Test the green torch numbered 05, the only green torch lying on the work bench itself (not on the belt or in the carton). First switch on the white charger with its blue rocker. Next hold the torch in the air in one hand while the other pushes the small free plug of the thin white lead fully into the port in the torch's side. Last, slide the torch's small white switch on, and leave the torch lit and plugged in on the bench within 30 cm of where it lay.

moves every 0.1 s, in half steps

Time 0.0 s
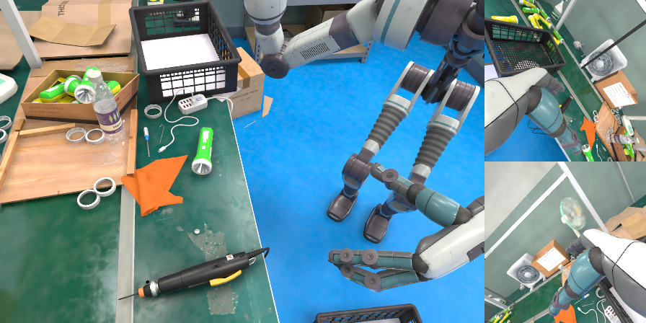C551 R476593471476530408403498524119t521486652i530630654m506630655e544689533 L549603310431541560545459580119t521513652i530370654m506370654e673657322

hold
Rt509505502i500504498m500501500
Rt546532501i502518492m500511498
Rt571569484i504529484m500528494
Rt562599459i506535476m500542485
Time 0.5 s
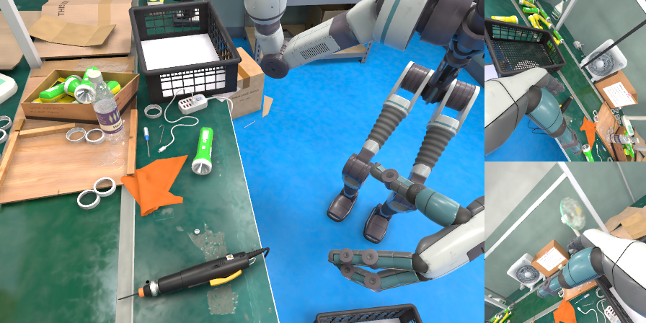C551 R476593471476530408403498524108t568517652i532647646m506644653e544689533 L549603310431541560545459580119t521513652i530370654m506370654e673657322

Rt513605442i506531473m501544475
Rt479576455i504520481m501524483
Rt477536478i501506493m501512489
Rt488509496i499498502m500502498
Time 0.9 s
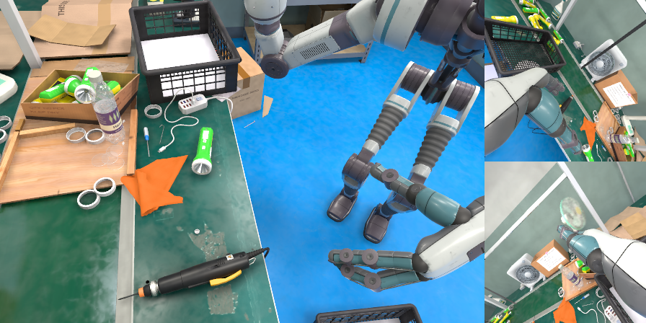C551 R476593471476530407403498524035t580623594i537672626m506684631e544689533 L549603310431541560545459580119t521513652i530370654m506370654e673657322

Rt497490509i491472521m499476517
Rt491474515i489431531m499409521
Rt478458513i491405522m501378479
Rt463448500i497426506m503405444
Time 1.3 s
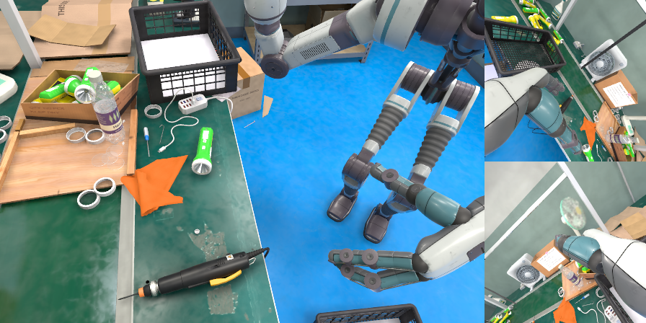C551 R476593471477530407403498524000t566600609i525604659m506593648e544689533 L549604310431541560545459580119t521513652i530370654m506370654e673657322

Rt466457493m502461446
Rt478474492m501493476
Rt488489494i500496499m501499493
Rt496498496i501492498
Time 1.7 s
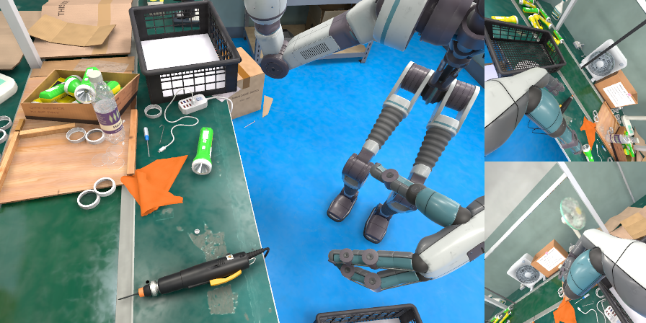C551 R476593471476530408403498524000t533556603i525567656m508554594e544689533 L549604310431541560545459580119t521513652i530370654m506370654e673657322

Rt498498498m500500499
R500502500503500499500t498499498i501497499
R499504497506502501500i500498499
R499506497512502502500i500498499
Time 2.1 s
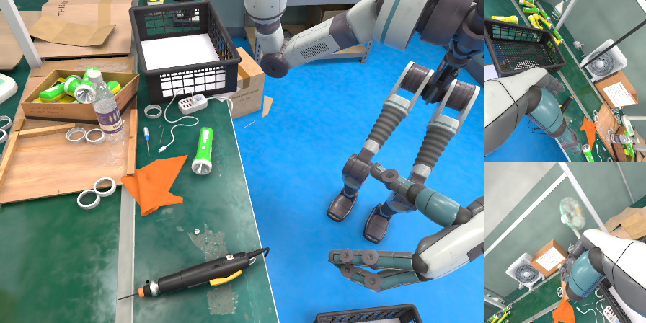C551 R476593471476532408403497524000t530555600i526560654m508554593e544688534 L549603310431541560545459580119t521513652i530370654m506370654e673657322

R498508495517502502500i500499500e500482530
R498512495521504502500i500498500e501476537
R498514492525504504500i500499500e499472540
R498516490528504506500i500499500e497466544
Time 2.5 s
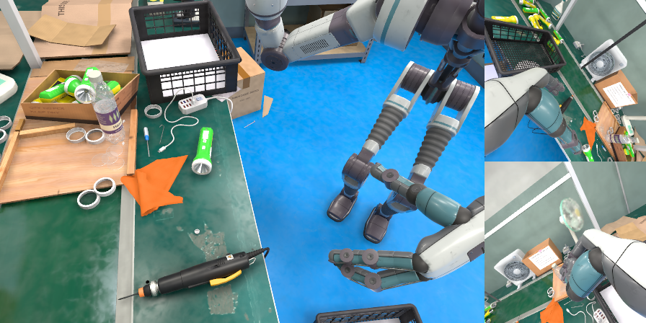C551 R476596470473544414404491526000t530555600i526559653m508554593e544684540 L549603310431541560545459580119t521513652i530370654m506370654e673657322

R498518490533504506500i500501500e497458548
R498520490537504506500e496452550
R499520488542504506500e492444553
R500524484544504507500e490440549
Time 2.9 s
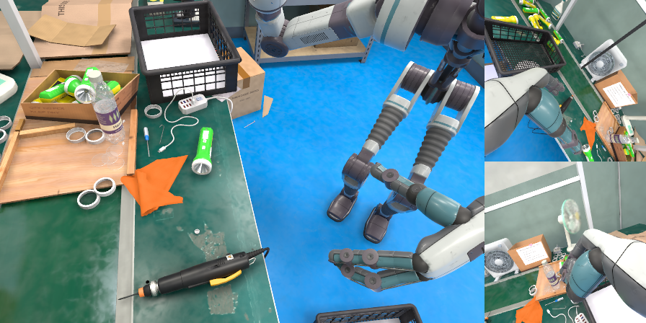C551 R475601468468563429405480525000t530554600i526559654m508554593e543674551 L549603310431541560545459580119t521513652i530370654m506370654e673657322

R500524482545504508500e488436548
R500526482545502508500e489434546
R502526483547500509500e486428543
R503528481547498509500e486426535
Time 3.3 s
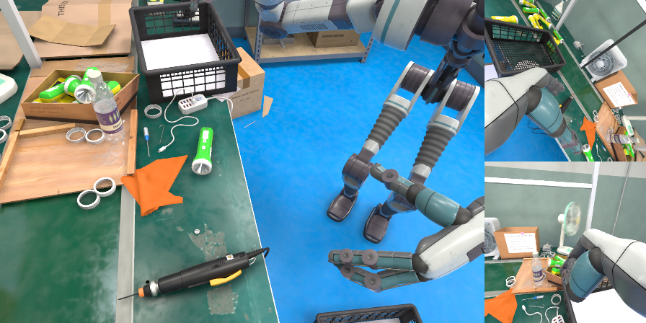C551 R475607466462580454407466517000t530554600i526559653m508554593e541661560 L549604310431541560545459580119t521513652i530370654m506370654e673657322

R505528478547498509500e482426529
R506530476547498509500e479424523
R506530476547496509500e477426517
R508530477545494508500e476430510
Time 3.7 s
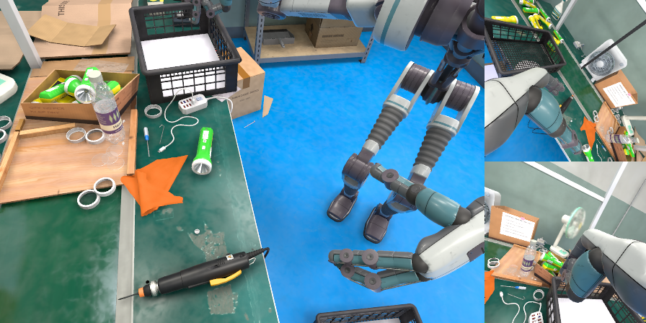C551 R476614462456588482410456502000t530554600i526559653m508554593e537646565 L549604310431541560545459580119t521513652i530370654m506370654e673657322

R509530475542494506500e475432505
R510530476539494507500e476438498
R510528476536494508500e476442494
R512528477535492507500e477448492
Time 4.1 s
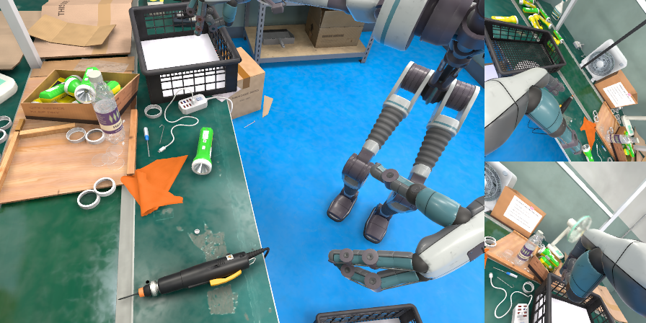C551 R478620458451587505413452486000t530554600i526559653m508554593e532632565 L549603310431541560545459580119t521513652i530370654m506370654e673657322

R511526479531492505500e478454490
R510524481527492505500e482460488
R509520482525494504500
R510520485520494504500
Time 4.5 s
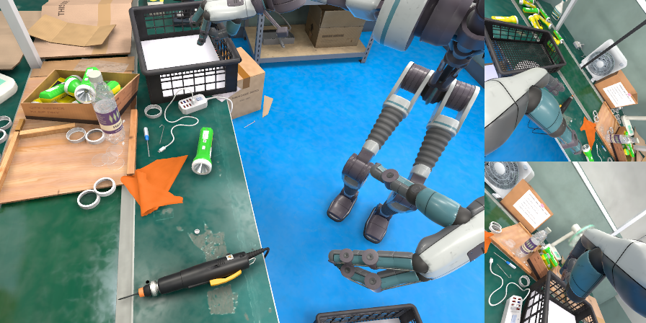C551 R480625455447582520416453471000t530554600i526559653m508554593e528624563 L549603310431541560545459580119t521513652i530370654m506370654e673657322

R509516487517496502500
R506512489511496501500
R504508493508498502500
hold
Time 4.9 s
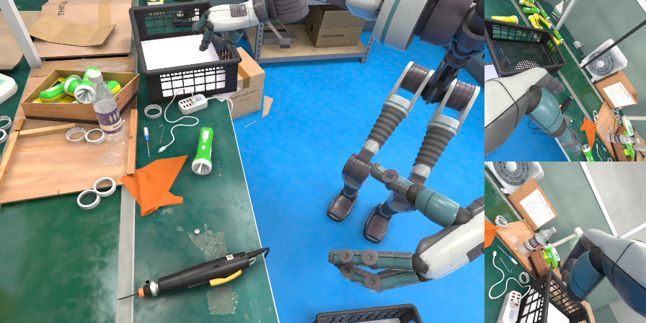C551 R481628453444579527418454465000t530554600i526559653m508554593e525621561 L549604310431541560545459580119t521513652i530370654m506370654e673657322

hold
R500500500
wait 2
R498510504 L493506510494504499500t500498501i500502501m500502500
R494522506501500498500 L485514524488508498500t500495501i500506501m500506500
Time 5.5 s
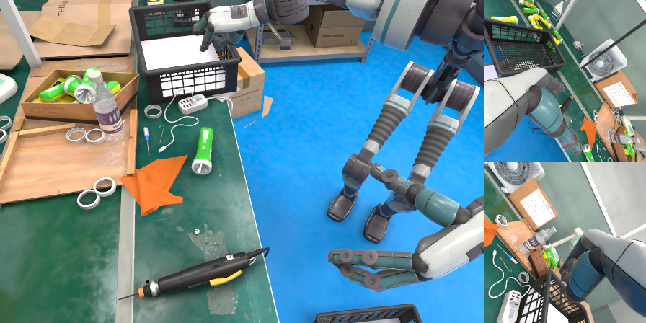C551 R481628453444579527418454465000t530554600i526559653m508554593e525621561 L549604310432542560545460580119t521513652i530371654m506370654e672657322

R492536511 L475524539480514496500t500492501i500508501m500509500
R491544513501502498500e516506517 L467530548476518494500t500490501i500509500m500510500
R490552515 L464534555472522494500t500489500i500509500m500511500
R488552514 L463536557469522495500t500489500i500510500m500511500
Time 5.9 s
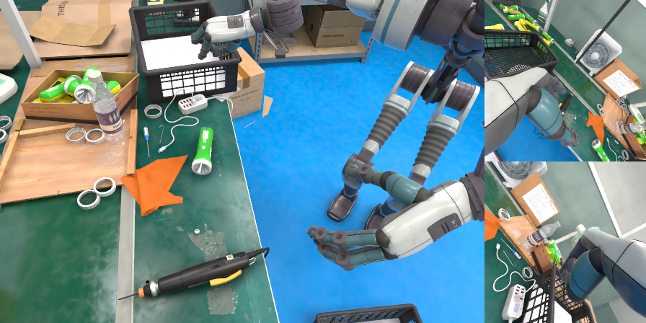C551 R479637456446579528417456465000t530554600i526559653m508554593e528623564 L543610319441555559554472579098t522501654i530383655m506382654e670656322

R489554517501502498500 L462538559469522495500t500489500i500510500m500511500
R489554517 L462534559470522493500t500490500i500511500m500511500
R490554515503502499500 L462534559468522492500t500498500i500501500m500501500
R490554515 L464536560469524495500t500489500i500506500m500503500
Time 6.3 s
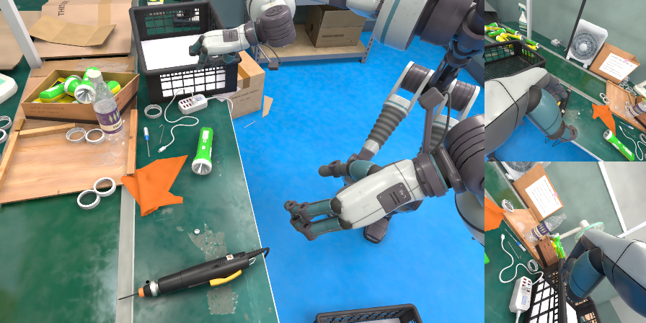C551 R477648459447579530417457466000t530554600i526559653m508554593e532625567 L536618331453571553565487575075t522490653i530394655m506394654e665655323

R490552515501500498500e517504516 L463538562469524495500t499500500i500502500m500502500
R490548515 L464538560469522495500t500497500i500504500m500505500
R492538511501502498500 L461536561469522495500t500495500i500504500
R494528508 L463536562470522493500t501483498i500510499m500505499
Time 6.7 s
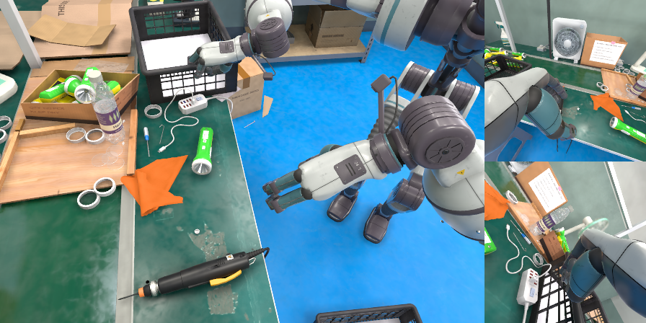C551 R475658462448579531416458466000t530554600i526559653m508554593e534626570 L528627344465583543577500564067t521485654i530398655m506398655e659653325

R495516504 L461538561470522493500t500501500i500501500m500501500e469480506
L463538562469522495500t500506500i500497500
L464538563469522495500
L464538563469522495500m500499500
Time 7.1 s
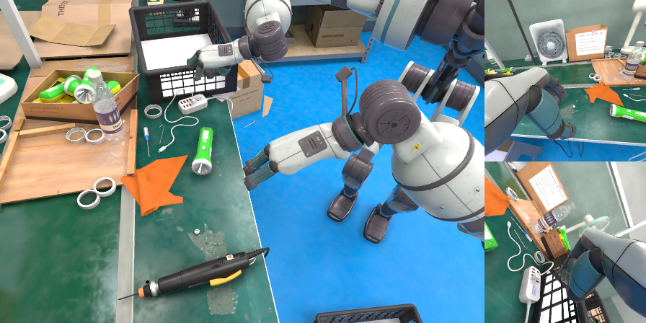C551 R475660462448579532416458466000t530554600i526559653m508554593e535626570 L521635356475593527586509550065t522485653i530399655m506399654e652649327

L463538562470522493500
R500500500 L463538562470522493500
L463540564469524495500
L464540563469524495500
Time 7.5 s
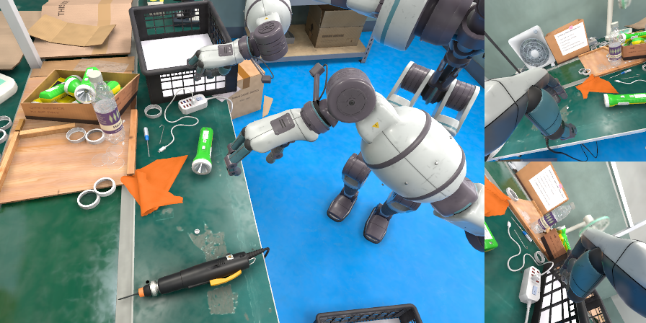C551 R475660462448579532416458466000t530554600i526559653m508554593e535626570 L513644368483598509594513533067t522486653i530399655m506398654e643646331

L464538563469522495500e457476520
L464540563469522495500
L464540563469522495500
L465540565470522493500e455460521
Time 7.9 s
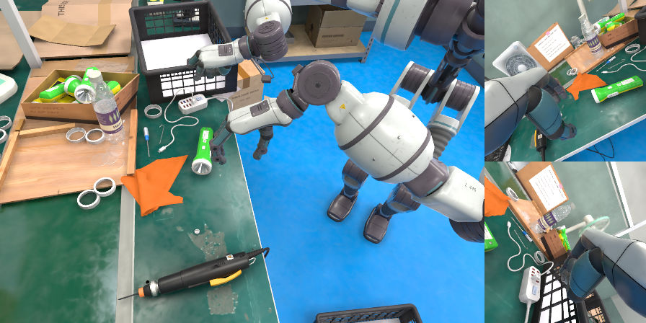C551 R475660462448579532416458466000t530554600i526559653m508554593e535626570 L506652380487599489598514514067t522486653i530399655m506398654e633642336

L466538564472522494500e458430511
L468536556472522497500e460412506
L476528544479518498500e467418507
L484520530486512497500e476434507
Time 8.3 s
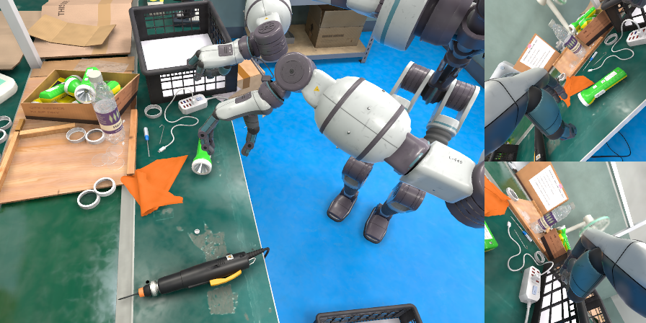C551 R475660462448579532416458466000t530554600i526559653m508554593e535626570 L499660391488595471599511497067t522486653i530399655m506398654e625626338

L492510516494506499500e486462506
L497504505
hold
hold
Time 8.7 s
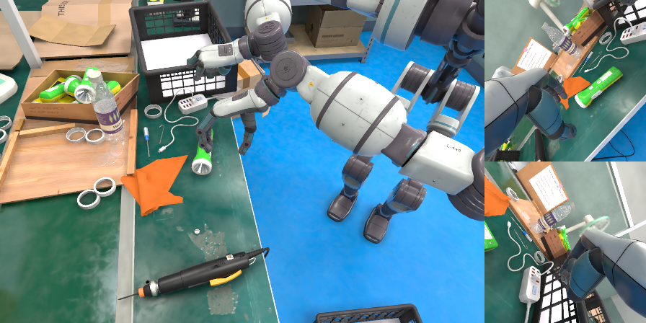C551 R475660462448579532416458466000t530554600i526559653m508554593e535626570 L498661393488594468599510494067t522486653i530399655m506398654e623621339

R499516502 L500500500500500500500
R498538504
R498560508
R498572508e503498504
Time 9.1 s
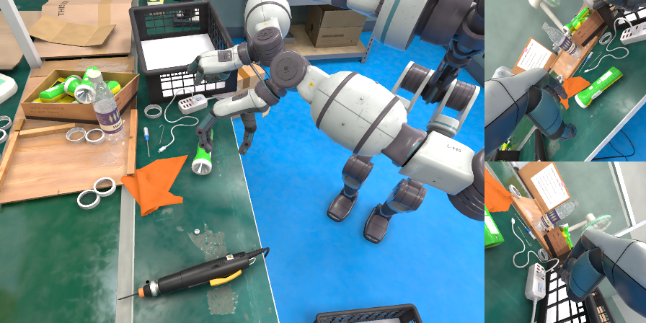C551 R474667463448579532416458466000t530554600i526559653m508554593e535627570 L498661393488594468599510494067t522486653i530399655m506398654e623621339

R498570508e499492502
R498558508e498494499
R499544506e500498500
R501530503e498498499
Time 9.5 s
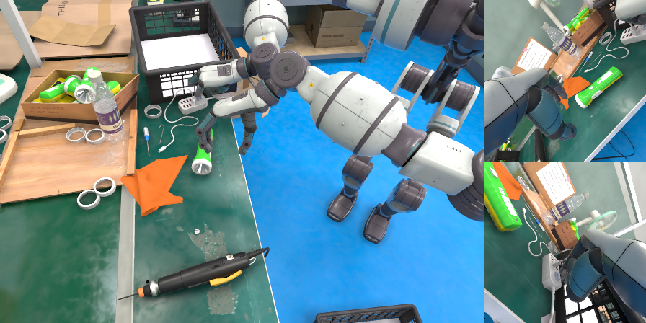C551 R474679464448579532416458466000t530554600i526559653m508554593e535626570 L498661393488594468599510494067t522486653i530399655m506398654e623621339

R499516502
R500504500i500501501
R499486497
R501464494
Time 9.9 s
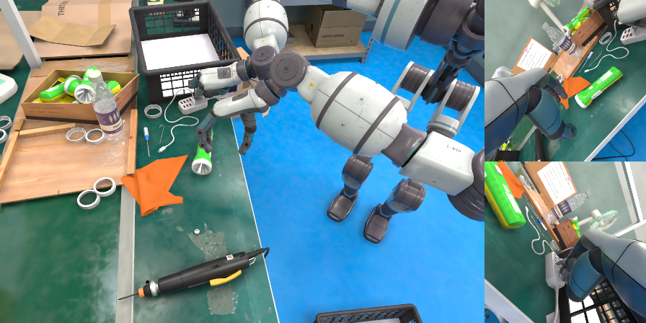C551 R474680464448579531416458466000t530554600i526560654m508554593e535625570 L498661393488594468599510494067t522486653i530399655m506398654e623621339

R501438489i500499500
R500418487498500499500e497498496 L499500502
R489408487491504491500i500499500 L494504515e490478506
R475408491486508484500 L486510531e478462516
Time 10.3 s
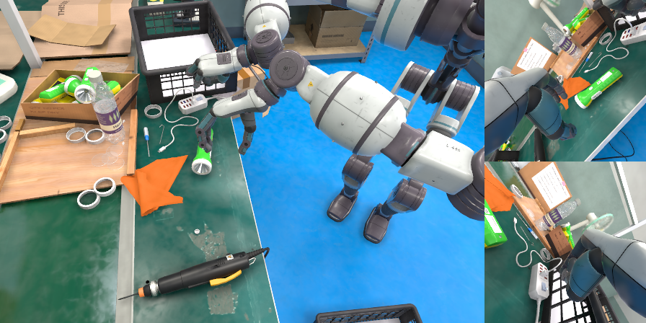C551 R473665462450581530414459468000t530555600i526560654m508554593e535626570 L498661394488594469599510494067t522486653i530399655m506398654e622620339

R461420497480510478500 L476518553498500499500e464474533
R455434503478512477500 L470526570e453498550
R452442504476514476500 L465530583498500499500e446510564
R453446502476514476500 L464530585498500499500e445512568
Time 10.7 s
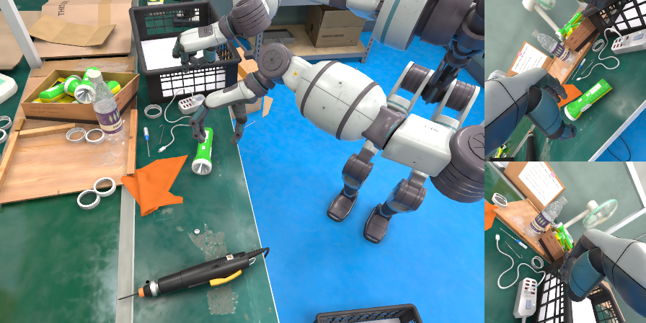C551 R465651461467592521406471481000t530555600i526560654m508554593e533627568 L492666407489594468599509494067t522486653i530399655m506398654e613618349

R455448503476512476500 L465528583498500499500e452524569
R459452505480510478500 L468526576498500499500e457532568
R467460503483508484500 L475520564
R477472501488506489500 L481514544
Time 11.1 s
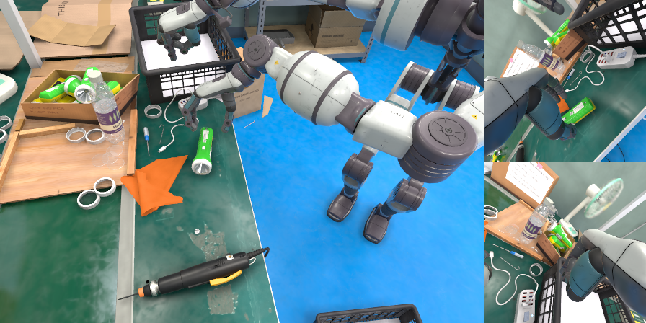C551 R458641462483598509402484491000t530555600i526560654m508554593e529626564 L485671423491594467600508494067t522486653i530399655m506398654e604622362

R488484501494504494500 L490508522
hold
hold
R500502500
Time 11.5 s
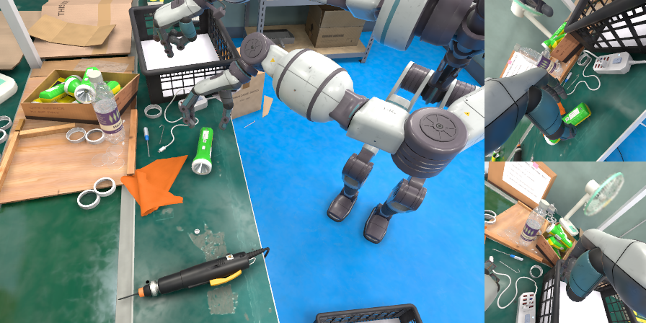C551 R456639462486599506401487493000t530555600i526560654m508554593e528626563 L484672426490594467599508494067t522486653i530399655m506398654e602623365

hold
hold
Rt499501503i499503501
Rt498498521i497520504
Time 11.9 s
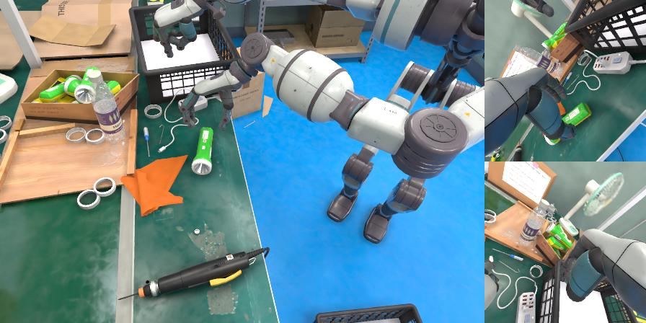C551 R456639462486599506401486493000t530555602i525563655m508554593e528626564 L484672425490594467599508494067t522486653i530399655m506398654e603623365

Rt495477546i496543504
Rt493449549i497555500
Rt494437529i498550495
Rt497457508i500527496
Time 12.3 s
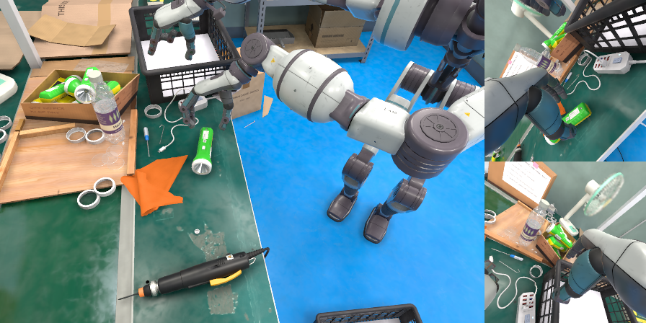C551 R456639462486599506401486493067t522500655i522620656m508554593e528626564 L484672425490594467599508494067t522486653i530399655m506398654e603623365

Rt499479498i500515496
Rt500492498
hold
hold
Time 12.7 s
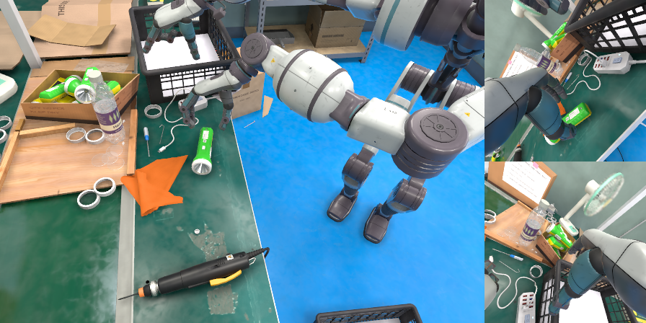C551 R456639462486599506401486493085t522487652i522630653m508554593e528626563 L484672425490594467599508494067t522486653i530399655m506398654e603623365

Rt500506501i500497501 L498516495498500499500t500496500i500503500m500503500
Rt500510501i500493502 L497534489t500494500i500505500m500505500
Rt500511501i500490502 L496550486499500497500i500505500m500505500
Rt500510500i500490501 L495554484t500496500i500505500m500505500e504522500
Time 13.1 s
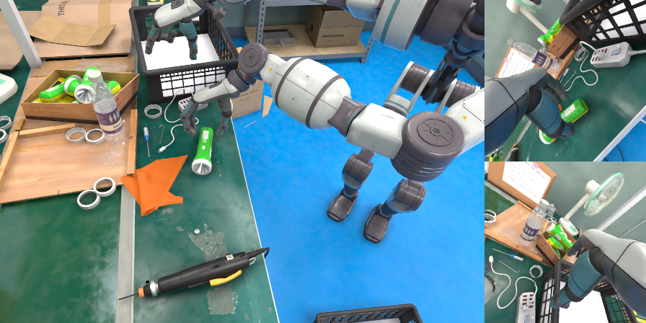C551 R456639462486599506401486493069t522498653i522620655m508554593e528626564 L483680423491594466600507494057t522480653i530403655m506403654e603626365

Rt499510500i499490500 L496548486t500496500i500505500m500505500e504518500
Rt499511500i499491500 L498536487i500505500m500505500e503514499
Rt500510499i500490500 L498520495500500500500t500496500i500505500m500505500
Rt501510494i501490497 Lt500496500i500505500m500505500
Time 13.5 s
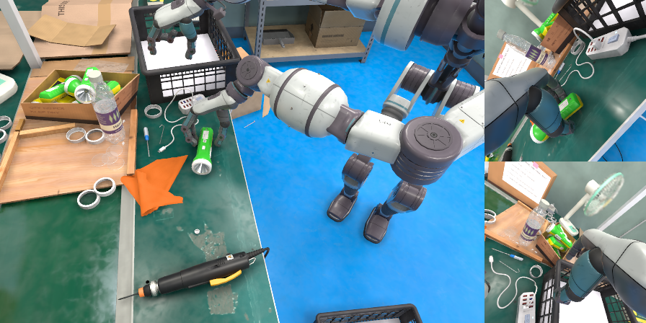C551 R456639462486599506401486493050t522511653i521607655m508554593e528626564 L483686421492594466600507494046t522476653i530410655m506409654e604629365

Rt502511486i501490492 Lt500496500i500505500m500505500
Rt502510483i501491487 Lt500496500i500505500m500505500
Rt501506487i502492485 Lt500496500i500505500m500505500
Rt501506493i503492489 Lt499496500i500505500m500505500
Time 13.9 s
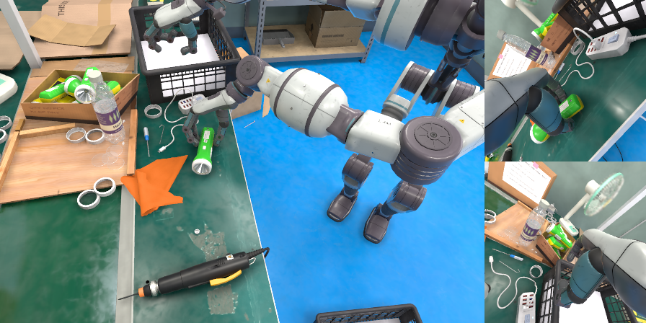C551 R456639462486599506401486493031t524523635i524594639m508554593e528626564 L483686421492594466600507494037t522473653i530415655m506415655e604629365

Rt500508497i502491494 Lt500499500i500501500m499500500
Rt500510499i501490498 L500498500t501489498i500507498m500503499
Ri501494499 L500482500t502478494i500513496m500506497
Ri501495500 L500458500t503470491i500518494m501510496
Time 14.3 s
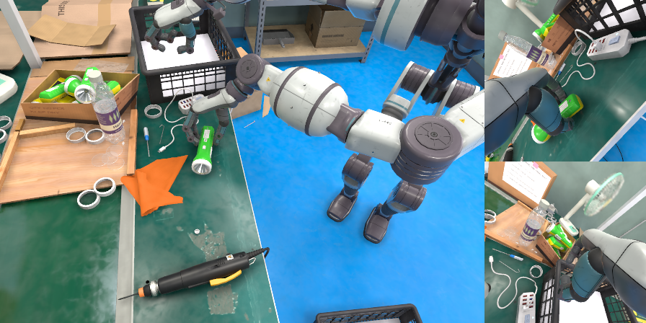C551 R456639462486599506401486493016t524533634i526584635m508554593e528626564 L483684421492594466600507494034t522470653i530417654m506416654e604629365

Rt500500499i500495500 L499430497503498499500t502472492
Rt500500499i500496500 L499414493506498501500t502471492i500519495m500511497e500460487
Rt500501500 L501418478516494504500e510470473
Rt500503500 L501436464527488505500e523474458
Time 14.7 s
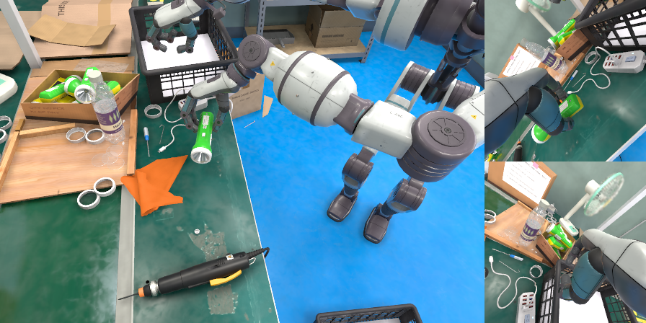C551 R456639462486599506401486493012t524534633i526580635m508554593e528626563 L483668419491596473600509498033t522470653i530417655m506416655e604622362

Rt501500500i500498500 L500454453534486504500e529474450
Rt501504498i501495498m500500497 L499464452536486505500e532472449
Rt500502500i500501500m501500500 L500470453535486507500e534476450
R501500498t500503499i500498499m500500499 L500472453535486507500e538482450
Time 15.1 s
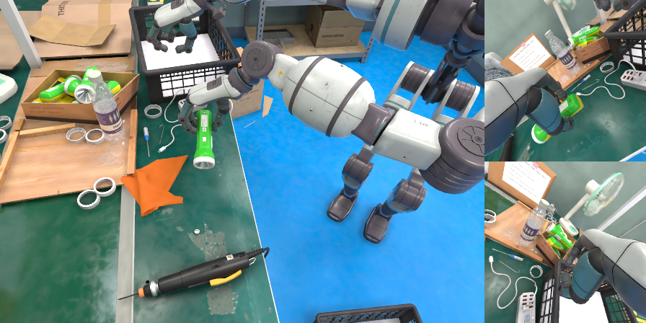C551 R456639462486599506401486493009t524537632i526578635m509554592e528626564 L483661410488599496599512510033t522470653i530417655m506416655e611617352

R500504491497506501500t499500501i499502501m500500502 L500472453536486505500e536478454
R500510479493512501500t500500501 L500472453536486505500e538480454
R498518465488520501500i500502501m500500501 L500472453535486507500e540480455
R497524455487526500500i500501500 L500474453535484507500e538484459
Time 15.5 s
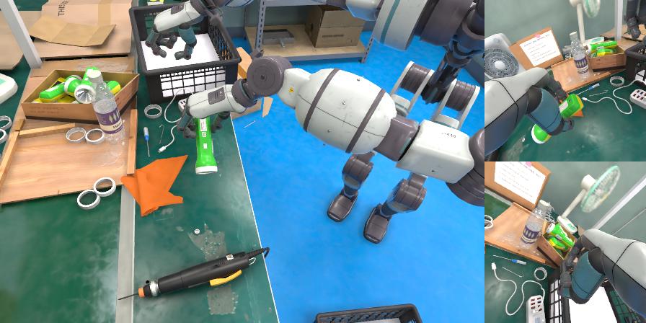C551 R456642456486599502401486505009t524537633i526579635m509554593e526623561 L482655401483597519596513524033t522470653i530417655m506416655e619613342

R497528446484530500500 L500472453536484505500e541488461
R499530443483530502500 L502476454536486505500e539508464
R497530442483532502500 L502474454535486507500e538526468
R499530443484532500500 L502478454535486507500e535538473
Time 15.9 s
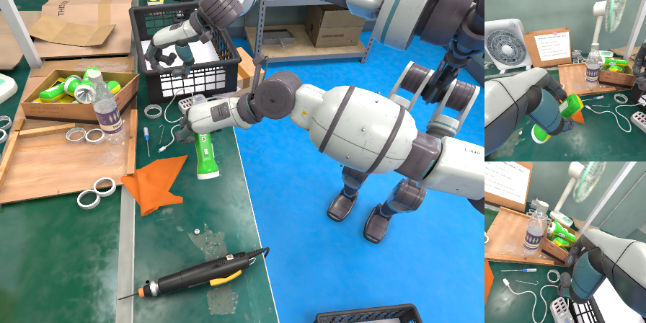C551 R456648444485599493405488528009t524537633i526579635m509554593e519614554 L483649393475588541593509537033t522470653i530417655m506416655e626614335

R497530442482532500500 L501476455535486507500e533538477
R499528443481532501500 L501476455535486507500e532538478
R499530443483532502500 L501476455536486505500e530540482
R498528440483532502500 L501476455536486505500e529538484
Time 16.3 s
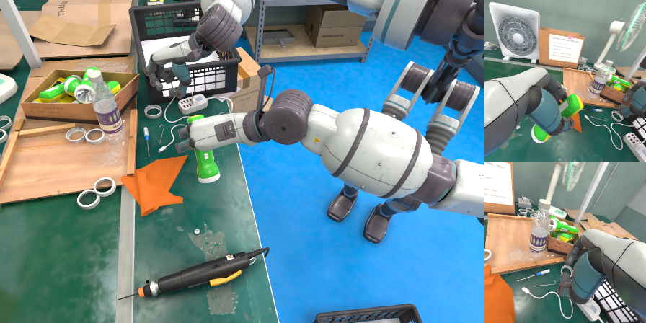C551 R455655432482597484414492551009t524537633i526579635m509554593e511603542 L482643385467574559588502547033t522470653i530417655m506416655e633622331

R498530440481532501500 L501476455535486507500e531536485
R499536443484532500500 L502480458535486507500e530536486
R500556453486526501500 L502478458535484507500
R499580463488520501500 L501478460535484507500
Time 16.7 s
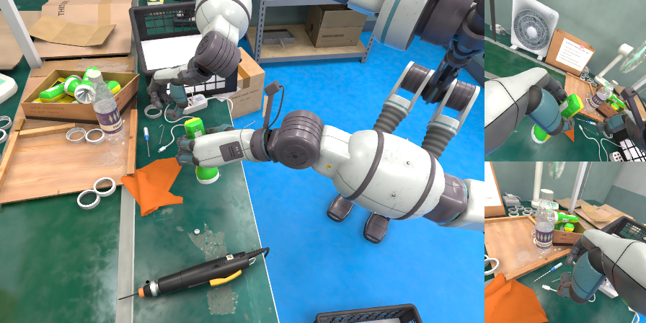C551 R455664421477595477426499568009t524537633i526579635m509554593e505594527 L482638376456556571583494556033t522470653i530417655m506416655e639629328

R499594481493512501500 L500478462535486507500
R499590493 L501480464531488505500
R502572501 L502486471525490504500
R501550503 L501488480518492505500
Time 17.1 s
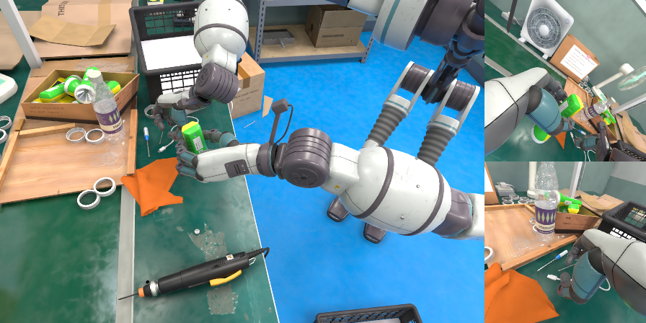C551 R455681419476594476429500570009t524537633i526579635m509554593e503594520 L482634369449539576578485560033t522470653i530417655m506416655e642636327

R501524503 L501494489510496503500
hold
R500500500 L500498500
hold
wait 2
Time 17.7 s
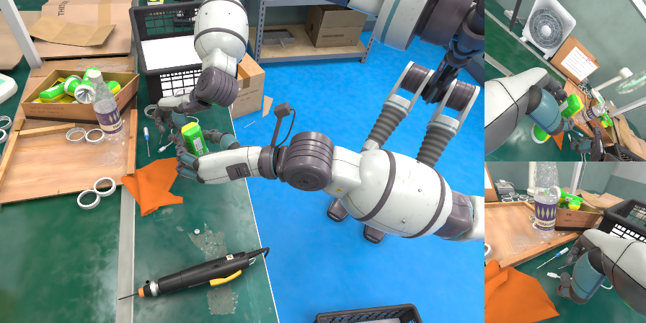C551 R455683419476594476429500570009t524537633i526579635m509554593e503595519 L482633368447536577578484561033t522470653i530417655m506416655e643637327

R494512490500494500500t500501500i500499500
R487526482500488500500t500504499i500497499m500500498
R486536479500488500500t500501500i500499500m500500499
R487536482500490500500t500504499i500497499m500500498
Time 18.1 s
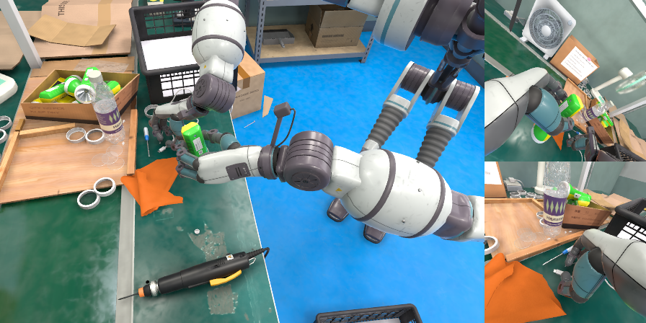C551 R453689415478594475424500565006t524539633i526577635m509554592e502595516 L482633368447536577578484561033t522470653i530417655m506416655e643637327

R492530489t500499500i500500501m500500501
R497522496e497508496
R500512500
hold
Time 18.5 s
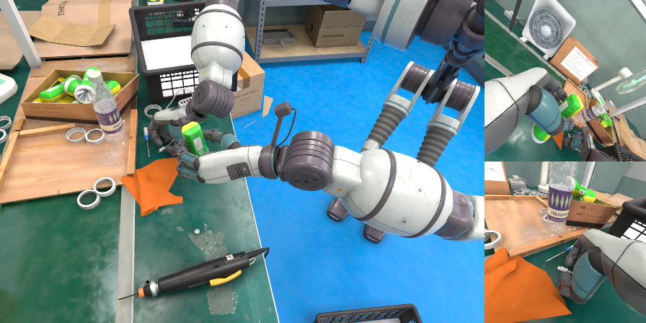C551 R452692414478594474423500564005t525539633i527576635m509554593e501596514 L482633369447536577578484561033t522470653i530417655m506416655e643637327

R499508502i499502501
hold
Ri499501501 Lt503472492i499518494m501510496
Rt500503501i500497501 Lt503477494i499515496m501508497
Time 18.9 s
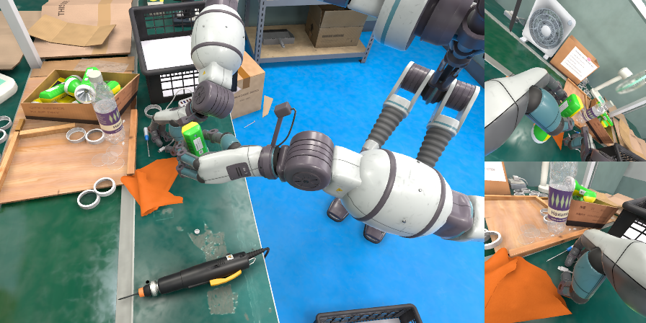C551 R452692414478594474423499564005t524539633i527576634m509554593e501596514 L482633369447536577578484561033t522470653i530417655m506416654e643637327

Rt500504501 Lt502481496i499512497m501507498
Rt500504501i501496501 Lt502484497i499510498m500506498
Rt500504500i501495500 Lt501486497i499509498m500505498
Ri500495500 Lt501487497i500508498
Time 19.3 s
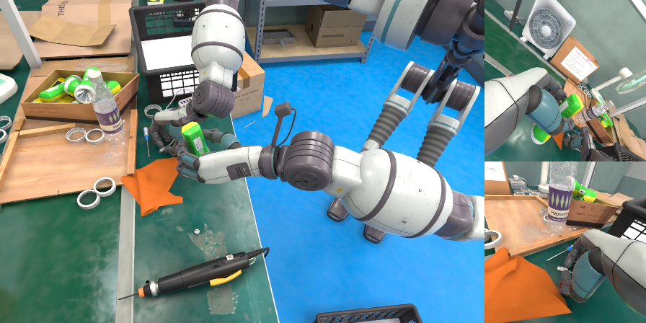C551 R452692414478594474423500564000t525542633i527570635m509554593e501596514 L482633368447536577578484561034t522471653i529417655m506416654e643637327

Rt499503500i500495500 Lt501488498
Rt499499500i500499500 Li500507498m500504499
Rt499501499i500498498m500500499 Lt501489498
Rt500503499m500500497
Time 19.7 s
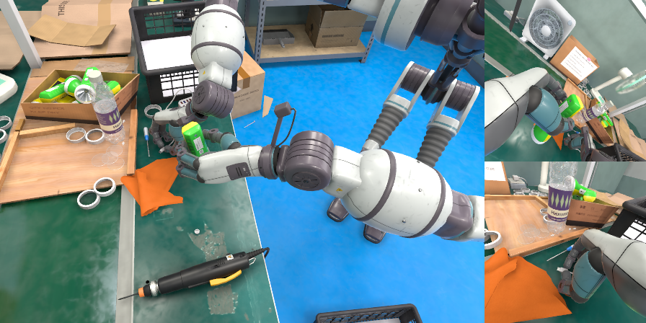C551 R452692414478594474423500564000t525542632i527569635m509554592e501596514 L482633369447536577578484561035t522472653i529417655m506416655e643637327

Rm500499496
Ri501497499m500500496 Lt501489498i500506499
Rm500500496
hold
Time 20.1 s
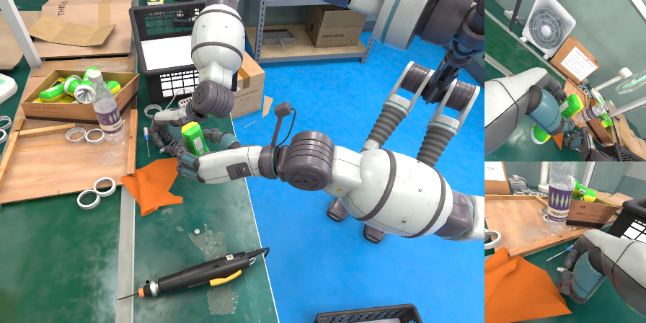C551 R452692414478594474423500564000t525542632i528568635m509554587e501596514 L482633369447536577578484561035t522471653i529417655m506416655e643637327

Ri500497499m500500497
Lt501490498
hold
R498500504
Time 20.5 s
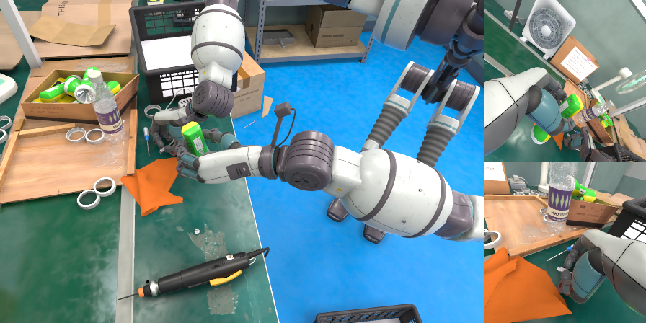C551 R452692414478594474423500564000t525542632i527568635m509554585e501596514 L482633369447536577578484561035t522471653i529417655m506416655e643637327

R498494504t500505499i501496498m500501498
R499486502m500501497
R500476500t500504499i501496498m500500497
R500468500t500503499i500497499m500500499
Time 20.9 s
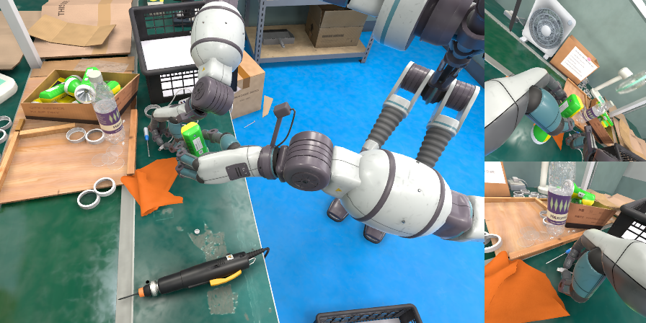C551 R452689414478594474423500564000t525543633i528569636m509555582e501595515 L482633368447536577578484561035t522471653i529417655m506416655e643637327

R500464500
R501450498497500496500m500500501
R504432497494502494500m500500502
R509434496489504487500
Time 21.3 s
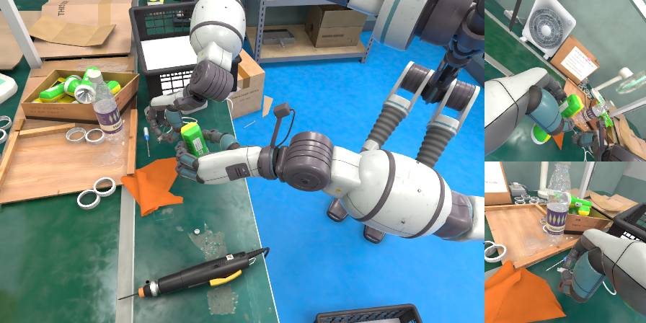C551 R452677414480594471424504565000t524543633i527569636m509555583e503594519 L482633368447536577578484561035t522471653i529417655m506416655e643637327

R517452493482508479500
R519470494477510474500
R518478492474512472500
R520480492474512472500i501496498
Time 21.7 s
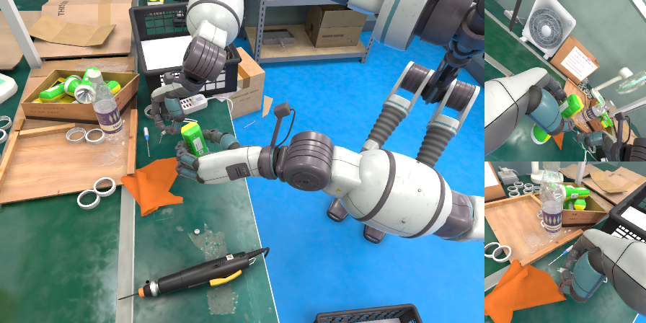C551 R457671412495590457432528568000t524543633i527569636m509555583e505595525 L482633368447536577578484561035t522471653i529417655m506416655e643637327

R522478493474512472500t501504499m500500499
R522478493474510472500i501495497m500500497
R520480492474510472500t501505498
R520482492474510472500i501494497m500501497
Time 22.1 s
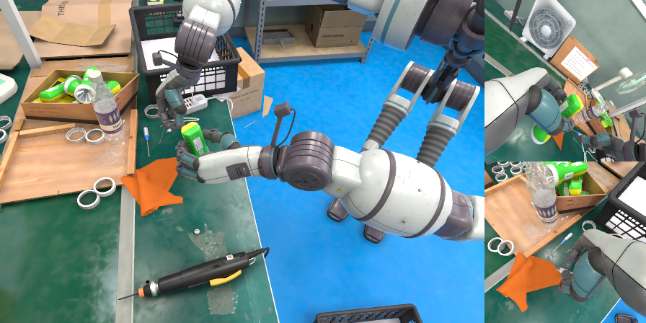C551 R462666409507581441445552565000t525543633i527569636m509555581e507597532 L482633368447536577578484561035t522471653i529417655m506416655e643637327

R520480492474510472500
R522480493474510472500
R522480493474510472500t501506498m500500499
R523482492474510472500
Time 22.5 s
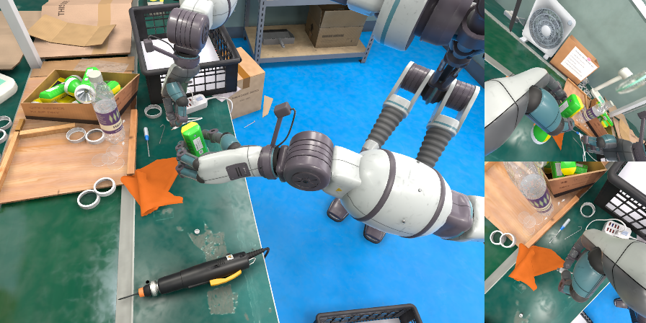C551 R467661407516566427462573557000t525543633i527569636m509556579e509601537 L482633368447536577578484561035t522471653i529417655m506416655e643637327

R523484492474510472500
R523484492474510472500 L496500507
R522482493474512472500 L489502517
R522482493474512472500 L480502530501502498500e477492513
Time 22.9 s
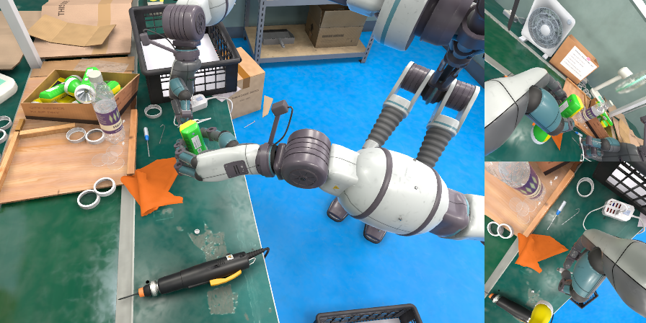C551 R472657405521548415482588545000t525543633i527569636m509556579e512604543 L481633371447536577578484561035t522471653i529417655m506416655e642637328

R522484493474510472500 L473504542e470490518
R523484492474510472500 L467502548499502497500
R524484493474510472500 L466504552
R524484493474510472500 L464502551499502497500
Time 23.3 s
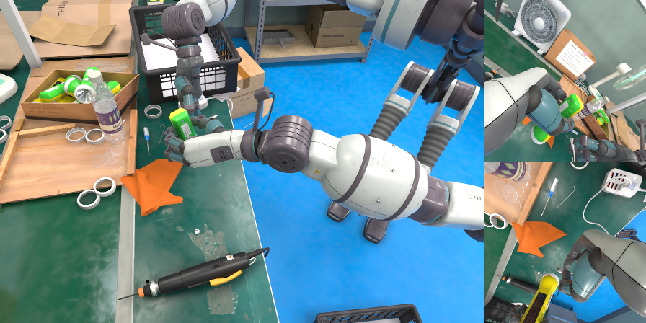C551 R477652403521527406503596529000t525543633i527569636m509556579e515608548 L474634381449537578579483559035t522472653i529417655m506416655e635636333

R525486491474510472500 L467506548
R525486491476510473500 L472504540e469486520
R524486493475510475500e516516522 L480504530501500498500e478478511
R522488493479508480500 L489498517e488480505
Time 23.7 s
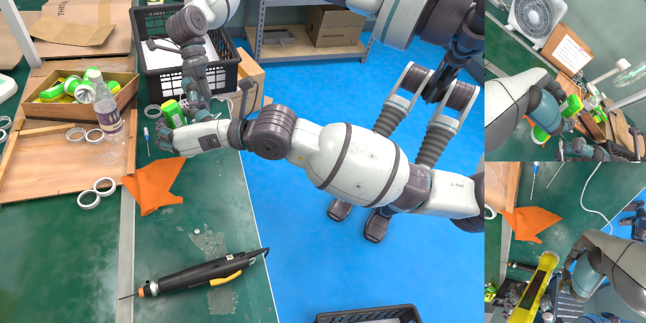C551 R482648400517507402523597511000t525543633i527569636m509556579e518612552 L469635388451538579579481558035t522471653i529417655m506416655e628633337

R516492495483506484500 L496498507500500500500
R508496498491504491500
R503500499t501505498i501494496 L501502498
R501500498498498499500t501503498i501496497
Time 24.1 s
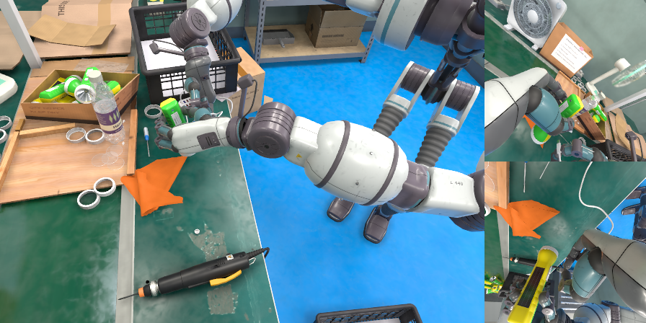C551 R483647400515501401529596505000t525543633i527569636m509556579e519613554 L468635389451538578579481559035t522471653i529417655m506416655e628632338

Rt501502499i501497498m500500502 Lt500490498
Rt500503499i501496498m500499503
Rm500499504
hold
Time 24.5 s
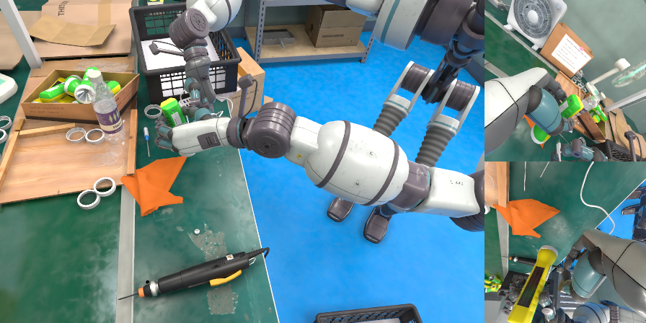C551 R484647400516500401529596505000t524543633i528568636m509555582e519613554 L469635389451538578579482559035t521472653i529417655m506416655e628632338

hold
R501500498499500502500
R500502496498500504500
R500502491496498507500
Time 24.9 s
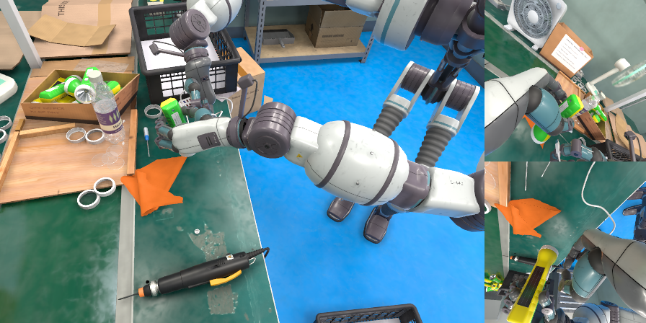C551 R484647399516500401527596504000t524543633i528568636m509555583e519613554 L469635389451538578579482559035t521472653i529417655m506416655e628632337

R500504487496496512500
R500504484495498513500
R497506485493498512500
R495504488495498509500
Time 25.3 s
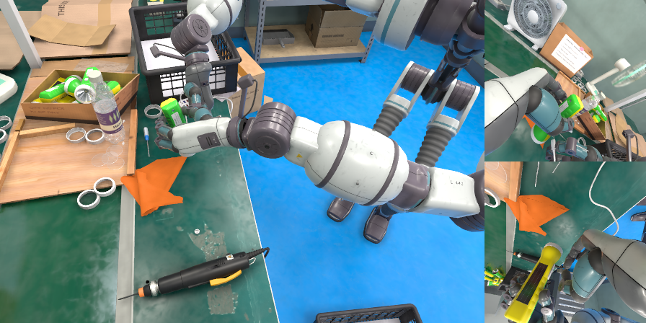C551 R483648396519497402519598500000t524543633i528568636m509555583e518612553 L469635389451538578579482559035t521472653i529417655m506416655e628632338

R493502492497500505500
R496502495
hold
hold
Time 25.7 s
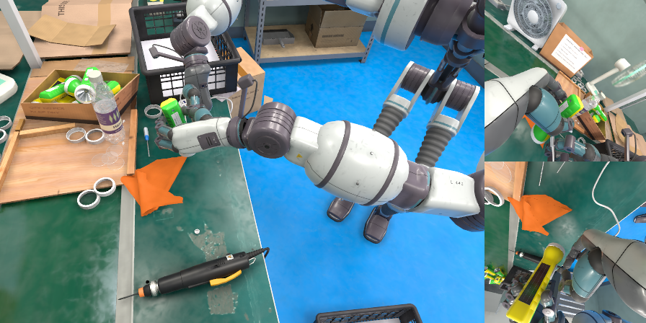C551 R483648395519497402517599500000t524543633i528568636m509555583e517612552 L469635389451538578579482559035t521472653i529417655m506416655e628632338

R500500500501506498500
R500500500499510497500
R500500500499510497500
R498502499501506498500
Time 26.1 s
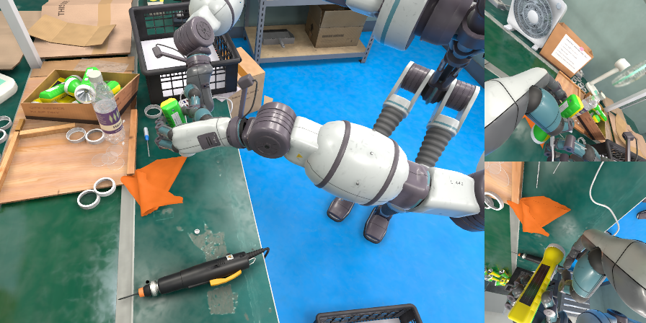C551 R482648395513496401519598499000t524543633i528568636m509555583e518613553 L469635389451538578579482559035t521472653i529417655m506416655e628632338

hold
hold
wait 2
R498500499
R496500498
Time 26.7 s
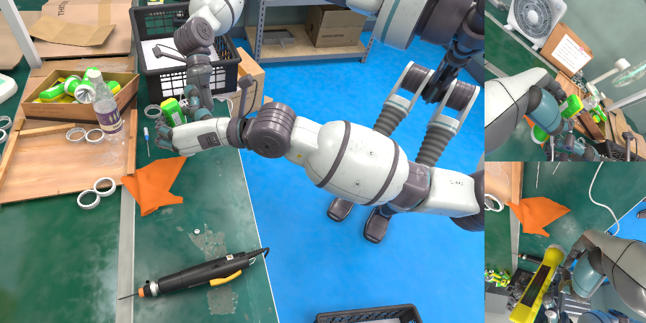C551 R482649395512497401519598499000t524543633i528568636m509555583e518612553 L469635389451538578579482559035t521472653i529417655m506416655e628632338

R496500498
R496502498
hold
hold
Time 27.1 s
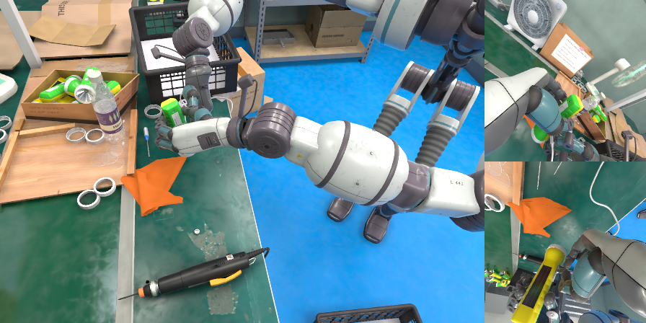C551 R481649394512497401519598499000t524543633i528568636m509555583e518612552 L469635389451538578579482559035t521472653i529417655m506416655e628632338

R500502500
hold
R500502500
R500502500
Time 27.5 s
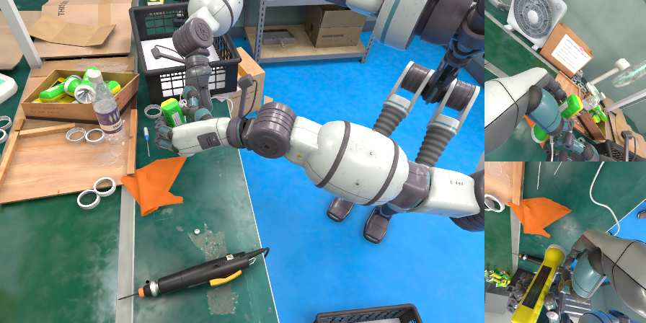C551 R481649394512497401519598499000t524543634i528568636m509555583e518612552 L469635389451538578579482559035t521472653i529417655m506416655e628632338

R498504499
hold
hold
hold
R501498498502500496500t500505498i500496498 Lt503490498
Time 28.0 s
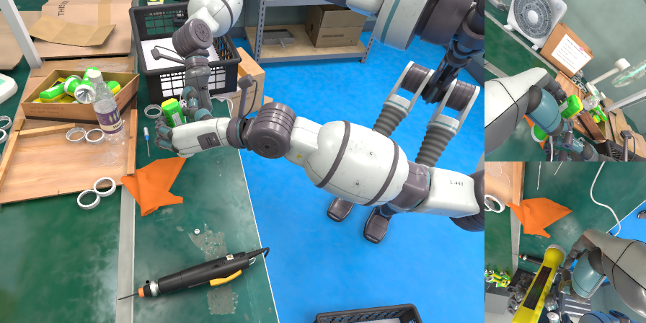C551 R481650394512497401519598499000t524543634i528568636m509555583e518612552 L469635389451538578579482559035t520472653i529417655m506416655e628633338

R499498497505500491500i501495498m500500499
R499498497507498490500m500501498
R496500498507498490500t501504499i501496498m500500499
R496500498504500493500t501505498i500495497
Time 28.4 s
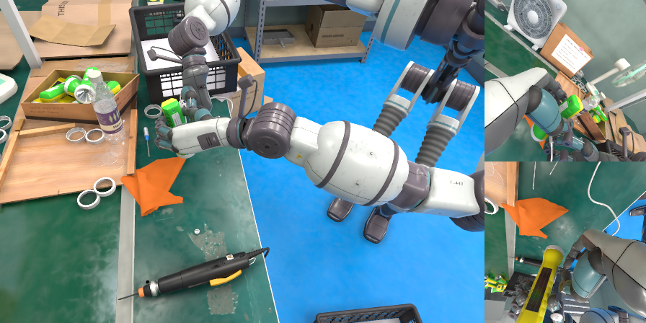C551 R481649394513500401525597504000t523543634i528568636m509555582e516610550 L468635389451538578579482559035t520471653i529417655m506415655e628632338

R496500498502500496500
R499500497501500498500t502506498i501494497m500501498
R499502497t502507497 Lt505490499
Ri502493496m500501498
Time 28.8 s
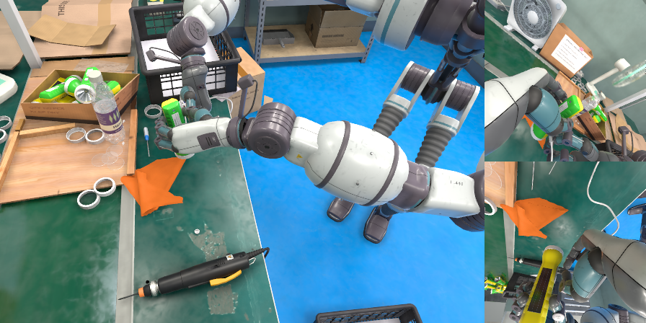C551 R480650394513501401526596504000t523543634i527568637m509556580e516610549 L468635388450538578579482559035t520471653i529417655m506415655e628632338

Ri501493496
Rm500500499
hold
hold
R502498501
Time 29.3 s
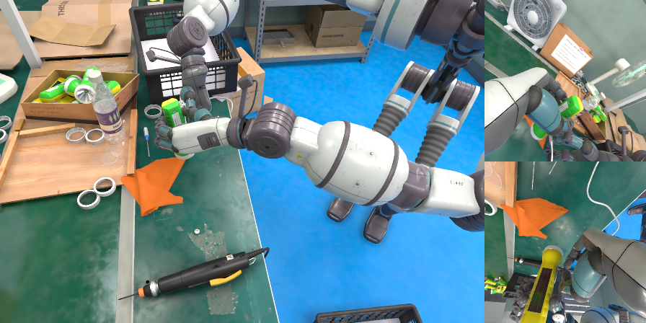C551 R480650394513501401526596504000t523543634i527568636m509556579e516610549 L468635389451538578579482559035t520471653i529417655m506415655e628633338

R504498502499500502500
hold
R504500502499500502500
hold
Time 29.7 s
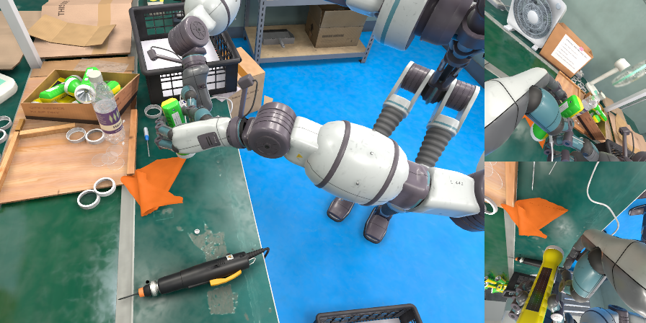C551 R481649394513500401525597504000t523543634i527568636m509556579e516610550 L469635389451538578579482559035t521471654i529417655m506415655e628632338

R502502501
R501504498
Rt501506498i501495497
Rt501504499i501496498m500500501
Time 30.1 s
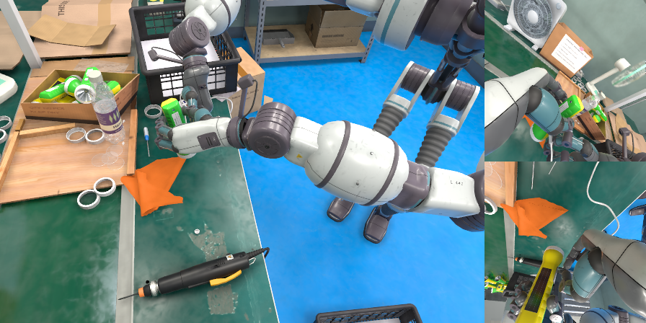C551 R481650394513500401525597503000t523543634i527568636m509556579e516611550 L469635389451538578579482559035t521472654i529417655m506415655e628632337

Rt501505498m500499502
Ri501495497
Rt501506498i501494497
Rt501507497i501494496m500501499
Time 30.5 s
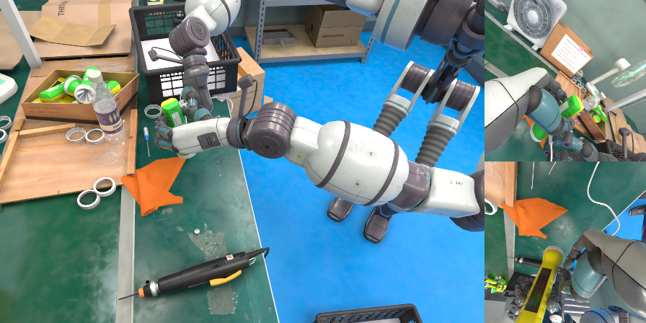C551 R481650394513500401525597503000t523543634i527568637m509555581e516611550 L469635389451538578579482559035t521472654i529417655m506415655e628632337

R502500501496502503500i501493496
R504500502494502506500m500501498
R504500502493504510500
R502500501492504511500
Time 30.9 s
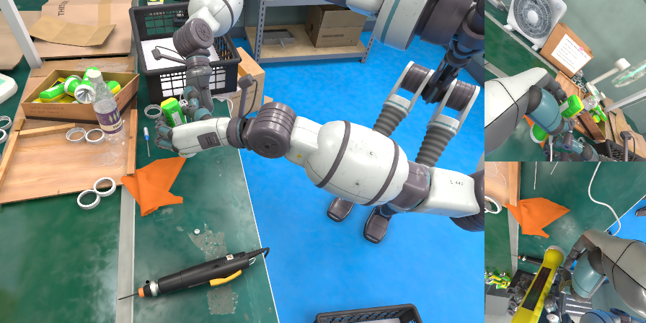C551 R482650394511497401520598499000t523543634i527568636m509556579e518612552 L469635389451538578579482559035t522472654i529417655m506416655e628632338

hold
R500500500496500503500
Rt501506498i501495497
Rt501504499i501496498m500499501
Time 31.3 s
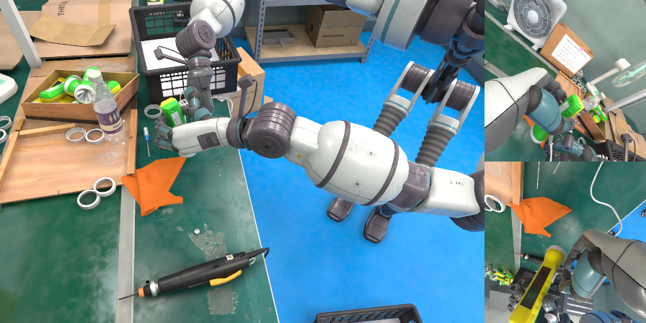C551 R481650394510494401518598496000t523543634i527568637m509556579e518613553 L469635389451538578579482559035t523472654i529417655m506416655e628632338

Rm500499503
Rt501504498m500499504
R500498500
R498498499
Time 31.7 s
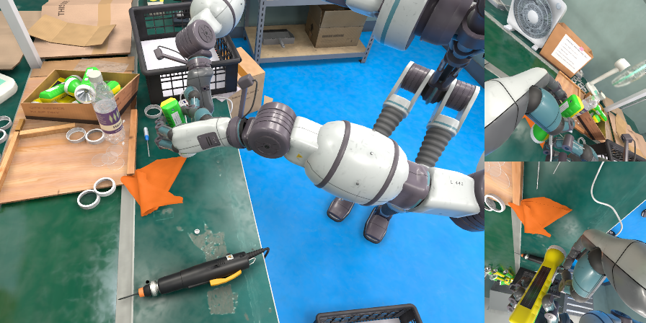C551 R482649394510494401518598496000t524543634i528568637m509555583e518613553 L469635389451538578579482559035t523472654i529417655m506416655e628632338

hold
R496500498
R496500498
R497500496t501505498m500500501
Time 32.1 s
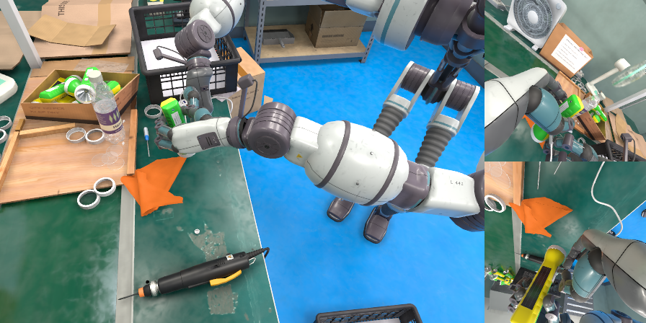C551 R481649394510494401518598496000t523543634i528568637m509555583e518613553 L468635389451538578579482559035t523472654i529417655m506416655e628632338

R499502497i501495497
Rt501506498i501494497m500500499
R500504500m500500497
hold
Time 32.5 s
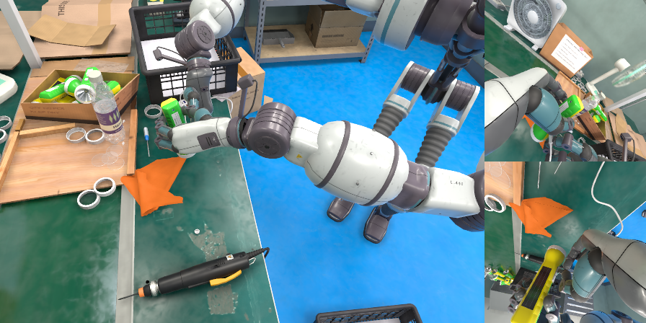C551 R481650394510494401518598496000t523543634i528568637m509555581e518613553 L469635389451538578579482559035t522472654i529417655m506416655e628632338

Rt501505498i501495497
Rt501504498m500500501
Rm500500502
hold
Rm500500502
hold
R500500500502500496500
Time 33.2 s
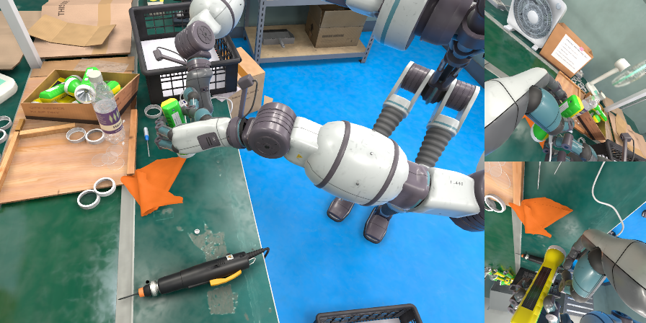C551 R481650394510494401518598496000t523543634i528568637m509555583e518613553 L469635389451538578579482559035t522472654i529417655m506416655e628633338

R500498500506500494500
R498498499507500490500t501505498
R499498497506498489500t501506498m500500499
R499498497506498489500i501494497m500500498
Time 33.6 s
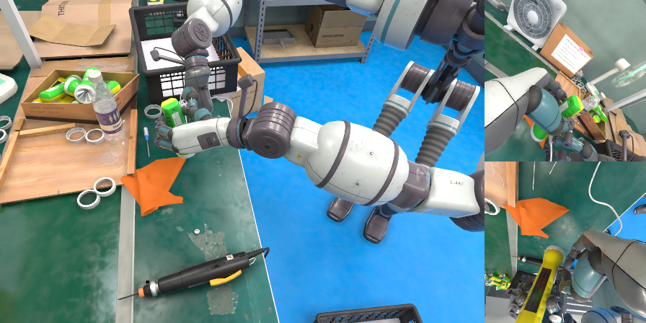C551 R481650394511498401524597501000t523543634i528568637m509555583e517612551 L469635389451538578579482559035t522471654i529417655m506415655e628633338

R498498499506498492500t502507497m500501497
Ri501493496m500501497
R498500499502500496500t502508497
R497502496m500500498
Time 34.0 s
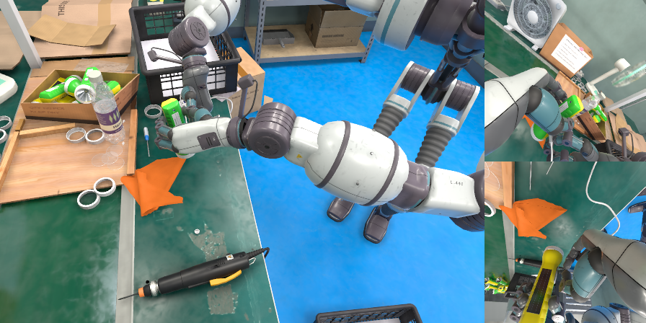C551 R481650394511500401528596503000t523543634i528568637m509556580e516611550 L469635389451538578579482559035t521471654i529417655m506415655e628633338

R497502496499500502500
hold
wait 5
R498498499
hold
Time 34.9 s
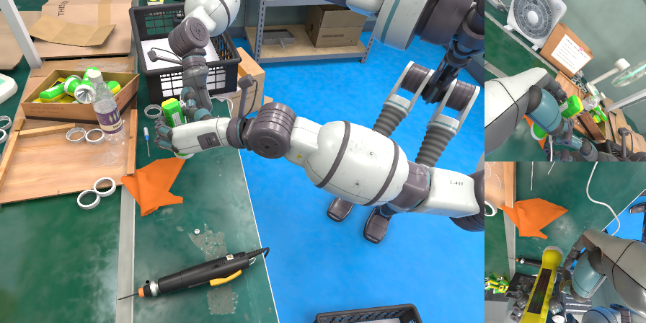C551 R480650394511500401527596503000t523543634i528568637m509556579e516610550 L468635389450538578579482559035t521471654i529417655m506415655e628633338

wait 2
R500498500501500498500
R502496501502500496500
R502496501
R502496501502500496500
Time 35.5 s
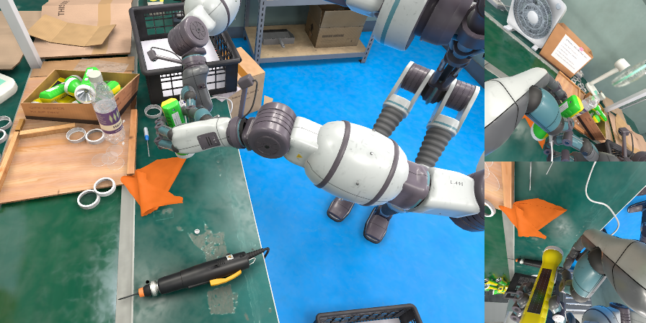C551 R481649394511501401528596504000t523543634i527568637m509556579e516610550 L468635389451538578579482559035t522471654i529417655m506415655e628632338

hold
R501498498
Rt501507497
Rt501505498i501495497
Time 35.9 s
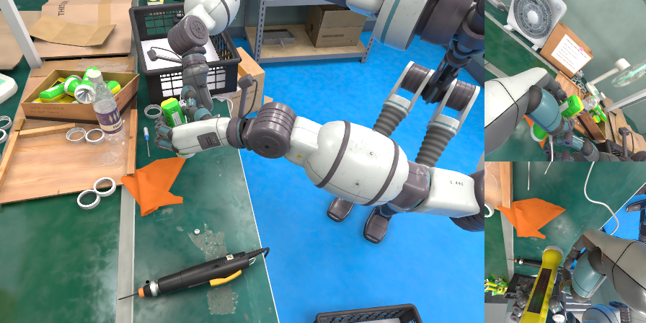C551 R481649394511501401529596504000t523543634i528568637m509556579e516610550 L468635389451538578579482559035t522471654i529417655m506415655e628632338

Rt501504498m500500502
Rm500499503
R500498500m500499504
hold
Rt501505498
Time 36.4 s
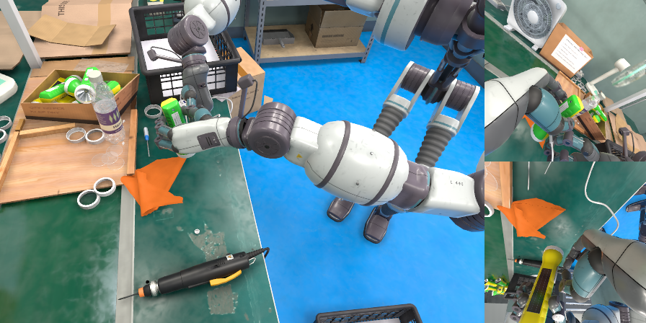C551 R481649394511501401529596504000t524543634i528568637m509555583e516610550 L468635389451538578579482559035t522471654i529417655m506415655e628632338

Rt501506498i501494497m500500499
Rm500501498
Rt501507497i501493496m500501497
hold
Rm500500498
hold
R500498500t501505498i501495497
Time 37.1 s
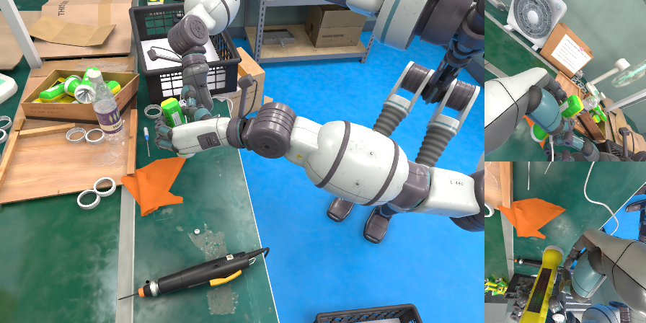C551 R481649394511501401529596504000t523543634i527568637m509556579e516610550 L468635389451538578579482559035t522471654i529417655m506415655e628632338

R502498501i501494497m500500501
Rt501506497
Rt501505498
Rt501504498i501495497m500500501 Lt501490498m500505498
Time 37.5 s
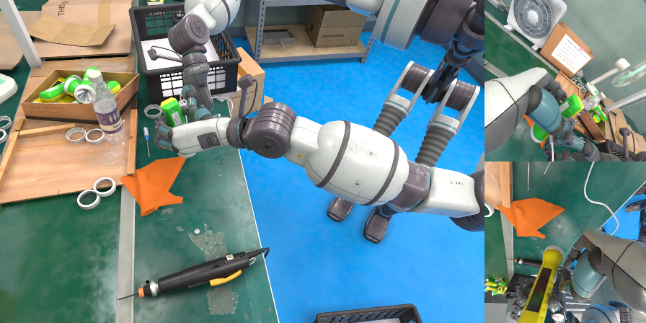C551 R481649394511501401529596504000t523543634i527568637m509556580e516611550 L469635389451538578579482559035t523472654i529417655m506416655e628632338

Rm500499502
Rm500499503
hold
hold
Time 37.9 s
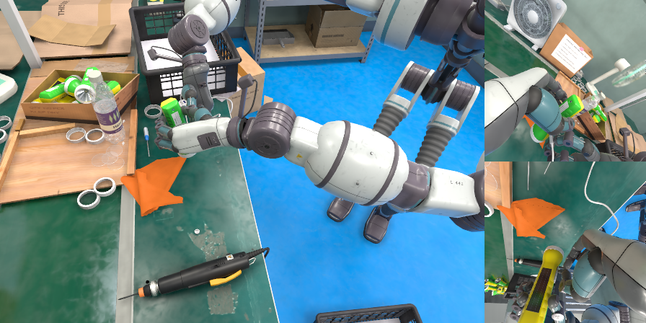C551 R481649394511501401529596504000t523543634i527568637m509554583e516611550 L469635389451538578579482559035t523472654i529417655m506416654e628632338

R502498501501498498500
hold
R502498501
R502498501
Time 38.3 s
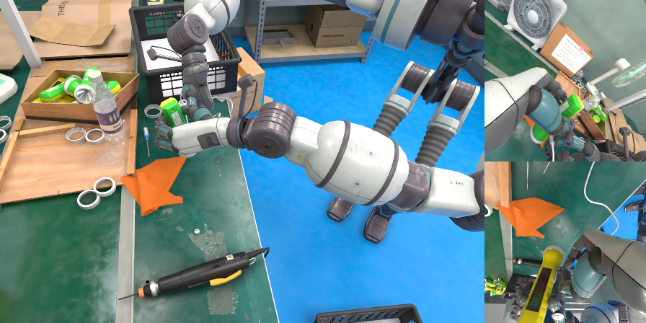C551 R481648394512502401530595505000t523543634i527568637m509554583e516610550 L469635389451538578579482559035t523472654i529417655m506416654e628632338

Lt499490498
hold
hold
hold
R500498500
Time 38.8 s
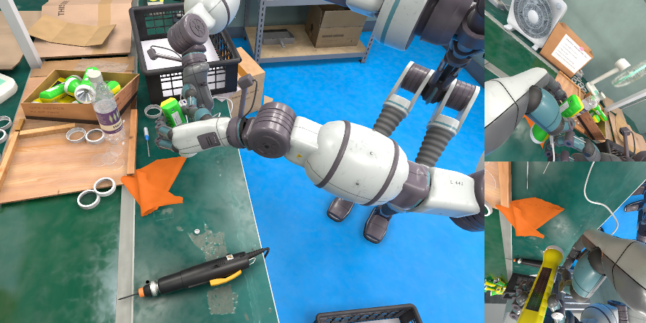C551 R481648395512502401530595505000t524543634i527568637m509554583e516610550 L469635389451538578579481559035t523472654i529417655m506416654e628632338

hold
hold
hold
R502500501499502502500
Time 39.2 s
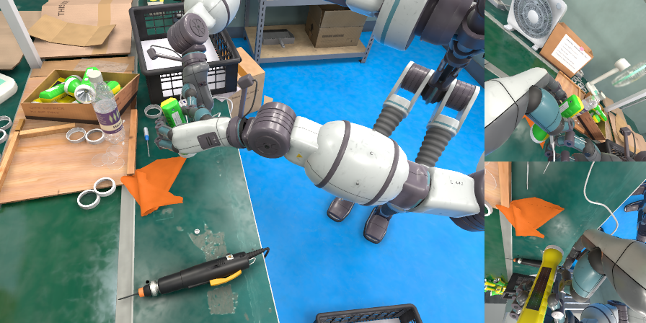C551 R481648394512502401530595505000t524543634i527568637m509555583e516610550 L469635389451538578579481559035t522472654i529417655m506416654e628632338

R500500500498502504500
R500500500497500505500
R498502499495500504500
R496504498495502504500
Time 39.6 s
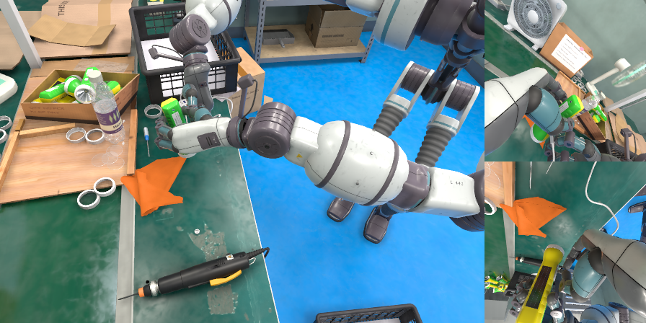C551 R481648394511499401527596502000t523543634i527568637m509555583e517611551 L469635389451538578579481559035t522472654i529417655m506416654e628632338

R496506498497502505500
R496506498496502507500
R497506496496500507500
R497506496497500505500
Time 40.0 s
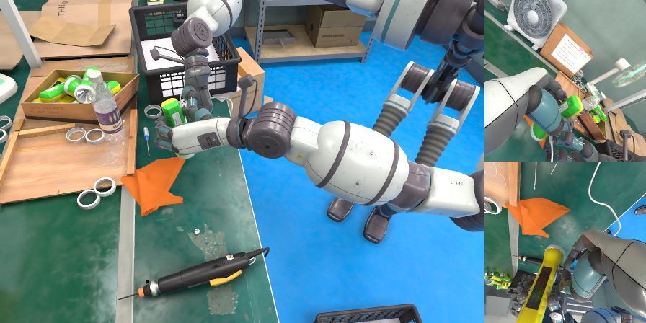C551 R481649394511497401522597500000t523543634i527568637m509555583e517612551 L469635389451538578579482559035t520472653i529417655m506415654e628633338

R497504496495502504500
hold
R498500499499500502500
hold
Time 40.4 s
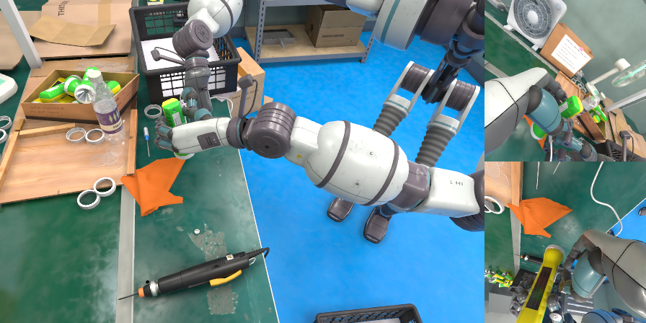C551 R480650393510496401520598498000t523543634i527568636m509555583e517612551 L468635389451538578579482559035t520471653i529417655m506415655e628633338

Rt501505498m500500501
R500500500501500498500t501506498i501494497m500501500
R503496504505500491500m500501498
R506490506508500484500t501507497m500501497 Lt504490498
R509490505509498482500i502493496m500500497
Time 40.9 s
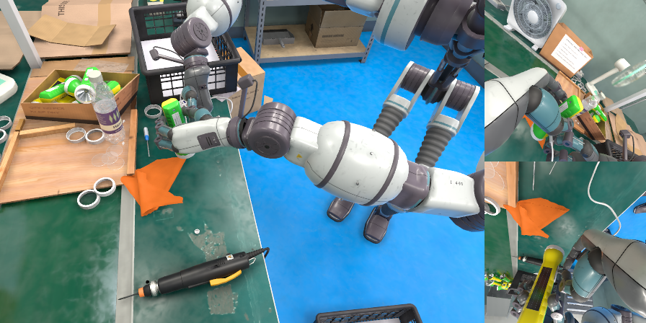C551 R481649394510499400526597501000t523543634i527568637m509556581e517612551 L468635389451538578579482559035t521472653i529417655m506415654e628633338

R507492504510498485500t502508497m500500498
Rt501507497i501493496
Rt501505498i500495497
Rt501504498m500500501
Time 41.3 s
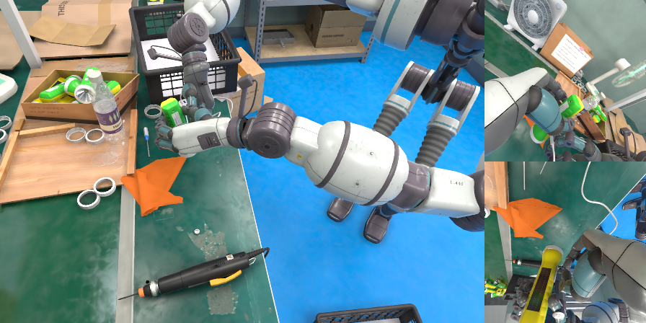C551 R481648395510503401532594506000t523543634i527568637m509556579e516611550 L469635389451538578579482559035t523472653i529417655m506416654e628633338

Rm500499503 Lt500490498m501504499
hold
Rm500500503
hold
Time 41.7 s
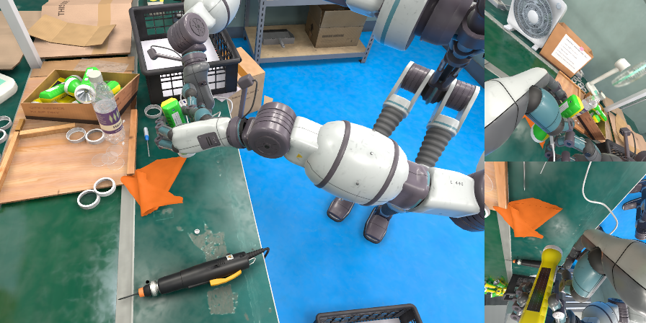C551 R482648395511502401532595506000t523543634i527568637m509555582e516611550 L469635389451538578579481559035t522472653i529417655m506416654e628632338

R498502499
R496502498497500501500
R498502499
R500502500499500502500
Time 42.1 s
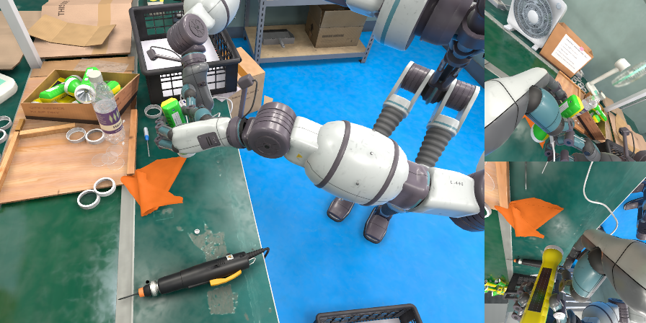C551 R481648394511501401532595505000t524543634i527568637m509555583e516610550 L469635389451538578579481559035t522472653i529417655m506416654e628632338

hold
hold
R499500502500502500500
R499502502499504502500
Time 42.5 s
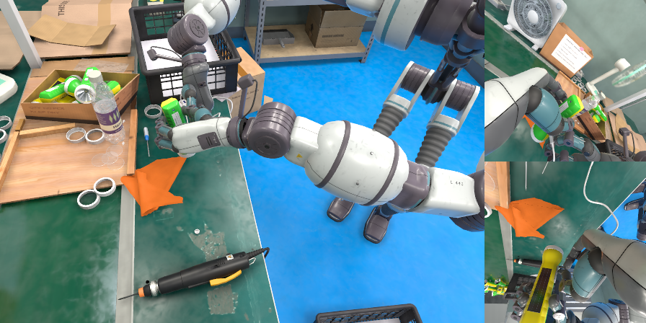C551 R481648394510501401531595505000t524543634i527568637m509555583e516611550 L469635389451538578579482559035t522472653i529417655m506416654e628632338

hold
hold
hold
R500500500499502502500
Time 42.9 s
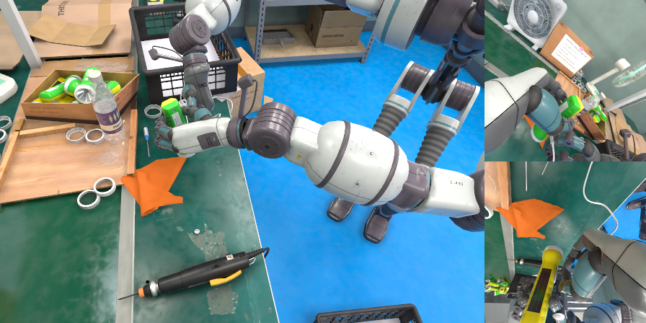C551 R481649395509501400530595504000t524543634i527568637m509555583e517611551 L469635389451538578579482559035t522472653i529417655m506416655e628633338

R500502500498502504500
R498504499497504505500
R496504498496504507500
R499504497
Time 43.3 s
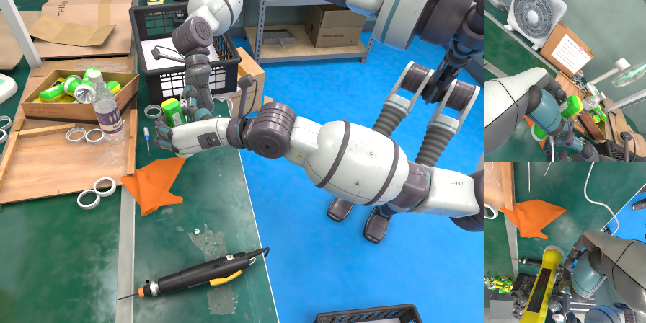C551 R480649394506499400527596501000t524543634i527568637m509555583e517612552 L468635389451538578579482559035t521472653i529417655m507415655e628633338

hold
R500500500
hold
hold
R502500501
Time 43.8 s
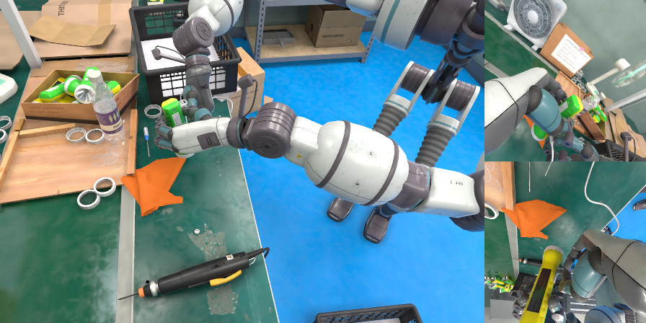C551 R481649394506499400526596501000t524543634i527568637m509555583e518612552 L468635389451538578579482559035t521472653i529417655m507415655e628633338

R504498500501500498500
hold
hold
hold
R500502500
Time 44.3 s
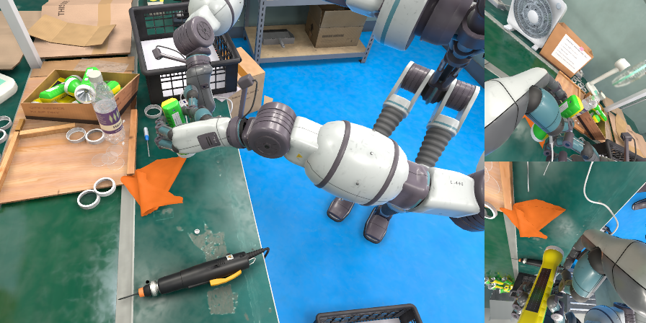C551 R481649394506499400527596501000t524543634i527568637m509555583e518612552 L469635389451538578579482559035t521472653i529417655m507415655e628633338

hold
R501500498
hold
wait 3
R500500500499500502500
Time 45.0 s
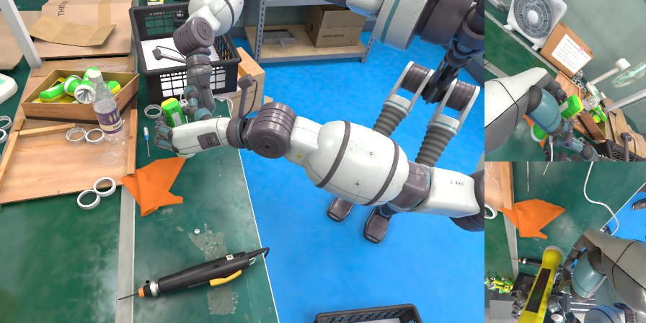C551 R481649394506499400527596501000t524543634i527568637m509555583e517612552 L469635389451538578579482559035t521472653i529417655m507415655e628632338

R498502499498500504500
R496504498496500507500
R495506497495502509500
R496506498496502507500 Lt503490498
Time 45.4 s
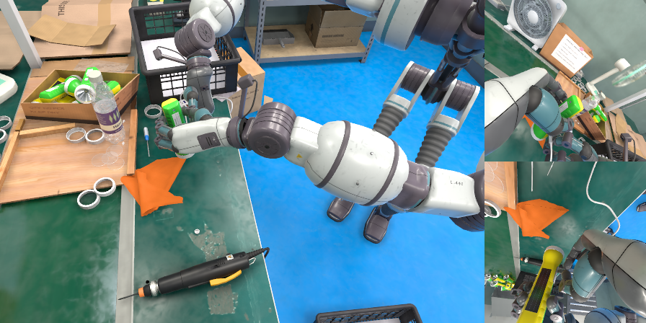C551 R480650394506497400523597499000t524543634i527568637m509555583e518613552 L468635389451538578579482559035t521472653i529417655m507415655e628632338

hold
hold
hold
R504494502503500495500t501505498
R506488506505498491500t501506498i501494497m500500499
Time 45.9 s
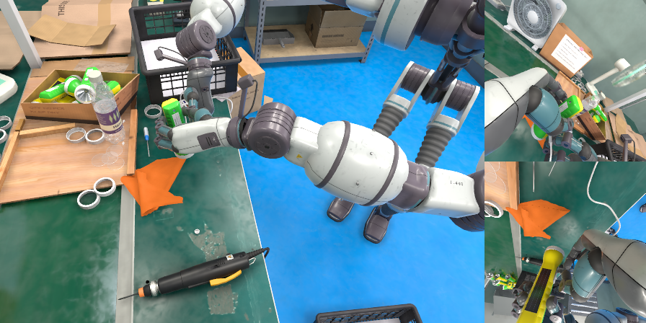C551 R481650394506497400523597498000t523543634i527568637m509555583e518613552 L468635389451538578579482559035t521471653i529417655m507415655e628633338

R504490505504498493500m500500498
R501496503t501507497i501493496m500500497
Rt501506497m500500497
Rt501504498i501495498m500500499
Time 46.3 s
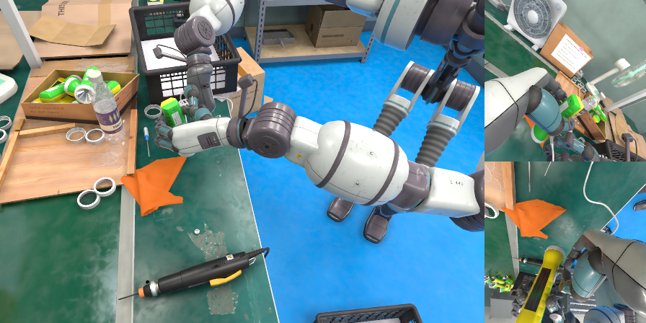C551 R481649395506499400526597500000t524543634i527568637m509555581e518613552 L469635389451538578579482559035t523472653i529417655m507416655e628633338

Rm500500501
R500500500m500500502
Ri501495497m500500503
hold
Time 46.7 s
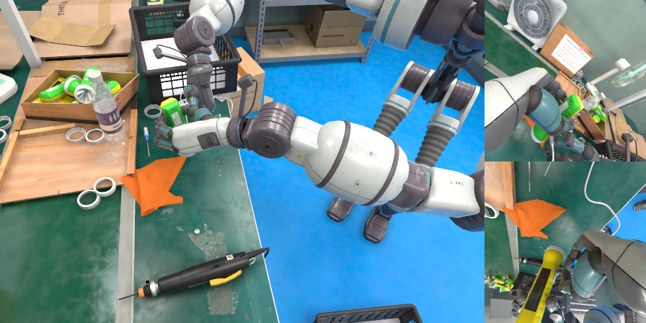C551 R481649395506499400526597500000t524543634i527568637m509555582e518613552 L469635389451538578579482559035t523472653i529417655m507416655e628632338

hold
hold
R501500498
R500502496498500504500
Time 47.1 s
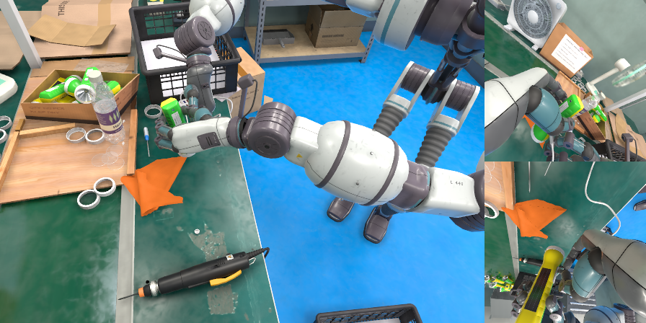C551 R481649395506499400526597500000t524543634i527568637m509555583e518613552 L469635389451538578579482559035t523472653i529417655m507416655e628632338

R497506494499500511500
R496508495500500516500
R497506496495502513500
R499504497489502503500
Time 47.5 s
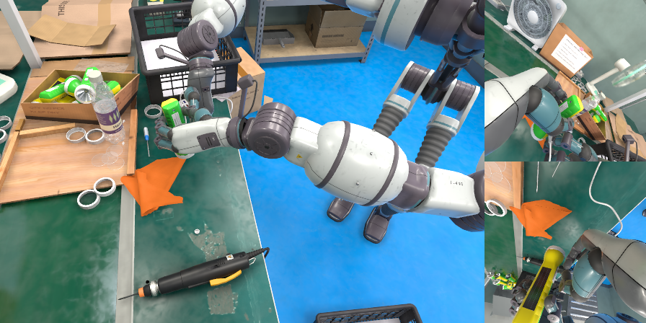C551 R481650394506496400517599497000t524543634i527568637m509555583e518613553 L468635388451538578579482559035t521471653i529417655m507415655e628633338

R498502499490502493500
R497500501495502488500t501505498
R498498499502500492500t501506498i501495497
R498498499508498498500i501494497m500500498
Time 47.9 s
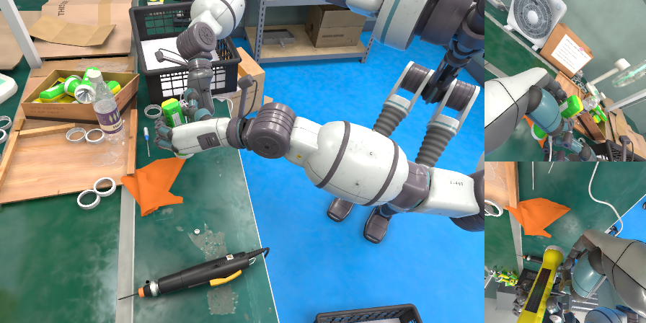C551 R480650394505494400523597495000t523543634i527568637m509555583e518614553 L468635389450538578579482559035t521471653i529417655m507415655e628633338

Rt501507497m500500497
Ri501493496m500500497
Rt502508497i502492496m500500498
Rm500501498
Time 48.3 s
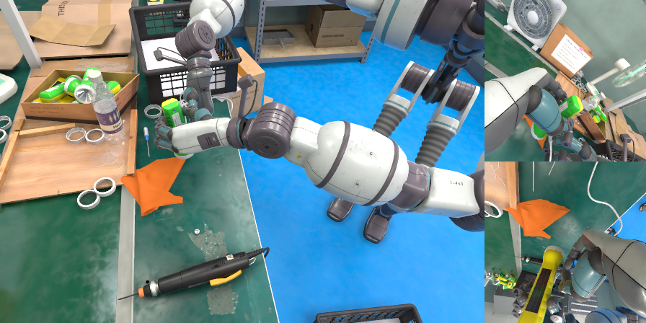C551 R480650394506496400523597498000t524543634i528568637m509555580e518613552 L468635389450538578579482559035t521471653i529417655m507415655e628633338

R500498500
R502496501504498497500 Lt504490499m499506498
R504494502506498494500
R505494503504498493500
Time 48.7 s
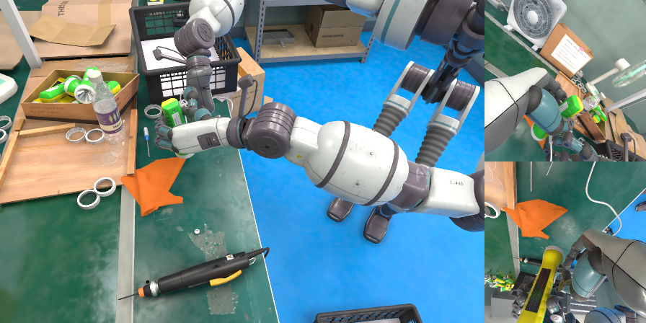C551 R481650394506498400525597500000t524543634i528568637m509556579e518613552 L468635389450538578579482559035t522471653i529417655m506415655e628633338

R504494502504498493500
hold
R500498500t500506497i500494496
Ri500494497
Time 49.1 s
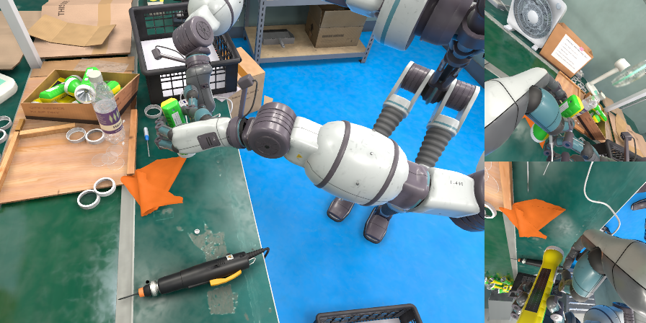C551 R481649394507500400527596502000t524543634i527568637m509556579e517612552 L469635389451538578579482559035t523472654i529417655m506416654e628633338

Rt500505498i500495497m500499502
Rm500499503
R502498501498500504500m500499504
R504498502495502509500
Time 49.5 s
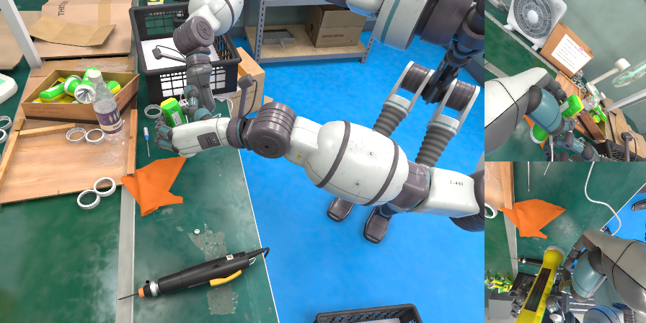C551 R481649395507499400526597501000t523543634i527568637m509555582e518613552 L469635389451538578579482559035t523472654i529417655m506416654e628633338

R503498504490502515500
R501502503487504520500e513510518
R499502502489504517500 Lt499490498
Rt501505498m500500501
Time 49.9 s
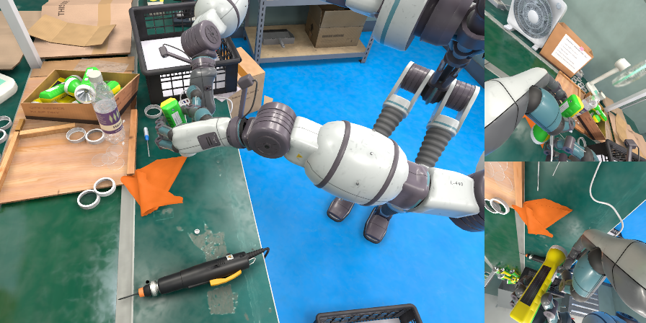C551 R481649395505492400515599493000t523543634i527568637m509555583e520615555 L469635389451538578579481559035t523472654i529417655m506416654e628633337

hold
R500500500
hold
R500502500501500498500
R501502498502500496500
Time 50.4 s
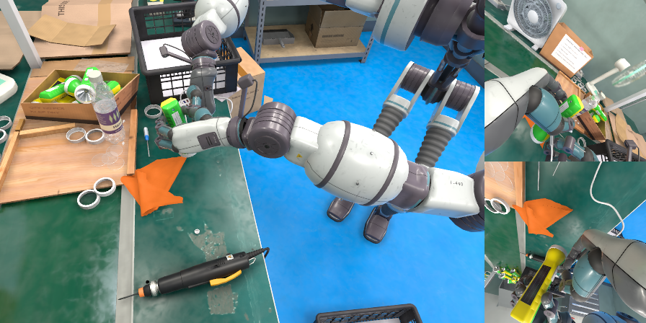C551 R481649395505492400515599493000t523543634i527568637m509555584e520615555 L469635389451538578579482559035t523472654i529417655m506416654e628633337

R499502497
R499502497
R496504498
R496504498499500502500
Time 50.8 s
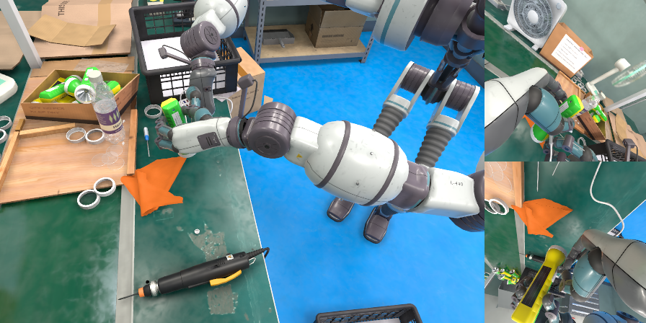C551 R481649394505492400516598493000t523543634i527568637m509555584e520614555 L469635389451538578579482559035t522472654i529417655m506416654e628633337

R496504498498500504500
hold
hold
R504498502501500498500
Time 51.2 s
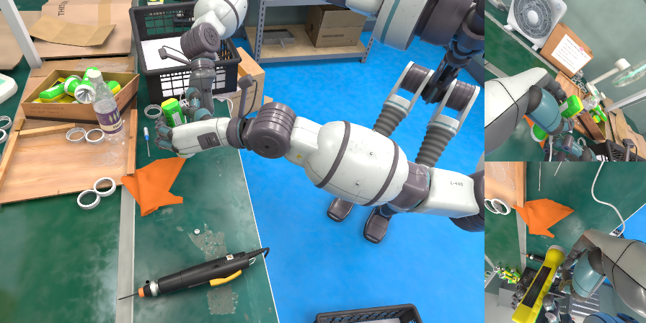C551 R481650394505492400515599493000t523543634i527568637m509555584e520614555 L468635389451538578579482559035t521472654i529417655m506416654e628633337

R506494506
hold
R501498503
R498502499
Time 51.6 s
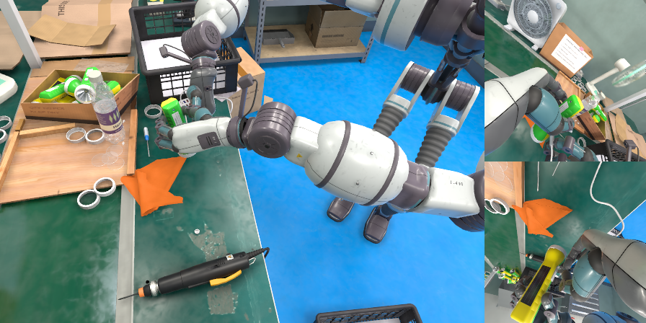C551 R481649395505492400515599493000t523543634i527568637m509555584e520615555 L469635389451538578579482559035t522472654i529417655m506416654e628633337

R496502498
hold
R501500498
R502500496
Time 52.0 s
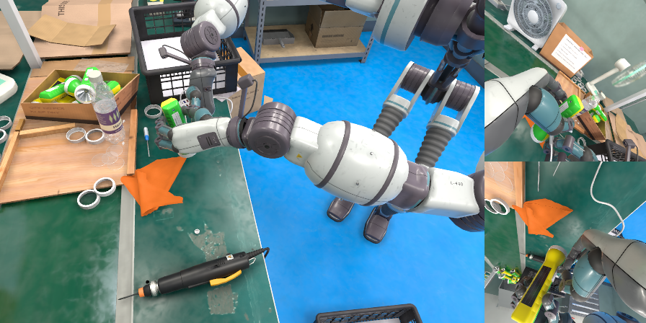C551 R481649395505492400515599493000t523543634i527568637m509555584e520615555 L469635389451538578579482559035t522472654i529417655m506416654e628633337

R502500496
hold
R501500498
hold
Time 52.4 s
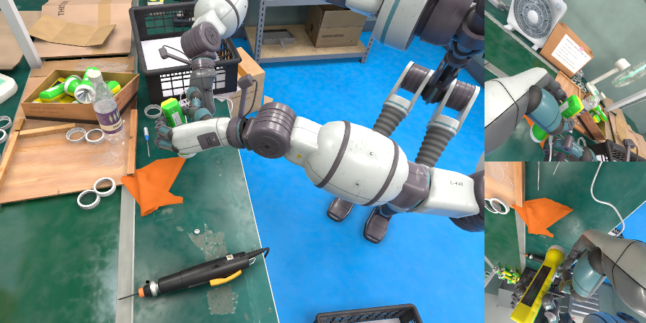C551 R481649394505492400515599493000t523543634i527568637m509555584e520614555 L469635389451538578579482559035t522472654i529417655m506416654e628633337

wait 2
Lt500490498
R499500502
R497502501
hold
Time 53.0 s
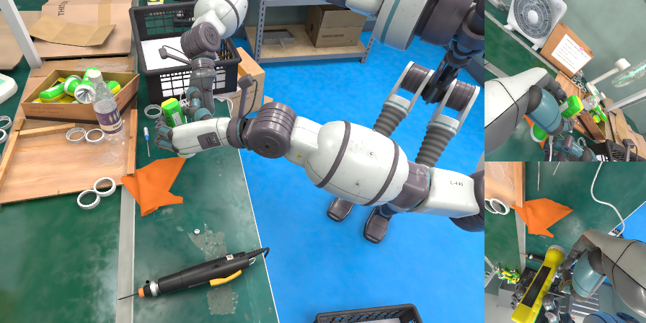C551 R481650394505492400515599493000t523543634i527568637m509555584e520614555 L469635389451538578579482559035t521472653i529417655m506416654e628633337

R496502498503498495500
R495500497506498492500
R496500495506498492500
R497500496505498491500i501494497m500500499
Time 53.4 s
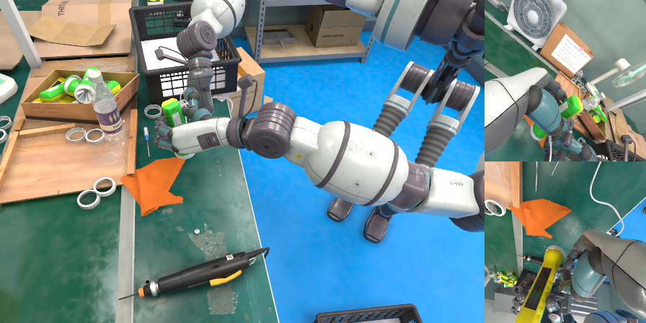C551 R480650394506495400520598497000t523543634i527568637m509555584e518613553 L468635389451538578579482559035t520472653i529417655m506415654e628633337

R498500499t501506497i501493496m500500498
R498500499501500498500m500501497
Rt502507497i502492496m500501497
Rt501505498i501494497
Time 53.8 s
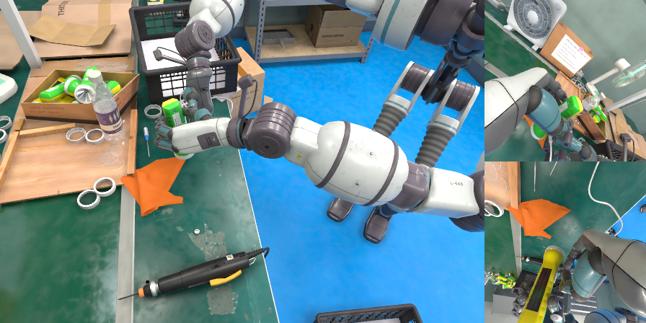C551 R480650394506496400522598498000t523543634i527568637m509556580e518612552 L468635389451538578579482559035t520471653i529417655m506415655e628633337

Rm500499500
R498500499499500502500t501506497
R498502499497502505500i501493496 Lt504490498
R498504499t501507497m500501499
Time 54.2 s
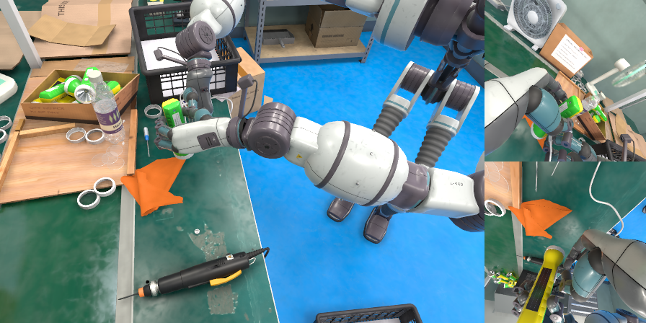C551 R480650394506495400519598496000t523543634i527568637m509555581e518613552 L468635389450538578579482559035t520471653i529417655m506415655e628633337

R499502497500500500500t501506497i501494496
hold
hold
R502498501502500496500t502507497i502493496
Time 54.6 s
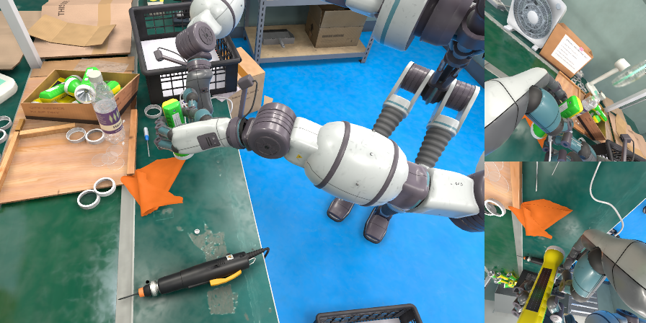C551 R480650393506495400520598497000t523543634i527568637m509556580e518613552 L468635388450538578579482559035t520471653i529417655m506415655e628633338

R503496504503500495500t502508497i502492496m500500499
R504494505504498493500
R505492503504498493500
R504494502504498493500
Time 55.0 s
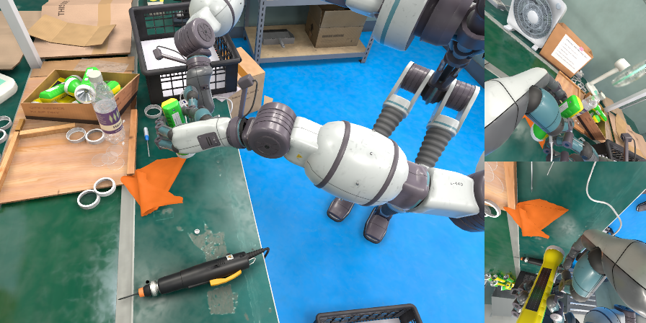C551 R481649394506498400525597499000t524543634i528568637m509556579e518613552 L468635389451538578579482559035t521472653i529417655m506415654e628633338

R504494502t501507497
Rt501505498i500494497
R500498500501500498500i500495497m500499502
R500500500m500499503
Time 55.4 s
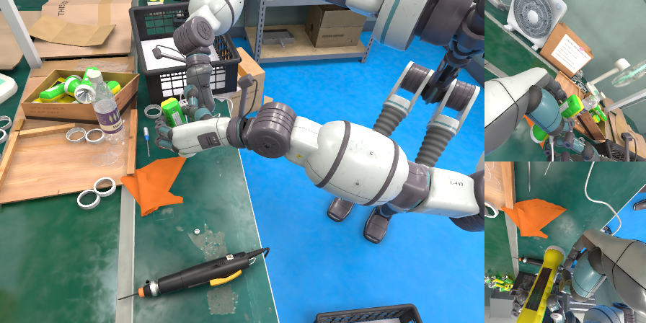C551 R481649394507499400527596500000t523543634i527568637m509555580e518612552 L469635389451538578579482559035t522472653i529417655m506416654e628633337

Rm500499503
Rt501505498m500500503
Rt501503498i501498497m500500504
Rt501500499i500503498m500500507
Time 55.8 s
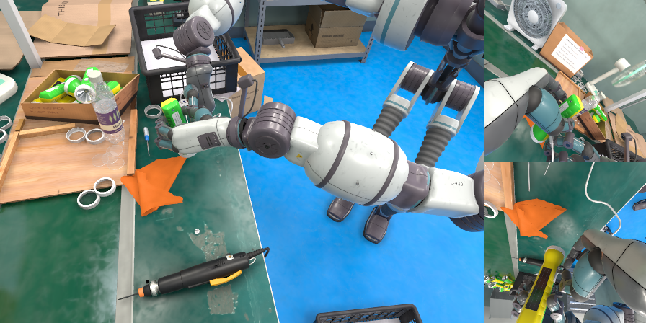C551 R481649394507499400527596500000t523543634i527569636m509555585e518612552 L469635389451538578579482559035t522472653i529417655m506416654e628633337

Rt501498499i499507498m500500509
hold
hold
hold
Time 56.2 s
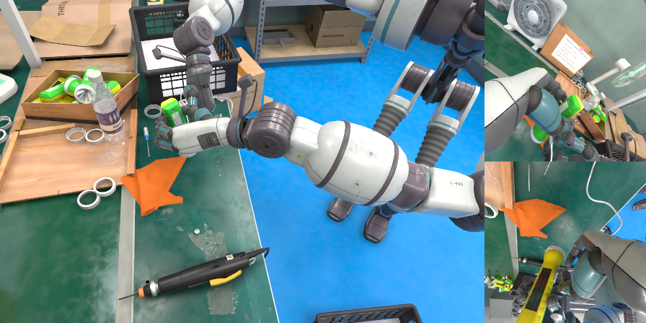C551 R481649394507499400527596500003t524541633i527575635m509555592e518612552 L469635389451538578579481559035t523472653i529417655m506416654e628633337

R501498498
R501496498
R502494496
R502496496
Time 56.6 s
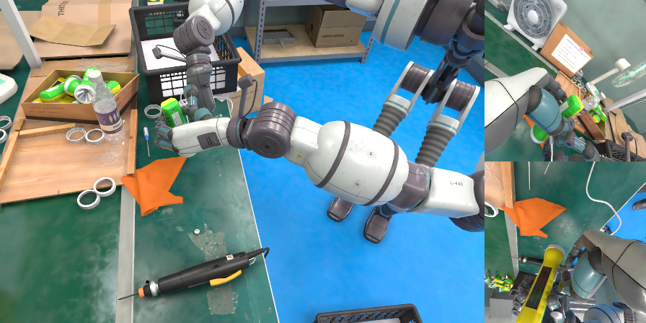C551 R481648394507499400526596500003t524541633i527575635m509555592e518612552 L469635389451538578579482559035t523472653i529417655m506416654e628633337

hold
hold
hold
R503500499 Lt500490498m501504499
R504500497
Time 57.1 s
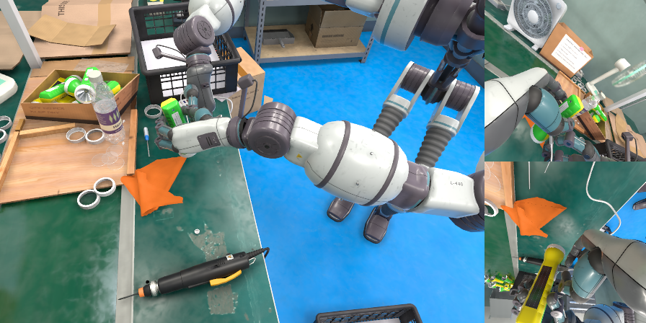C551 R482648394507499400527596500003t524541633i527575635m509555592e517612552 L469635389451538578579481559035t522472653i529417655m506416654e628633337

R503500495
R503500495
hold
hold
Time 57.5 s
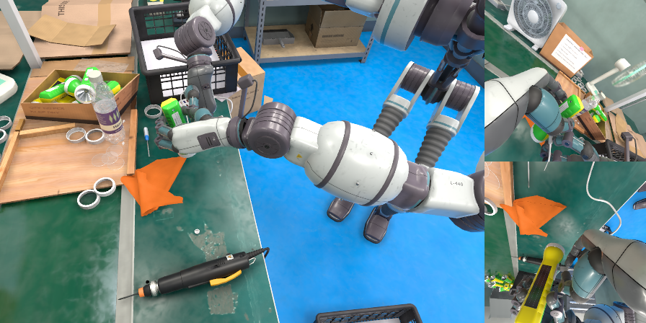C551 R482648393507499400526596500003t524541633i527575635m509555592e517612551 L469635389451538578579481559035t522472653i529417655m506416654e628633337

hold
hold
R501500498
R502500496
R502500496
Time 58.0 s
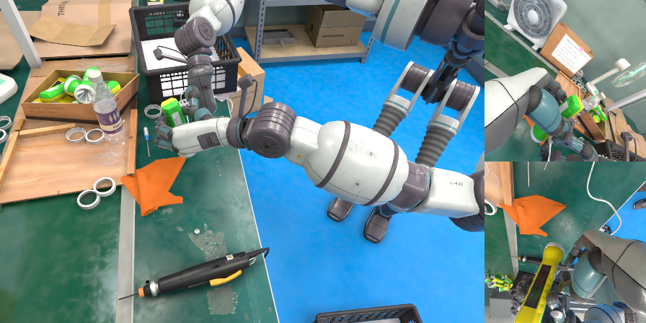C551 R482648392507499400527596500003t524541633i527575635m509555592e517612551 L469635389451538578579481559035t522472653i529417655m506416654e628633337

R502502496
hold
hold
hold
R503498499
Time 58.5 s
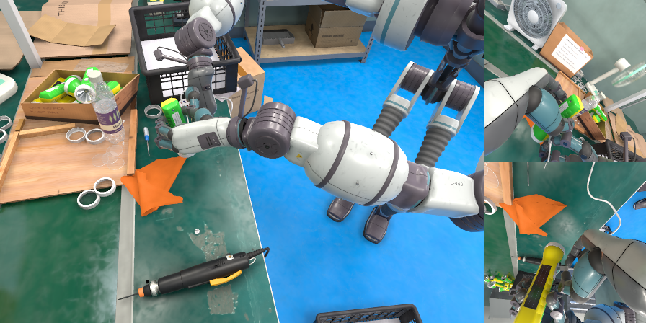C551 R482648392507499400527596500003t524541633i527575635m509555592e517611551 L469635389451538578579482559035t522472653i529417655m506416654e628633337

R504498497
R502498496
hold
hold
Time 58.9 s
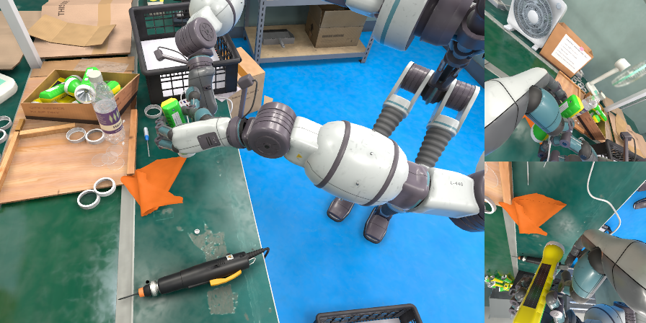C551 R483648392507499400527596500003t524541633i527575635m509555592e517611550 L469635389451538578579481559035t522472653i529417655m506416654e628633337

hold
Rt500504500i500498500
Rt500507500i501496500
Rt500506500i501496500
Rt500500499i500499500
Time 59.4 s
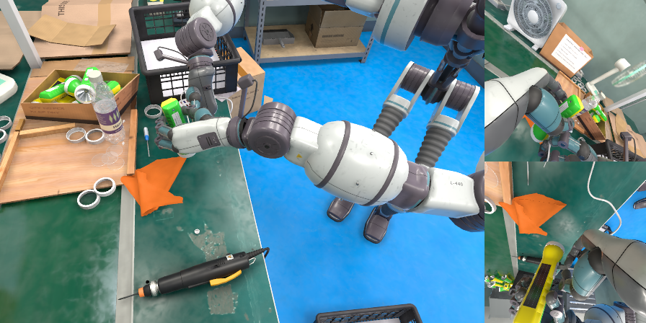C551 R483648392507499400527596500000t524546634i527574636m509555592e517611550 L469635389451538578579482559035t522472653i529417655m506416654e628633337

Rt501506496i501493496m500500498
Rt502513493i502487493m500499496
Rt502517491i503484491
Ri503485492m500500496
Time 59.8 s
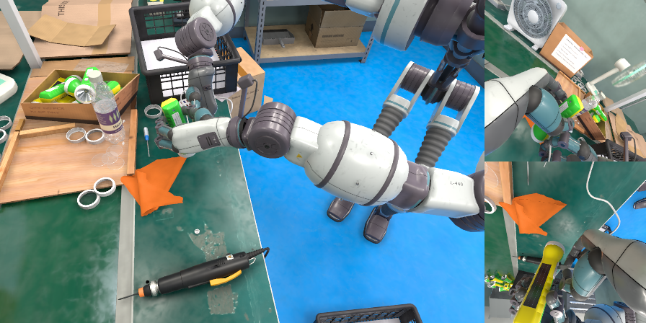C551 R483648392507499400526596500000t524547632i527572634m509554589e517611550 L469635389451538578579481559035t522472653i529417655m506416654e628633337

Rm500500496
Rm500500496
Rm500500496
Rm500500496
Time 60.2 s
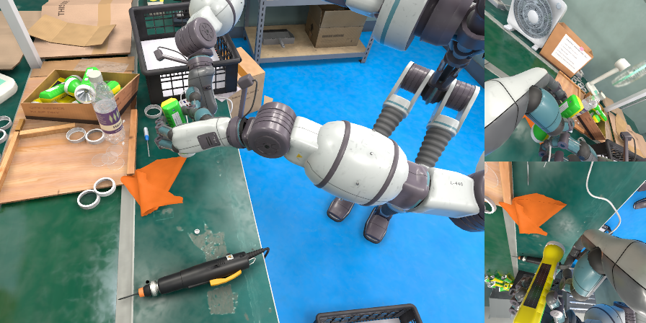C551 R483648392507499400527596500000t523547632i527572634m509554584e516611550 L469635389451538578579481559035t522472653i529417655m506416654e628633337

hold
Rm500500497
hold
Rm500501498
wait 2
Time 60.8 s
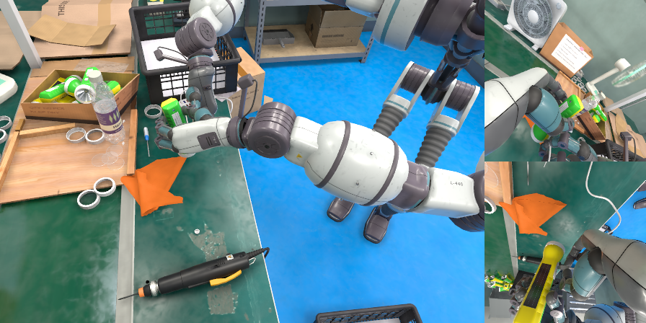C551 R483648392507499400527596500000t523547632i527572634m509555579e516611550 L469635389451538578579481559035t522472653i529417655m506416654e628633337

R498502499500498500500 Lt499490498i501506498
R496502498501494498500
R496502500502492496500
R496502500503490495500
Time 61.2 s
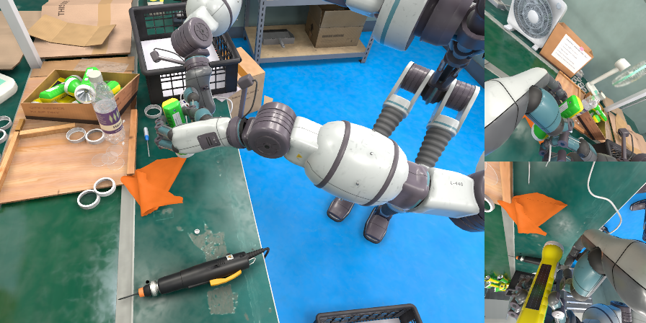C551 R482648392511499401528596502000t523547632i527572634m509555579e516610549 L469635389451538578579481559035t521472653i530418654m506416655e628633337

R496502500501490494500
R495500497500492496500
Lt502490499
R498500499500498500500
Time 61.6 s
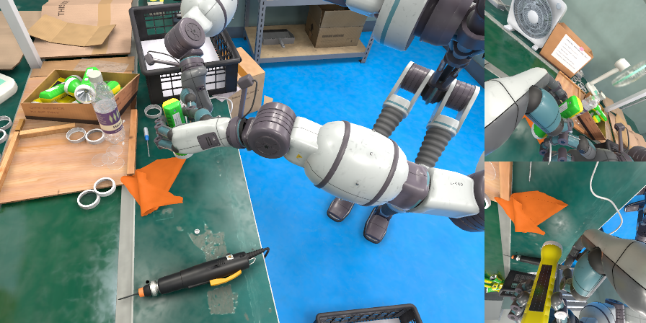C551 R482649391516499401530595504000t523547632i527572634m509555579e514608547 L468635389451538578579482559035t520472653i530418654m507415655e628633337

hold
Lt503489498m499505498
hold
R498500499
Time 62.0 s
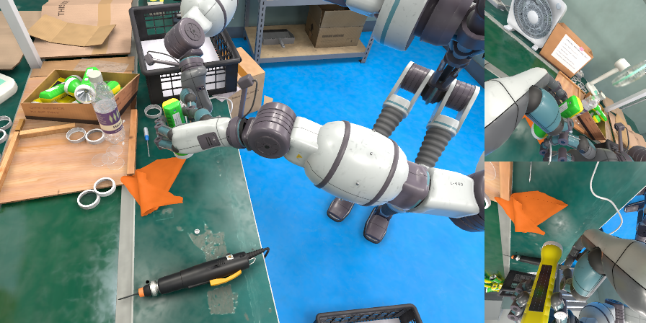C551 R482649391516499401530595504000t523547632i527572634m509555579e514608547 L468635389451538578579482559035t520472653i530418654m506415654e628633337

R496502498499500502500
R495502497
R495502497499500502500 Lt504490499
R495502497499500502500
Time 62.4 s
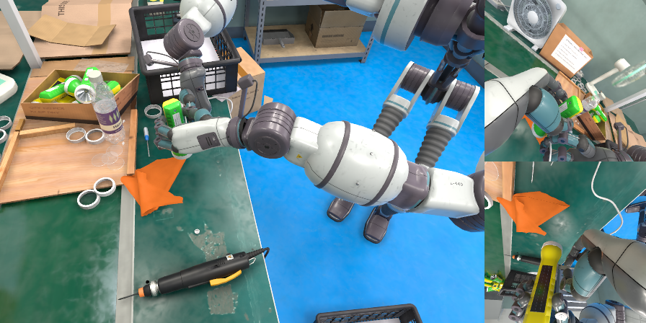C551 R481649391516499401529596504000t523547632i527572634m509555579e514608546 L468635388450538578579482559035t520471653i530418654m506414654e628633337

R496502498
hold
R498500499 Lt506490498i499505499
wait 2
R496502498499500502500
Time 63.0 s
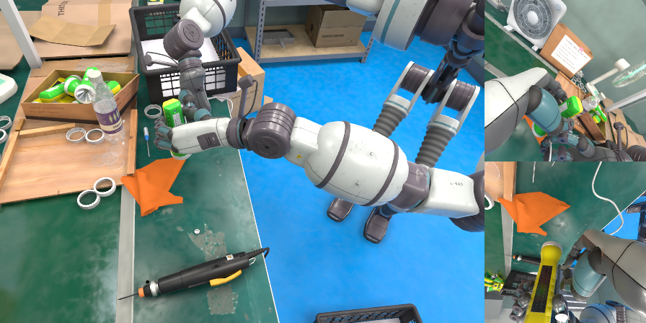C551 R481649391516499401529596504000t523547632i527572634m509555579e514608546 L468635388450538578579482559035t521471653i530417654m506414655e628633338

R495502497498500504500
R493502496
R495502497499500502500
R495502497499500502500
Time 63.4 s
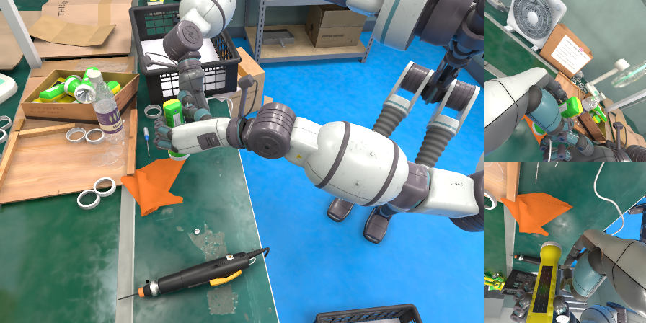C551 R480650391516498401527596503000t523547632i527572634m509555579e514608546 L468635388450538578579483559036t521471653i530417654m506413655e628633338

R496500495498500504500
R496500495
hold
R496500500
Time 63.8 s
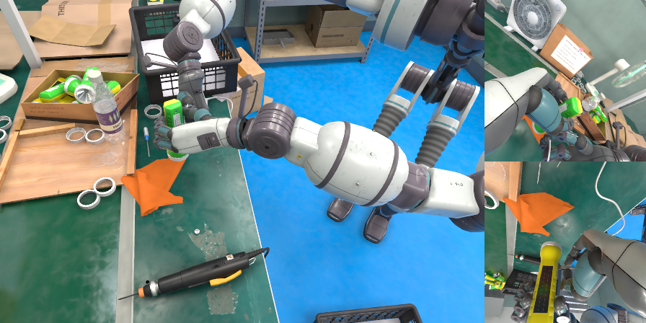C551 R479650390516498401526597502000t523547632i527572634m509555579e513608545 L468635388450538578579483559036t521471653i530417654m506412655e628633337

hold
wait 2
R500496500
R505494503
R507492504
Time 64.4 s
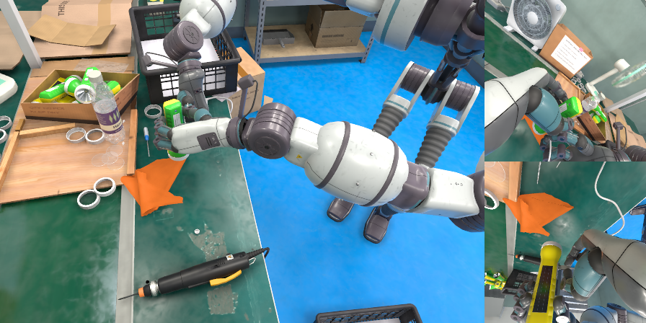C551 R480650391516498401526597502000t523547632i527572634m509555579e514608546 L468635388450538578579483559036t522471653i530417654m506413655e628633338

R509492505
R509494505
R507494504
hold
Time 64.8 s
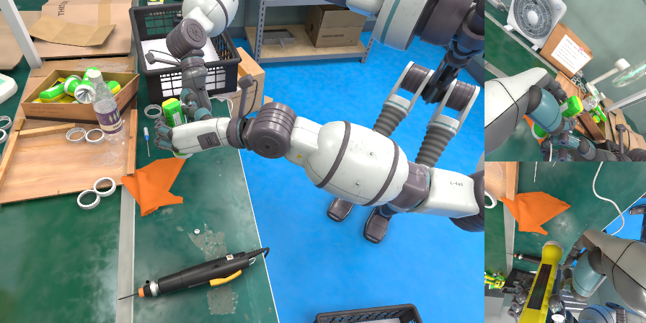C551 R481649392516498401526597502000t523547632i527572634m509555579e515609548 L468635389450538578579482559035t525471654i530417654m505414654e628633337

hold
Lt500490498
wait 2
R501500503
Lt499490498
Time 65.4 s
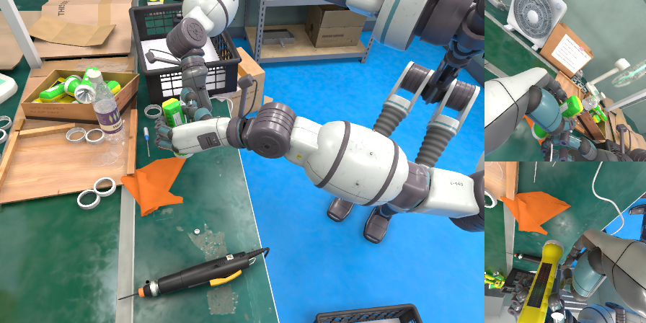C551 R482648392516498401526597502000t523547632i527572634m509555579e515609548 L469635389451538578579482559035t524472654i529417654m505415654e628633338

R498500504
hold
hold
R500502500
hold
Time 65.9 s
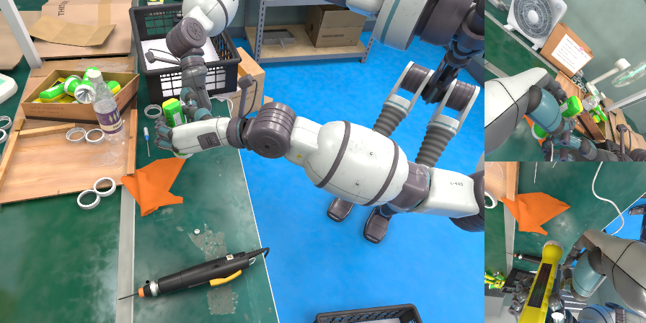C551 R481648392516498401526597502000t523547632i527572634m509555579e515610548 L469635389451538578579481559036t524472654i529417654m505415654e628633337

R501502498 Lt498490498
R501502498
R501502498
R500502500
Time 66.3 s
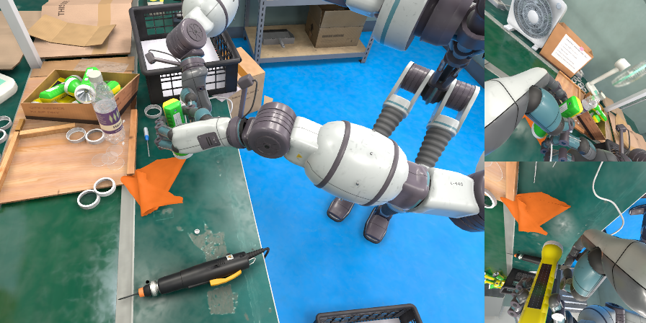C551 R481649392516498401526597502000t523547632i527572634m509555579e515609548 L469635389451538578579481559036t523472654i529417654m505415654e628633337

hold
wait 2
R498502499
R497502496
R497502496
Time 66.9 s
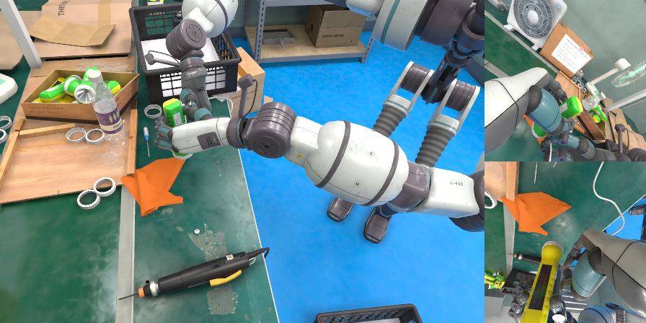C551 R481649392516498401526597502000t523547632i527572634m509555579e515609548 L469635389451538578579482559036t522472653i529417654m505414654e628633337

R497502496
R496504498
R496504498
R495502497
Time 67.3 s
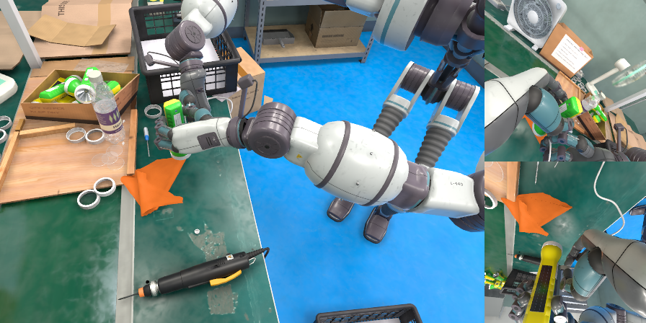C551 R480650391516498401526597502000t523547632i527572634m509555579e514609547 L468635389451538578579482559036t521472653i529417654m505414655e628633337

R495502497
hold
Lm501508498
hold
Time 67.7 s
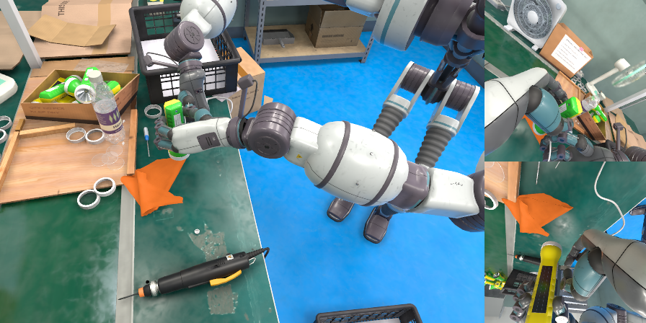C551 R480650391516498401526597502000t523547632i527572634m509555579e514608546 L468635389450538578579482559036t520472653i529417654m506413655e628633338

hold
R498500499502500501500
R498500499503500504500
R498500499504500505500
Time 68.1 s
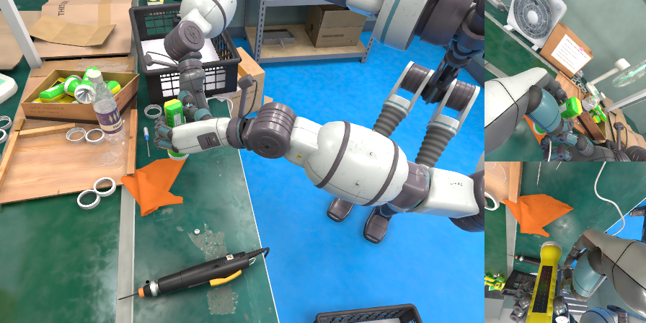C551 R480650391516499401524597503000t523547632i527572634m509555579e514608546 L468635389450538578579482559036t520472653i530417654m506413655e628633338

R498500499504500505500
hold
R499500497502500501500 Lt503490498
R500500496502500501500
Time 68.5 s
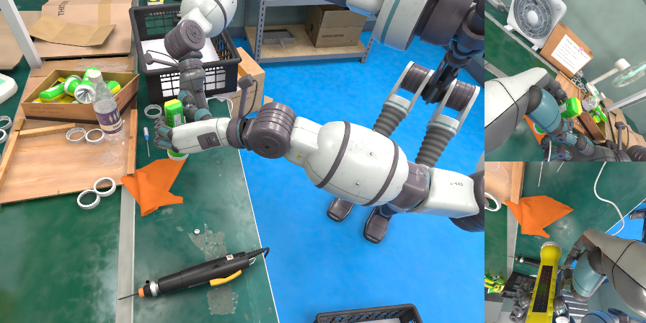C551 R480650391516501401523597505000t523547632i527572634m509555579e514608546 L468635389450538578579482559036t520472653i530418654m506413655e628633338

R500500496503500504500
R499500497503500504500
R498498499504500505500 Lt504490498
R498498499505500503500
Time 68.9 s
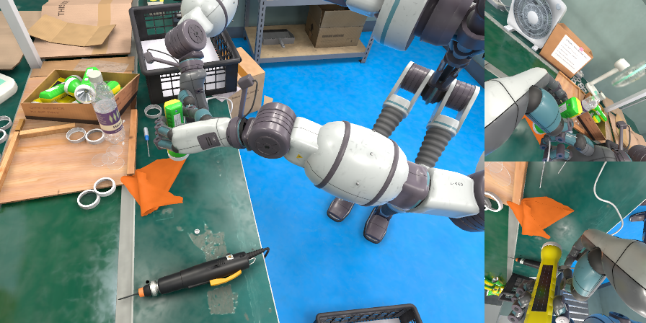C551 R480650390515504401520598507000t523547632i527572634m509555579e513608546 L468635388450538578579482559036t520472653i530418654m506413655e628633338

R497500501505500503500
hold
R497500501
R498500499498500499500
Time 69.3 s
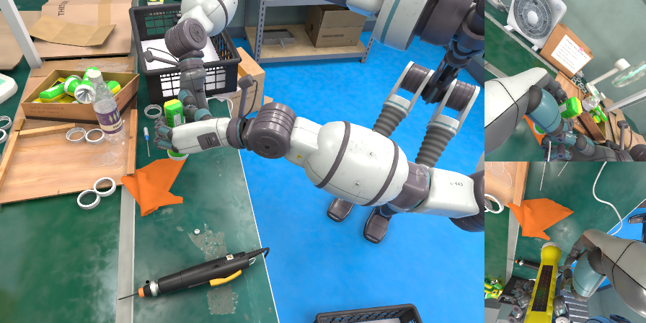C551 R479651391515506401519598509000t522547632i527572634m509555579e513607545 L468635388450538578579482559036t520472653i530418654m506413655e628633338

R498500499496500498500 Lt505490499m500509497
R498500499
hold
hold
R496500498
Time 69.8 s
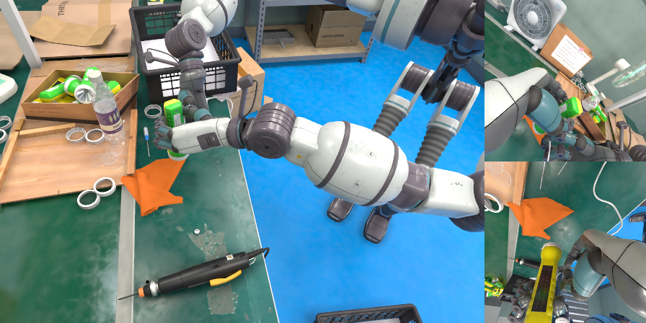C551 R479651391515505401520598508000t522548631i527572634m509555579e513608545 L468635388450538578579482559036t521472654i530418654m506413655e628633338

R495500497499500502500
R493500496498500504500
R493500496498500504500
R493502496495502504500
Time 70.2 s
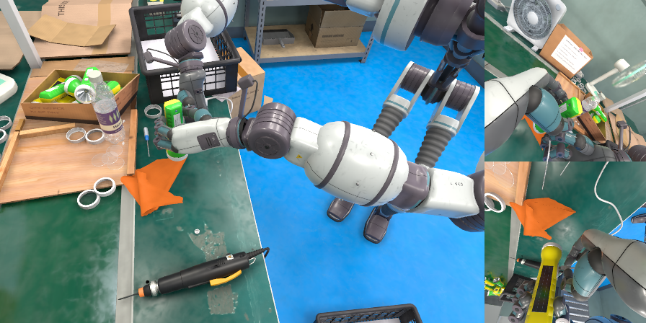C551 R479651390515504401518598507000t522548631i527572634m509555579e513607545 L468635388450538578579483559036t521472654i530417654m507412655e628633338

R493502496
R493500496498500504500
R495498497
Lt506490498i499504499m499509497
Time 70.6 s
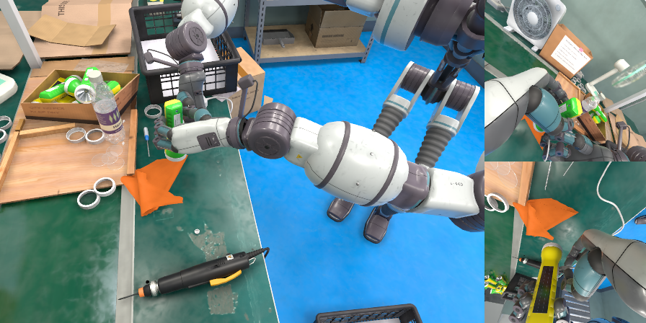C551 R478651390515503401516599505000t521548631i527572634m509555579e513608545 L468635388450538578579483559037t520472654i530417654m507412655e628633338

hold
hold
R496496498
R496494498
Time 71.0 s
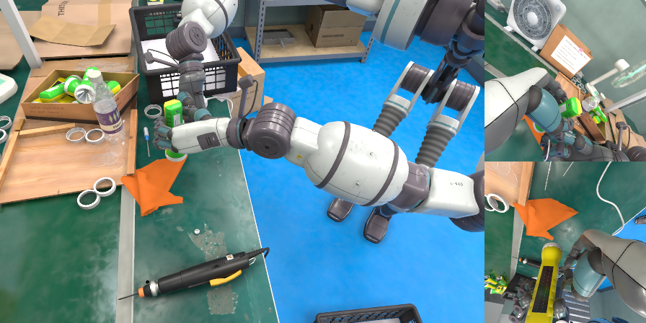C551 R478651390514503401516599505000t521548631i527572634m509555579e513608546 L468635388450538578579483559037t521471653i529417654m506411655e628633338

hold
R496494498
R496494498
hold
hold
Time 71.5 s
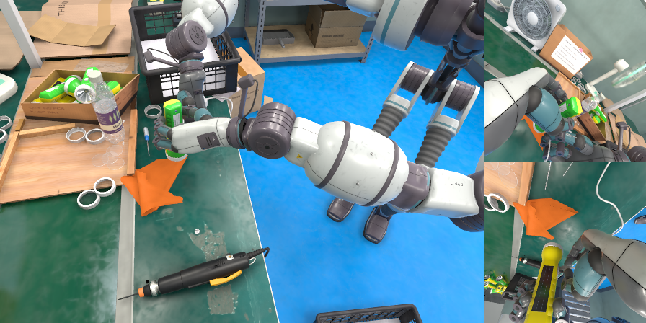C551 R478651390514503401516599505000t521548631i527572634m509555579e514608546 L468634388450538578579483559037t522471653i529416654m506411655e628633337

R496496498502500496500
R496496498504500493500
R495496497505498491500
R495498497506498492500
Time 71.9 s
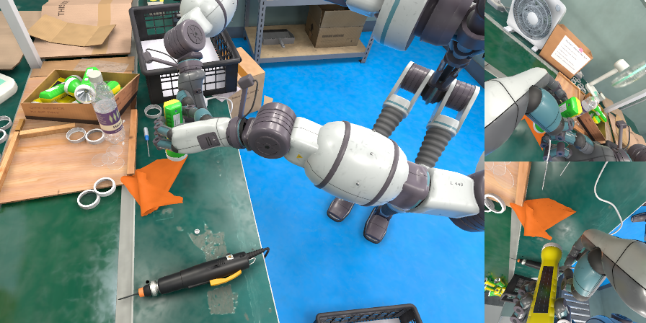C551 R478651390515504401520598507000t521548631i527572634m509555579e513607545 L468634388450538578579483559037t522471653i529416654m506411655e628633337

R497498496506500494500
R497496496503500495500
R497496496502498496500
hold
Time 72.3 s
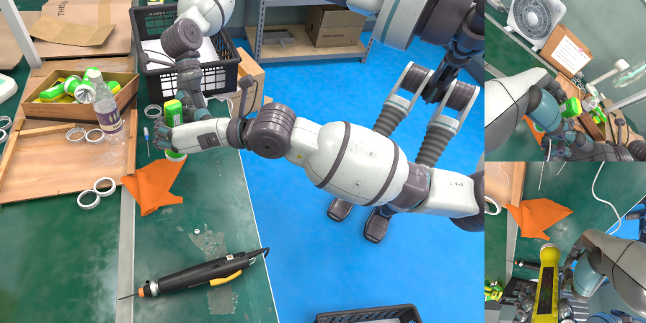C551 R478651390515507401524597510000t521548631i527572634m509555579e512606543 L468635388450538578579483559037t522471653i529416654m506411655e628633337

hold
R496498498500500500500
hold
R496500498497500501500
R496502498496500503500
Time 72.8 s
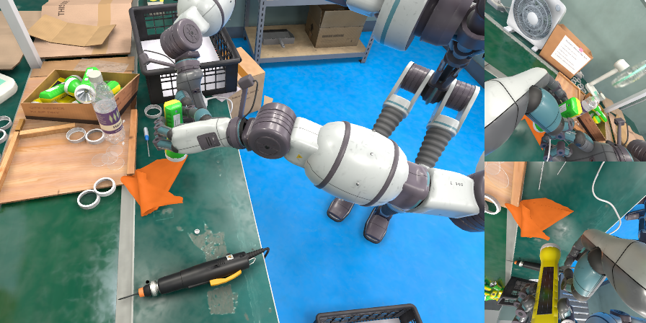C551 R478651390515506401524597510000t521548631i527572634m509555579e512606543 L468635388450538578579483559037t522471653i529416654m506411655e628633337

R496502500494500503500
R496502498494500503500
R496504498494500503500
R498502499494500503500
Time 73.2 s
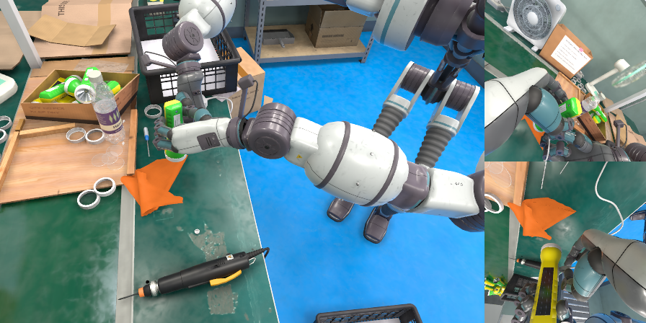C551 R478652390515502401521598506000t521548631i527572634m509555579e513607544 L468635388450538578579483559037t522471653i529416654m506411655e628633338

R498502499
hold
hold
R500498500500498496500
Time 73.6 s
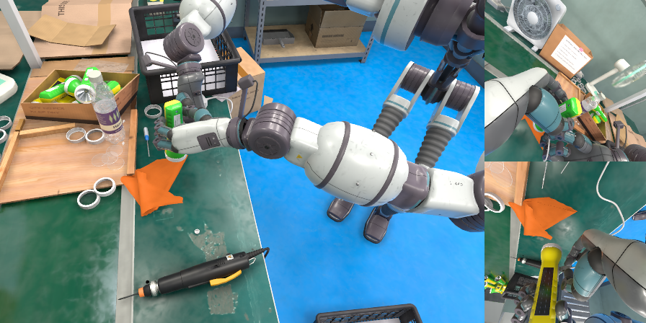C551 R478652390515501401521598504000t521548631i527572634m509555579e513607545 L468635388450538578579483559037t522471653i529416654m506411655e628633338

R502496501500498491500
R504494502501498489500
R504494502499500488500
R503496504499498488500 Lt503491498m500510497
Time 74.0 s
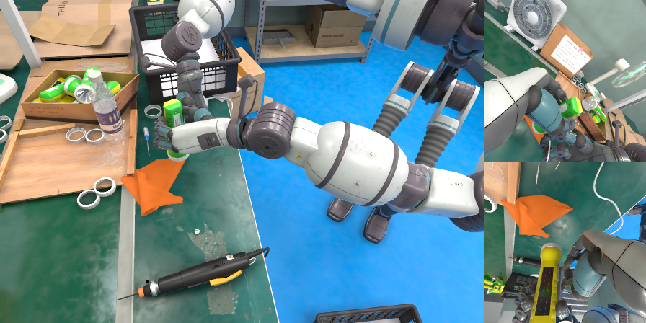C551 R479651390515500401529596505000t521548631i527572634m509555579e513607545 L468635388450538578579482559037t523471653i529416654m505412655e628633338

R503496504498498490500
R502498501499498493500
Lt501490498
hold
hold
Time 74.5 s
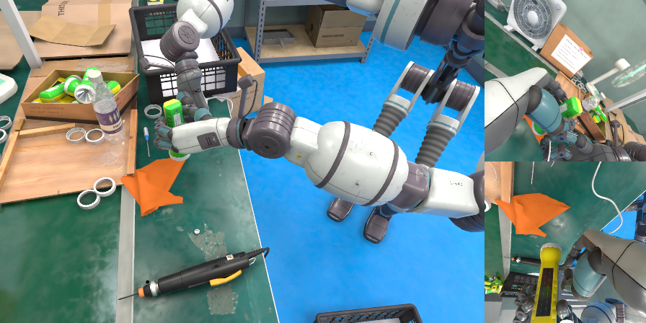C551 R479650391516499401532595505000t521548631i527572634m509555579e513607544 L468635389450538578579482559037t523472653i529417654m505413654e628633338

R496498498502500501500
R495498497
R493498496504500502500 Lt500490498i501505499m501508498
R491498495503500504500
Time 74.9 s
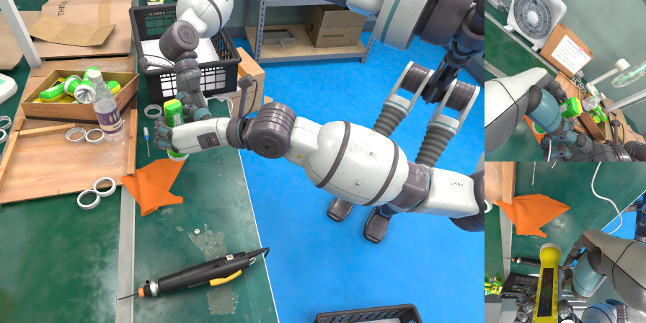C551 R479651391516501401532595506000t521548631i527572634m509555579e512606544 L468635388450538578579482559037t523472653i529417654m505412655e628633338

R492498494499500506500
R492500494498500508500
R491500495498500508500
R489498494499500506500
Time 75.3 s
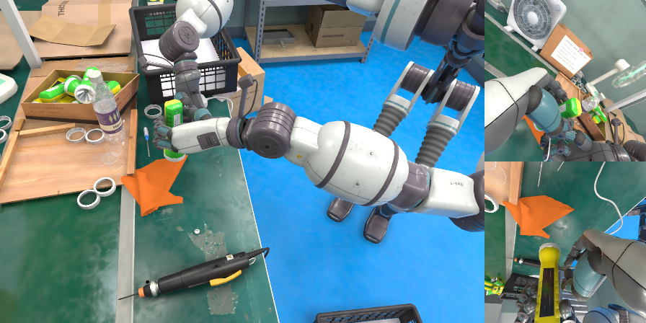C551 R478651390516501401527596506000t521548631i527572634m509555579e512606543 L468634388450538578579483559037t521471653i530417654m507410655e628633338

hold
Lt504491499
hold
hold
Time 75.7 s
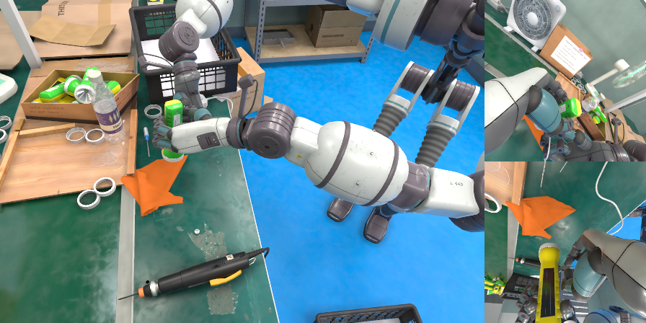C551 R477651389516502401526596506000t521548631i527572634m509555579e512606543 L468634388450538578579483559038t520471653i530417654m507410655e628633338

R500498500499500502500
R504500502
R505500503496500498500 Lt505491498i499505499
R505500503495500497500
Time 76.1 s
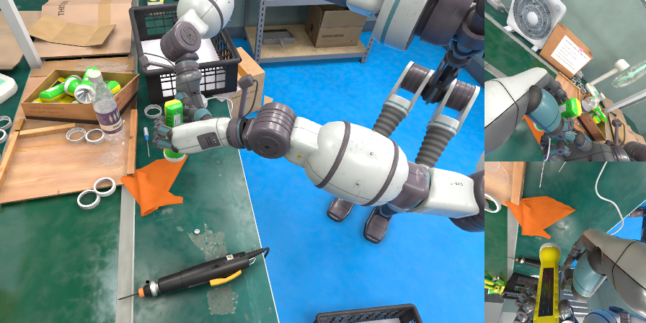C551 R478651390516501401526597505000t521548631i527572634m509555579e513607544 L468635388450538578579483559037t521471653i530417654m506411655e628633338

R502500501493500496500
R500500500491498495500
R498500499490498493500
R497500501490500493500
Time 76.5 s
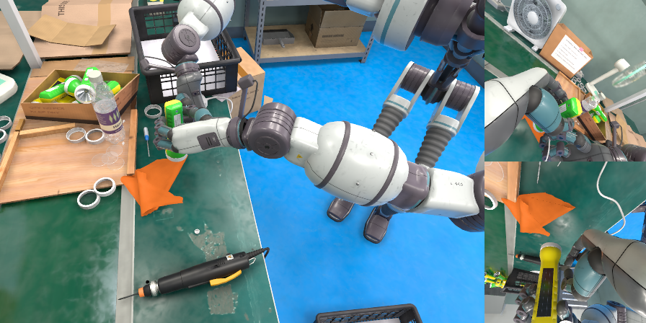C551 R478651390516495401529596500000t521548631i527572634m509555579e513607545 L468635388450538578579482559037t522472653i529417654m506411655e628633338

R497500501490500493500
R497500501489500494500
R498500499489498494500
R497502501490498493500
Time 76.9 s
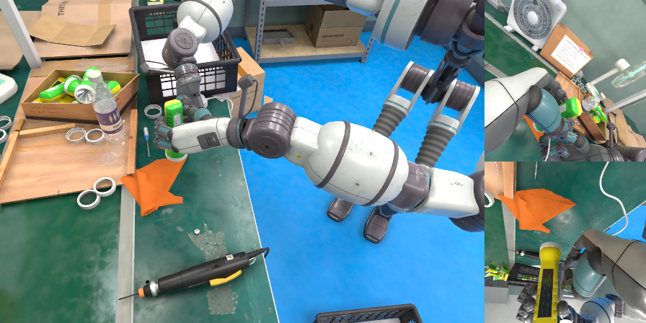C551 R478651390516487402533594493000t521548631i527572634m509555579e513608545 L468635388450538578579482559037t522472653i529417654m506411655e628633338

R497500501492500494500
R497500501493500496500
R498498499495500497500
hold
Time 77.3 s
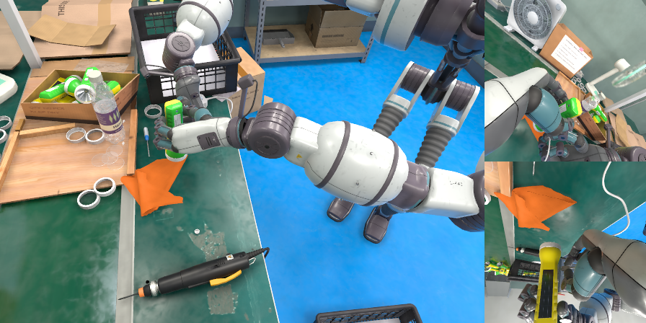C551 R478651390515482403537592489000t521548631i527572634m509555579e513608545 L468635388450538578579482559037t522472653i529417654m506411655e628633338

hold
hold
R500500500504500502500
R500500500508500506500
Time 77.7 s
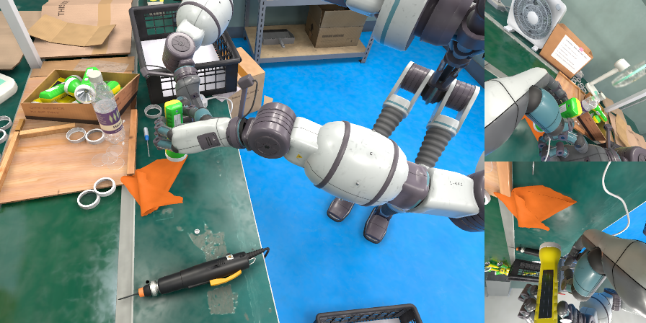C551 R478651390515483403537593490000t521548631i527572634m509555579e513608545 L468635388450538578579482559037t522472653i529417654m506411655e628633338

R500498500511500508500
R498498499512500511500
R498498499512500511500
R501498498512502511500
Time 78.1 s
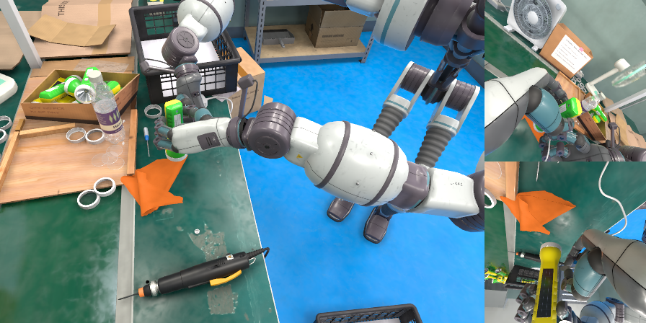C551 R478651390516492402529596497000t521548631i527572634m509555579e513608545 L468635388450538578579482559037t522472653i529417654m506411655e628633338

R503498499510502512500
R503498499510502512500 Lt504490499m500510497
R502500501508500511500
R502498501504500509500
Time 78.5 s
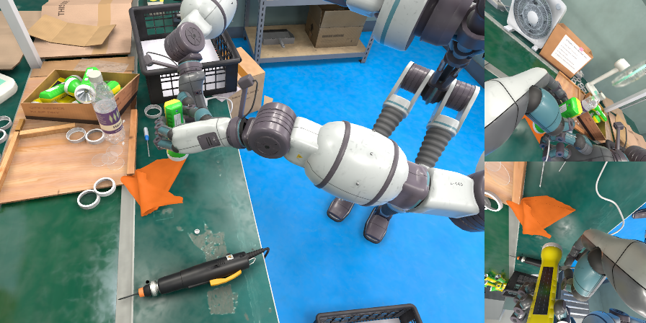C551 R479651390515500401521598503000t521548631i527572634m509555579e514608546 L468635388450538578579482559037t523472653i529417654m506412655e628633338

R502498501502500505500
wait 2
Lt501490498
hold
R500500500503500499500
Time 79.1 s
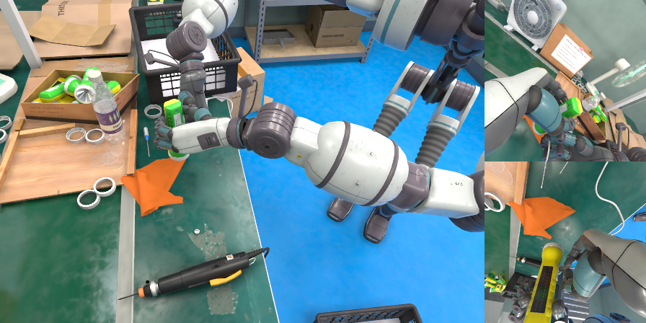C551 R479651391515501401519598504000t521548631i527572634m509555579e514608546 L468635388450538578579482559037t523472654i529417654m506413655e628633338

R502500501504500497500
R504498502
R502498501502500496500
R502500501502500496500 Lt500490498
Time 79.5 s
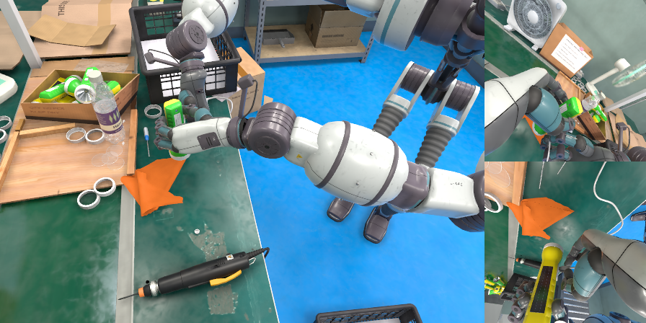C551 R480651391515503401521598506000t521548631i527572634m509555579e514608546 L469635389451538578579482559037t524472654i529417654m506413655e628633338

hold
hold
hold
R498500499502498496500
R498500499503498495500
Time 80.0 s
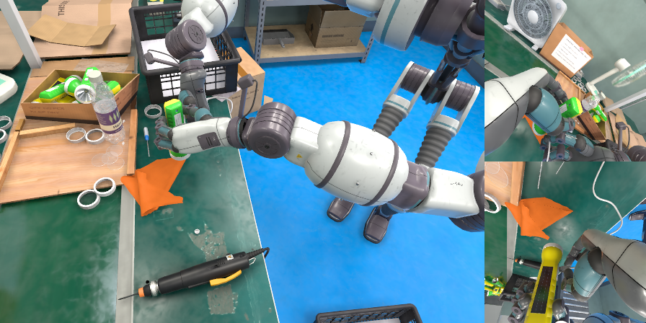C551 R480651391515504401522597507000t521548631i527572634m509555579e514608546 L469635389451538578579482559037t523472653i529417654m506413654e628633338

R499500497505500496500
R498500499505500496500 Lt499489498i501503499
R496498498503500495500
R496500498503500495500
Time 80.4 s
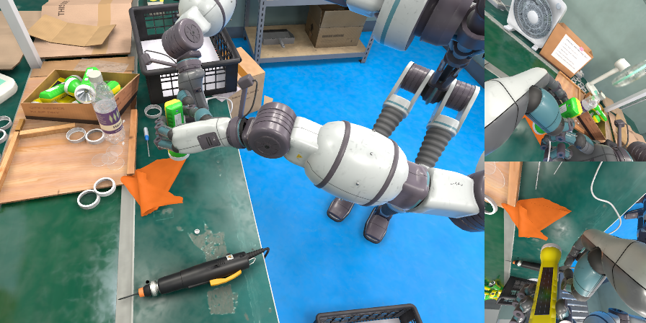C551 R479651391516506401526596510000t521548631i527572634m509555579e513607544 L469635389451538578579482559037t522472653i530417654m506413655e628633338

R497500496
R497500496
hold
hold
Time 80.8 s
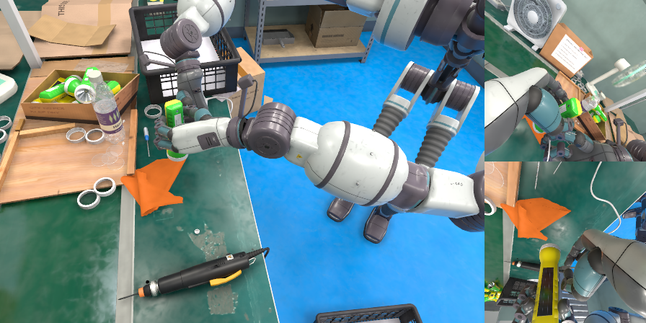C551 R479651390516507401527596511000t521548631i527572634m509555579e512606543 L468635388450538578579482559037t521472653i530417654m506412655e628633338

R500500500497500505500
R502500501494500508500
R504500502494500508500
R504500502 Lt502489499
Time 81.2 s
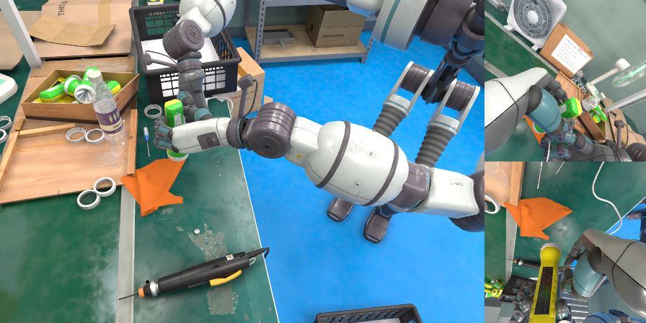C551 R479651391515504401523597507000t521548631i527572634m509555579e513607545 L468635389451538578579482559037t521472653i530417654m506413655e628633338

R505500503497500505500 L500500500
R505500503497500505500
R503500504495500504500
R502500501
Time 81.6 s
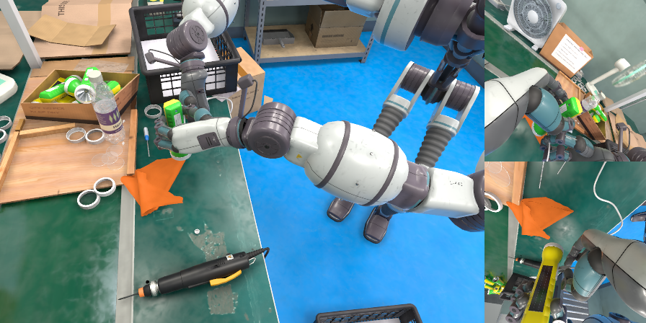C551 R480651391515502401519598505000t522548631i527572634m509555579e514609547 L468635389451538578579482559036t523472654i530417654m506414654e628633338

hold
hold
hold
hold
R502502501
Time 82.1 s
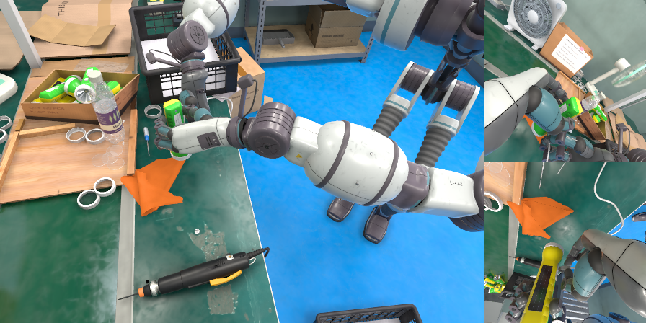C551 R480651391515502401519598505000t522548631i527572634m509555579e514609547 L468635389451538578579482559036t523472654i530417654m506414654e628633338

hold
R500502500
hold
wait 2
R502500501
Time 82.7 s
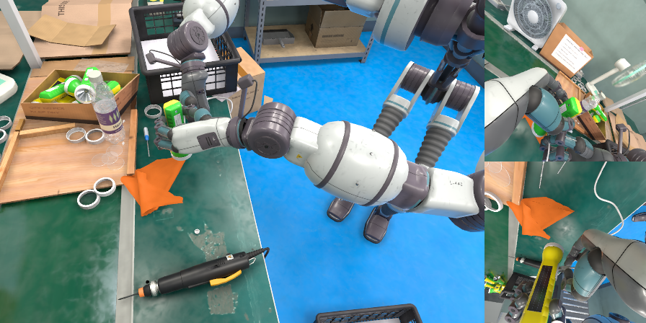C551 R480651391515502401519598505000t522548631i527572634m509555579e514609547 L468635389451538578579482559036t522472654i530417654m506414654e628633338

hold
R504502502
Lt500490498i499504500
hold
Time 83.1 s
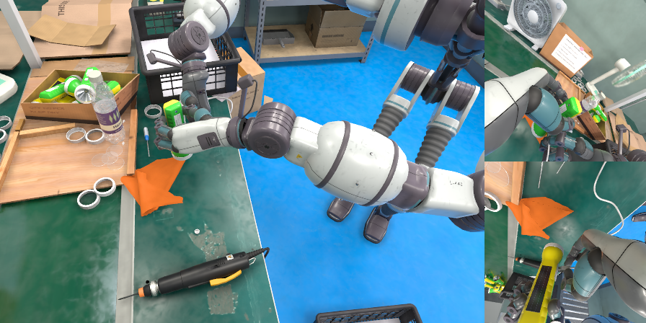C551 R481652392515502401519598505000t522548631i527572634m509555579e515609547 L468635389451538578579482559036t522472654i530417654m506414654e628633338

hold
hold
R500498500504500497500
R500496500506498494500
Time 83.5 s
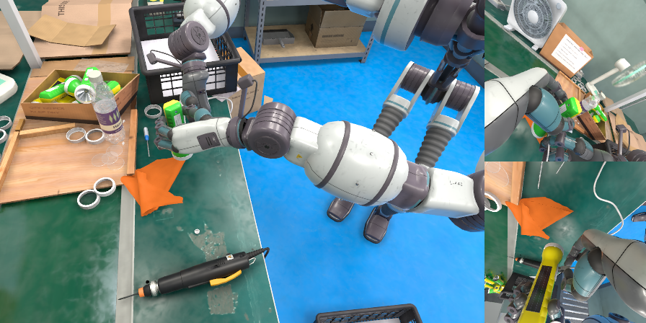C551 R481652392515502401520598505000t522548631i527572634m509555579e515609547 L468635389451538578579482559036t522472654i529417655m506414654e628633338

R498496499506496492500
R496498498505496491500
R495500497504498493500
R495502497
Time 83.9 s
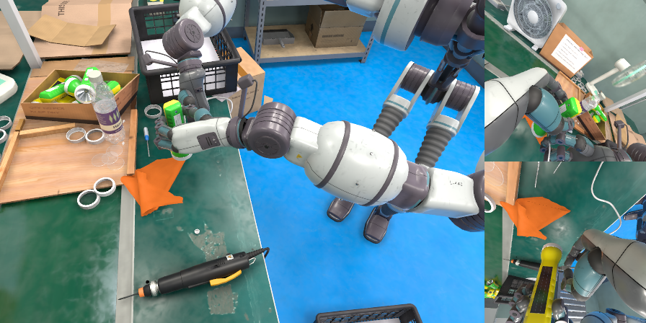C551 R480651391518505402525596510000t522548631i527572634m509555579e513607545 L468635389451538578579482559036t522472654i529417655m506414654e628633338

R496500495501500498500
R496500495
hold
hold
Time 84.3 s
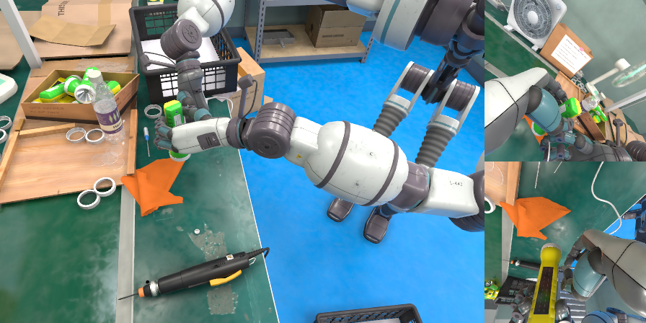C551 R480652391518506402526596510000t522548631i527572634m509555579e512606544 L468635388450538578579482559036t521472654i529417655m506414654e628633338

R498500499
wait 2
R496500498
R495500497503500499500
R493502496
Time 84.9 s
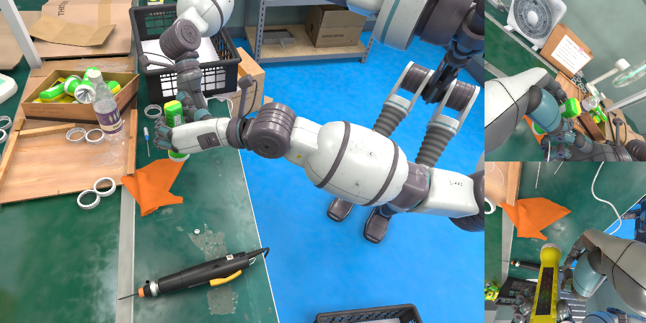C551 R479652391518507402526596511000t522548631i527572634m509555579e512606543 L468635388450538578579482559036t520472654i529417655m506413654e628633338

R494502494 Lt503490498m500507498
R493502496
R493500496499500502500
Lt506490498
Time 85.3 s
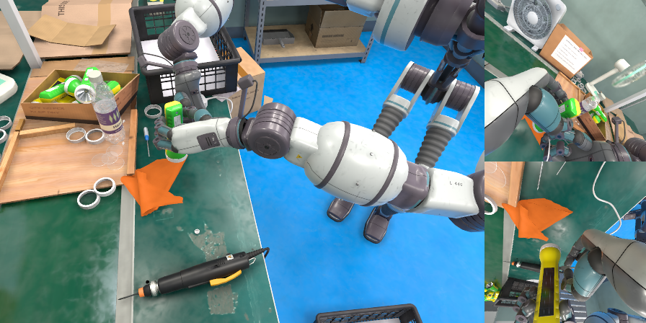C551 R478652390517507402526596511000t521548631i527572634m509555579e512605542 L468635388450538578579483559036t519471653i529417655m506412655e628633338

hold
hold
R496500498
R495500497497500501500
R494500494496500503500
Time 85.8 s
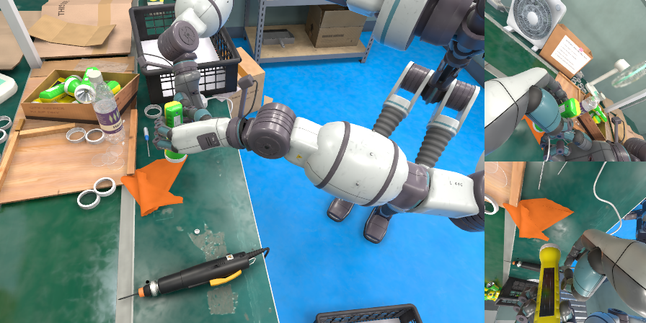C551 R478652390517506402525596510000t521548631i527572634m509555579e512605542 L468635388450538578579483559037t519471653i529417655m506411655e628633338

R493500496
R493500496498500504500 Lt507490499
R493498496498500504500
hold
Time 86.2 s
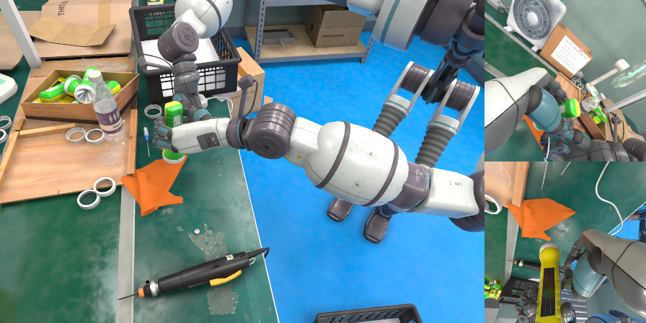C551 R477652389517505402524597509000t521548631i527572634m509555579e511605542 L468635388450538578579483559038t520471654i529417655m507410655e628633338

hold
hold
R496498498496496500500
R496498498494492499500
R496500500492492498500
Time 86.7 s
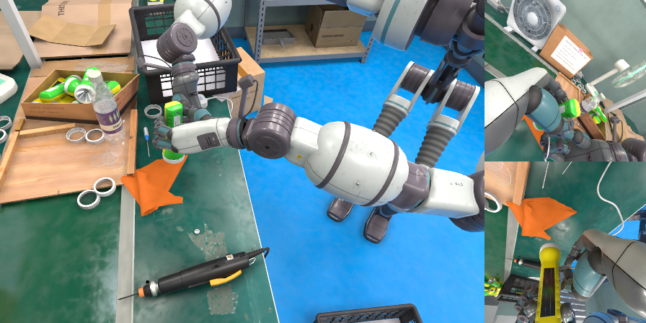C551 R477652389519503402524597507000t521548631i527572634m509555579e511605542 L468635388450538578579483559038t521471654i529417655m507410655e628633338

R496500498490492497500
R496500498491492500500
R496498498492494502500
R496498498495500504500
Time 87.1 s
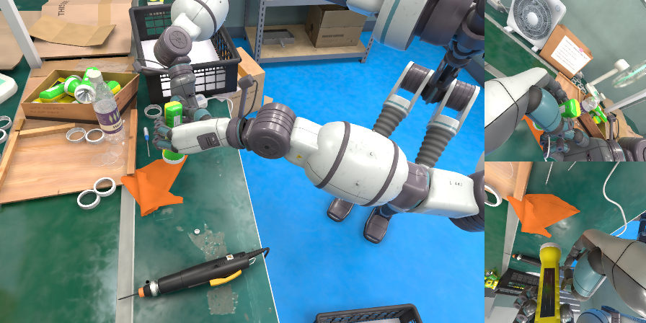C551 R477652389524497403525597503000t521548631i527572634m509555579e511605541 L468635388450538578579483559038t521471654i529416655m507410655e628633338

R498498499497506505500
R499498497502512505500
R500496496504514505500
R500496496510514503500
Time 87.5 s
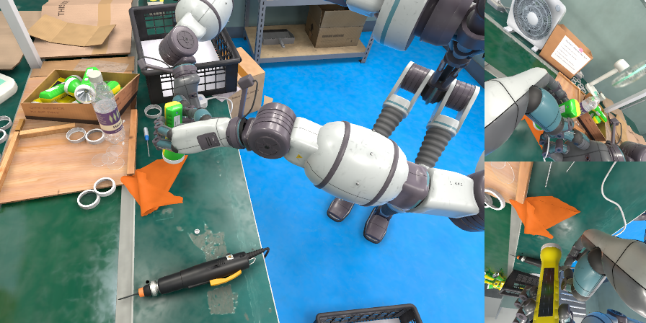C551 R477653389517499402522598502000t521548631i527572634m509555579e512606543 L468635388450538578579483559038t521471654i529416655m507410655e628633338

R500496496512512504500
R498496495512508504500
R497496496510502503500
R497496496509498500500
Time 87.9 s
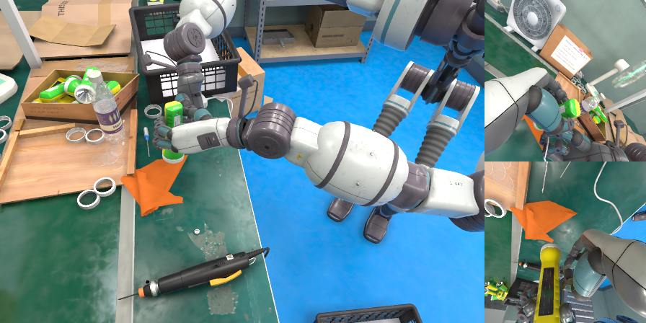C551 R477653389512507401520598509000t521548631i527572634m509555579e512606543 L468635388450538578579483559038t521471654i529416655m507410655e628633338

R496496498507494499500
R496496498504490500500
R496496500500488500500
R496498500494490499500
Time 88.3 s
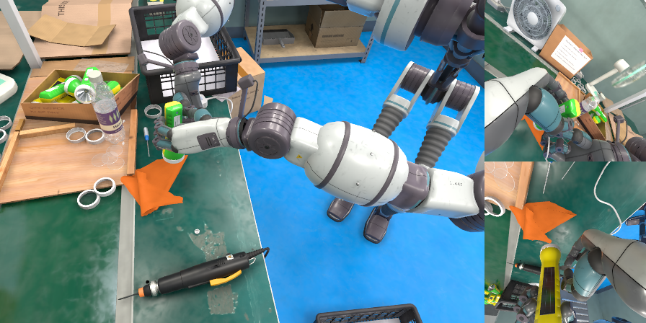C551 R477653389517510402520597513000t521548631i527572634m509555579e511604541 L468635388450538578579483559038t521471654i529416655m507410655e628633338

R496500498491494500500
R496500498490498497500
R496498498491498495500
hold
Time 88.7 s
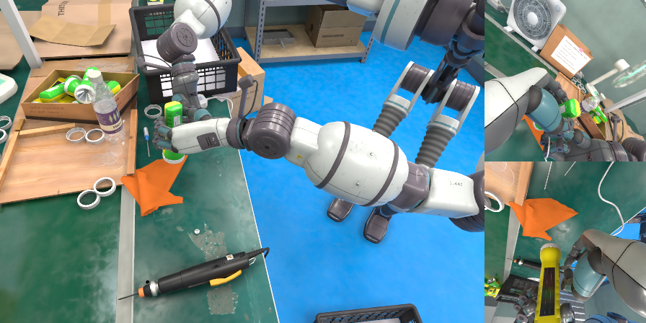C551 R477653389520503402522597508000t521548631i527572634m509555579e511605542 L468635388450538578579483559038t521471654i529416655m507410655e628633338

hold
hold
R497498496496500500500
R496498498491500500500
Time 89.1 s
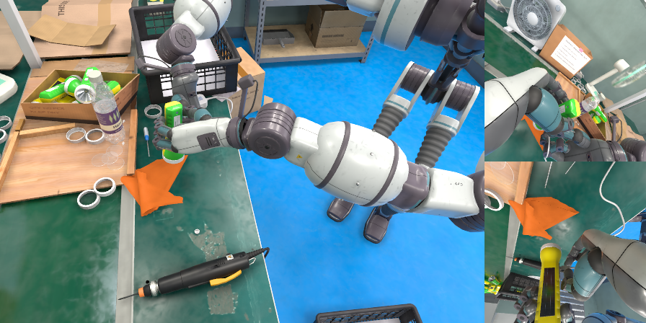C551 R477652389520501402523597505000t521548631i527572634m509555579e511605542 L468635388450538578579483559038t521471654i529416655m507410655e628633338

R496498498488498498500
R496498498486498497500
R496500498485498499500
R495500497487498500500
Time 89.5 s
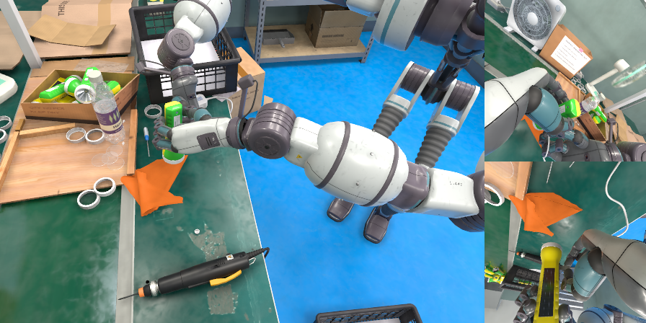C551 R477652389521491403524597497000t521548631i527572634m509555579e512606542 L468635388450538578579483559038t521472654i529416655m507410655e628633338

R495498497492500498500
hold
hold
hold
R496498498504500505500
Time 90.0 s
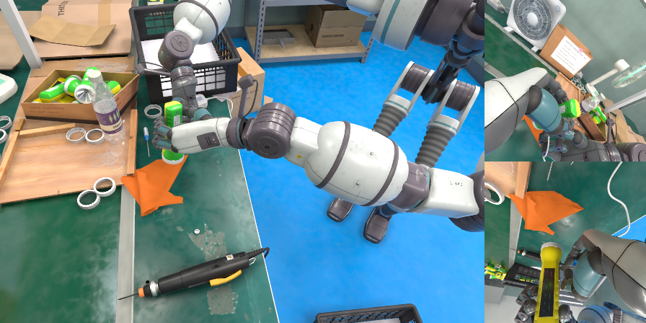C551 R476652389521489403525597495000t521548631i527572634m509555579e512606542 L468634388450538578579483559038t521472654i529416655m507410655e628633338

R496498498507500508500
R496496498510502510500
R495496497510502512500
R496496495508502511500
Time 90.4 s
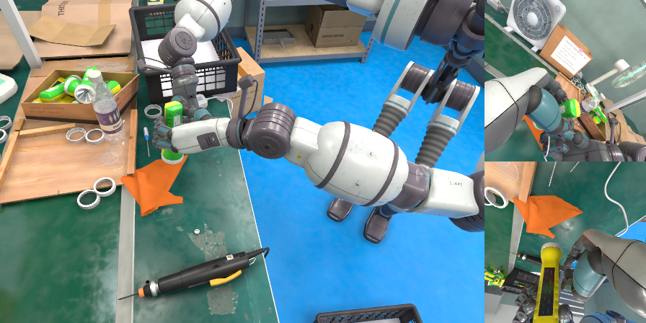C551 R476653389520497402519598501000t521548631i527572634m509555579e512606543 L468634388450538578579483559038t521472654i529416655m507410655e628633338

R494498494504502509500
R494498494502502508500
R494498494501502507500
R496498495
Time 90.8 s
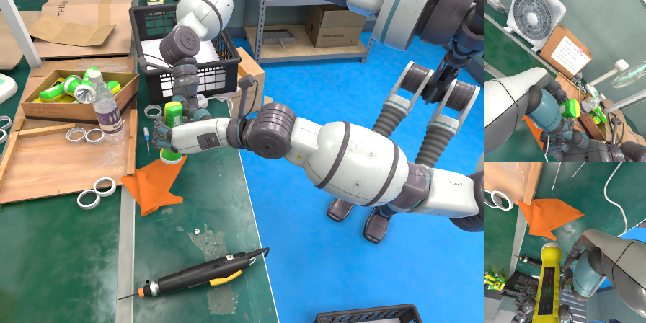C551 R476653389519500402514599503000t521548631i527572634m509555579e512606543 L468634388450538578579483559038t521472654i529416655m507409655e628633338

hold
hold
hold
R495498497
hold
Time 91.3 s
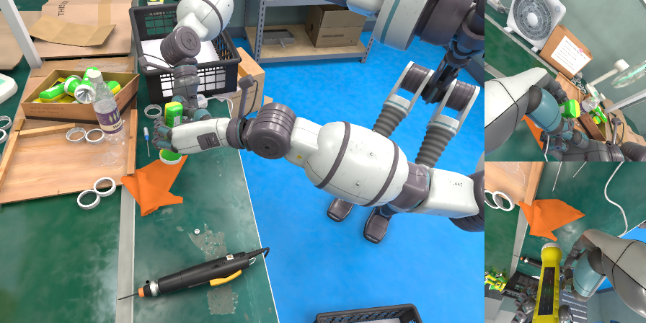C551 R475653388518500402513599503000t521548631i527572634m509555579e512606543 L468634388450538578579483559039t521472654i529416655m507409655e628633338

R495500497
hold
R496500495
hold
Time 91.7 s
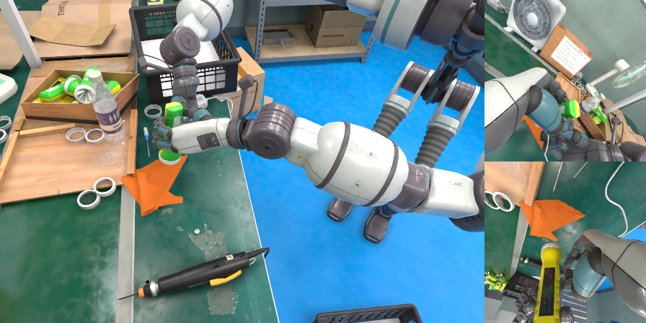C551 R475654388518500402513599503000t521548631i527572634m509555579e512606542 L468635388450538578579483559039t520472654i529416655m507409655e628633338

hold
hold
R496496498
R496496500502498501500
R496498500502496501500
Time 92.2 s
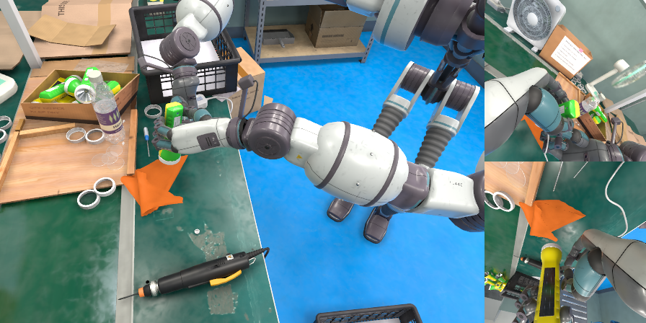C551 R475654388519501402513599503000t521548631i527572634m509555579e512605542 L468635388450538578579483559039t520472654i529416655m507409655e628633338

hold
R494498499500496500500
R494496499500496500500
R496496500499496502500
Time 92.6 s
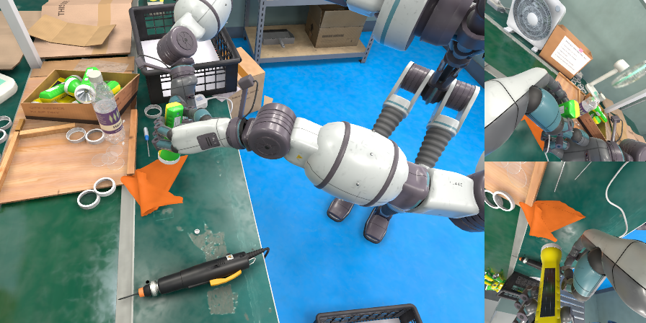C551 R474654389521501402513599504000t521548631i527572634m509555579e511605542 L468635388450538578579483559039t520472654i529416655m507409655e628633338

R496498498499496502500
R496498498
hold
hold
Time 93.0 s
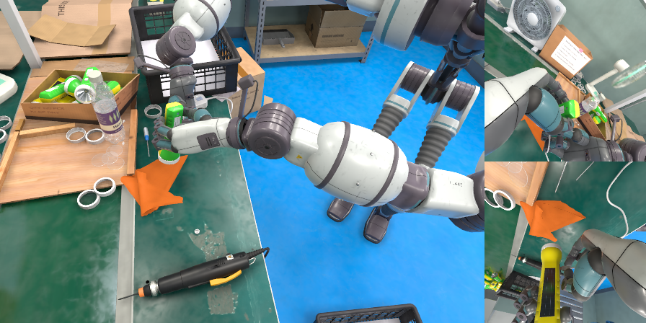C551 R474654389522501403513599504000t521548631i527572634m509555579e511605541 L468635388450538578579483559039t520472654i529416655m507409655e628633338

R496496498504494502500
R496496498508492502500
R495496497511492501500e491492484 Le500496500
R495496497510496503500
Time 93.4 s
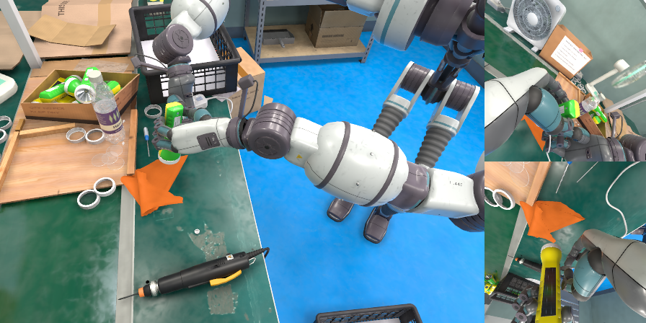C551 R474654389526506404512599509000t521548631i527572634m509555579e510604540 L468634388450538578579483559039t520472654i529416655m507409655e628633338

R497498496508504502500
R501496494504510500500
R504496493499516497500
R501498494495518497500
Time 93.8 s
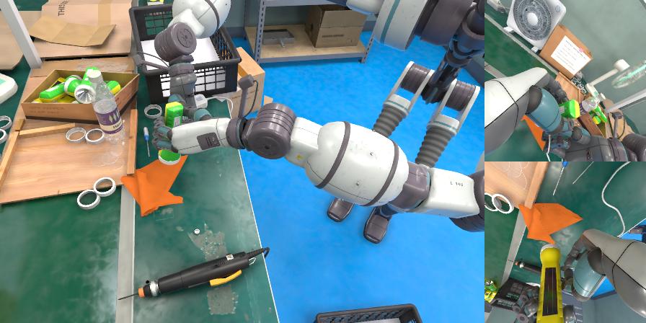C551 R475654389520509402513599512000t521548631i527572634m509555579e511604540 L468635388450538578579483559039t520472654i529416655m507409655e628633338

R500498496488518496500
R500498496484516496500
R500500496483514498500
R500500496483510502500
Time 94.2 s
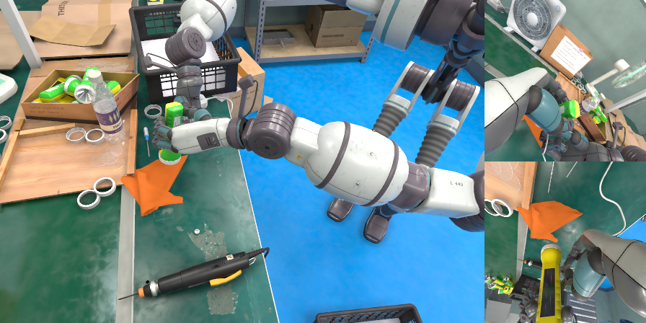C551 R475654388509499400516599501000t521548631i527572634m509555579e513607544 L468635388450538578579483559039t520472654i529416655m507409655e628633337

R497500496486504506500
R496500498493496510500
R496500500500490513500
R496498500506486514500
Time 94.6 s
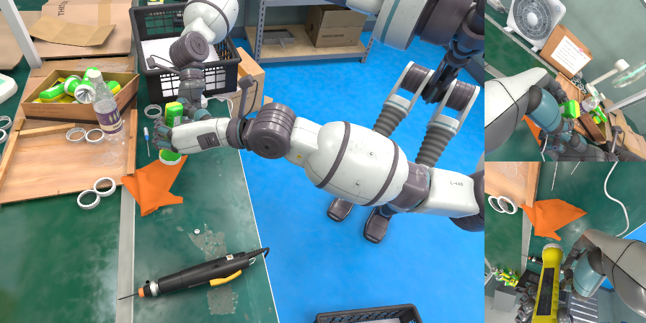C551 R475654388510494401510599495000t521548631i527572634m509555579e514608546 L468635388450538578579483559039t520472654i529416655m507409655e628633338

R496496500509484514500
R496496500510484510500
R494496499511484506500
R495496497506486501500
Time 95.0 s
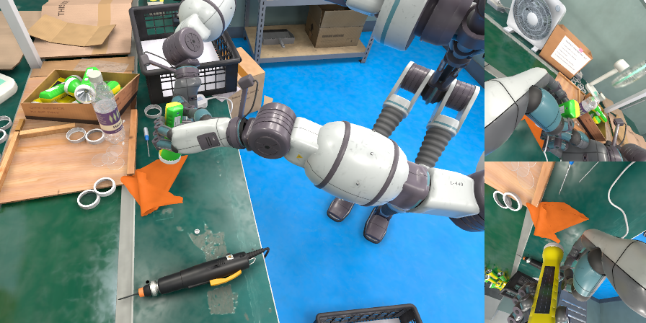C551 R475654388521502402504600503000t521548631i527572634m509555579e512606543 L468634388450538578579483559039t521472654i529416655m507409655e628633338

R497496496501496498500
R499498497498506495500
R499496497497508494500
R499496497496508495500
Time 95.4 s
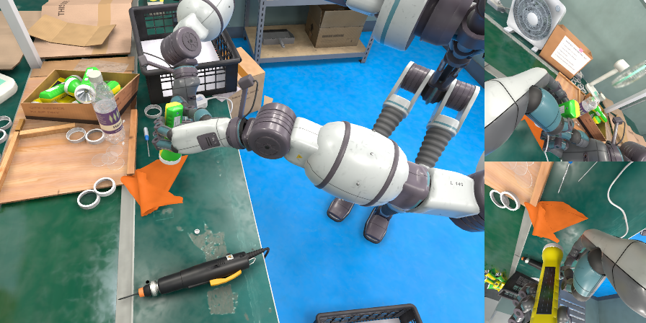C551 R475654388520501402507600503000t521548631i527572634m509555579e512606543 L468634388450538578579483559039t521472654i529416655m507409655e628633337

hold
R497498496498502499500
hold
hold
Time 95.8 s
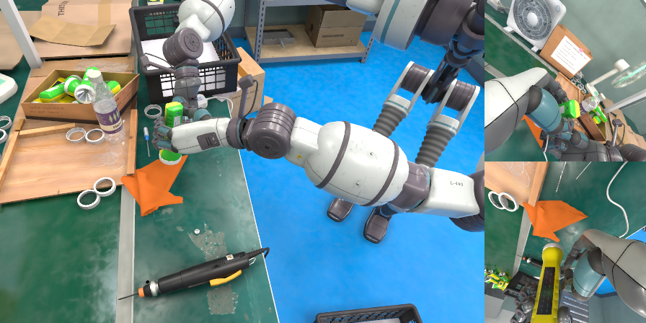C551 R475654388517500402509600501000t521548631i527572634m509555579e512606543 L468635388450538578579483559039t521472654i529416655m507409655e628633338

R496496498501496498500
R495496497501496494500
R495496497500498491500
R496496495500500491500
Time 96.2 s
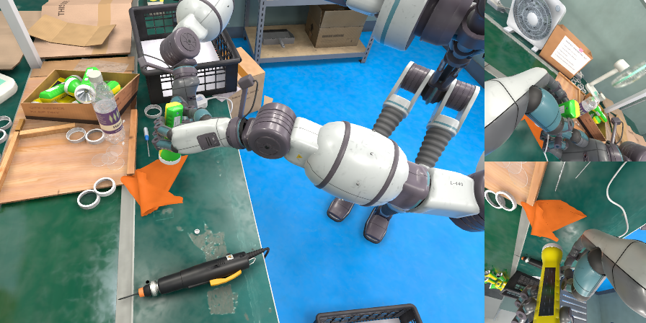C551 R475654388519500402512599502000t521548631i527572634m509555579e512606542 L468635388450538578579483559039t520472654i529416655m507409655e628633338

R497498496500504496500
R497498496501508503500
R497498496499508511500
R497498496496504516500
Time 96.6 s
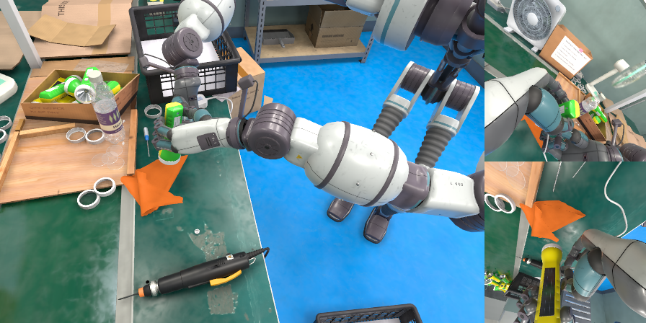C551 R475654388514500401512599502000t521548631i527572634m509555579e512606543 L468635388450538578579483559039t520472654i529416655m507409655e628633338

R495500497496498516500
R495500497496492512500
R493500496495488504500
R495498497496488498500
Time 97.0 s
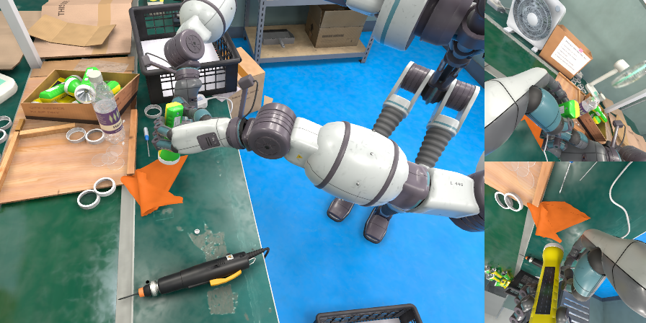C551 R474654388518498402504600499000t521548631i527572634m509555579e512607544 L468635388450538578579484559039t520472654i529416655m507408655e628633338

R495496497500492491500
R497494496502496488500
R497494496504502488500
R497494496505506491500
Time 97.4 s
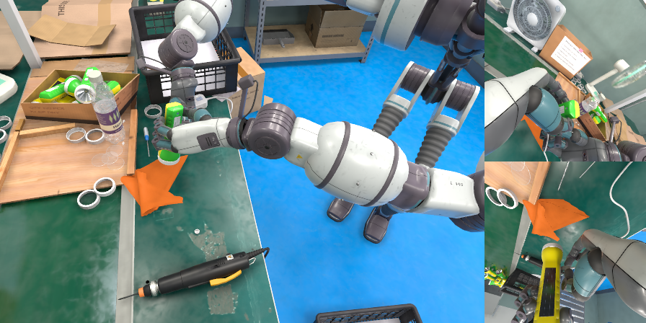C551 R474654388521498402512599501000t520548631i527572634m509555579e511605542 L468635388450538578579484559039t520472654i529416655m507408655e628633338

R498496495504510497500
R498498495502512505500
R497500496499510511500
R496500498497504514500
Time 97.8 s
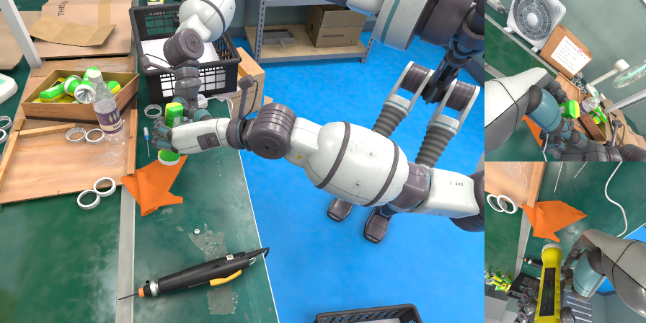C551 R474654387513500401510600501000t520548631i527572634m509555579e512606543 L468635388450538578579484559039t520472654i529416655m507408655e628633338

R496498498495496513500
R496498498494490508500
R495498497496490500500
R497496496498494495500
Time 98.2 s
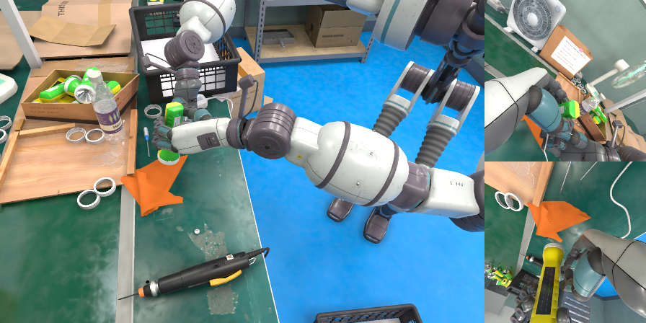C551 R474654388518497402505600498000t521548631i527572634m509555579e512607544 L468635388450538578579484559039t520472654i529416655m507408655e628633337

R497496496501498494500
hold
R496496498500498500500
hold
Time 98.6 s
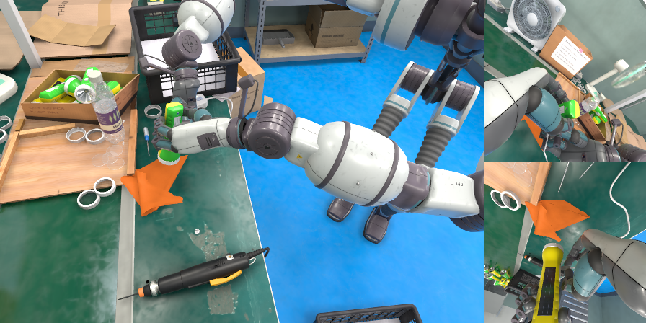C551 R474654388518497402508600499000t520548631i527572634m509555579e512606543 L468634388450538578579484559039t520472654i529416655m507408655e628633338

hold
R497496496501500498500
R497496496505500496500
R499496497506498492500
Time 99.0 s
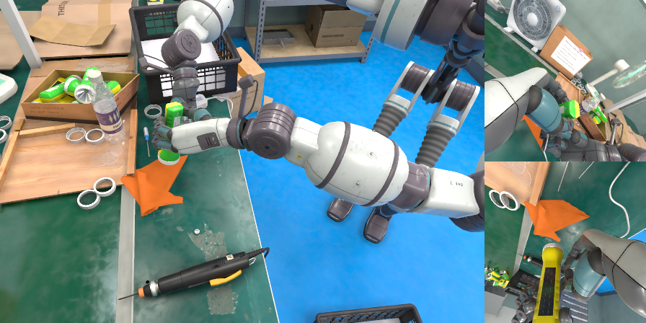C551 R474654388518498402509600500000t520548631i527572634m509555579e512606543 L468634388450538578579484559039t520472654i529416655m507408655e628633338

R499494497506498492500
R500494500505500491500
R500494500505500491500
R502496501504498493500
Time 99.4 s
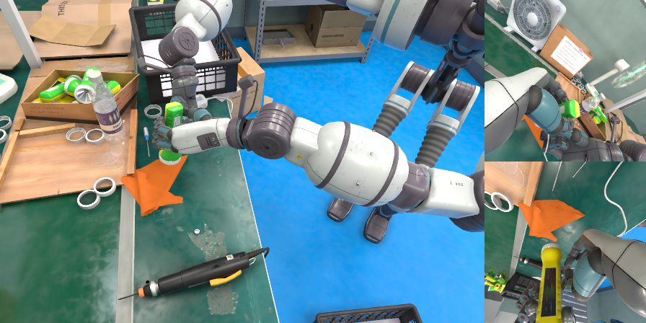C551 R475654388518501402516599504000t521548631i527572634m509555579e511605542 L468635388450538578579483559039t521472654i529416655m507409655e628633338

R504496500504498493500
R506496501505500491500
R506494501505500491500
R506496501504500493500
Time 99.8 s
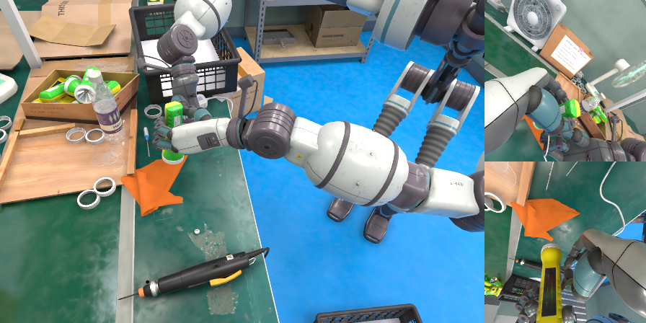C551 R476653389518503402521597507000t521548631i527572634m509555579e511605541 L468635388450538578579483559039t523472654i529416655m506410655e628633338

R506496501503498495500
R504498500502498496500
hold
hold
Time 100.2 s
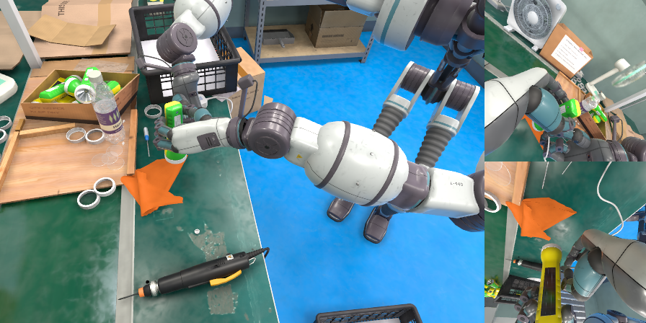C551 R477653389519504402524597509000t521548631i527572634m509555579e511605541 L468635388450538578579482559039t524472654i529416655m506411655e628633338

R500498500501500498500t505514494m500501499
Rt505509497i502490495m500500502
R502498501501500498500t503499500i500499499m500498508
R503498499504498497500t503492502i499505501m500499509
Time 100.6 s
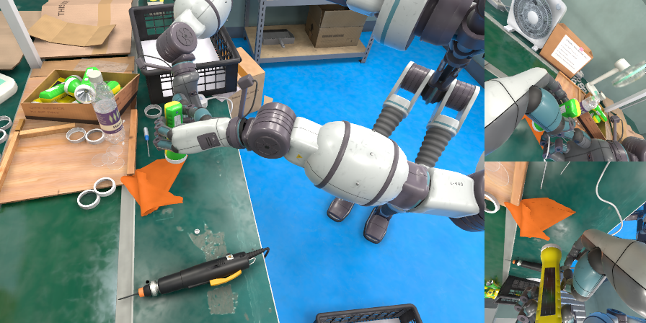C551 R477653390519505402525596510000t522546632i527573635m509554584e511605541 L468635388450538578579482559038t524472654i529416655m506411655e628633338

R504498500504498497500t503491502i499506501m499500508 Lt501489498
R505500503503500495500t502492502i499505501m499501509
R506500506502500496500t502494501m500500506
R508498506t502495501i500500499m500501505
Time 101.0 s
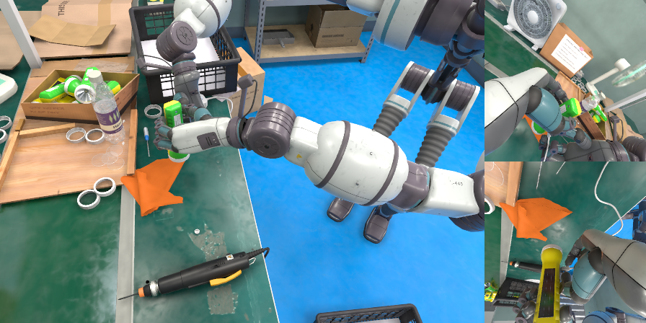C551 R478653390519506402527595512007t524538633i526578636m509554593e511605542 L468635389451538578579482559037t525472654i529416655m506412655e628633338

R511498506501498498500i500499500 Lt498489497i500506498m500509498
R510500507i500499500
R504502505501500498500
Rt500501500
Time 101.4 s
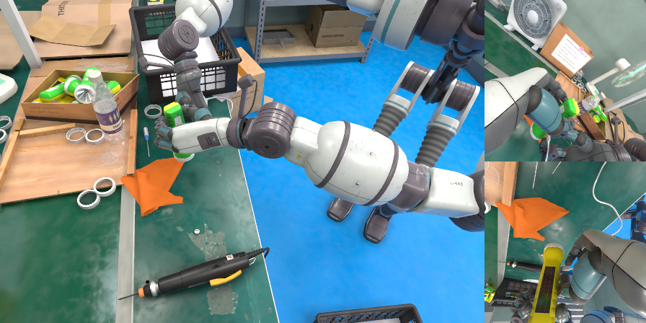C551 R480652392520507402528595512010t525536634i526578635m508555595e512606543 L468635389451538578579482559035t523472653i529417654m506415655e628633338

Rt499503500m500500499
hold
hold
hold
R504500502
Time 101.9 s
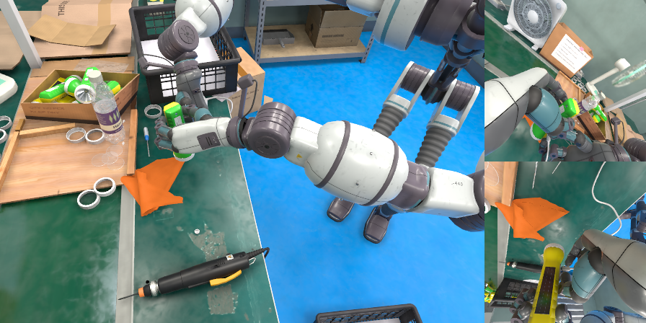C551 R480653392520507402528595512007t524539634i526577635m508555594e512605543 L468635389451538578579482559035t523472653i529417654m505415655e628633338

R507498504m500499499
R509498505
R508500502 Lt499490498m500505498
R506500501
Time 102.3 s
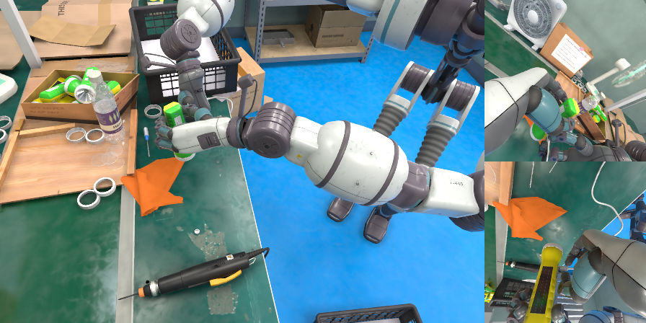C551 R481652392520507402528595512006t524539634i526577635m508554593e513606544 L469635389451538578579481559035t523472653i529417654m505415654e628633338

hold
Rm500501500
hold
Rt500502500i500498500
Rt500505499i501495500
hold
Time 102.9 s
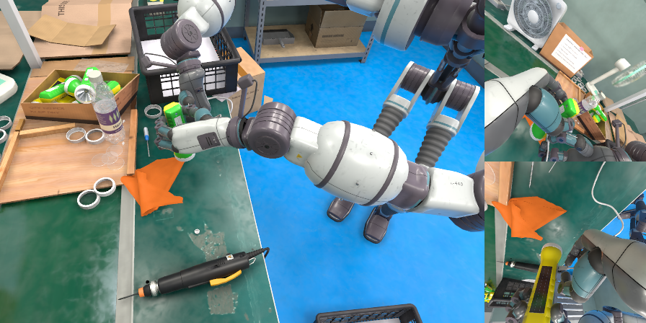C551 R482652392520507402528595512004t524541634i527575636m508554592e513606544 L468635389451538578579481559035t523472653i529417654m505415654e628633338

Rt500504500i501495500
Rt500503500i500499500
hold
Rt500502498i500495498 Lt498489498
Rt501508495i502489494m500500497
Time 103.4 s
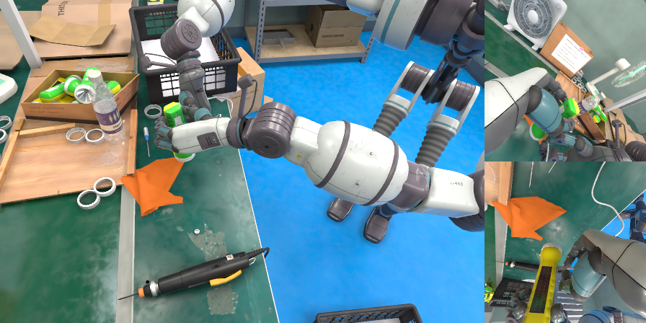C551 R482652392520507402528595512000t524545633i527573636m508554592e513606544 L468635389451538578579481559035t522472653i529417654m505415654e628633338

Rt502514492i503483491m500499496
Rt502515492i503483491m500500496
Rm500500496
Rm500500496
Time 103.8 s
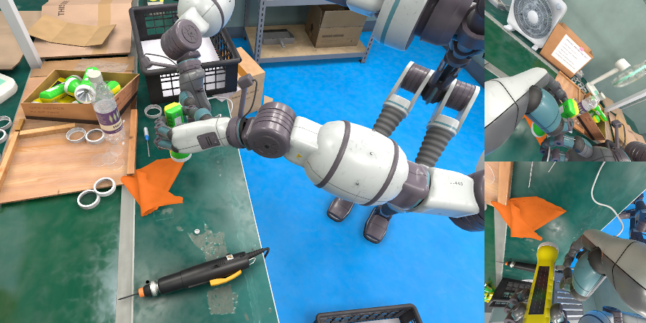C551 R482653392520507402529595512000t524549630i531567634m509554587e513607544 L468635388450538578579482559036t520472653i529417654m505414654e628633338

Rt503512495i500487493m500500496
R496498498503500499500m500500496
R496496498504500497500
R498498499505498496500t504513494i503485491m500500496
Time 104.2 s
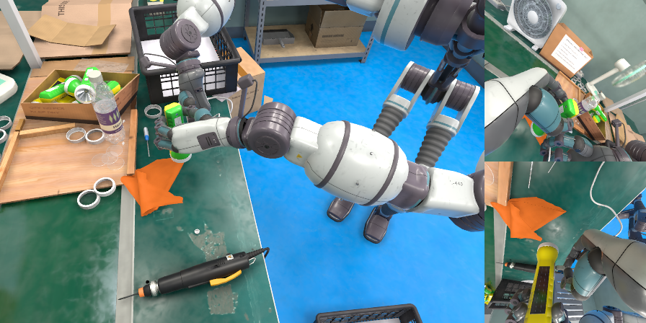C551 R481652392520508402530595514000t523550631i528567634m509554583e512606544 L468635388450538578579482559036t520472653i529417654m505413654e628633338

R498498499503498495500
R495500497
Rm500501498
R496500498 Lt502490498i500504499m501508498
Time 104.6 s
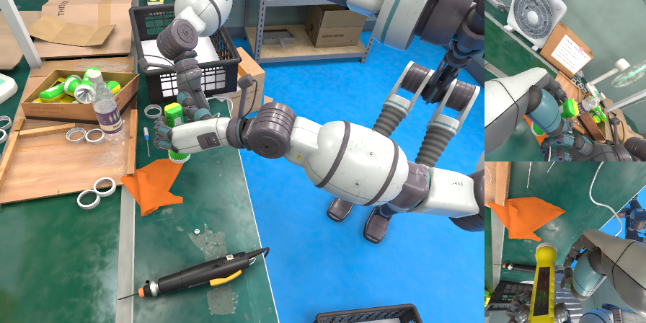C551 R481653392521509403532594515000t523550631i529567635m509555579e512605542 L468635388450538578579482559036t519471653i529417654m505413655e628633338

hold
hold
R498502499497498505500
R498504499495500509500
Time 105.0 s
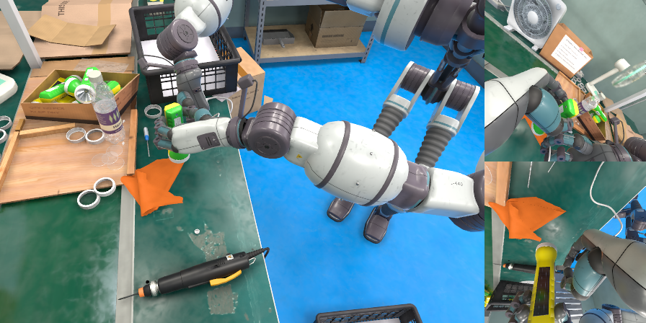C551 R481653392521508403530594515000t523550631i529567635m509555578e512605542 L468635388450538578579482559036t520471653i529417654m506413655e628633338

R496504498493500510500 Lt503490499
R495504497492500511500t504511495i502486492
R493506496493500512500t504512495
R494506494493502512500t504513494i503485491
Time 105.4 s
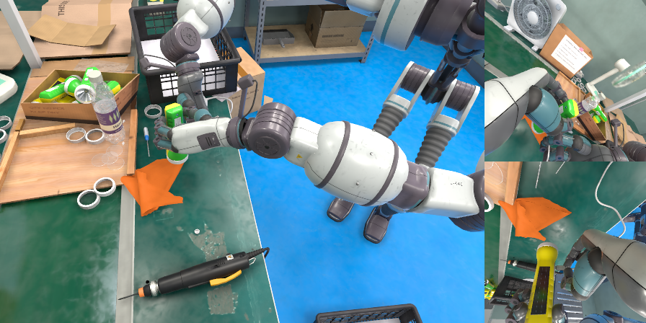C551 R480654391521505402523597510000t522550631i528567635m509555578e512606544 L468635388450538578579482559036t519472653i529417654m506412655e628633338

R492504494494502511500 Lt505490498m499508498
R491502495496500507500
R493500496498500504500
Lt507490499
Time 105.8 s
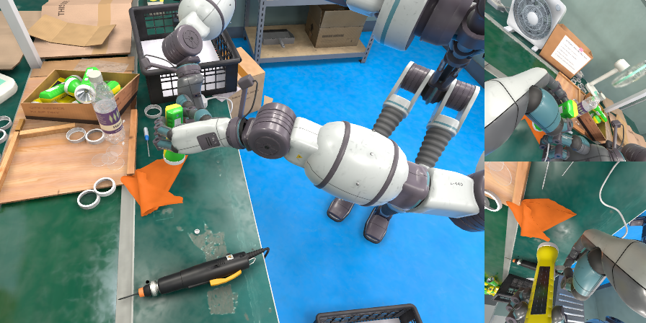C551 R479654391520503402518598507000t522550631i528567635m509555578e513607544 L468635388450538578579483559037t518471653i529417654m506411655e628633338

hold
hold
R497500496498500504500
R494500494497500505500
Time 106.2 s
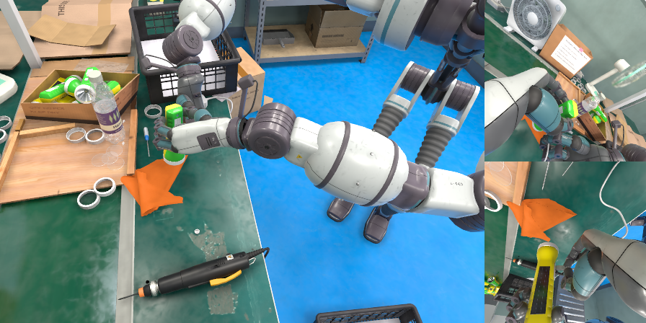C551 R479655391519503402518598506000t522550631i528567635m509555578e513607544 L468635388450538578579483559037t519472654i529417654m506411655e628633338

R491502495496500507500
R491502495496500507500 Lt508489498
R492502494496500507500
R492500494496500507500
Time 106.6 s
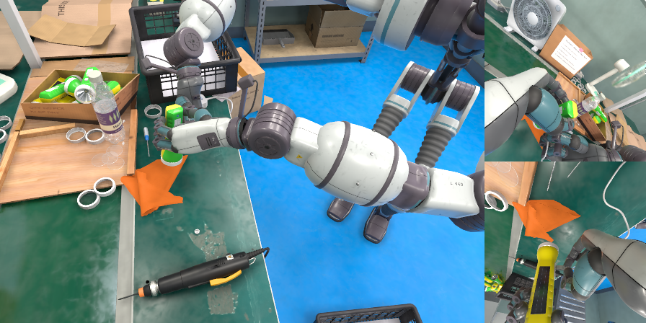C551 R478655390519501402513599504000t522550631i528567635m509555578e513607544 L468635388450538578579483559039t522472654i529417654m506410655e628633338

R496498495497500505500
hold
hold
Lt504490498
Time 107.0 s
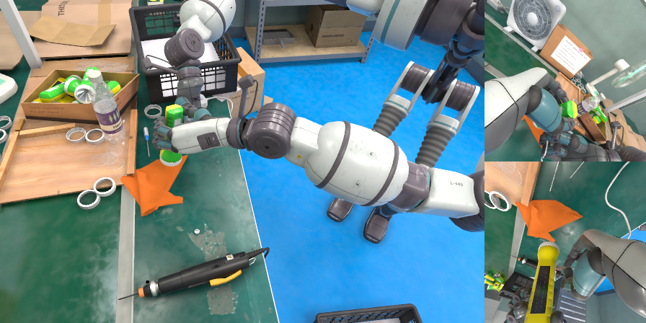C551 R477655390519501402511599503000t522550631i528567635m509555578e513607544 L468635388450538578579483559038t522472654i529417654m506409656e628633338

hold
hold
hold
hold
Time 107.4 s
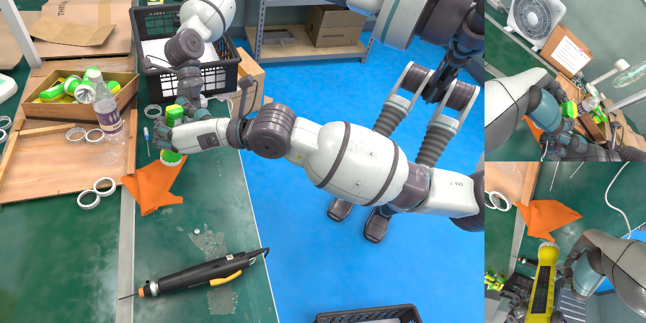C551 R477655390519501402511599503000t523550630i528567635m509555578e513607544 L468635388450538578579483559038t522471653i529417654m506409656e628633338

hold
hold
R501496498502498496500t504512495i503486492m500500501
R504494502504498493500t503504498i502494495m500499505
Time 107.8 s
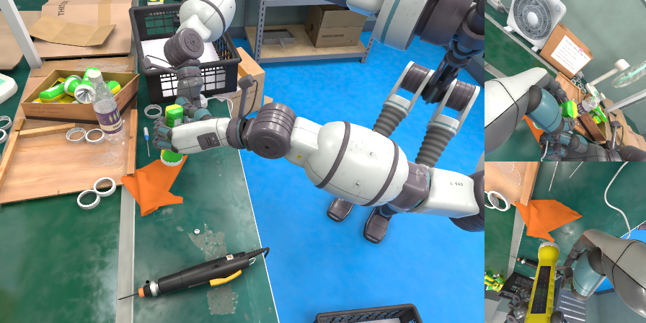C551 R478655390519501402513599504000t522550630i528567635m509555579e513607544 L468635388450538578579483559038t523472653i529417654m506410656e628633338

R507492504506500489500t502491502i499507499m500501509
R511492506508500486500t501484504i498514500m500499512
R513492505509500482500t501483505i497515501m500499510 Lt501490498
R515494506510498481500t500489502i498511501m500499507 Lt499489498m501510497
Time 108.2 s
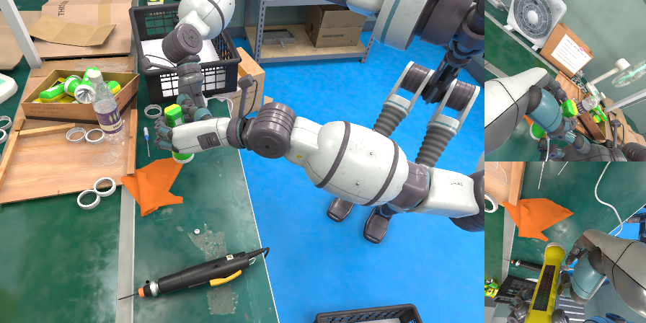C551 R480654391519505402523597509013t524535634i526582635m509554592e513607544 L469635389451538578579482559036t525472653i529417654m505414655e628633338

R516494508509498482500t501497499i500503500m500501505
R517496511508498484500
R515496515506500489500t500501499
R511498517504500493500i500499500 Lt500490498m500504498
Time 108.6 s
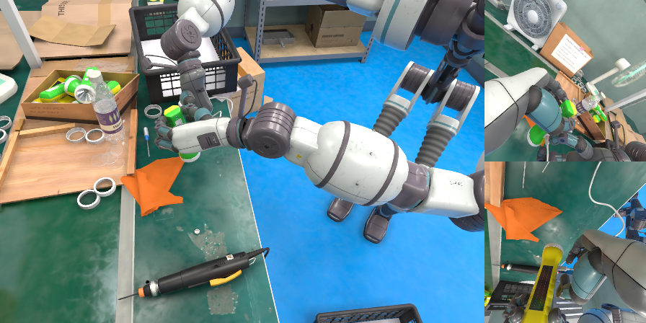C551 R483653394520508402533593514015t524534633i526583635m509555596e513607544 L469635389451538578579481559035t524472653i529417654m506417654e628633338

R505500525m500500499
R499502531
R494502537m500500498
R491502538 Lt499490498i500505499m500504499
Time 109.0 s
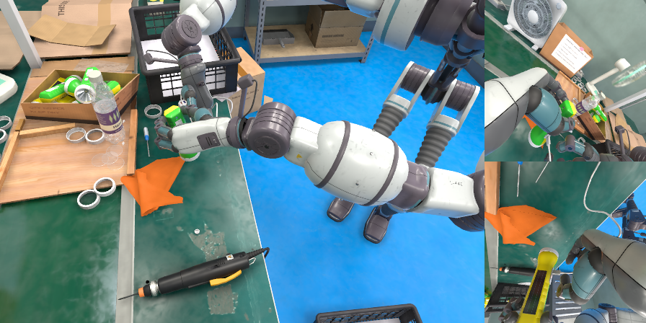C551 R482654401520509402533593515014t524534633i526583635m509555594e516611549 L468635389451538578579481559035t523471653i529416654m506416654e628633338

R489502533
R492502523
R494500511
R498500504e499494502
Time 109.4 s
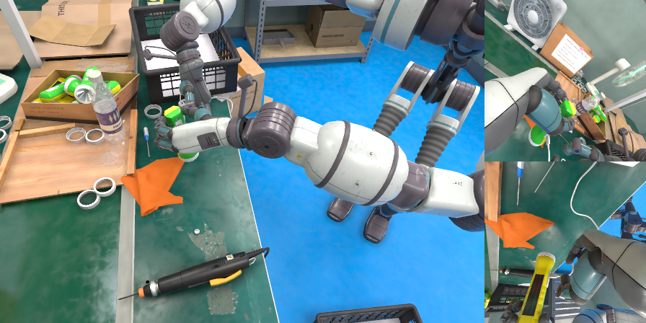C551 R481654405520508402533593515014t524534633i526583635m509555594e518614552 L468635389451538578579482559035t522471653i529416654m506416654e628633338

hold
hold
hold
hold
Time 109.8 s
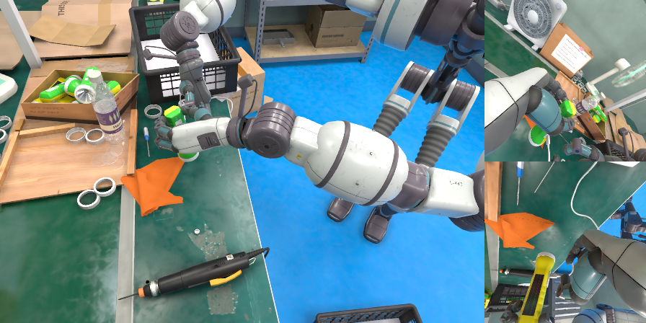C551 R481654405520508402533593515014t524534633i526583635m509555594e518613552 L468635389451538578579482559035t522471653i529416654m506416654e628633338

hold
R488492514 L503504504494502499500e501480494
R476484532 L505508507486506497500e498462490
R462472554503496504500 L507510513478508495500e497442489
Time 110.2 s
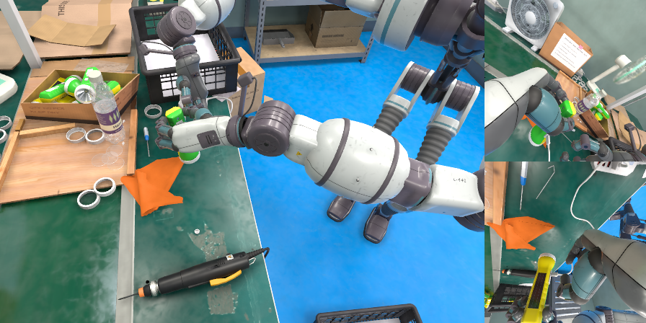C551 R478652409520509403533593515014t524534633i526583635m509555594e519614554 L469636390453543577580484558035t522471653i529416654m506416654e627629337

R455464567506492510500 L509516516472510492500e493428492
R456462565511486517500 L510518519468512492500e488420496
R467470557516482525500 L512522520464514490500e487432502
R474474549517478527500 L512522520464514490500t499490498e485446508
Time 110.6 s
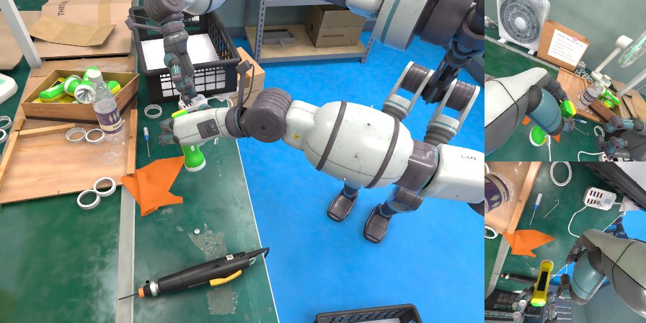C551 R470646422528520406518595526014t524534633i526582635m509555594e521615556 L472642393462563568584492553035t522471653i529416654m506416654e626615336

R476474549519478528500 L512522520464514490500
R476474549519478528500 L511522522464514490500
R477472547518478530500 L510522524464514490500
R477474547518478530500 L510522524464514490500e480472521
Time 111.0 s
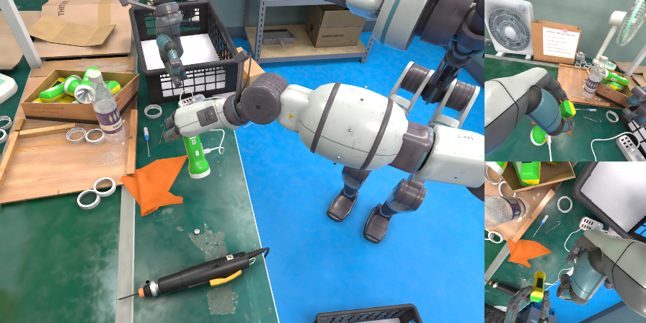C551 R465641433536538415493592538014t524534633i526582635m509555594e520614556 L474647397473580553589499546035t522471653i529417654m505416654e622607338

R477474547519478528500 L512522524464514490500e476476524
R479474548519478528500 L512524524464514490500e475470525
R478476550519478528500 L511526522464512492500e478466524
R479474548518478530500 L510524524464512492500e477480526
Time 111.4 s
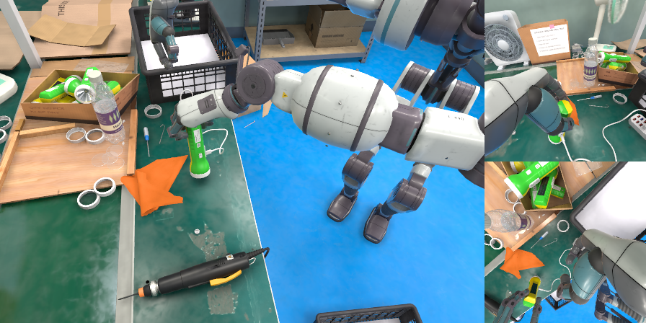C551 R460637444539556427469583547014t524534633i526582635m509555594e520613555 L477653401483593533593504537032t522469653i529419654m505416654e618602343

R479474548519478528500 L512524524464514490500e477498526
R480476546519480528500 L512526524464514490500m501506498e476496528
R480478542517480527500 L512526524464514490500e475496530
R485482533514484521500 L513530527464512490500e474506532
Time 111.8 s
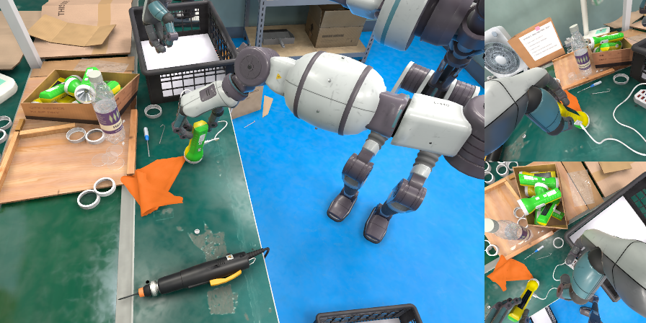C551 R456632454536571439447569549014t524534633i526582635m509555594e521614556 L480658405491599510596506526030t522469653i529420654m506416654e613600349

R490488524510488515500 L513534527464512490500e474520532
R494494511 L511536526464514490500e476520532
L512538524464514490500e476524532
R498502499 L512536524464514490500e474526536
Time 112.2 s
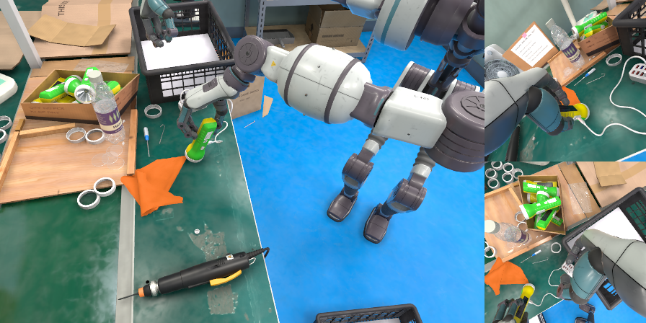C551 R455631456535575443442565550014t524534633i526582635m509555594e521614556 L483664409497599485599506516031t522469653i529420654m506416654e608604355

L512540524464512490500e477530535
L511546526465512488500e478534538
L512556524467512489500e478544536
L508570518477510492500e488570527
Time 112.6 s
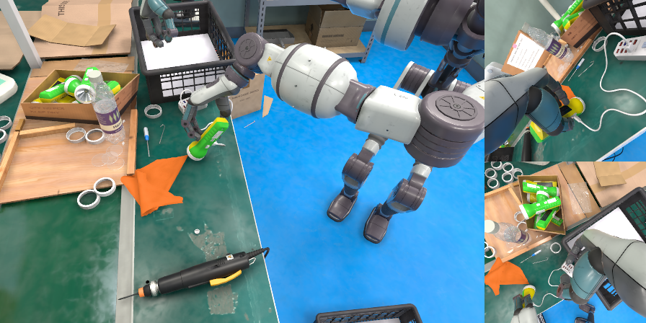C551 R455631456535575443442565550014t524534633i526582635m509555594e521614556 L485671413500593462600503506030t522468653i529420654m506415654e603610362

L507582508488506493500t500490498i500505499m500506499e500596518
L504568500t500497500m500501501e504588514
L502554496e505560507
L499540497t500499500i500501500m500499502
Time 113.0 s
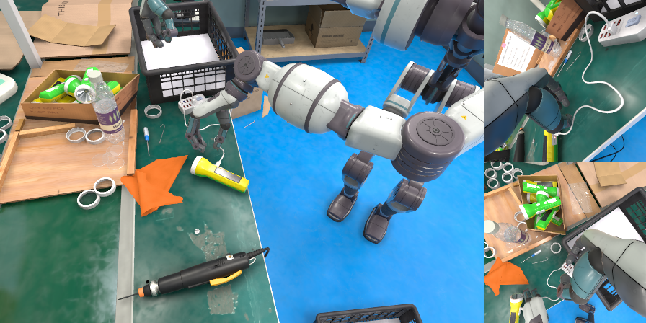C551 R454631456535575443442565550014t524534633i526582635m509555594e521614556 L486684413501591460600501505020t522462652i529423653m506420654e603626365

L500526500t500497500i500503500m500502500
L502512501t500502502i500498502m500501501
Lt499500502i501500502m500504501
Lt499499501i501502501
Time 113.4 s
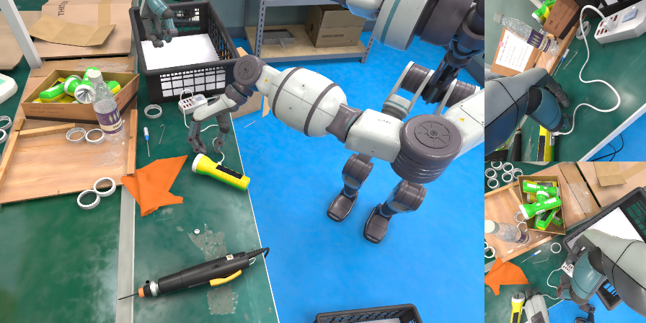C551 R455631456535574443442565550014t524534633i526582635m509555594e521614556 L486686413501591460600501505019t521462653i530423655m506423655e603628365

Lt500495500i500505500m500505500
Lt500494500i500506500m500506500
Lt500495500i500506500m500506500
Lt500495500i500506500m500506500
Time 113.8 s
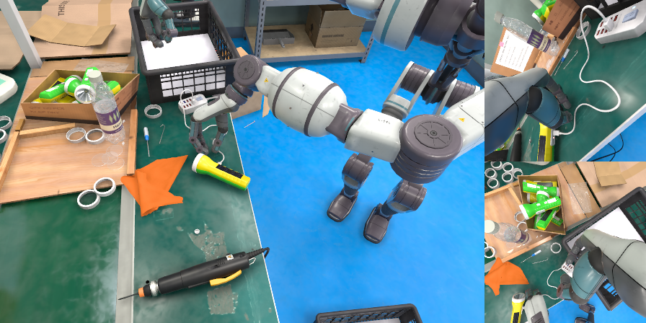C551 R455631456535574443442565550014t524534633i526582635m509555594e521614556 L486686413501592460600501505005t521456653i530430655m506430655e603628365

Lt500495500i500507500m500506500
Ri500500501 Lt500495500
Rt501496505i499507509m500500507 Lt500495500i500504499
Rt500481517i499523518m498506529 Lt500497499i500504498m500502499
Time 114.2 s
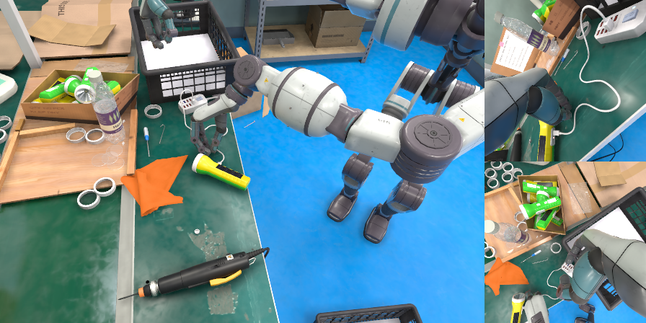C551 R455631456535574443442565550019t525531636i525587642m508554598e521614556 L486686413501592460600501505000t521451654i530435655m506435655e603628365

Rt500467520i501538517m497536553 Lt500495498i500504498m500502499
Rt500461512i504535507m501567550 Lt501493498i499506498m500503499
Rt499472502i502514501m503564530 Lt501491497i499507498m500503499
Rt497485499i502505500m498542507 Lt501491497m500502499
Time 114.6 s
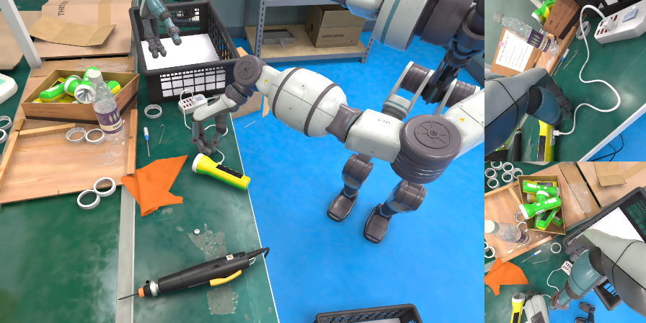C551 R455631456535574443442565550112t524490653i529627654m509618655e521614556 L486686413501592460600500505000t521449653i530435655m506438654e603628365

Ri501503500m498518500 Lt501493497i500506497
Ri500502499 Lt501494498i500505498
hold
R501500498500498500500t500506502i500497501m499497500 L500494500t501498499i500502499m500498500
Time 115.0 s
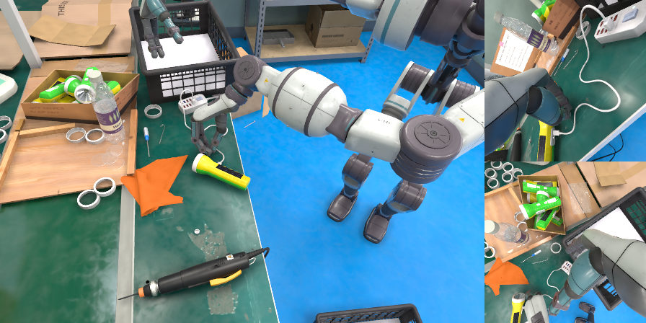C551 R455631456535574443442565550119t521487652i530629653m506630655e521614556 L486686413501592460600500505000t521449653i530435655m506438654e603628365

R507502490502494505500t500510501i500493501m500493500 L500476500t500510501i501490501m500487502
R516506479504486509500t500512501i500490501m500490500 L500452500t501523501i501475502m499473502
R524510468506480514500t500511500i500489500m500490500 L500424496502500501500t500537501i500465501m500469501
R530512461507474517500t500510500i500490500m500490500 L501410489508498502500i499477499m500480499e503456481
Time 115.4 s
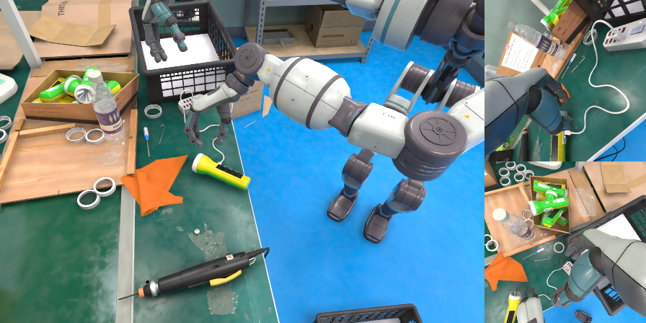C551 R458633451535579449432559545096t522501653i529616655m506618655e520614556 L486674413501592461600501505049t521477654i531407656m505409655e603625364

R532514456508470520500t500510500i500490500m500490500 L506416472520496504500t500517499i499485498m501485499e521456457
R534516453508468520500t500511500i500490500m500489500 L508432459530494507500t500505499e536452437
R535516451508468520500t500511500i500490500m500489500 L510450447536494508500m500494500e549454424
R536516454508470520500t500503500i500496500m500489500 L510462447538494509500i500499500e552470428
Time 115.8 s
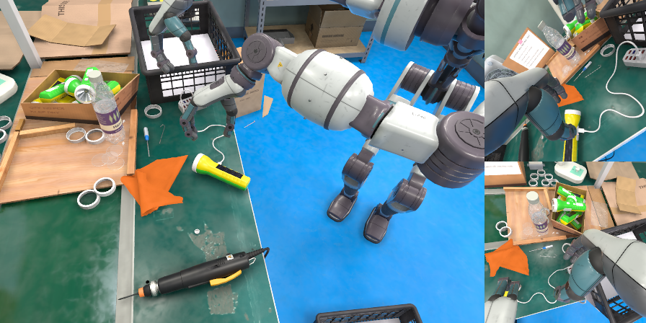C551 R465637442533586462416545530070t522514654i529603655m506605655e519612555 L488661405497598480600505509069t521487653i530397655m506398655e609615353

R536514454508470520500t500502500i500496500m500495500 L510468447540492510500e556476430
R536514454508468520500t500502500i500496500m500496500 L511470449540492510500e555470434
R537516452508468520500 L512468448540494510500e555478439
R536518454508468520500t500503500m500497500 L512470448540494510500e558486442
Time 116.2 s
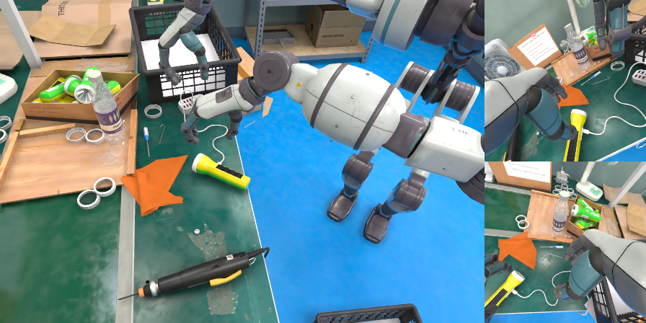C551 R473640433527593475406531512063t522516654i529599655m506599655e518610552 L490655396490599507598509515069t521487653i530397655m506398654e621609340

R536518454508468520500t500499500m500499500 L512472448540494510500e558498447
R536516454507468522500t499500500m500501500 L510472447540492510500e558518451
R536516454507470522500m500501500 L510474447540492510500
R538516454508470520500t500501500 L512476448540494510500
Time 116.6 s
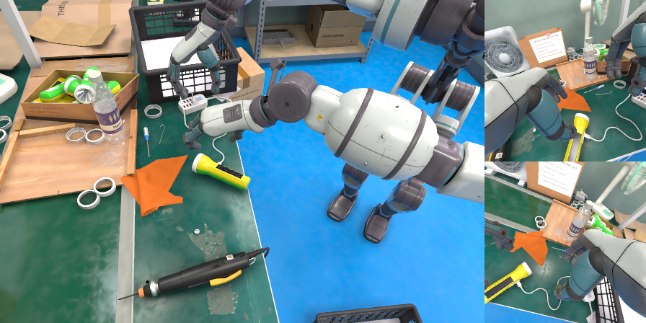C551 R480644424517597485402515491063t521516654i529599655m506599655e515608549 L492648387482593533597511523069t521487653i530397655m506398654e632612330

R539516453508468520500 L512480448540494510500
R538516454508468520500 L509486448538494509500
R538518454508468520500 L508494450538494509500
R538518454508468520500 L508502450538494509500
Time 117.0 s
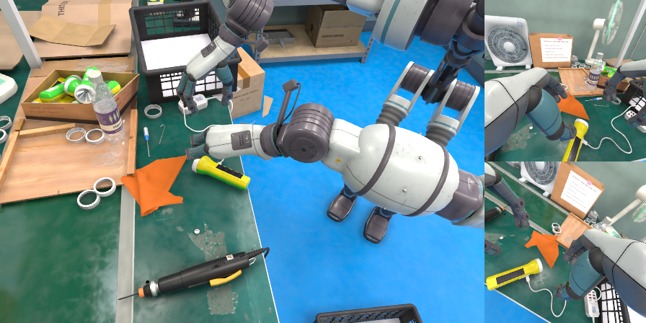C551 R487647415504600494405502469062t521516654i529599655m506599655e512604544 L494645377474579556595510530069t521487653i530397655m506398655e642624325

R538518454508468520500 L510508451540492510500e542568489
R538518454508468520500 L508510450539492512500e540568494
R540520455508468520500 L508510450537492511500
R540524455508470520500 L509510453538494509500
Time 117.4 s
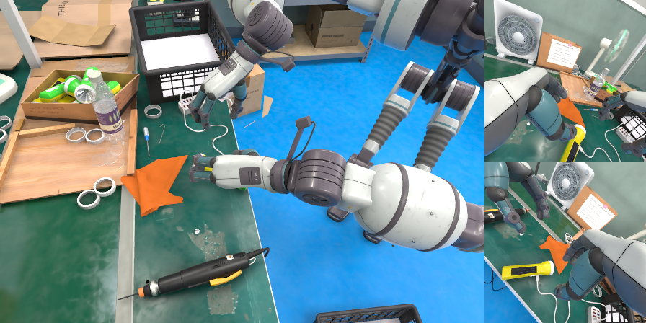C551 R495651406490599499415491448062t521516654i529599655m506599655e509600537 L495645368466559573592508537069t521487653i530397655m506398654e650637324

R542530455508468520500 L508510455540494510500
R542538455508468520500 L509510453540494510500
R547544455508468520500e481494456 L507510456537494511500
R547548455508468520500 L507508461534494509500
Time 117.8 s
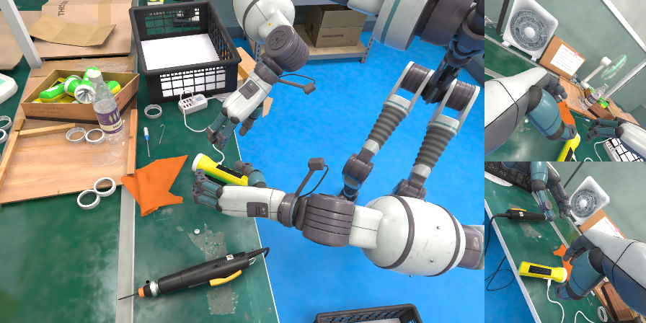C551 R504659397475597501431483429062t521517654i529599655m506599655e506597528 L497646359459535584590504543069t521487653i530397655m506398654e655653327

R549554456508468520500 L506508472526496507500
R549554456508470520500 L503506481518496505500
R549554458506470519500 L500504491510498503500
R543548462507472517500
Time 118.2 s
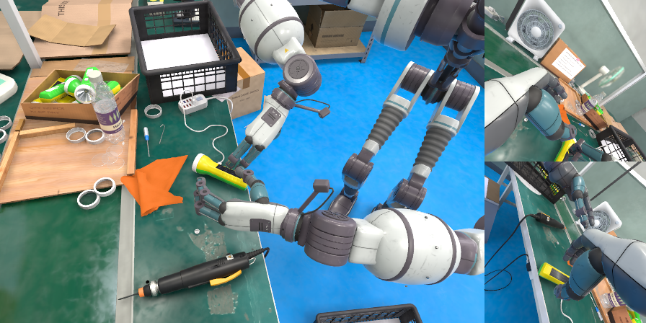C551 R513670388461592499451479415062t521517654i529599655m506599655e501595515 L497647355456524587589501545069t521487653i530397655m506398655e656660330

R531538471504478514500
R522526480502484508500
R512512490
hold
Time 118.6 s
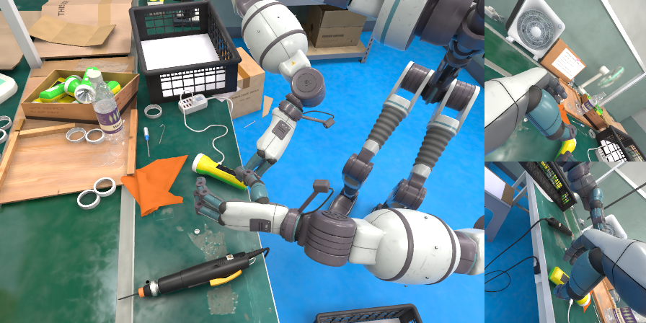C551 R517674384456590497460478411062t521517654i529599655m506599655e500594507 L497647355456524587589501545069t521487653i530397655m506398655e656660330

R500500500500500500500
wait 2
R489510499496500503500t500502500i500497500m500497500
R479522498495498504500t500505500i500495500m500495500
R473536499495498504500i500495500m500495500 L500500500
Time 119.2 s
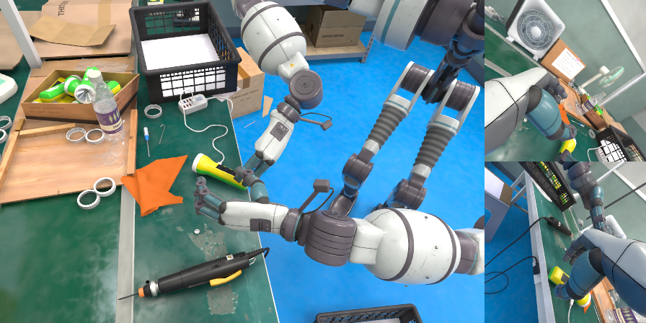C551 R515676383455589496461476411058t521518654i529597655m506597655e500596508 L497646355456524587589501545069t521487653i530397655m506398655e656660330

R472538497495498504500t500505500i500494500m500495500
R479536498t500504500i500494500m500495500
R483528498497500501500t500504500i500494500m500495500
R491516500t500505500i501494500m500495500
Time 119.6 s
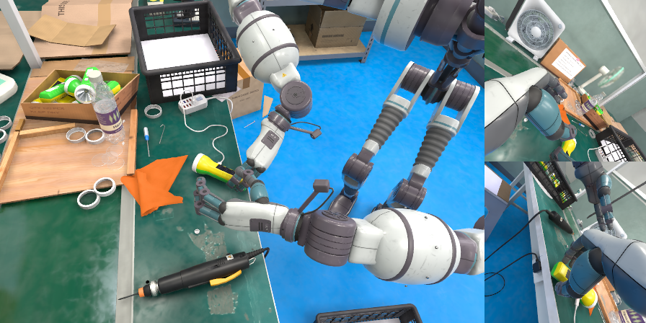C551 R510683383453588493462473411046t522524654i529589655m506590655e500598508 L497647355456524587589501545069t521487653i530397655m506398655e656660330

R497506501t500505500i501494500m500495500
Rt500505500i500494500m500495500
Rt500505500i500499500m500495500
Rt500500499m500495500
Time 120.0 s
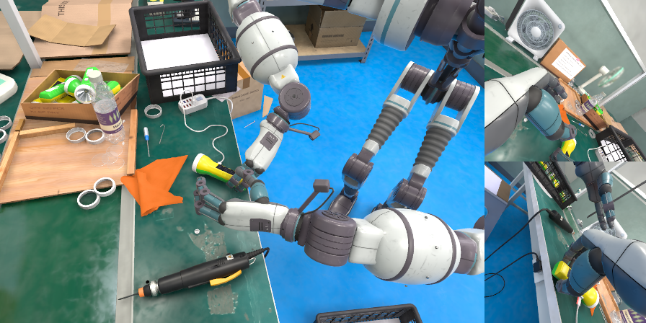C551 R510684383453588493462473411036t521528654i530585655m506584655e500599508 L497646355456524587589501545069t521487653i530397655m506398655e656660330

Rt500506499i500494499m500498499
Rt501517496i500486497m500495498
Rt503529492i499481494m500492496
Rt503531491i499480494m500491497
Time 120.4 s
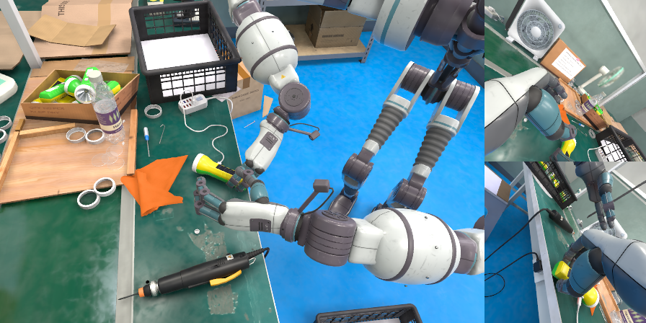C551 R510684383453588493462473411033t521529653i530583655m506583654e500599508 L497647355456524587589501545069t521487653i530397655m506398654e656660330

Rt503531491
Ri500480494m500491497
hold
hold
R498494499498502495500
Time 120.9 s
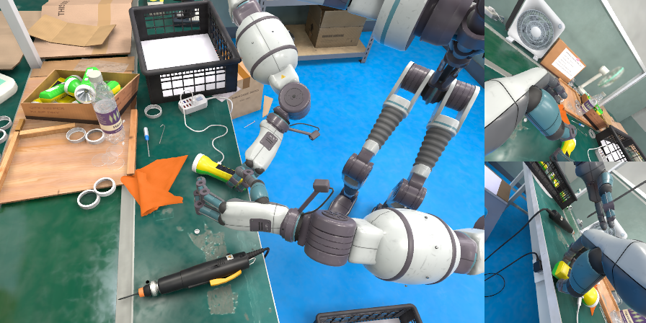C551 R510684383454588493462473411033t521530653i530583655m506583654e500599508 L497647355456524587589501545069t521487653i530397655m506398655e656660330

R496484495495502488500e505504521
R493472496491504479500
R490464497489504474500
R488456498487506468500
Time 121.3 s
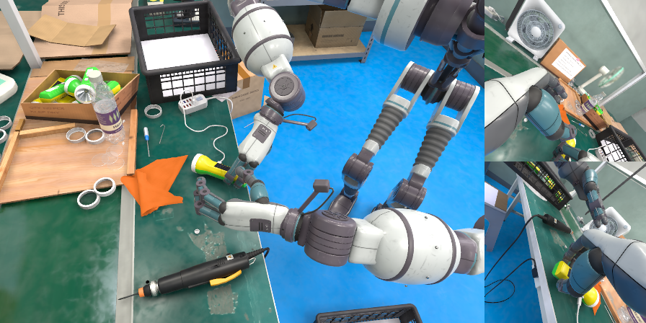C551 R509679382468594489456474414033t521530653i530583655m506583654e501599514 L497646355456524587589501545069t521487653i530397655m506398655e656660330

R483452498489506465500
R479454500488506464500
R476456498488506464500
R473460499489508465500
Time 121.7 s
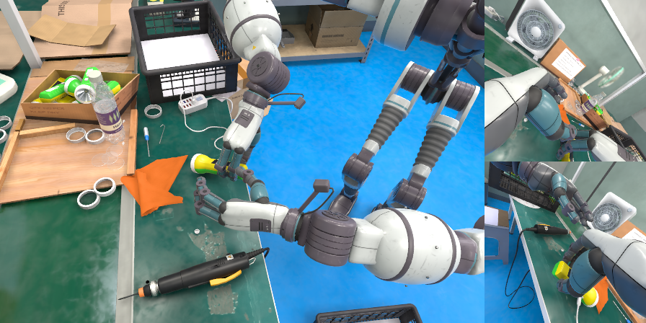C551 R506670381492598482446481418033t521530653i530583655m506583654e504598524 L497646355456524587589501545069t521487653i530397655m506398655e656660330

R470462497489510465500
R468468496488512467500
R464470499487514468500
R465474502487516468500
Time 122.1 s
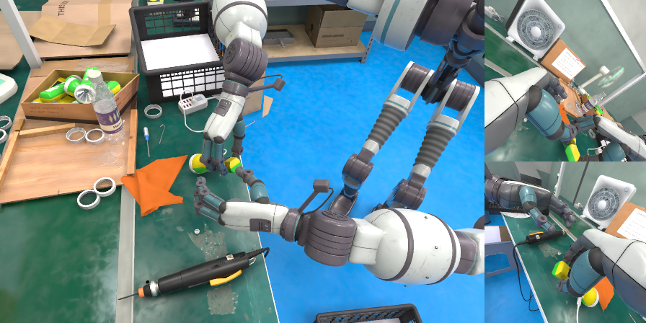C551 R500663381514596474435489425033t521530653i530583655m506584654e506599529 L497647355456524587589501545069t521487653i530397655m506398655e656660330

R464474504485516469500
R463478505484518471500
R461480509483518473500t505530491m500490496
R461482509483518473500
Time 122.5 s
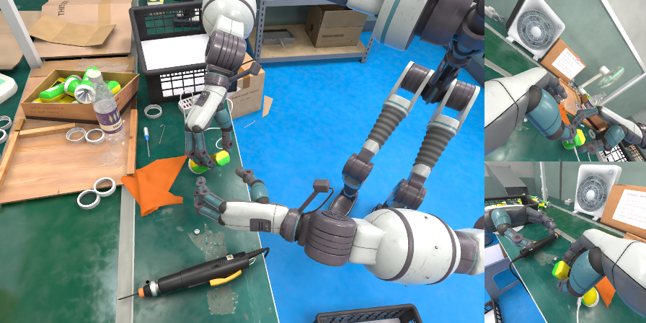C551 R493658381530587461425496434033t521530653i530583655m506583654e508601534 L497647355456524587589501545069t521487653i530397655m506398655e656660330

R465482511480520474500
R468482508478520477500
R472480510477522479500
R476480510476522481500
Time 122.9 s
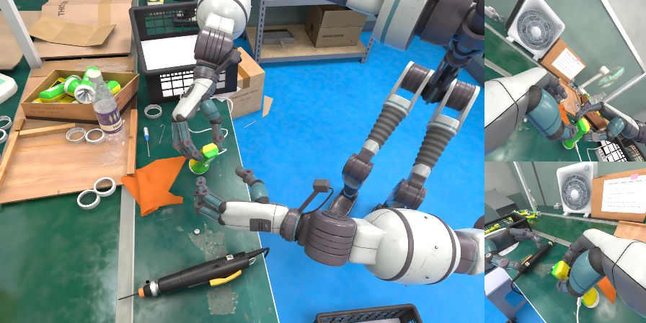C551 R487654382537574444416501446033t521530653i530583655m505583654e510604539 L497647355456524587589501545069t521487653i530397655m506398654e656660330

R481482510475522482500
R485482510474524486500
R487484511474524489500
R493486512473524490500
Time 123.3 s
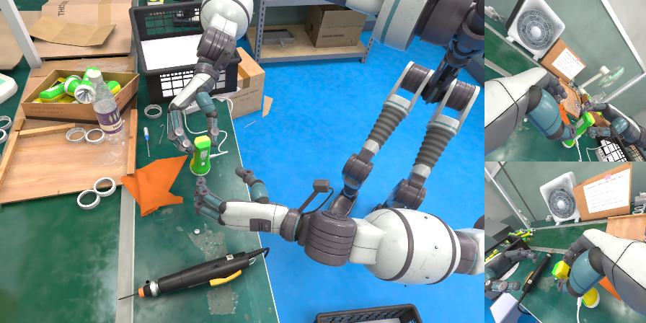C551 R483649383533558426408502461033t521530653i530583655m505583654e514608546 L497646355456524587589501545069t521487653i530397655m506398655e656660330

R498486512473526490500
R502488513472526492500
R503490515472524494500
R505494516473522495500
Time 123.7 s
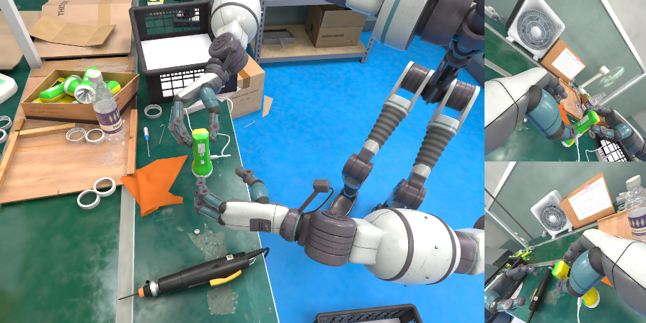C551 R483646386521541411403501477033t521530653i530583655m505583654e517612551 L497647355456524587589501545069t521487653i530397655m506398655e656660330

R507494517473520495500
R506494514479516498500
R502496513482510500500
R501498507491506500500
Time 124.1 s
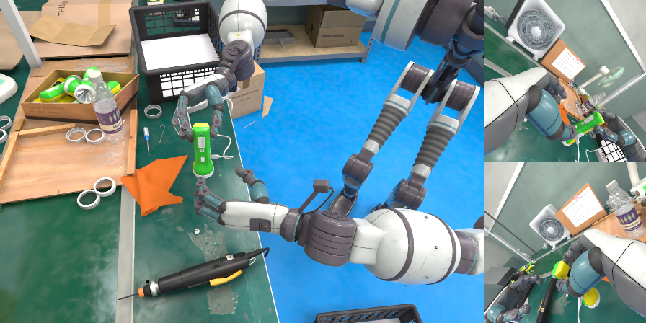C551 R484645388512527405401499487033t521530653i530583655m505583654e520616555 L497646355456524587589501545069t521487653i530397655m506398654e656660330

R501500503
hold
hold
hold
L494504511498504499500t500497500i500502500m500502500
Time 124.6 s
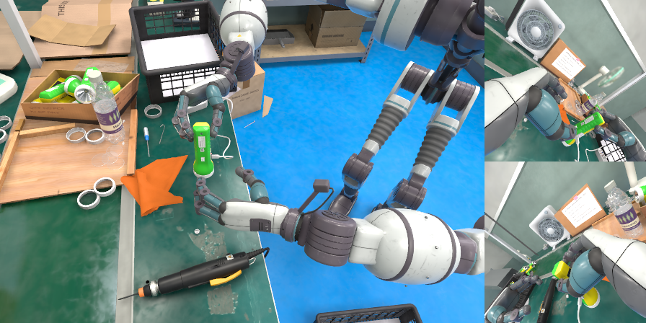C551 R484645389512527405401500488033t521530653i530583655m505583654e520617555 L497647355456524587589501545069t521487653i530397655m506398655e656660330

L485510524498510499500t500494500i500505500m500505500
L475516539496518500500m500505500
L467522548494522499500t500495500i500505500m500505500e441492530
L463524557492526498500i500502500m500501500
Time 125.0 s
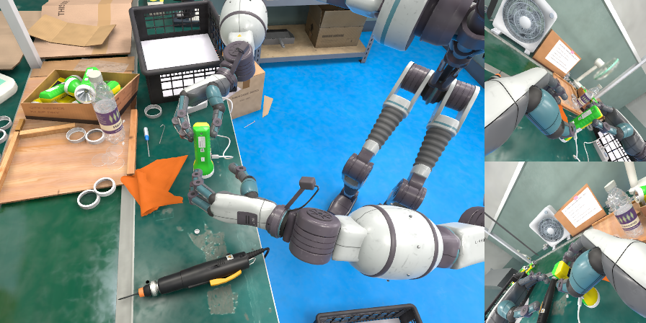C551 R484645388512527405401500488033t521530653i530583655m505583654e520617555 L493650362466527590594502534058t521481653i530402655m506403655e648660335

L463524562492526498500t500501500m500501500
L463524564492524498500t500501500i500501500e431478540
L469526563492522498500t500497500i500504500m500502500e443466526
L478522558496514500500t500499500i500501500m500501500e465468511
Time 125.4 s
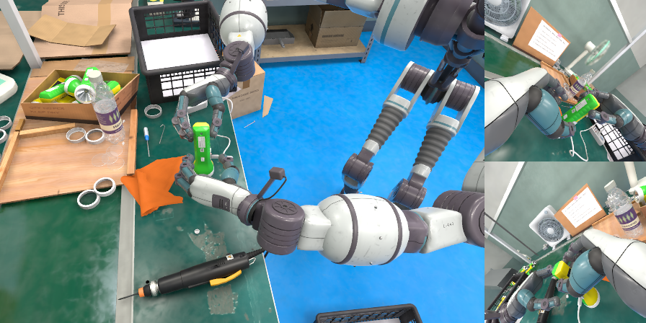C551 R484645388512527405401500488033t521530653i530583655m505583654e520617555 L486655376483532593599502517056t521481653i530405655m506404655e634656342

L487518550t500499500e484482500
L494514537498500499500e497488496
L497510528e500492496
L497506514e499496497
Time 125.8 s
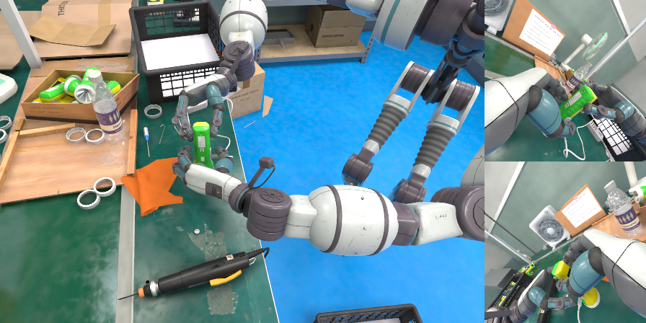C551 R484645389512527405401500488033t521530653i530583655m505583654e520617555 L484658384486533593599502514054t521480653i530405655m506405655e632652342

Rt503530492i499479493m501490497 Le501500498
hold
hold
L501498503t500497500i500504500m500504500e499494497
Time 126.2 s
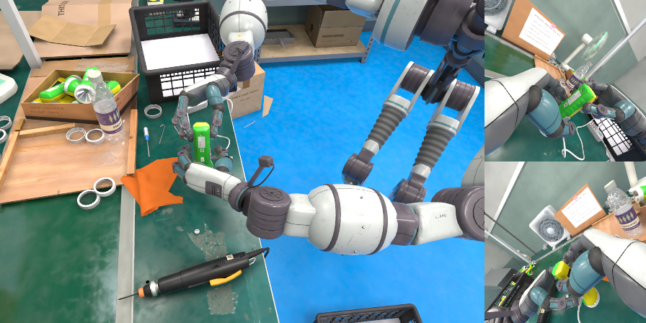C551 R484645389512527405401500488033t521530653i530583655m506583654e520617555 L484659385486533593599502514054t521480653i530405655m506405655e632652342

L499498506t500496500i500505500m500505500e501488494
Lt500496500i500506500m500505500e499486493
L499500502t500496500i500506500m500505500
Lt500497500i500506500m500505500
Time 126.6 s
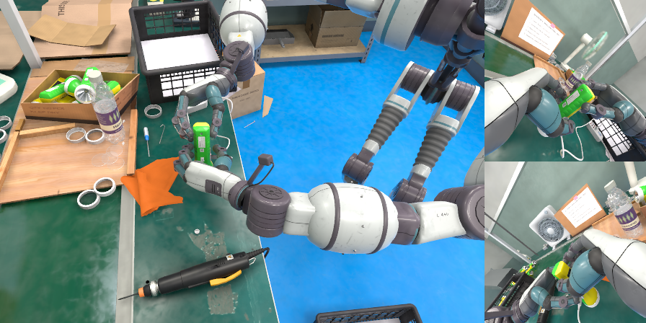C551 R484645389512527405401500488033t521530653i530583655m506583654e520617555 L484659385486533593599502514044t522475653i530411655m506411655e632650341

Lt500496500i500506500m500505500e499494497
Lt500496500i500501500m500505500
Lt500496500m500499500
Lt500491498i500508498m500503498
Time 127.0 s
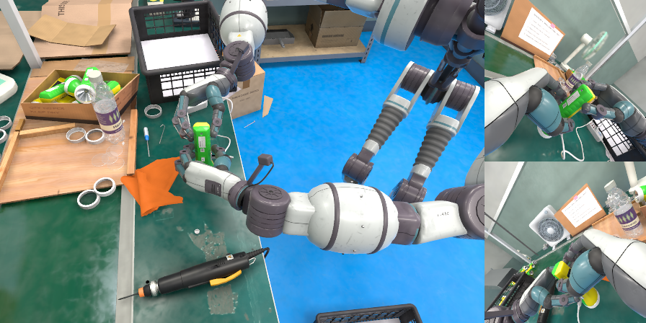C551 R484645389512527405401500488033t521529653i530583655m506583654e520617555 L484659386486533593599502514038t522473653i530414655m506414655e632650341

Lt501481495i500516496m500507497
Lt502473493i500522494m500511497
hold
Lt503473493m501511497
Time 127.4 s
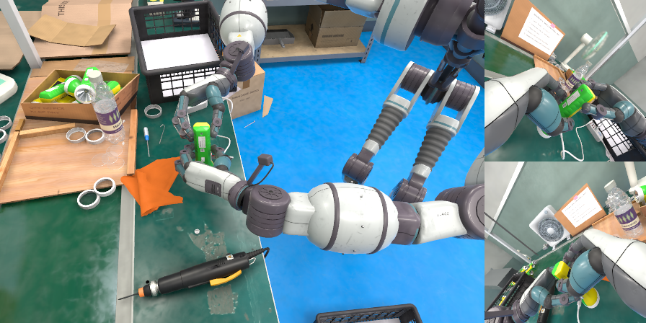C551 R484645389512527405401500488033t521529653i530583655m506583654e520617555 L484659386486533593599502514035t521471653i530416655m506415654e632650341

Li499520494
Rt503523494i500484495m500493497
Rt501508499i500495499m500498499
Rt500499500i500501500m500501500
hold
Ri500501500m500501500
Rt500500499i500501500m500501500
Rt500498500i500503500m500503500
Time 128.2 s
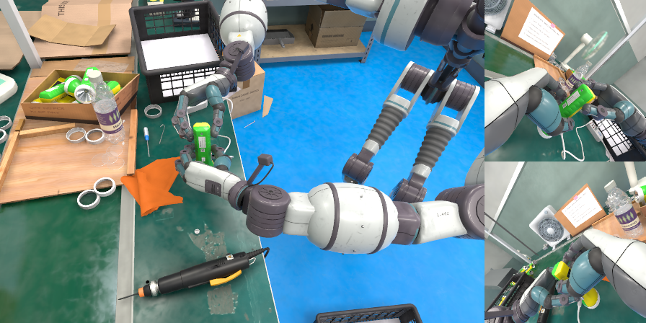C551 R484645389512527405401500488038t521526653i530585655m506585654e520617555 L484659386486533593599502514035t522471653i530416655m506416654e632650341

Rt500495500i500507500m500507500
Rt500492500i500509500m500509500
Rt500491500i500510500m500510500
Rt500495500m500507500
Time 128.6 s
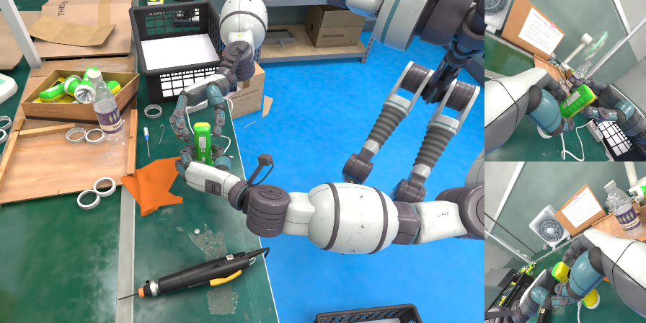C551 R484645389512527405401500488055t521519653i530594655m506594655e520617555 L484659386486533593599502514035t522471653i530417655m506416654e632650341

Rt500499500
hold
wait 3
R500498504
R498494521
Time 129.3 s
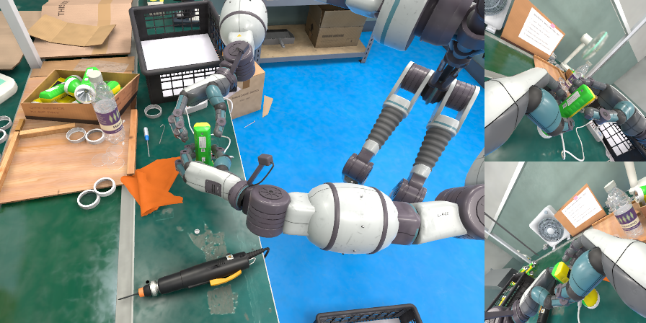C551 R484645389512527405401500488060t521518653i530597655m506598655e520617555 L484659386486533593599502514035t522471653i530417655m506416654e632650341

R494488542
R487480568504498502500
R477474585507496504500
R465470588514496508500
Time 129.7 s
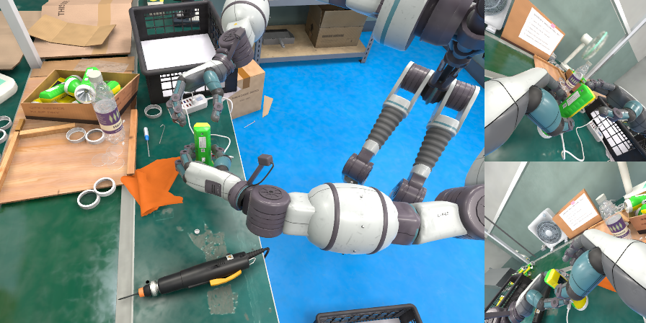C551 R481641401512530405401499487060t521518653i530598655m506598655e530621566 L484659385486533593599502515035t522471653i530417655m506416654e632650341

R454470582519494510500e543466548
R451470576523492512500e536464539 L500500500496500500500
R450472577522494514500e534472534 L501502503491500500500
R450470580524494515500e530472529 L501498507485500499500t503471492m500509497
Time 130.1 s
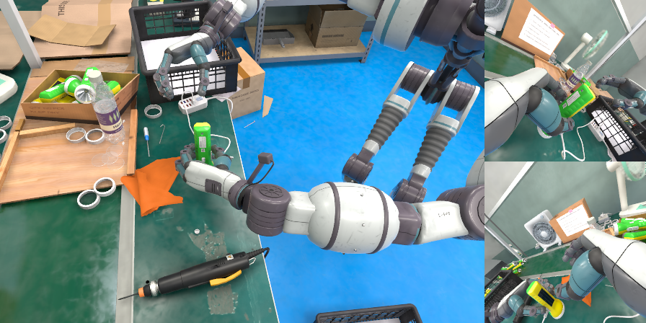C551 R471636418513545411402493482060t521518653i530598655m506598655e538615575 L484659386486536592599503514035t522471653i530417655m506416654e632648340

R449470584526492514500e528480524 L502502510476500498500e500480491
R445468586526492514500e524500519 L501498512467500498500e497442476
R446470584526492514500 L500504513463502496500e496424473
R452472577525492513500 L501498512461502497500
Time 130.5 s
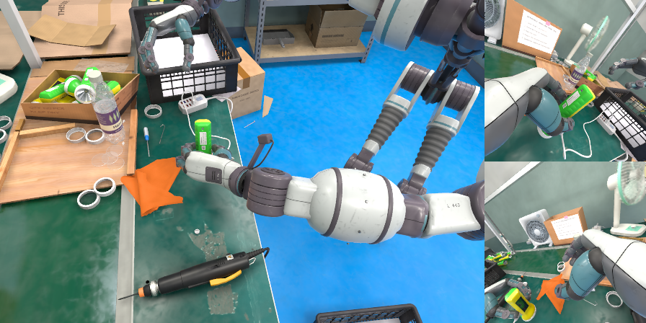C551 R459630436511561422404487475060t521518653i530598655m506598655e543613580 L484660388487554583599504513035t522471653i530417655m506416654e631638336

R465480561519494510500 L502504513461500497500
R478486538512496507500 L502502513461500497500
R488494518 L502502513461500497500
R495498504504500502500 L500502516462500495500
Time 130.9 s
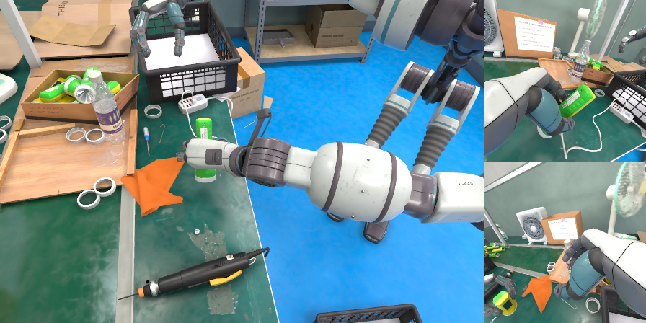C551 R454628445511569428406484471060t521518653i530598655m506598655e545614580 L485662390488575565599505512035t522471653i530417655m506416654e629623334

L500502516461500497500
L502504517461502497500e481430510
L503504515461502497500e481448515
L502506517462500495500e479464518
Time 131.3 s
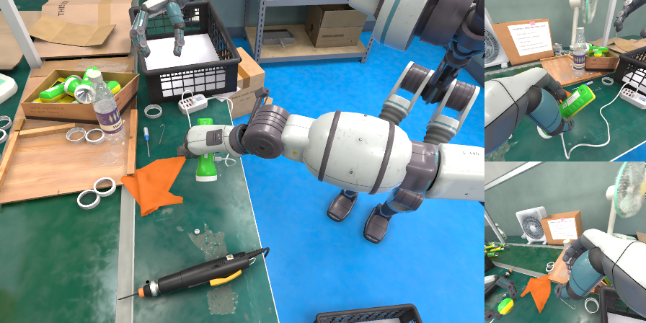C551 R454628445510570429406484471060t521518653i530598655m506598655e544614580 L485664392490590542599506510035t522471653i530417655m506416654e626609335

L500504516461500497500e478472520
L501508519461500497500e473482524
L500506518461500497500e475488525
L500508518461500497500e471490530
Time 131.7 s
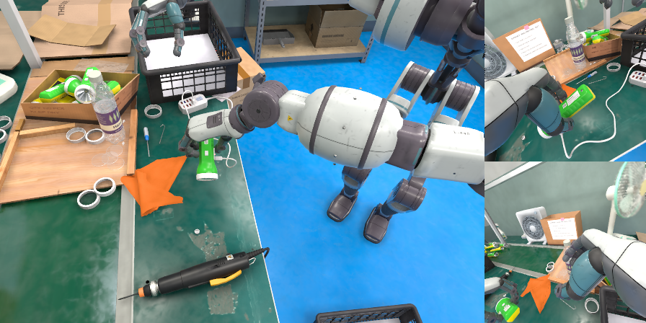C551 R454628445510570429406484471060t521518653i530598655m506598655e544614580 L485665394492598516599507509035t522471653i530417655m506416654e621605340

L501510519462502495500e470496531
L501508519462502495500e469502533
L501510519461500497500e468508535
L502514517461500497500e470514534
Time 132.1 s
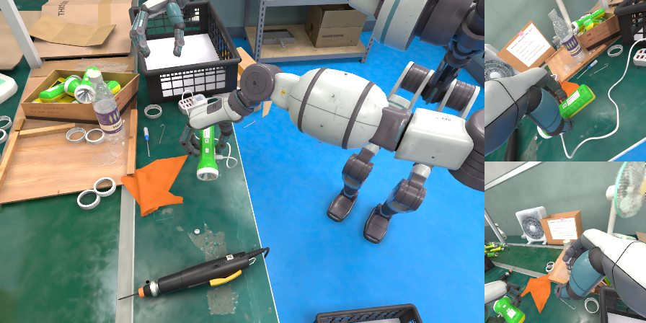C551 R454628445510570429406484471060t521518653i530598655m506598655e544614580 L485667396494599489600506507035t522471653i530417655m506416654e615605346

L502524517461500497500e469522538
L502540517468500496500e471542537
L501558512479500498500e483576527
L500566504489502499500e496594516
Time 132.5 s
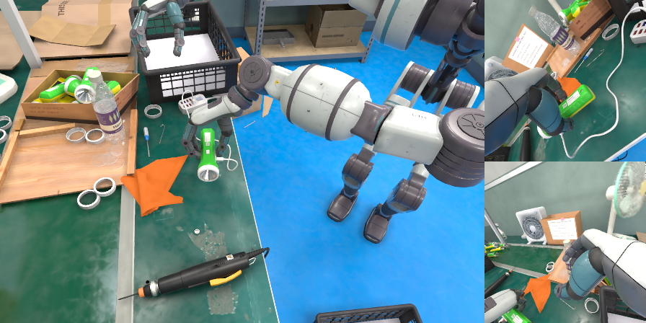C551 R454628445510570429406484471060t521518653i530598655m506598655e544614580 L486674399496594468600506505035t522471653i530417655m506416654e610614352

L501558498e504588509
L501540498e505564507
L502528501e503538506
L501520503
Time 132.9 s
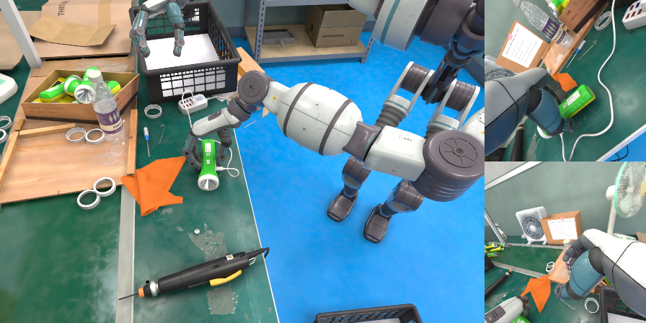C551 R454628445510570429406484471060t521518653i530598655m506598655e544614580 L486684398496594466600506505035t522471653i530417655m506416654e611628354

hold
L500504500
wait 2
Lt501482496i500512497m500505498
Lt500497500i500502500m500501500
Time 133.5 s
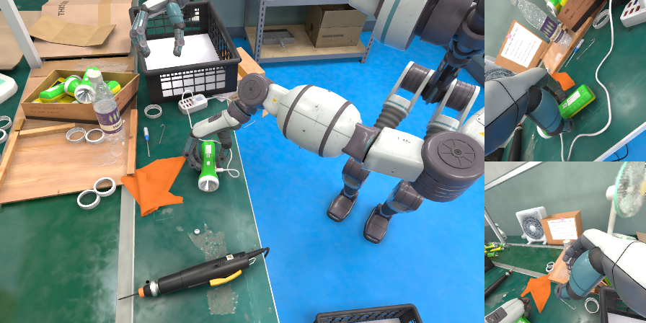C551 R454628445510570429406484471060t521518653i530598655m506598655e544614580 L486685399496594466600506504035t522471653i530417655m506416654e611629354

Lt500501500i500499500m500499500
hold
L500500500t500500499i500499500m500499500
Lt500500499m500499500
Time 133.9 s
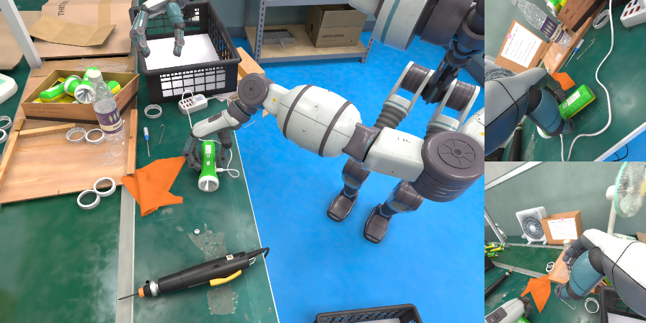C551 R454628445510570429406484471060t521518653i530598655m506598655e544614580 L486685399496594466600506504039t522474653i530415655m506414654e611629354

Lt500503500i500496500m500496500
Lt500507500i500490499m500491499
Lt500510501i500488500m500489500
Lt500506500
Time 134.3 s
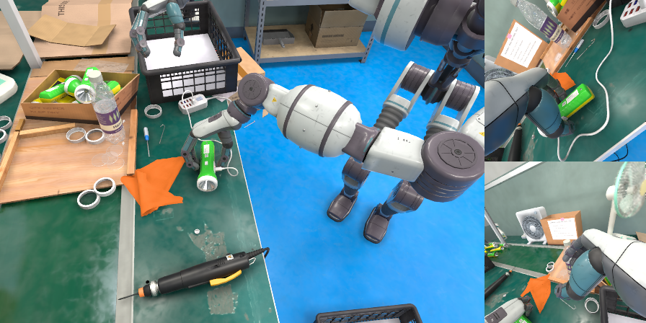C551 R454628445510570429406484471060t521518653i530598655m506598655e544614580 L486685399496594466600506504054t522480653i530405654m506406654e611629354

hold
hold
hold
hold
L502496501
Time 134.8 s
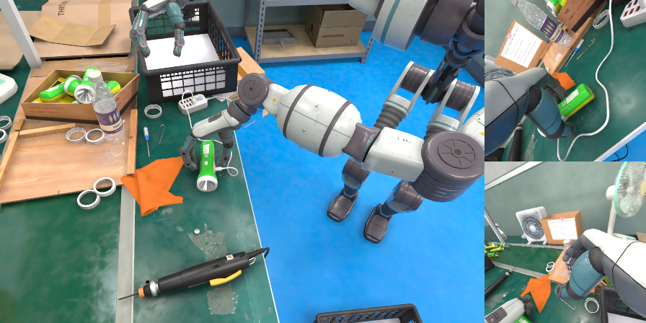C551 R454628445510570429406484471060t521518653i530598655m506598655e544614580 L486685399496594466600506504060t522482653i530402655m506402654e611629354

L503486504
L501476507
L500464513
L496458516499500502500
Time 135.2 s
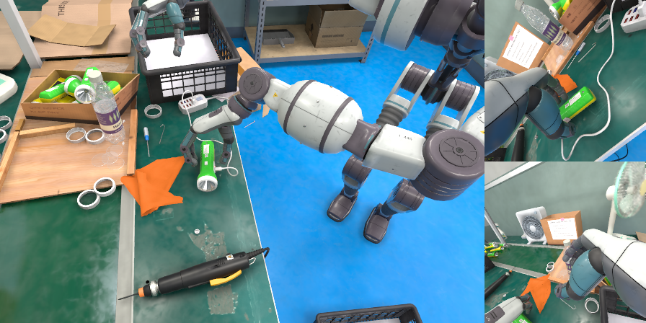C551 R454628445510570429406484471060t521518653i530598655m506598655e544614580 L486681400496594466600506504060t521482653i530402655m506402654e610627354

L486456513499502511500
L477462506500506518500
L470472497499510522500e509498487
L469482495498510524500e509504487
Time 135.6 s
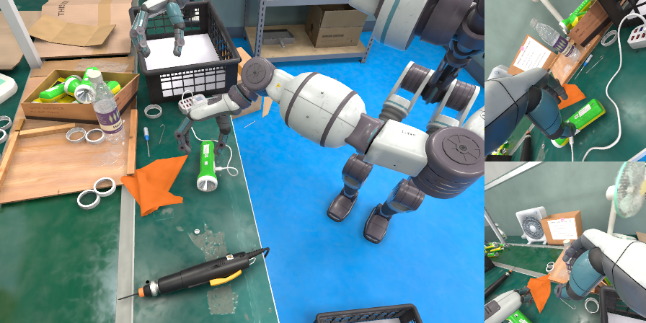C551 R454628445510570429406484471060t521518653i530598655m506598655e544614580 L481673402485593466599516501060t522482653i530402655m506402654e611625353

L473490495499506520500e509508491
L481494497500504513500
hold
hold
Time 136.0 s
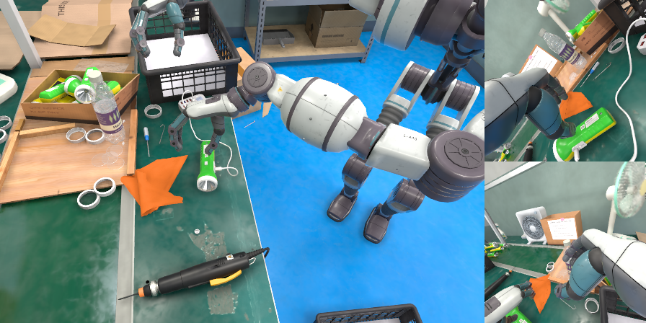C551 R454628445510570429406484471060t521518653i530598655m506598655e544614580 L477671401474590466596526497060t522482653i530402655m506402654e612626352

hold
L496504498
L496508495
L492512494
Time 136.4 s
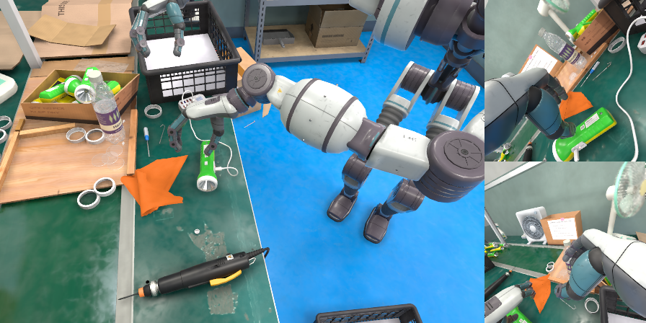C551 R454628445510570429406484471060t521518653i530598655m506598655e544614580 L476672400474590466596526497060t522482653i530402655m506402654e612627353

L493516492503502499500
L495514493
L498512492500500500500
L499506493
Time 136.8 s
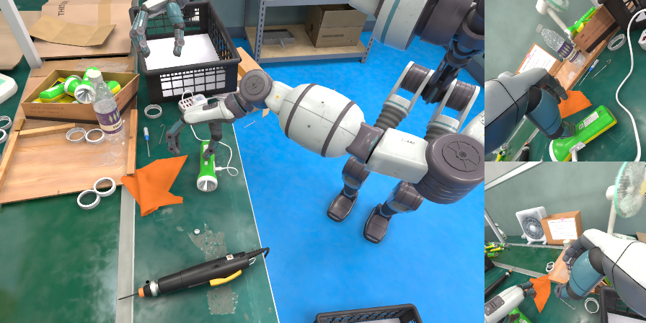C551 R454628445510570429406484471060t521518653i530598655m506598655e544614580 L475674399474591467597526497060t522482653i530402655m506402654e612629353

L502502492
L501502489
L499502488
L498500490
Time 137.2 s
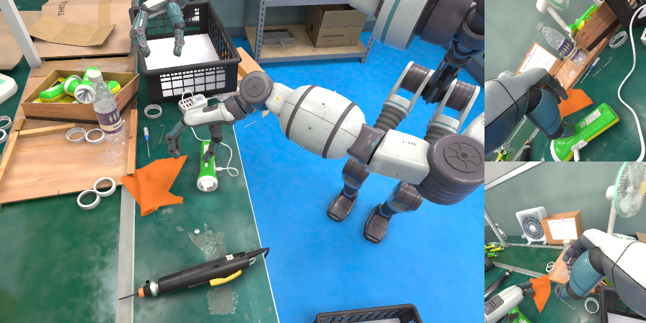C551 R454628445510570429406484471060t521518653i530598655m506598655e544614580 L475674397475591467597526497059t522481653i530402655m506402654e613629352

L500500491t499501501
L499502493
L500500496
L500490500
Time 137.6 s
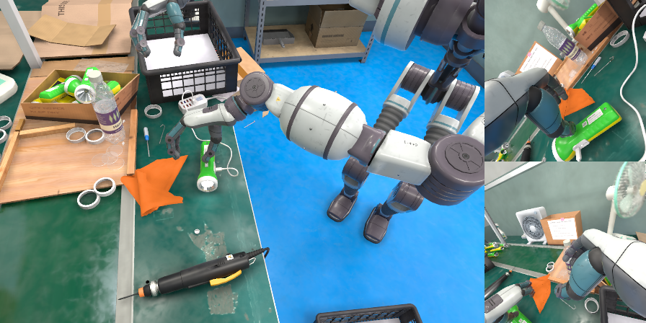C551 R454628445510570429406484471060t521518653i530598655m506598655e544614580 L475674396475591467597526497059t522481654i530402655m506402654e613628352

L501474503t498502500e497480496
L510454498t499501500e502470488
L523442492e513466475
L535436480t501500500e523466465
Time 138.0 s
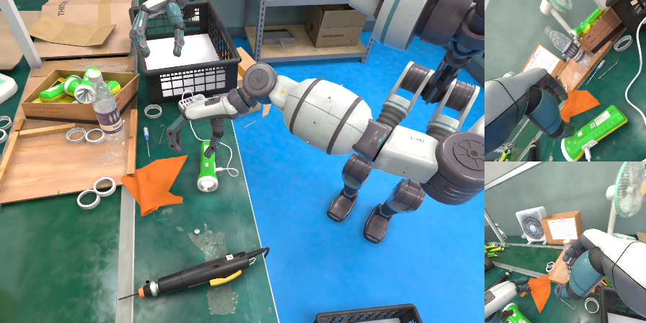C551 R454628445510570429406484471060t521518653i530598655m506598655e544614580 L477666396474591467596526497060t521482654i530402655m506402654e614624349

L540434472e528464460
L538438471e530468461
L535444473e527466467
L529456479e525452470
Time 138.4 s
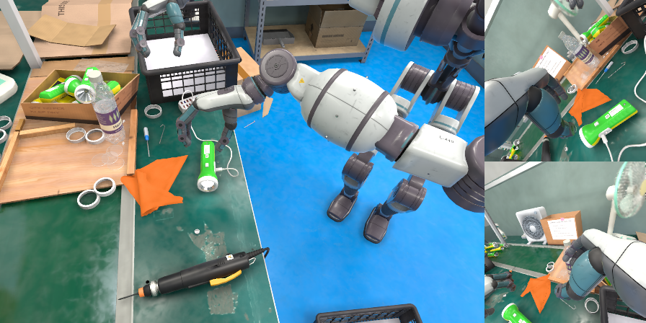C551 R454628445510570429406484471060t521518653i530598655m506598655e544614580 L485653390474591467596526497060t522482654i530402655m506402654e620617341

L521466486e515442481
L511484492e507460490
Le501484498
hold
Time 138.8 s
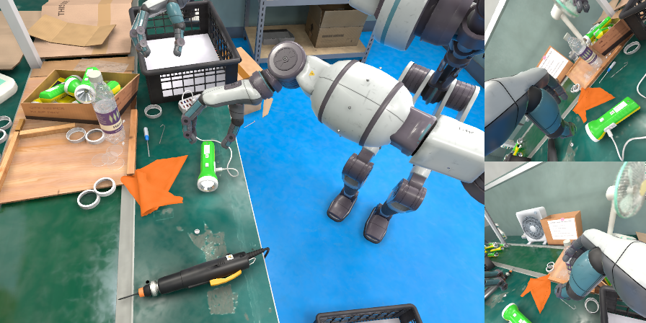C551 R454628445510570429406484471060t521518653i530598655m506598655e544614580 L488649388474591467596526497060t522482654i530402655m506402654e623609338

L500500500
hold
hold
hold
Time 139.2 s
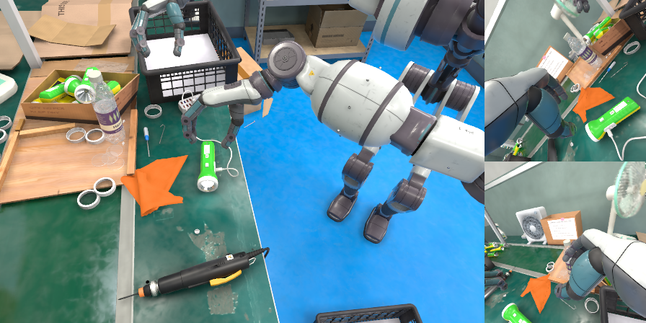C551 R454628445510570429406484471060t521518653i530598655m506598655e544614580 L488649388474591467596526497060t522482654i530402655m506402654e623609338

hold
hold
hold
L500500500
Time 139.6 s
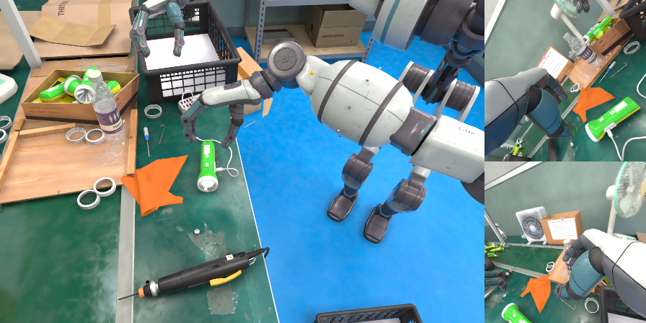C551 R454628445510570429406484471060t521518653i530598655m506598655e544614580 L488649388474591467597526497060t522482654i530402655m506402654e623609338

hold
hold
hold
hold
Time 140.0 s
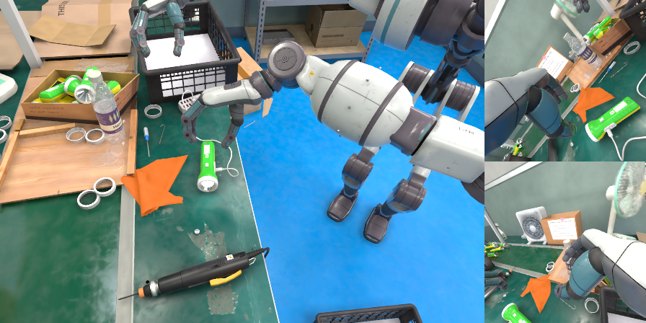C551 R454628445510570429406484471060t521518653i530598655m506598655e544614580 L488649388474591467597526497060t522482654i530402655m506402654e623609338

done
